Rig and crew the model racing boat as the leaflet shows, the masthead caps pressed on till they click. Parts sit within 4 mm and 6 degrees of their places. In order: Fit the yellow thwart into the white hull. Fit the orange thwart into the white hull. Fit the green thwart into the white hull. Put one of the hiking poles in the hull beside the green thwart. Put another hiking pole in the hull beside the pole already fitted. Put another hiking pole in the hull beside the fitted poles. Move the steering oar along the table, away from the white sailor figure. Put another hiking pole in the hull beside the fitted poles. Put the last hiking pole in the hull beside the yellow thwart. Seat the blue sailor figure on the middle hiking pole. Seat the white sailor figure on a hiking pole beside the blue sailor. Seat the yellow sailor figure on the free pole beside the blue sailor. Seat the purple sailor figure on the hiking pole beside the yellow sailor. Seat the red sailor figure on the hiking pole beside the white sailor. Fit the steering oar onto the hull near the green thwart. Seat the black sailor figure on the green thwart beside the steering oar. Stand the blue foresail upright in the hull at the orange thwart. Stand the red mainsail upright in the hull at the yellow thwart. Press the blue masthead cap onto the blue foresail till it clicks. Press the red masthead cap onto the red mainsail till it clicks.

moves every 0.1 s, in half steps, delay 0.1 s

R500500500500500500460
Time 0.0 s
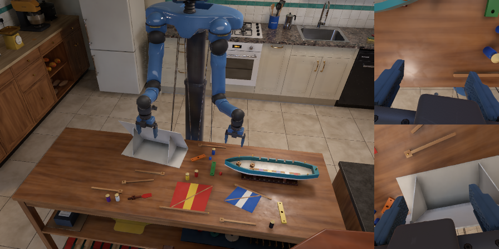C538 R445764563500600500406500533094e449729639 L579802586500600500406500533094e558763660

R497496496500496500460 L494498499498500499500
R494492488498490499460 L483498498494498499500
R488486474496480498460 L463496498487496498500
R479476461495466497460 L443492499481496498500
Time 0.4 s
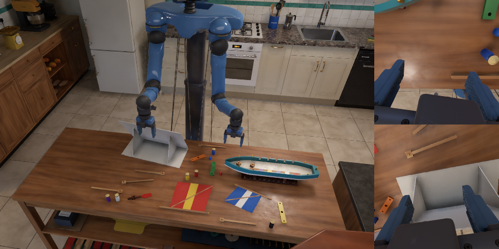C538 R445763561500600499404501528069e448728638 L577802585501600497405502532094e558764661

R470464448492452498460 L421482502474494499500
R462454437487440498473 L401472508468492502500
R456446434486434498500 L395462516463490509500
R454440440485432499500 L396454523463492513500
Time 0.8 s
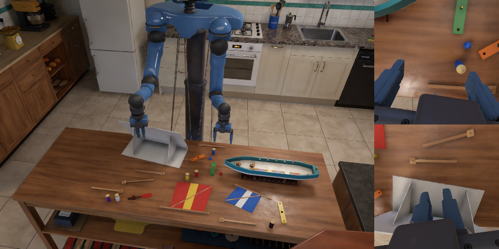C538 R437754549504600493401503489020e444716631 L558797586502597476404508526094e554765674

R456442450486438502500 L409450527468494516500
R466452461487448505500 L429454528474496516500
R475464473489462504500 L452466521481498515500
R484476483493476501500 L471478515489498510500
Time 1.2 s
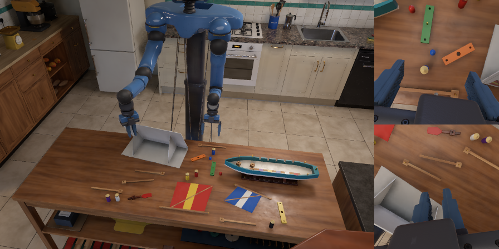C538 R428742538507599485416498445020e437695625 L539786592492588453402502520094e557763693

R491488491497488501500 L483488507495500506500
R495496496499496502500
L500498500
hold
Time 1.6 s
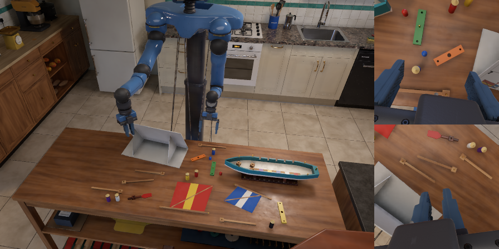C538 R427741537507599484420497441020e436692624 L537785593490587451402500520094e557763695

hold
L500500500 B499501499
B497504496
B495507493
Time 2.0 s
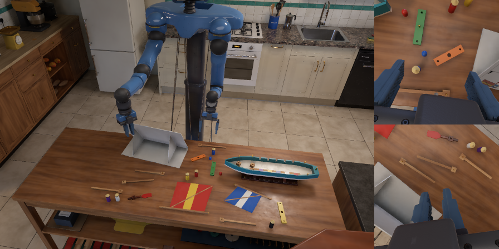C538 R427741537507598484419497441020e437692624 L537785593490587451402500521094e557763695

B492511489
B489515486
B487518482
B485521479
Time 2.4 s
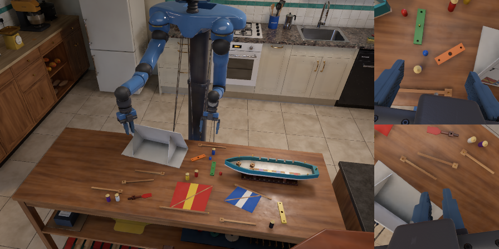C538 R426741542507599484417497444020e439692628 L538785594488587452403500524094e562763695

B482524476
B480528472
B479530470
B477533467
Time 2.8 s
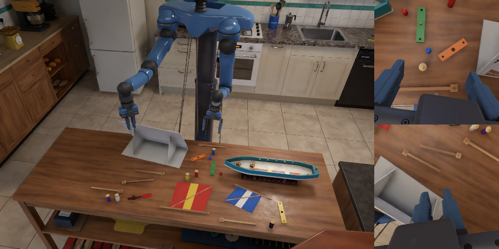C538 R426741553505598484413497451020e446692637 L542785596484587453405500532094e573763695

B475535465
B474538463
B473539462
B472541460
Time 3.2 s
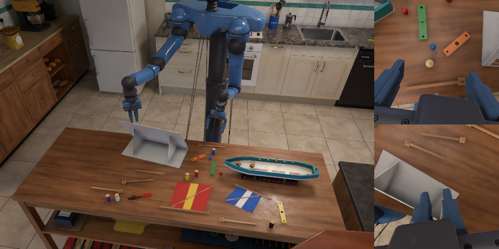C538 R429741570503598483408497462020e460692652 L549785598478587455410500543094e594763692

B471542458
B471543457
B470543458
B470543458
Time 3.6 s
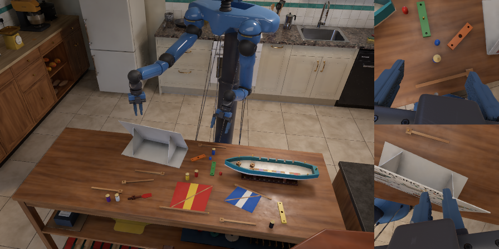C538 R433741587501598483403497475020e474692665 L556785599473587458416500555094e613763686

B470544457
B470544457
B471543458
B471541459
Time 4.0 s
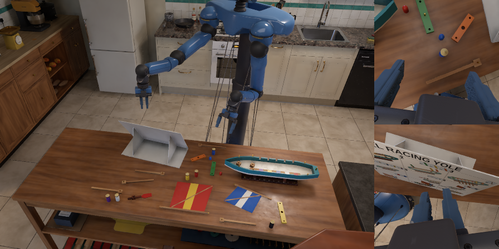C538 R440741602499598483401497486020e487692673 L563784599468587462423500564094e627763680

B472540460
B473538461
B475537463
B476535466
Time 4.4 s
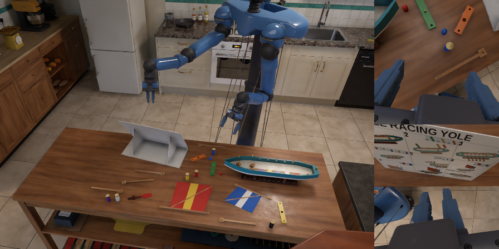C538 R447741616497598483400496498020e503692681 L570784599463587466432500573094e643763671

B477532468
B479529470
B481527473
B483524477
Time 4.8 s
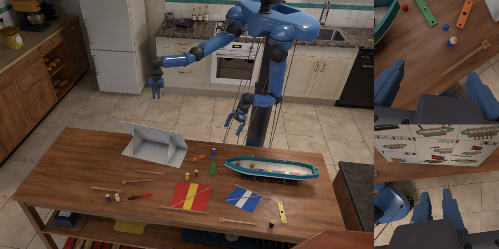C538 R456740628495598483400496509020e520692687 L575785598460587470440500580094e658763661

B485521480
B487517482
B490514485
B492510490
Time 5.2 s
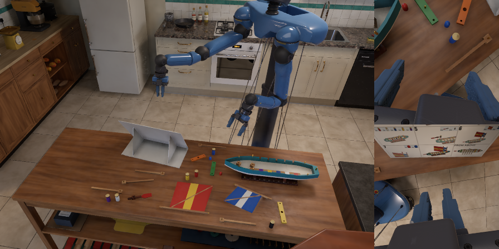C538 R460741633494598484401496514020e527692689 L578785597458587472444500583094e663763656

B495507494
B498503497
hold
hold
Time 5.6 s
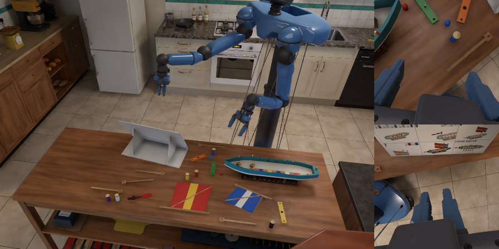C538 R462741635494598484401496516020e530692690 L579785597458587473445500584094e666763654

hold
hold
hold
hold
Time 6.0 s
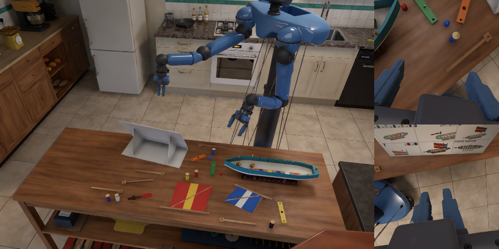C538 R461741635494598484401497516020e530692690 L579785597458587473445500584094e665763654

R502504501 L500506500
R500518500e500518500 L500516500e500518500
R497526501e500526500 L500524500e498530499
R500522500e500522500 L500520500e498526499
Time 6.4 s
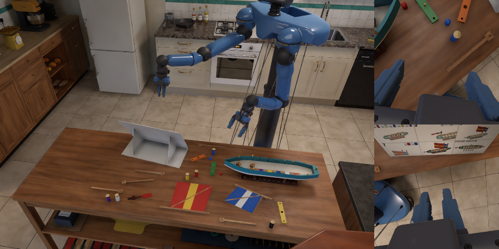C538 R462744635494599484401497516020e530696690 L579788597458587473445500584094e666766654

hold
hold
hold
hold
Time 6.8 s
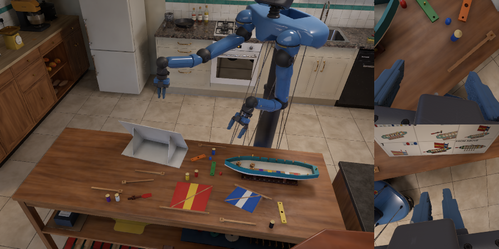C538 R462745635494599484401497516020e530697690 L579789597458587473445500584094e665767654

R499500502
L501500498500498500466
L505502489500496500500
L510504476500492500500
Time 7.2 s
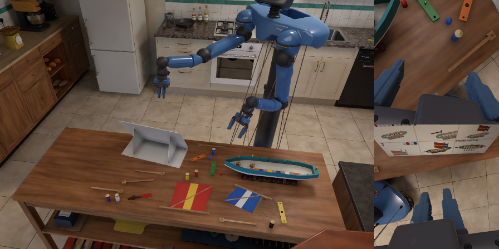C538 R461745635494598484401497516020e530697690 L579789596458587473445500583094e666767654

L511508450500484500500
L512510424500478500500
L517512401500472500500
L522514386500468500500
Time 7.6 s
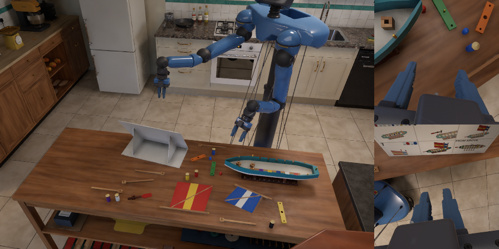C538 R461745635494598484401496516020e530697690 L582791580463587467432499573060e658769651

L527516380498468499500
L533514381498470499500
L541512382498470499500
L548512383498472499500
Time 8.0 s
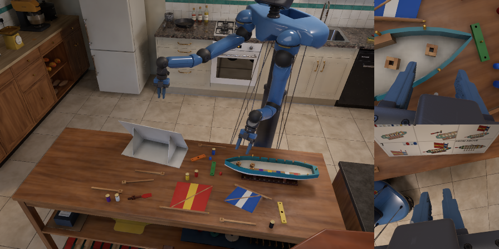C538 R461745635494598484401497516020e530697690 L589795554472587459417500555060e648769641

L553512386500472500500
L558512388500472500500
L563514393498474499500
L567514394498476499500
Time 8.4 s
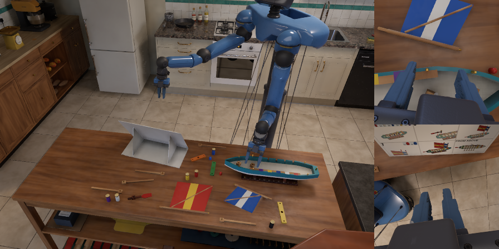C538 R461745635494598484401497516020e530697690 L602798529481587454407499537060e643768627

L571514399498476499500
L575516401498478499500
L577522404500478500500
L578526407500478500500
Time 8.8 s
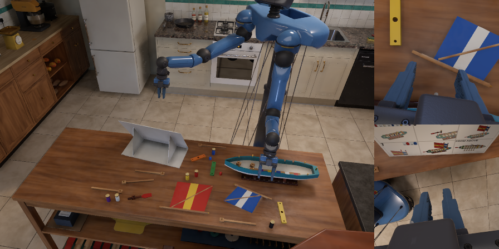C538 R461745635494598484401497516020e530697690 L618802507489587452402499521060e643764612

L576532412499480497500
L570538420499484497500
L554544435498488499500
L534544452498492499500
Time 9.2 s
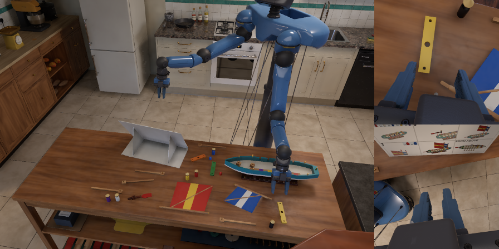C538 R461745635494598484401496516020e530697690 L632809491495587451400500509060e644759601

L516536472
L506522487
L499510497500500500500
hold
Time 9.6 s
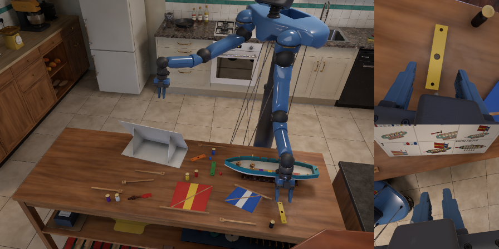C538 R461745635494599484401496516020e530697690 L636816485497587450400500507060e645754593

hold
hold
L502510496500500500484
L502522492
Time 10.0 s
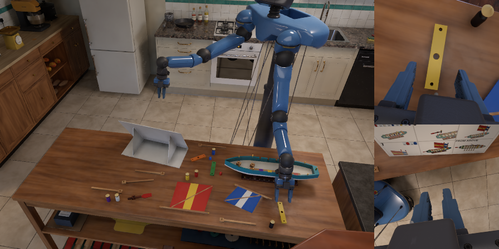C538 R461745635494598484401497516020e530697690 L635817485497587450400500507060e645754592

L500536487499498502500
L499548484
L500542487
L500528491
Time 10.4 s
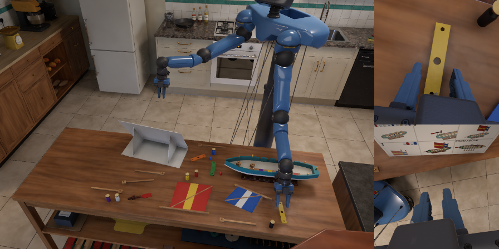C538 R461745635494598484401496516020e530697690 L635826481497587450400499506044e644749586

L500518496
L499510497
L500504500
hold
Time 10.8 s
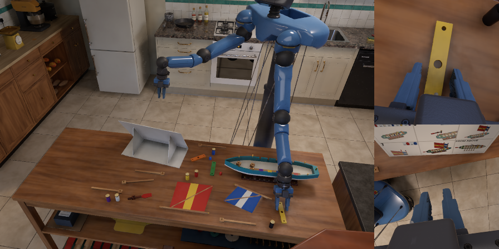C538 R461745635494598484401496516020e530697690 L635829481497587450400500506044e644746583

hold
L500500500500500500460
L500500500500500500460
L500500500500500500460
L501498503500500500461
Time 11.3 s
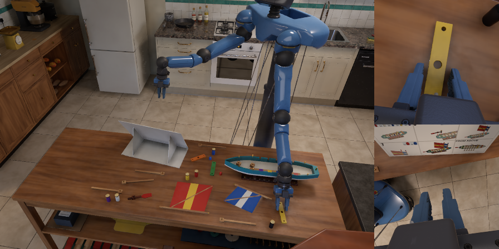C538 R461745635494599484401497516020e530697690 L635830481497587450400500506026e644746583

hold
L500500500
hold
hold
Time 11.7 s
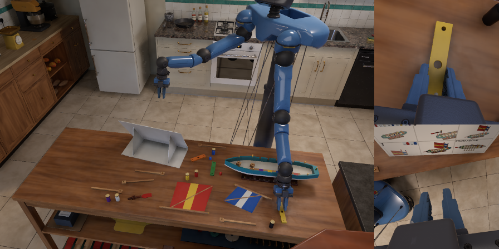C538 R461745635494598484401497516020e530697690 L635829481497587450400500506025e644746583

hold
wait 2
L502488501
L502474501
L501450503
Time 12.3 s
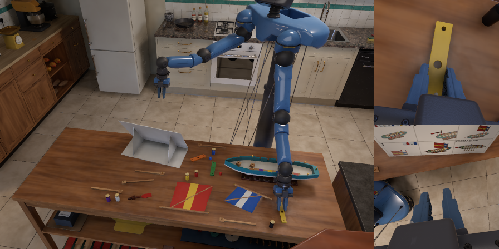C538 R461745635494599484401497516020e530697690 L635828481497587450400500506025e644748585

L497432510
L487424531500502500500
L477424556
L466430575501502498500
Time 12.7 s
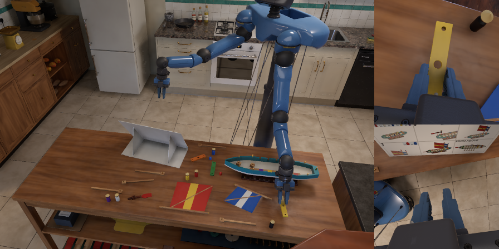C538 R461745635494599484401496516020e530697690 L634815484496587450400500507025e644753592

L451438592501504498500
L443448604500504500500
L441458609502504501500
L442466612503504499500
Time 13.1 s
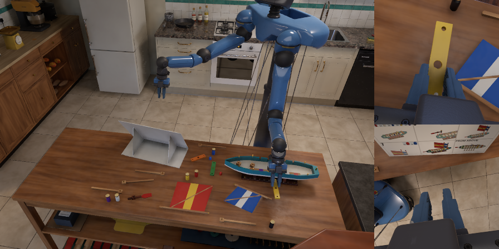C538 R461745635494599484401497516020e530697690 L623800506496586450400500509025e643764615

L442472614501504498500
L446480616500504500500
L450486618501504503500
L457496608501504503500
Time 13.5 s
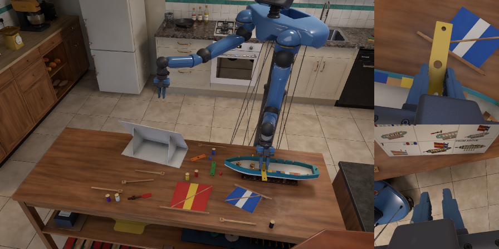C538 R461745635494599484401497516020e530697690 L611794531495587450401501512025e645769633

L466508593500504500500
L479518566500504500500
L490524535
L496518513
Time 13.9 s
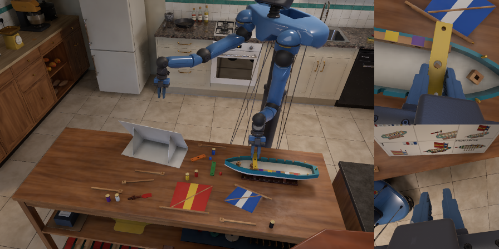C538 R461745635494598484401497516020e530697690 L605796549493586450401500515025e650769643

hold
hold
L500500500
hold
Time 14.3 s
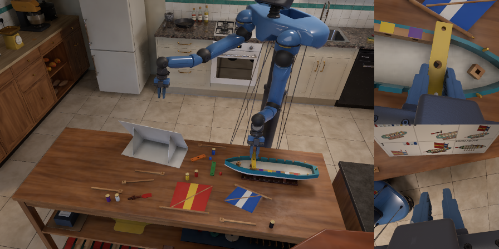C538 R461745635494599484401497516020e530697690 L604798550493587451401500515025e650769644

L500502500
L500506500
L500510500
L500510500
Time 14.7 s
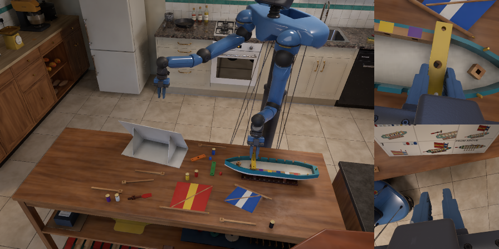C538 R461745635494598484401497516020e530697690 L604799550493587450401500515025e650769644

L500510500
L500510500
L500508500
L502508501
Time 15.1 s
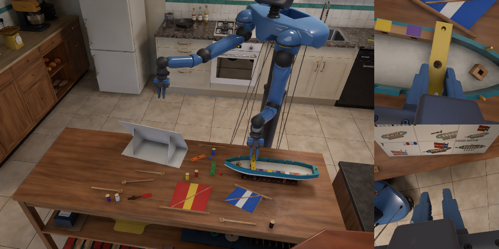C538 R461745635494598484401497516020e530697690 L604801550493587450401500515025e650769644

L502510501
L500510500
L500506500
hold
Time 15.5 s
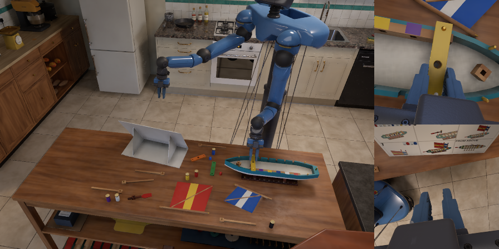C538 R461745635494598484401497516020e530697690 L604803550493587450401500515025e651769645

hold
L500500500500500500515
hold
hold
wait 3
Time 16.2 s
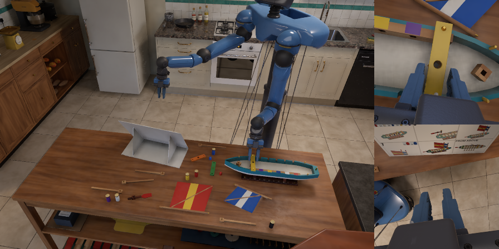C538 R461745635494598484401497516020e530697690 L604803550493587451401500515040e651769645

L501498503
L501490503
L497480501500502500500
L488470506504510497500
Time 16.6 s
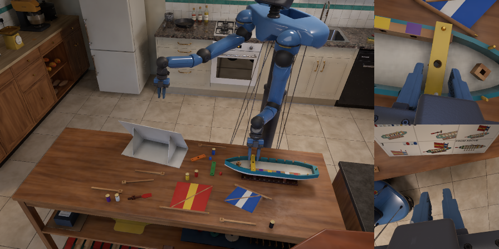C538 R461745635494598484401497516020e530697690 L604801550492587450401500515040e650769645

L474466512507520495520
L453474524511536492500
L441488534513546491500
L446496534513546491500
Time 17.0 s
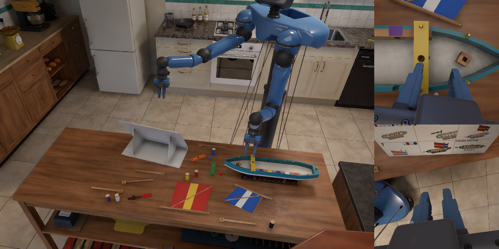C538 R461745635494599484401496516020e530697690 L595796555486590460408504539044e647769640

L454500531511538492500
L470502521506526496500
L484502515504516497500
L493500505503508499500
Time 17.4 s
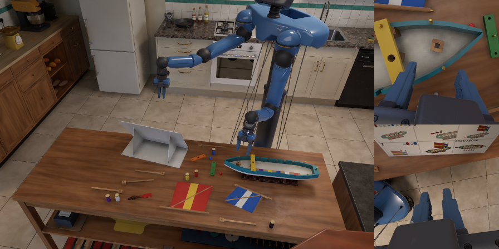C538 R461745635494599484401497516020e530697690 L588796560483593468419505559060e645769637

hold
hold
hold
B502499500
B505496500
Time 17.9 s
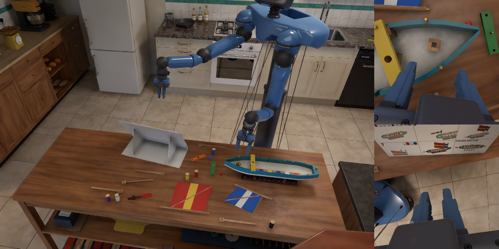C538 R461745635494599484401497516020e530697690 L587796560482593469420504559060e645769637

B510493501
B515489501
B519486501
L495500502 B523483501
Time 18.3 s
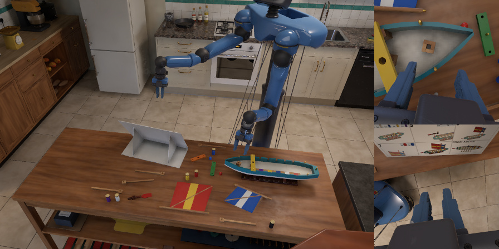C538 R456745636494598484401496515020e523697691 L582796561482593469420504559060e637769638

B526481501
B528479501
B530478501
B531478502
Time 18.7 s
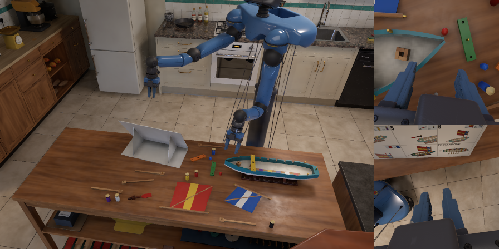C538 R443745638494599484401496515020e512697693 L569796563482593469419504559060e627769641

B531478502
B530478502
B529478501
B527480501
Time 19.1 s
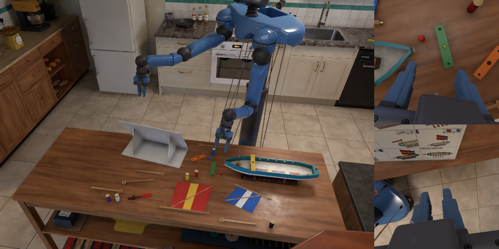C538 R427745640494599484401497515020e495697695 L553796566482593469419504559060e610769644

B524483501
B520485501
B516488501
B512491501
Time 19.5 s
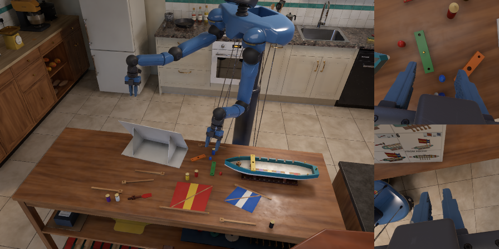C538 R413746642494599484401497514020e482697697 L540796569483593469419505558060e597769646

B507495500
hold
hold
hold
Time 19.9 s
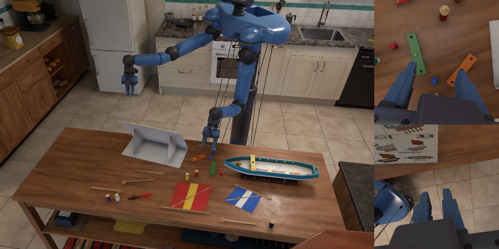C538 R409746642494599484401497514020e478697698 L536796569483593469419505558060e593769647

hold
hold
hold
L494506504501504498500
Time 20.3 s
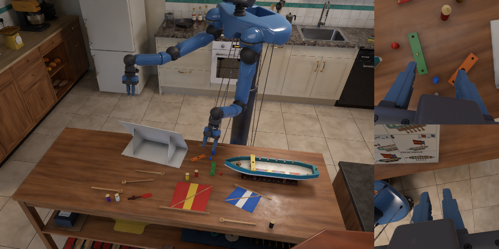C538 R410745642494598484401496514020e478697698 L537796569482593469419504558060e593769647

L488514507503510499500
L480526515504520497500
L472540522506528496500
L463552531508536497500
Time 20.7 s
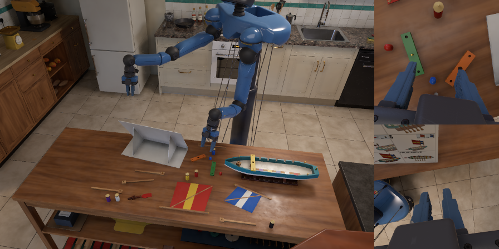C538 R410745642494598484401497514020e478697698 L533801572481594473426504567060e592769647

L457560539509542495500
L461556539508540497500
L469546532505532498500
L482532524505522498500
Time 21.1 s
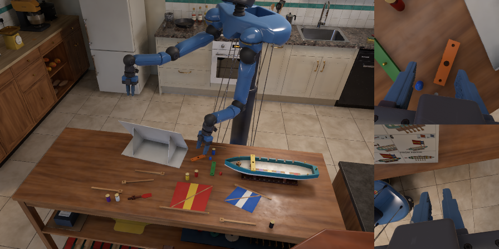C538 R410745642494599484401496514020e478697698 L525812578478596484446502584060e592769646

L490518515504514500500
L497506507
hold
hold
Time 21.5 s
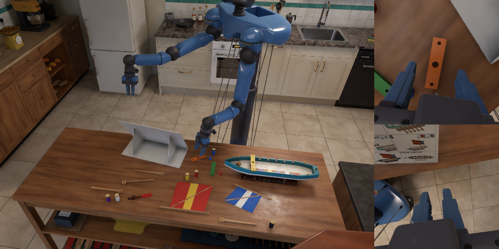C538 R410745642494598484401496514020e478697698 L522817582477597489456500590060e591769646

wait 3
L502500501
hold
L502498501
hold
hold
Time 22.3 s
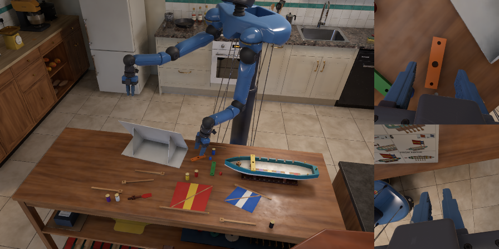C538 R410745642494598484401497514020e478697698 L522817582477597489456500590060e591769646

L500508500500500500484
L498520499
L497536496
L494546495
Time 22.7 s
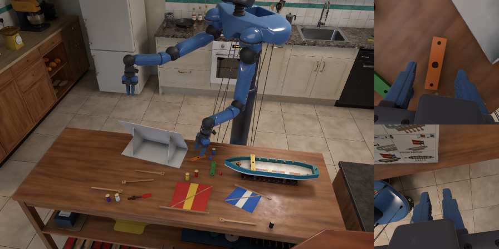C538 R410745642494598484401497514020e478697698 L522819582477597489456500590060e591769646

L494544495
L495534497
L496524498
L498516499
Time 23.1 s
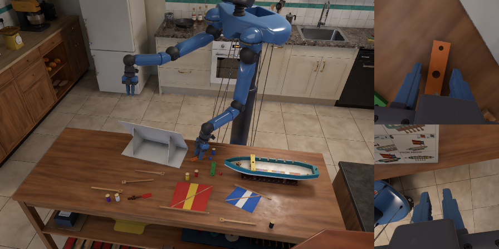C538 R410745642494599484401496514020e478697698 L521829581477597489456500590044e590769645

hold
hold
L500500500498500499460
L500500500498500499460
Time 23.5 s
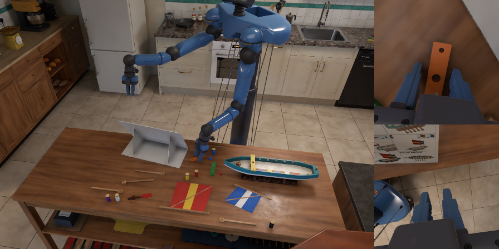C538 R410745642494598484401497514020e478697698 L521830581477597489456500590044e590769645

L500500500500500500460
L502500501500500500460
L502500501500500500473
hold
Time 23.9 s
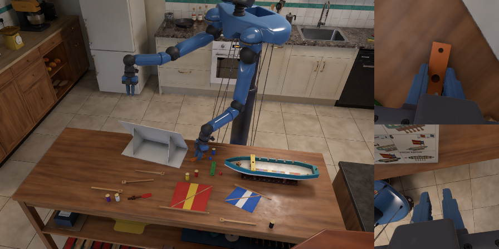C538 R410745642494599484401497514020e478697698 L521831581477597488456500590025e590769645

hold
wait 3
L500488500
L501476498
L504456491500496500500
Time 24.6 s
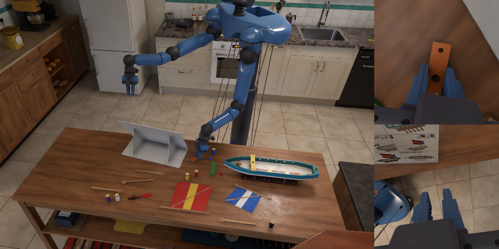C538 R410745642494598484401497514020e478697698 L521830581477597488456500590025e590769645

L513440482500492500500
L532432462500482500500
L554430444500470500500
L572436435500464500500
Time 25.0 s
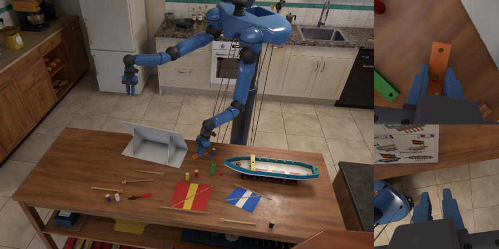C538 R410745642494598484401497514020e478697698 L526816575478597486447500585025e590768643

L583444434501460498500
L592452438501458498500
L597456442500456500500
L602462449498454499500
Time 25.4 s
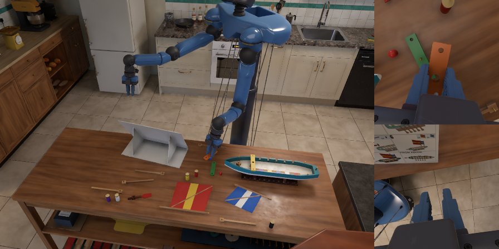C538 R410745642494598484401497514020e478697698 L545804561483597481424500565025e591768640

L606466456499454497500
L608474461501456498500
L607482467500456500500
L596492475498460499500
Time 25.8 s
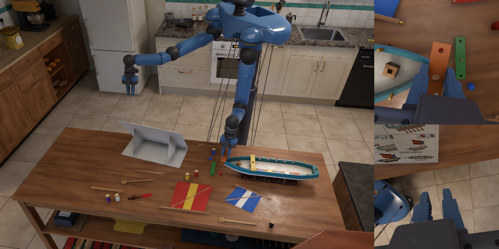C538 R410745642494598484401497514020e478697698 L565798552490597477408500539025e593768638

L576502486498470499500
L548510492500482500500
L523514498501490498500
L509510500
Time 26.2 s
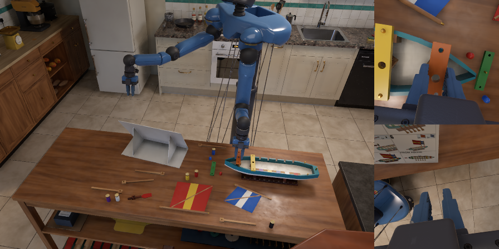C538 R410745642494598484401496514020e478697698 L582797548495597474401499517025e596768638

hold
hold
hold
hold
L500504500
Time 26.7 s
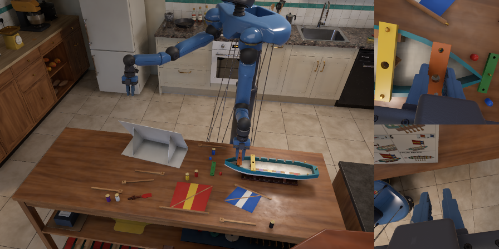C538 R410745642494599484401497514020e478697698 L583799548497597474401500515025e596768638

L500508500502500501500
L499510502
L500510500
L500510500
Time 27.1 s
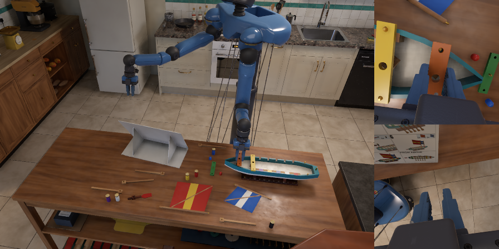C538 R410745642494599484401497514020e478697698 L583801548496597475401500515025e596768638

L502508501
L502508501
L500508500
L499508502
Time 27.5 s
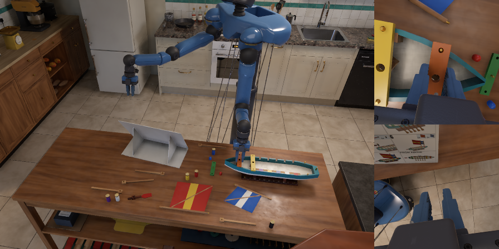C538 R410745642494598484401497514020e478697698 L583803548496597475401500515025e596768639

L499508502
L500506500
hold
hold
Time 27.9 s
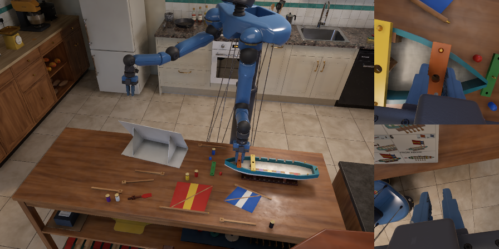C538 R410745642494598484401497514020e478697698 L583804548496597475401500515025e596768639

L500498500500500500515
hold
hold
hold
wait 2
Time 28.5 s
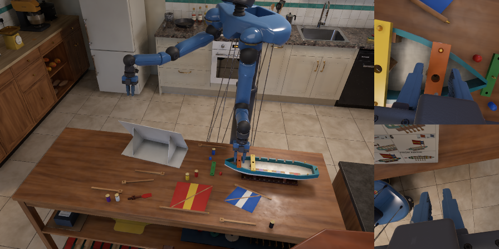C538 R410745642494598484401497514020e478697698 L583804548496597475401500515040e596768639

L502498501
L502490501
L497480501500500500520
L481466507
L461456512501502503500
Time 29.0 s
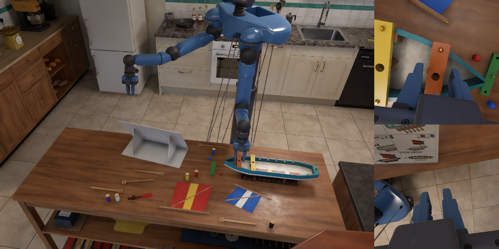C538 R410745642494599484401496514020e478697698 L582801548496597475401500515040e595768638

L431462522505504504500
L406476533509504504500
L394502535513504502500
L394528531515504501500
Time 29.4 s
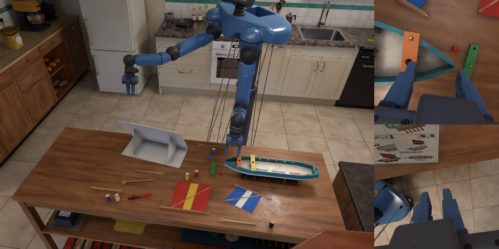C538 R410745642494598484401496514020e478697698 L565794554493598479402497517060e592767636

L409558523519502498500
L429576513521502494500
L455580505519502493500
L478570500514500494500
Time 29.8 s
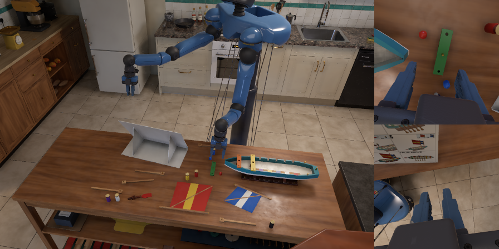C538 R410745642494598484401496514020e478697698 L547808558497600493402498519060e585766630

L492550498509500495500
L498528499505500498500
L500512500
hold
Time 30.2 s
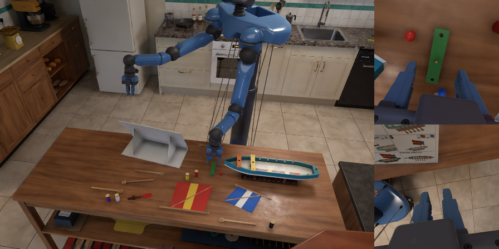C538 R410745642494599484401496514020e478697698 L545817558500600500402500519060e584765628

hold
hold
L502508501500500500484
L502520501
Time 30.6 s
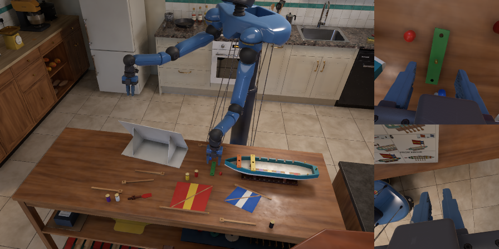C538 R410745642494598484401497514020e478697698 L545818558500600500402500519060e584765628

L501536503
L501546503
L502544501
L500534500
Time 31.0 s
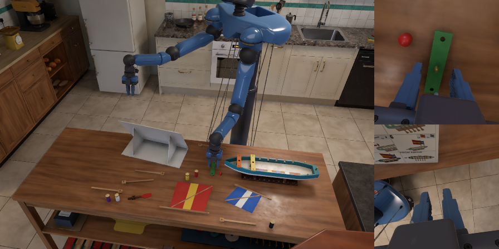C538 R410745642494598484401497514020e478697698 L545827558500600500402500519044e584765628

L500524500
L500516500
L500508500
hold
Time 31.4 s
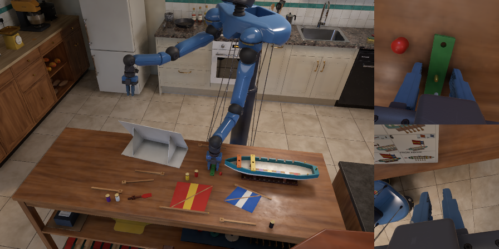C538 R410745642494598484401496514020e478697698 L545831558500600500402500519044e584765628

hold
L500498500500500500460
L500500500500500500460
L500500500500500500460
hold
L502498501500500500461
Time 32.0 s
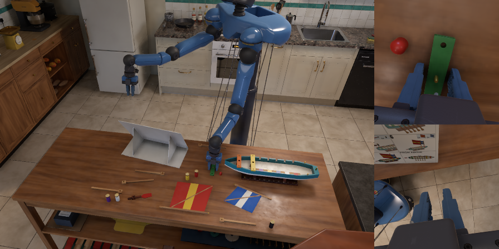C538 R410745642494599484401497514020e478697698 L545832558500600500402500519026e584765628

hold
hold
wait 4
L500488500
L500472500
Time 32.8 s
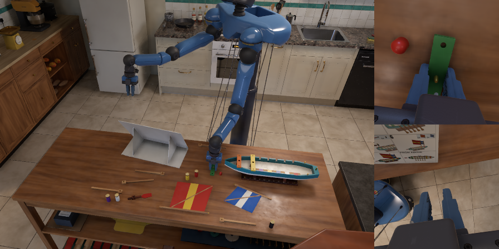C538 R410745642494599484401497514020e478697698 L545831558500600500402500519025e584765628

L501448503497500501500
L505424503495500502500
L521402503488500506500
L543392503480500510500
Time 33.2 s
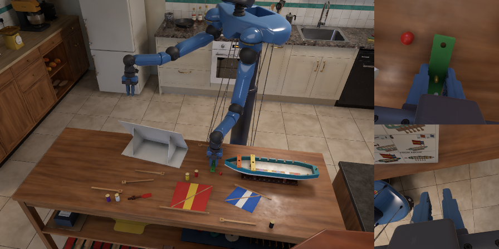C538 R410745642494599484401497514020e478697698 L546820558499600498402499519025e585765630

L567396499478500509500
L587406491480500504500
L603422481484498501500
L612438474486498498500
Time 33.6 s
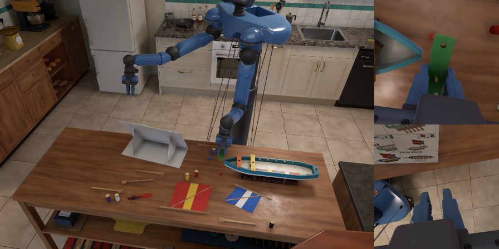C538 R410745643494598484401497514020e478697698 L562796557493598481402496519025e593768638

L619454469490498493500
L625466467494496490500
L629476467495496491500
L631486468496498489500
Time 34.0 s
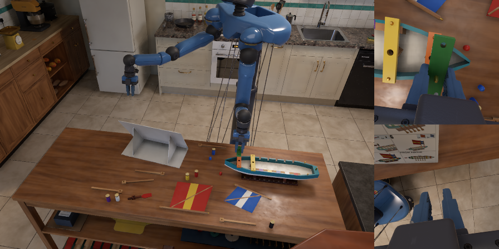C538 R410745642494599484401497514020e478697698 L588786551497596474402501517025e597768635

L632494471501498489500
L634500471503496490500
L635506474504496491500
L633512478506498492500
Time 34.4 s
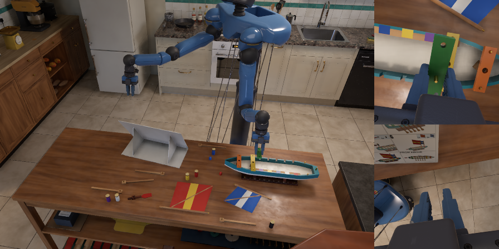C538 R410745642494598484401497514020e478697698 L617785545503597475402508516025e603766628

L632516480510498494500
L632518484512498494500
L633520487511498496500
L630524488512498499500
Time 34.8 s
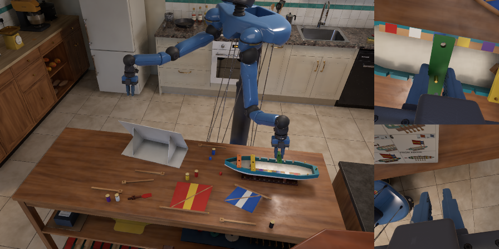C538 R410745642494598484401497514020e478697698 L645789541507598482402510515025e614761618

L628528489514498502500
L621532488515500505500
L604532483514500507500
L579530483513498506500
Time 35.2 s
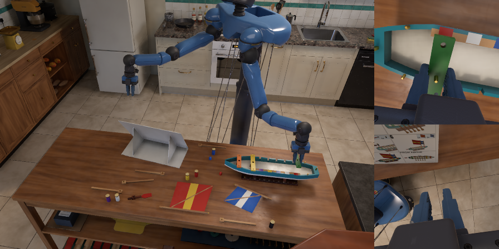C538 R410745642494598484401497514020e478697698 L672795538504600493401505515025e629750606

L547522485511500505500
L522512491507500503500
L509504495
hold
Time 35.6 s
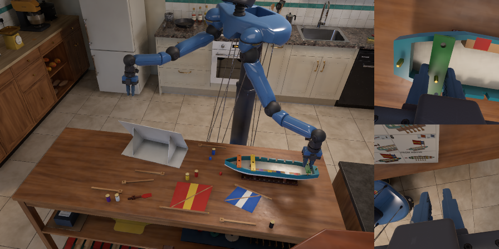C538 R410745642494599484401496514020e478697698 L681800535500600500401500515025e635743600

hold
hold
hold
L500504500
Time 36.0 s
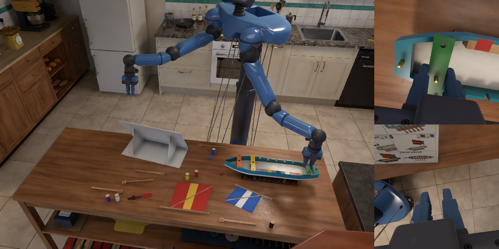C538 R410745642494598484401497514020e478697698 L681800535500600500401500515025e635743600

L500508500
L501510503
L502508501
L500510500
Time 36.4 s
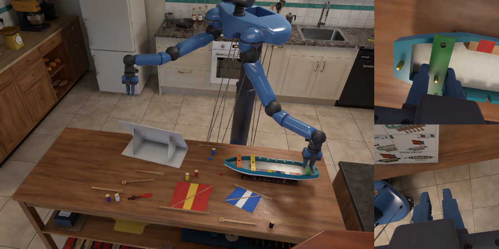C538 R410745642494599484401497514020e478697698 L681802535500600500401500515025e635743600

L500510500
L500510500
L500508500
L500508500
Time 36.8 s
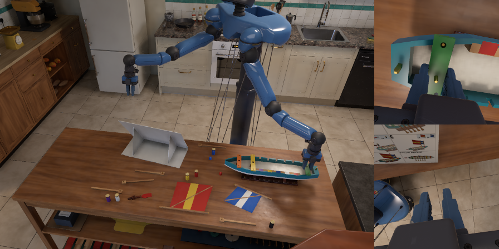C538 R410745642494598484401496514020e478697698 L681804535500600500401500515025e635743600

L499510502
hold
hold
hold
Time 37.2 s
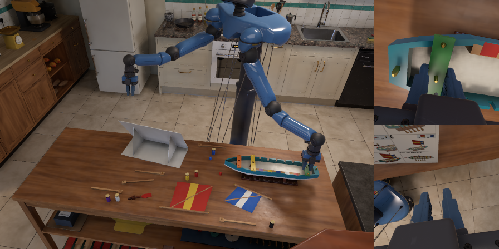C538 R410745642494598484401496514020e478697698 L681805535500600500401500515025e635743600

L500500500500500500515
hold
hold
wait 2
L502498501
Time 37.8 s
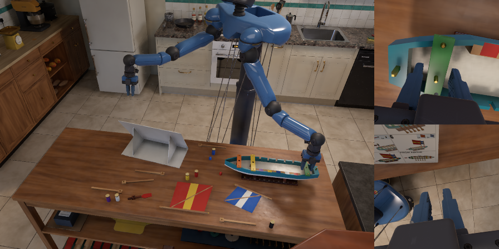C538 R410745642494599484401496514020e478697698 L681805535500600500401500515040e635743600

L502492501
L500480500
L496464503498500499504
L489448508496502498500
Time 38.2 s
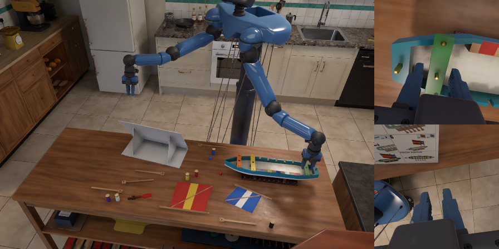C538 R410745642494599484401496514020e478697698 L681801535501600499401501515040e634743601

L464452516493506497500
L422470522490512493500
L392486526488518492500
L376496522490524493500
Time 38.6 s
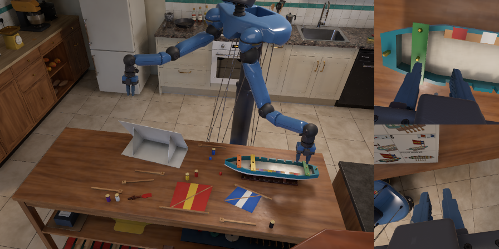C538 R410745642494599484401496514020e478697698 L666793539505600492403507523044e623755611

L369502523495528497500
L370504526496530498500
L372506527498530499500
L372508531498532499500
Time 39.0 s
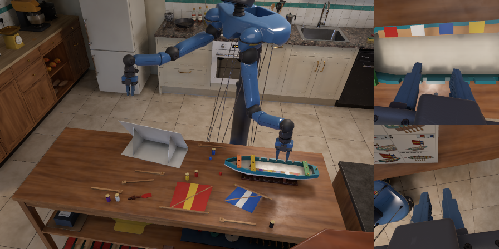C538 R409745642494599484401497514020e478697698 L641794544506599487409511541044e612762620

L373510538500534500500
L374510545502534501500
L377510552502536501500
L381512558502538501500
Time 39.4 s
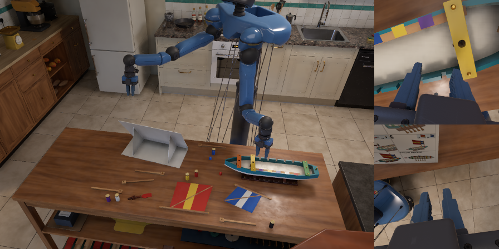C538 R410745642494599484401496514020e478697698 L610796554503599486425511565044e600768636

L384514566504538502500
L389514573504540502500
L395514580504544502500
L401516585504546500500
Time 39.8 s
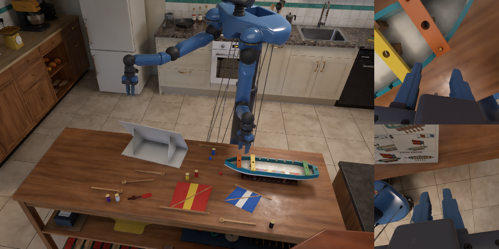C538 R410745642494599484401496514020e478697698 L585798570499599487448510585044e597769651

L406520592507546499500
L415526599507548499500
L424530603508550497500
L432538605508552497500
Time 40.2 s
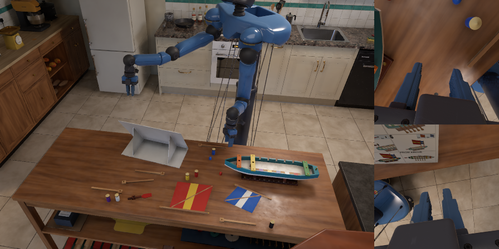C538 R410745642494599484401497514020e478697698 L569803588497600492477507597044e601769660

L442546596508550497500
L457554579509542495500
L470554552508530497500
L480544524505516498500
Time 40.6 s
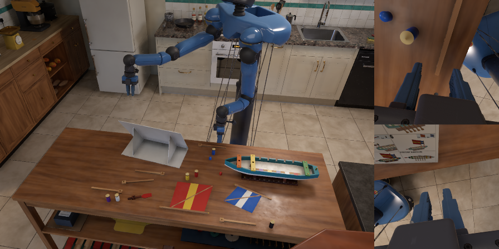C538 R410745642494598484401496514020e478697698 L557814608500600499512501599044e610767667

L488528506
L496512500502502501500
hold
hold
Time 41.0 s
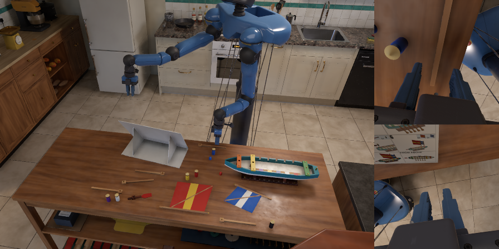C538 R410745642494599484401497514020e478697698 L555818608500600500515500599044e610768666

L499508502500500500484
L499520502
L499534502
L499546502500498500500
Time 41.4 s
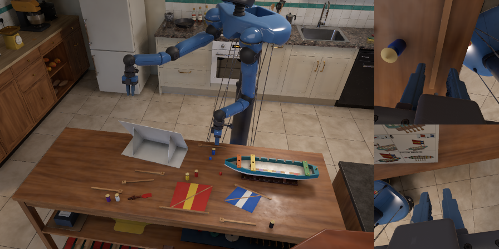C538 R410745642494598484401496514020e478697698 L555821609500600500515500599028e610768666

L500544500
L500536500
L500524500
L500516500
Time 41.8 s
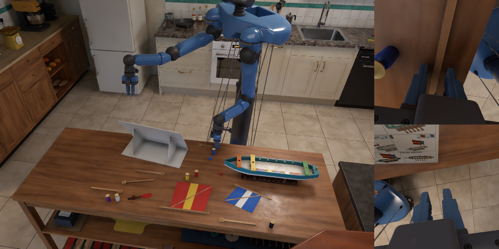C538 R410745642494599484401497514020e478697698 L555830609500600500514500599028e610767666

L500508500
hold
hold
L500500500500500500472
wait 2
L502498501
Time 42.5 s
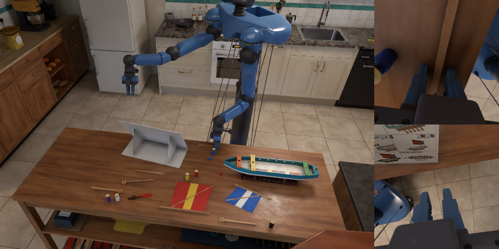C538 R410745642494598484401497514020e478697698 L555832609500600500514500599028e610768666

hold
hold
L500500500
hold
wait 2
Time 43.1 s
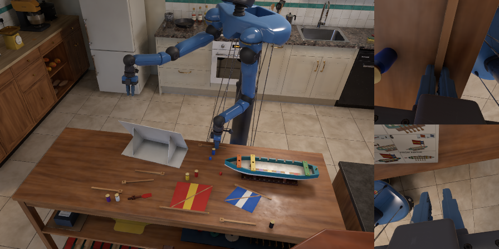C538 R410745642494598484401497514020e478697698 L555832609500600500514500599009e610767666

L500486500
L500470500500498500500
L505450494497488501500
L512432484495474502500
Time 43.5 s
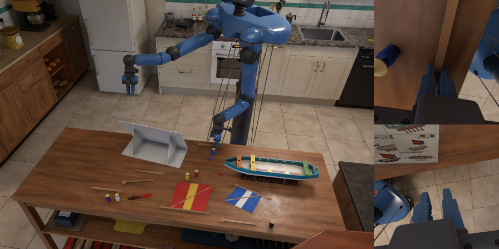C538 R410745642494599484401497514020e478697698 L555827609500600500512500599009e610767666

L521426466495448502500
L527432449492424503500
L530444437492414503500
L534454434492410503500
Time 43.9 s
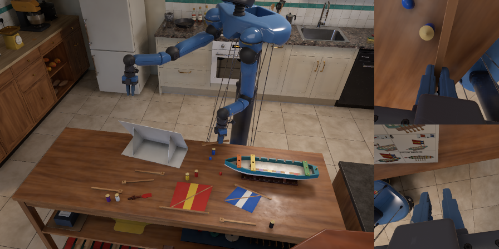C538 R410745642494598484401497514020e478697698 L560812600499600494468505595009e608768667

L539464437491410505500
L544468437491410505500
L548470437491410505500
L551472440491410505500
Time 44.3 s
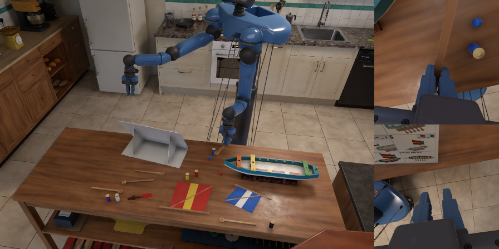C538 R410745642494598484401497514020e478697698 L569804585501599488415507552009e602769662

L555474442490410506500
L559476442488410506500
L562480446488410506500
L566480447488410507500
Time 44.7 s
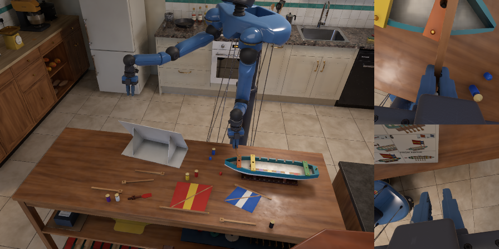C538 R410745642494598484401497514020e478697698 L583798571507598483403503476009e598769653

L571480450488412507500
L575482454488412507500
L578484458488412507500
L580484459487412509500
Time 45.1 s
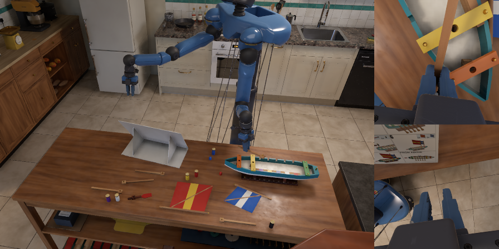C538 R410745642494598484401497514020e478697698 L597794562513597481433494426009e597769647

L585486461485412508500
L587488467484414506500
L590488470484414506500
L593490474484414506500
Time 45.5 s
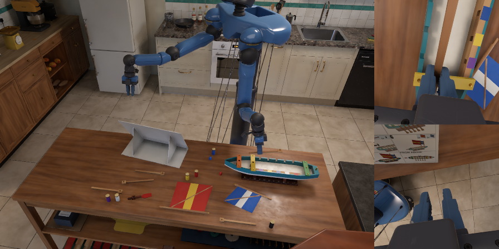C538 R410745642494598484401497514020e478697698 L619791553520596481503480402009e599768636

L595494477484416506500
L598496481484416506500
L601500484484416506500
L602504487484418506500
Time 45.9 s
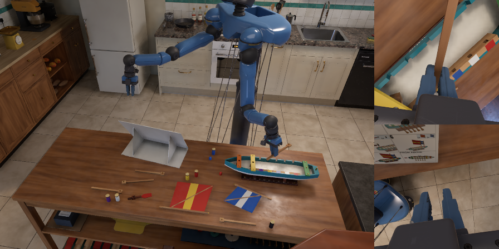C538 R410745642494598484401497514020e478697698 L638790549526595484556472422009e603766630

L603514490485420504500
L599524492486424502500
L581538493490438502500
L559548493496454505500
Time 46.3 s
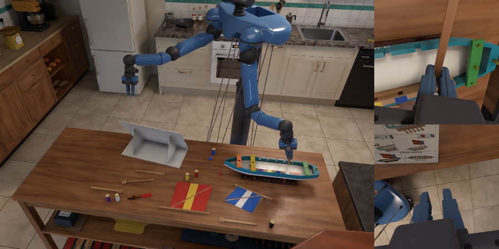C538 R410745642494598484401497514020e478697698 L662796546530595492591469474009e612762621

L532544493498474504500
L510530494501490503500
L499516497
hold
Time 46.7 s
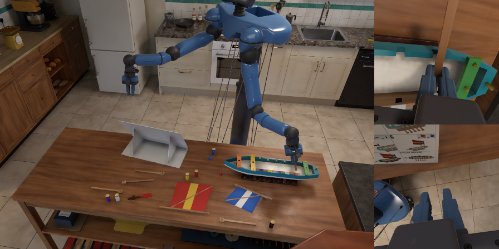C538 R410745642494599484401496514020e478697698 L666803545529596496595471486009e615761618

hold
hold
hold
L502504501
L502508501
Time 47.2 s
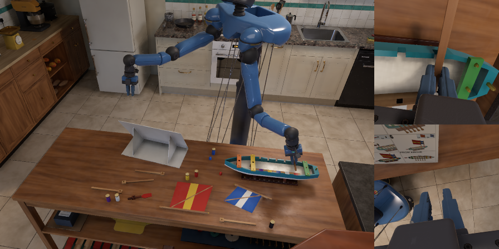C538 R410745642494598484401497514020e478697698 L666803545529596496595471486009e615761618

L499508502
L499506502
L497504501
L497502501501500503500
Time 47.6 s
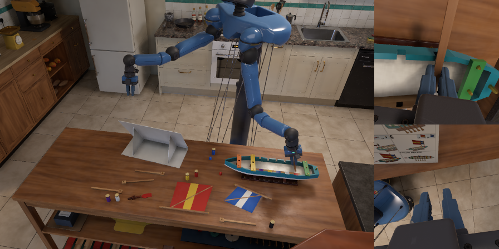C538 R410745642494599484401497514020e478697698 L666805545529596496595471486009e614761619

L500500500501500512500
L500502500503500521500
L500502500503500526500
L499502502505500527500
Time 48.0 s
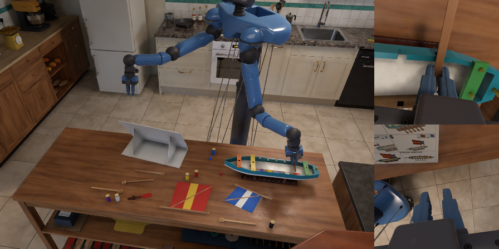C538 R410745642494598484401497514020e478697698 L666806545518598497597482485009e618759616

L499502502504500524500
L500506500503500521500
L500508500
L500508500501500503500
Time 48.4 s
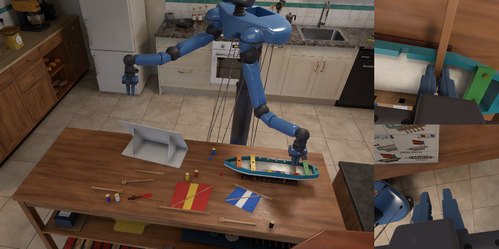C538 R410745642494598484401496514020e478697698 L666807545501600500599499485009e623756613

L500508500
L500508500
L499504497
L499502493
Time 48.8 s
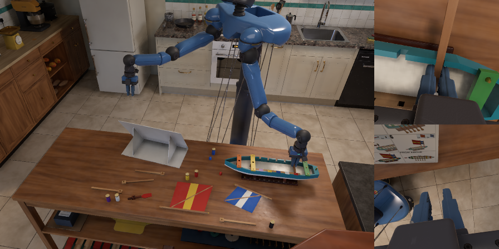C538 R410745642494598484401497514020e478697698 L666809545501600500599500485009e623756613

L498500490
L498498490
L498498490
L498500490
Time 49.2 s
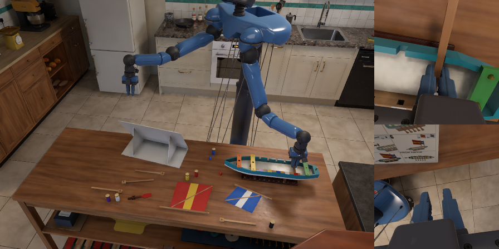C538 R410745642494598484401496514020e478697698 L665809543500600500599500485009e624755611

L498500490
L499500493
L500498491
L498498490
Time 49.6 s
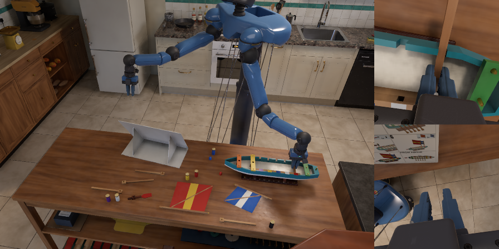C538 R410745642494598484401496514020e478697698 L665809541500600500599500485009e624754609

hold
hold
L500500500499500502515
hold
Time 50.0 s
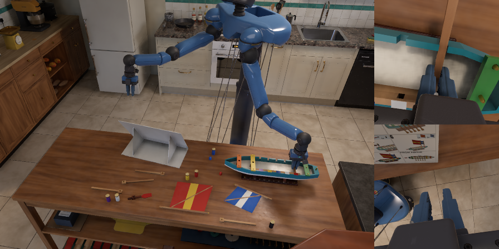C538 R410745642494598484401496514020e478697698 L665809540500600500599500485009e624753609

hold
hold
hold
hold
hold
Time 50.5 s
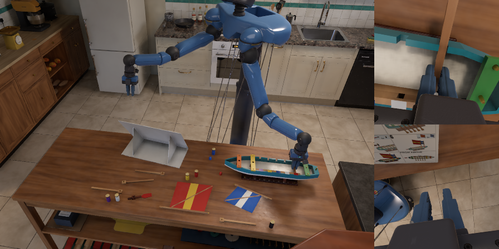C538 R410745642494598484401496514020e478697698 L665809540500600500599500485019e624753609

hold
L500498500
L500488500
L497474501498502499520
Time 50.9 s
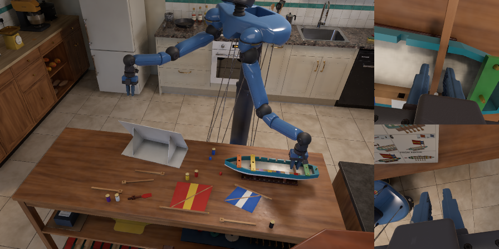C538 R410745642494599484401496514020e478697698 L665808540500600500599500485024e624753609

L477458502495514497500
L452450499490528497500
L426446487488546497500
L408446473488562497500
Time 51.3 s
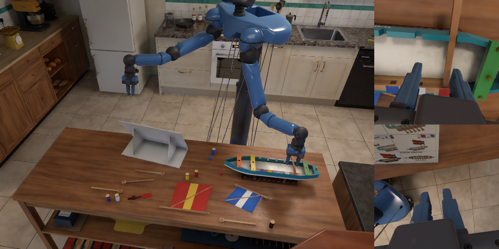C538 R410745642494598484401496514020e478697698 L655798539501600493593496465044e619757612

L401450465488570497500
L399454465487572498500
L398458466487574498500
L397460470488574497500
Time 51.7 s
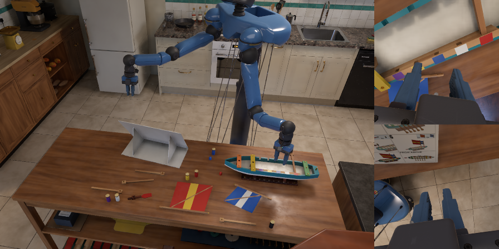C538 R410745642494599484401497514020e478697698 L636788532499599485567490426044e613758612

L395464474488574497500
L394464475488574497500
L394464480487574496500
L392466484487574494500
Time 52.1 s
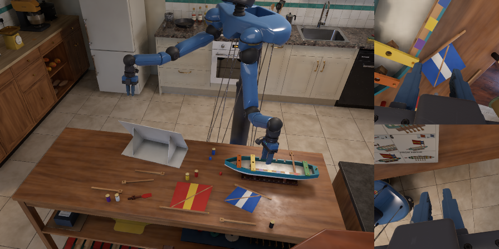C538 R410745642494599484401496514020e478697698 L612780527492597479516480403044e606758610

L391468487487576494500
L391468492487576496500
L393470497487574496500
L391470501485574495500
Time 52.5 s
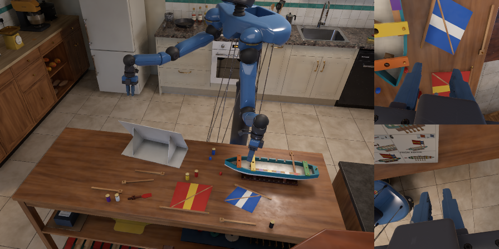C538 R410745642494599484401496514020e478697698 L585772524482595476453470417044e597757607

L389470504485574495500
L392470508485574495500
L390472511484574497500
L390472516482572496500
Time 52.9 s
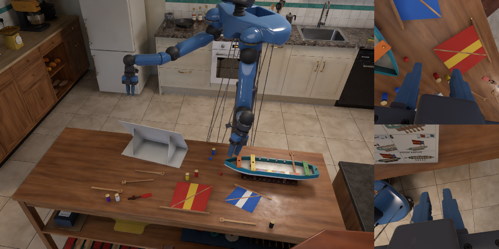C538 R410745642494599484401496514020e478697698 L563766525474594477418466453044e591755605

L391472518482572496500
L390472520484574497500
L390474520484572497500
L395476520483570498500
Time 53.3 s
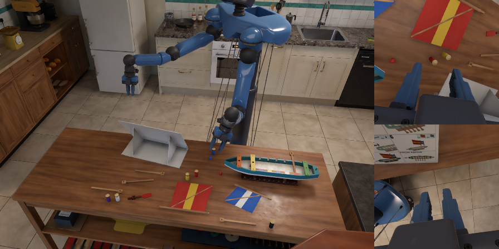C538 R410745642494599484401496514020e478697698 L536760530465592483407467516044e579751602

L408480516487560498500
L423484507493548497500
L450490498497532496500
L473496491501516498500
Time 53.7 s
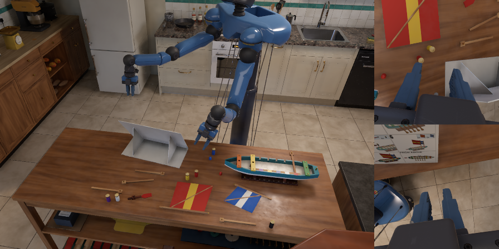C538 R409745642494599484401497514020e478697698 L518757532462592491419471551044e571745598

L490498493501506498500
L499498497500502500500
hold
hold
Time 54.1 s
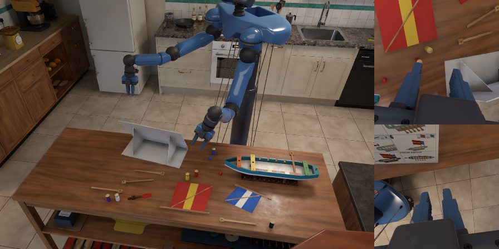C538 R410745642494599484401496514020e478697698 L517757531462592493420471553044e570744596

hold
R500504500 L502504501
R500512500e500514500 L502514501e500514500
R502522501e500526500 L500524500e500526500
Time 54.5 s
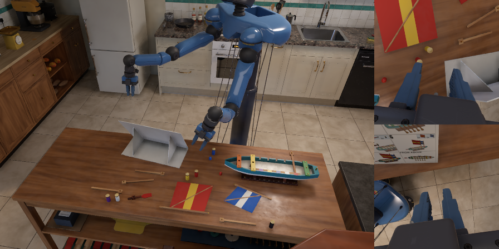C538 R410746642494598484401496514020e478698698 L517758531462592493420471553044e570745596

R500532500e500534500 L500532500e498534499
R500540500e500538500 L500538500e500540500
R500548500e500544500 L500546500e501544503
R500550500e500544500 L500550500e501546503
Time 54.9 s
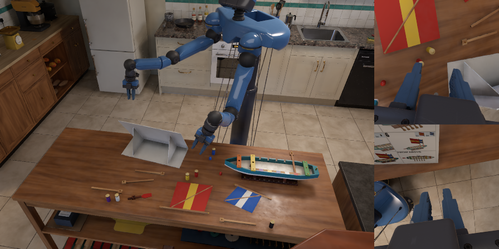C538 R410756642494598484401497514020e478707698 L517767531462592493420471553044e570753597

R502546501e500544500 L499548502e501546503
R502542501e500544500 L502542501e499542502
R500540500e500540500 L502538501e500540500
R500540500e500540500 L500538500e500540500
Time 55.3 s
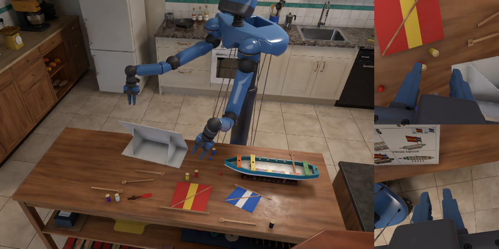C538 R410766642494599484401497514020e478716698 L517777531462592493420471553044e570763597

R500538500e500540500 L500538500e500540500
R500538500e500542500 L500540500e500540500
R500540500e500542500 L500542500e500542500
R502544501e500544500 L500542500e500542500
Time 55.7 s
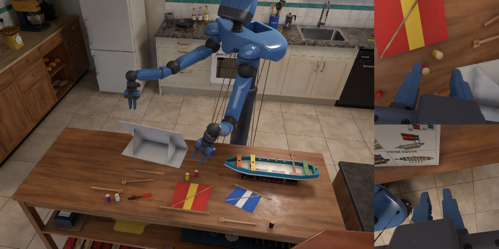C538 R410775642494598484401496514020e478725698 L517786531462592493420471553044e570772597

R502540501e500542500 L502538501e500540500
R499536502e500538500 L502536501e500540500
R499536502e500540500 L500538500e500540500
R500540500e500542500 L500540500e500540500
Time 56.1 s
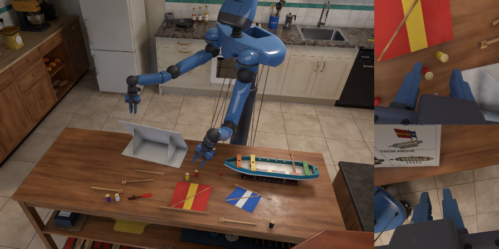C538 R410784642494598484401496514020e478734698 L517795531462592493420471553044e570781597

R500542500e500542500 L500540500e500542500
R500542500e500542500 L500542500e500544500
R502542501e500544500 L500542500e500544500
R502542501e500544500 L502542501e499542502
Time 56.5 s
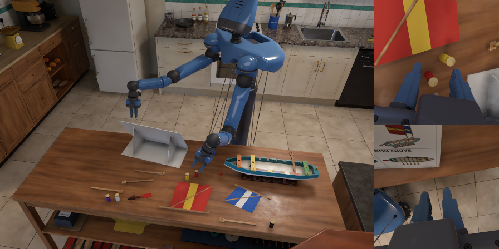C538 R410793642494599484401497514020e478744698 L517805531462592493420471553044e570791597

R500540500e500540500 L502540501e500540500
R500538500e500540500 L500538500e500540500
R500538500e500542500 L499538502e500540500
R502534501e500540500 L499534502e498540499
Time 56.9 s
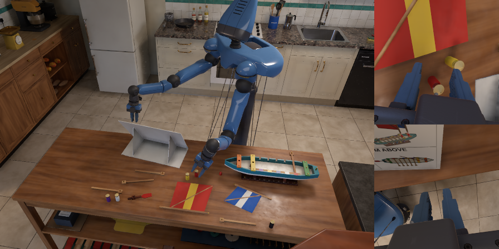C538 R410801642494598484401496514020e478751698 L517813531462592493420471553044e570798597

R500524500e500534500 L502524501e497534496
R500514500e500520500 L502514501e499520497
hold
L500500500
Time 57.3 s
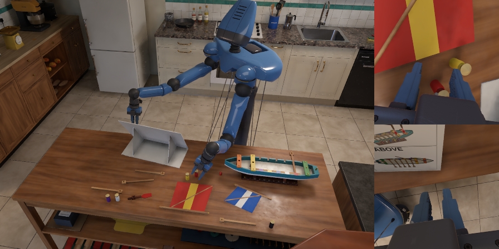C538 R410806642494598484401496514020e478758698 L517817531462592493420471553044e570805596

hold
hold
hold
L495492497497502501500
L482482496495508502500
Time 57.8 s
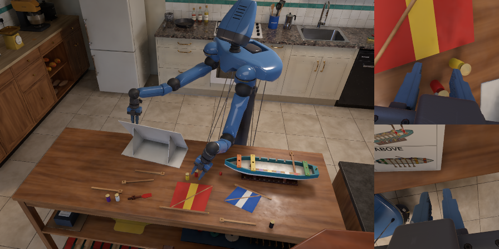C538 R410806642494599484401497514020e478758698 L517817531462592493420471553044e569804596

L457476497492520503500
L431478500487534505500
L405486507482548505500
L388496515481558507500
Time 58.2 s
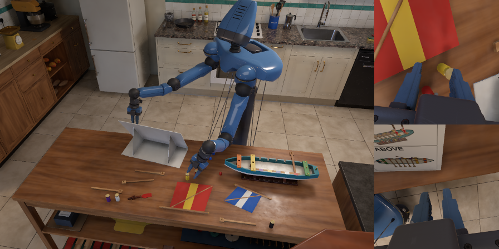C538 R410806642494598484401496514020e478758698 L505813530458591493433475570044e563799594

L382502523479562506500
L384506533479562506500
L387508541479560507500
L393512546479558507500
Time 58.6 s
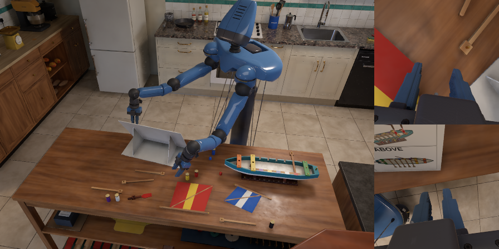C538 R410806642494599484401496514020e478758698 L483813535454589500468484593044e554793594

L408514547481552507500
L426512542484542506500
L450508529488528506500
L473504518494516504500
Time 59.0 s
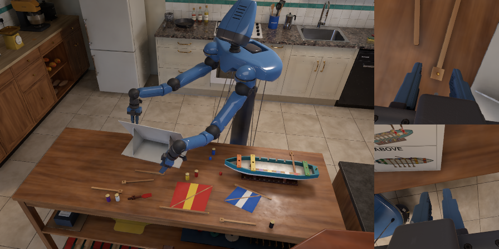C538 R410806642494599484401497514020e478758698 L461817546451587507510498599044e543786597

L489500508496508503500
hold
hold
L497508501501500498484
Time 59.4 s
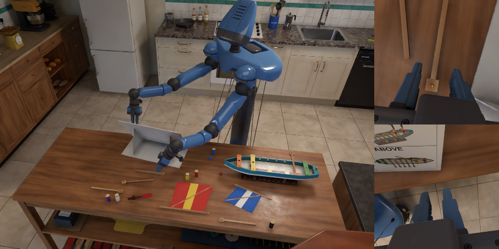C538 R410806642494599484401496514020e478758698 L458817547450586507515500599044e542786598

L495518502
L490532502
L486544502
L486542502
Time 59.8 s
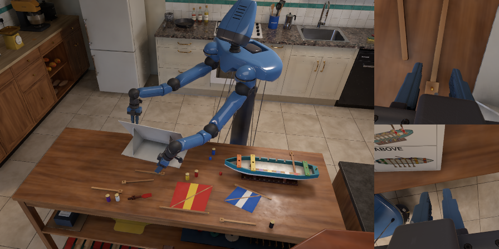C538 R410806642494598484401497514020e478758698 L457822547451587508515500599029e541785598

L490534502
L495524502
L495516502
hold
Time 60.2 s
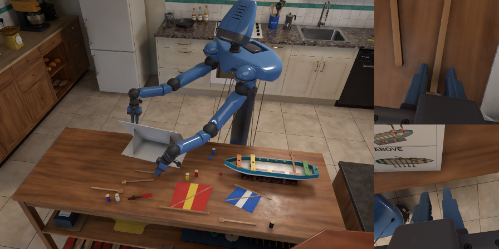C538 R410806642494599484401497514020e478758698 L454829548451587508515500599028e541784598

hold
L502500501500498500472
hold
hold
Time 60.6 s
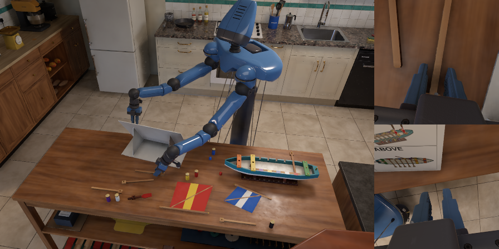C538 R410806642494599484401497514020e478758698 L454830548451587507514500599028e541785599

hold
hold
hold
hold
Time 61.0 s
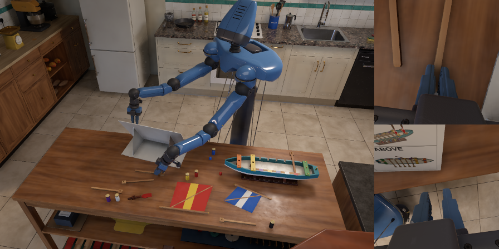C538 R410806642494598484401497514020e478758698 L454830548451587507514500599009e541785599

hold
R504500502499500502530 L500488500
R508500502496502503500 L500472500502502501500
R521506502496504505500 L501446498503506508500
R537512502494506508500 L501424498504508515500
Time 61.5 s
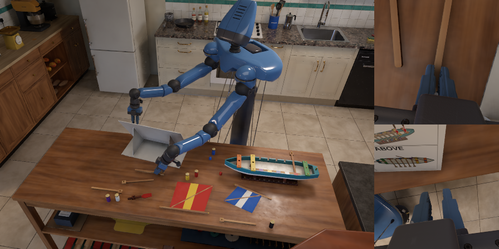C538 R411806642492598482401495515020e480766699 L454826548450586509516499599009e541784598

R554518504490510511500 L504416495506506512500
R567520504489514510500 L508416493508502506500
R573522504487516509500 L509418491
R586524511484518510500 L504422497501494498500
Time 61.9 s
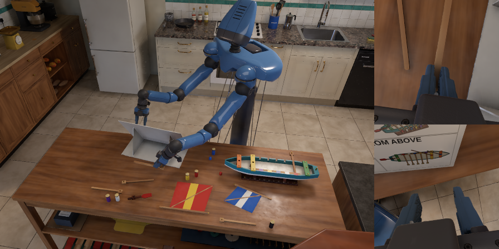C538 R423810643483596476404489524050e492791703 L455808546444582514519496598009e541779594

R601524516481522511500 L496424503497488492500
R613518524478524509500 L492440507494492490500
R619512529475524506500 L495462511492500489500
R620504536473524505500 L497482507495504493500
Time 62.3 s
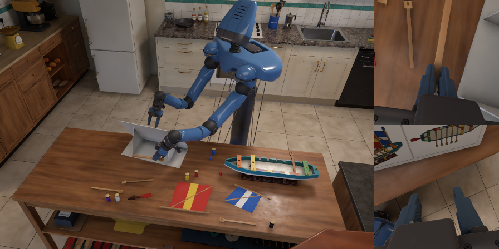C538 R446815647471589465410487542050e512813713 L454794547448585509514498599009e537773594

R618496541471524504500 L498494504497502496500
R604492542475520501500
R586488537478516500500
R562490528483512498500
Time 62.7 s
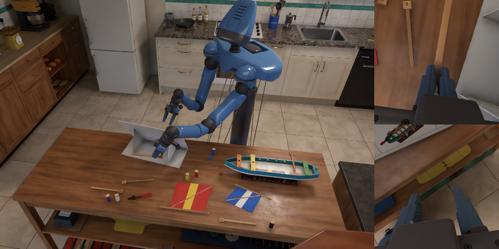C538 R468814655462581455418494557050e527823724 L454792548451587508515500599009e536772594

R538494518489508499500
R518496509494504499500
hold
hold
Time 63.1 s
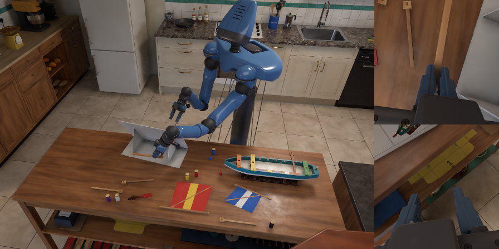C538 R478812660459576450422500563050e535827731 L454792548451587508515500599009e536772594

hold
hold
B500499502
B501497508
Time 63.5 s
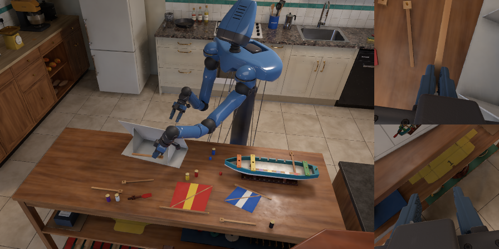C538 R478812660460576450422500562050e535827731 L454792548451587507515500599009e537772594

B502494515
B503490522
B504487529
B505484536
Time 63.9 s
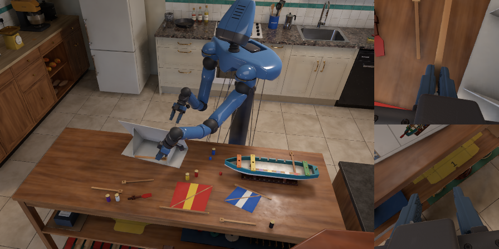C538 R478812655463576447418500557050e531827730 L462792542450587504508500600009e541772594

B506482542
B507480548
B508477554
B508475559
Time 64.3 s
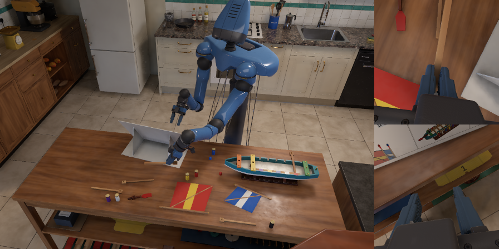C538 R481812646471576442411500545050e522827727 L482792531450587497494500600009e552772594

B509473564
B510471568
B511469572
B512468575
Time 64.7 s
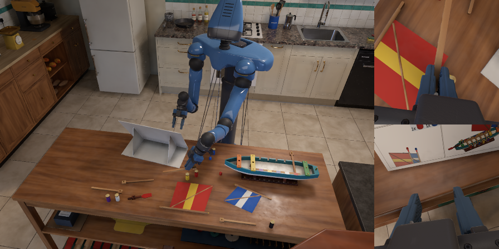C538 R487812633484576438403500525050e510827721 L511792522452587487473500596009e567772598

B513467577
B513466580
B513466582
B513466583
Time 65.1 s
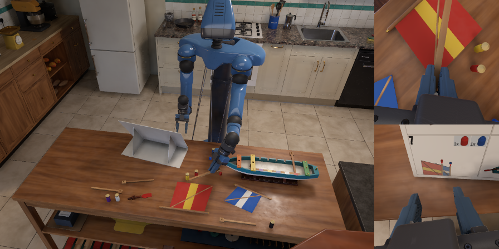C538 R496812620499576436400500501050e497827711 L547792518457587475450500587009e583772605

B513465582
B512465582
B512466581
B512467579
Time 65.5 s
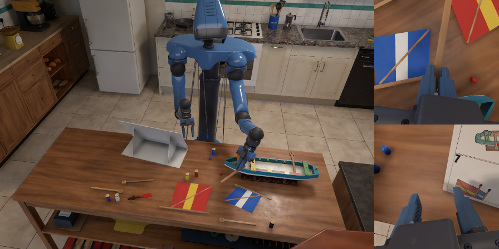C538 R508812611514576437402500478050e490827701 L581792522463587466432500574009e594772614

B512467577
B512468575
B511470571
B510472567
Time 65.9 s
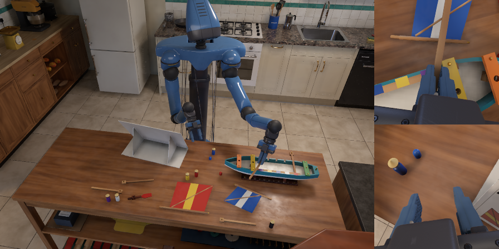C538 R524812603530576443411500454050e482827684 L617792537473587458415500553009e608772631

B509474562
B509475558
B508477552
B506480547
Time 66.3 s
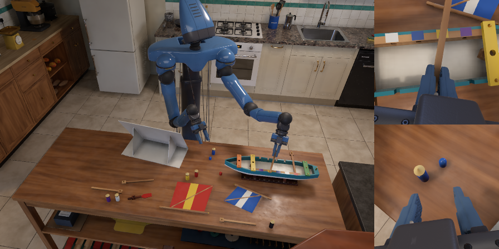C538 R534812601538576448420500440050e480827675 L637792550480587454408500539009e612772640

B505483541
B505486534
R501498503 B504488527
B503491520
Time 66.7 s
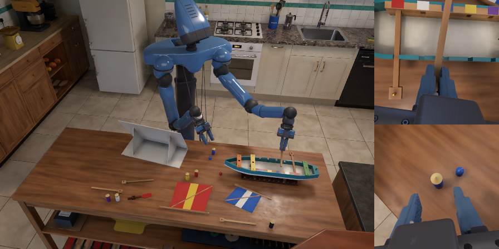C538 R543812600545576454428500430050e480827666 L651792563486587452404500527009e615772650

B502494514
hold
hold
hold
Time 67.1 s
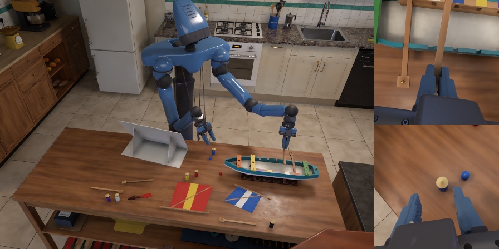C538 R544812600546576455430500429050e480827664 L654792565488587452403500525009e616772652

hold
hold
hold
L501510498499498493500
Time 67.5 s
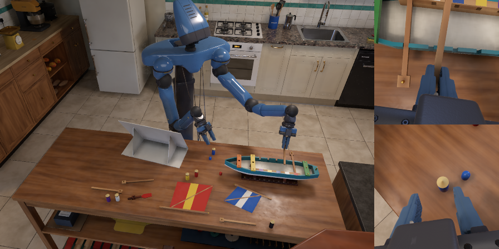C538 R545812600546576455430500429050e480827664 L654792565488587452403500525009e616772652

L504522495496494485500
L508534497495490473500
L510540498493488463500
L504530500493490468500
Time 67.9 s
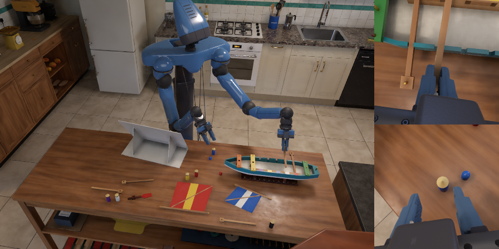C538 R545812600546576455430500429050e480827664 L655799565507585448403519518009e609783654

L503516504495494478500
L501506503497496488500
hold
hold
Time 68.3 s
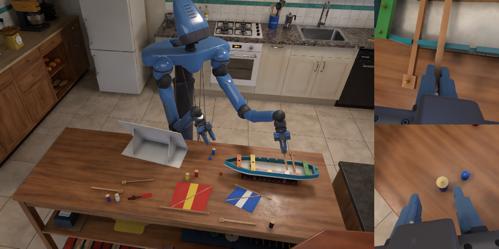C538 R545812600546576455430500429050e480827664 L656802565518583447406530514009e605789656

hold
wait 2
L501498503
L502498505499502502500
L502500505
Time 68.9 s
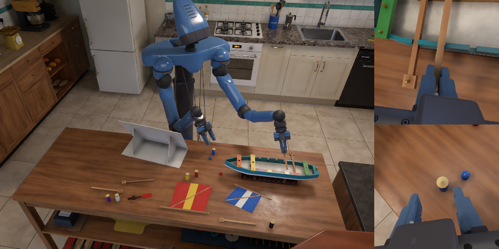C538 R545812600546576455430500429050e480827664 L656801566518583446406529514009e606789656

L502506505
L501508503
L500508500
L498506499
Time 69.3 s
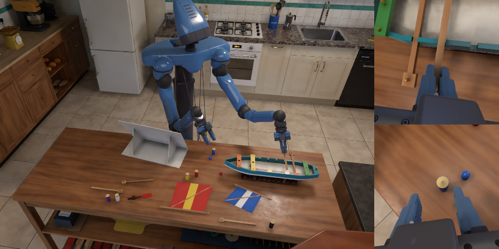C538 R545812600546576455430500429050e480827664 L656803566517583446405529515009e606790657

L497504501501500503500
L497500501501500507500
L500498500503500517500
L502500501504500524500
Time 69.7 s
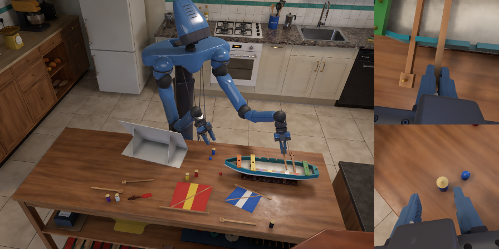C538 R545812600546576455430500429050e480827664 L656804566511584447404522515009e608788656

L502500501503500526500
L502502501504500524500
L502504501504500524500
L500506500502500519500
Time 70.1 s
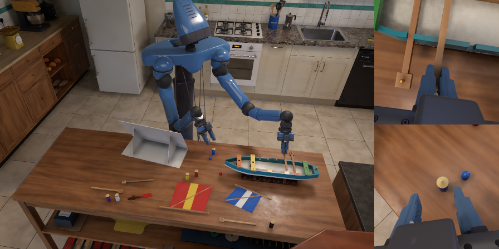C538 R545812600546576455430500429050e480827664 L656805566495586450401503515009e613781655

L500506500
L500508500
L500510500
L500508500
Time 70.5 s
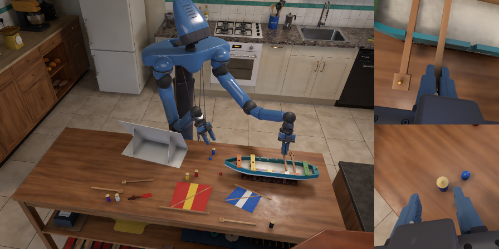C538 R545812600546576455430500429050e480827664 L656806566492586450401500515009e614780655

L498502495
L498500490
L498498490
L499498493
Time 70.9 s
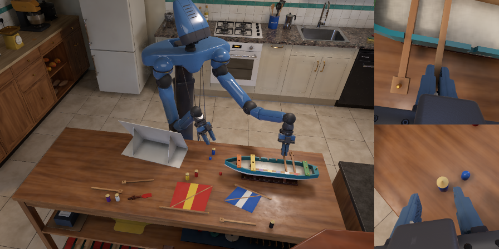C538 R545812600546576455430500429050e480827664 L656807565492586450401500515009e614779654

L499498493
L498498490
L499498488
L498500486
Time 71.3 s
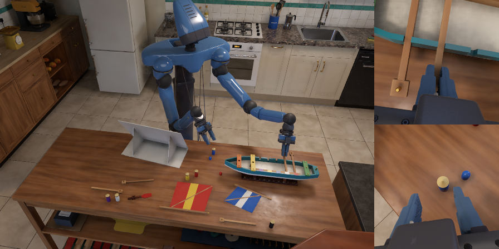C538 R545812601546576455430500429050e480827664 L656807564492587451401499515009e614777653

L498500481
L499500497500500500500
L501500498498500499500
hold
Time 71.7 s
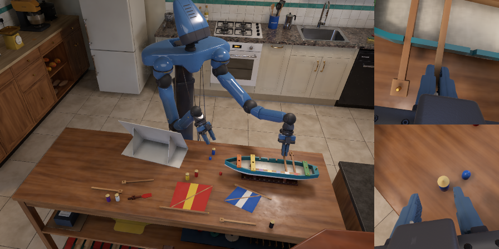C538 R545812600546576455430500429050e480827664 L656807564492587451401499516009e614777653

hold
hold
hold
L499500497
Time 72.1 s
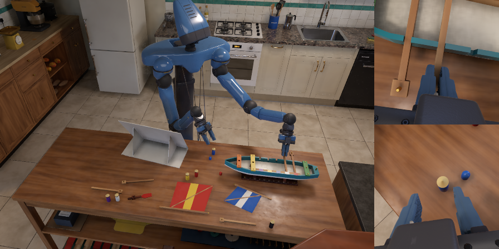C538 R545812600546576455430500429050e480827664 L656807564492587451401499516009e614777653

L499500502
L499500511496500498500
L502498519496500498500
L501490516498500495500
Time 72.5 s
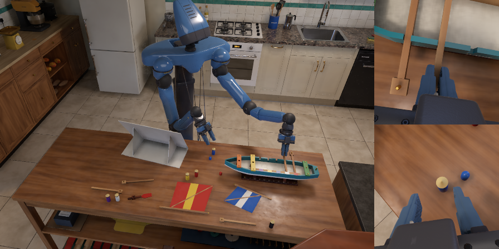C538 R544812600546576455430500429050e480827664 L656807565493586450401501515009e613779654

L498480508498500490500
L496484500498500481500
L496492498496500476500
L498496499495500473500
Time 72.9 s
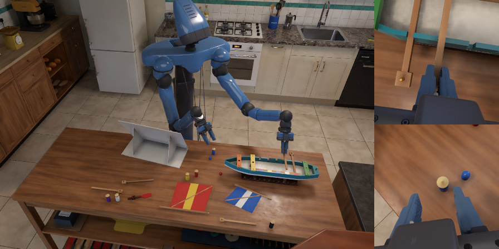C538 R545812600546576455430500429050e480827664 L656804566504585448402514515009e610786656

L497498501497500474500
L499494502496500480500
L502490501497500488500
L503490499
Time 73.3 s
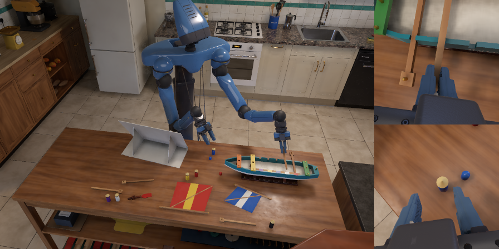C538 R545812600546576455430500429050e480827664 L656803567517582446405529514009e606791657

L501490498
hold
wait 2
L500500500
L500504500
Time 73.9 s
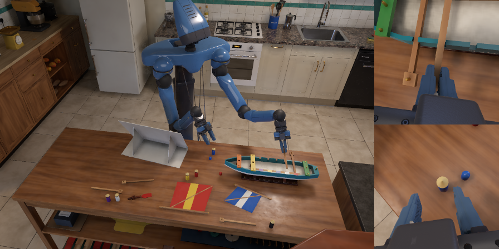C538 R545812600546576455430500429050e480827664 L656802566517582446405529514009e606790657

L501506498501500498500
L501508498
L498506499
L497502501501500503500
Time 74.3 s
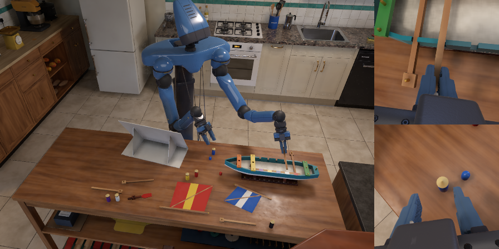C538 R545812600546576455430500429050e480827664 L656803566518582446406530515009e605791657

L497500501503500508500
L500500500503500517500
L502500501504500524500
L502500501503502526500
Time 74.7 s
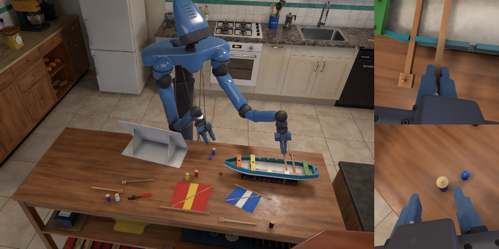C538 R544812600546576455430500429050e480827664 L656804566510585448403521515009e607788656

L502502501504500524500
L502504501504500524500
L500504500502500519500
L500508500
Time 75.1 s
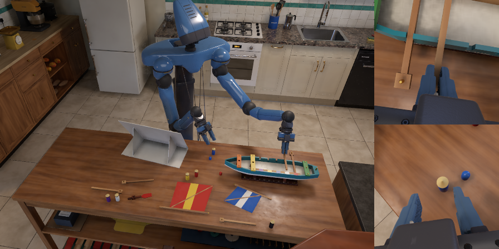C538 R545812600546576455430500429050e480827664 L656804566494586450401502516009e613781655

L500510500
L500510500
L501506498
L498502495
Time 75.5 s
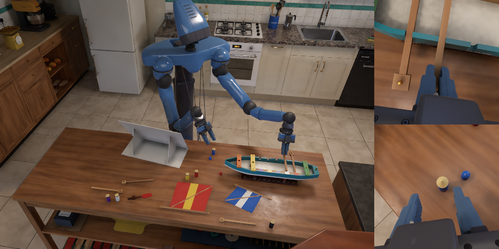C538 R545812600546576455430500429050e480827664 L656807566492586450401500516009e614780655

L497500492
L498500490
L500498491
L500498491
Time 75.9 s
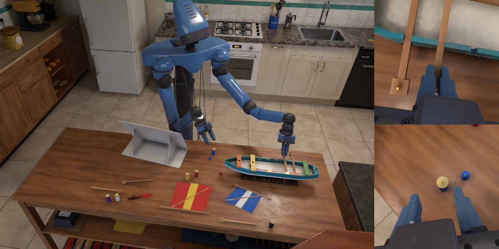C538 R545812600546576455430500429050e480827664 L656807564492586450401500516009e614778654

L497498492
L499498488
L498500486
L499502497500500500500
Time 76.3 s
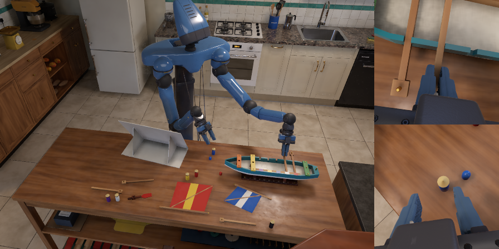C538 R545812601546576455430500429050e480827664 L656807564492587451401500515009e614777653

L501500498
hold
L500500496498500499500
L498500495
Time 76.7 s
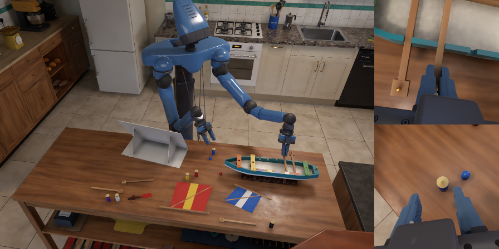C538 R545812600546576455430500429050e480827664 L656807564492587451401500516009e614777653

hold
hold
L499500497
L500500500
L501500507
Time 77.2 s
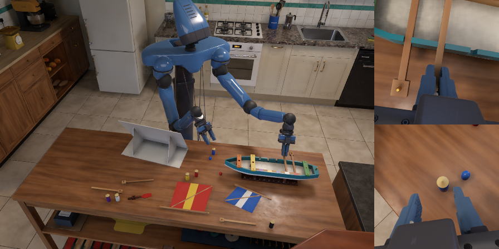C538 R545812600546576455430500429050e480827664 L656807564492587451401500516009e614777653

L501498516496500500500
L500492518497500496500
L499484511497500492500
L499482502496500485500
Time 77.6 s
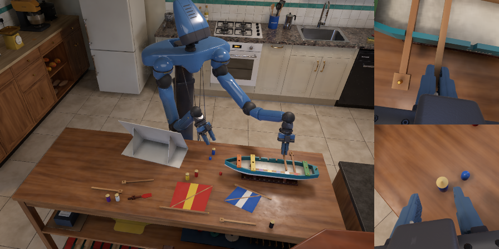C538 R545812600546576455430500429050e480827664 L656805566495586449401504515009e613782656

L498490499498500477500
L496494498497500474500
L496496500495500473500
L499496502495500478500
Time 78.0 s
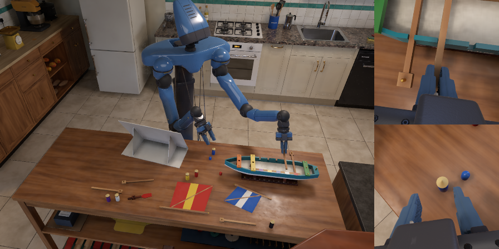C538 R545812600546576455430500429050e480827664 L656803566511584446404522515009e608789657

L502492501498500486500
L503490499500500491500
L501490498
L500492500
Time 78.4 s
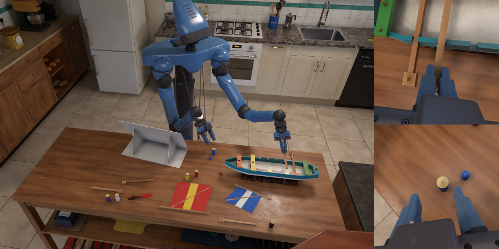C538 R545812600546576455430500429050e480827664 L656802566517582446406530515009e606790657

hold
hold
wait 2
L500502500
L500504500
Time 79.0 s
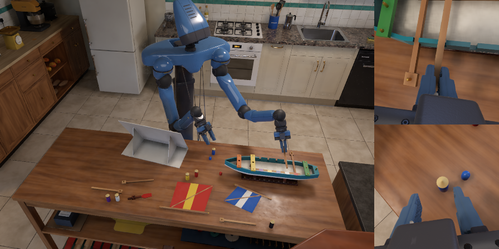C538 R545812600546576455430500429050e480827664 L656801566517582446406530515009e606790657

L498508499502500501500
L499510497
L499508497502500501500
L498504499
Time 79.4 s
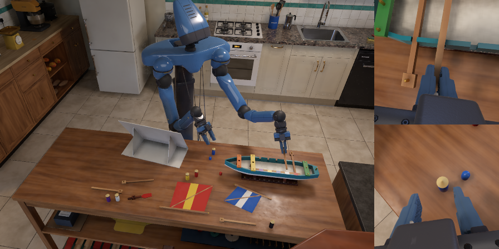C538 R545812600546576455430500429050e480827664 L656803566517583447405529515009e606790656

L497500501500500504500
L499500502502500514500
L502500501505500522500
L502500501504500524500
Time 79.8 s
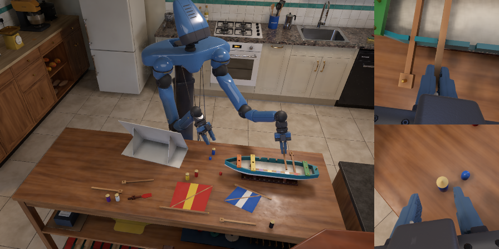C538 R544812600546576455430500429050e480827664 L656804566511585448404522515009e607788656

L500500500503500526500
L502504501504500524500
L502506501504500520500
L500508500501500512500
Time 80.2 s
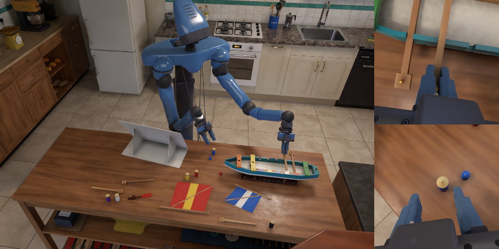C538 R545812600546576455430500429050e480827664 L656805566493587451401502516009e614779655

L500508500500500504500
L500508500
L500506500
L499506497
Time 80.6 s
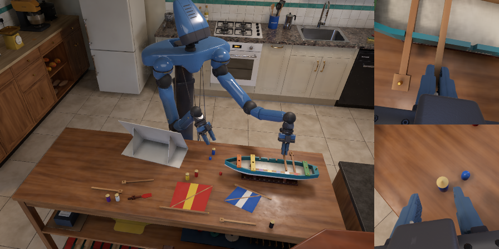C538 R545812600546576455430500429050e480827664 L656806566492587451401499516009e614779655

L499502493
L498498490
L498498490
L498498490
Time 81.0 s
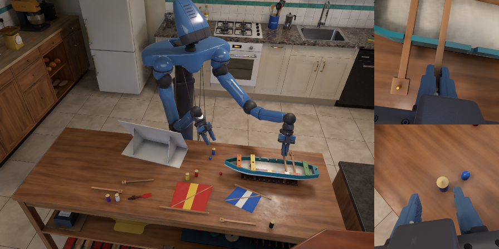C538 R545812600546576455430500429050e480827664 L656807564492587451401500516009e614778654

L499498493
L498498490
L498500486
L497500483
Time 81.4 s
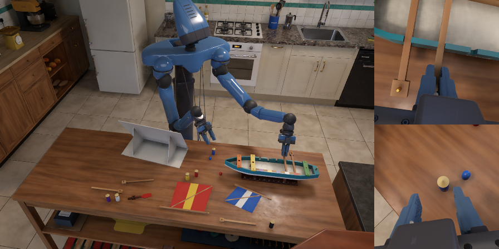C538 R545812601546576455430500429050e480827664 L656807564491587452401499516009e614776653

L501500498500500500500
L501500498498500499500
hold
hold
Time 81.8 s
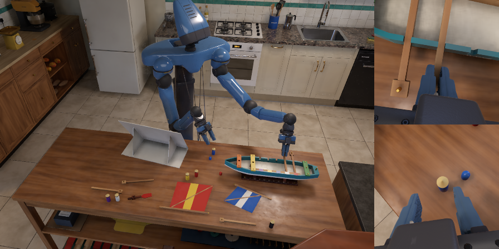C538 R545812600546576455430500429050e480827664 L656807564492587452401499516009e614777653

hold
hold
hold
L499500497496498500500
L498500499494498499500
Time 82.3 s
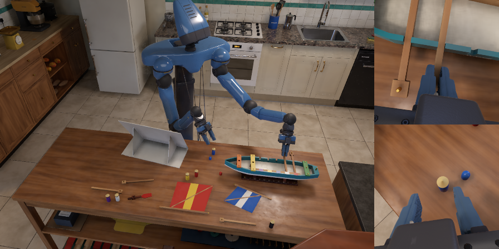C538 R545812600546576455430500429050e480827664 L656807564492587452401499516009e614777653

L498498495
L497496492
L498496490
L497498488
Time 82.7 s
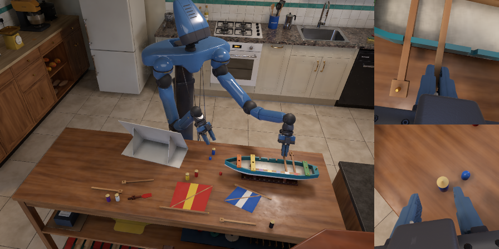C538 R545812600546576455430500429050e480827664 L656807564492587451401500515009e614777654

L497498483
L496498480
L499500497500500500500
L499500497498500499500
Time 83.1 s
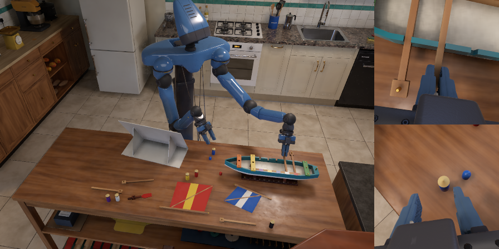C538 R545812601546576455430500428050e480827664 L656807564492587451401499515009e614776653

hold
hold
L498500495
hold
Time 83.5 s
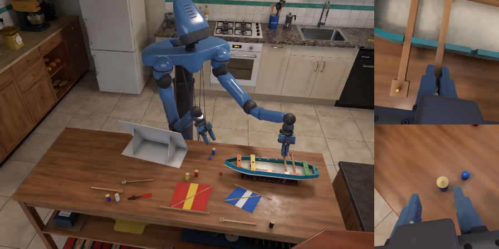C538 R545812600546576455430500429050e480827664 L656807564492587451401500516009e614777653

L498498495
L498496499498498499500
L499496502
L498498504500500500500
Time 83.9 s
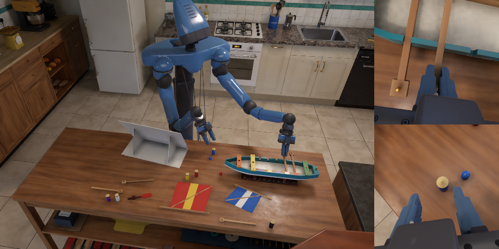C538 R545812600546576455430500429050e480827664 L656807564493587451401500515009e614778653

L501498503503500499500
L500498500
L498498495
L497498492
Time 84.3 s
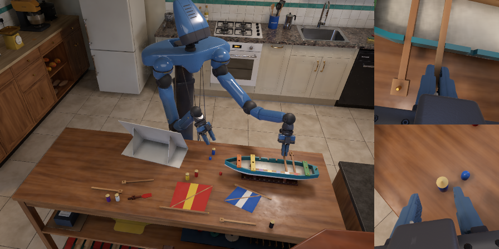C538 R545812600546576455430500429050e480827664 L656807564493587452401501515009e613778653

L497498488
L496500485
L501500498500500500500
hold
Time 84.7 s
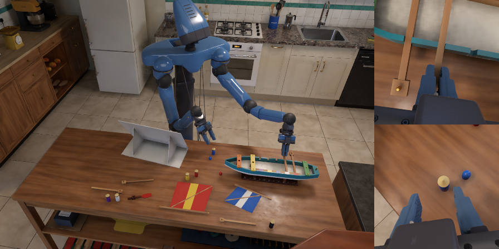C538 R545812601546576455430500429050e480827664 L656806564493588453401500515009e614776653

hold
hold
hold
hold
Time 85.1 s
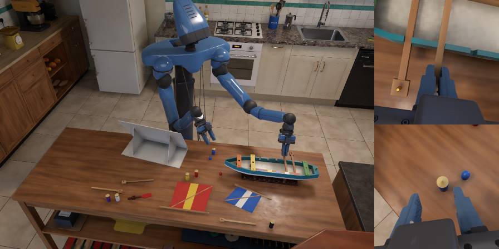C538 R545812600546576455430500429050e480827664 L656806564493588453401500515009e614776653

R508496493498498499500 L497502496497500501500
R520490485
R539482474495496497500
R557476465492492498500
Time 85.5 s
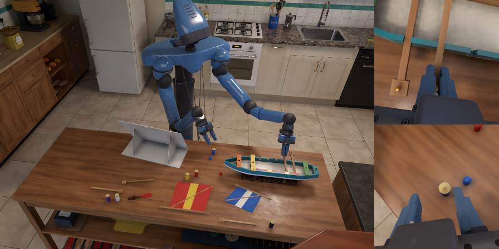C538 R548810598547576454431499428050e481826662 L656807564493587452401500515009e614777653

R576470452490490497500
R590464443488490497500
R598460441488490497500
R601460438488490497500
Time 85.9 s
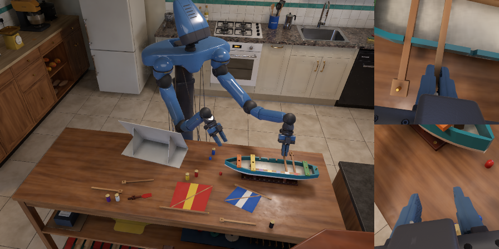C538 R566803587552571452436495423050e492821654 L656807564493587452401500515009e614777653

R601462438489490495500
R601464438491492496500 L499498497
R601464438490492497500
R601466438490492497500
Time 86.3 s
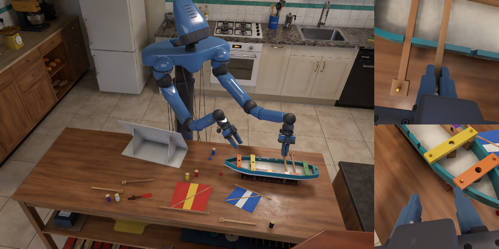C538 R588795573557566451441490420050e506809643 L656807564493587452401500515009e614777653

R601472438493494497500
R601476438493494497500
R596482440493496497500
R588488443495496497500
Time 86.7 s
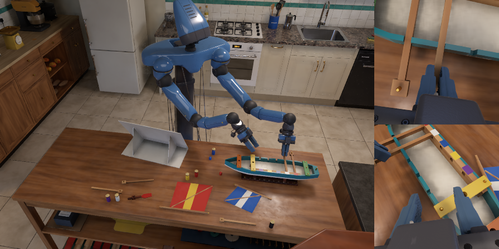C538 R613789558560562450445486417050e522788633 L656807564492587452401500515009e614777653

R575496452496496498500
R559504462496498498500
R537510474
R519508483
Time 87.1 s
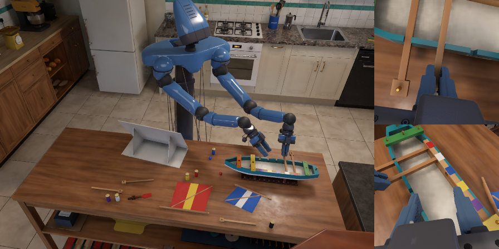C538 R626789550562561450447485417050e528773628 L656807564492587452401500515009e614777653

R509504491
R502502496
hold
hold
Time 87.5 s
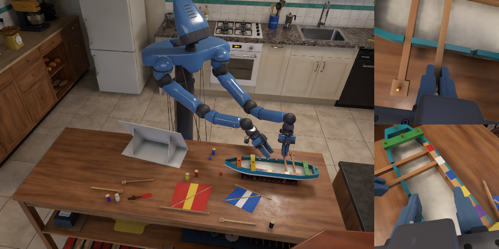C538 R628790548562560450447485417050e530767627 L656807564493587452401500515009e614777653

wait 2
L499500502
L499502502
L501506503503500499500
L501506503
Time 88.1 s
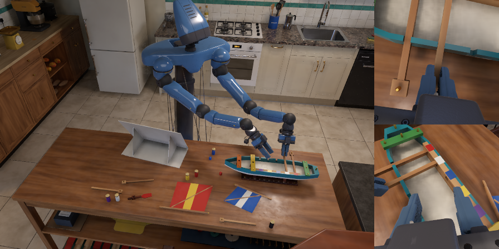C538 R628790548562560450447485417050e530767627 L656807564493587452401500515009e614777653

hold
hold
hold
L499498497
L499498493
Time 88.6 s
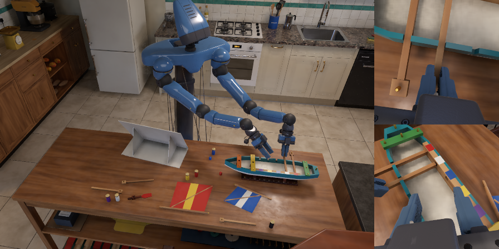C538 R628790548562560450447485417050e530767627 L656808564493588453401500515009e614777653

L498500490
L498500490
L498498490
L498498490
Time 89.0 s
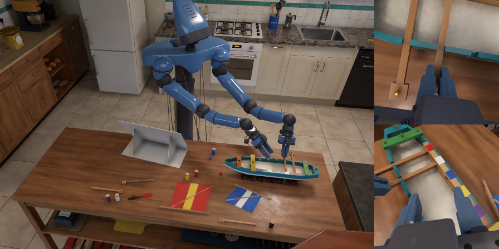C538 R628790548562560450447485417050e530767627 L656808562493588453401500515009e613774652

L498500490
L498500490
L499498493
hold
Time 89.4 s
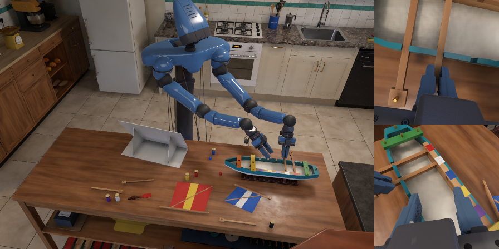C538 R628790548562560450447485417050e530767627 L656808560493588453401500515009e613773651

hold
L500500500500500500500
hold
hold
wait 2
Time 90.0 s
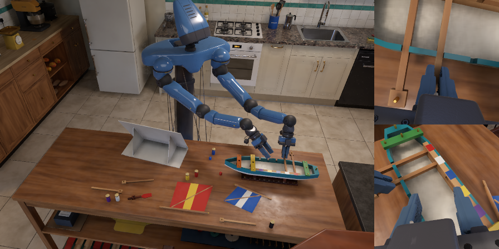C538 R628790548562560450447485417050e530767627 L656807560493588453401500515009e614772651

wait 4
R494494504500500500503 L500500500500500500515
R484486506 L500498500
R462476500504500502500 L499488497
R439466488505500503500 L497474501498500499540
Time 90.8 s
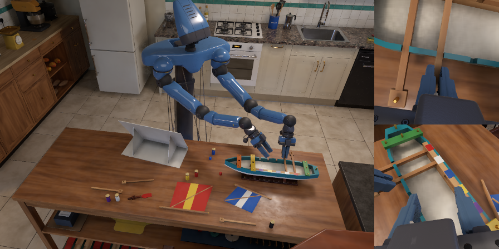C538 R624788549561561450447485417053e528772627 L656807560493588454401500515013e614772650

R419458474506500505500 L483460516496498498537
R406456459507498508500 L466460537496494498500
R410458456508498506500 L455472552496488498500
R421464457508498506500 L451490561497484496500
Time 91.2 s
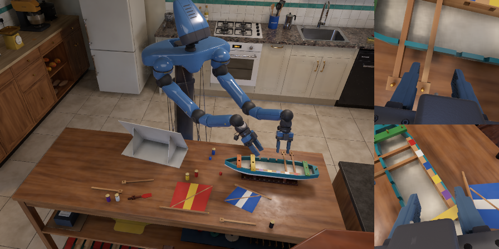C538 R605779541559566454448487415053e521774620 L649799567497587451401502510050e610783654

R425464457508496506500 L446504570495482496500
R414460452508494506500 L438522581495476497500
R403456448508494506500 L433536592495470497500
R398452449508492506500 L433544597492470498500
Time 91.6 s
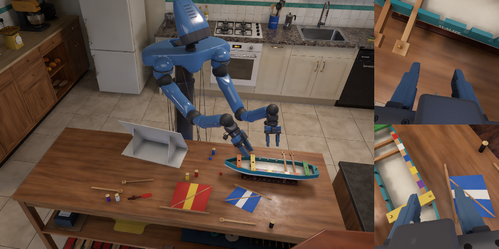C538 R586770530557572460452490413053e512767611 L637803584509585447400505492050e598805666

R397450450509492504500 L435550597492472498500
R397448455507492503500 L440556600495472502500
R398448459505490503500 L443558599495472502500
R398448464506490501500 L446562598496476503500
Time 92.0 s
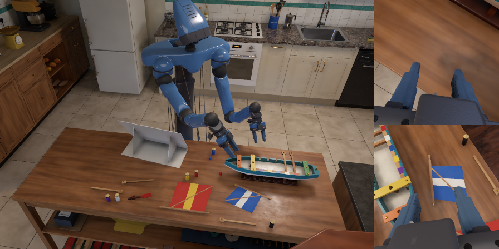C538 R567760521558575467458493410053e504759603 L625813603519582445404504473050e586819681

R402448468507492499500 L448566599498478504500
R416454477504492500500 L450570598500480504500
R434464484503494499500 L452576595502484505500
R458476491503496499500 L456584590505488504500
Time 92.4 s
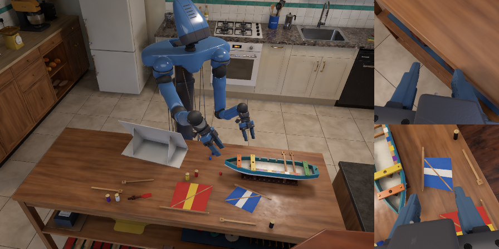C538 R545749515560576475464498407053e489746595 L612830627526582448410501456050e566830713

R476486495 L461586581509492504500
L468576567509494504500
L474562550506496505500
L483544532505500503500
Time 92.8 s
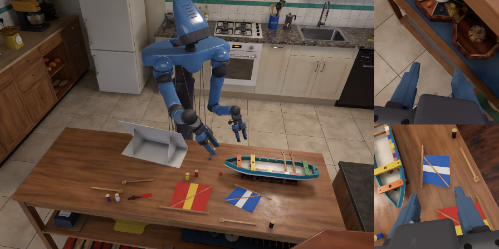C538 R542747514560576476465498406053e487744594 L605846642526585454412500452050e555829734

L491526518505500503500
L496510509
hold
L500500500
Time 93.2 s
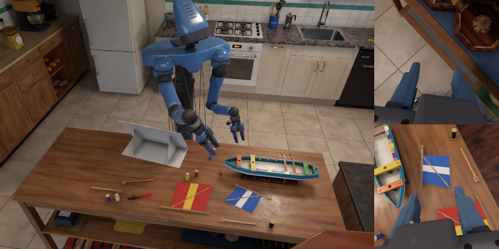C538 R542748514560576476465498406053e487744594 L604850644525586456412500452050e554828736

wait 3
B499498500
B497494500
B493488500
B490482501
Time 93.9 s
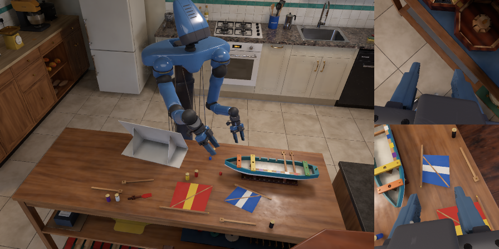C538 R541748514560576476465498406053e485744594 L602850645524586456412500452050e551828736

B487477501
B484472501
B481468501
R497498501 B480464501
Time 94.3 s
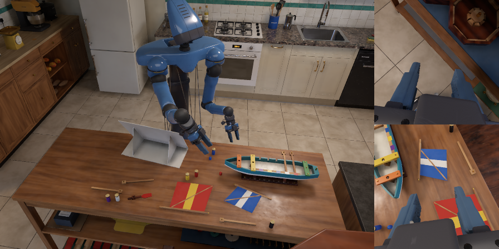C538 R528748516560576476465498406053e471744597 L590850647525586456412500452050e538828739

B478461501
B476458502
B475456502
B474454502
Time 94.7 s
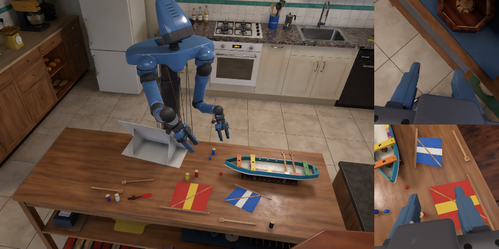C538 R512748519560576476466498406053e456744599 L573850650525586456413500451050e522828741

B473453501
B473452501
B473452502
B473453502
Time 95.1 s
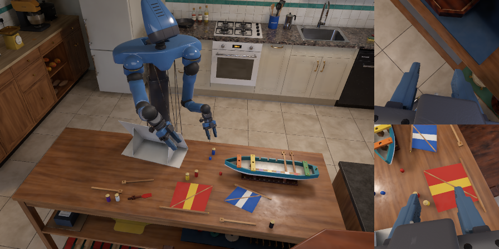C538 R486747524561576477466498406053e427744603 L546850655525586456413500451050e492828746

B474454502
B476457501
B478460501
B479463501
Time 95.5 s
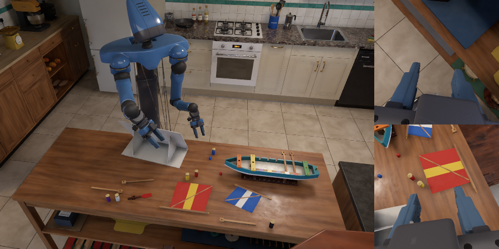C538 R464747527561576477466498406053e406744606 L523850659525586456413501450050e470828750

B481467502
B484472501
B487476501
B489481501
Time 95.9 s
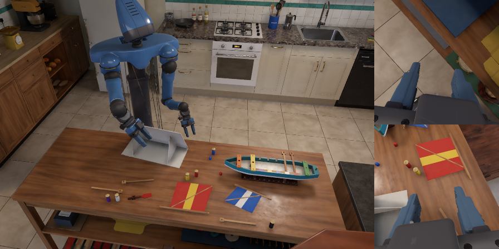C538 R448747530561576477467498406053e391744608 L508850661526586456413501450050e455828752

B492486501
B495492500
hold
hold
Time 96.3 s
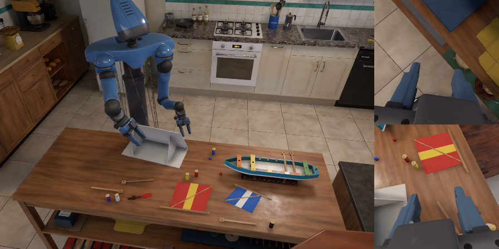C538 R443747530561576477467498406053e387744609 L502850662526586457413501450050e450828753

hold
hold
hold
hold
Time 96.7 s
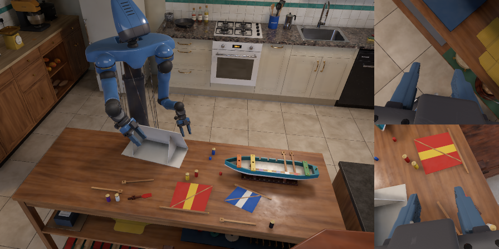C538 R444748530561576477467498406053e387744609 L502850662525586457413500450050e451828753

hold
hold
hold
R487500498
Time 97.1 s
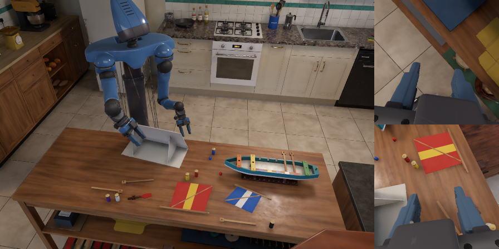C538 R443747530561576477467498406053e387744609 L502850662526586457413500450050e450828753

R470502497501498498500
R446514492500494496500
R428530488501492494500
R418558487501492494500
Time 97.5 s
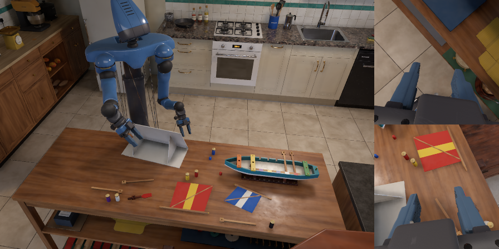C538 R437749530562575479469499405053e383746608 L502850662525586457413500450050e450828753

R418586487501490494500
R432606489501492494500
R446616492498494495500
R461624499497496496500
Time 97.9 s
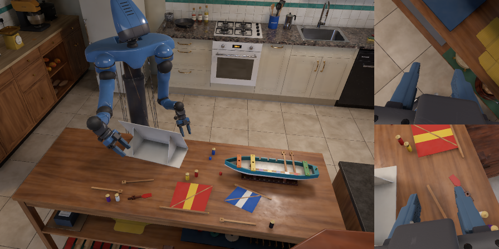C538 R418770526568572483476501403053e369764609 L502850662526586457413500450050e450828753

R470626503499498497500
R478628509
R485624513
R489610514
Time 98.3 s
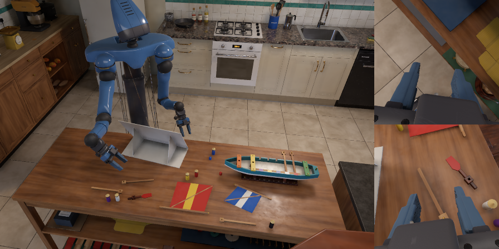C538 R413794527569570484477500403053e366776613 L502850662526586457413500450050e450828753

R492590516
R496562513
R498536508
R498516504
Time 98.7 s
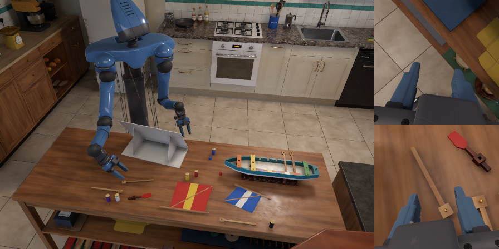C538 R411815530569570484477500403053e365787618 L502850662526586457413500450050e451828753

hold
hold
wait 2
R505506498500500500483
R512516499
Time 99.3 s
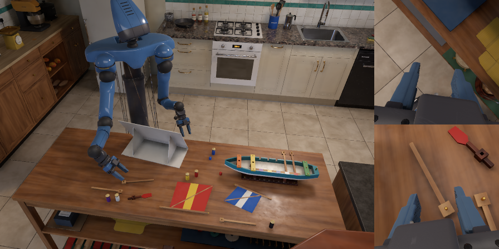C538 R410817531569570484477500403053e365788619 L502850662526586457413500450050e450828753

R519530498499498502500
R522540495
R521538494
R516532494
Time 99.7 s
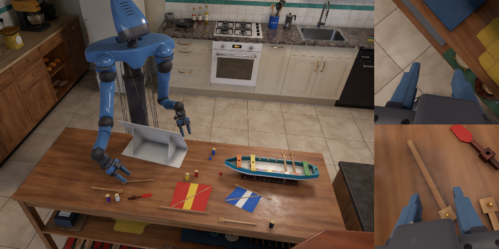C538 R415824530569571485478500402036e367786618 L502850662526586457413500450050e450828753

R511522496
R507514499
R504508500
hold
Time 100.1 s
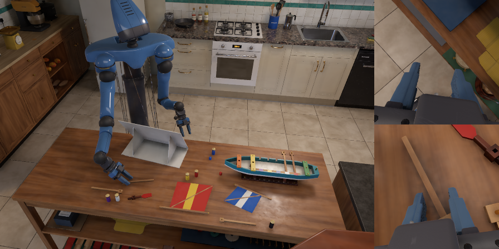C538 R417829529569571484478500402036e368785618 L502850662526586457413500450050e450828753

hold
R499498502500500500464
hold
hold
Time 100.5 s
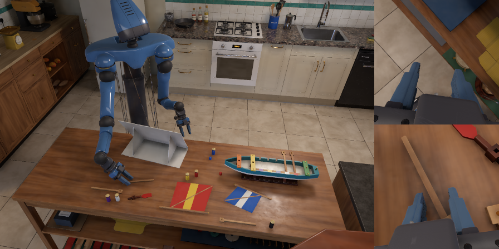C538 R417829529569571484478500402036e368785618 L502850662526586457413500450050e450828753

R498500499
hold
hold
hold
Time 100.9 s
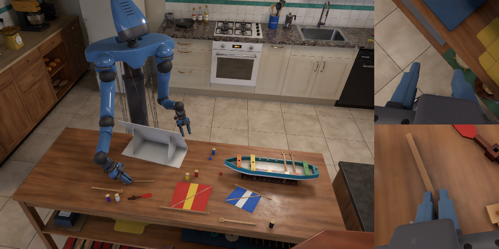C538 R417829529569571484478500402004e368785618 L502850662526586457413500450050e450828753

hold
hold
hold
hold
R500488500
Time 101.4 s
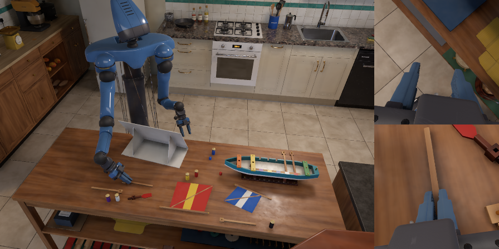C538 R417829529569571484478500402009e368785618 L502850662526586457413500450050e450828753

R500472500
R500446500
R502424501
R502398501
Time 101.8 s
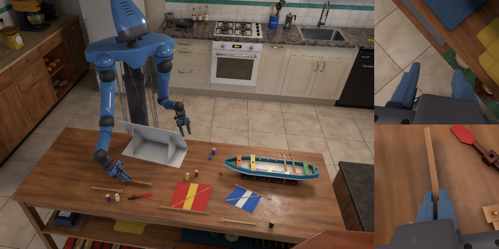C538 R417821529569571484478500402009e368785617 L502850662526586457413500450050e450828753

R500380500
R500370500502500501500
R504372497507502503500
R513382491519512511500
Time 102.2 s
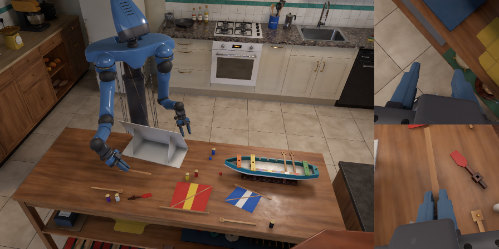C538 R417794529568572484477500403009e369775613 L502850662526586457413500450050e450828753

R526394484532526522500
R538412485534548530500
R544432492530568534500
R550454498520580532500
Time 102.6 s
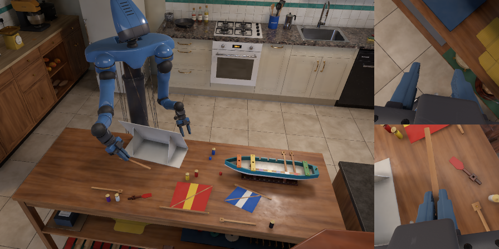C538 R423773526550585486450515415009e381748608 L502850662526586457413500450050e450828753

R553468501508586529500
R552480507498588523500
R553486515487590518500
R553492528475588510500
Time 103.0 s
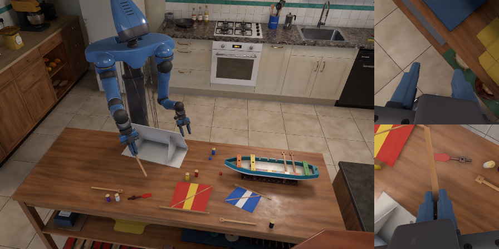C538 R435766527517593468407504464009e398746614 L502850662526586457413500450050e451828753

R550492544466586501500
R539496561462582491500
R525498572459574484500
R505500571462562482500
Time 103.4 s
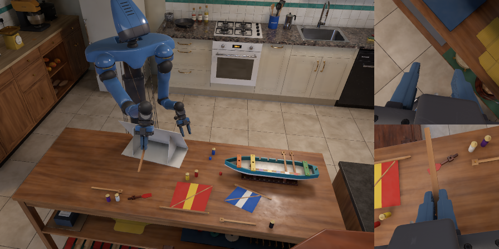C538 R445765538490581443404506526009e413765627 L502850662526586457413500450050e451828753

R489498564468548480500
R481494540475532483500
R481492517485518490500
R488494503493508497500
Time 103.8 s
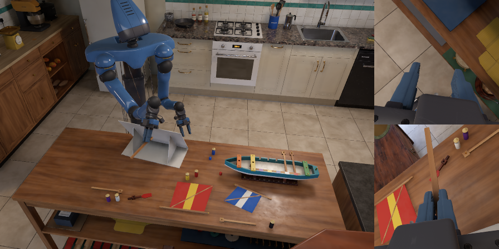C538 R443764549480569431418527551009e415777634 L502850662526586457413500450050e451828753

hold
hold
R499500502500500500500
hold
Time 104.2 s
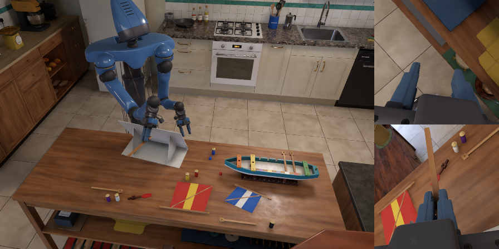C538 R442763549479568430420529552009e415777635 L502850662526586457413500450050e450828753

R498500499
B503505503
R500500500 B509514508
B516524514
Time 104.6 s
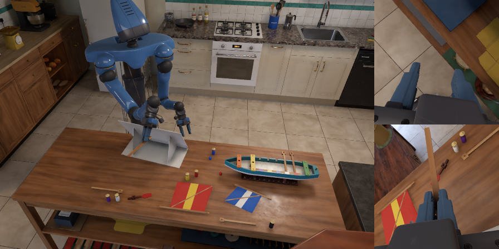C538 R444763550480568429420529552009e419778634 L503850663526586457414501449050e453828753

B522533520
B526541524
B530547527
B532551530
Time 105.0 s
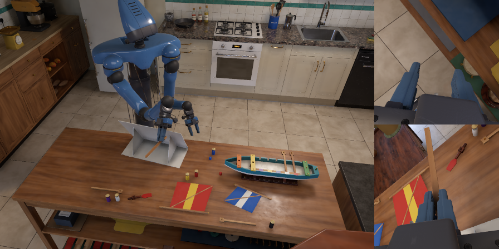C538 R470763549483568429417529547009e438778632 L523850665528586458417501445050e466828752

B532551531
B531550530
B529546528
B526541525
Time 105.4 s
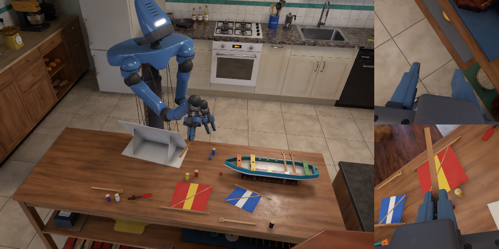C538 R514763552490568427413529539009e474777632 L556850672532586461422500437050e490828754

B521534520
B516525515
B510515509
hold
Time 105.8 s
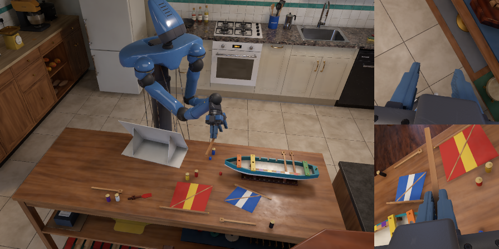C538 R546764557494568427410529533009e501777634 L579850680534587463427500432050e509828757

B503503503
B508507506
B515514510
B521520513
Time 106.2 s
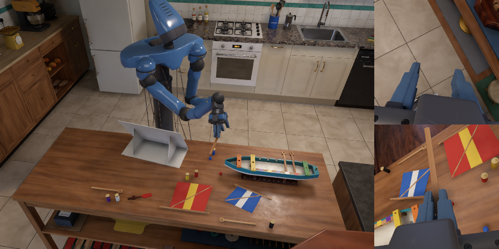C538 R548763557496568427410530532009e503778633 L580849680535586464427501431050e510828757

B526525516
B529528519
B531530521
B533532523
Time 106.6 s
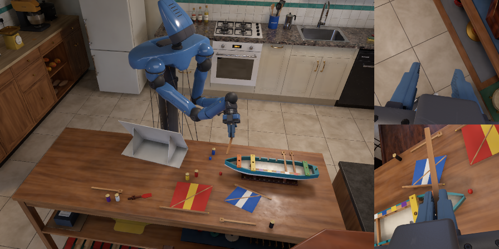C538 R576764559500568427408529527009e529778633 L601850684537586466431500427050e528828756

B534533523
B535534524
B534533523
B532532522
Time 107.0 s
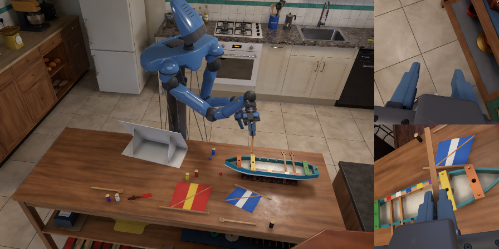C538 R604763562504568427407529521009e550777633 L622850689539586468436500423050e542828756

B529528520
B526525518
B522521515
B517516512
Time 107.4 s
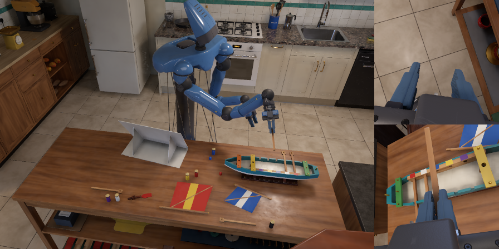C538 R633763568509568427405529515009e574777635 L642850695541586471441500419050e558828757

B512511508
B507506504
hold
hold
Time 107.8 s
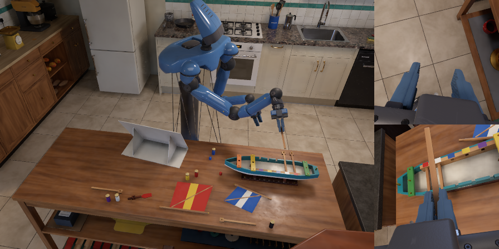C538 R646764571511568427405529513009e584777636 L651850698541587472443500418050e565828758

hold
hold
hold
hold
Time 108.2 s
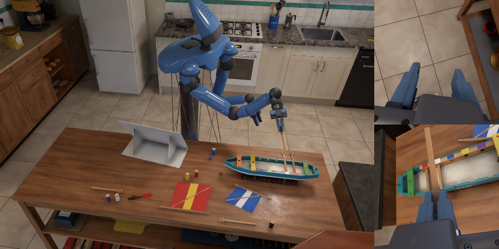C538 R644763571511568427405529513009e584778636 L650850698542586472443500418050e565828758

hold
hold
hold
R501510498
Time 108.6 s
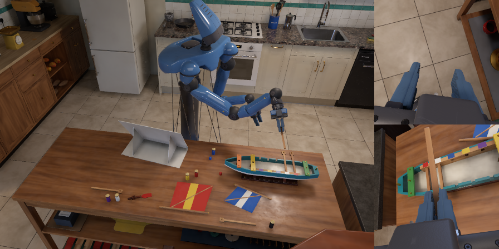C538 R645763571511568427405529513009e584778636 L651850698542586472443500418050e565828758

R500526496
R499552493
R498574490498502499500
R496598489
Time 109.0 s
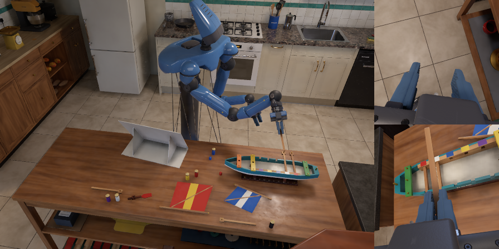C538 R645769570511568427405529513009e582781637 L651850698542586472443500418050e565828758

R495610491
R495602493
R495584497
R496556500
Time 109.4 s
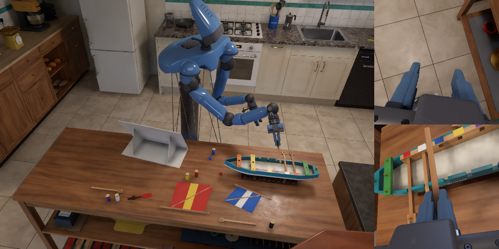C538 R644794568510567427405529514009e573795639 L651850698542586472443500418050e565828758

R497534501
R497514501
hold
R500498500
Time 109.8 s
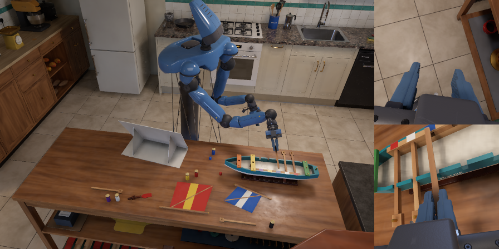C538 R643801568510567427405529513009e572797640 L651850698542586472443500418050e565828758

hold
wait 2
R500502500500502500500
R500506500
R502510501
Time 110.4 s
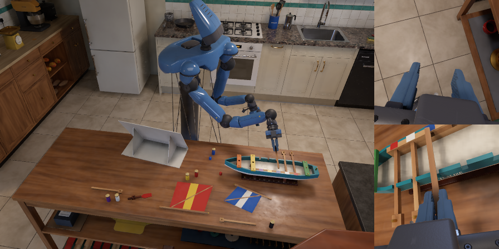C538 R643801568510567427405529514009e572797640 L651850698542586472443500418050e565828758

R502510501502502501500
R500506500
R499502502
R497502501501500507500
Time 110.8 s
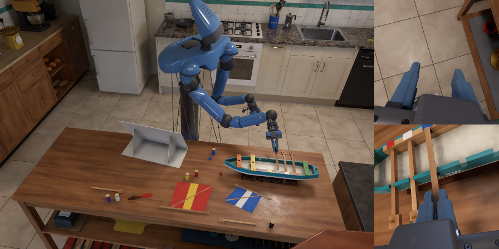C538 R644803568509568427405529515009e572797640 L651850698542586472443500418050e565828758

R500500500502500519500
R502500501504500524500
R502500501504500524500
R502502501504500524500
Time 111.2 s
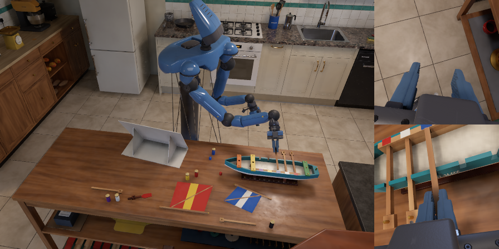C538 R644803568499570429402515516009e576791639 L651850698542586472443500418050e565828758

R502504501504500524500
R500506500503500517500
R501508498501500507500
R501508498
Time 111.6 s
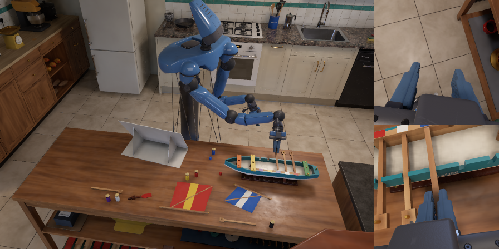C538 R644804568489571430401501516009e580786638 L651850698542586472443500418050e565828758

R500508500
R498506499
R498502495
R498500490
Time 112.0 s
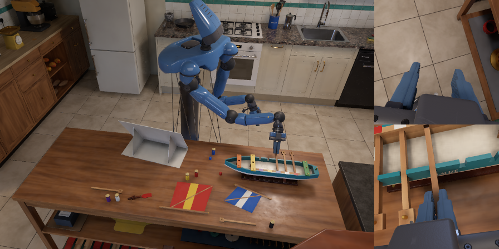C538 R644806568489571430401500516009e580786638 L651850698542586472443500418050e565828758

R498500490
R498500490
R500500491
R499498493
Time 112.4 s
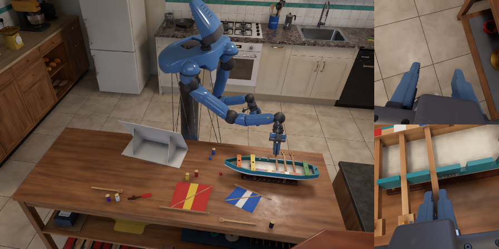C538 R644807565489571430401500516009e580786637 L651850698542586472443500418050e565828758

R497498492
R498500490
R498500490
R499498493
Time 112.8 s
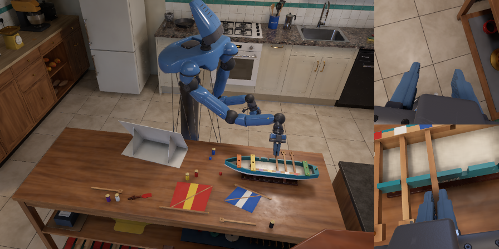C538 R643807563489571430401500516009e579785636 L651850698542586472443500418050e565828758

hold
hold
R500500500500500500515 L506490501498500499500
R500498500 L513478500497498496500
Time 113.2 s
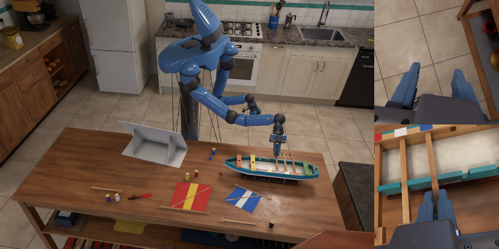C538 R643806563489571430401500516009e579785636 L651850698542586472443500418050e566828758

R500490500 L525462499495496493500
R498478499500500500540 L537444498494494490500
R494460495502500501537 L549422499492492485500
R488448488505498503500 L557406501489490481500
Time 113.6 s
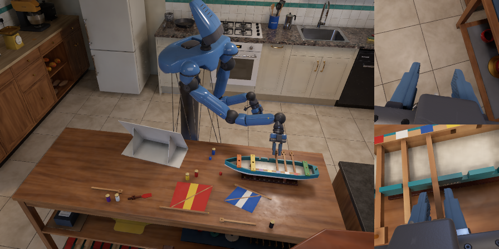C538 R643803563489571431401500516039e580783635 L657840698548582470446500416050e571829753

R466458468520494505500 L562398501487490480500
R445478453530490506500 L561400498487492480500
R441500452531490504500 L550416493491494482500
R448516461528490502500 L540434491492496485500
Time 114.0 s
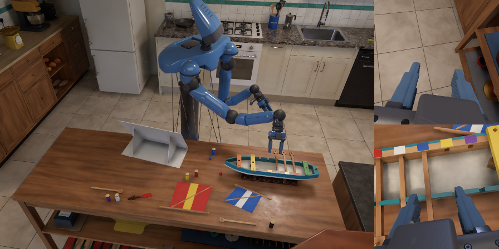C538 R636796556489579440401495511054e578780628 L669820698560573466451499413050e581830747

R463516475520492501500 L530456492494498488500
R479510488511494501500 L520474496
L508488497499500497500
R497500501 L503496499
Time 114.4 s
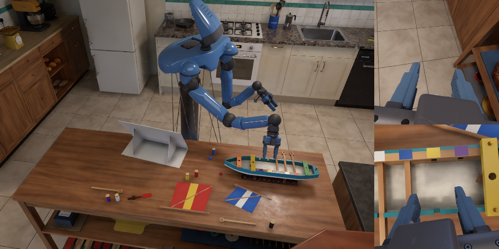C538 R628799550492588452400493504054e574781621 L676810697566566465453500412050e589830743

hold
hold
R500500500
hold
hold
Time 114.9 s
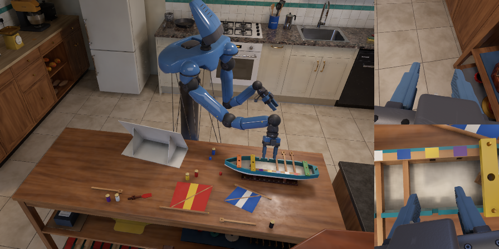C538 R628799550492588452400493504054e573781621 L676809696567566465453500412050e589830743

B497499501
B493499502
B488498503
B485497504
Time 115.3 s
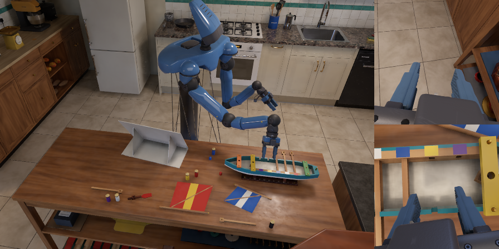C538 R627799551492588453400492503054e573781622 L675810698567566465453500412050e588830743

B482496506
B479496507
B475495507
B471494508
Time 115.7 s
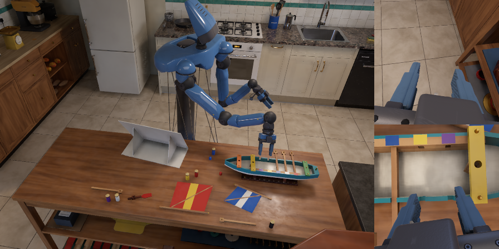C538 R622799558493588452400492502054e568781626 L668810705567566466455500411050e581830749

B468494509
B465493510
B462492511
B459491512
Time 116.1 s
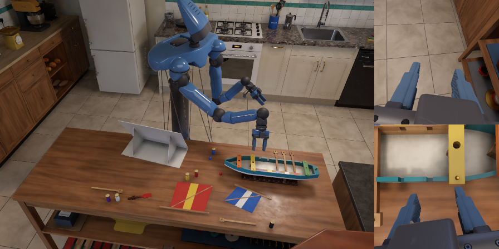C538 R614799569494588452400492499054e558781635 L655810717568566468457500409050e568830757

B456491513
B453490514
B450490515
B448489515
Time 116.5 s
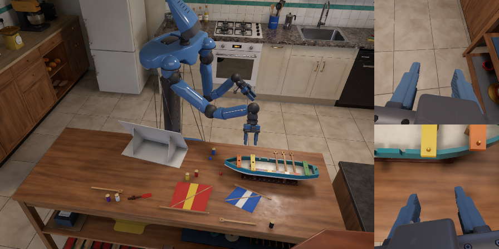C538 R603799583496588452400492495054e544781646 L638810733569566471461500408050e550830769

B445489516
B443488516
B440488517
B438487518
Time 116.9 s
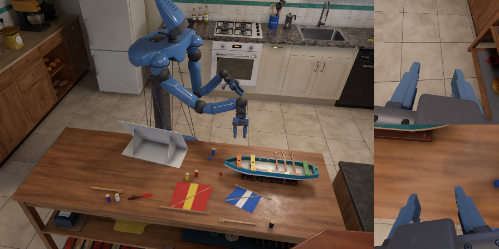C538 R586799601499588452401492489054e522781663 L612810753571566475467500406050e519830786

B437487519
B435486519
B433486519
B432485520
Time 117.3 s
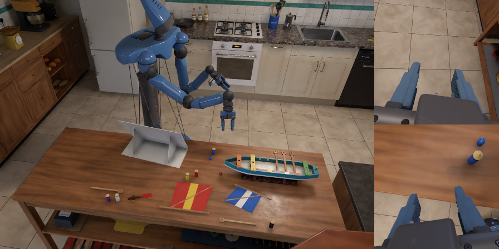C538 R567799620502588452402492483054e499781678 L585810773572566479472500404050e490830800

B431485520
B430485521
B429485521
B428485521
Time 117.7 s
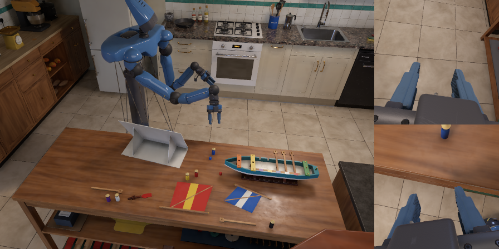C538 R549799636504588452403493478054e481781688 L558809790574566483478500403050e466830810

B427485521
B427484521
B427484521
B427484521
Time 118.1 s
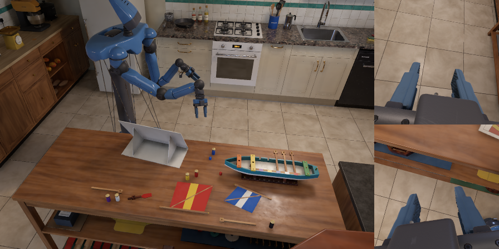C538 R522799657508588452405493471054e448781705 L520809811575566488485500401050e423830825

B427484522
B428485521
B428485521
B429485521
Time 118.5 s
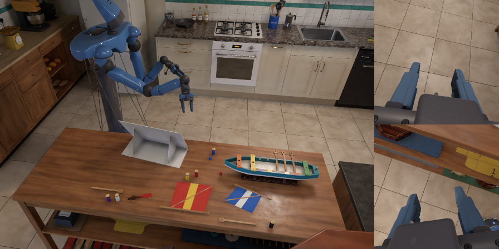C538 R498799673511588453407493464054e421781716 L485809826575566493491500400050e387830835

B430485521
B431485520
B432486519
B434486519
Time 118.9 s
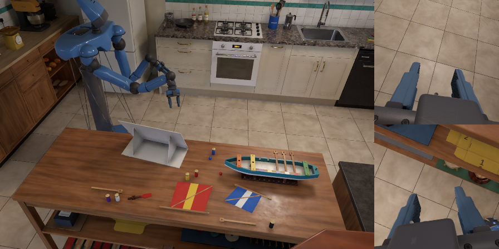C538 R474799687514588454409493458054e394781725 L452809839575566498498500400050e353830841

B436486519
B437486519
B439488518
B441488517
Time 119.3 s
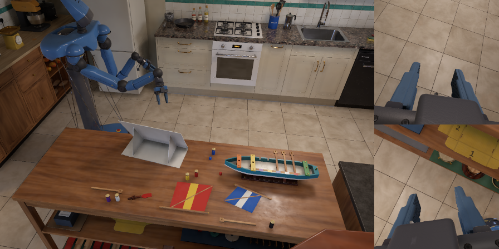C538 R454799697516588455412493454054e375781730 L424809848575566502503500400050e329830845

B443488516
B445488516
B448489515
B451490514
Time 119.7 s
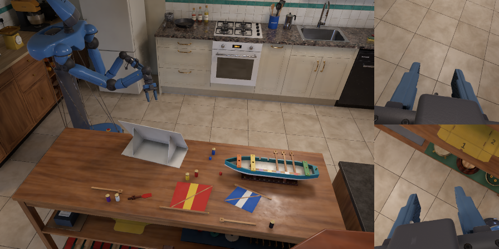C538 R433799706519588455414493450054e352781736 L395809855575566506508500400050e301830847

B453491514
B457491513
B460492512
B463493511
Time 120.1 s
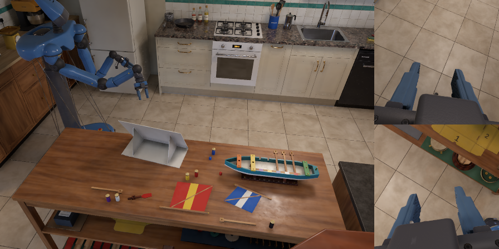C538 R414799713521588456416493446054e329781740 L370809861575566509512500401050e272830848

B465493510
B468493509
B472494508
B476495507
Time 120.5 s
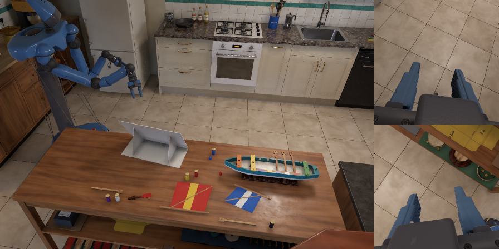C538 R402799718522588457418493443054e316781741 L353809864575566511515500401050e256830848

B480496506
B483497505
B486498504
B490498503
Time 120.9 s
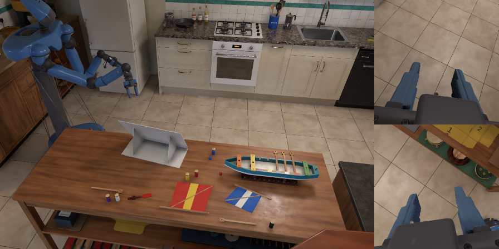C538 R395799720523588457419493442054e309781742 L344809865574566513517500401050e247830848

B493499502
hold
B499498501
B499494502
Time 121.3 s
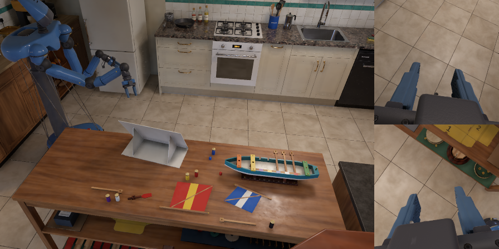C538 R393799720523588457419493442054e308781743 L342809866574566513517500401050e245830848

B497490503
B495486504
B494481505
B493477507
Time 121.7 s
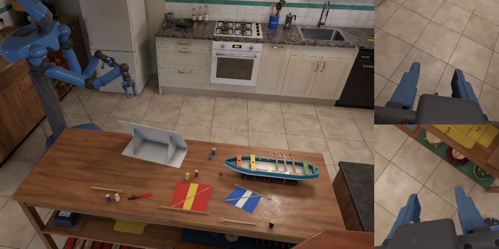C538 R392799717523588458420492441054e306781738 L339810861574566514518500402050e242830843

B492473508
B491469509
B490466510
B489463512
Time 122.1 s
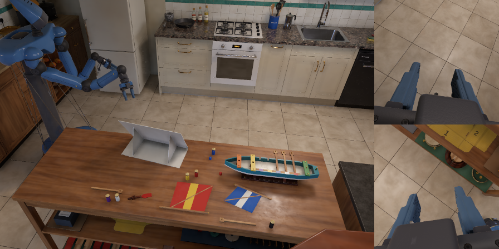C538 R390799709524588458422492438054e303781727 L332810852574566516521500402050e236830831

B488459513
B487455514
B486453514
B486451515
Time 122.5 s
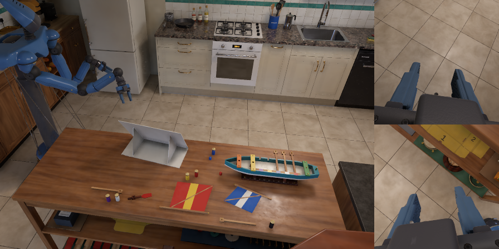C538 R386799698526588459424492435054e298781712 L322810838573566519525500403050e227830813

B485448516
B485446516
B484445517
B484443517
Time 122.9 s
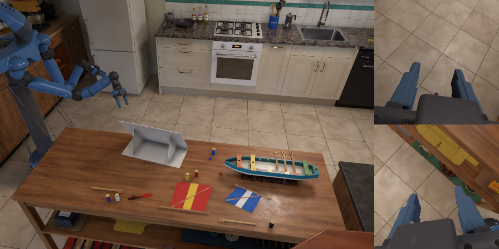C538 R382799685528588460427492432054e295781698 L313809823572566522529500404050e220830796

B483442518
B483441518
B483441518
B483441518
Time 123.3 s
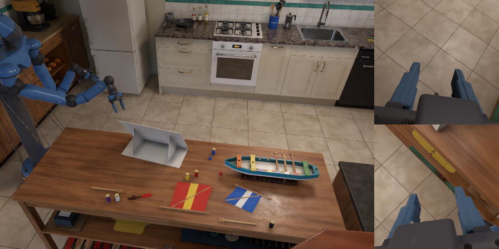C538 R378799667530588462432493428054e290781673 L300809800571566527535500406050e208830765

B483441518
B483441518
B483442517
B484444517
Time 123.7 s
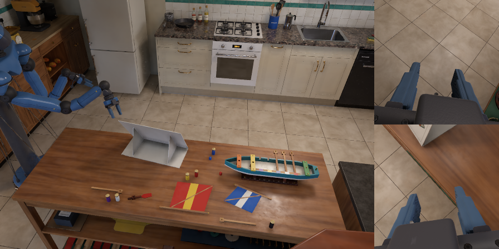C538 R376799653532588464435493424054e287781657 L291809782569566530540500408050e202830746

B484446517
B485447516
B485449515
B486451515
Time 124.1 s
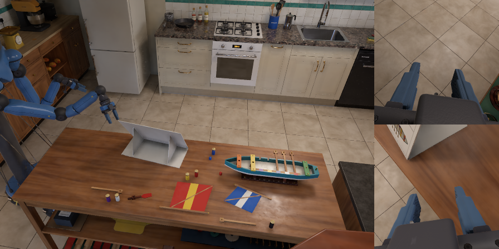C538 R374799638534588466439493421054e285781637 L283809763568566534544500410050e196830722

B487454514
B488457513
B488461512
B489464511
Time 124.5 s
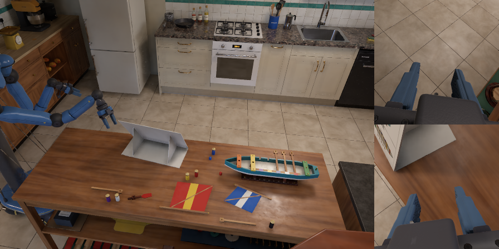C538 R373799624535588467443493418054e285781617 L277809744566566537549500413050e191830696

B490468510
B492471509
B493475508
B494479506
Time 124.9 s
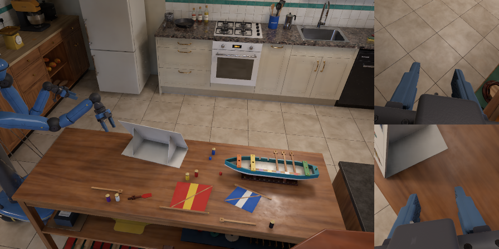C538 R373799616536588468445493417054e285781606 L273809733565566539551500414050e189830683

B495484505
B496488504
B497492503
hold
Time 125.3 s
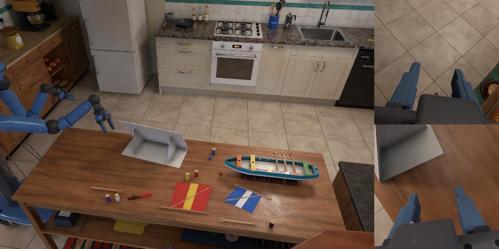C538 R373799613537588469446493416054e285781602 L271809729564566539552500415050e188830677

B499498500
B497496501
B494492503
B491489504
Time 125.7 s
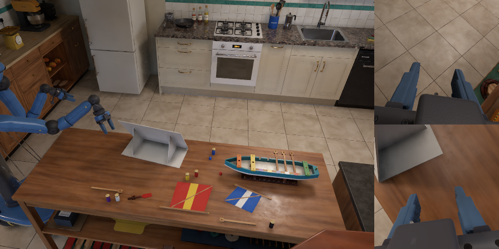C538 R373799612537588469447492416054e284781601 L271810728564566539552500415050e187830676

B488485505
B486481506
B484478507
B482475508
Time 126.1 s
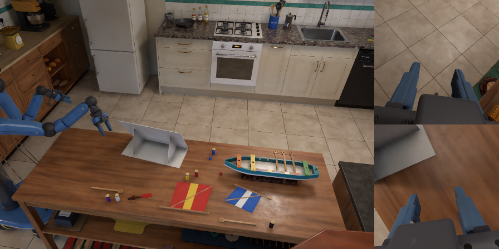C538 R369799607537588469448492415054e282781595 L266809721564566541554500416050e183830669

B479473509
B477470511
B475467511
B473464512
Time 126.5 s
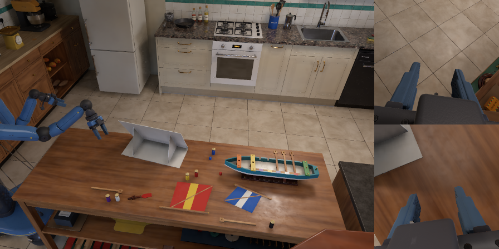C538 R363799596538588471451492413054e276781581 L256810707562566543557500418050e175830651

B471462513
B470460514
B469458514
B468456515
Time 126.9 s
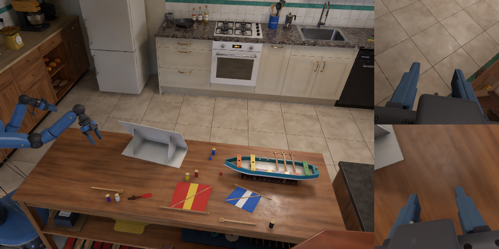C538 R356799583540588472455492411054e269781564 L244809689560566545560500420050e166830630

B466455515
B465454515
B465453516
B465452517
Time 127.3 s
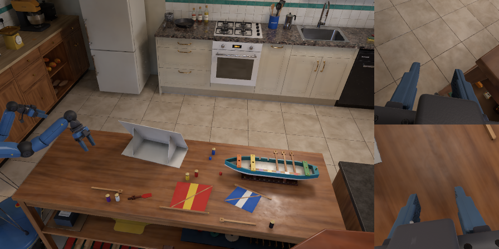C538 R350799570541588474458492409054e265781549 L234809671558566548563500423050e159830611

B464452517
B463452516
B463451516
B464451516
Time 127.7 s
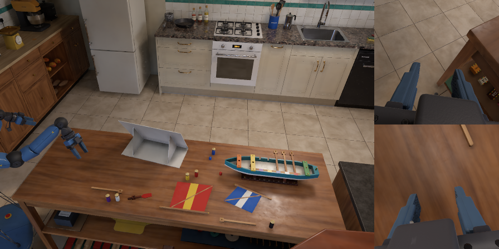C538 R343799554542588476463492407054e259781529 L222810649556566551567500426050e150830585

B465452516
B465454516
B466455516
B467456515
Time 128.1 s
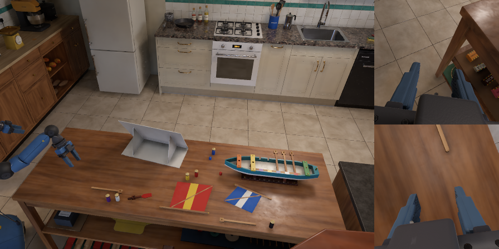C538 R336799535543588479468493405054e253781503 L210809623553566554571500430050e141830553

B468457514
B470460513
B471462513
B473464513
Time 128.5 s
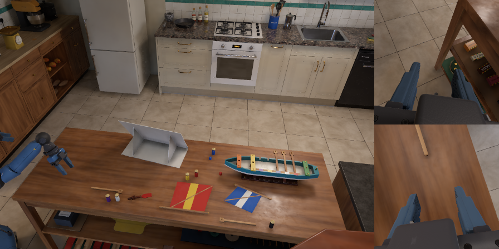C538 R332799522544588480472493404054e251781489 L203809605551566556574500433050e137830535

B475466512
B477469510
B478472509
B481475509
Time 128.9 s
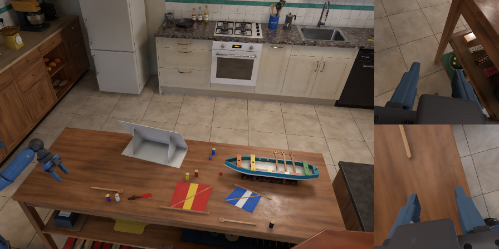C538 R329799509545588482475493403054e249781471 L196809587549566558576500435050e133830512

B483478508
B486481506
B488484505
B491488504
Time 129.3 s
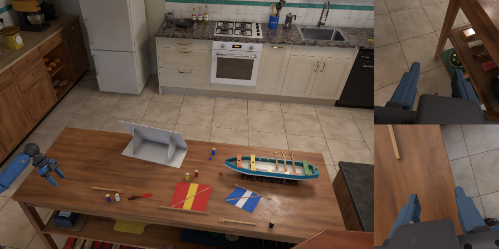C538 R327799502545588483477493403054e248781462 L193809578547566559578500437050e131830501

B493491503
B496495502
hold
hold
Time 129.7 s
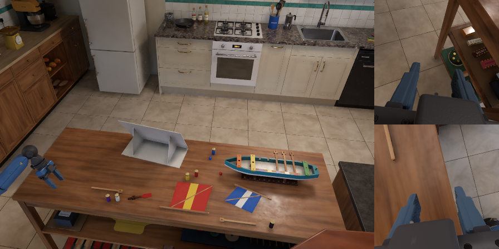C538 R327799500545588483478493403054e248781460 L192809575547566559578500438050e131830498

hold
hold
hold
hold
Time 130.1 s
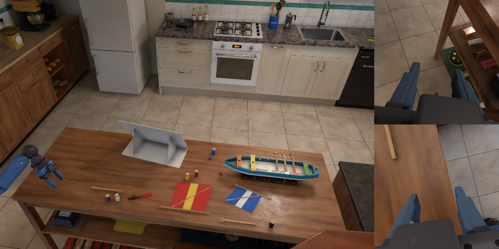C538 R327799501545588483478492403054e247781460 L192810575547566559578500438050e131830498

B501498501
B505493503
B509485506
B514477509
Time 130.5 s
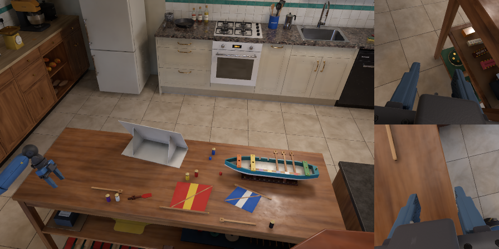C538 R328798501546587483479493403054e249781460 L193809575547566559578500438050e132830498

B518470511
B522464513
B525459516
B529454518
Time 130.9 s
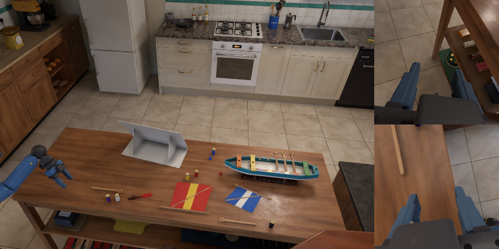C538 R343799502546588485483493402054e266781457 L205809570544566561581500442050e148830490

B531450519
B533447521
B535445522
B536443522
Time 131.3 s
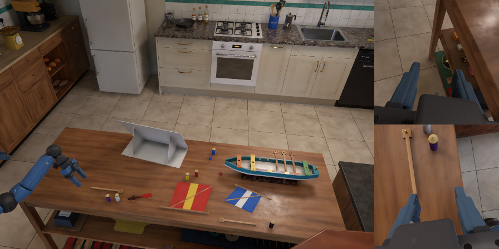C538 R364799505547588488489493401054e290781456 L222809564540566564585500447050e170830480

B536443522
B536444522
B535445522
B533447521
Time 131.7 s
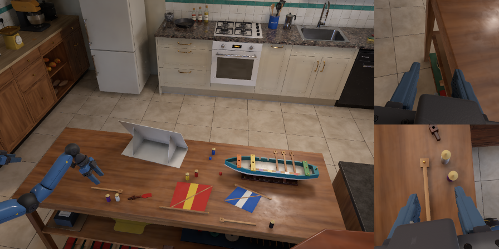C538 R387799509547588492496493400054e317781456 L241809559536566566588500453050e195830472

B531451519
B528455517
B525460516
B521465514
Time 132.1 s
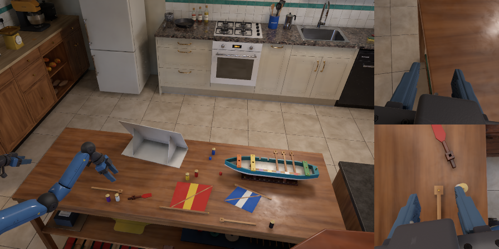C538 R404799514548588494501493400054e333781456 L256809556532566568590500457050e211830467

B517472511
B513478508
B509485506
B504492503
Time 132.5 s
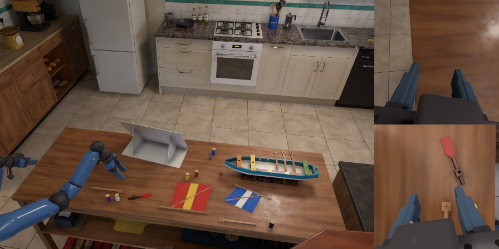C538 R415799517548588496504493400054e348781458 L265809554530566569592500460050e226830464

hold
hold
hold
hold
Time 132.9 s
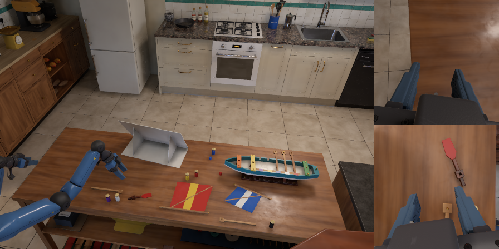C538 R414799517548588496504493400054e349781458 L264809554530566569592500460050e226830463

hold
hold
hold
hold
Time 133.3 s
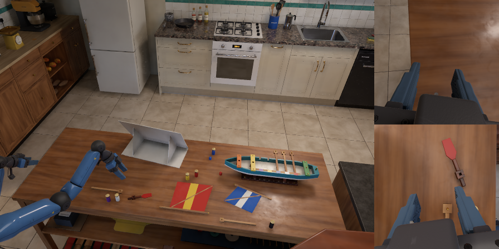C538 R415799517548588496504493400054e349781457 L265809554530566569592500460050e226830463

R499500497
R506508492500498504500
R515520483500494509500
R525538466500490513500
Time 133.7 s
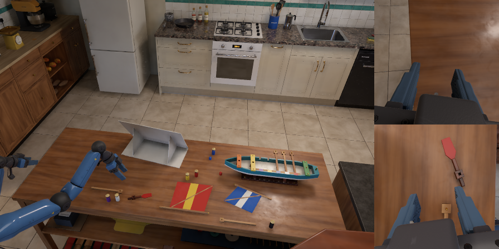C538 R416801515545589497507493401054e350782456 L265809554530566569592500460050e226830463

R534554452501486521500
R536558444504484524500
R532554442507484523500
R524540456505486518500
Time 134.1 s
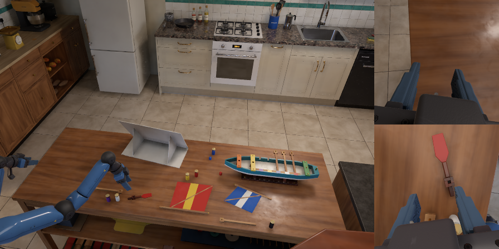C538 R423813504530595503519497402054e357788446 L265809554530566569592500460050e226830463

R513524473504492511500
R503510488
hold
hold
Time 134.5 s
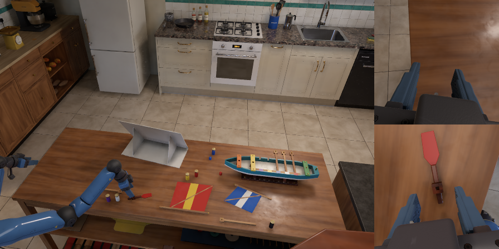C538 R425817500525597506523500403054e359790443 L265809554530566569592500460050e226830463

hold
R503508499500500500484
R504518500
R506536501
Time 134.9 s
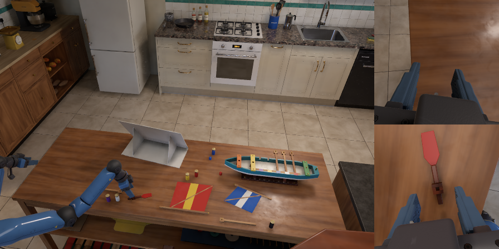C538 R426819500525597506523500403053e359790443 L265809554530566569592500460050e226830463

R510546503
R508544502
R506534501500500500500
R504524500
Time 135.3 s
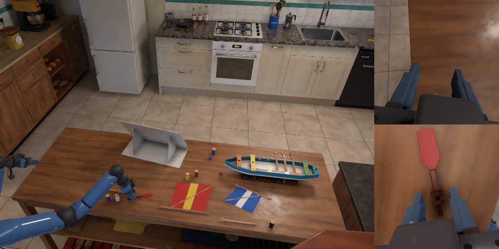C538 R427827501525597506523500403038e359791442 L265809554530566569592500460050e226830463

R502516501
R500508500
hold
hold
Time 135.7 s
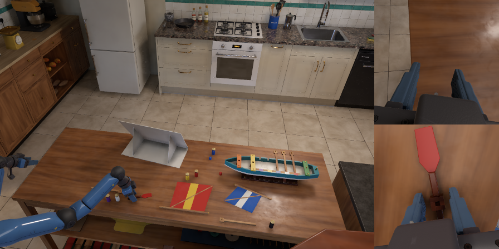C538 R428831501525597506523500403038e359792442 L265809554530566569592500460050e226830463

R500500500500500500462
hold
hold
hold
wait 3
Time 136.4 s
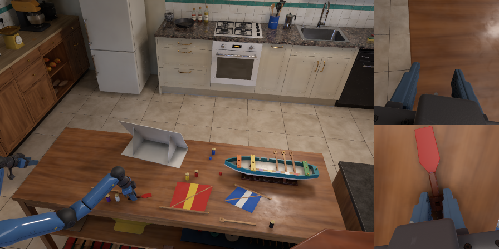C538 R428831501525597506523500403020e359792442 L265809554530566569592500460050e226830463

hold
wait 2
R500488500
R497476501
R490462511
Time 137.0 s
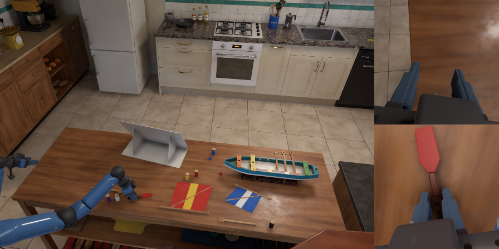C538 R428829501525597506523500403019e359791442 L265809554530566569592500460050e226830463

R477452524
R455458547
R430472566499500502500
R413484578
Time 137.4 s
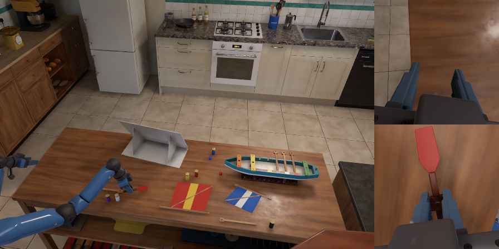C538 R418820511525597506523500403019e356787448 L265809554530566569592500460050e226830463

R407494577
R405500572
R402502568501500503500
R398506564
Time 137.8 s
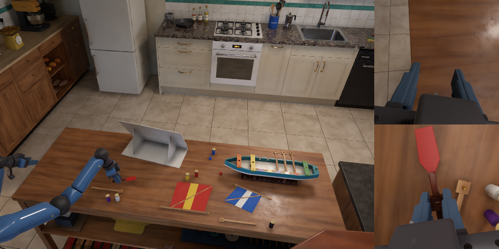C538 R397819527524597505523500403019e345785457 L265809554530566569592500460050e226830463

R395508560
R393510555
R393510551
R391512545501500498500
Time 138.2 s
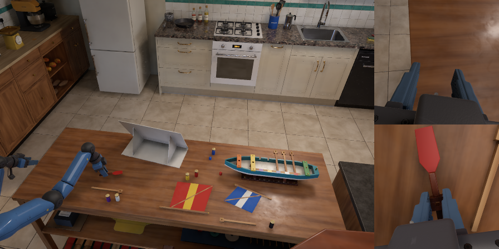C538 R376821538524597505523500403019e337784462 L265809554530566569592500460050e226830463

R389514542
R388516535
R392514530
R407512522
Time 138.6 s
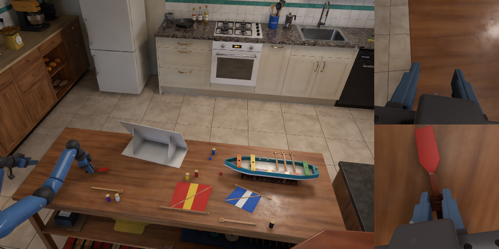C538 R349825548525597506522500403019e321782467 L265809554530566569592500460050e226830463

R426510515501498498500
R449510509
R469510505
R486512502
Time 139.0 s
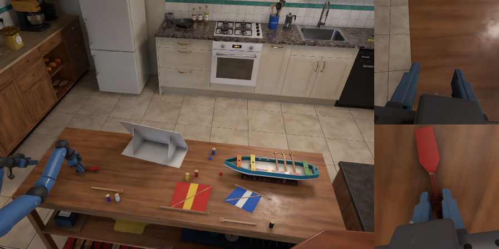C538 R336827550526597506523500403019e314782468 L265809554530566569592500460050e226830463

R497512501
R501512498
R501510498
R500506500
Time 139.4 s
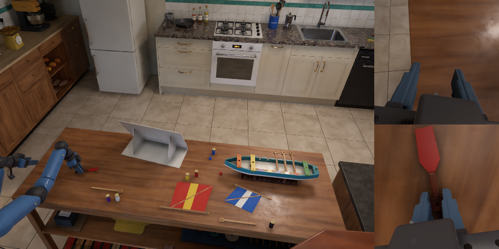C538 R336830550525597506523500403019e314783468 L265809554530566569592500460050e226830463

hold
hold
hold
R501500498500500500515 L512496499499502493494
R501498498 L526494497496506485500
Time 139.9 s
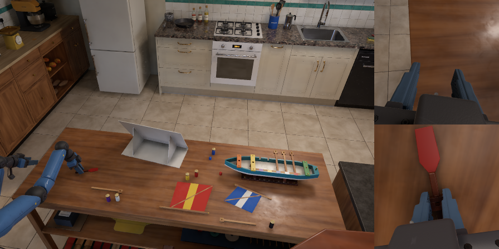C538 R336830550525597506523500403019e314783468 L265809554530566569592500460050e226830463

R500488500 L548498492492512480500
R503474499503500499531 L572502484486516478500
R514464489511496496500 L594514475479520488500
R530462475519492493500 L608526470479524503500
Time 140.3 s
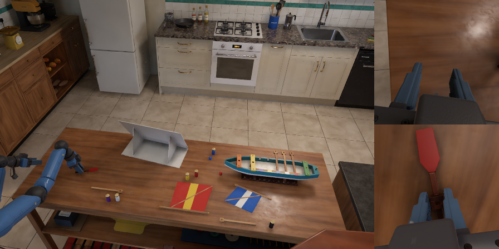C538 R336828550526596507523501403030e314783468 L275809552544565562587485454044e227829466

R549466455522490491500 L610530471483526516500
R564468437520490490500 L602528474489526523500
R575474423519490489500 L602526474494528526500
R580480412517488488500 L609522473498530528500
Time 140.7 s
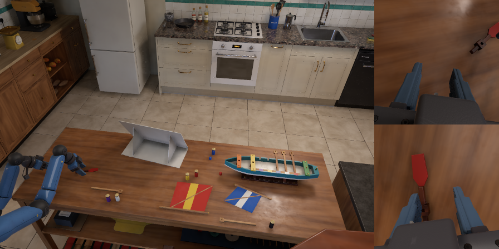C538 R348819539531592525532515406050e319803452 L301816545546578542578487438044e240826476

R583486402513488486500 L615518473501532530500
R583488398511490486500 L617512474504534529500
R579490396510490485500 L618506473506536525500
R576490394508490484500 L618502473506538521500
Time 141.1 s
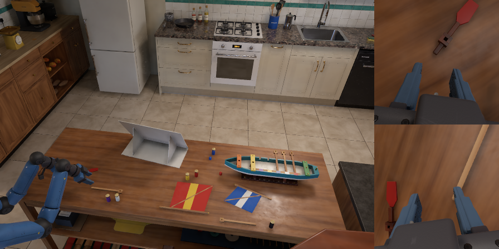C538 R366816518537585538542522412050e324816434 L327820540537587533561504421044e258818482

R569490389504492482500 L617500470507540519500
R564490386502492481500 L618498468507540519500
R558490384501492480500 L617498465505542518500
R556490380501492480500 L615496465502544519500
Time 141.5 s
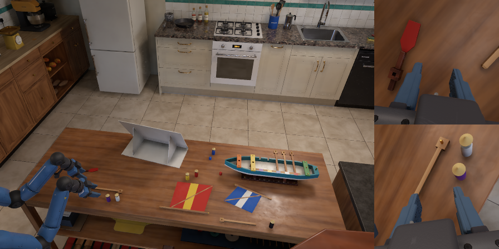C538 R380814493545578544551519416050e325824416 L353821533532591526533515407044e277806484

R545490384499492479500 L605494462498542519500
R535488395497494479500 L588494460492540521500
R529488403496496480500 L568494460489536523500
R524490409495496482500 L535492459483528530500
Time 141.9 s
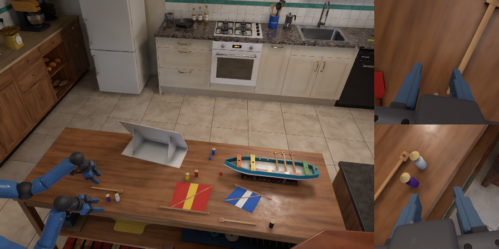C538 R389812471552572546557511419050e321828404 L373820525525596516503516401044e290792485

R517492419494498484500 L506490461482518533500
R512492443495498487500 L489490472485510526500
R507496468497500492500 L483492485491504518500
R502498486 L489496495496500509500
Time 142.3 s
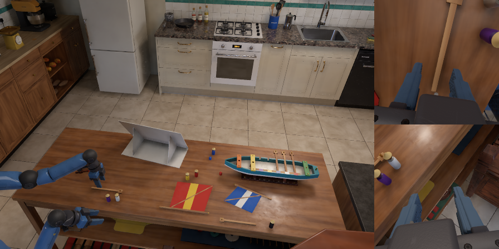C538 R393810453560566545560501420050e315830394 L376818516503600501485502401044e302771486

hold
hold
hold
hold
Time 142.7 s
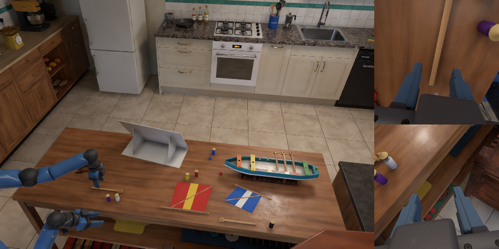C538 R393809452560566545560500420050e315830394 L376818516500600500486500401044e302770487

hold
L502500501
hold
hold
L498500499500500500484
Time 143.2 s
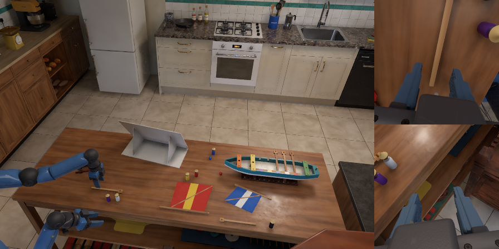C538 R393809453560566545560500420050e315830394 L376818516500600500486500401044e302769487

L498508499
L500518500
L503534499500502500500
L503546499
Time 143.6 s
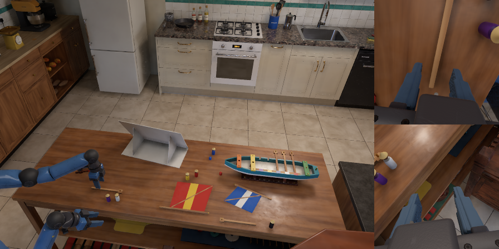C538 R393809453560566545560500420050e315830394 L376821516500600500486500401033e302770486

L500544500
L500534500
L500524500
L500516500
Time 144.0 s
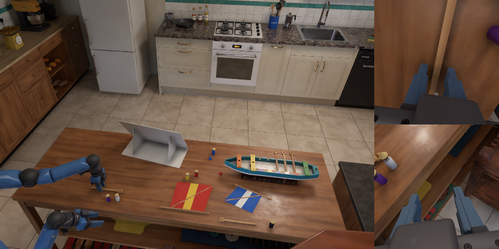C538 R393809453560566545560500420050e315830394 L376829516500600500485500401028e302770486

L500508500
L500502500
hold
L500500500500500500472
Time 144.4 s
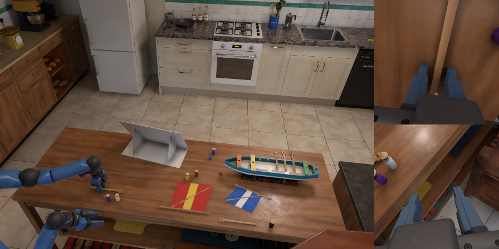C538 R393809453560566545560500420050e315830394 L376832516500600500485500401028e302771486

hold
hold
hold
hold
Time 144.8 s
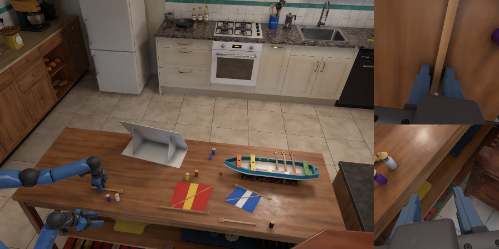C538 R393809453560566545560500420050e315830394 L376832516500600500485500401015e302770486

hold
hold
hold
R500500500500500500494 L498488499
L498472499
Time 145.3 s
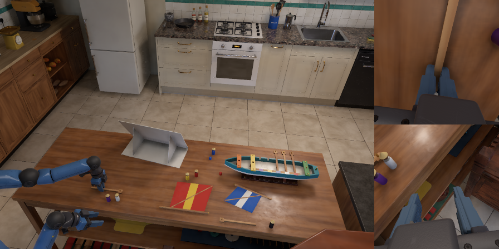C538 R393809453560566545560500420050e315830394 L376831516500600500485500401009e302770486

L500448500
L498430504500496500500
L490432524507480495500
L477444542515460487500
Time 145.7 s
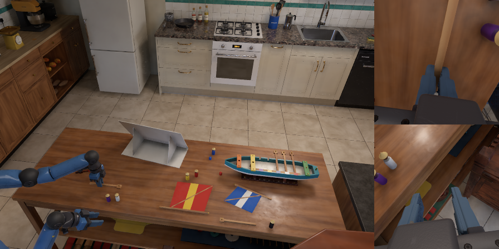C538 R394810453560566545560500420044e315830394 L376819517501600501488501401009e302770487

L466466539518450482500
L458482526519448478500
R498498499 L454492518518448476500
L441494503516448472500
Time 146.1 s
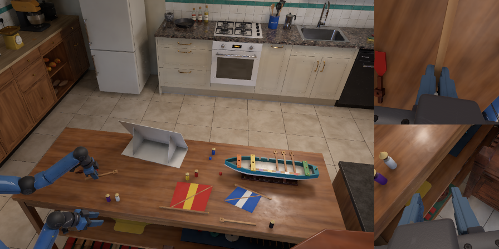C538 R393810453560566545560500420044e315830394 L368812524513598517526513404009e295785486

L428496492513448469500
L411500490508452466500
L393502495501458465500
L382504505496464467500
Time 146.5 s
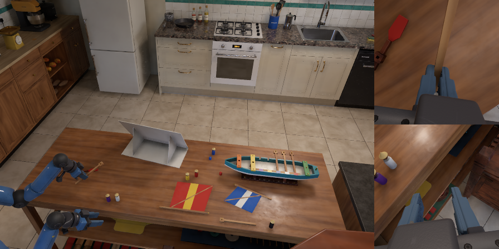C538 R393809452560566545560500420044e315830394 L351811523528591532562509422009e280805480

L378504514492470470500
L379504521493476472500
L379502526494480475500
L378498532497484479500
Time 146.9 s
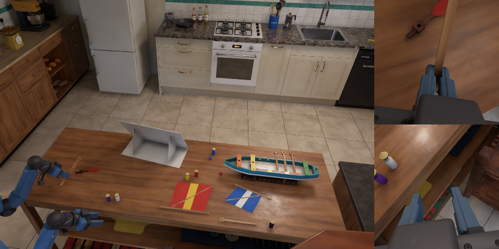C538 R393809453560566545560500420044e315830394 L321812527543583536578487438009e252823476

L378494536501484480500
L377494543507484486500
L379494548511484490500
L382494556518482495500
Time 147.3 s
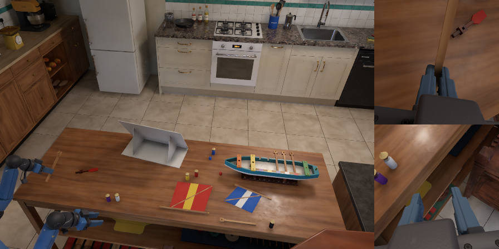C538 R393809453560566545560500420044e315830394 L294810536548576544582479447009e235828471

L385494564523480502500
L393496564527480509500
L410500558524482514500
L433500547520486514500
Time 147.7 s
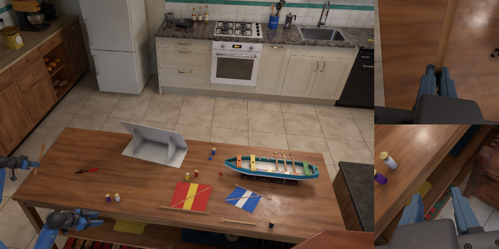C538 R393809452560566545560500420044e315830394 L271809549537568563590492456009e227830465

L457500535514490511500
L477502520509494509500
L492502507
hold
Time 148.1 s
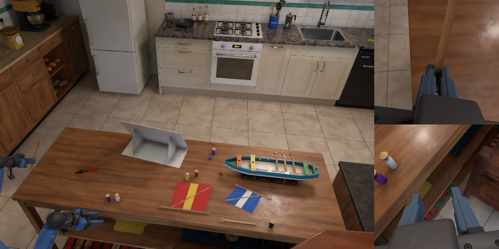C538 R393809453560566545560500420044e315830394 L265809554530566569592500460009e226830463

hold
B501498502
B504491509
B509481519
B514470529
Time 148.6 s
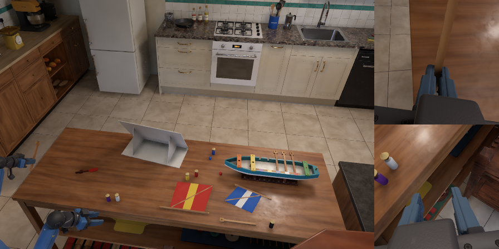C538 R394809455560566546561500421044e319830395 L264810553529566570593500462009e228830461

B519461538
B523454545
B526450551
B528446556
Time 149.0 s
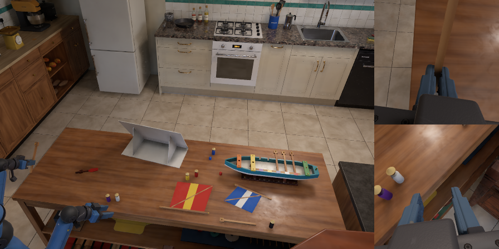C538 R406809466555566552569500428044e335830398 L266809550521565573596500472009e238830456

B529444559
B530443559
B529444557
B527446554
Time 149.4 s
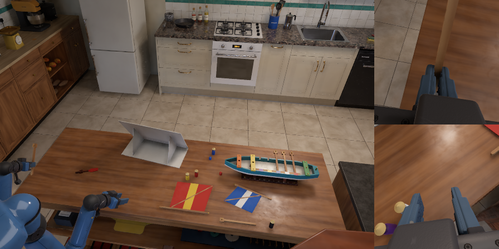C538 R422809490543566562582500443044e369830412 L268809546506565575600500492009e262830447

B525451550
B522457545
B518465537
B513473528
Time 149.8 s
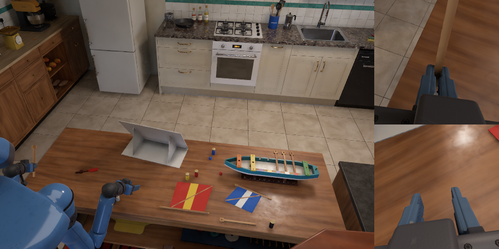C538 R431810511533566567590500456044e389830424 L271809543495566575600500507009e278830444

B508482518
B503492508
hold
hold
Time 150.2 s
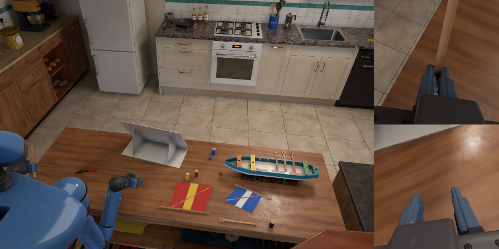C538 R433810518530566569592500460044e393830427 L271809542491566575599500511009e282830444

hold
hold
hold
R514502498499504502500 B500500500
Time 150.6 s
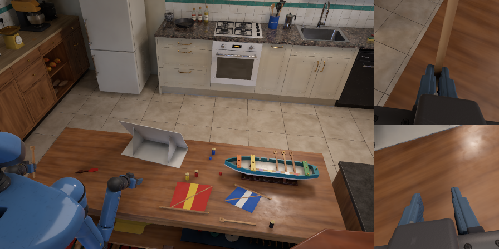C538 R432809517530566569591500460044e393830427 L270810542492566575599500511009e282830444

R529504496498510504500
R554508493496518505500
R580512490495526506500
R606516483493534510500
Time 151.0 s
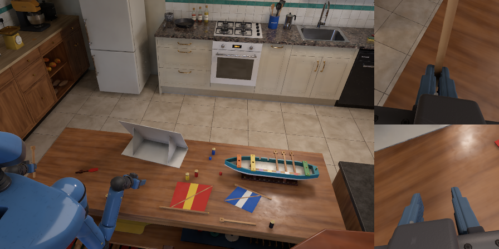C538 R441811516535568564587502451044e396829431 L270810542492566575599500511009e282830444

R623518475490538511500
R628518469491540514500
R629516463491540514500
R627512457492540512500
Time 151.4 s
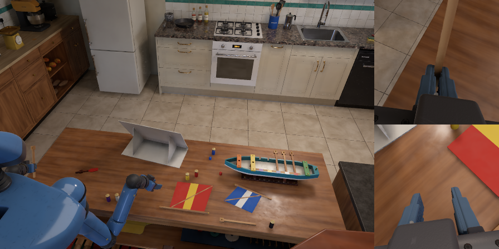C538 R468815510544576548569506428044e407826439 L271810542492566575599500511009e282830444

R625512454494540513500
R621510447494538513500
R621508443494538513500
R618506439494536513500
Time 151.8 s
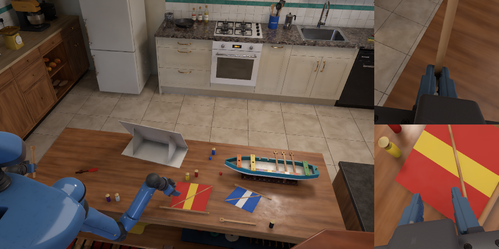C538 R492817501548582533548507412044e418822443 L271810542492566575599500511009e282830444

R615504436494536513500
R613502432494534513500
R612502430494532513500
R611500427496532513500
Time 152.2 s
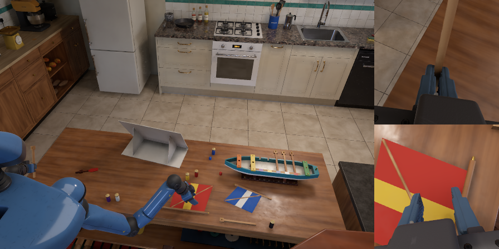C538 R521819485545588515519507402044e439811445 L271810542492566575599500511009e282830444

R609496426496532513500
R608494428495530515500
R605494435494526517500
R590492452495520515500
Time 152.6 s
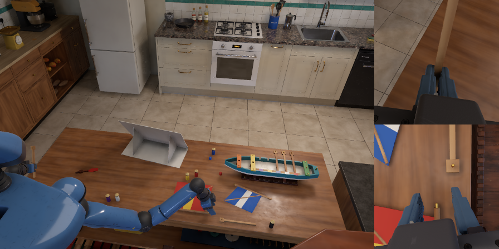C538 R545819469535594502495504400044e458793443 L271809542492566575599500511009e282830444

R570492470496514513500
R545494486497508510500
R521496499500504504500
R507498503
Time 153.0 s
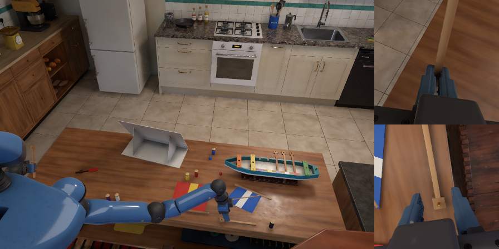C538 R559818463526597496485500401044e469776443 L271809542492566575599500511009e282830444

R501498503500500500500
hold
hold
R502508501500500500484
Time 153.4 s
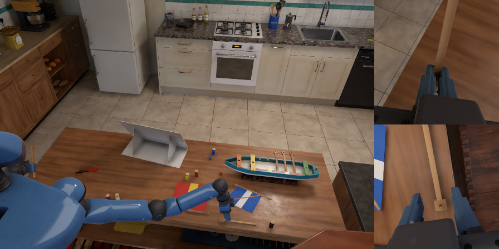C538 R559817464525597496485500401044e469776443 L271810542492566575599500511009e282830444

R504518500
R504532500
R507544499
R507544499
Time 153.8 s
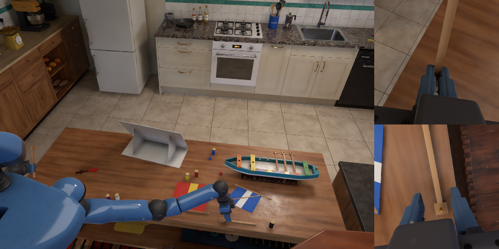C538 R560821464525597496485500401035e469775443 L271809542492566575599500511009e282830444

R505534498499500497500
R503524499
R500516500
R502506501
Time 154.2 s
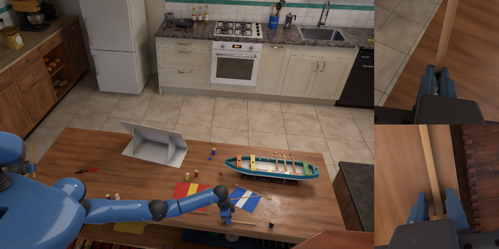C538 R561830463526596496485500401028e469775443 L271809542492566575599500511009e282830444

hold
hold
R500498500500498500472
hold
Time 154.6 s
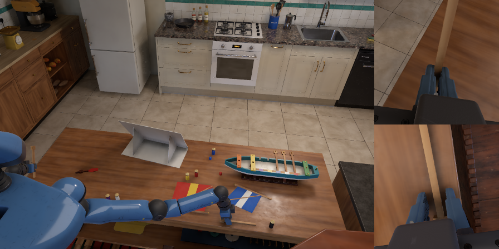C538 R561831464526596496486500401028e469775443 L271809542492566575599500511009e282830444

hold
hold
hold
hold
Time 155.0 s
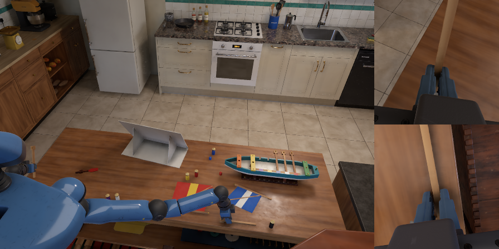C538 R561831464526596496486500401009e469775443 L271809542492566575599500511009e282830444

hold
hold
R498488499
R499474497500502500500
R505454485492510494500
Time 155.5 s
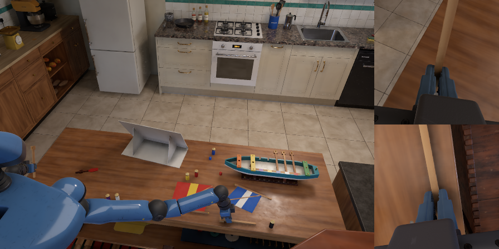C538 R561828463526596496485500401009e469776443 L271809542491566575599500511009e282830444

R508432475485520486500
R500412491485532480500
R488398516488542474500
R475400548496544471500
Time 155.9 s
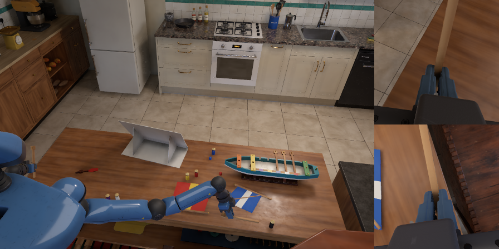C538 R561813461535592482467494406009e468777445 L271809541491566575599500511009e282830444

R462412573504540473500
R455428589511534477500
R449440595515528478500
R443448599518522482500
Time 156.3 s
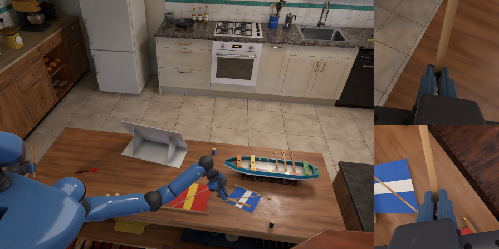C538 R553794478546585474441508419009e463778456 L271810542491566575599500511009e282830444

R440456602519516485500
R435462602520510487500
R431466602520508490500
R427470600520504492500
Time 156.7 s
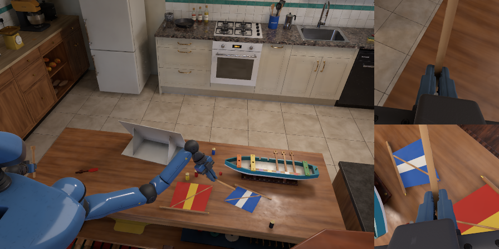C538 R537784503554582482434528430009e453778471 L271810542491566575599500511009e282830444

R423474598519500493500
R418478596519496498500
R413480593518494500500
R410484590516492499500
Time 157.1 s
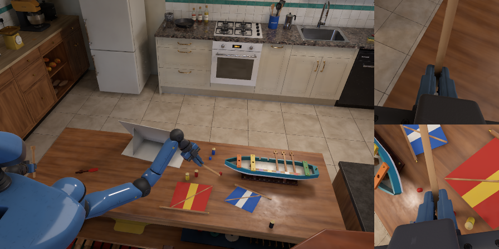C538 R519779525557582495436540434009e443779480 L271809542491566575599500511009e282830444

R406488588515488501500
R402488584515484501500
R399490580513482502500
R397494575510480503500
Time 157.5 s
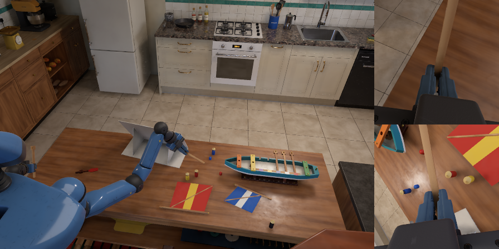C538 R497776544556582510444547432009e432781487 L271810542491566575599500511009e282830444

R393494570509478504500
R388496566509474504500
R385498562507470503500
R384500557505468504500
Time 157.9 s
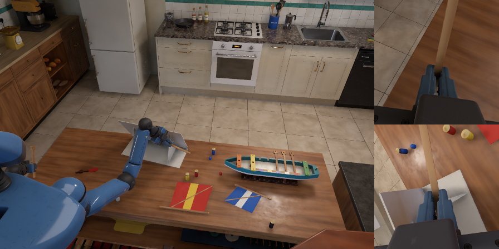C538 R472776559551582526457550425009e420784491 L271810542491566575599500511009e282830444

R382500552503466504500
R378504545501462503500
R376508540499460502500
R374510535497456501500
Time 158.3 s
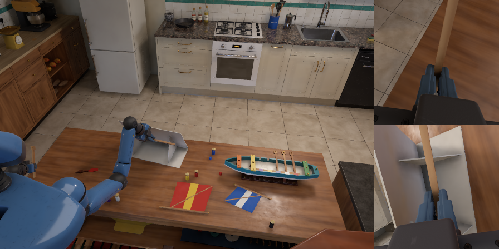C538 R445777569540583539478550416009e408787494 L271810542491566575599500511009e282830444

R375512528498454499500
R376514522495450497500
R376518518491446496500
R381528511490442493500
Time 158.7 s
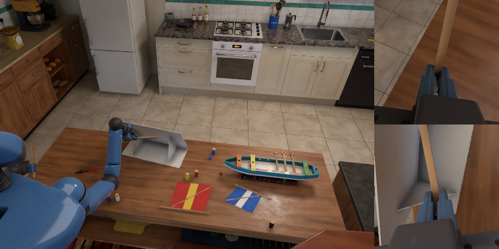C538 R421779574527584548508547412009e400790494 L271810542491566575599500511009e282830444

R390536507487438489500
R416540504483444489500
R444542502481454489500
R470536501484470492500
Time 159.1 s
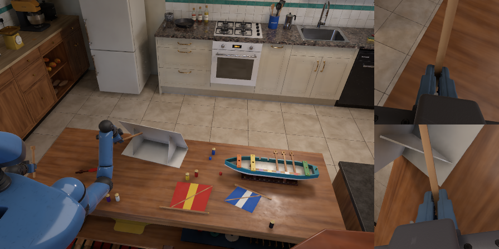C538 R398789576512588545552533421009e390793492 L270810542492566575599500511009e282830444

R491524500489484495500
R500512500495492497500
hold
hold
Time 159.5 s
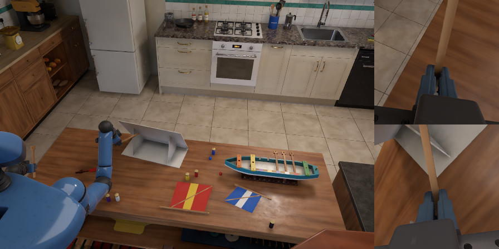C538 R397792576511590541559528424009e390793492 L271809542492566575599500511009e282830444

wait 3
B499502499
B498506497
B497510495
B497515494
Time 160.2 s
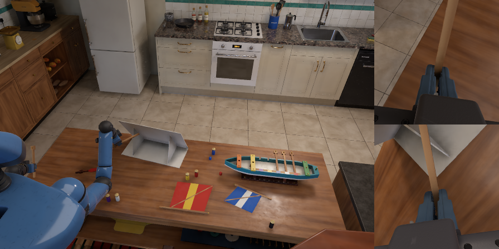C538 R397792575511590541558528424009e388793491 L270809542492566575599500511009e279830444

B496519492
B494523490
B493526488
B492530486
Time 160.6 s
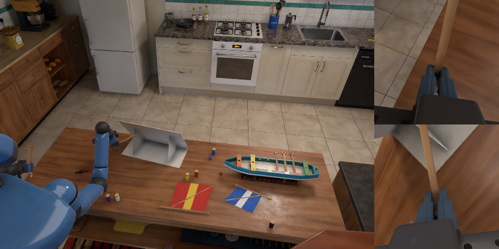C538 R392793573512590541556528422009e381793489 L264810543494566575600500508009e271830444

B492533485
R498498499 B491537484
B490540482
B489543480
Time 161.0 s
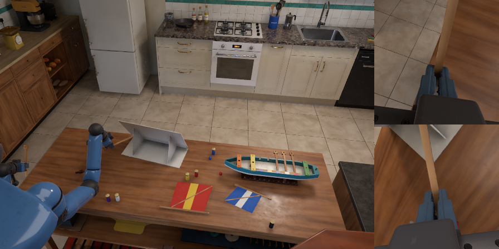C538 R384792568514590540552528420009e368793485 L255809544498566575600500503009e256830446

B489545479
B488548478
B488550477
B487552477
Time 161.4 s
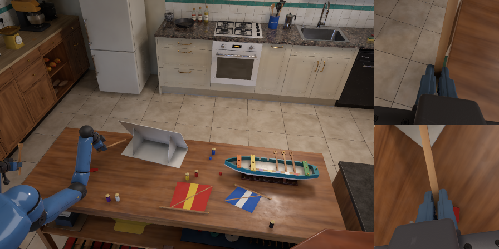C538 R373792562517590539547528416009e352793480 L243809547503566575600500496009e237830449

B487554476
B487555475
B487556475
B486556475
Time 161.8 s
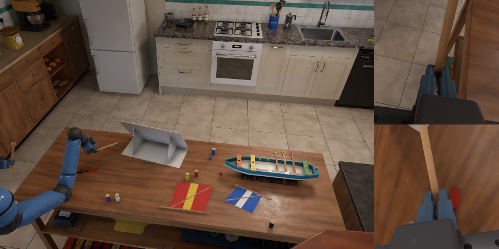C538 R362792558519590538541528413009e337793478 L231809551508566575599500490009e221830453

B486557474
B486557474
B486557474
B486556474
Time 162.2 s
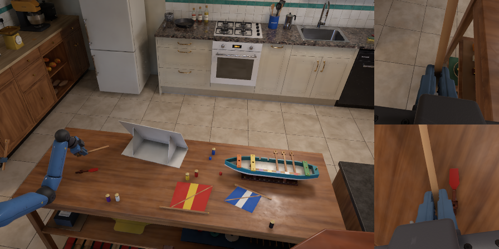C538 R346792553523590536534528410009e312793475 L215809558514566574598500481009e194830462

B487556475
B487554476
B487553476
B487551477
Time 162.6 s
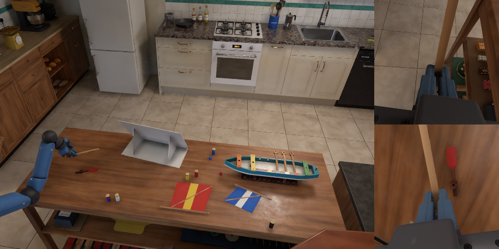C538 R332792549525590534526528408009e292793474 L202810565520566573596500473009e174830471

B488549478
B489547479
B489544480
B490541481
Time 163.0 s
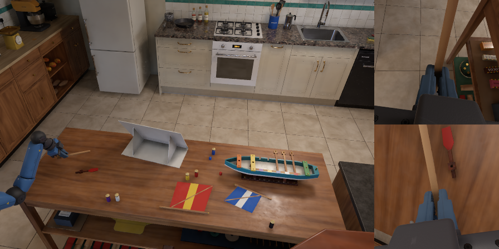C538 R321792548528590533521528406009e279793475 L192809571524566571595500468009e160830478

B490538482
B491536484
B492532486
B493528487
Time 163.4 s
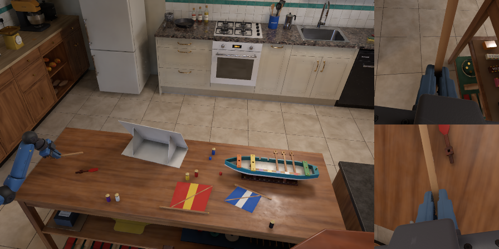C538 R310792546529590531515528405009e262793477 L183809577529566570592500462009e144830487

B494524489
B495520491
B496516492
B496513494
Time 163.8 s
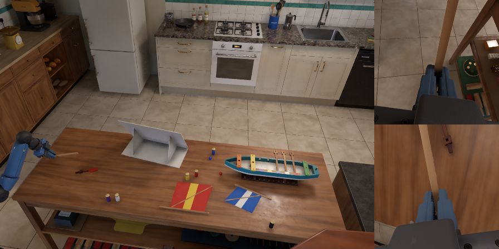C538 R304792546530590530512528405009e256793478 L178810581531566569591500459009e138830491

B497509496
hold
B501502499
B502503498
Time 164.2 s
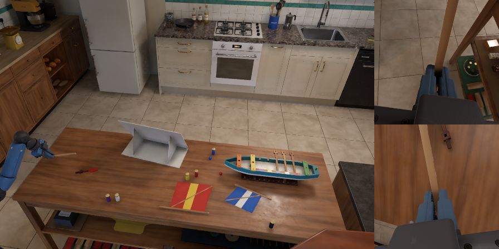C538 R302792546531590530511528405009e253793478 L176810582532566569591500458009e135830493

B504506496
B506509495
B508513494
B510516492
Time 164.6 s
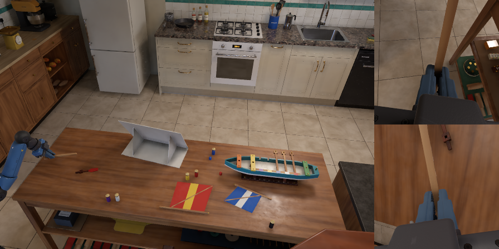C538 R303792547531590530510528404009e252793481 L177809585532566568590500457009e135830498

B511519489
B513522488
B515524486
B517527485
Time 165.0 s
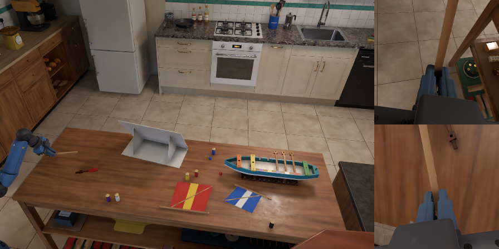C538 R303792552532590528507528404009e250793488 L179809594535566567589500454009e134830509

B519530483
B521532482
B523535480
B524537479
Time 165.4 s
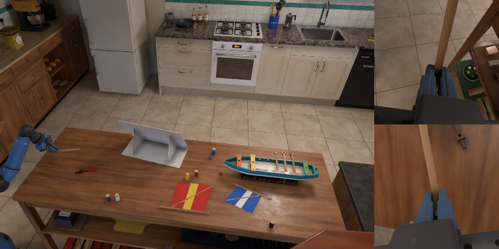C538 R304792560534590527501528404009e248793499 L183809609538566565586500449009e133830527

B525540478
B527542476
B529544475
B530546474
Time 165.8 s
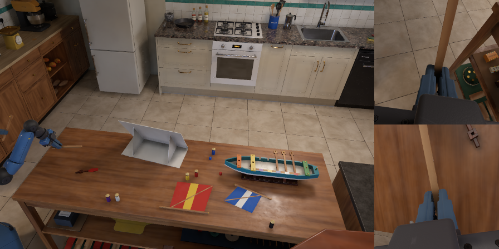C538 R306792569535590525496528404009e247793510 L188809625542566563583500444009e133830543

B531548473
B533550471
B534552470
B535554470
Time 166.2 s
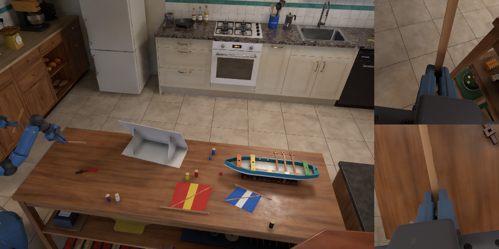C538 R311792582537590521486528405009e246793531 L198809649548566558577500436009e136830577

B536555469
B537556468
B538557467
B539559467
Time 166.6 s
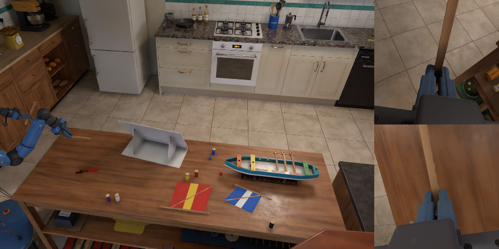C538 R316792595539590517477528407009e247793551 L211809673553566553570500429009e142830607

B539560466
B539560466
B540560465
B541561465
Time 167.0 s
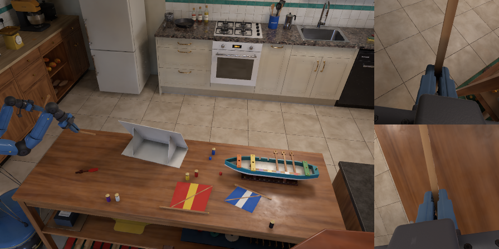C538 R323792607541590514469528409009e249793567 L225810694558566548564500423009e149830631

B541562465
B540562465
B541562465
B541562465
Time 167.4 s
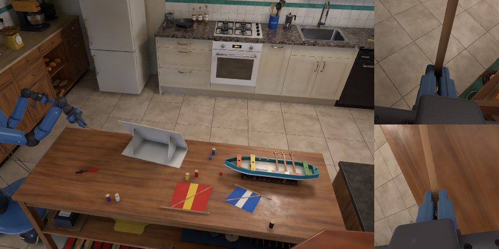C538 R333792621542590508458528414009e256793593 L247810720564566541554500416009e165830670

B541562465
B540561465
B540560465
B539559466
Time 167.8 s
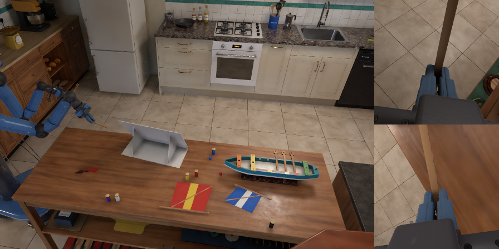C538 R342792632543590504450528418009e261793609 L266810738567566534545500411009e178830693

B539559467
B538559467
B537557467
B537556468
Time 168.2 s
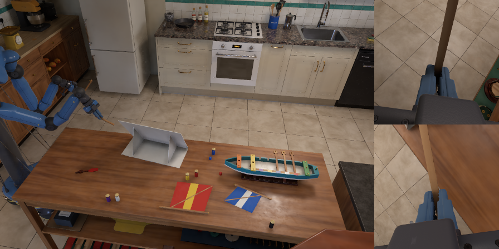C538 R354792643543590499440528425009e273793632 L291810757571566526535500406009e201830726

B536554469
B535553470
B533551471
B532550472
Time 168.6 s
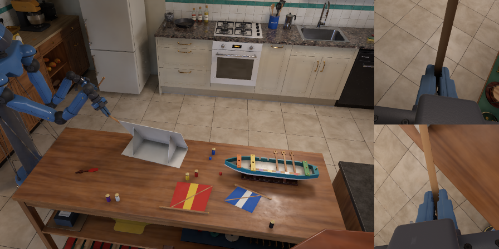C538 R366792651542590495434528431009e283793647 L313810771573566519526500403009e220830748

B531548473
B530546474
B528543475
B527541477
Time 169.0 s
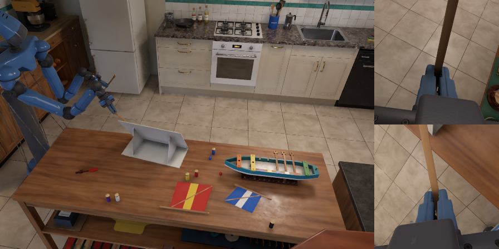C538 R375792657542590492429528436009e291793657 L331810780574566514518500402009e234830762

B525539478
B523537479
B522534480
B521532482
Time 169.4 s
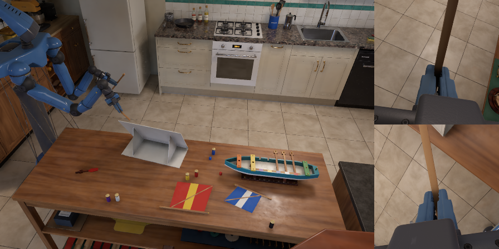C538 R384792661541590489424528441009e300793668 L349810787575566509512500401009e251830776

B518529484
B516526485
B515523487
B513521489
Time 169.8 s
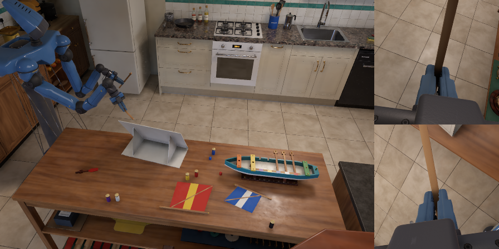C538 R390792664541590487421528445009e307793675 L362810792575566505506500400009e264830786

B511518490
B509515491
B507512493
B505509496
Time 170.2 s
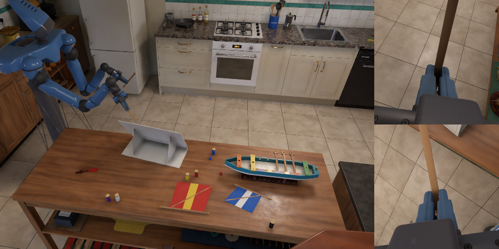C538 R395792666540590486420528447009e312793679 L371810795575566502503500400009e272830791

B504505497
hold
hold
hold
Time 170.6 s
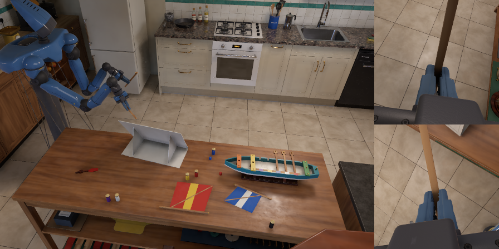C538 R396792666540590485419528448009e313793681 L373810795575566502502500400009e275830793

hold
hold
hold
hold
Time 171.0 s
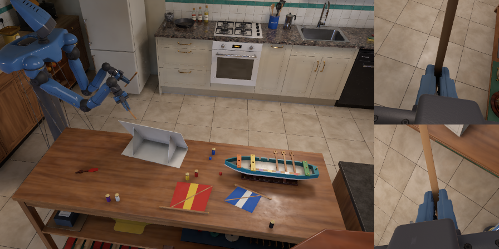C538 R396792666540590486419528448009e313793681 L373809795575566502502500400009e275830793

hold
hold
hold
B501501500
B502502499
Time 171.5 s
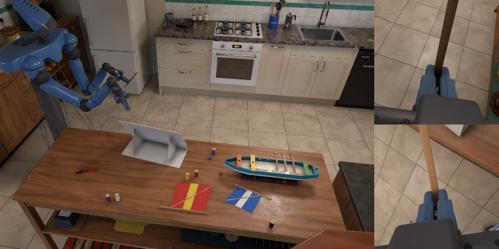C538 R396792666540590486419528448009e313793681 L373809795575566502502500400009e275830793

B504503498
B505503497
B507504496
B508505496
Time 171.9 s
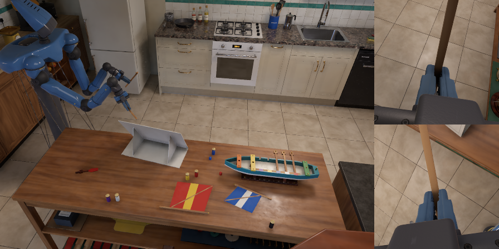C538 R397792666540590485419528449009e315793681 L376810795575566501501500400009e278830794

B509507495
B510508494
B511508494
B513509494
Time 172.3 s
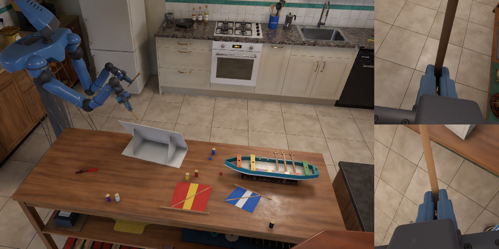C538 R401792665540590485418528450009e319793682 L381809795576566500500500400009e284830795

B514510492
B515511491
B516512491
B518513491
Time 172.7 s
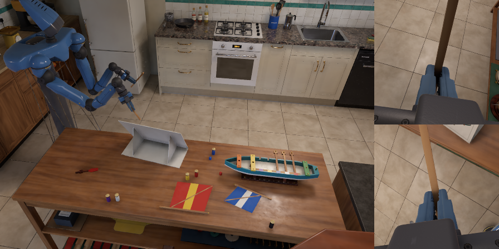C538 R406792664540590484417528452009e325793683 L390809794575566498497500400009e292830797

B519513490
B520514489
B522515488
B523516488
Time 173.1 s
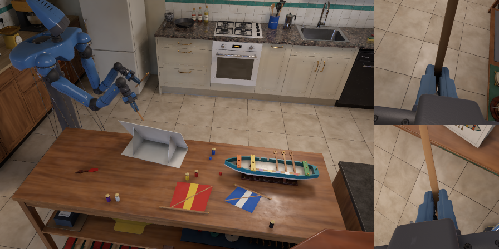C538 R412792663539590483415528454009e331793683 L399809793575566496495500400009e301830798

B523517487
B524517487
B526518486
B527519486
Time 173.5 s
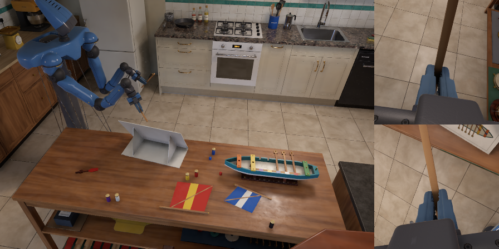C538 R421792660538590481414528458009e340793684 L413810791575566493491500400009e315830800

B528520485
B529520484
B529520484
B530521484
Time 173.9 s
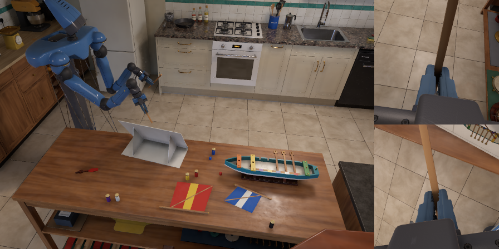C538 R431792657537590479412528462009e352793684 L429810788575566490486500401009e332830801

B531522483
B532523482
B533523482
B534523482
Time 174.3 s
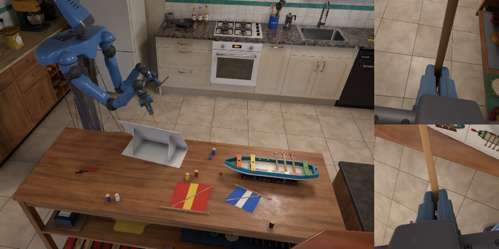C538 R442792653536590477410528467009e364793684 L447809783574566486481500402009e350830802

B535524482
B535525481
B535525481
B536525481
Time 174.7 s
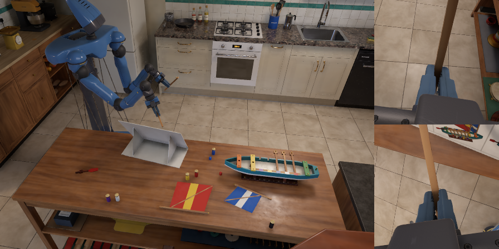C538 R455792647535590475408528472009e381793683 L469810777573566481475500403009e376830802

B537526480
B538526480
B538526480
B538527479
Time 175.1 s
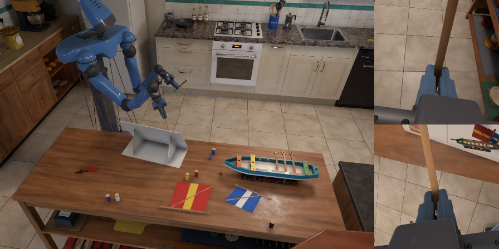C538 R468792640533590473406528478009e396793681 L489809769572566476469500405009e398830800

B539527479
B539527479
B539527479
B539528478
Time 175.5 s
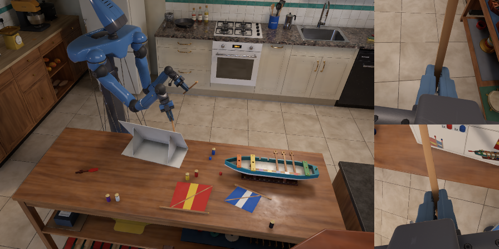C538 R478792634532590471405528483009e408793679 L507809761570566472463500407009e416830797

B540528478
B540527479
B540527479
B540528478
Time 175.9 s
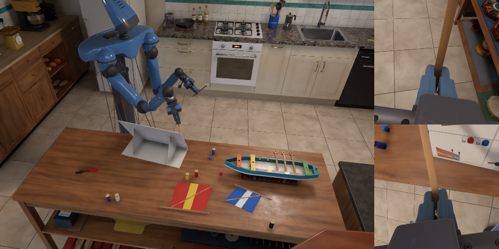C538 R492792624529590469404528491009e427793674 L531810749568566467456500410009e445830791

B541528478
B540528479
B540528479
B540528478
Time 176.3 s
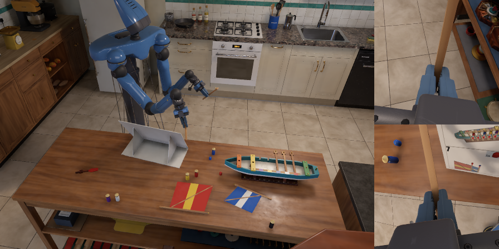C538 R503792615527590467404528496009e439793670 L548810738566566463451500413009e462830786

B540528478
B539527479
B539527479
B539527479
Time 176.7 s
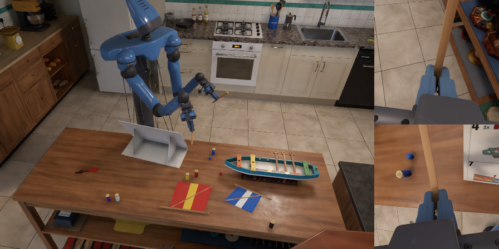C538 R514792605525590465404528503009e453793664 L567810725563566459445500416009e485830778

B539527479
B538527479
B538527480
B538526480
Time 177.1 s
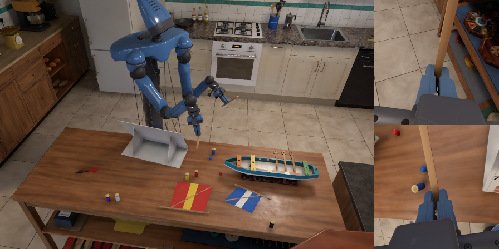C538 R524792595523590464404528509009e467793657 L585810710560566455440500420009e506830769

B537525480
B536525480
B536525481
B535525481
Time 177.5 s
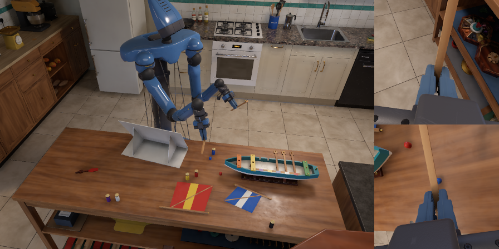C538 R533792583520590462405528516009e483793648 L603810693557566451435500424009e531830757

B534524481
B534523482
B533523483
B532523483
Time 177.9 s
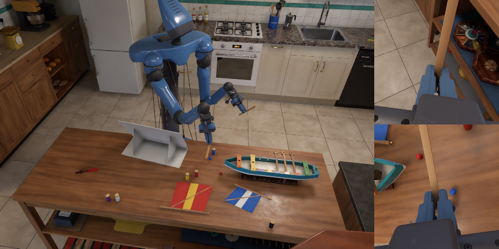C538 R540792574518590461406528520009e492793642 L615810681555566448431500428009e544830749

B531522483
B531521483
B530521484
B529520484
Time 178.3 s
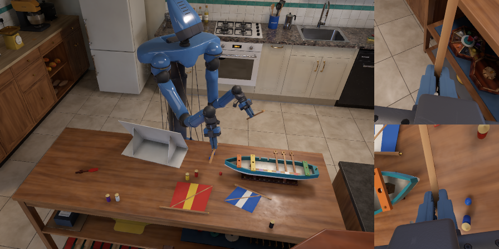C538 R548792562516590460407528526009e505793633 L629810665551566445427500432009e563830736

B527520485
B526519486
B526518486
B525517487
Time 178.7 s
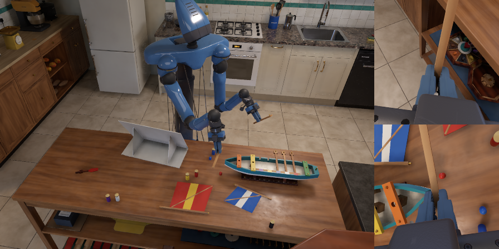C538 R553792554514590460409528530009e513793626 L639810652549566443424500435009e576830726

B524517487
B522516488
B521515488
B520514489
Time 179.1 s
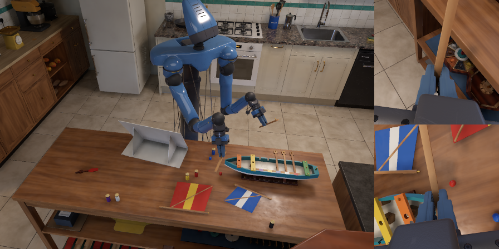C538 R557792545512590459410528534009e520793620 L647810641547566441421500438009e587830718

B519513490
B518513491
B517512491
B516511491
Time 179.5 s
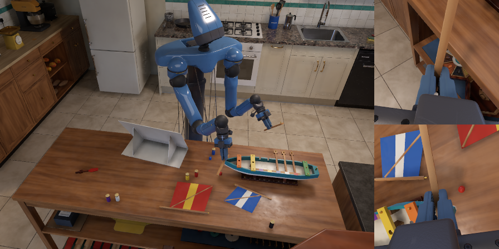C538 R560792539511590459411528536009e525793615 L652810632545566439419500441009e595830710

B514510492
B512509493
B511508494
B510507495
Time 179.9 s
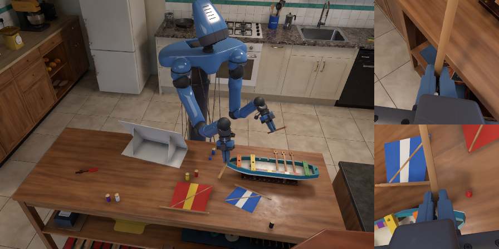C538 R562792534510590459412528539009e528793611 L657810625543566438418500443009e601830705

B509507495
B508506496
B507505496
B505503497
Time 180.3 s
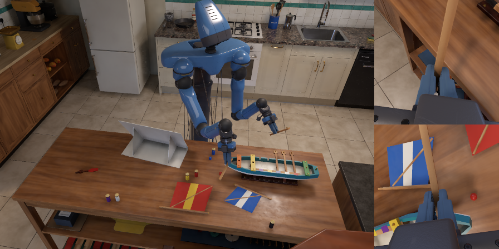C538 R563792532510590458412528540009e530793609 L659810621543566438417500444009e604830703

B504502498
B502502499
hold
hold
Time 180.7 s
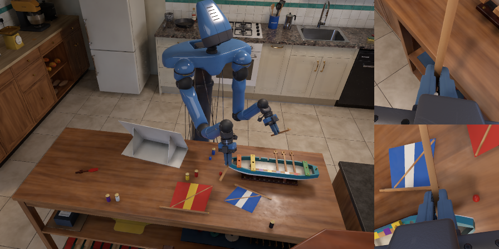C538 R564792530509590458413528540009e531793608 L660810619542566437417500444009e605830701

hold
hold
hold
R512500503500498500500
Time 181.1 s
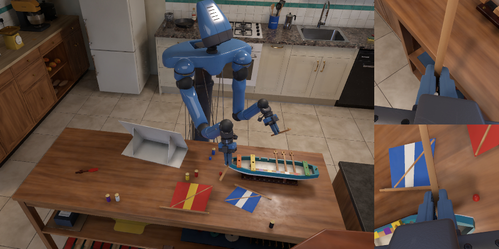C538 R564792531509590458413528540009e531793608 L660809619542566437417500444009e605830701

R527500509
R550498515501494498500
R575500525501490498500
R596502535503488499500
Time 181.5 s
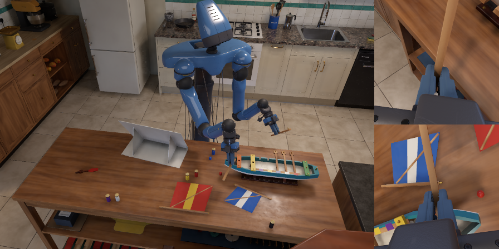C538 R572792533512591459412528537009e536791610 L660809619542566437417500444009e605830701

R610502544504486497500
R614504553504486497500
R615506560504486497500
R611508565504486497500
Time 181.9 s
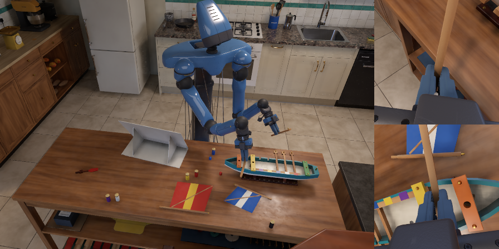C538 R593793542516591462409528530009e545789613 L660810619542566437417500444009e605830701

R606510569504486497500
R602514574504486497500
R595516575504486497500
R579522567501488498500
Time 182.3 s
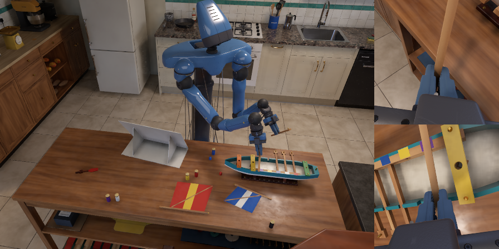C538 R620796559521592467406529520009e558786623 L660810619542566437417500444009e605830701

R560524556501490498500
R536524535503494499500
R518520518
R505512507501498498500
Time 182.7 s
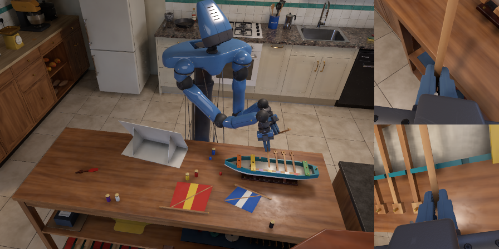C538 R631801569524592470405529515009e561787628 L660810619542566437417500444009e605830701

hold
hold
hold
R498500499
R498504499
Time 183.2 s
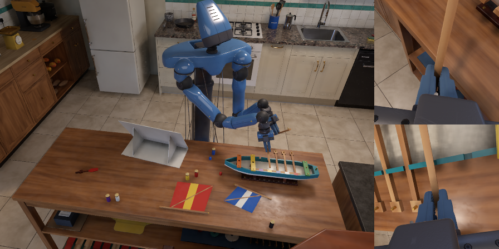C538 R632803570525592470406530514009e561787628 L660809619542566437417500444009e605830701

R500508500500502500500
R500510500
R497506501501500503500
R497502501
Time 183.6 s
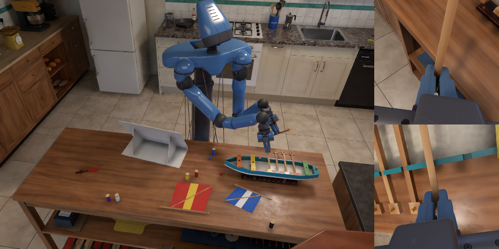C538 R631804570524592470406530515009e560788628 L660810619542566437417500444009e605830701

R497500501501500507500
R499500502503500517500
R500502500504502524500
R500502500503502526500
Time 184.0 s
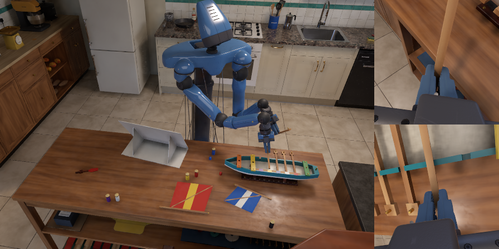C538 R631805570518594471404523515009e562785628 L660809619542566437417500444009e605830701

R499502502503500526500
R498504499504500524500
R498506499503500517500
R499508502
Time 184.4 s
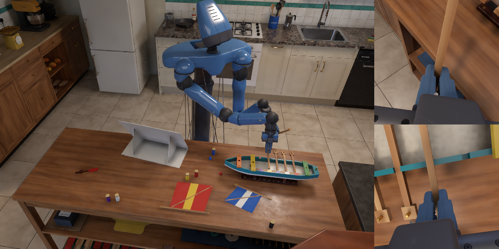C538 R631806570497597474401501515009e569771627 L660810619542566437417500444009e605830701

R499510502
R500508500
R499506497
R498502495
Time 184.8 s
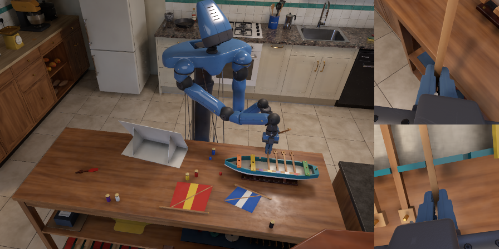C538 R631808570496597474401500515009e569772627 L660810619542566437417500444009e605830701

R497500492
R498500490
R498500490
R498498490
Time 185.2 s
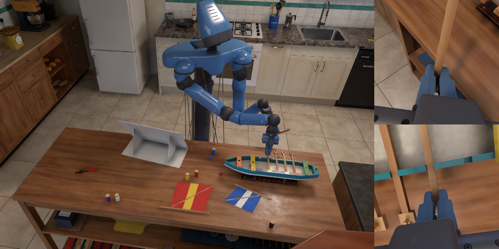C538 R631808568496597475401500515009e569771626 L660810619542566437417500444009e605830701

R498498490
R496500489
R497500492
R497498492
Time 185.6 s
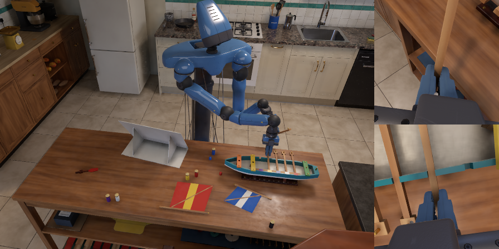C538 R631808566496597475401500515009e569769625 L660810619542566437417500444009e605830701

R497498492
hold
hold
R500500500500500500515
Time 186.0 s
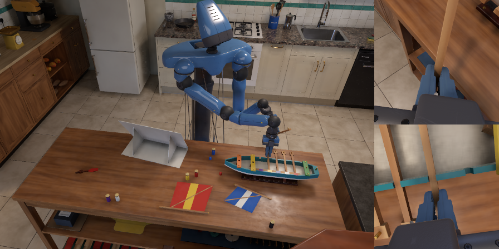C538 R631808565496597475401500515009e569768624 L660810619542566437417500444009e605830701

hold
hold
hold
hold
hold
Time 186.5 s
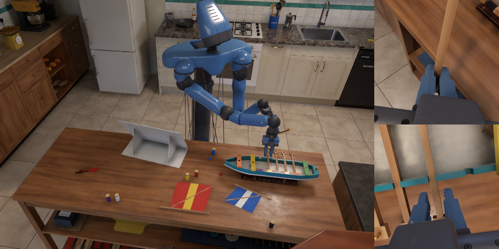C538 R631808564496597475401500515024e569768624 L660810619542566437417500444009e605830701

R499496502
R500486500
R501474498496500498526
R512454488485496490500
R524440483474492481500
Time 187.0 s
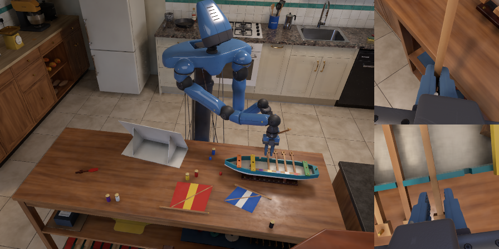C538 R631804564498596472401502515024e569769625 L660810619542566437417500444009e605830701

R528440498469488472500 L498498495498498504500
R527450518470486466500 L499498488497496507500
R521460530472484462500 L497500483495494511500
R500486551480478464500 L494498471493490519500
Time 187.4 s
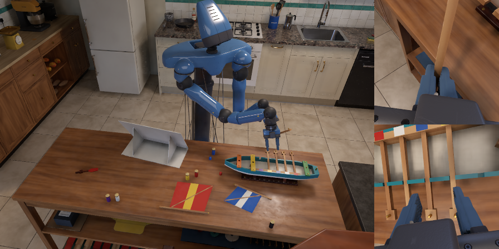C538 R636793564518587455403523505050e567779629 L660809618541566437418497443009e606830700

R478514569487474467500 L494496457491484527500
R455530574492470471500 L490494442489478537500
R429540572495466478500 L482488422485470550500
R407546564495466487500 L476478408485464559500
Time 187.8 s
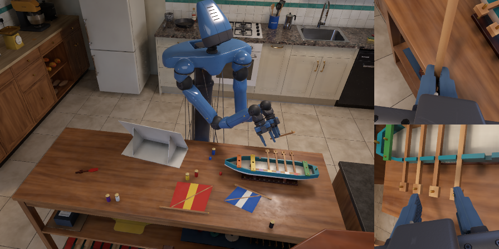C538 R630794579551572453414548480050e548808641 L658809606533570437431472433009e613827686

R392546550494466495500 L470470406487460563500
R383540535490468502500 L466464410491458565500
R378534523486472506500 L460458416495456562500
R374530512480476510500 L460454427497458556500
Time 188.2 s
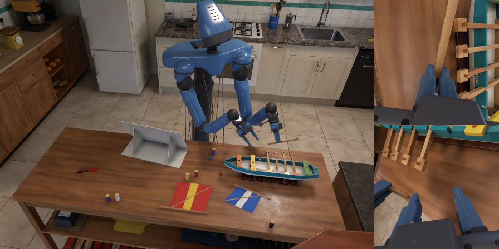C538 R606803589564567462424548457050e525823649 L651802586517577439476443421009e620817665

R371524500476480513500 L463456442500466547500
R369520490472486516500 L472464457501474534500
R369516477470494516500 L480476473500482522500
R371512464469506518500 L489486486501490512500
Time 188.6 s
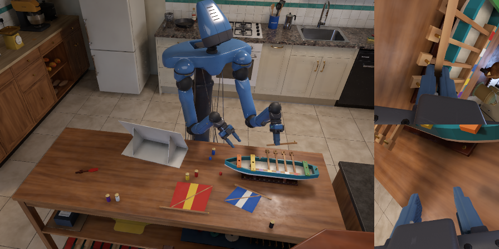C538 R578808588562565457426530439050e508828659 L644794574506581442513442420009e622808653

R372506452468518520500 L497492496500496504500
R384500446467526517500
R403496448470532512500
R427492458477532507500
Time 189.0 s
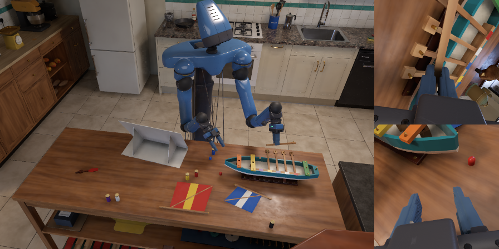C538 R552808578547559434416506446050e500830669 L643792573505582442518443420009e622807652

R452492470484524501500
R475494483489516499500
R490498493
hold
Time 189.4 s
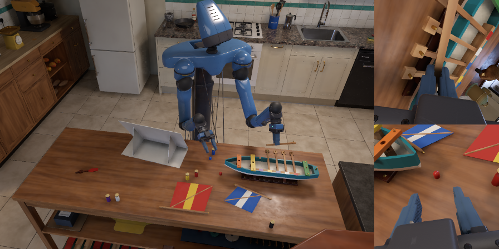C538 R543806572535551422409500460050e499830672 L643792573505582442518443420009e622807652

hold
R500500500 B499500503
B495501512
B491501519
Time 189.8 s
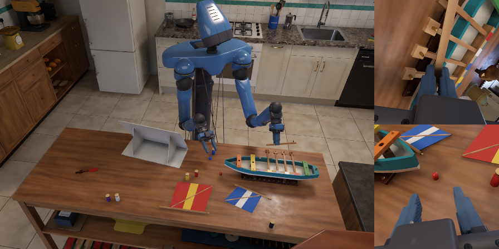C538 R545807573536551422409500458050e499830672 L645793575506582443519443420009e623807654

L500498504 B492501517
hold
hold
hold
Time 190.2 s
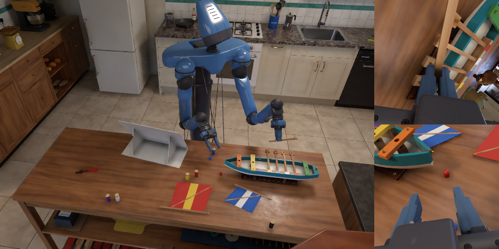C538 R549806576538551423410500456050e500830673 L649792581508581442521442421009e624807659

hold
hold
hold
hold
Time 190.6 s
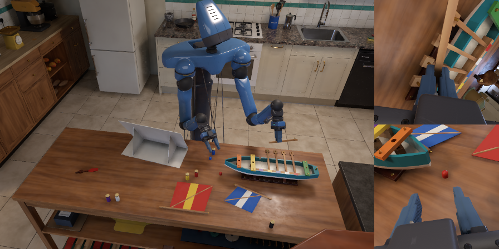C538 R549807575538551423410500456050e500830673 L649792580508582443521443421009e624807659

hold
hold
L499492493499498502500
L501482485498496504500
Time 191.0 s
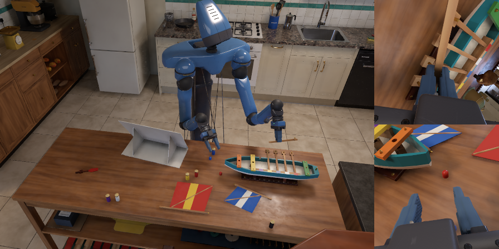C538 R549807575538551423410500456050e500830673 L649792579507582443522442421009e624807658

L497476465501490512500
L489478444507480523500
L477486424516470536500
L466492415523462544500
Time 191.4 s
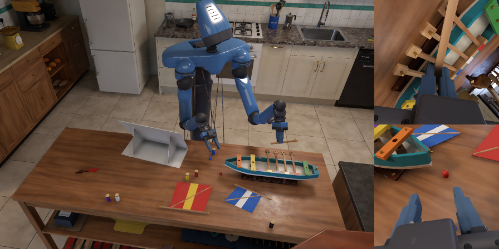C538 R549806575538551423410500456050e500830673 L646788568501586448543453423009e626797648

L454500420529454545500
L445506431534448545500
L436510444542446542500
L430516462546444538500
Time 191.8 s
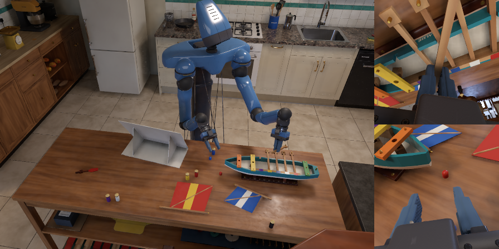C538 R549806575538551423410500456050e500830673 L635789552485595471579494439009e624776634

L425526479550444531500
L425536495550448524500
L438544508541458516500
L458548518531472510500
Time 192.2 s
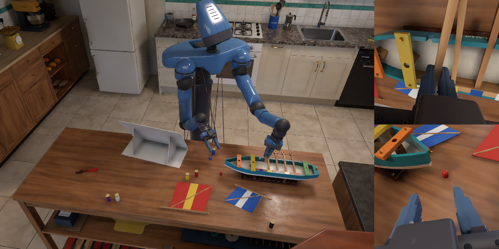C538 R549806575538551423410500456050e500830673 L619797550474596498594525477009e619760627

L477540516520486505500
L493526510508494502500
L498514504
L499504502500500500500
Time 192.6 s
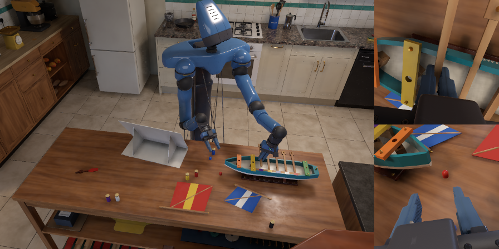C538 R549806575538551423410500456050e500830673 L616803552471596504595529486009e617761627

hold
hold
L502500501
L502504501
L502508501
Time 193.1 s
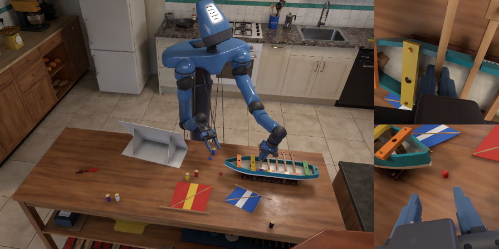C538 R549806575538551423410500456050e500830673 L616803552471596504595529486009e617761627

L499508502
L499508502
L502504501501502498500
L503500499500502496500
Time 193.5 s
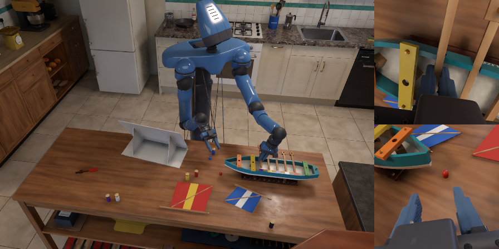C538 R549806575538551423410500456050e500830673 L616806553471596505595529486009e617761627

L502500501497500488500
L502502501497500479500
L500502500496500476500
L500502500496500476500
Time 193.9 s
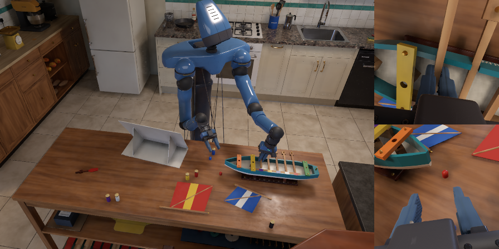C538 R548806575538551423410500456050e500830673 L616806553480598503597520485009e615765628

L502504501496500476500
L502506501497500479500
L500508500500500487500
L500510500500500496500
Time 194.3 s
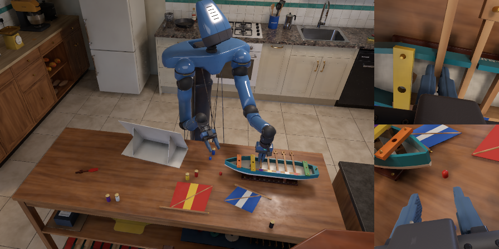C538 R548806575538551423410500456050e500830673 L616807553499600500599501485009e609770629

L500510500
L500510500
L499504497
L499502493
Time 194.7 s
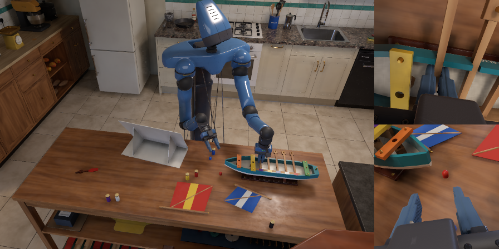C538 R549806575538551423410500456050e500830673 L616809553500600500599500485009e608771629

L498500490
L498498490
L498498490
L498498490
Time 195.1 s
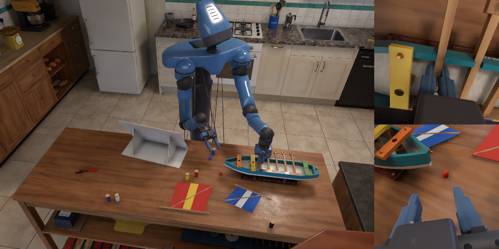C538 R549806575538551423410500456050e500830673 L616809551500600501599500485009e608767628

L497498492
L499500493
L500500491
L500498491
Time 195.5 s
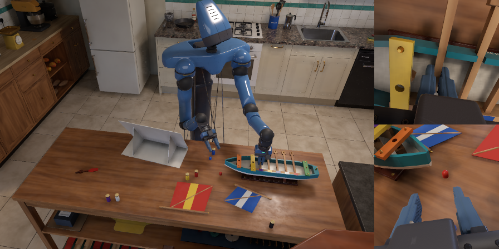C538 R549806575538551423410500456050e500830673 L616809549500600500599500485009e608764626

hold
hold
hold
R502490496498500499500 L499500497500500500515
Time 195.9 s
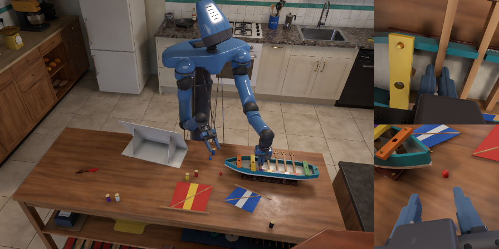C538 R549806575538551423410500456050e500830673 L616809548500600501599500485009e608762626

R504476491496500498500 L499498497
R508458484493500497500 L499488497
R511440477487500494500 L500472496498502499540
R516418468482500491500 L500450496497504501535
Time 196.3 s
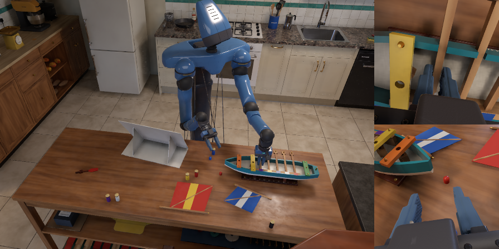C538 R550800573539547421410500456050e503830667 L616807547500600501599500485029e608761626

R519406465480500490500 L508430493496508498500
R517414468480500490500 L535418479489520490500
R512432475484500492500 L565418467483534481500
R509452482487500494500 L587428467478544467500
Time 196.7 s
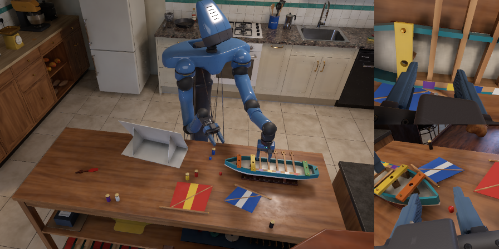C538 R553783566542534416410500456050e508828657 L619794545503600496597496477057e609754624

R505470489491500496500 L594440475474550457500
R503486495 L577458493479558452500
L549470508484566450500
R499498502 L515484525492572452500
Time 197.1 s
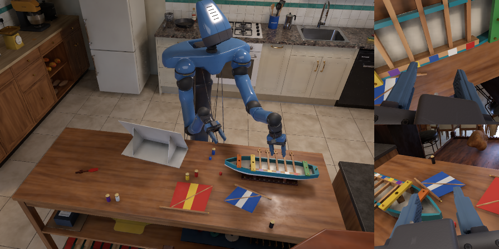C538 R555776563543527414410500456050e510827652 L639780540529591471570459442057e612767628

L484498541498576454500
L458512551503576457500
L438522554506576461500
L426526556507574463500
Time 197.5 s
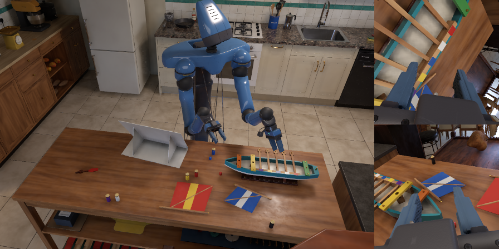C538 R555775563543527414410500456050e510827652 L634780549535579450511444418057e607790638

L421528557508572466500
L416530559509572469500
L411532559508572470500
L409532560506572470500
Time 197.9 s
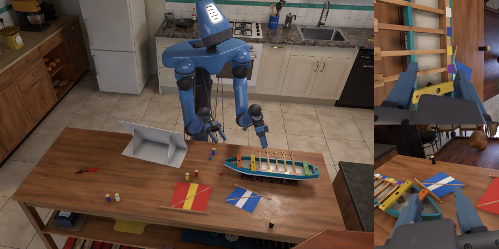C538 R555775563543527414410500456050e510827652 L617785561523574437453452426057e601805651

L409532560505570471500
L406532561504570473500
L405532563502572472500
L404532565500572473500
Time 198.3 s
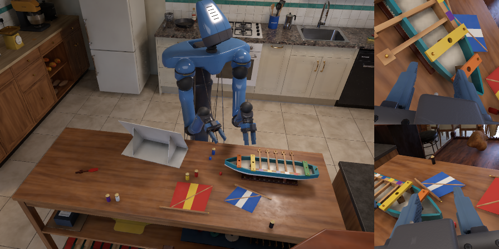C538 R555775563543527414410500456050e510827652 L597792575505573431413470462057e596815664

L404532565499572475500
L404532565495572478500
L404534565494572479500
L403538562493570481500
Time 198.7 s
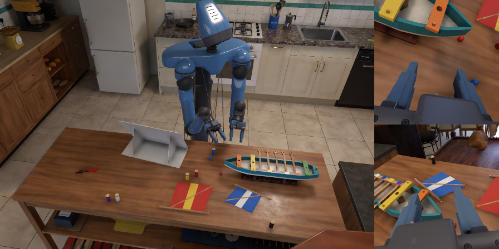C538 R555775563543527414410500456050e510827652 L579798587485572432401486508057e594820673

L404542556492568485500
L415544539491556491500
L429544519493542497500
L452538503497526501500
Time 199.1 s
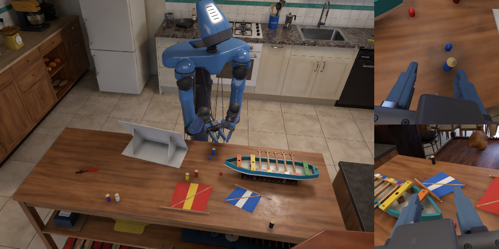C538 R555775563543527414410500456050e510827652 L557808598460570441418501557057e593826686

L476526495501512503500
L491512496
hold
L499500502
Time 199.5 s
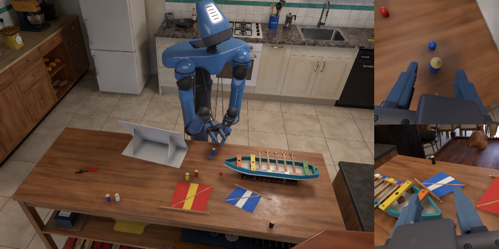C538 R555776563543527414410500456050e510827652 L552812598455570445423500564056e593826687

hold
L500500500500500500484
L497508496
L493520492
L487538485
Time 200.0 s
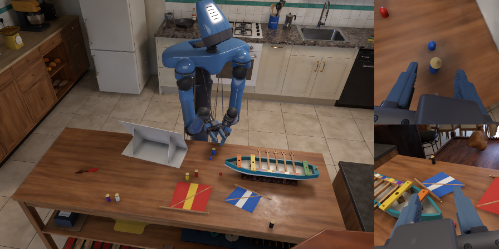C538 R555775563543527414410500456050e510827652 L552814597454570445423500564047e593826688

L484552479
L484552479
L486542482
L490528489
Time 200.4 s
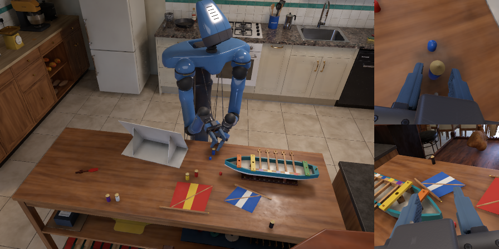C538 R555775563543527414410500456050e510827652 L548824593454570445423500564040e593827690

L495518493
L497510496
hold
hold
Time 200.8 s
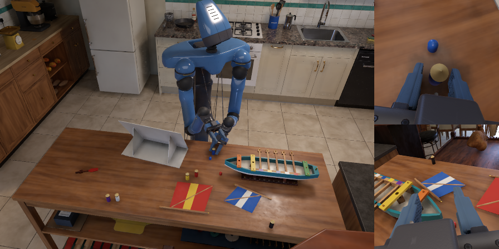C538 R555775563543527414410500456050e510827652 L547828591454570445423500564040e593827690

L499500502499500502460
hold
L500498500
hold
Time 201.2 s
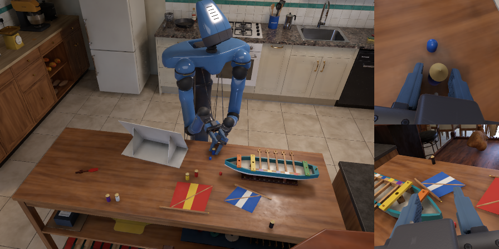C538 R555775563543527414410500456050e510827652 L547828591454569444423500564038e593827691

hold
hold
hold
hold
L500488500
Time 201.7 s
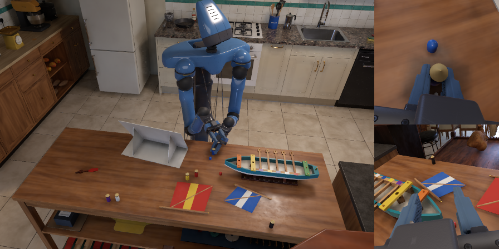C538 R555775563543527414410500456050e510827652 L547828591454569444423500564021e593827691

L503474504
L521466521501496498500
L546462533499490497500
L580456523499478497500
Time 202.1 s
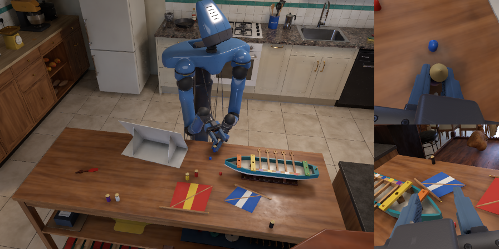C538 R555776563543527414410500456050e510827652 L550822594456570443421500562021e593827690

L609450504501466498500
L622452486502460496500
L626456474502458496500
L626460470501456498500
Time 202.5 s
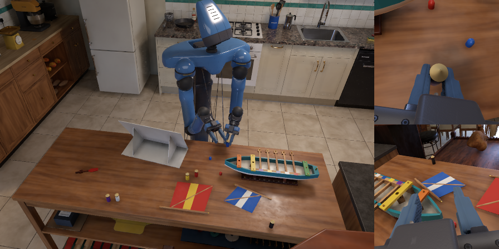C538 R555775563543527414410500456050e510827652 L577811594475570434407502537021e597826688

L628460469501454498500
L629460471498454499500
L629462471498456499500
L631466472500456500500
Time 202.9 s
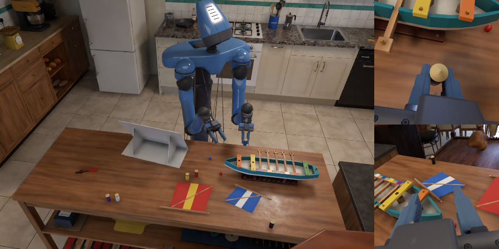C538 R555775563543527414410500456050e510827652 L605802587498570429400502504021e602823679

L631468472499456502500
L628472469497458501500
L624478464498462499500
L604490459498470499500
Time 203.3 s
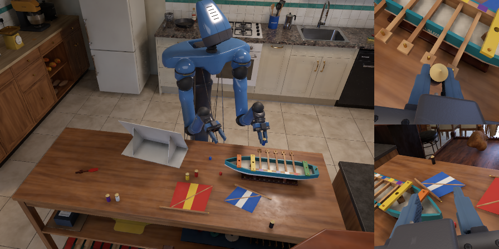C538 R555775563543527414410500456050e510827652 L633796580519570431404501474021e610818669

L577502455498478499500
L547508463500488500500
L522508473500496500500
L507506486
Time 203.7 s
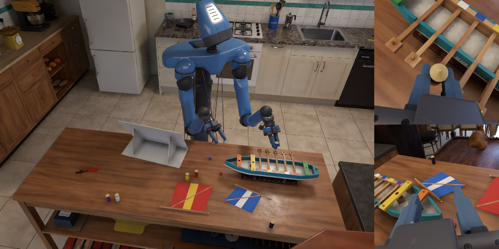C538 R555776563543527414410500456050e510827652 L645798572526570433407500464021e614814665

hold
L500500500
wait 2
L500504500
L500508500
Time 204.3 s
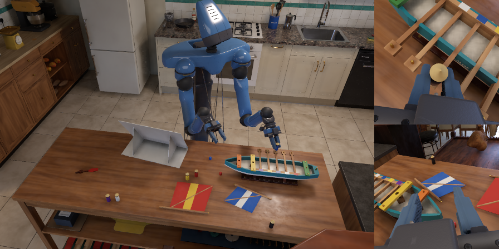C538 R555775563543527414410500456050e510827652 L645798572526570433407500464021e614815665

L500510500
L500510500
L500510500
L500510500
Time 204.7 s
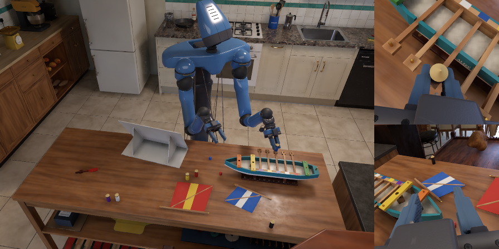C538 R555775563543527414410500456050e510827652 L645800572526570433407500464021e614815666

L498512499
L498510499
hold
hold
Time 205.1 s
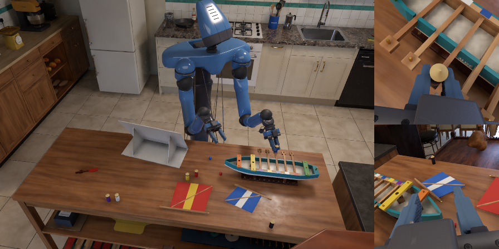C538 R555775563543527414410500456050e510827652 L645803572526570433407500464021e613816667

L500500500
hold
L500500500500500500515
R507496503504504497500
R515488510505506494500 L499498502
R529470518497508496500 L502488501
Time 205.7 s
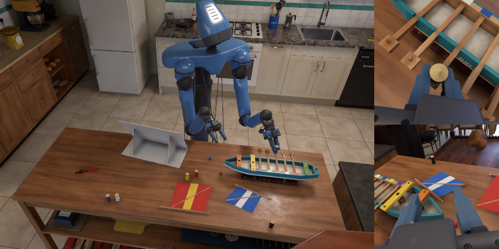C538 R556774564541528413409503458050e512826651 L645803572526570433407500464035e613816667

R544452528487506505500 L501474503
R562434537480498513500 L500456509
R578424540480490519500 L505442518500498500495
R591424537490482522500 L536436535498490499500
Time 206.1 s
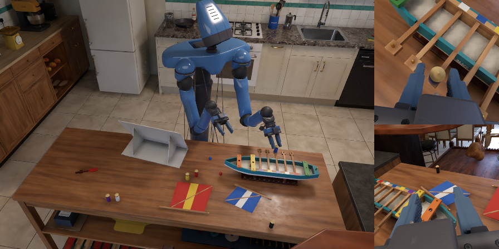C538 R569761572540520411410490457050e524822647 L646794574527569433407500463036e615813663

R598428532501476521500 L570440552498484499500
R596424526513470511500 L596446553498480499500
R591422524520466501500 L609448546498476499500
R570424521516468490500 L611450541498476499500
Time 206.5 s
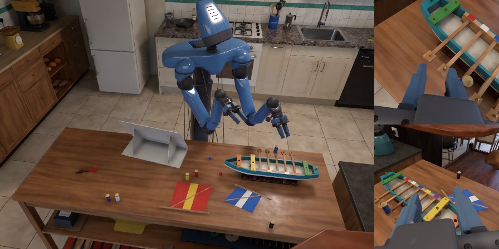C538 R591744578556530423422487438050e546805633 L665781584537568437414500450031e625809661

R546432516511474483500 L610452540500476500500
R527450509507484481500 L609452542500476500500
R515468505504490487500 L609452546499476497500
R507484503502496492500 L609454550499478497500
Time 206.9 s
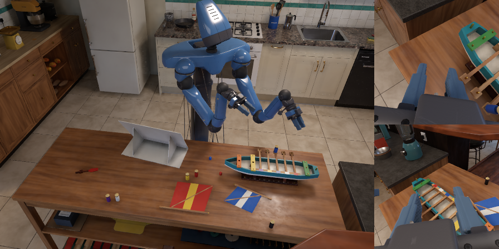C538 R598733580569527433431499428050e551796626 L690771594548568444424500435031e639801659

L607452554498478499500
L605452558498478499500
L601452562499478497500
L597452565501478498500
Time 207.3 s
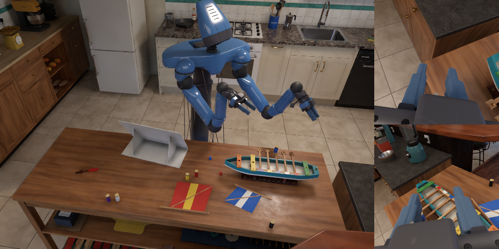C538 R598732580570526433431500428050e551796626 L713761606557567452436500423031e653792661

L596452569500478500500
L593454574498478499500
L590454577499478497500
L587452582501480498500
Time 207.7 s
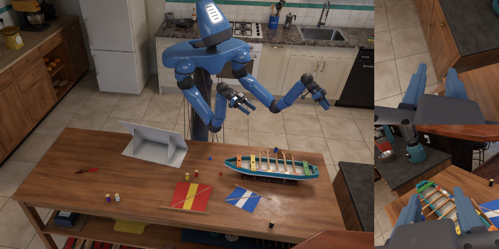C538 R598732580570526433431500428050e551796626 L734750622564567462449500414031e665781667

L583450585500480500500
L580450588500478500500
L575452589501480498500
L573452593501480498500
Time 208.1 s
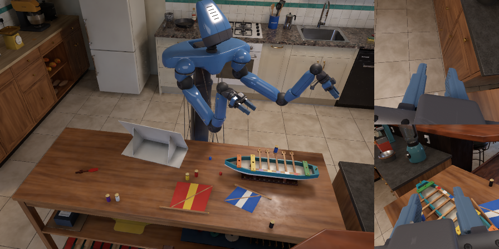C538 R598732580570526433431500428050e551796626 L752740642569567473463500407031e676770675

L570452594500480500500
L567454597500480500500
L565454600500480500500
L563456599500482500500
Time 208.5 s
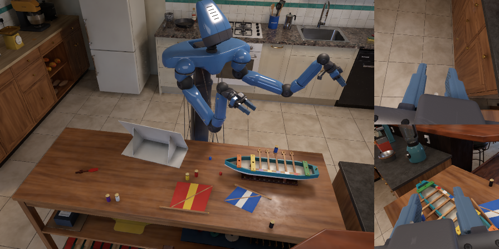C538 R598732580570526433431500428050e551796626 L768730663572567483478500403031e684758686

L560458596500482500500
L554468582501484503500
L547478563501488503500
L538490536501492503500
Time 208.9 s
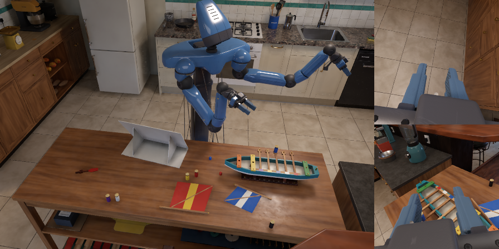C538 R598732580570526433431500428050e551796626 L780723681572569492489500401031e689745696

L527498513
L513502502
R500500500 L503500499500500500500
hold
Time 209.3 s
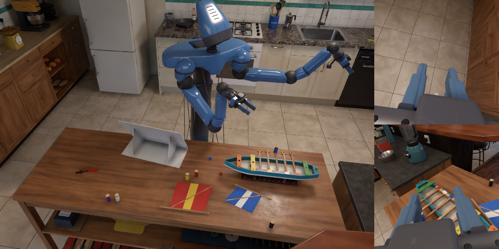C538 R598732580570526433431500428050e551796626 L784723683572569493491500400031e689741697

hold
hold
B497494493
B493483481
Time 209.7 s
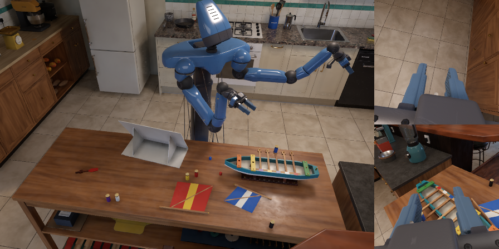C538 R597733580569526433430500428050e549796626 L783723682571570493490500401031e688741696

B488471469
B484462459
B480455450
B478450445
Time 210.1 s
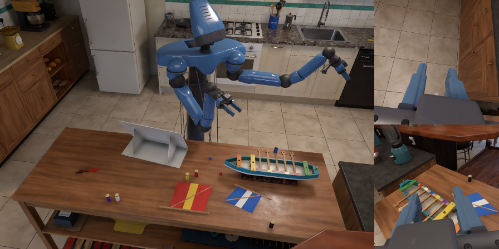C538 R563733575561526425422500437050e522796626 L760723653570570484478500403031e668741679

B477449444
B478452446
B480457450
B484464458
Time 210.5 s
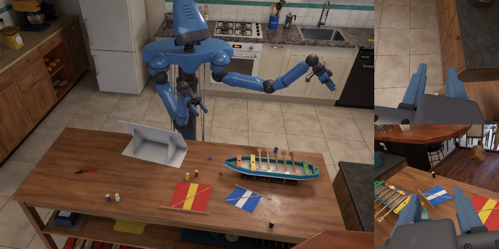C538 R515732576547526416413500451050e484797633 L723722620567569473462500407031e637741661

B488473468
B493483480
B497492491
B500491491
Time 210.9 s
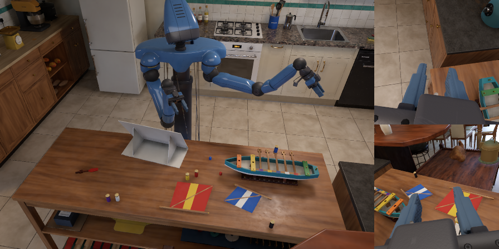C538 R496732578542526413410500457050e469797638 L706722608565569468456500410031e624741655

B501480478
B500464463
B498452451
B497443443
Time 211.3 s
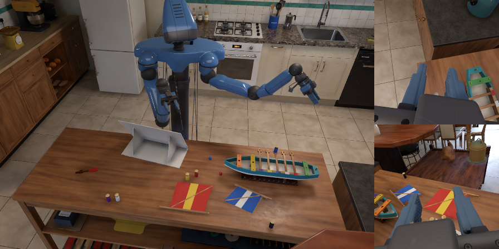C538 R472733578532526409406499467050e448796641 L683724587560570462447500415031e603741642

B497439438
B497441439
B497447444
B497455452
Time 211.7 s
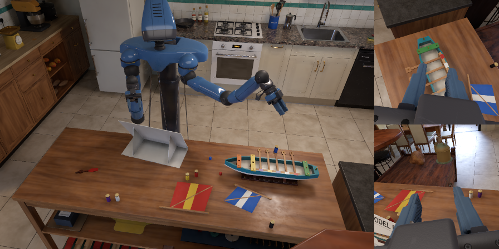C538 R416733587515526405401500485050e407797652 L625722556553569451432501427031e560741625

B498465462
B499478475
B501490489
B504492491
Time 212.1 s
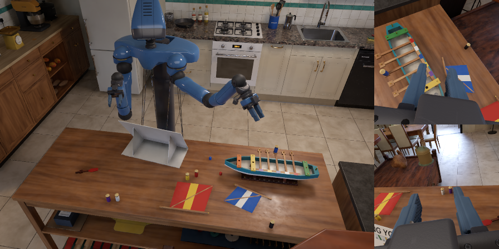C538 R393732595507526404400501493050e390797660 L599721547549569447426501432031e541741620

B508483480
B512469465
B516456453
B519447444
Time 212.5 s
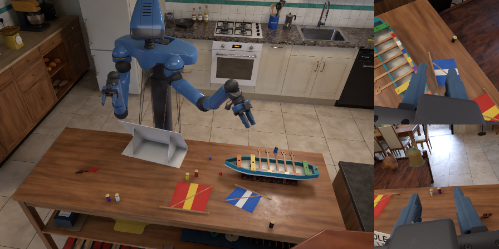C538 R372732599497526404400499503050e371796665 L573724531543570443420499440031e517741611

B519443440
B519444440
B517448444
B515456451
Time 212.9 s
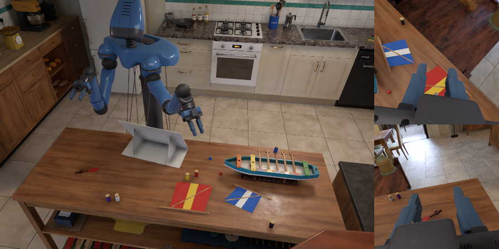C538 R320733617480526406402500521050e334797681 L505722513532569436410501456031e467741601

B511467462
B508479475
B504491488
hold
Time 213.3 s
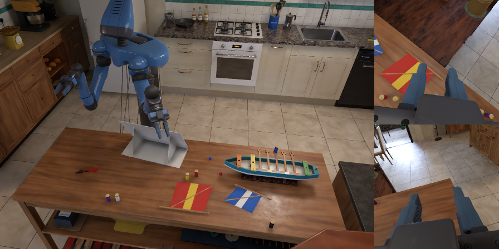C538 R298733628473526407404501529050e319797691 L474721510527569433407501463031e445741600

hold
hold
hold
hold
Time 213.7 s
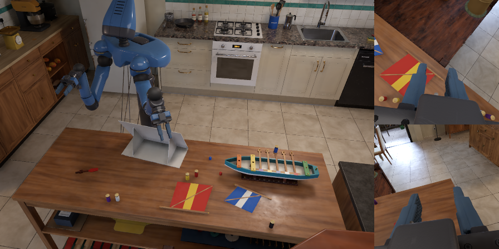C538 R302732627472526407404500529050e320797690 L479723509527570433407500463031e446741600

hold
hold
hold
hold
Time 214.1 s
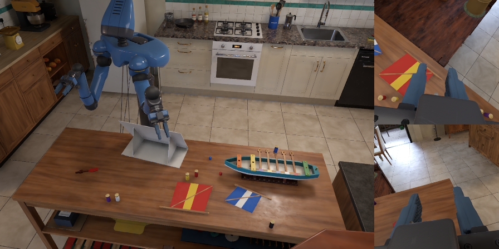C538 R300733627472526408404500529050e319796690 L476722509527569433407500463031e446741599

B500500500
B503496495
B508490487
B515483477
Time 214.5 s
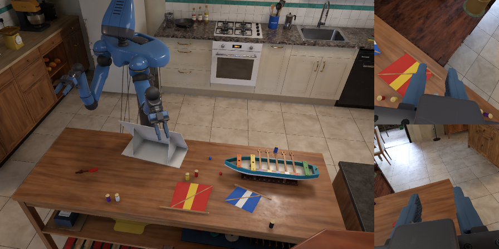C538 R298732629471526408405500530050e316796692 L472723508525570433406500465031e441741599

B520476468
B525469460
B528465455
B530463452
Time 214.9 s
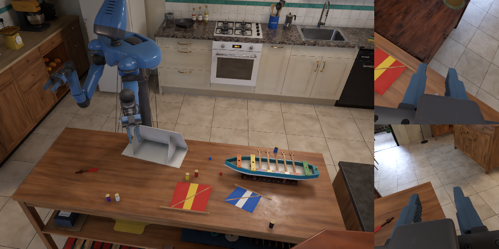C538 R268733642460526412409500541050e295796702 L426723501517570430403500476031e408741595

B530462450
B529461450
B528463452
B526468457
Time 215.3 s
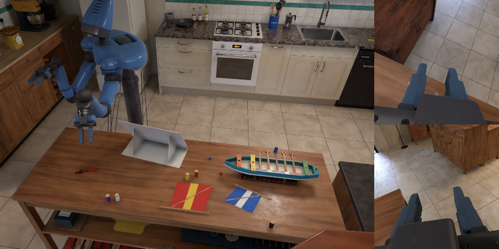C538 R237733661449526418415500553050e275796715 L375723500508570429401500489031e375741595

B522473463
B517479471
B512485480
B506493490
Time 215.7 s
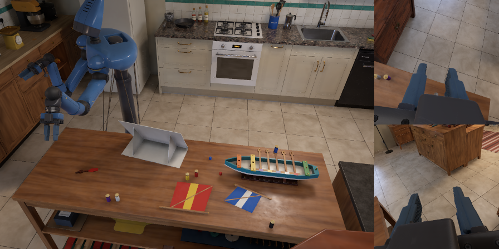C538 R213733680440526424422500562050e255797732 L333722505500569428400501500031e339741600

hold
hold
hold
hold
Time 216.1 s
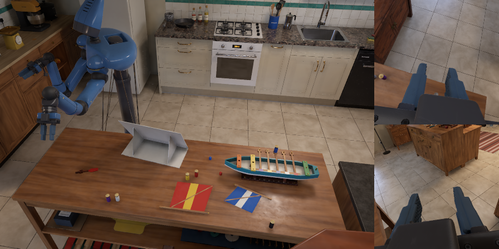C538 R214732681440526425422500562050e255797732 L333723505500569428400500501031e338741601

hold
hold
L499498502
hold
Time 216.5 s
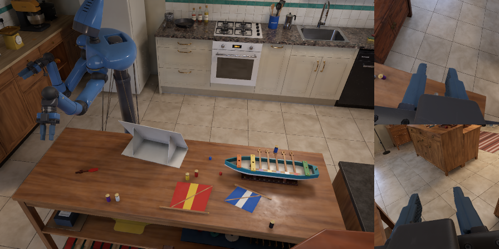C538 R213733681440526425422500563050e255797732 L332722505500569428400500501031e338741601

hold
L503502499
L507508499500498500500
L518520500
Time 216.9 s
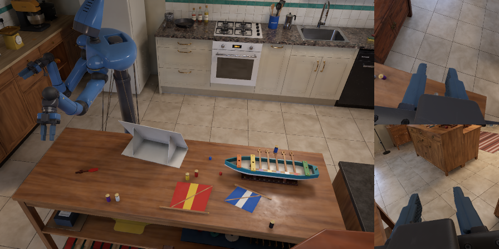C538 R214732681440526425422500563050e255796732 L333723505500569428400500501031e338741601

L538540496500494500500
L555562491500492500500
L573580491500490500500
L585594494500486500500
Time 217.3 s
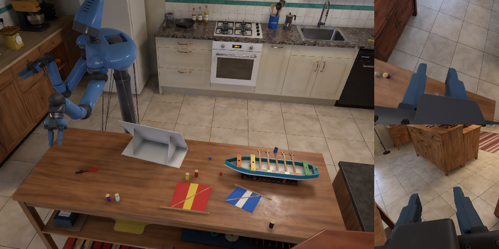C538 R214732681440526425422500563050e255796732 L342734504503569428400500496031e342749601

L589598501500486500500
L589600505500486500500
L587598509500486500500
L586600511500486500500
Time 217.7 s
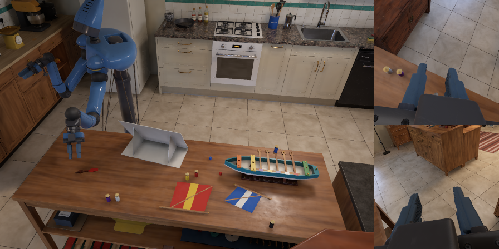C538 R214732681440526425422500563050e255796732 L364758504512569429401500484031e353770606

L585600512500486500500
L586602515500486500500
L583602516500488500500
L582604515500488500500
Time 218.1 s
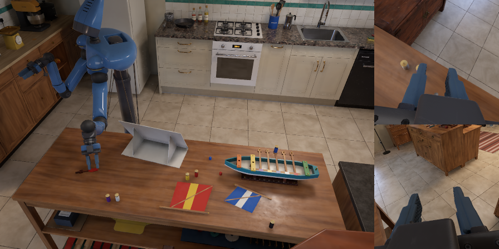C538 R214732681440526425422500563050e255796732 L383781507519570431403500474031e360785614

L577604511500488500500
L570604503500488500500
L555596491500492500500
L540578482500494500500
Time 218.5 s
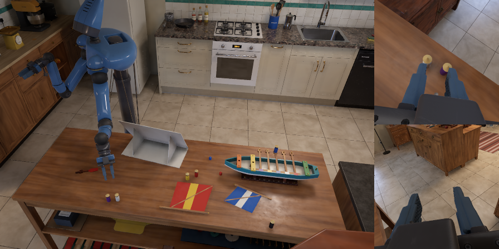C538 R214732681440526425422500563050e255796732 L397802508524570432406500467031e365791619

L522554482
L510530485
L503510493
L501500498
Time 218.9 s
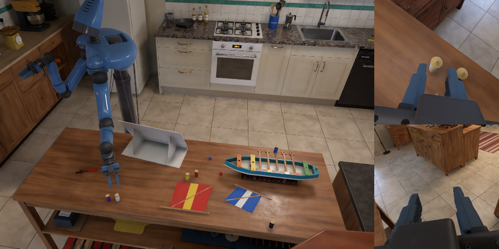C538 R214732681440526425422500563050e255796732 L401813504525570433406500465031e367791619

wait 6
L500498500
hold
hold
L500510496
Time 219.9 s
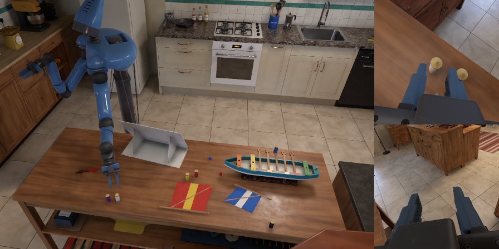C538 R214732681440526425422500563050e255797732 L401812504525570433406500465031e367790619

L503524488
L508542479
L511556472
L510552476
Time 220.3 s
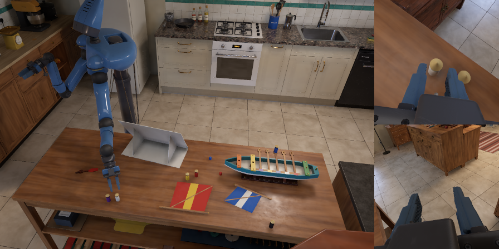C538 R214732681440526425422500563050e255797732 L402819500525570433406500465031e367786616

L508538484
L505524489
L503512493
L501506498
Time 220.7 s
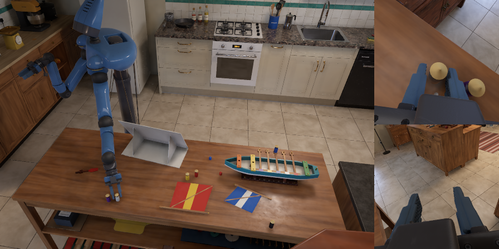C538 R214732681440526425422500563050e255797732 L404827497525570433406500465031e368782614

hold
L500500500
L500498500501500498469
L500498500
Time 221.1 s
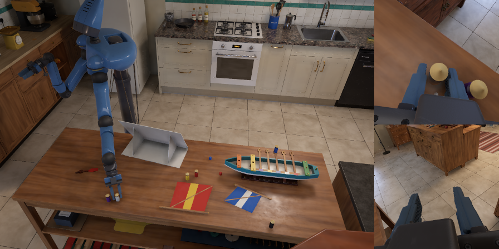C538 R214732681440526425422500563050e255797732 L404828497525570433406500465031e368781613

hold
hold
hold
hold
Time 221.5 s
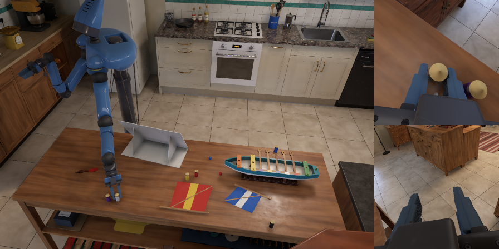C538 R214732681440526425422500563050e255797732 L404828496526570433406501465022e368780613

hold
hold
R504500511 L500488500
R504502524500502500500 L500474500
R494518539503506499500 L500454500
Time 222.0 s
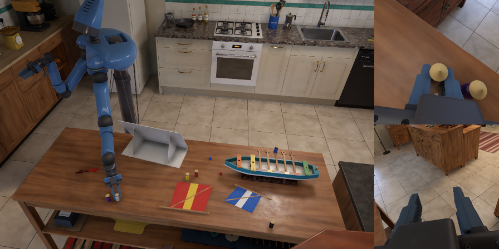C538 R214733682439526425422500563050e255797733 L404826496526570433406501465021e368781613

R480540555504512495500 L498434499
R467560568508516493500 L487410489
R456576577511518490500 L473396478
R453584579511520487500 L463390475
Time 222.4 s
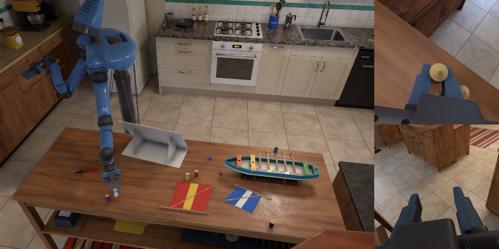C538 R209743695434532432428500570050e254805743 L402810495526570433406501465021e367776610

R455586580511520487500 L459390475
R459586585511520486500 L459388480503500499500
R465586585511520486500 L457388484
R469586587511522486500 L454388489502498501500
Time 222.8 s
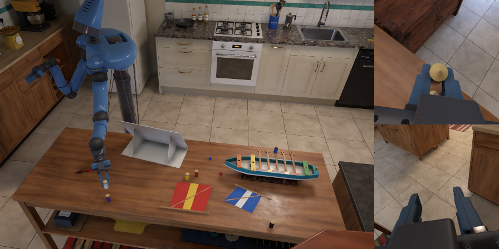C538 R200760711429542444438500579050e256813755 L394788490526570433406501465021e364765606

R474586590511522487500 L452390493
R481586591509522486500 L453392497500498500500
R484586592508522484500 L455396501500498500500
R490584593508522484500 L461410503
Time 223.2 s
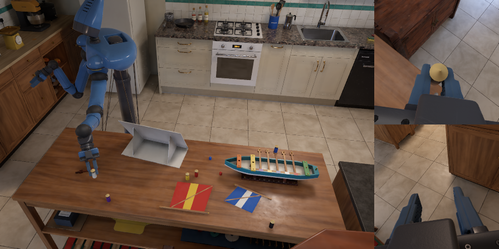C538 R195779730426554459452500588050e265821769 L384764488526571434407501464021e359750601

R497584594507522486500 L468426507500498500500
R504582593506522487500 L479452506
R506576589506522487500 L488472503
R506564579504520491500 L496486500
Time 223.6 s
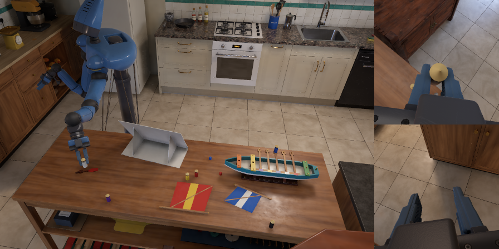C538 R194800754428565476469500595050e281828782 L376747489527571435407501462021e354738600

R503550562503516495500
R498530541500512500500
R491512522498508504500
R494502508500504504500
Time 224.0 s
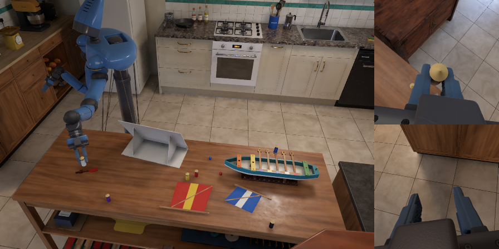C538 R194809765428567484479500598050e288830785 L376746489527571435407501462021e354737600

hold
hold
hold
B499502503
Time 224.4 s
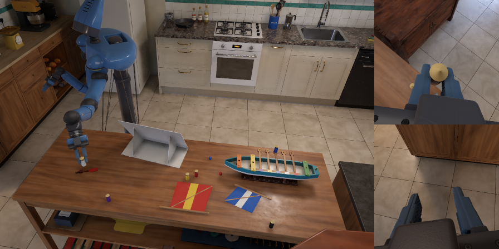C538 R193809766426566485480500598050e290830786 L376746489527571435407501462021e354737600

B494507511
B487513524
B480520535
L514506498501500503500 B476525544
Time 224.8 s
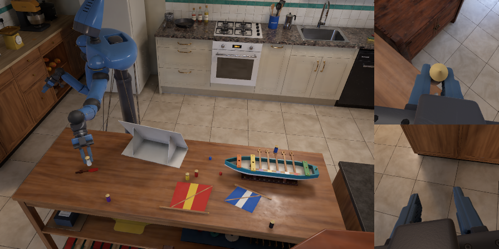C538 R196810757427566481475500597050e294830780 L392746490531570436409502458021e371737599

B473528549
L504500500 B471529552
B472528550
B475524545
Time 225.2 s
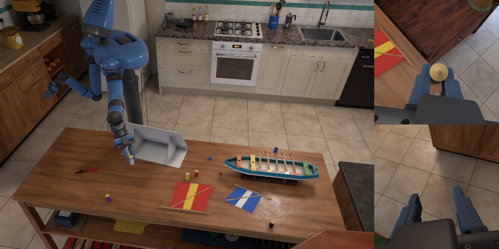C538 R215809729430566471461499592050e307830767 L450747495540571442417501444021e411737600

B480520539
B485515529
B492509517
R493504501 B497504507
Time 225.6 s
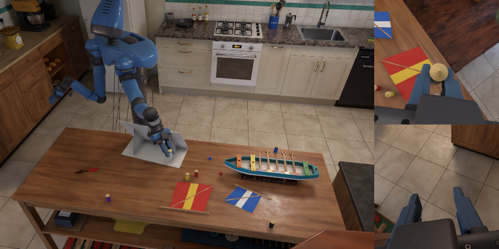C538 R230809713434565464451499587050e315830761 L488747505545571446423500436021e434737604

B498507509
B496515520
B492525533
B489532542
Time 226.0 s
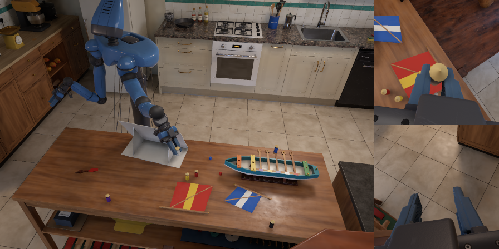C538 R232811705436566460447500585050e319830754 L499745509549570448426501432021e446737605

B486537548
B485538551
B486537550
B488534547
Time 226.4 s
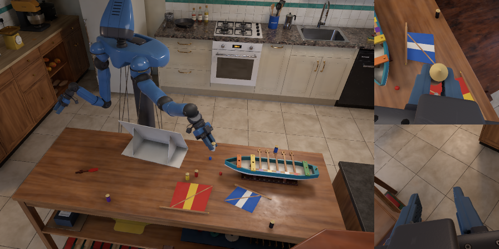C538 R255809679441566453437499577050e330830742 L546747520554571456436501423021e474737609

B490529541
B492523532
B495515521
B498507510
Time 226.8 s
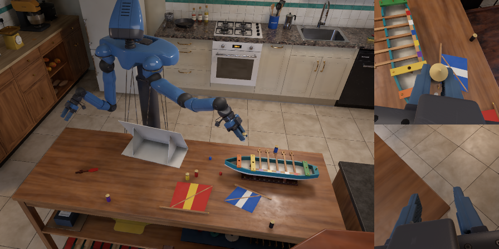C538 R276809659448566446428499569050e343830731 L585747538559571462446501416021e503737616

B500506509
B502514519
B502527534
B502538546
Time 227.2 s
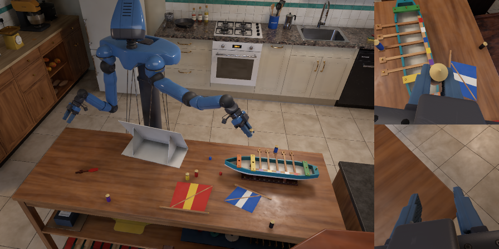C538 R283810650452566442424501565050e350830723 L597744547562570466451501413021e517737620

B502545555
B502548558
B502546557
B501540551
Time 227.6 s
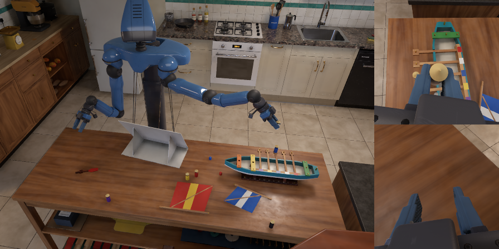C538 R314809623460566436415499553050e365830708 L641748567566571476464501407021e544737628

B501531541
B501521529
B501510515
hold
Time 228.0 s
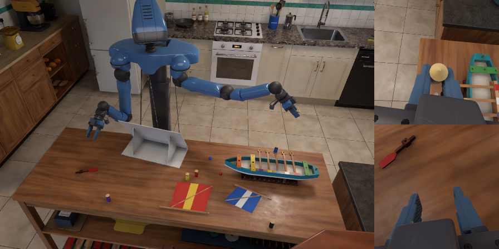C538 R341809605468566431409499541050e381830695 L673747592568571484476501403021e569737639

hold
hold
hold
hold
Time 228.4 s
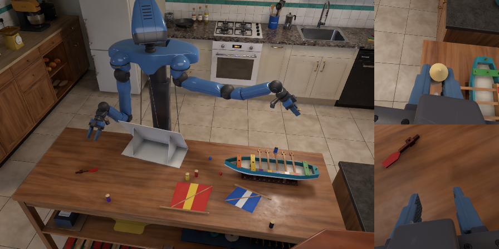C538 R341810605469566431409500541050e381830695 L672745593569571484477501403021e570737640

hold
hold
hold
hold
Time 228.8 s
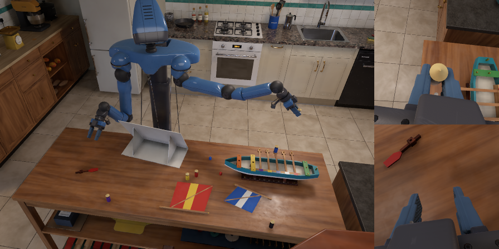C538 R342809604469566431409500541050e381830694 L674747594569571485477501403021e570737640

L497508496
L498522490500498500500
L496542480
L492558471500496500500
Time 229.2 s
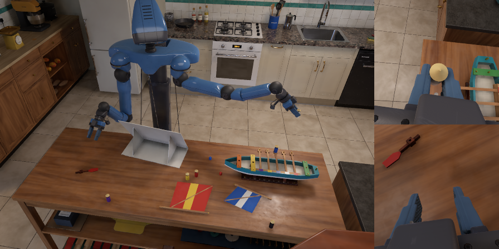C538 R342809605469566431409500541050e381830694 L673749592569571485478501402021e569740639

L485576462500494500500
L480590455498494499500
L473600454498496499500
L471602455499496497500
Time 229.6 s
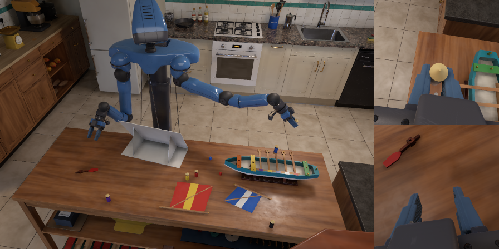C538 R342809605469566431409500541050e381830694 L669768583569571487482500402021e565752634

L467600457499496497500
L466594461
L466578468500498500500
L472564475500498500500
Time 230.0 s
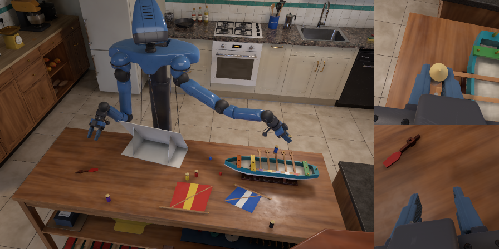C538 R342809604469566431409500541050e381830694 L663787575571570488484500401021e560762631

L481542484
L488524492
L493510497
L498502499
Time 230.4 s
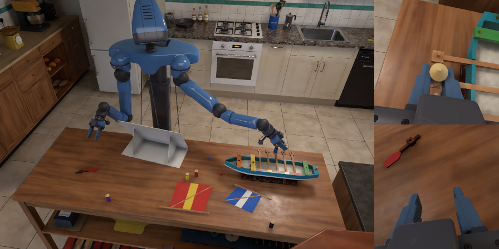C538 R342809604469566431409500541050e381830694 L658798571571570489485500401021e557768630

hold
hold
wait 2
L501500503
hold
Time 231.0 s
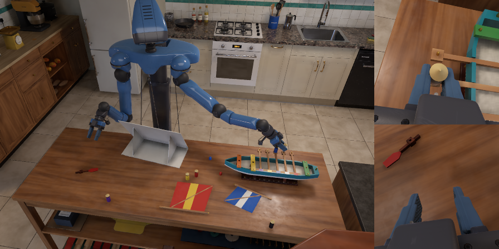C538 R342809605469566431409500541050e381830694 L658798571571570489485500401021e557768630

hold
L500498500
hold
L500500500499500497500
L501502498
L500506496501500498500
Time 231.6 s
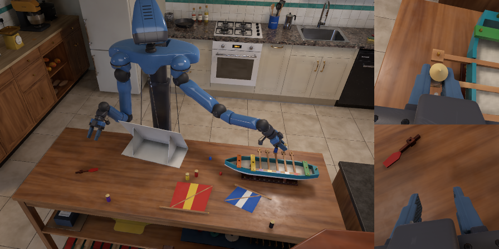C538 R342809605469566431409500541050e381830694 L658798571571569489485500401021e557768630

L499506497501500498500
L500508500
L500508500
L499508502
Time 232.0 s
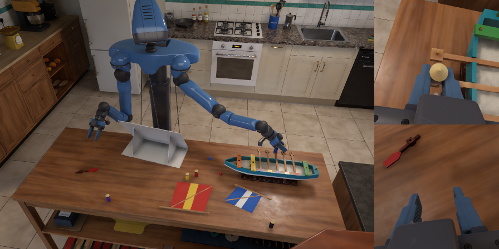C538 R342809604469566431409500541050e381830694 L658800571572569489485500401021e556769630

L499508502
L500508500
L500508500
L500508500
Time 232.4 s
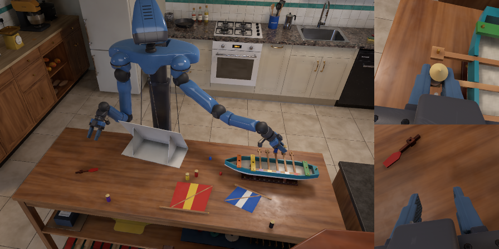C538 R342809605469566431409500541050e381830694 L658801571572569489485500401021e556769630

hold
L500504500
hold
hold
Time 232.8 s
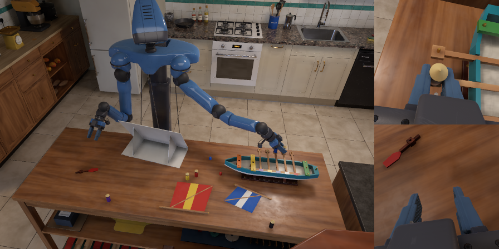C538 R342809605469566431409500541050e381830694 L658802571572569489485500401021e556769630

L500500500500500500515
hold
hold
hold
hold
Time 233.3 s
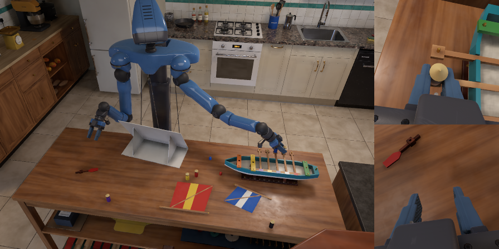C538 R342809605469566431409500541050e381830694 L658803571572569489485500401033e556769630

hold
hold
L499488502
L499474502
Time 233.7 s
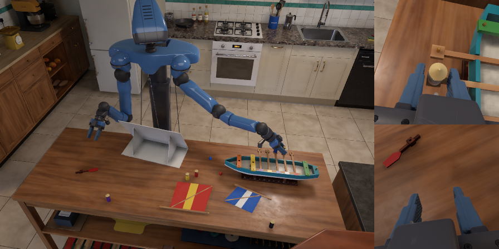C538 R342809605469566431409500541050e381830694 L658802571572569489485500401036e556769630

L499454502
L492436503500500500520
L460430496501508503500
L426438484503520508500
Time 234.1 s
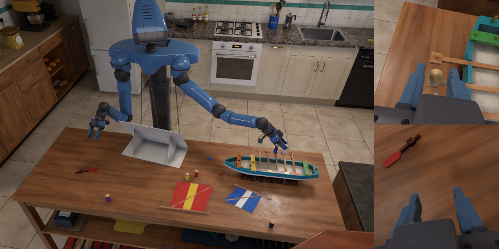C538 R342809604469566431409500541050e381830694 L656791571572569489484500401036e556768629

L400464467506532512500
L388490452507540512500
L382508445507546512500
L383514443506550512500
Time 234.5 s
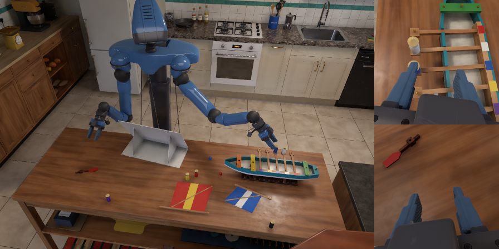C538 R341809605469566431409500541050e381830694 L631785561559576472455502411056e548780628

L384518446506552512500
L382520450506552510500
L379522452505554507500
L377524456505554507500
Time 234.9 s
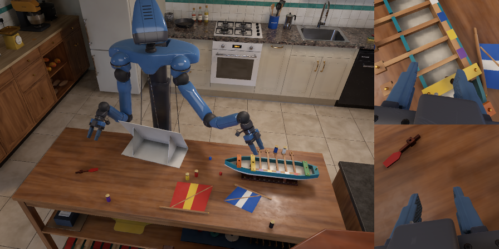C538 R342809605469566431409500541050e381830694 L605789551540580456424502435056e541788627

L376522462504556506500
L376522467502558505500
L375522473503558504500
L375522477503558504500
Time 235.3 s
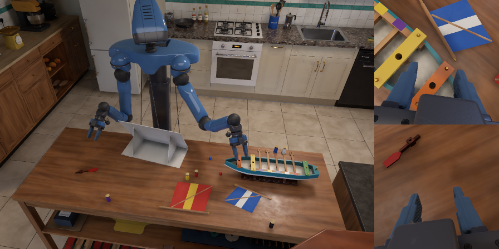C538 R342809604469566431409500541050e381830694 L582793544519582446406500467056e535793627

L375522482501560503500
L374522486499560502500
L373524492497562501500
L376522495496562503500
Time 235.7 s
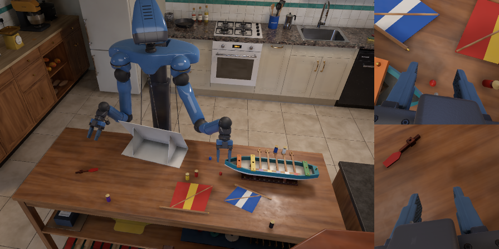C538 R342809604469566431409500541050e381830694 L551799540490582444401500517056e525800628

L377522501495564502500
L378524505495566502500
L380526509494566504500
L387528510493564505500
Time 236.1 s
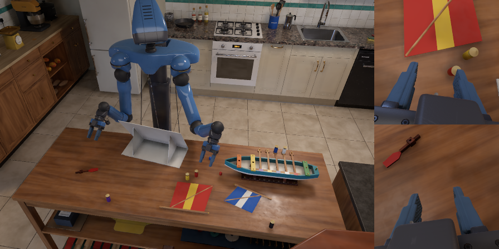C538 R342809605469566431409500541050e381830694 L524804541464580452421501562056e519804628

L409532505496556505500
L435532497498546504500
L466528492501530503500
L489522490502514501500
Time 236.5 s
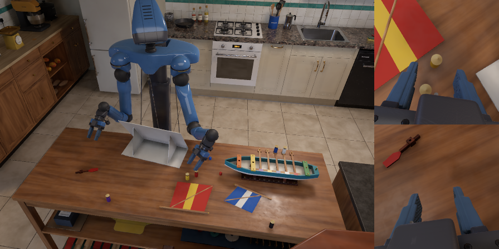C538 R341809604469566431409500541050e381830694 L509811541447578467447501585056e515803626

L501512494
hold
L502498501500500500500
hold
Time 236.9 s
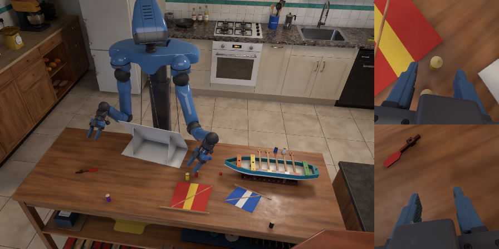C538 R342809605469566431409500541050e381830694 L509812540446578468449500586056e515803625

L500502500500500500484
L496510498
L492522494
L485540490
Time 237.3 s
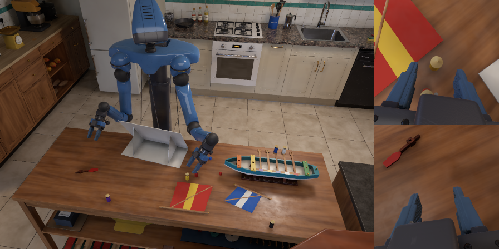C538 R342809605469566431409500541050e381830694 L508815539446578468449500586043e515803626

L477554487501500498500
L479552488
L485542490500500500500
L489530495
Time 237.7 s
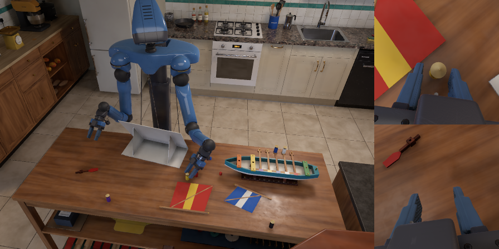C538 R341809604469566431409500541050e381830694 L505824537447579469449500586040e512805627

L493520497
L496510498
hold
hold
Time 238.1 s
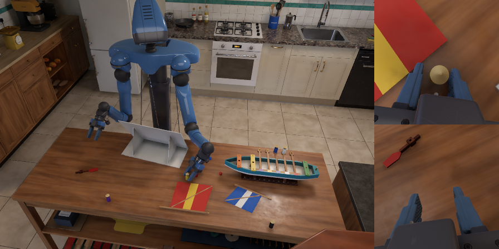C538 R342809604469566431409500541050e381830694 L503828536447579469449500586040e511806628

L500498500500500500460
hold
hold
hold
hold
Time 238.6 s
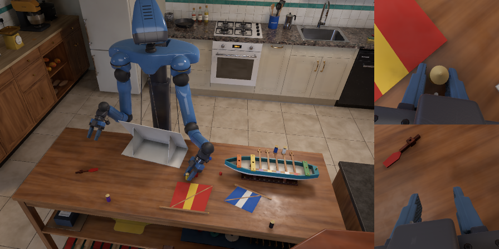C538 R342809605469566431409500541050e381830694 L503828536447579469449500586022e511806627

hold
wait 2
L500488500
L501472503
L502448505497496501500
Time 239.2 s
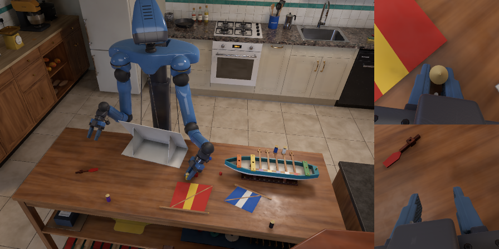C538 R342809604469566431409500541050e381830694 L503827536447579469449500586021e511805627

L509430509495488502500
L534418517495476502500
L566416521495464502500
L596428522499454502500
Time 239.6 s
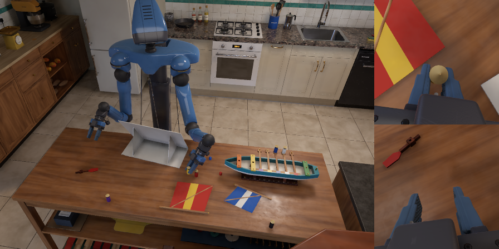C538 R341810604469566431409500541050e381830694 L509811539451577459438503578021e514806629

L612446521502448501500
L619460520503448499500
L623470522503448499500
L626476525503448499500
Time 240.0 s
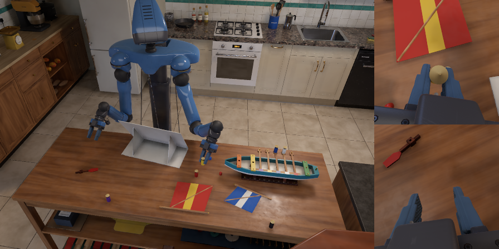C538 R342809605469566431409500541050e381830694 L530800543467577445415502553021e521805631

L626480528504448502500
L625484531504448502500
L625486536502450501500
L623488540500450500500
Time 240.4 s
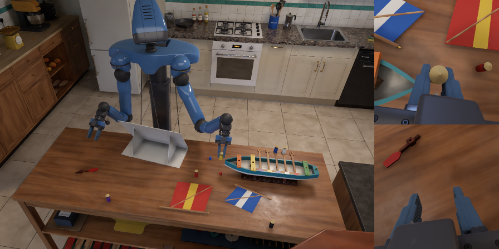C538 R342809605469566431409500541050e381830694 L561795550493578438401499511021e532803635

L624492542500452500500
L622494546502454501500
L623494548502454501500
L621498552501454498500
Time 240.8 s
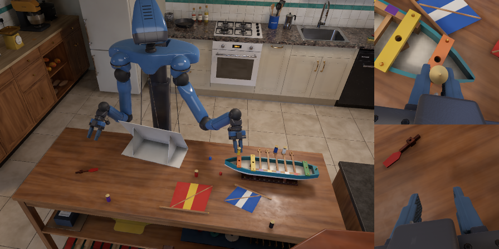C538 R342809605469566431409500541050e381830694 L586794559512578439402499479021e538801638

L621502554501456498500
L618504550501460498500
L615508547501462498500
L602514534501470498500
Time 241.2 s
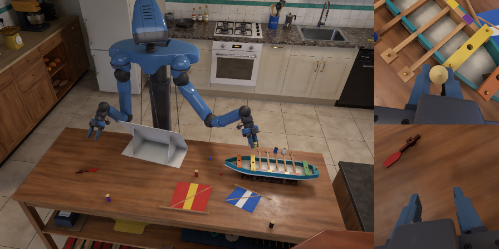C538 R342809605469566431409500541050e381830694 L613794570531579447414499448021e546797642

L583518518501480498500
L554516504499488497500
L531512495
L512506494
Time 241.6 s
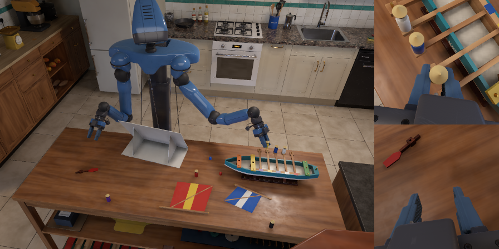C538 R342809605469566431409500541050e381830694 L632798575541578453425500434021e552792643

L501500498500500500500
L498500499
hold
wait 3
L499500497
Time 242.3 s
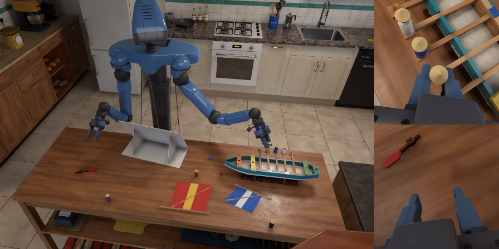C538 R342809604469566431409500541050e381830694 L633798574541578453425500434021e552791643

hold
hold
hold
L500500500
L500504500
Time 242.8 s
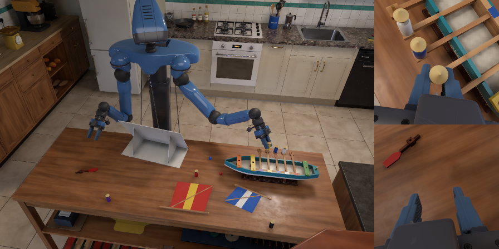C538 R342809605469566431409500541050e381830694 L633799574541578453425500434021e552791643

L498508499
L498508499
L500508500
L499508502
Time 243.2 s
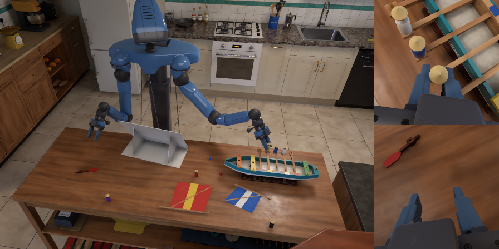C538 R342809604469566431409500541050e381830694 L633800574541578453425500434021e552792643

L499508502
L500506500
L500510500502500501500
L500510500
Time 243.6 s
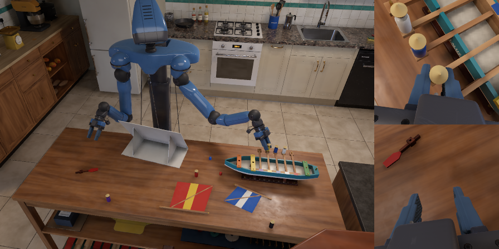C538 R342809605469566431409500541050e381830694 L633802574541578453425500434021e551793643

L500506500
hold
hold
hold
hold
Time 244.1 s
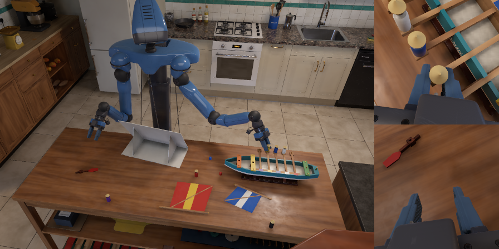C538 R342809605469566431409500541050e381830694 L633803574541579454425500434021e551793643

R490504506502506501506 L500500500500500500515
R479510512504512502500 L500498500
R460522505502516496500 L499488502
R440532491499516488500 L497474501
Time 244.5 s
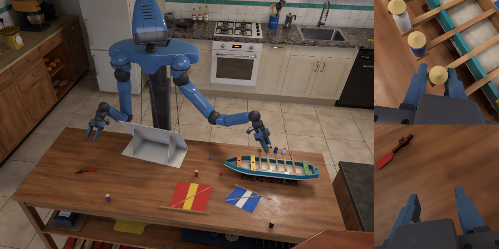C538 R337812606465567435412500547056e381830695 L633803574541579454425500434036e551793643

R423530467492506476500 L491456505
R413522447485492466500 L478446509500500500514
R400508445483486467500 L439468520498500499500
R392496452484486474500 L401500530497502496500
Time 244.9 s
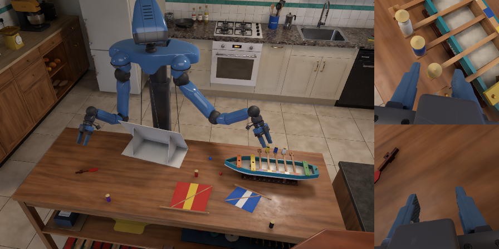C538 R318817596481567428413523544056e370827686 L626794576541578453425500434050e550794643

R385490462487488485500 L383524530495504496500
R379490470492490494500 L380536524495504496500
R378496477501494503500 L381542525495504496500
R376502476508498511500 L382542527494504495500
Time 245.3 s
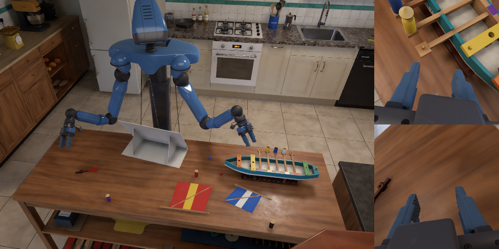C538 R292816589491564424412531537056e351819676 L600800582543575449423501436050e532812650

R375508473516502517500 L381538529494504495500
R377512469523506522500 L381534534494504495500
R382506459527512526500 L382528541493506497500
R391496450526516528500 L387522545493506497500
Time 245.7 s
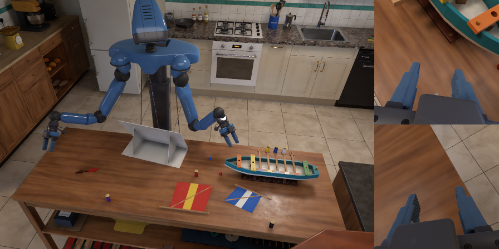C538 R264818582478573435411512544056e336806665 L574807590544570444421501438050e512825664

R415480446513518524500 L404516542493504497500
R440470449498518517500 L424510539493504497500
R466470461493516510500 L448504530
R481478475493510505500 L469500518498502499500
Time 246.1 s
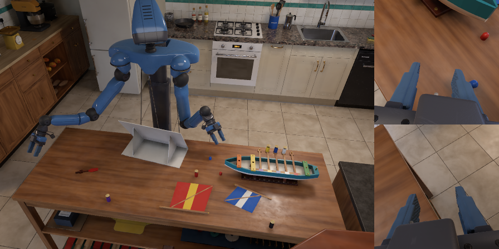C538 R250814572461571442417500555056e331795656 L557809598545566440420500440050e499829677

R493488488494504504500 L486500506
R500496496497502501500
hold
hold
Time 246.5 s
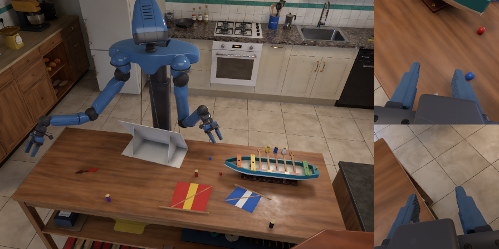C538 R249812570459570441418500557056e331794655 L555809599545566439419500441050e497830679

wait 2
B499499502
B497497509
L499500502 B494493519
B490489529
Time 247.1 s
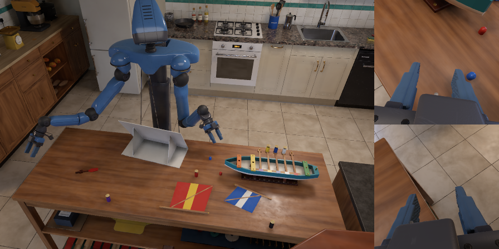C538 R250812568460570440417500556056e331794655 L556809601545566440420500440050e497830680

R499498502 B487486538
B485483546
B482480554
B480477562
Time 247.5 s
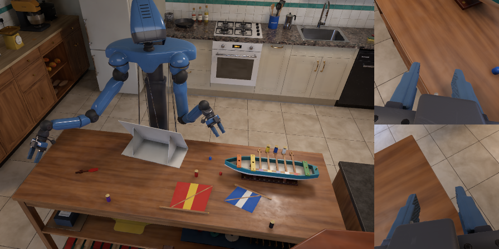C538 R265812552468569436410500544056e334794646 L564809625553566446429500430050e495830697

B479475568
B478473571
B476471575
B475470578
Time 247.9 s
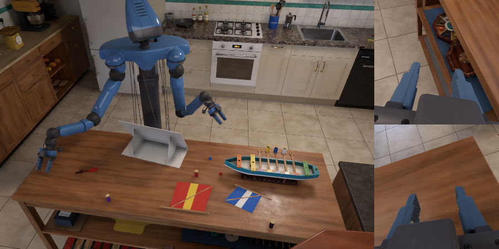C538 R293812529482569430403500525056e341794636 L570809663563566459445500416050e486830721

B475470579
B476470578
B476470577
B477472575
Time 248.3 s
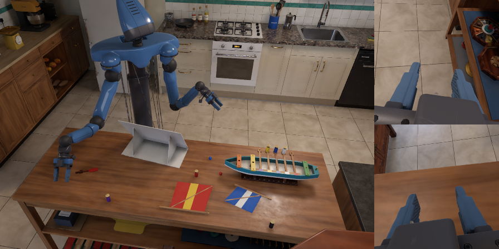C538 R330812511500569428400500500056e351794626 L566809709571566475467500406050e471830743

B478474571
B479475566
B481478559
B483481552
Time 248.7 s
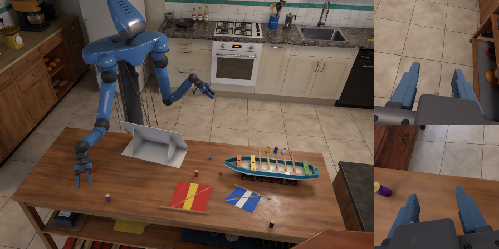C538 R366812503515569430402500479056e361794620 L554809746575566491488500401050e455830760

B486484544
B488487536
B491490527
B494494517
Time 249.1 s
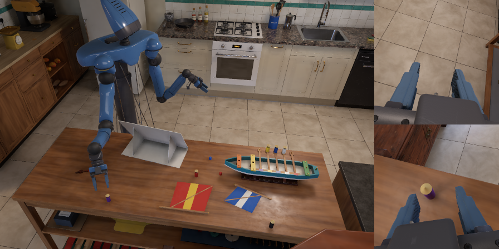C538 R388812502524570432406500467056e367794618 L543809767576566500501500400050e444830767

hold
hold
hold
hold
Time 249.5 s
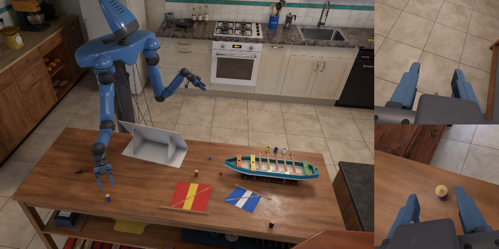C538 R391812502525570433406500465056e368794617 L542809770575566502503500400050e443830768

hold
hold
R492508498500500500484
R489520495
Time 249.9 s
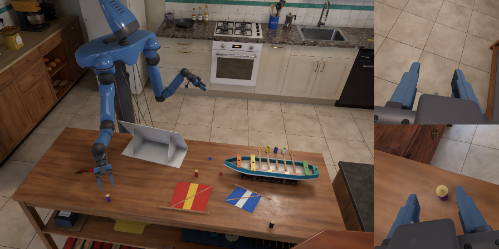C538 R391812502525569433406500465056e367794617 L542809770575566502503500400050e443830768

R494540484
R501554476
R505552476
R507540481
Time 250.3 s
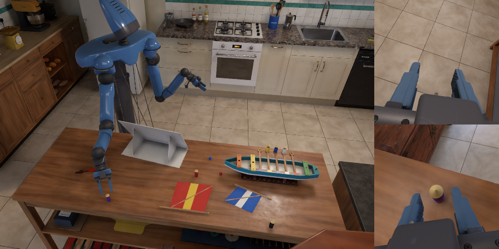C538 R390822498525570433406500465040e367792616 L542809770575566502503500400050e443830768

R506528487
R504516491
R502508496
hold
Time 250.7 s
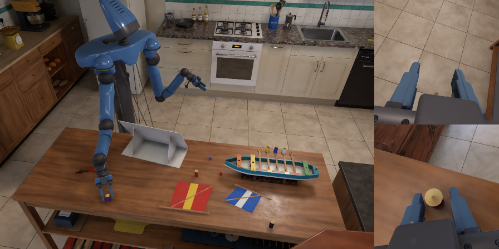C538 R391828495525570433406500465040e368789614 L542809770575566502503500400050e443830768

hold
R500498500500500500460
hold
hold
hold
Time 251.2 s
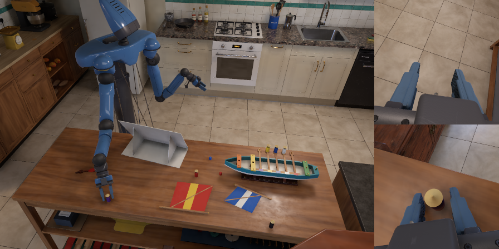C538 R391828495525570433406500465038e368789614 L542809770575566502503500400050e443830768

hold
hold
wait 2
R500488500
R500472500
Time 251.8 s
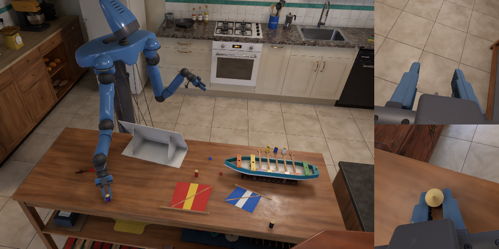C538 R391828495525570433406500465021e368789614 L542809770575566502503500400050e443830768

R500446500
R500420500
R500396500
R500378500
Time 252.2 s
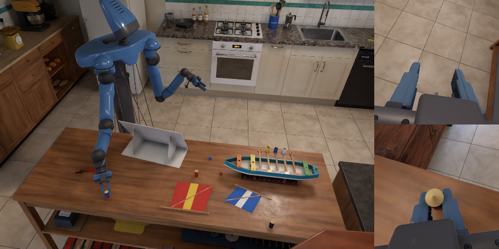C538 R391814495525569433406500465021e368787612 L542809770575566502503500400050e443830768

R500372500
R500370500
R500370500
R506372501
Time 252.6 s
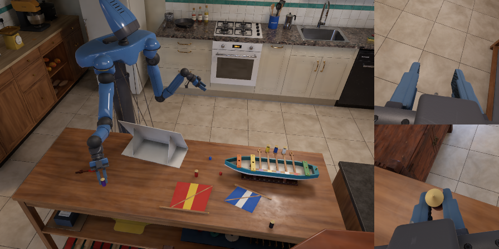C538 R391785495525569433406500465021e368775606 L542809770575566502503500400050e443830768

R538390505508494497500
R572412512517488493500
R599430526522486491500
R613444537522484491500
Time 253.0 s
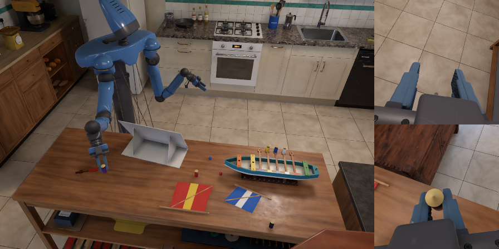C538 R402763497531574440409507460021e374755601 L541809770575566502503500400050e443830768

R620456547519482489500
R619462553516482490500
R616470558515482492500
R617478561513482491500
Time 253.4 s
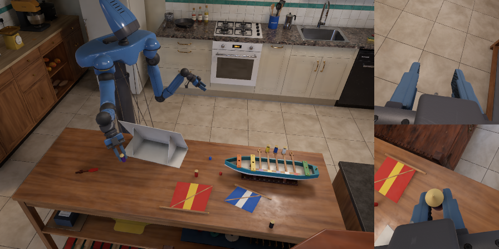C538 R425754506542578454415518451021e382745601 L542809770575566502503500400050e443830768

R617486566511482492500
R616490567508482493500
R615498571508482493500
R612502572505482494500
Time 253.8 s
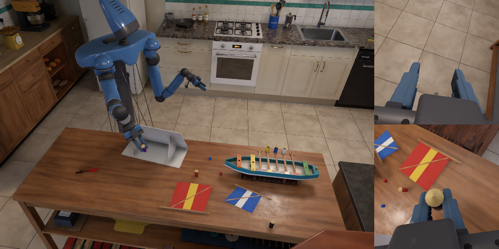C538 R454751522553579469424528441021e397741606 L542809770575566502503500400050e443830768

R608508575503484495500
R607514578500484496500
R604520579498482495500
R600524582496484494500
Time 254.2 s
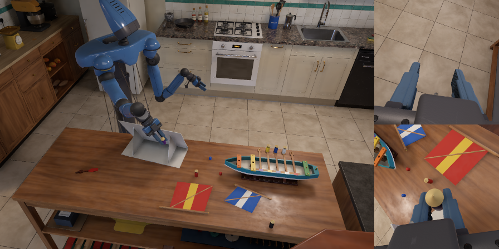C538 R479753539560577477434531432021e408747613 L542809770575566502503500400050e443830768

R594530586495484496500
R591534588493484497500
R585538590491484496500
R581542595489484495500
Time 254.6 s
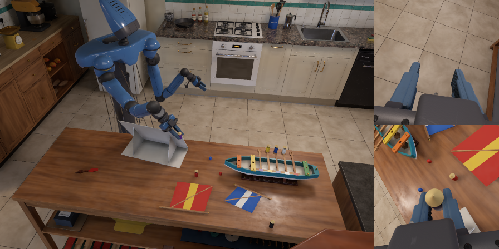C538 R497759556564575481442531424021e416756620 L542809770575566502503500400050e443830768

R573544597487484496500
R565548600486484498500
R557550603484486497500
R550554604481486498500
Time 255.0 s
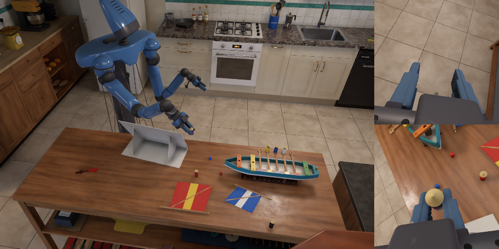C538 R514769577568571482453524415021e423771633 L542809770575566502503500400050e443830768

R539558608479486498500
R527558604477486502500
R516554592480488504500
R506546574486492506500
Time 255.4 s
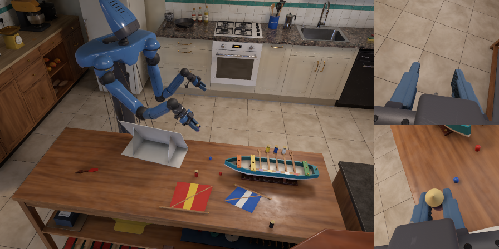C538 R523782601571567478462510408021e425787648 L542809770575566502503500400050e443830768

R501536549489494508500
R498524528494496508500
R498510513
hold
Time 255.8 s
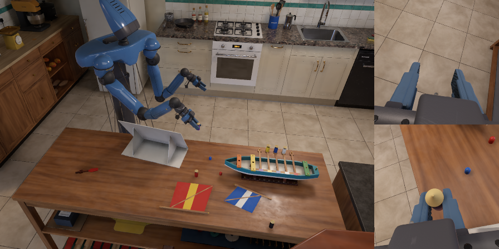C538 R523790613568569476467500406021e424794657 L542809770575566502503500400050e443830768

hold
hold
B502502499
B506506496
B510510493
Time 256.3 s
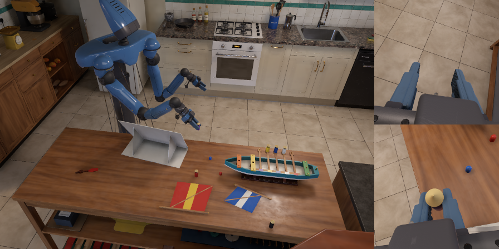C538 R523790613568569476466500406021e425794657 L542809770576566502502500400050e445830767

B514514490
B517517487
B521521485
B524524483
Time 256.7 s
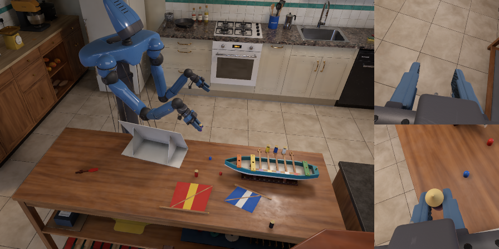C538 R528790608567569473463500407021e432794655 L553809764575566499499500400050e456830765

B527526480
B529528478
B532531476
B534534475
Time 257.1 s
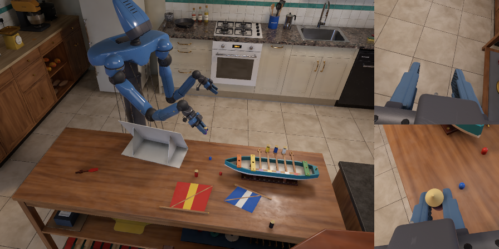C538 R536790600565569470458500409021e441794653 L568809755575566495494500400050e470830762

B536535474
B537536473
B538537472
B539538472
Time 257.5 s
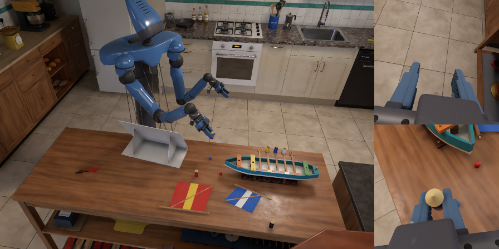C538 R547790587562569464450500413021e460794647 L594809738575566488485500401050e500830752

B539537472
B538537472
B537536473
B536535474
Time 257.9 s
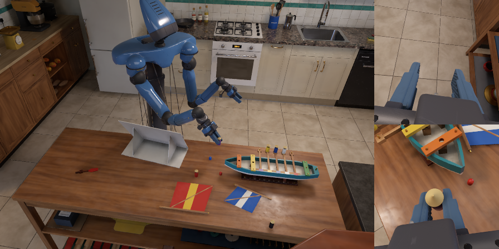C538 R556791574559569459444500417021e471794642 L614810722573566483477500403050e518830745

B535534474
B533532476
B530530478
B527527480
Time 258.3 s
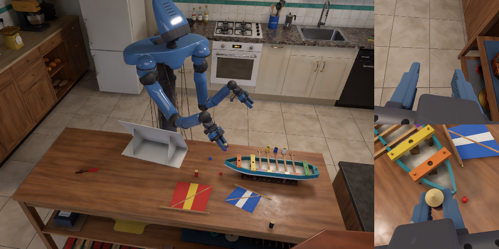C538 R564790561556569455437500422021e485794635 L633809703572566477469500405050e540830734

B524524481
B521521484
B518518487
B514514490
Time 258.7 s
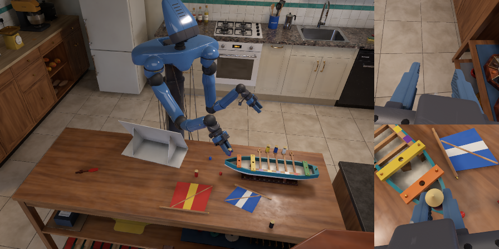C538 R569791551553569452433500426021e494794630 L646810689570566473464500407050e555830725

B511510492
B507507495
hold
hold
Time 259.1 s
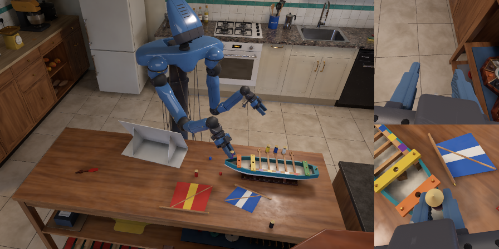C538 R571791546552569450431500428021e498794627 L652810682570566471462500408050e561830720

hold
hold
hold
hold
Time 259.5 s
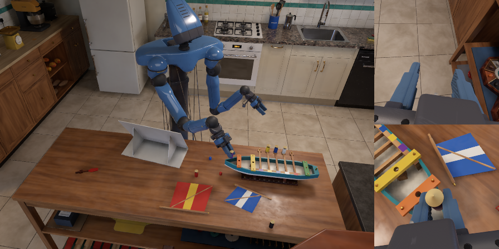C538 R571790547552569450431500428021e498794627 L652809683570566471462500408050e561830721

R510500503500498500500
R522498509
R543496516500494500500
R564496524500490500500
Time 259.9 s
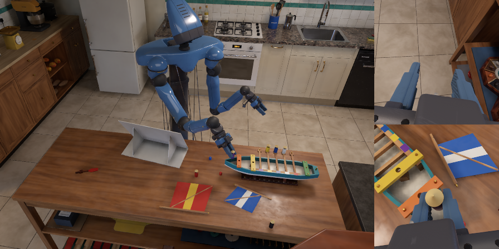C538 R575790548553569451432500427021e501793628 L652809682570566471462500408050e561830720

R585498536500488500500
R599502548500486500500
R604502555500484500500
R604504561500484500500
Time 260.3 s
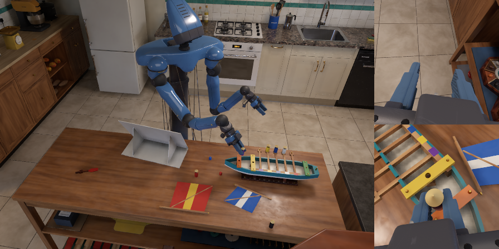C538 R591791555557570456439500421021e508788630 L652809682570566471462500408050e561830720

R597508565500486500500
R590514566501486498500
R573520560501486498500
R554522548500490500500
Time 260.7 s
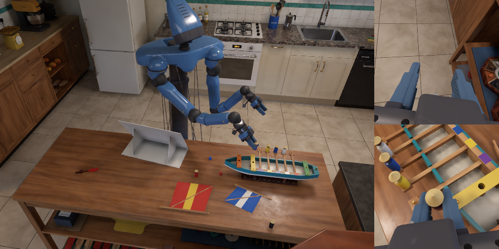C538 R613793569561570463448500415021e518781635 L652809683570566471462500408050e561830720

R531522528500494500500
R514520513
R504512506
hold
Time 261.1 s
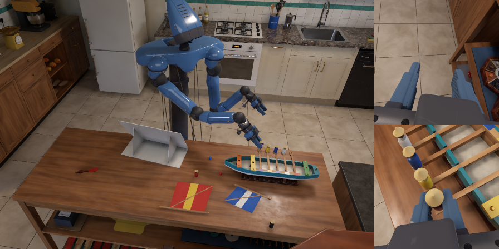C538 R622798576563570466452500412021e521780638 L652809682570566471462500408050e561830720

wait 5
R498498499
hold
hold
hold
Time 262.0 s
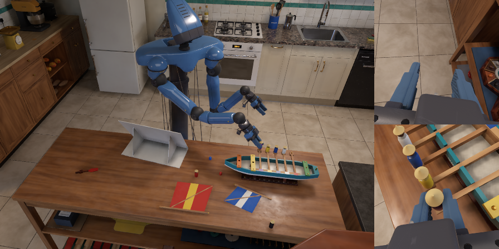C538 R621798576563570466452500412021e520780638 L652809682570566471462500408050e561830720

R499502502
R499506502498500499500
R499508502
R499508502
R500506500
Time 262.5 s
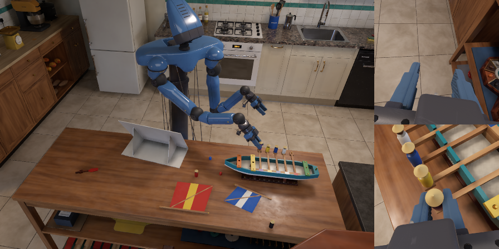C538 R621799576563569465452500412021e520781639 L652809682570566471462500408050e561830720

R500506500
R500508500
R500508500
R499508502
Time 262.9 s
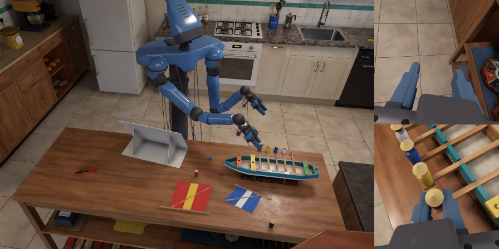C538 R621801576563569465452500412021e520782639 L652809682570566471462500408050e561830720

R500508500
R500508500
hold
R498500499
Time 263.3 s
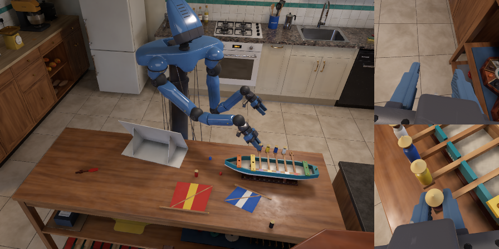C538 R621803576563569465452500412021e519782639 L652809682570566471462500408050e561830720

hold
hold
R500500500500500500515 L492504494503502504506
R500498500 L481508484503506508500
R500488500 L472510462505514509500
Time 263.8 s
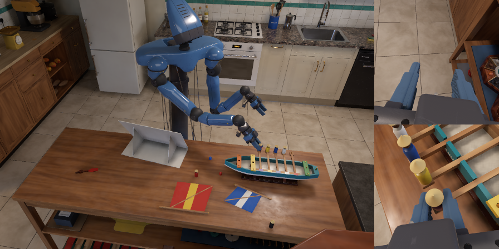C538 R621803576563569465452500412026e519782639 L650810681567568470460500408050e561830720

R499476502 L464510436505522509500
R494458504 L456510412505530509500
R483442503500500500514 L449510395505534507500
R449440495498504499500 L441508387504536506500
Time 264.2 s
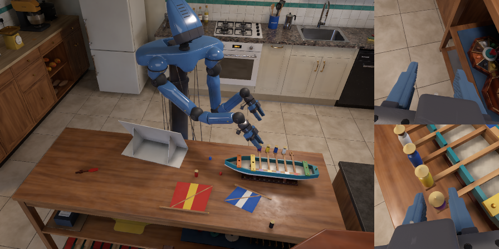C538 R619794576563569465452500412049e520781638 L641813663556573461442501419056e564829716

R414446485498510499500 L437506387502538505500
R396452472499514497500 L431504389503538504500
R392452461497516496500 L428504392504536502500
R391456454497518496500 L424504395501536503500
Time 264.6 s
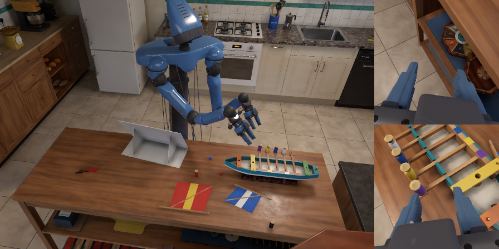C538 R598783571561567458444499417050e512790636 L626814638541576450422501438056e566828709

R393460450497520496500 L422502400501536503500
R390462451497520496500 L417502404501534503500
R388462452496520498500 L412502406502534501500
R387462454496522498500 L408500409502534501500
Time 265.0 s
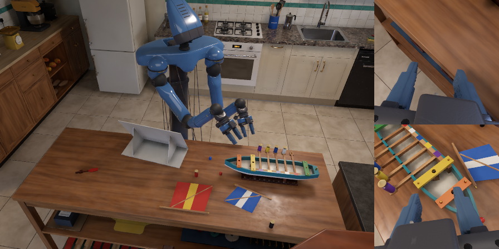C538 R578775562557565449434499425050e505793632 L610815619528577443410501457056e566827703

R386462456495524496500 L405500412501532503500
R384464459495524496500 L402500417499532502500
R384466464497522496500 L401498421500530500500
R385466467497522496500 L396498425500530500500
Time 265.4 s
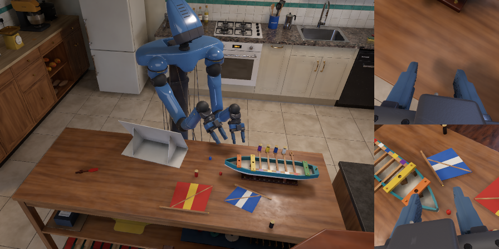C538 R549766552548561437421499439050e494796626 L586815598511578439401501483056e563823691

R388468470495522497500 L395498427500530500500
R402474477495520497500 L394498431501528503500
R421480484496518498500 L393496433499526502500
R447486490498512499500 L392496434500526500500
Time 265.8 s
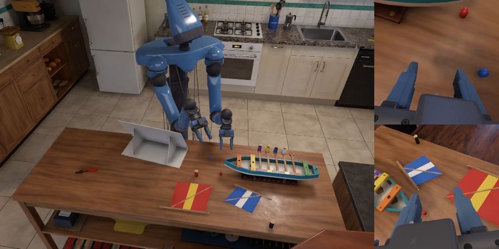C538 R528760547540558428413500451050e487797622 L562815582498579438400500504056e557819681

R470492494498506499500 L391496436500526500500
R486496498 L393496437499524502500
R496498500500502500500 L394494435499522502500
L397492432500520500500
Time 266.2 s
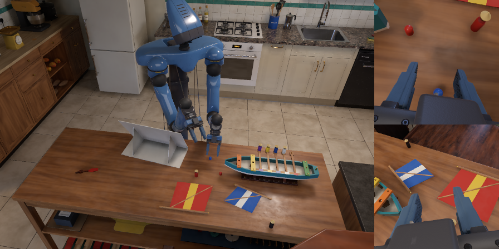C538 R523759546537557427411500454050e485797621 L538814568486579440403500523056e550812670

L407492431500518500500
L428490432499512502500
L450490438499508502500
L473492454
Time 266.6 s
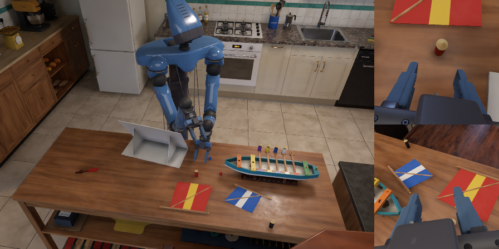C538 R523759546537557427411500454050e485797621 L521813553480579442405500533056e543801658

L491494469
L501496485
hold
hold
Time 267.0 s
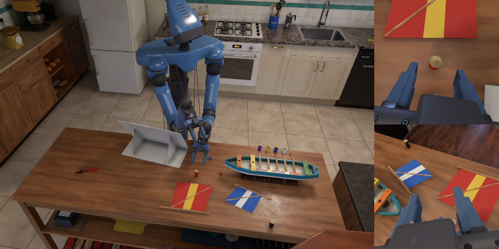C538 R523759546537557427411500454050e485797621 L520812549479579442406500533056e542798655

hold
L500510496500500500484
L498522490
L494540484
L493554479
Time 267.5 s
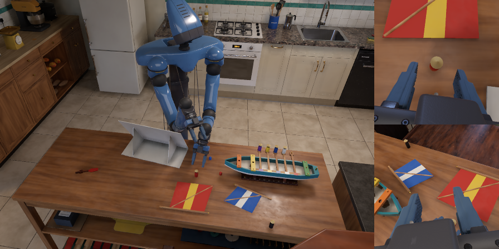C538 R523759546537557427411500454050e485797621 L520816547479579442406500533056e542798655

L493554479
L494542484498500499500
L496528489
L498518495
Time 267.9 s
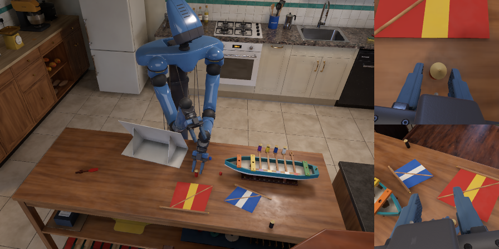C538 R523759546537557427411500454050e485797621 L518827543480579442406500533040e542797655

L499508497
hold
L500500500
L500500500500500500460
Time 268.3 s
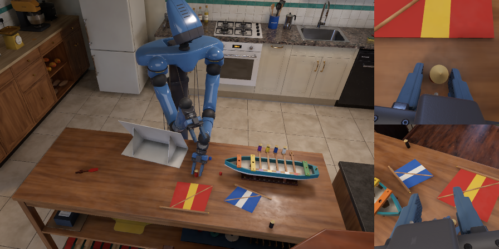C538 R523759546537557427411500454050e485797621 L518828542480579442406500533040e542797654

hold
hold
hold
hold
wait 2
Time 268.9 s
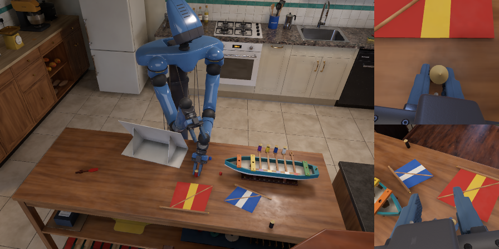C538 R523759546537557427411500454050e485797621 L518828542480579442406500533021e542797654

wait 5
L499498502
hold
hold
hold
L500488500
L503472499
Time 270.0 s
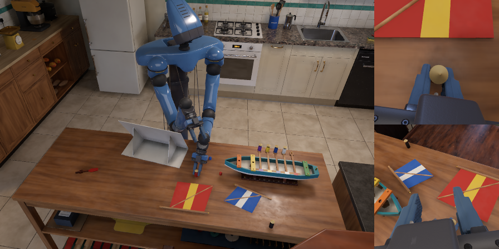C538 R523759546537557427411500454050e485797621 L518827543480579442406500533021e542797654

L520452492
L542438482500498500500
L571432472502494501500
L595436468503492499500
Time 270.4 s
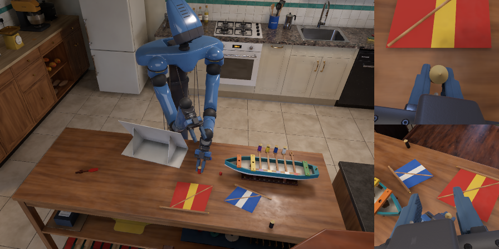C538 R523759546537557427411500454050e485797621 L524817540480579442405500532021e543793652

L611440469503492499500
L617446474501492498500
L621448481500492500500
L622452486500492500500
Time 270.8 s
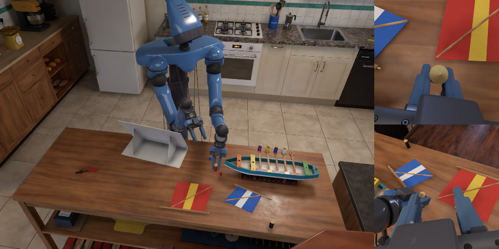C538 R523759546537557427411500454050e485797621 L552803533485580442403500525021e557781643

L624454491500492500500
L623456498501492498500
L624458505501492498500
L624460509500492500500
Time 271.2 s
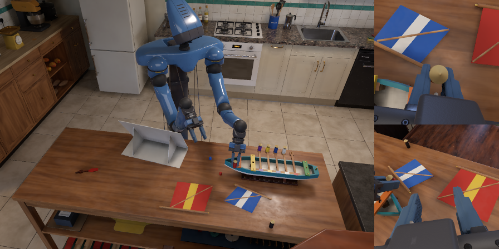C538 R523759546537557427411500454050e485797621 L580793532489580441402500519021e571771641

L624462515500492500500
L623464522500492500500
L625468527500492500500
L624470533500492500500
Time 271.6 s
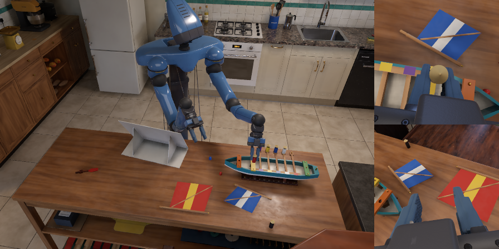C538 R523759546537557427411500454050e485797621 L608786536492580441401500514021e585763642

L623472540500492500500
L621476543500492500500
L621482549498490499500
L618488555498490499500
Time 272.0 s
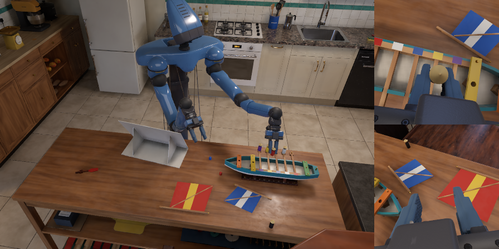C538 R523759546537557427411500454050e485797621 L632781544495580440400500508021e595757646

L615498560498492499500
L613508566498492499500
L604528566500492500500
L591546564500492500500
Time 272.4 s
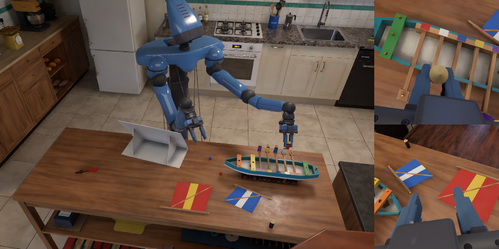C538 R523759546537557427411500454050e485797621 L657782558499579439400500502021e608754653

L563562553498494499500
R500500500 L535568537498496499500
L513554520
L501534507
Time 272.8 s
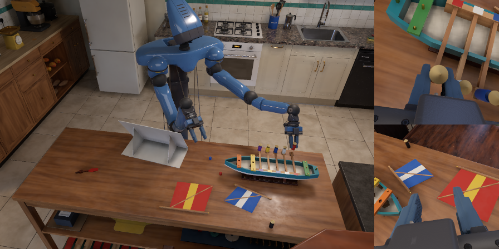C538 R524759546537557427411500454050e485797621 L670796569501579438400500498021e614764661

L496516503
hold
L500498500
hold
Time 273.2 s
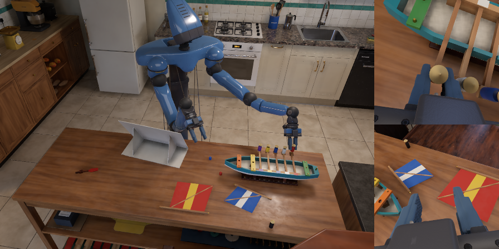C538 R523759546537557427411500454050e485797621 L669799569502579438400500498021e613765662

hold
hold
L500502500
L500506500
L500508500
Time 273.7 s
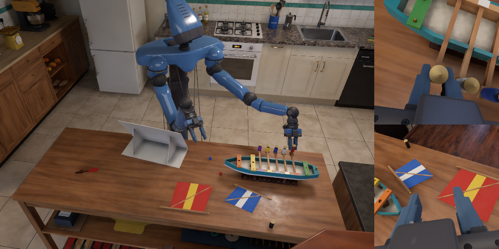C538 R523759546537557427411500454050e485797621 L669799569502579438400500498021e613765662

L500508500
L500508500
L500506500
L499506502
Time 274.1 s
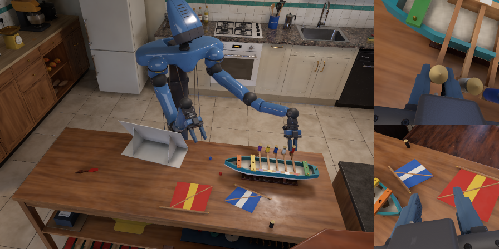C538 R523759546537557427411500454050e485797621 L669801568501579438400500498021e613765662

L499508502
L499512502
L499512502
L500504500
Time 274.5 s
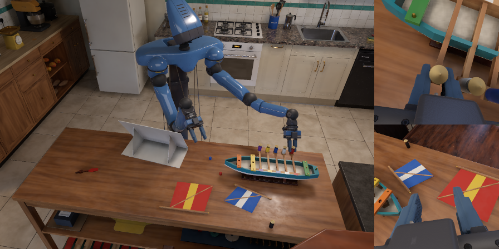C538 R523759546537557427411500454050e485797621 L669803569502579438400500498021e613766662

hold
hold
hold
R501486498500500500504 L500500500500500500515
R500474491503502499500 L500498500
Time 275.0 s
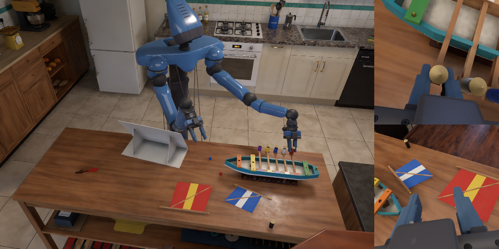C538 R523759546537557427411500454050e485796620 L669803569502579438400500498021e613766662

R493462472511508496500 L499486502
R484454450521518494500 L499472502
R470460425533530492500 L500446500
R454476411542540487500 L497428501500500500514
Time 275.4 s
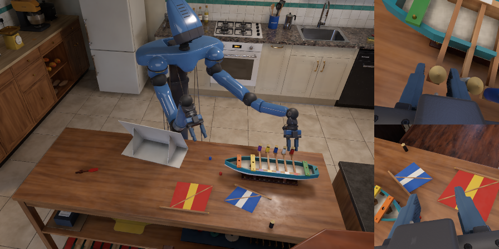C538 R521750538532564430407507464054e486781610 L669799569502579438400500498036e614764661

R441492420543544485500 L481440515500498500500
R435504433541544489500 L465464532500496500500
R433512445538544490500 L454488544500492500500
R433518459536544491500 L450512553499488497500
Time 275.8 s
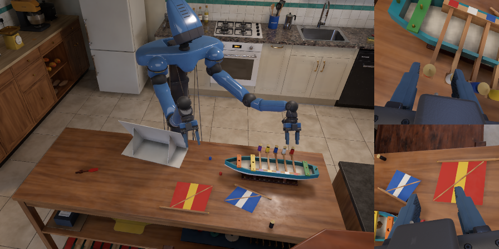C538 R509749520518582446403522501054e480761599 L664788573504579438400501495050e610775664

R433522468532544493500 L446530561499486497500
R426528473534546494500 L442538570499482497500
R414538481538552494500 L435544580497476496500
R413544491538552496500 L428546589497474496500
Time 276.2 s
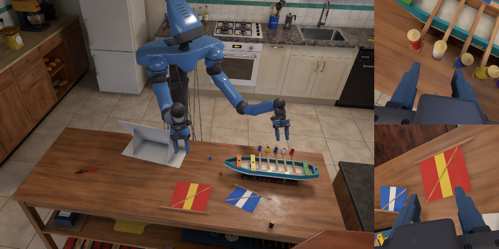C538 R495754514509592463409523535054e475751596 L654793585512578438401503485050e603792670

R424548501530546497500 L424542597495474497500
R446542507521534497500 L426538602492472498500
R471532506512518499500 L427534605492472498500
R489520504504506500500 L430528604490472497500
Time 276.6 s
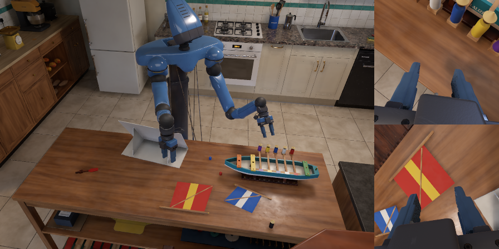C538 R478765513503599485429512569054e466742593 L636802609528574439408504462050e581818690

L433522606490472497500
L438516601489476499500
L447514587489480499500
L461514566492484498500
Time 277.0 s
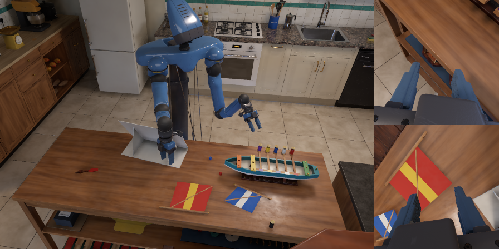C538 R478767514502599486430511570054e466743593 L623806628540569439416502446050e568827705

L478516541496490498500
L490514520498496499500
hold
hold
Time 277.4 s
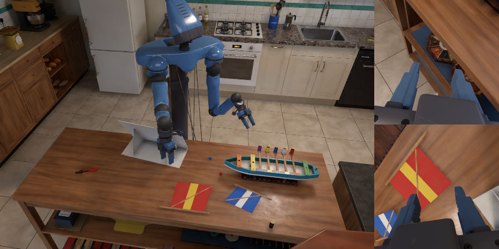C538 R477767514502599486430511570054e466743593 L618809639546566440420500440050e558830717

hold
hold
B500498497
B500492487
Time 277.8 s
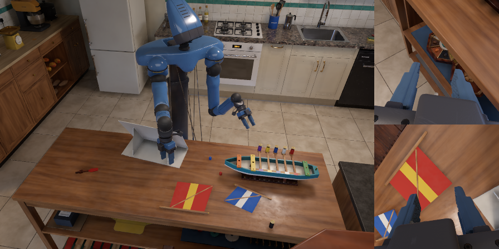C538 R477767514502599486430511570054e465743593 L617809638545566440420500440050e558830716

B501485473
B502477459
B502471447
B502465438
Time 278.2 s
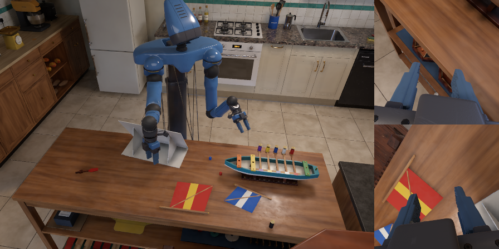C538 R451767513501599486437511577054e451743593 L603810624539566436415500448050e552830709

B502462432
B502461429
B501461429
B501462431
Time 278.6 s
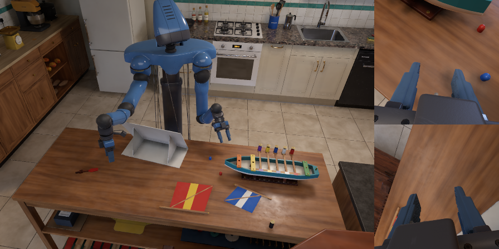C538 R384767522498599486457511590054e399743601 L558810594523566428405500469050e527830687

B501465436
B501470444
B501476455
B502483467
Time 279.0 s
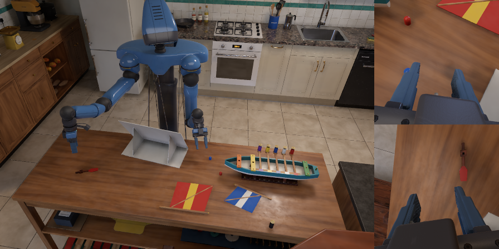C538 R341767538496599487472512595054e373743612 L524809581512566426401501485050e512830679

B501490481
hold
hold
hold
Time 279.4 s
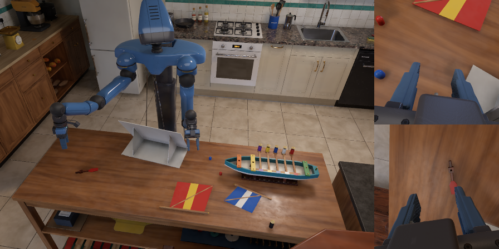C538 R330767544495599487476512596054e361743618 L514809578508566425401500490050e504830675

hold
hold
hold
hold
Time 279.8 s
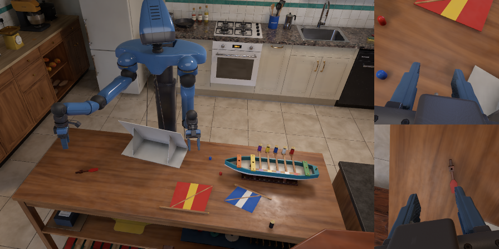C538 R330767544495599487476511596054e362743618 L515809578508566425401500490050e505830675

hold
hold
R502510501 L514500502500496500500
R503526504503500499500 L529500505500492500500
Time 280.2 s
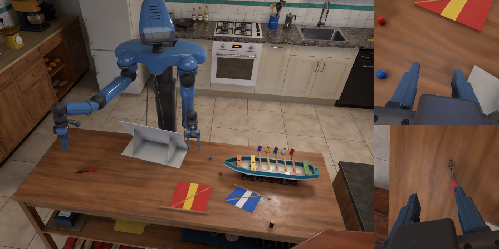C538 R331768544495599487476512596054e362744618 L516809578509566425401500489050e505830676

R504552506505500498500 L554498508500486500500
R507572508508500497500 L580498514500478500500
R510596511509500495500 L605500526500470500500
R513612515509500495500 L622500537500466500500
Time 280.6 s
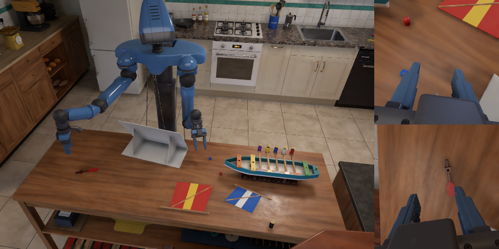C538 R332783545497600492476507597054e362754619 L533809581520566427404500473050e506830676

R512620517511500496500 L626500548500464500500
R511616519508500497500 L621500554500464500500
R508602515505500498500 L603500554501468498500
R506582512 L583498549501474498500
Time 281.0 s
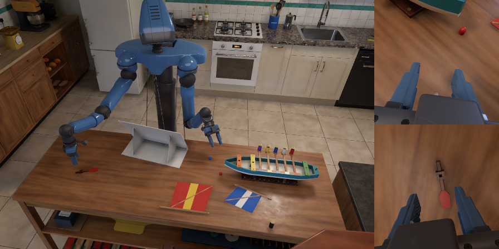C538 R334809549500600499477501597054e364768622 L558810592538566435413500450050e508830677

R505556509503500499500 L556498536500480500500
R502534505 L533500523500488500500
R502514501 L514500511
L503500504501498498500
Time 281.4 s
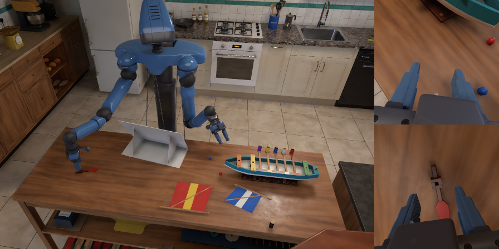C538 R335817550500600500477500597054e365772623 L567809598544566439419500442050e509830677

R500498500
hold
hold
hold
R499508502500502500484
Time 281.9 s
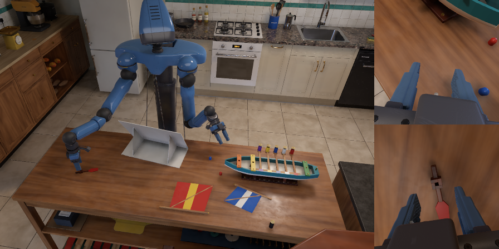C538 R335817550500600500477500597054e365772623 L567809598544566439419500441050e509830677

R499518502
R497536501500502500500
R497546501500502500500
R497544501
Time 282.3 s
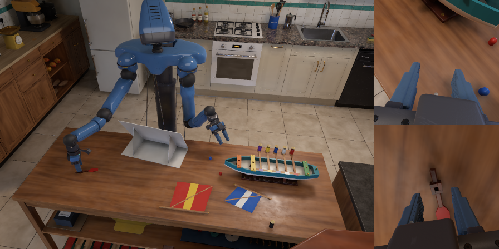C538 R335825550500600500478500598038e365774624 L567809598544566439419500441050e509830677

R498536499
R500526500
R502516501
R500508500
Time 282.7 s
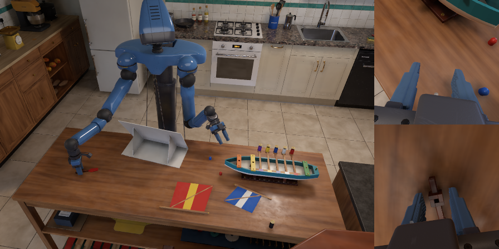C538 R334831550500600500478500598038e365775624 L567809598544566439419500441050e509830677

hold
hold
R500498500500500500462
hold
hold
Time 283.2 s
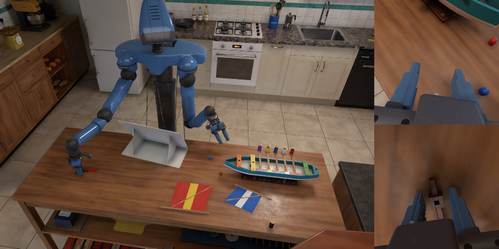C538 R334831550500600500478500598032e365775624 L567809598544566439419500441050e509830677

hold
hold
hold
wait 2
R502490501
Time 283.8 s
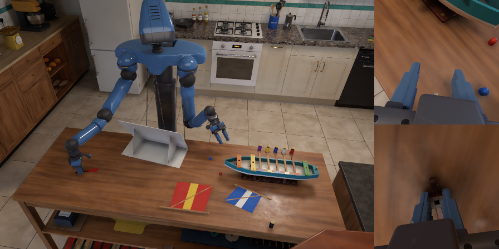C538 R334831550500600500478500598019e365775624 L567809598544566439419500441050e509830677

R502476501500502500500
R504458495500510500500
R511440487500520500500
R524422478498538499500
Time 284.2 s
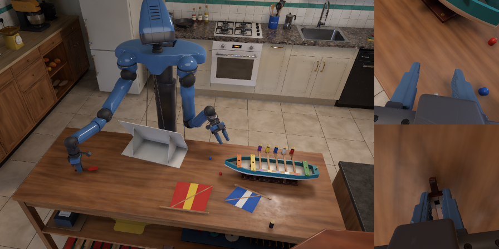C538 R335823549500600500486500599019e365772623 L567809598544566439419500441050e509830677

R534410472498554499500
R539406470500562500500
R542406474500566500500
R545406475497568501500
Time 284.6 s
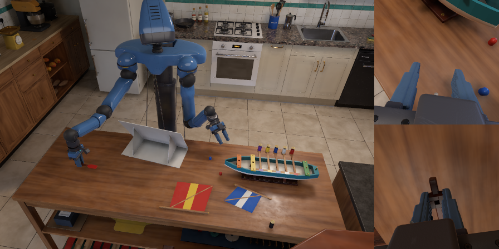C538 R343805543500600499525501597019e368763619 L567809598544566439419500441050e509830677

R546406478496570500500
R549410481496568498500
R547414485499566497500
R543426490499558497500
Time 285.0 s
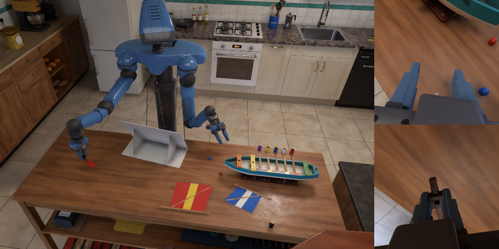C538 R353785539499600497570503571019e373751615 L567809598544566439419500441050e509830677

R535440492498546499500
R522460495498532499500
R512476497498520499500
hold
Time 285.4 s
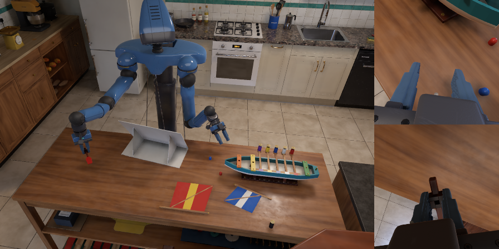C538 R360773537499600496589503545019e377741613 L567810598544566439419500441050e509830677

R502498501500502500500
hold
hold
hold
B500506506
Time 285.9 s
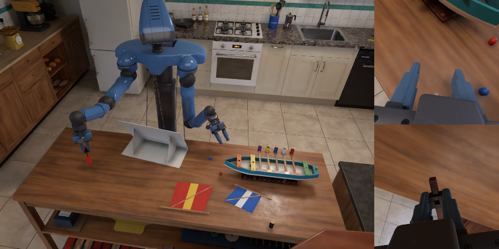C538 R360773537499600496590503544019e377741613 L567809598544566439419500441050e509830677

B499517516
B499530526
L513506500499500502500 B498541535
B498549543
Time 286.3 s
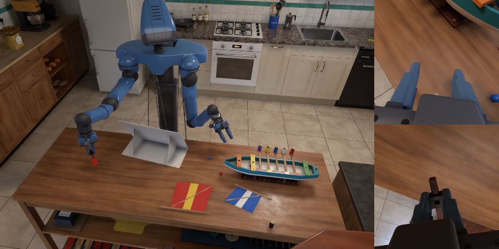C538 R378773531500600496587502549019e396741606 L581809603548565442423501437050e523830680

B497553548
B496554549
B496552547
B497548544
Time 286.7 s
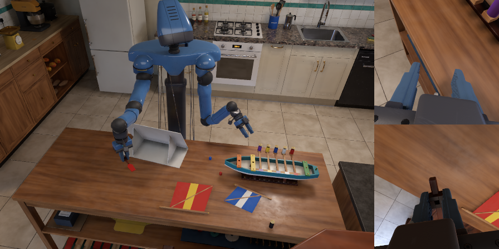C538 R431773520499600496579503562019e437741597 L621810622556566449433500426050e551830689

L497498501 B497541538
B498532530
B499521520
B500509510
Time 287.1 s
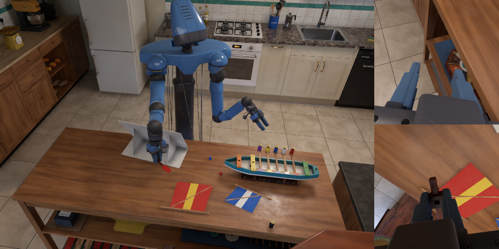C538 R470772518499600496572503570019e463741595 L648810639561566455441500419050e568830698

B502506507
B506515515
B511530528
B515543540
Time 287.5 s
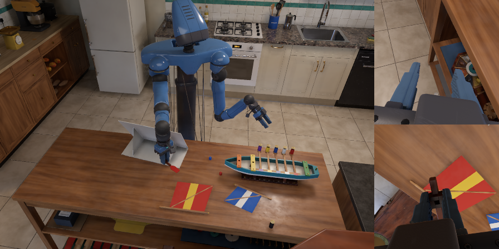C538 R476773517501600496570502572019e468741594 L651808643563565457443500418050e571830699

B517552548
B517557552
B517557553
B516553550
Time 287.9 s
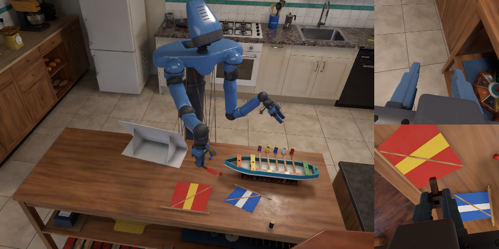C538 R530773512500600496559503581019e508741587 L684810661567566467456500410050e595830705

B515545544
B512536536
B508525525
B504512512
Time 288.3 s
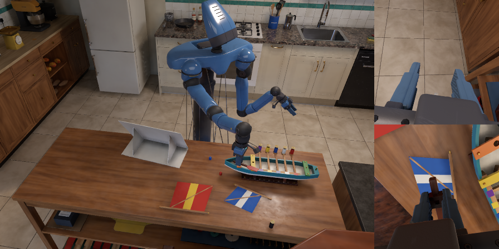C538 R579772515501600496547503588019e548741586 L712810685571566476468500405050e617830716

B503504506
B507506510
B514514518
B520523527
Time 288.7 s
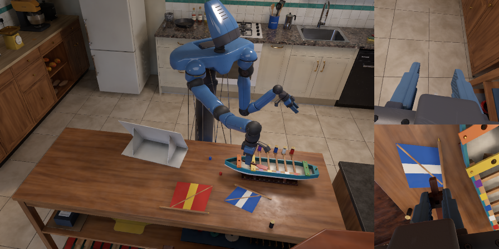C538 R589772516503600496544502590019e561741585 L716808691573565479472500404050e624830718

B525530535
B528534540
B530536542
B531536543
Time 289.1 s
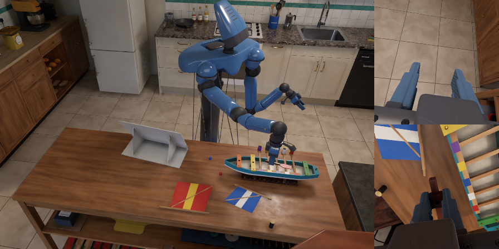C538 R625773517502600497535503594019e585741584 L734810703574566486481500402050e636830721

B530535543
B528533541
B525530537
B522525531
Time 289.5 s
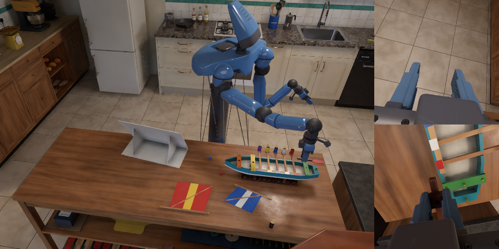C538 R675773525502600497521503598019e630741586 L756810725575566497496500400050e658830730

B517519524
B510512515
B504505507
hold
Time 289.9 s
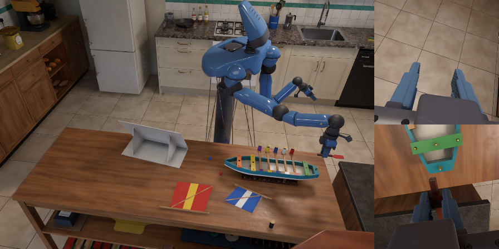C538 R697773531502600497515503599019e643741588 L764810736575566502502500400050e665830733

hold
hold
hold
hold
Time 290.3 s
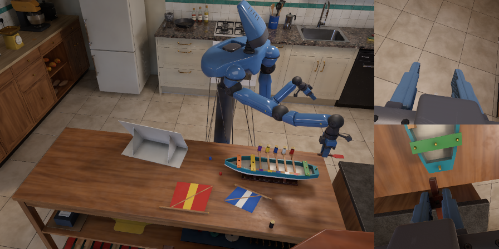C538 R695772531503600497515503599019e643741588 L763809736576565502502500400050e665830733

R501512503 B500500500
R496528503502500501500
R496552505504500502500
R497572505503500504500
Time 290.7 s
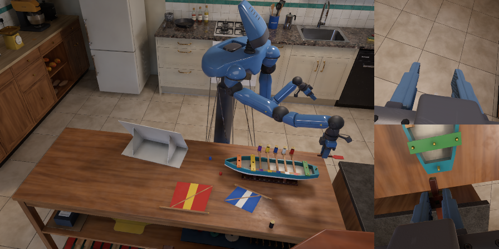C538 R696776532502600497514502599019e643744588 L764810736575566502502500400050e665830733

R499584506503500504500
R499580506
R497560505502500501500
R496536503
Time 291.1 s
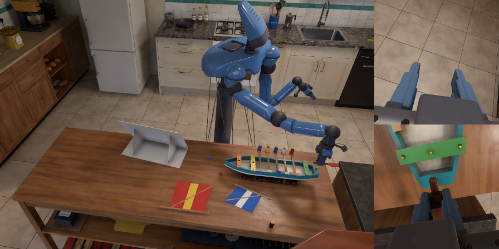C538 R695793533500600500514500599019e643755589 L763810736575566502502500400050e665830733

R497514501
hold
hold
hold
hold
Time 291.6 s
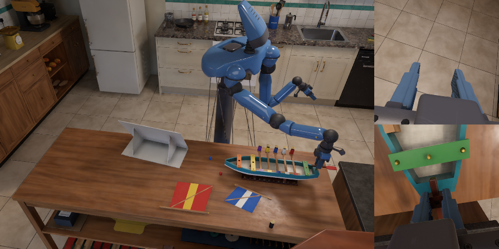C538 R695798533500600500514500599019e642758590 L763810736575566502502500400050e665830733

R498500499500502500500
R496502498
R496506500
R497508501
R500508500
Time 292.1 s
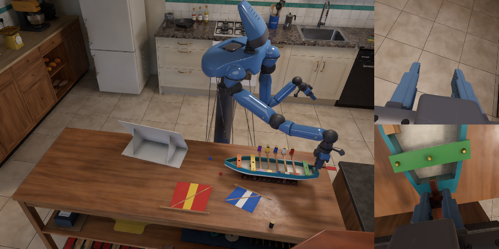C538 R694799533500600500515500599019e642760590 L763809736576566502502500400050e665830733

R500508500
R500510500
R500510500
R500510500
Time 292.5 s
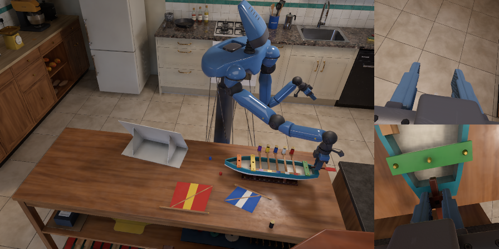C538 R695801533500600500515500599019e642760590 L763810736576566502502500400050e665830733

R500510500
R500510500
R500510500
R500510500
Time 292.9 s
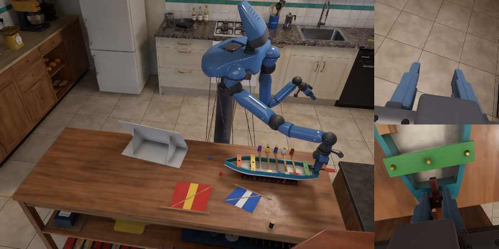C538 R695803533500600500515500599019e641761590 L763810736576566502502500400050e665830733

R500508500
R500506500
hold
hold
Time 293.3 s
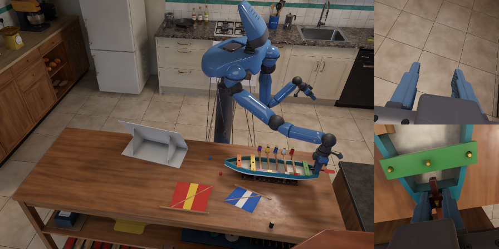C538 R695805533500600500515500599019e641762590 L763809736576566502502500400050e665830733

R500500500501500498515
hold
hold
hold
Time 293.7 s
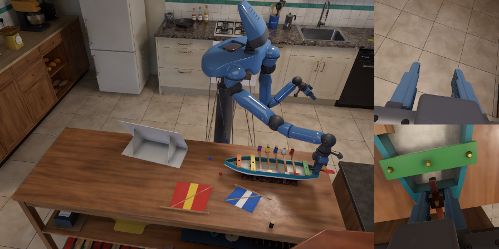C538 R695805533501600500515499599032e641762590 L763809736576566502502500400050e665830733

hold
R497488501
R498474499498500499522
R496454485496494498500
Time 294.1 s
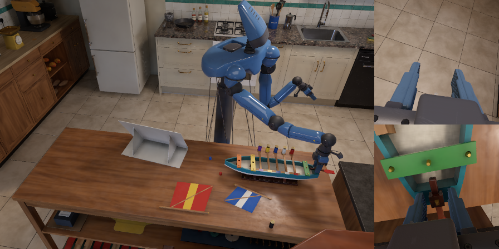C538 R694803533501600500515500599041e641762590 L763810736575566502502500400050e665830733

R492440467494482495500
R474446439487464489500
R457462415482448487500
R445478402477438487500
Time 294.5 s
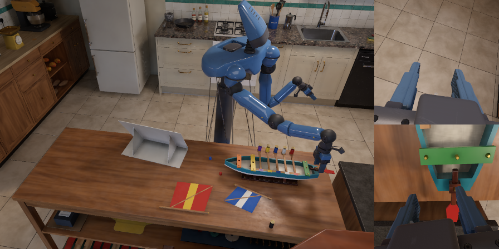C538 R689792520509599492490509599056e637757585 L763810736575566502502500400050e665830733

R436492402474436490500
R432502407471438495500
R428506410467438500500
R424510414465440503500
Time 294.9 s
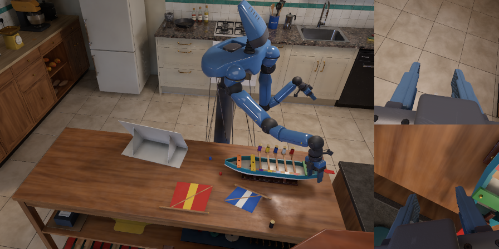C538 R676791502519596480451527583056e628759579 L763809736576566502502500400050e665830733

R418512418463442507500
R413516422462444510500
R411518428460446514500
R406518432460448518500
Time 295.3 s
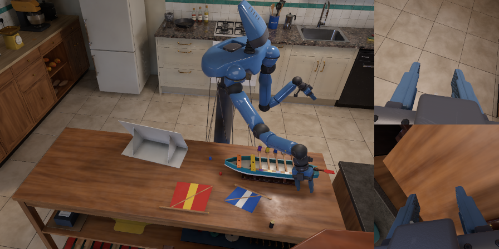C538 R658794484526589464420541544056e616767575 L763809736576566502502500400050e665830733

R403518438460450523500
R401522443459452525500
R398526449460454527500
R396530454460458532500
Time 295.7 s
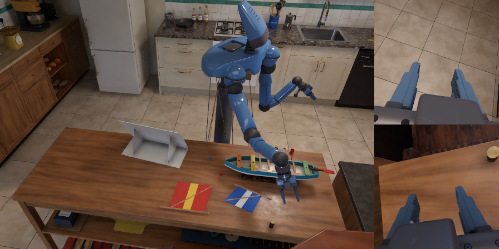C538 R633800469528579446405530494056e600778575 L763810736575566502502500400050e665830733

R400536463462462533500
R416542475468470529500
R436542485475480524500
R464536492484488515500
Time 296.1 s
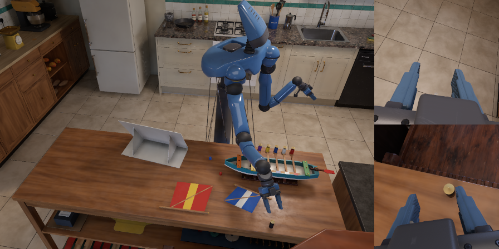C538 R616807463526572435405507469056e592785577 L763809736576566502502500400050e665830733

R484528497
R496514500499500502500
hold
hold
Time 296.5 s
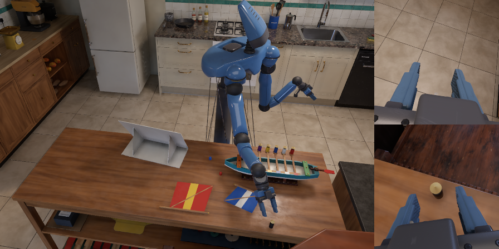C538 R613812462525570433406501465056e589789579 L763809736576566502502500400050e665830733

hold
R502508496500500500484
R504518491
R510532485
R512544479
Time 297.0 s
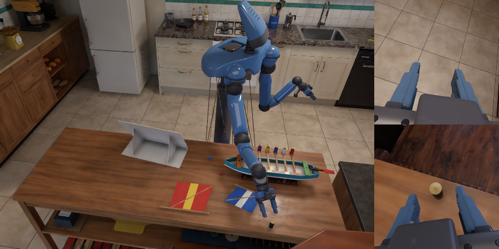C538 R613814461525570433406501465056e590788579 L763809736576566502502500400050e665830733

R511548477
R509542478
R505532485
R503520493
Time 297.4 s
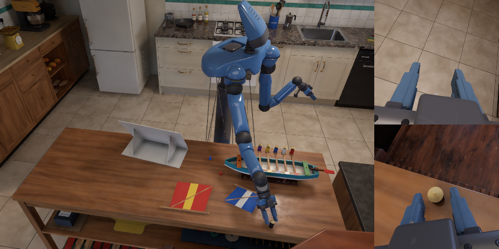C538 R615824456525570433406500465040e591782575 L763809736576566502502500400050e665830733

R502510496
R501508498
hold
hold
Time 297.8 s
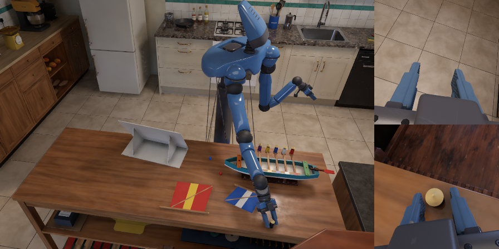C538 R616828455525570433406501465040e591778573 L763809736576566502502500400050e665830733

R500498500500500500460
R500500500
hold
hold
hold
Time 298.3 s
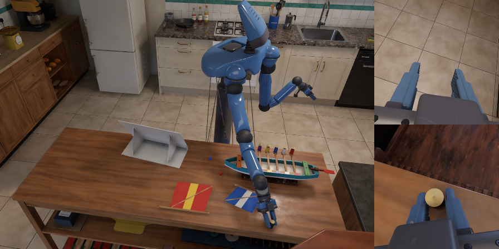C538 R616828455525570433406501465021e592778573 L763809736576566502502500400050e665830733

hold
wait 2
R500490500
R500480500
R500468500
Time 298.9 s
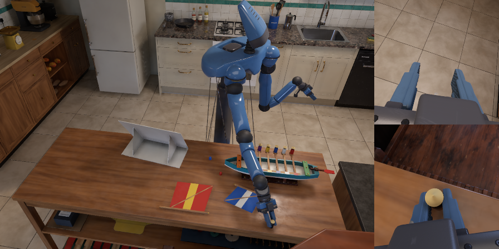C538 R616826455525569433406501465021e591778573 L763809736576566502502500400050e665830733

R500460500
R500472500
R500490500
hold
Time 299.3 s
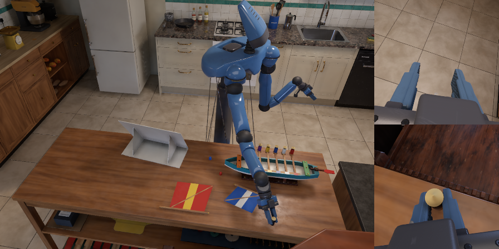C538 R616820455525570433406500465021e591779574 L763809736576566502502500400050e665830733

hold
R500498500 L500498500
R499490502e500492500 L500490500e500492500
R499474502e500478500 L500476500e500476500
R500460500e500464500 L499462502e500464500
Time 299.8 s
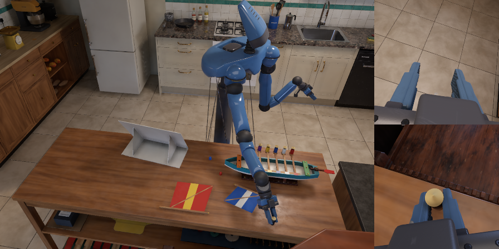C538 R616819455525570433406501465021e591777574 L763808736575566502502500400050e665827733

R500450500e500460500 L499452502e506458501
R500448500e500460500 L500450500e509458500
R500458500e500460500 L500456500e504460500
R500462500e500462500 L500460500e500460500
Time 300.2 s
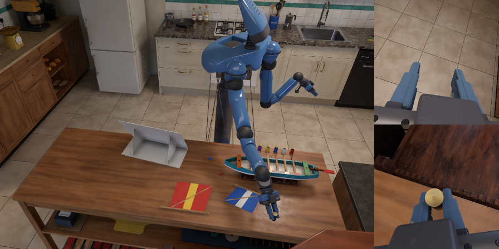C538 R616808455525569433406501465021e591767573 L763798736576566502502500400050e667818733

R500460500e500462500 L500460500e500460500
R499460502e500462500 L500460500e498460499
R499466502e500460500 L499466502e493460501
R500478500e500464500 L499478502e485466499
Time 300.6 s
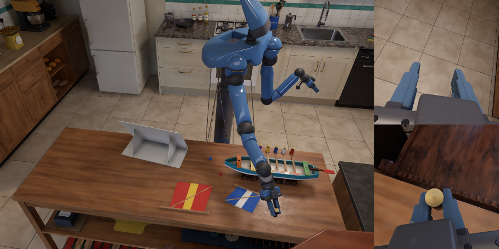C538 R616800455525570433406501465021e591759574 L763789736576565502502500400050e666809733

hold
hold
hold
R500498500
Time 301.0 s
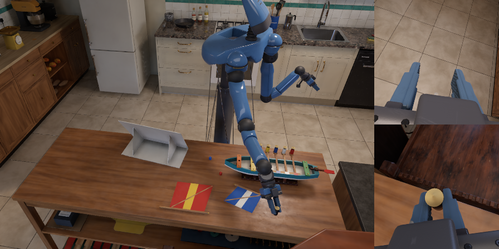C538 R616798455525569433406501465021e591756574 L763787736576566502502500400050e665807733

hold
B498499500
B492495500
B483488500
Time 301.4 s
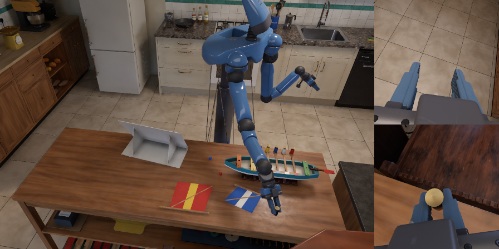C538 R616798455525570433406500465021e591756574 L763787736575566502502500400050e665807733

B473481500
B466477499
B462474499
B461473499
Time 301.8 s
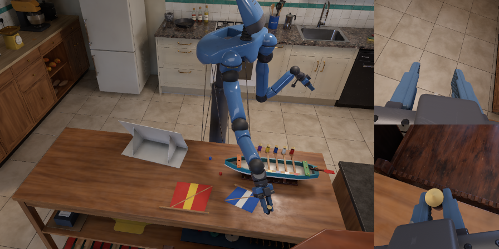C538 R604798457525570433406500466021e579756576 L751787738575566502502500400050e652807735

B463475500
B469480500
B477485500
B487491500
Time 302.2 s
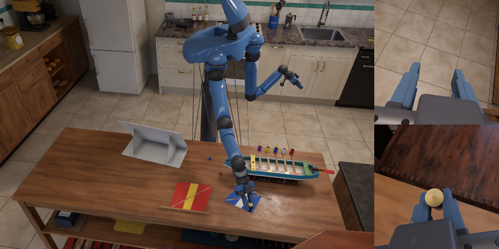C538 R581798460525569433406501466021e556756579 L729787741576565502502500400050e630807739

L507504499
hold
hold
hold
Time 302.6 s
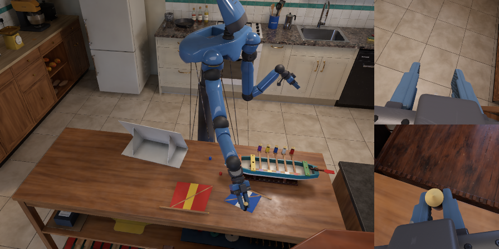C538 R579798461525569433406501466021e555756580 L727787742576565502502500400050e629807739

hold
hold
hold
hold
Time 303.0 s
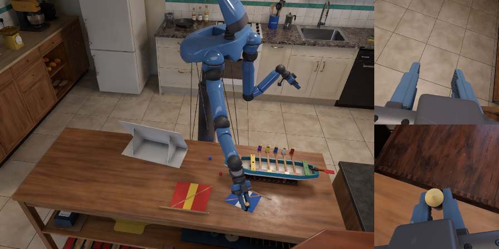C538 R579798461525569433406501466021e555756580 L727787742576565502502500400050e629807739

hold
hold
R502500510
R507500521500498500500
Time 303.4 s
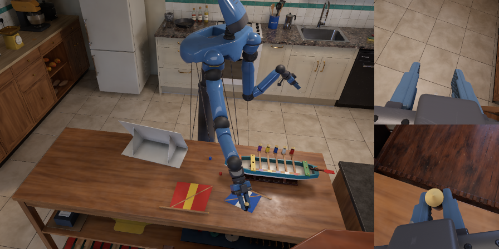C538 R579798461525570433406500466021e555758580 L727787742575566502502500400050e629807739

R529498536500494500500
R555496551500490500500
R585492563500484500500
R606488567500480500500
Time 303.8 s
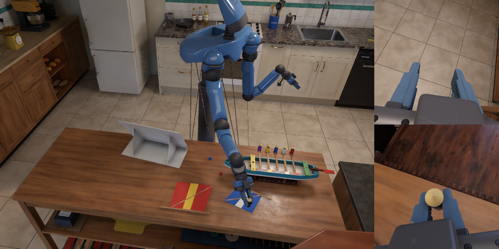C538 R586798468528570434408501462021e557766586 L727787742576565502502500400050e629807739

R614486567500480500500
R617488566500478500500
R617488566500478500500
R616488567501478498500
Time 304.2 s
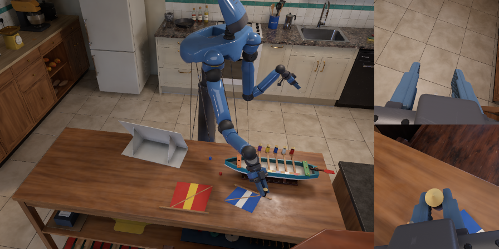C538 R613795485539570439416500446021e568775595 L727787742576566502502500400050e629807739

R615488569501476498500
R614488568500476500500
R612490572500476500500
R610490576500476500500
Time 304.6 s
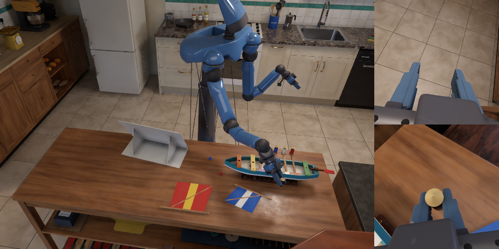C538 R639792500549570447426500432021e577776600 L727787742576566502502500400050e629807739

R609492577500478500500
R607494581500478500500
R604496584500476500500
R598500583500476500500
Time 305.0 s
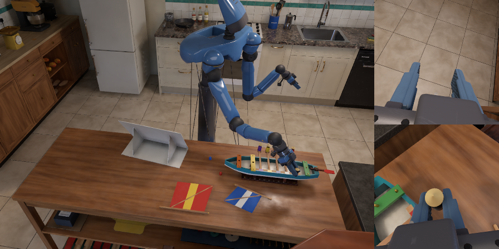C538 R660791515556570455437500422021e584776604 L727787742576566502502500400050e629807739

R584506574500480500500
R566510561500484500500
R543512541501490498500
R521514521499494497500
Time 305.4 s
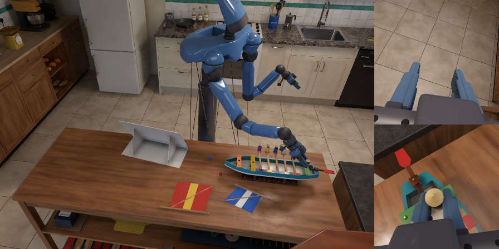C538 R680793533562570465451500413021e592776610 L727787742575566502502500400050e629807739

R507510508
hold
hold
hold
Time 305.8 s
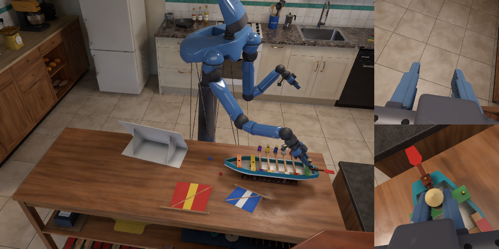C538 R682794535564569466453500412021e592776611 L727787742576566502502500400050e629807739

R497504501502500501500
R496508500
R497508501
R500508500
R500508500
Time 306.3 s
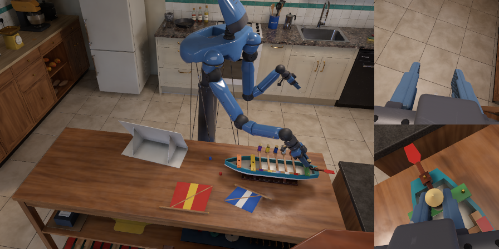C538 R682796535563570466453500412021e592777611 L727787742576566502502500400050e629807739

R500508500
R499510502
R497510501
R498508499
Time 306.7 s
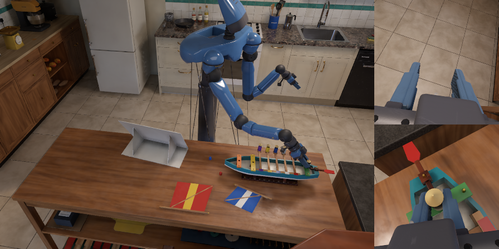C538 R682798535564569466453500412021e592777611 L727787742575566502502500400050e629807739

R498508499
hold
hold
hold
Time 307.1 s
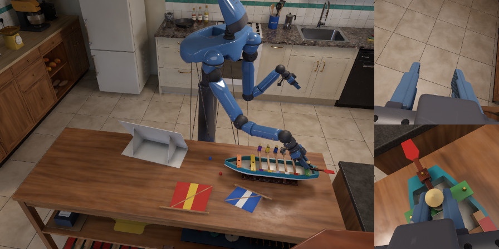C538 R682799534563569466453500412021e591777611 L727787742575566502502500400050e629807739

R499500502499500502515
hold
hold
hold
hold
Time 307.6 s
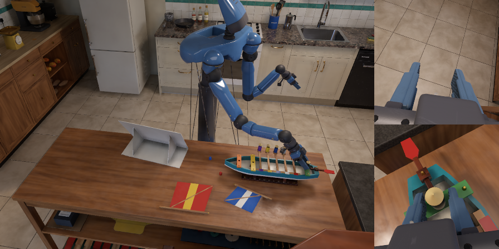C538 R682800535563570466453500412036e591777611 L727787742576566502502500400050e629807739

hold
R500492500
R500482500
R496466503
R489450508
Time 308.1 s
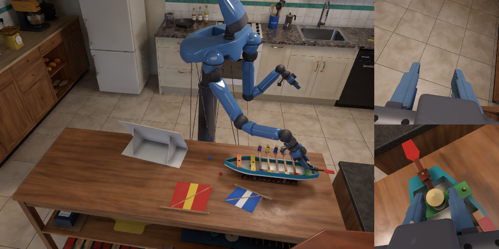C538 R682797535563570466453500412036e592777611 L727787742576566502502500400050e629807739

R461454503500502509500
R417480493498502521500
R390506475500504533488
R381522456501506538500
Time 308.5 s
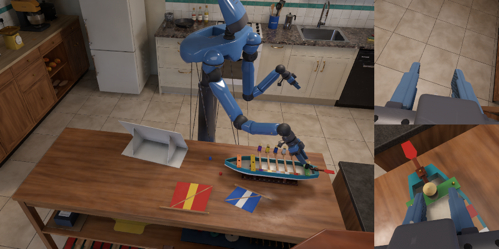C538 R672790535557574465452495412036e590778610 L727787742575566502502500400050e629807739

R380526444504506542500
R381528442508506544500
R381526447510506543500
R379524452516506541500
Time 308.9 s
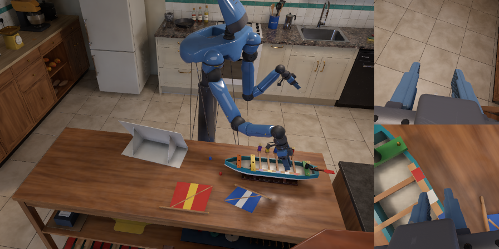C538 R643796522527590466452482414024e585773602 L727787742576566502502500400050e629807739

R377524460518506540500
R373524468521504539500
R373524478526504539500
R375524488530506539500
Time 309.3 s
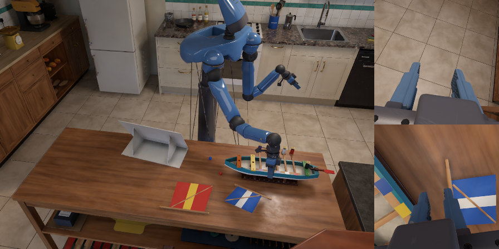C538 R619801515501597478454481413024e582768595 L727787742576566502502500400050e629807739

R378530503534506536500
R382538519535506533500
R402544528534506525500
R432548536531506519500
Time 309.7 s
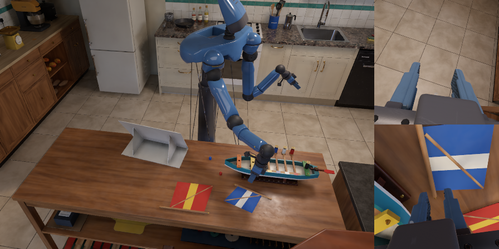C538 R589809516472596507454492412024e575758586 L727787742576566502502500400050e629807739

R461542534521504512500
R482532527513502506500
R495518515505502503500
R499506506
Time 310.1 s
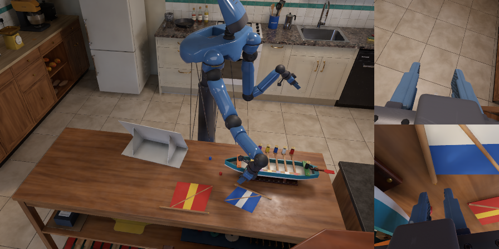C538 R581817522465591521452502412024e574758585 L727787742576566502502500400050e629807739

R500502500500500500500
R500500500
hold
hold
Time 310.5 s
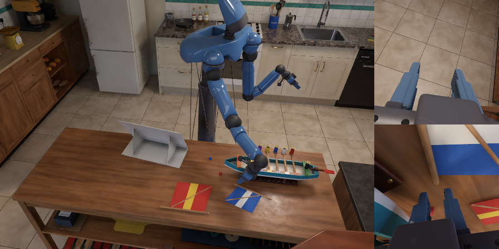C538 R581818523465591521452502413024e574758585 L727787742576566502502500400050e629807739

R497506501
R494516504
R487532509
R482542509
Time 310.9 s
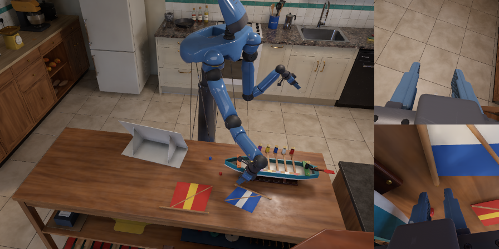C538 R580821523465591521452502413024e573760586 L727787742576566502502500400050e629807739

R482542509
R485534508
R490524506
R494516504
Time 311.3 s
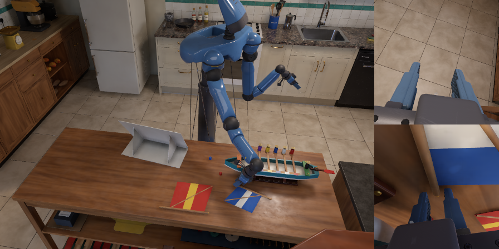C538 R577829525465591521452502413024e571764588 L727787742576566502502500400050e629807739

hold
hold
R500502500500498500476
hold
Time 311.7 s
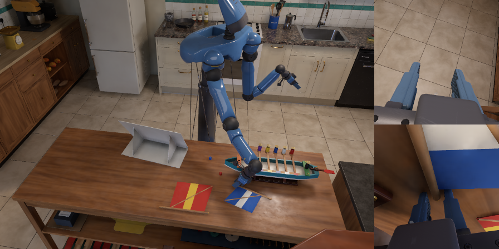C538 R576830526465591521452502412024e571764588 L727787742576566502502500400050e629807739

hold
hold
hold
hold
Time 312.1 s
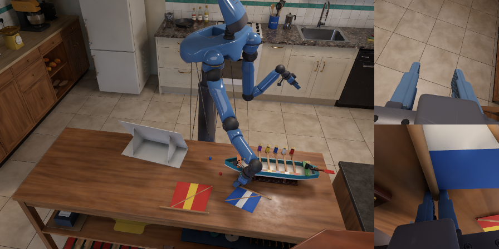C538 R576830525465591521452501412010e571765588 L727787742576566502502500400050e629807739

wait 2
R499488502
R499474497498500499500
R500454478485490499500
R499438457470478501500
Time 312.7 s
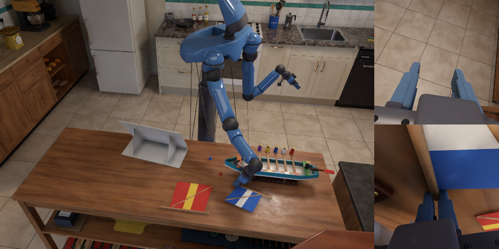C538 R576827524465592518453500412010e570768590 L727787742575566502502500400050e629807739

R497418447460464509500
R497400447453454519500
R498390459452450530500
R499382470454450540500
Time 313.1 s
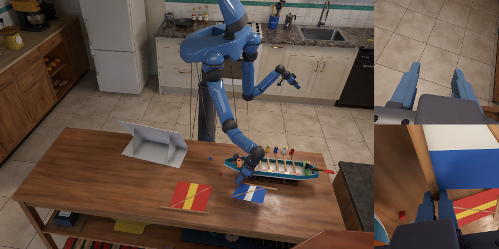C538 R576807514457588478482468407010e572778599 L727787742576566502502500400050e629807739

R500378487459452549500
R501374503462458555500
R502374519469466560500
R502376532471472564500
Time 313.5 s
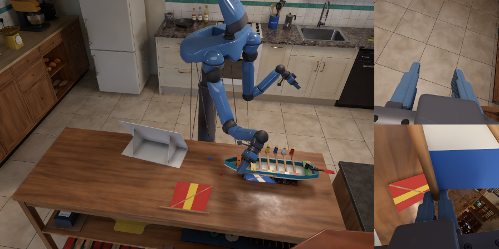C538 R576781512445557439529444422010e574787610 L727787742576566502502500400050e629807739

R504380546475478566500
R507384559478484569500
R509390569479492570500
R514398578481498571500
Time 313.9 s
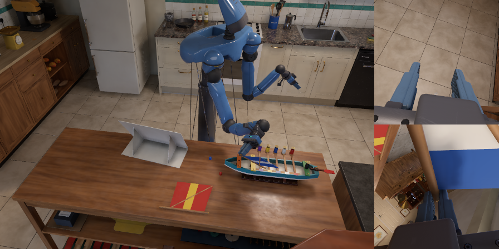C538 R577755523437514423566457438010e575794622 L727787742576566502502500400050e629807739

R520414587484504574500
R524434592485508573500
R525472581486508560500
R520508563489506546500
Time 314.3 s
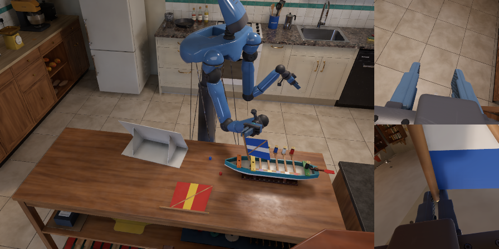C538 R581738542439473426579488439010e570800635 L727787742575566502502500400050e629807739

R513526537493504528500
R504528515498502513500
R501516503
R500506500
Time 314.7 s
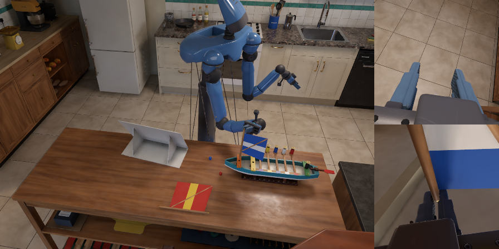C538 R583743550443459429578500438010e565803641 L727787742576566502502500400050e629807739

hold
hold
R500500500
R500504500
R500508500497498501500
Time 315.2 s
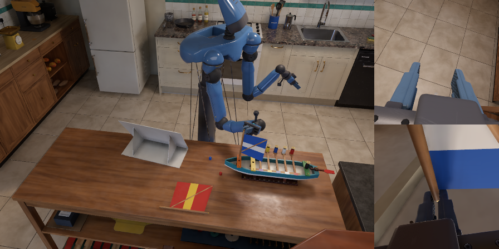C538 R583743550443459429578500438010e565803641 L727787742576566502502500400050e629807739

R502508501
R500508500
R500508500
R500510500
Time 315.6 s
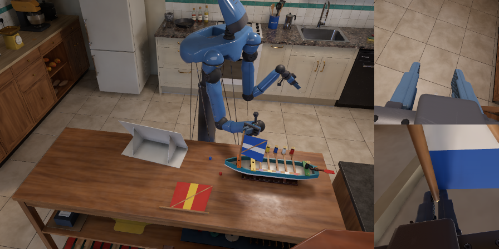C538 R583746550444458429579500438010e564804642 L727787742576566502502500400050e629807739

R500510500
R499510502
R499510502
R500510500
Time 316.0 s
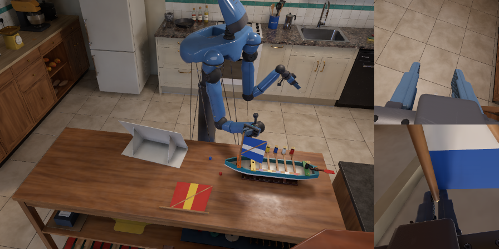C538 R583748550444458429579500438010e564804643 L727787742576566502502500400050e629807739

R500510500
R500512500
R500512500
R500510500
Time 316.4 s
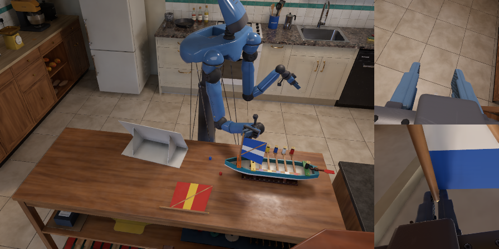C538 R583750550444458429579500438010e563804643 L727787742576566502502500400050e629807739

R498510499
R498510499
R500510500
R500510500
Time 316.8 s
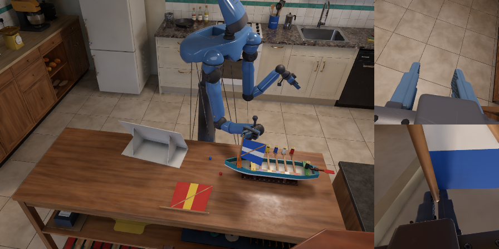C538 R583753550444458429579500438010e562805644 L727787742576566502502500400050e629807739

R500510500
R499510502
R499510502
R500510500
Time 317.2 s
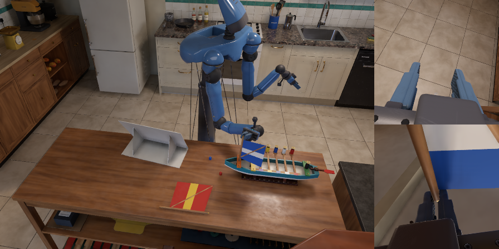C538 R583755550444458429579500438010e562805645 L727787742576566502502500400050e629807739

hold
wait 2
R500500500500500500516
hold
hold
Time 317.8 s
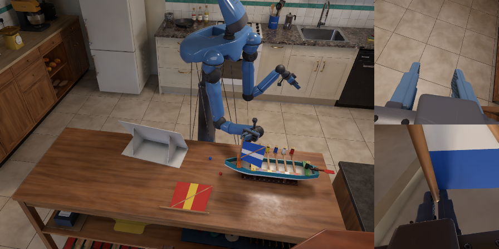C538 R583756550444458429579500438010e562805645 L727787742576566502502500400050e629807739

hold
hold
hold
R499492502
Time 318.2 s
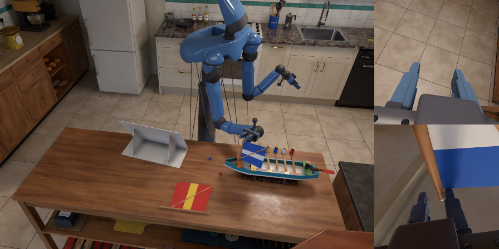C538 R583757550444458429579500438026e562805645 L727787742576566502502500400050e629807739

R499482502
R496466503500500500540
R490448506502500501540
R463448509503498490540
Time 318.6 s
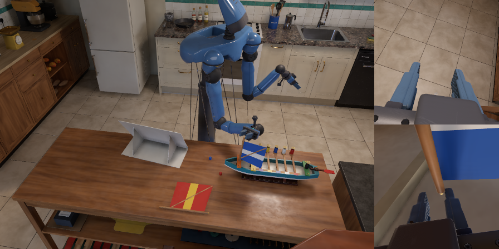C538 R582749550444459428579500438026e562805644 L727787742576566502502500400050e629807739

R421468511504494473540
R398496500504490455540
R399522480498488439531
R412542462493488428500
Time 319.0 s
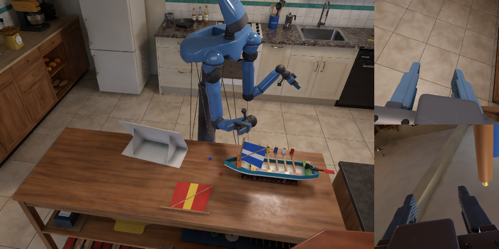C538 R563747550439479424579476444066e558806645 L727787742576566502502500400050e629807739

R426554451491490422500
R437560447487492421500
R445562444486496420500
R448564442486500420500
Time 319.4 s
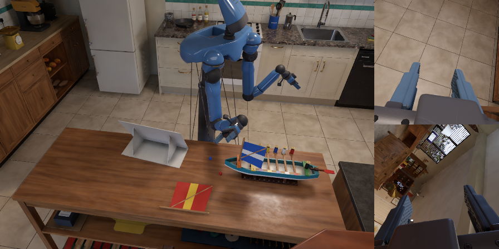C538 R548760538440508420553430453080e555805641 L727787742575566502502500400050e629807739

R453566442486504418500
R456566439486508418500
R459564438486512420500
R459564438487516421500
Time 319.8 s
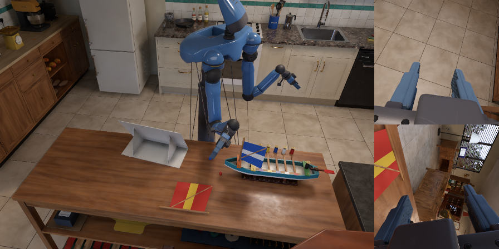C538 R539772526448530421507408460080e553804635 L727787742576566502502500400050e629807739

R459562438490518420500
R457560437491520422500
R455558436491524422500
R454556435492526425500
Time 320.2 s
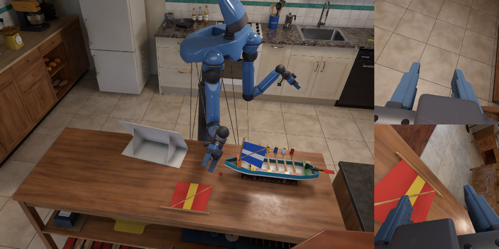C538 R529787511463554424441423474080e547799622 L727787742576566502502500400050e629807739

R449556435494528426500
R447556434495530429500
R445556431496532434500
R443558430498530439500
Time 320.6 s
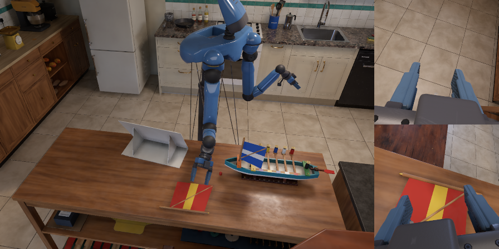C538 R519798498477565427409459492080e541795614 L727787742576566502502500400050e629807739

R442562427498528444500
R448560433499524457500
R459556442498518472500
R474546457499510484500
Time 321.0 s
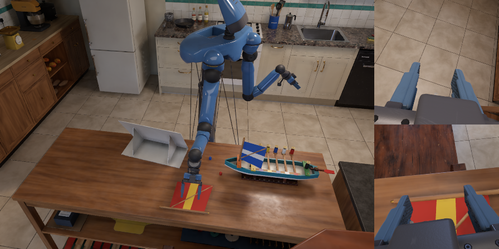C538 R506812481489570430401497512080e530782599 L727787742576565502502500400050e629807739

R486532473501504494500
R495518487
hold
R500502500500500500500
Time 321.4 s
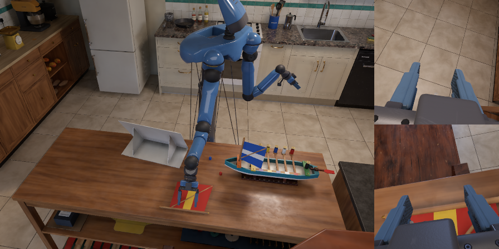C538 R504817477490571430401500514080e529778596 L727787742576566502502500400050e629807739

R500500500
hold
R501504498
R500512496
R499524488500502500500
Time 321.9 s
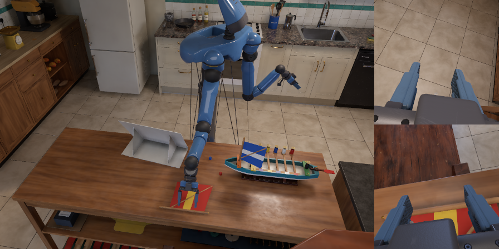C538 R504818477490571430401500514080e529778596 L727787742576566502502500400050e629807739

R498538481
R498542481
R500536487
R499526493
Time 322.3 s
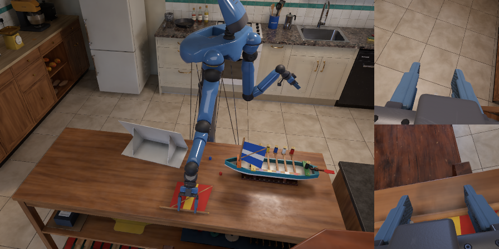C538 R504827473489571430401500515080e528772591 L727787742576566502502500400050e629807739

R500516496
R500510500
R500502504
R500500509
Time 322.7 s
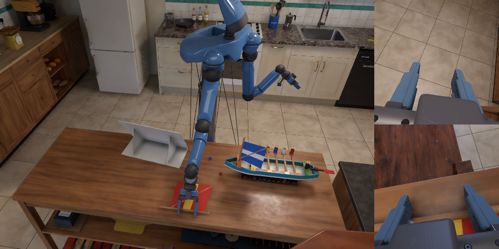C538 R504829473490571430401500515080e528771590 L727787742576566502502500400050e629807739

R501500512
R504500520
R504500529
R507500541
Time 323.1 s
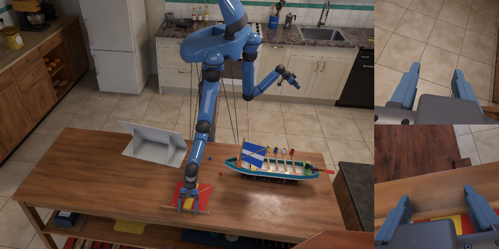C538 R504829476489571430401500515080e529775593 L727787742576566502502500400050e629807739

R508500553
R508502557
R508500557
R508500557
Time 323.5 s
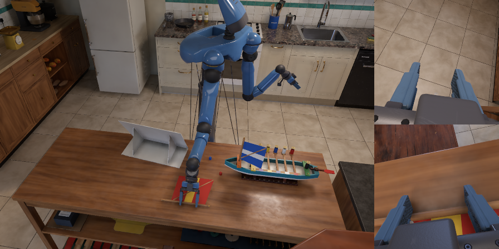C538 R506829489490571430401500515080e532789608 L727787742576566502502500400050e629807739

R508502557
R508502553
R505502545
R504502533
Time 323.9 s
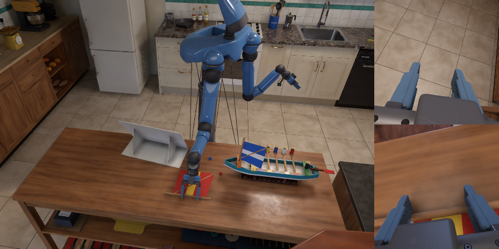C538 R508829501489571430401500515080e534797619 L727787742576566502502500400050e629807739

R504502520
R502500510
hold
hold
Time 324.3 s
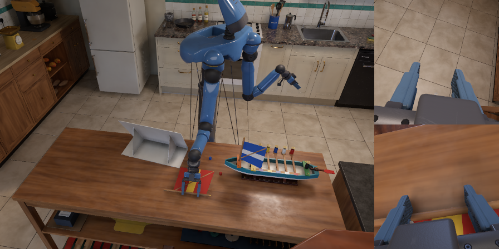C538 R508829504489571430401500515080e535798621 L727787742576566502502500400050e629807739

hold
R500490500
R501476498502500501460
R505458494505494504460
R511448490512484512460
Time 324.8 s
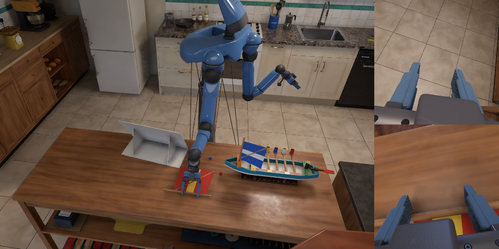C538 R509826503489572431401499515080e534797619 L727787742576566502502500400050e629807739

R527462486524464523500
R541486484538444532460
R549500486543434534500
R551506491544430533500
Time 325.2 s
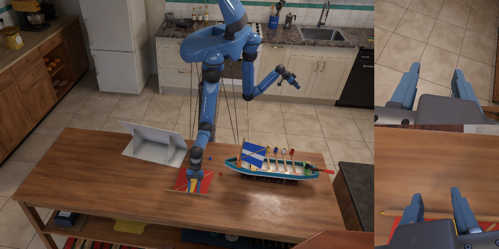C538 R514819501494581442402483487040e534792610 L727787742576566502502500400050e629807739

R553506501542426529500
R552502507541424525500
R549498513540424519500
R549492517537424516500
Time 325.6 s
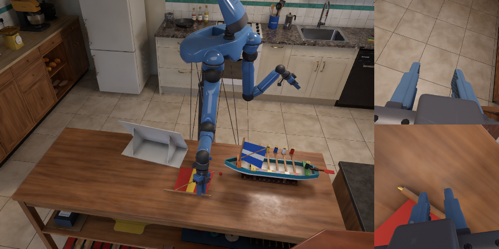C538 R525821500499595469431477432024e536780596 L727787742576566502502500400050e629807739

R542492518532434511500
R534490517526446506500
R523492513519464502500
R514494509511478501500
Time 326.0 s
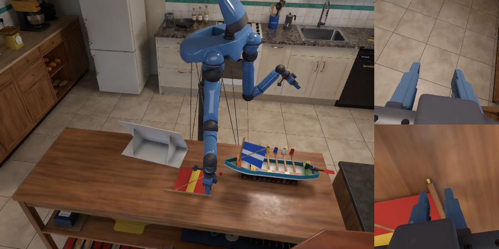C538 R536819504500600495478495403024e541768586 L727787742576566502502500400050e629807739

R505496504504490500500
hold
hold
hold
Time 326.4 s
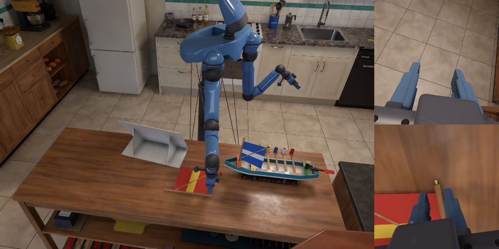C538 R537818505500600499485499401024e541767585 L727787742576566502502500400050e629807739

R500510500
R500520500
R499536502
R500546500
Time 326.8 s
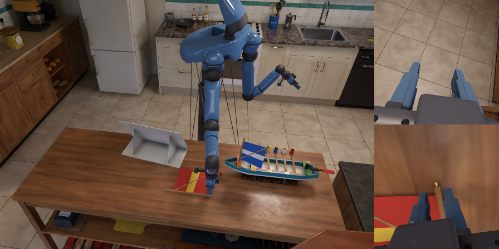C538 R537823505500600499485499401024e541768586 L727787742576566502502500400050e629807739

R500544500
R500534500
R500526500
R500516500
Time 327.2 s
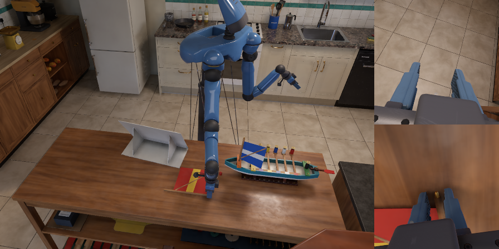C538 R537831505500600499485499401024e541768586 L727787742576566502502500400050e629807739

R500506500
R500502500
hold
R500502500500500500476
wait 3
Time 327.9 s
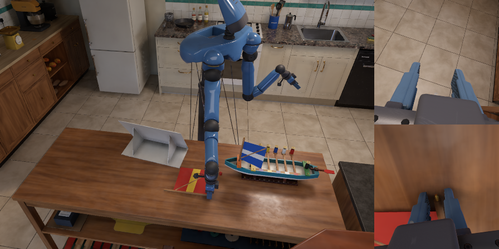C538 R537832505500600499485499401024e541768586 L727787742576566502502500400050e629807739

hold
hold
hold
hold
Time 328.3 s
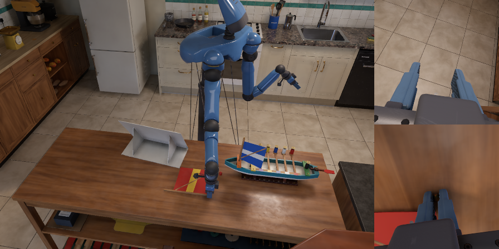C538 R537832505500600499485499401010e541768586 L727787742576566502502500400050e629807739

R500490500
R500474500
R498446499
R498420499
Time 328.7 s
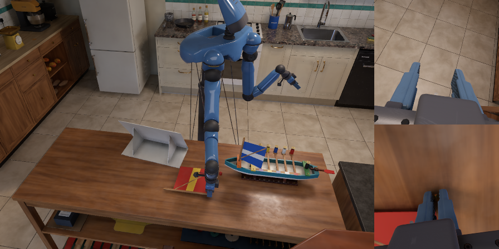C538 R537828505500600498485498401010e541768586 L727787741576566502502500400050e629807739

R500396500
R504382497497502501500
R517382475486510506500
R529388450471522510500
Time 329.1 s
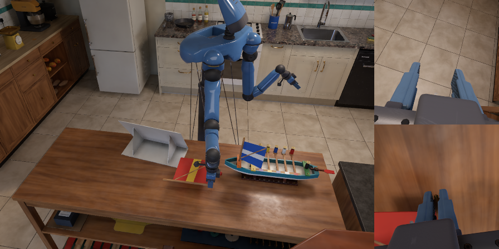C538 R538802503498600493481493402010e542765584 L727787742576565502502500400050e629807739

R539394439463536507500
R540396440461546497500
R545400444461552488500
R549400448462556482500
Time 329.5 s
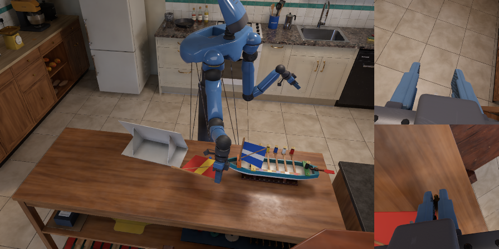C538 R547778489492594467450467420010e549759580 L727787742575566502502500400050e629807739

R556404454462556477500
R564408460461554475500
R574414467460554472500
R581418475460552467500
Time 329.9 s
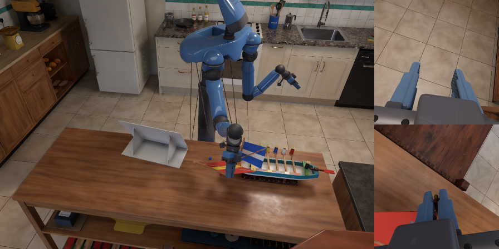C538 R561758480490583445417462459010e557754579 L727787742576566502502500400050e629807739

R588422487460548467500
R597428498460544467500
R603438512461540470500
R603446526460536472500
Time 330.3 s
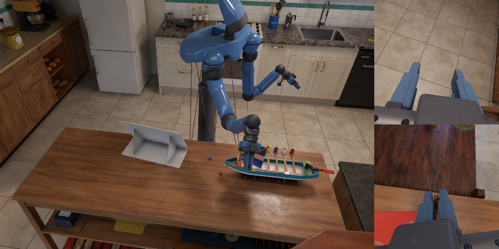C538 R582742480486566426402479500010e571754582 L727787742576566502502500400050e629807739

R602454541461530475500
R600460555461526479500
R592466571460522485500
R583472585462520491500
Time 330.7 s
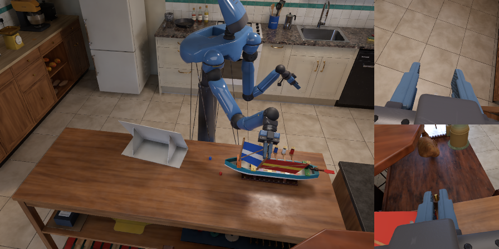C538 R602734489479547414402497522010e583759590 L727787742575566502502500400050e629807739

R571478597464518496500
R555482607464516500500
R535486617467518504500
R513490624471520510500
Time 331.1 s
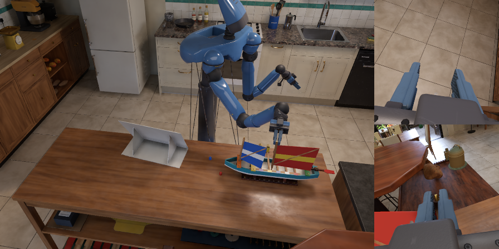C538 R616729512469522408406507533010e594770606 L727787742575566502502500400050e629807739

R485496624475526515500
R462502615481530515500
R445510591490532515500
R437516565498530513500
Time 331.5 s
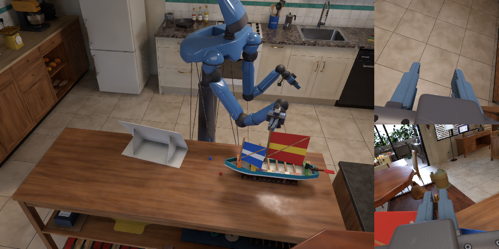C538 R611729540448501415415504552010e595784624 L727787742575566502502500400050e629807739

R449514537501524507500
R464512516503516504500
R480506504
R493502501
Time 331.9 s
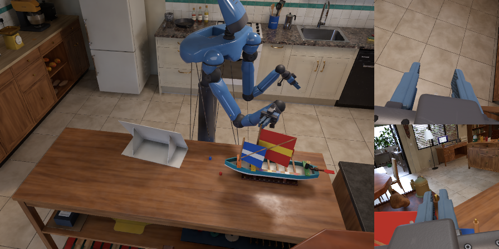C538 R603731545438500421421501562010e592786626 L727787742576566502502500400050e629807739

hold
hold
hold
R500502500
R500506500500502500500
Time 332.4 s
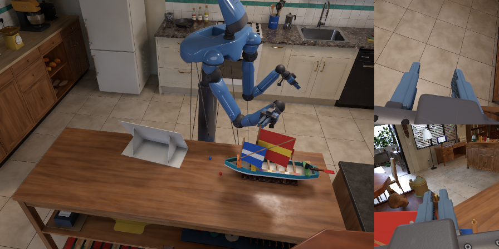C538 R603732545438500421421500562010e592786626 L727787742576566502502500400050e629807739

R500508500
R498506499501500498500
R498508499
R499510502
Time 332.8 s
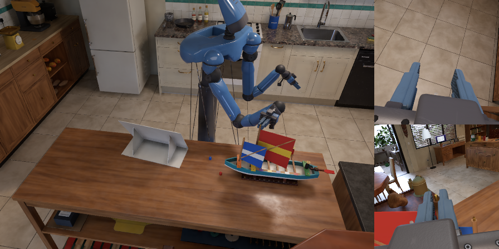C538 R603733545438501422422501562010e592787626 L727787742575566502502500400050e629807739

R499510502
R500510500
R500510500
R500510500
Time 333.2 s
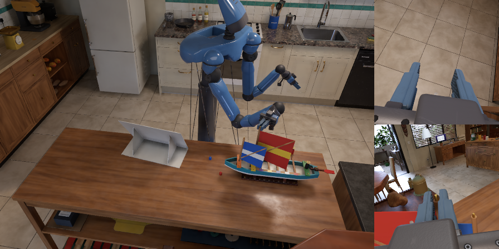C538 R603736545438501422422501562010e591788627 L727787742576566502502500400050e629807739

R500510500
R500510500
R499510502
R499510502
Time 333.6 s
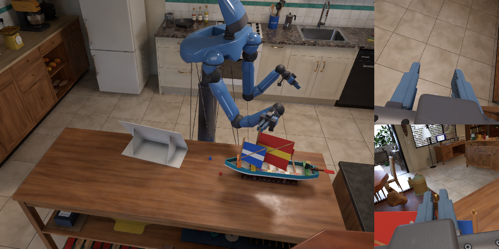C538 R603738545438501422422501562010e590789628 L727787742576566502502500400050e629807739

R500510500
R500510500
R498510499
R498512499
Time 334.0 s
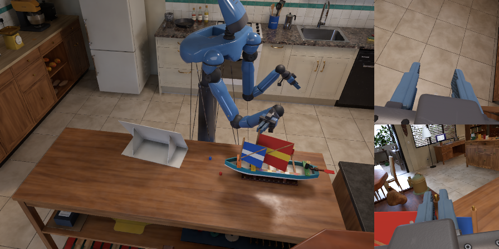C538 R602741545438501422422501562010e589790629 L727787742576566502502500400050e629807739

R500512500
R500510500
R500510500
R499510502
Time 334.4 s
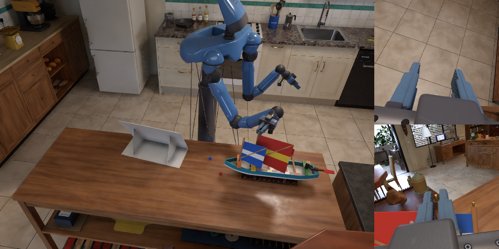C538 R602744545438501422422501562010e588791629 L727787742576566502502500400050e629807739

hold
R500500500
hold
hold
R500500500500500500516 L500500500500500500503
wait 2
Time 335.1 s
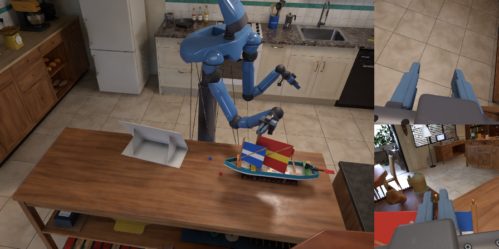C538 R603744545438501422422501562010e587791630 L727787742576566502502500400050e629807739

hold
R500496500
R499486502
R496474503500500500524
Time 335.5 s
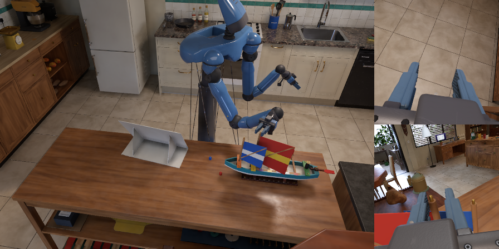C538 R603744545438501422422500562026e588791629 L727787742576566502502500400053e629807739

R484456510504496497500
R475446519512488494500
R490472522528464489500
R515508520542440487500
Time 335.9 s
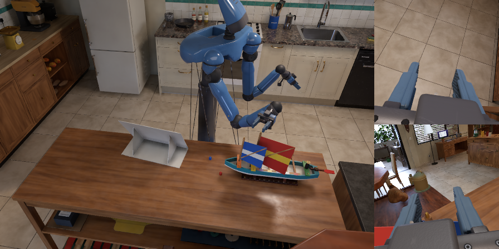C538 R599735548444509418417499556050e589790629 L727787742575566502502500400053e629807739

R548538525543426490500
R575556534538422494500
R586562548533422500500
R586564562528424502500
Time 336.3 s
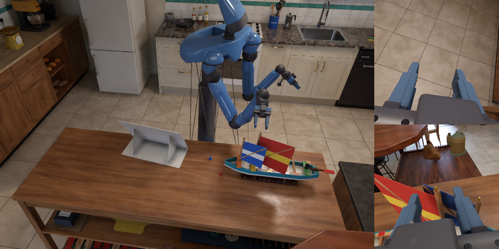C538 R609742554489536407401495510050e586792630 L727787742576566502502500400053e629807739

R579564576525426503500
R570566589523428507500
R558570597521432508500
R544574597521438508500
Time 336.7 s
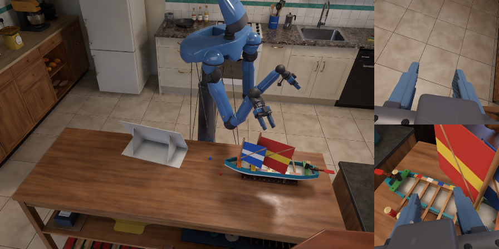C538 R626756570537553423411495454050e578798635 L727787742575566502502500400053e629807739

R526572584519452507500
R513566564515466505500
R503552539511482505500
R498536519507492503500
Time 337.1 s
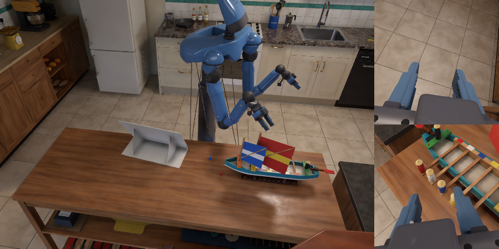C538 R633771588558563449435499424050e568803643 L727787742575566502502500400053e629807739

R499518506
hold
R500500500
hold
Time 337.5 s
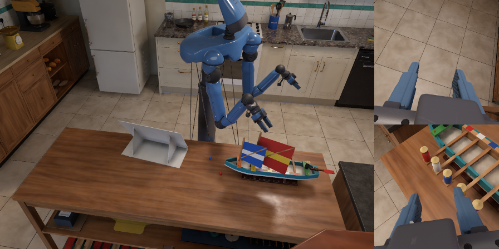C538 R633776591559566453438500422050e564804645 L727787742576566502502500400053e629807739

B499499499
R500500500 B497496492
B492490478
B487483462
B482476449
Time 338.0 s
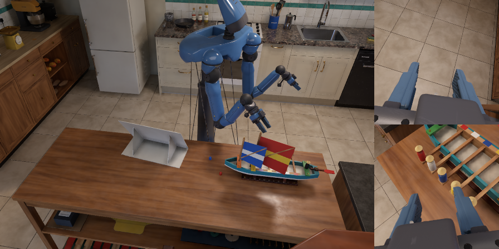C538 R627776589557566451435500424050e560804645 L726788737575566499499500400053e627807737

B478471440
B475469434
B474469431
B475470433
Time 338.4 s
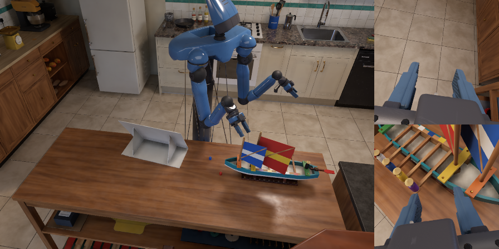C538 R588776578548566442423500437050e533804646 L712787706574566486481500402053e615807724

B477473439
B481477448
B486482460
B492489474
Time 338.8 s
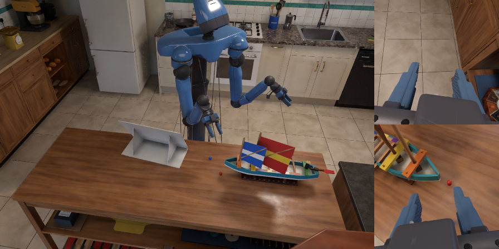C538 R542776576535566433411500454050e501804654 L690787676570565471462500408053e598807713

B497496489
hold
hold
hold
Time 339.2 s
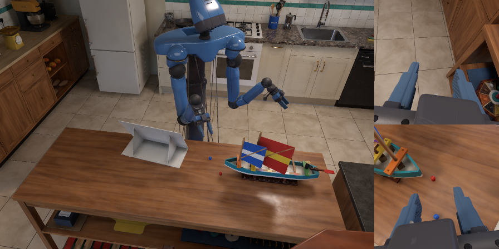C538 R536776576533566432410500456050e498804655 L687787671569566469459500409053e597807712

hold
hold
hold
hold
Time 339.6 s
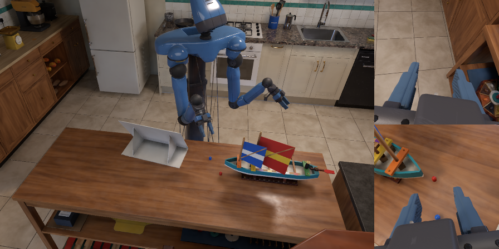C538 R536776576533566432410500456050e498804655 L687787671569565469459500409053e597807712

hold
hold
L490508497501502503500
L478516491503504504500
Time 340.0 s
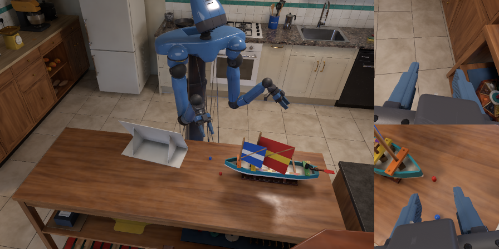C538 R537776576533566432410500456050e498804655 L687787671569566469459500409053e597807712

L460520472503512504500
L446524447502520505500
L430526424504528506500
L417526409504534506500
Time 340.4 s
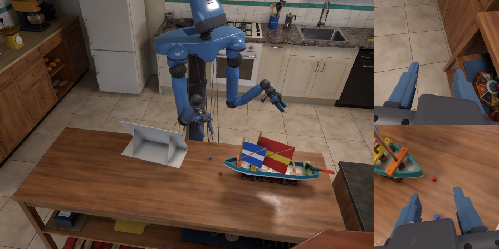C538 R536776576533566432410500456050e498804655 L679792665564568464451500413053e592808714

L411522404502538505500
L406520406503540504500
L400518409503540504500
L396516412501540503500
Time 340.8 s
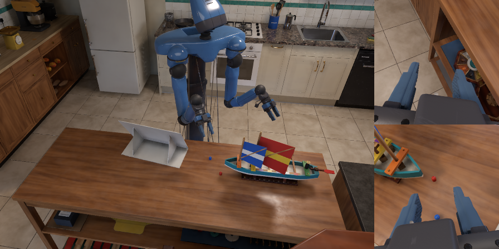C538 R536776576533566432410500456050e498804655 L659797645550572451429501429053e588808716

L393516417501540503500
L390516424501540503500
L385516429499540502500
L383516434499538502500
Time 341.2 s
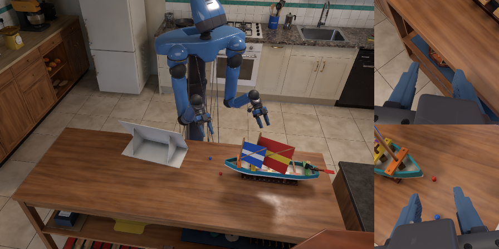C538 R536776576533566432410500456050e498804655 L636801626532573440412500453053e588808717

L379516442500538500500
L375516446500538500500
L375516451499538502500
L373516454499538502500
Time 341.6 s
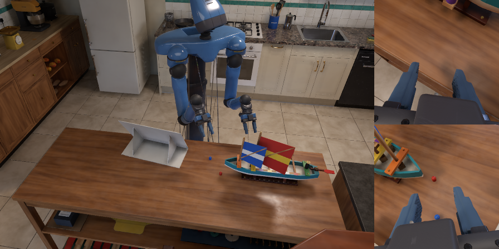C538 R536776576533566432410500456050e498804655 L606805612512573433401501483053e588808715

L373516459499536502500
L372518462499534502500
L372520462499534502500
L372522461497532501500
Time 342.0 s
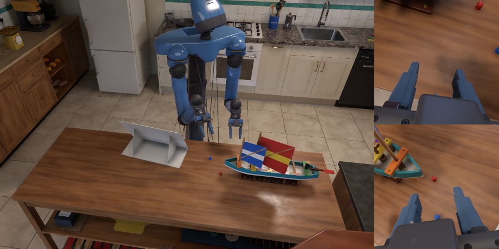C538 R536776576533566432410500456050e498804655 L578809603494573432400500509053e588808710

L375522455497528501500
L384522451497526501500
L406520446496520503500
L430516446496512503500
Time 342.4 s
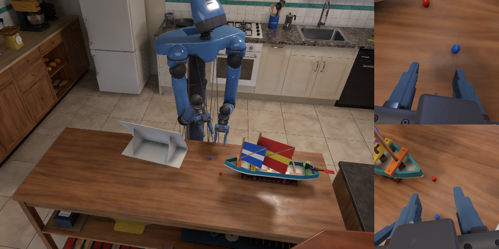C538 R536776576533566432410500456050e498804655 L552814593480572434404501529053e583806700

L459510456497506501500
L482506469
L494502484
L498498495499500502500
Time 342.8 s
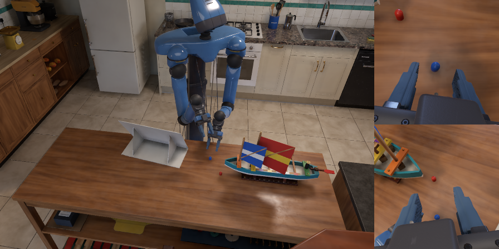C538 R536776576533566432410500456050e498804655 L544817585477571434406501533053e581805694

hold
hold
L500508496500500500483
L498518490
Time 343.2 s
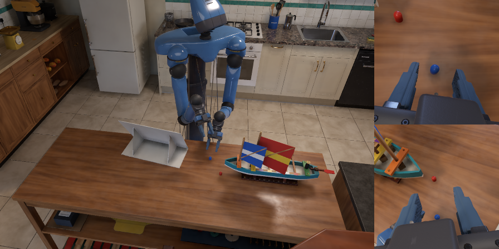C538 R536776576533566432410500456050e498804655 L544817584477571433406500533053e581805694

L494530484
L491540478
L492540480
L494532486
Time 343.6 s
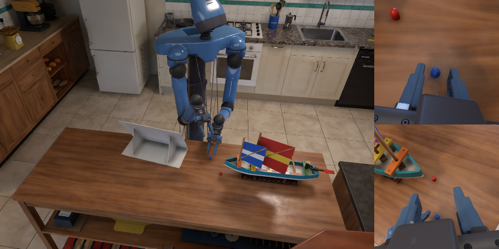C538 R536776576533566432410500456050e498804655 L542824580477571434406500533036e580804692

L496522489
L499514493
L499506497
hold
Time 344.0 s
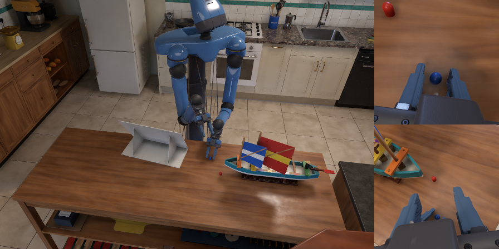C538 R536776576533566432410500456050e498804655 L542829578477571433406500533036e580804691

hold
L500500500500500500464
hold
hold
hold
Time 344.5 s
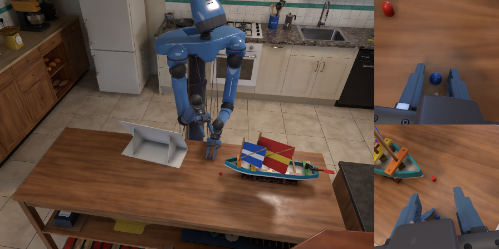C538 R536776576533566432410500456050e498804655 L541829578477571433406500533031e580804691

hold
hold
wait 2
L500488500
L502474505
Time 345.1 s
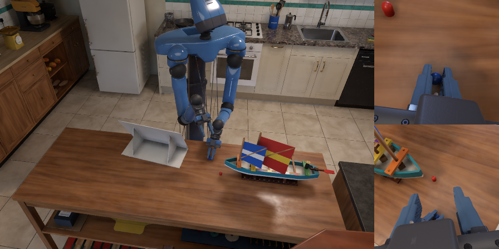C538 R536776576533566432410500456050e498804655 L541829578477571433406500533017e580804691

L511462528
L522454551
L534434563502498501500
L542414565501496503500
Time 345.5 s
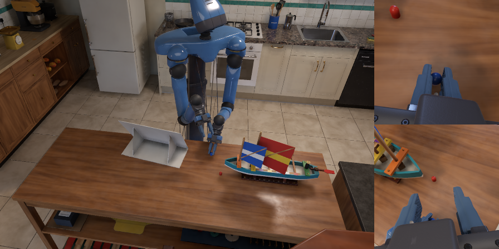C538 R536776576533566432410500456050e498804655 L545820586477571433406500533017e582806697

L546398551498494504500
L548388530497492505500
L549382504495492506500
L550382484493492505500
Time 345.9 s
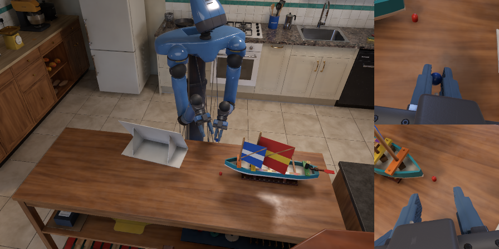C538 R536776576533566432410500456050e498804655 L555796595477569431404497528017e583805695

L550384466491490505500
L551388454491490505500
L553394441492492503500
L552402430493492501500
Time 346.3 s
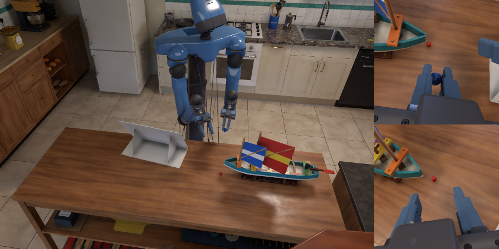C538 R536776576533566432410500456050e498804655 L566771587479564426403495522017e584798674

L552412421498492499500
L551420413501494498500
L550432406504494497500
L545450402508494497500
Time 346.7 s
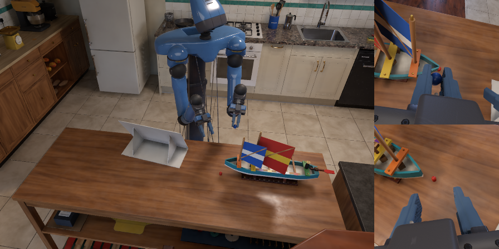C538 R536776576533566432410500456050e498804655 L576754571483563424402495518017e587786657

L533474409511496496500
L522498422511498496500
L513510446510500498500
L506512470507500499500
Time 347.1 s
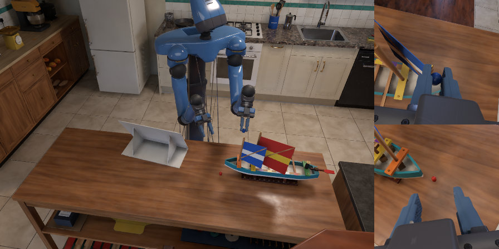C538 R536776576533566432410500456050e498804655 L585748550487570430401496515017e591769641

L500508487
hold
L499502502
hold
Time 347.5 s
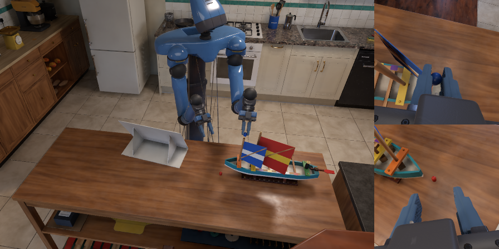C538 R536776576533566432410500456050e498804655 L585750547487571431401496515017e591768640

hold
hold
L498500499
L496504498501500498500
L497506496
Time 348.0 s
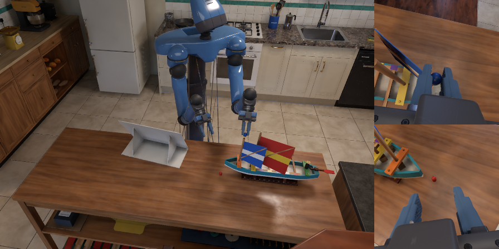C538 R536776576533566432410500456050e498804655 L585750547487571431401497515017e590768640

L498506499
L500506500502500501500
L500506500
L500506500
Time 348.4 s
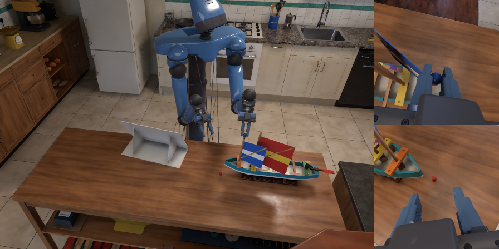C538 R536776576533566432410500456050e498804655 L584752547487572432401497515017e590768640

L499506502
L499504502
hold
hold
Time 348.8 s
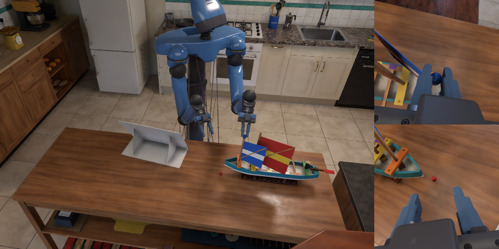C538 R536776576533566432410500456050e498804655 L584753547487572432401497515017e590769641

hold
L500502500
L500504500
L500508500
L500510500
L499510502
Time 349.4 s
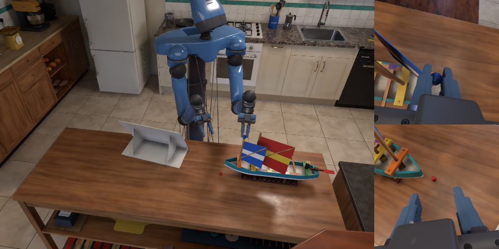C538 R536776576533566432410500456050e498804655 L584754547487572432401497515017e590770642

L500516500
L501518498
hold
hold
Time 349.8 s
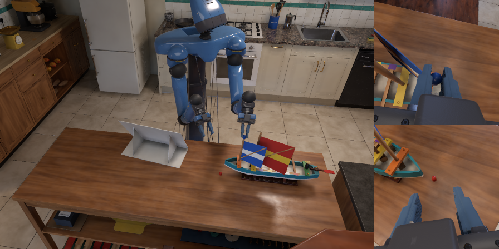C538 R536776577533566432410500456050e498804655 L584754547487571431401497515017e590771642

R505512494502496501490 L501508498503500499500
R512524488503492504500 L500502500500500500515
R522544477503486504500 L500500500
R530562470505480504500 L500498500
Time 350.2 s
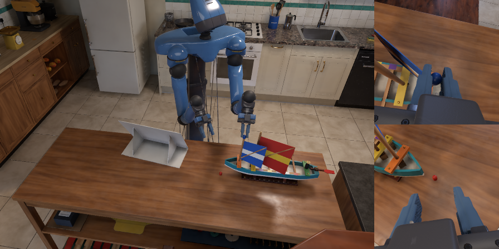C538 R538779575535567434412499452041e497805656 L584754547487571431401497515017e590771642

R536580457505478504500 L500488500
R541592447504478502500 L502480505
R540598440504482500500 L510486529500498500500
R536594435503488499500 L524504556497494501518
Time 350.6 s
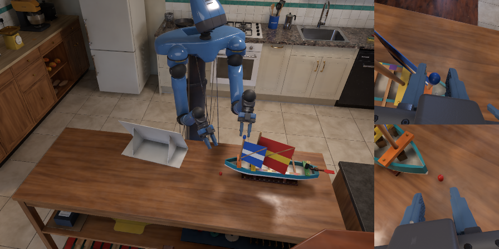C538 R546795566542570442420499440040e496805657 L585752548487571431401497515032e590770641

R531580441500492500500 L543536572500490500500
R524562451500496500500 L558562577504486500500
R515542465 L563578577506482501500
R508526479 L564584575506482501500
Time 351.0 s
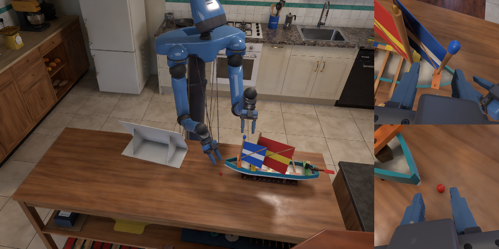C538 R552813553546571447424500435040e498804652 L593759562492571430400497508050e594780651

R503510490 L561584576506482501500
L557584579506482501500
L556584582509482500500
L555582584509482500500
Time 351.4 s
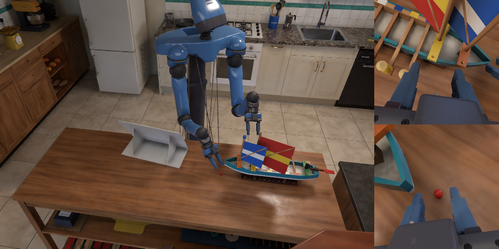C538 R553817550546571446424500435040e498803651 L608780581502575434400496492050e597797674

R500500500 L551578587509482500500
L545576591509482500500
L541574595509480500500
L537574598509480500500
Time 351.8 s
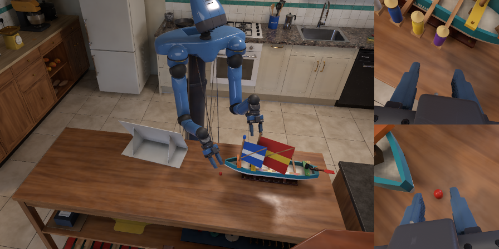C538 R553817550546571446424500435040e498803651 L619797600511579439403497478050e595805695

L533570602508480502500
L529568605511480501500
L523566604511480501500
L517564602511482501500
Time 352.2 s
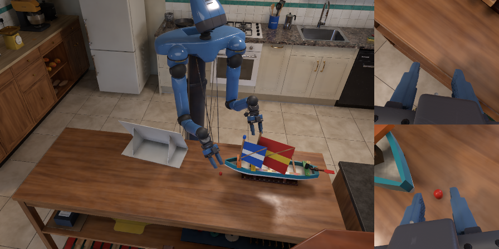C538 R553817550546571446424500435040e498803651 L626812623519583447407498463050e587808718

L513558588509484500500
L510550567508486502500
L506540538506492501500
L503528517503496499500
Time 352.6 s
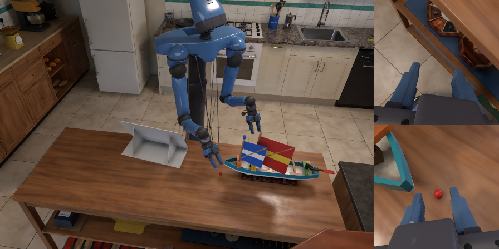C538 R553817550546571446424500435040e498803651 L629825641523586455412499453050e579806732

L502514505
hold
hold
hold
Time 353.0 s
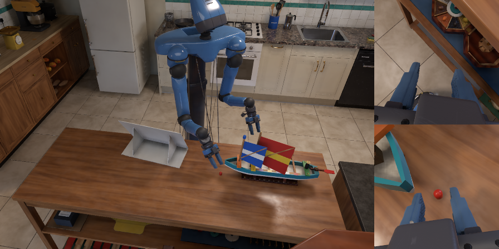C538 R553817550546571446424500435040e498803651 L629827642524586456412500452050e578806733

hold
hold
L501500498
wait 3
R504506497500500500496
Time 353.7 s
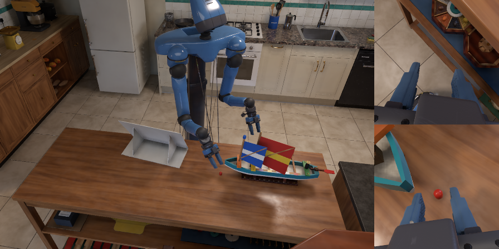C538 R553817550546571446424500435040e498803651 L629827642524586456412500452050e579806733

R507516495
R511530490
R514542485
R514540485
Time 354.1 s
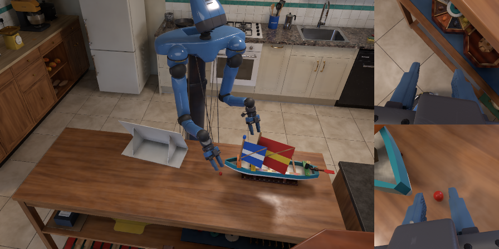C538 R556823548546571446424500435036e499803650 L629827642524586456412500452050e579806733

R511532487
R506522492
R504514495
R501508498
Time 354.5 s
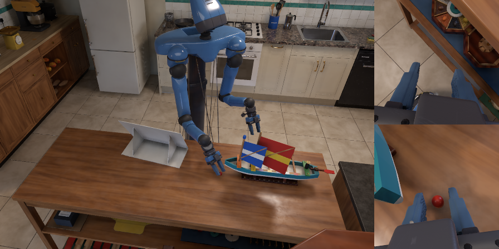C538 R557828546546571446424500435036e499803649 L629827642524586456412500452050e579806733

R500502500
hold
R500498500500500500464
hold
hold
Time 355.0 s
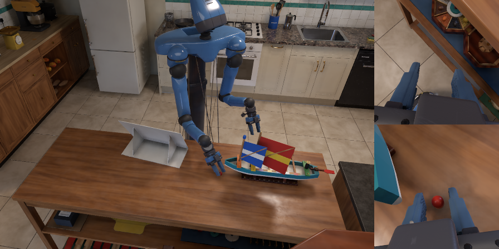C538 R558829546546571446424500435034e499803649 L629827642524586456412500452050e579806733

hold
hold
hold
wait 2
R500488500
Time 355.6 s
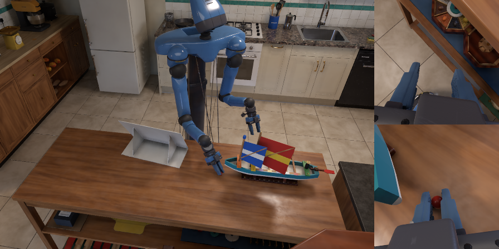C538 R558829546546571446424500435017e499803649 L629827642524586456412500452050e579806733

R500474500
R500450500
R500428500
R500402500
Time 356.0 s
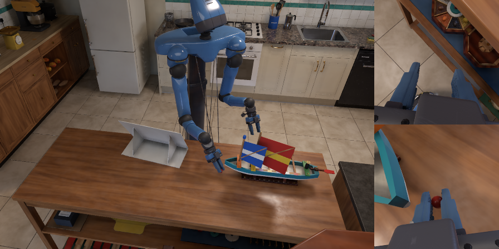C538 R558818546546571446424500435017e500802647 L629827642524586456412500452050e579806733

R502386496
R509378486
R518378476499500497500
R526378470497500496500
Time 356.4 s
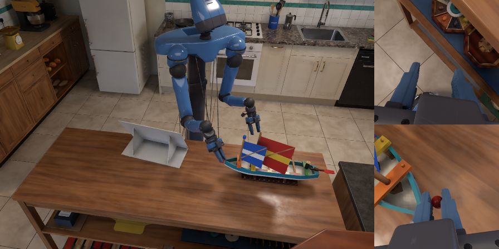C538 R559792543547570446424500435017e506796635 L629827642524586456412500452050e579806733

R528380474497498496500
R532378480497496496500
R536380484497496496500
R545382490498496499500
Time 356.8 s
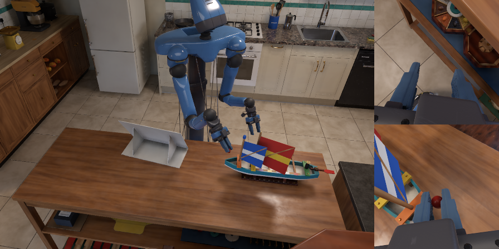C538 R567766538549568446425501433017e514783620 L629827642524586456412500452050e579806733

R555386496500494500500
R570396503500492500500
R582408509501490503500
R596428518503488504500
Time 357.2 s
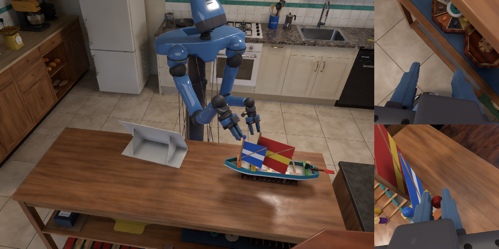C538 R581743538552569449429500429017e526765611 L629827642524586456412500452050e579806733

R606450525505488504500
R597478525504488506500
R581496521504490506500
R555504515503492504500
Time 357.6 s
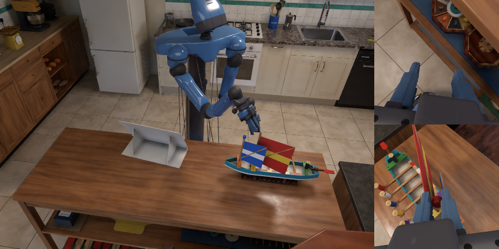C538 R603736543553573456436500423017e539753611 L629827642524586456412500452050e579806733

R531506510
R513506504500498500500
hold
hold
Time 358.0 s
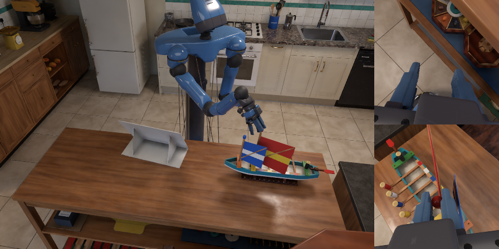C538 R607737544553573457438500422017e541752612 L629827642524586456412500452050e579806733

hold
R498502499
R499506497502500501500
R499508497
R498506499
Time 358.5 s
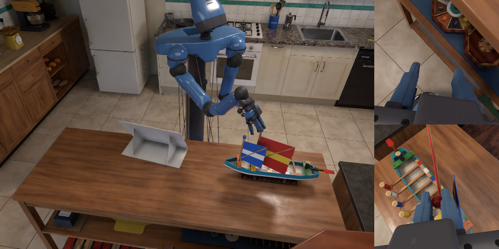C538 R607738544553574458438500422017e540752612 L629827642524586456412500452050e579806733

R499506502
R499506502
R499506502
R500504500
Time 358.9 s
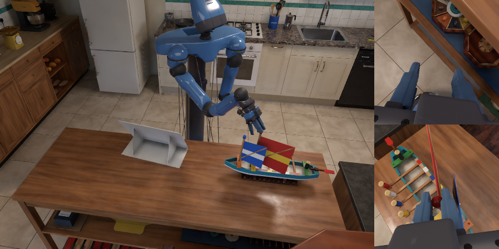C538 R607740544553574458438500422017e540753612 L629827642524586456412500452050e579806733

R500502500
hold
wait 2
R500500500
R500504500
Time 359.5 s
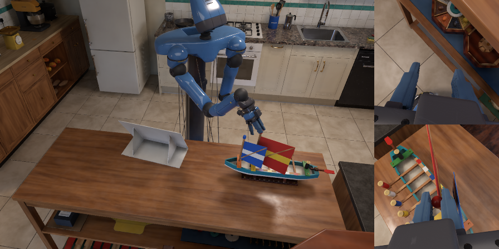C538 R607740544553574458438500422017e540754613 L629827642524586456412500452050e579806733

R500508500
R500510500
R500510500
R500516500
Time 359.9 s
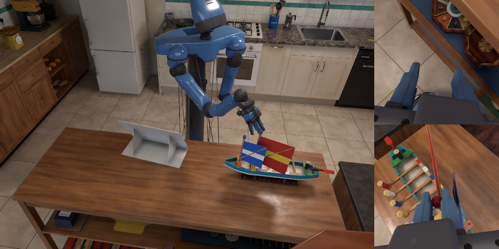C538 R607741544553573458438500422017e540754613 L629827642524586456412500452050e579806733

R501518498
R501518498 L501500498
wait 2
R501508498502500501500
R500502500500500500515
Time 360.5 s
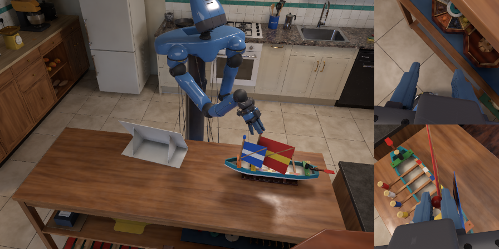C538 R607741544554573457438500422017e540755613 L629827642524586456412500452050e579806733

R500500500
hold
hold
hold
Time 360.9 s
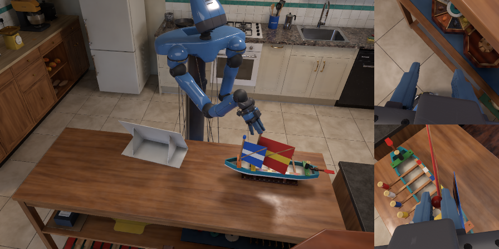C538 R607741544554573457438500422017e540756613 L629827642524586456412500452050e579806733

hold
R500496500
R500488500
R496478503500500500528
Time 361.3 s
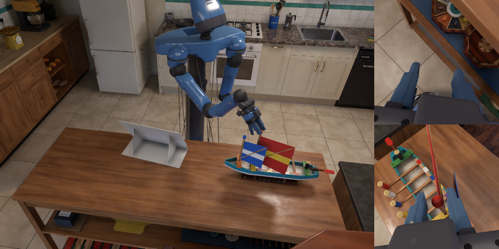C538 R607741544554573457438500422032e540755613 L629827642524586456412500452050e579806733

R483468521499500497500
R469460541496500494500
R455452561492500489500
R444448575488500488500
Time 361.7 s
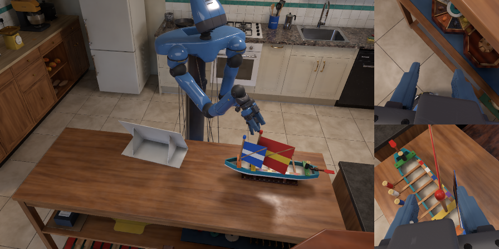C538 R602734550556570455438500422060e539758614 L629827642524586456412500452050e579806733

R440448582485502484500
R442454583485500481500
R449464573485500481500
R459472558487500485500
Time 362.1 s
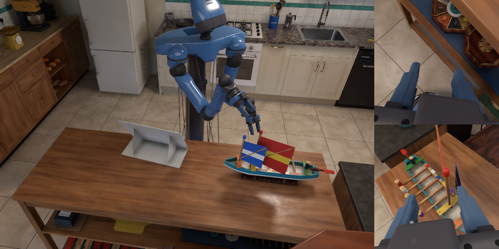C538 R589723568564556448437500422060e536767618 L629827642524586456412500452050e579806733

R472482540492500489500
R483490525495500493500
R492496512497498496500
R498498504
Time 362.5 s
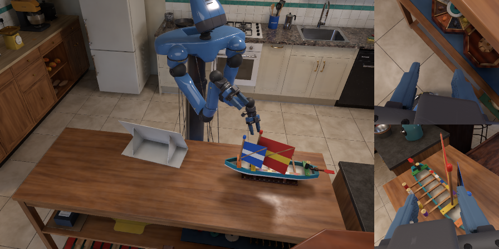C538 R584719576568548444437499422060e534770620 L629827642524586456412500452050e579806733

R500500500500500500500
hold
hold
hold
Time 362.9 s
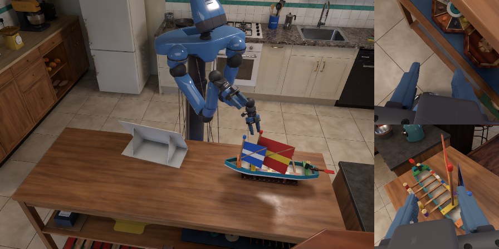C538 R584719576568548445437499422060e534770620 L629827642524586456412500452050e579806733

hold
hold
hold
hold
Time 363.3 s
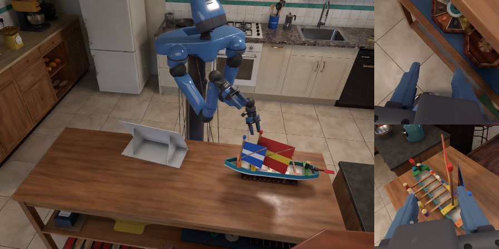C538 R584719576568548445437499422060e534770620 L629827642524586456412500452050e579806733

done
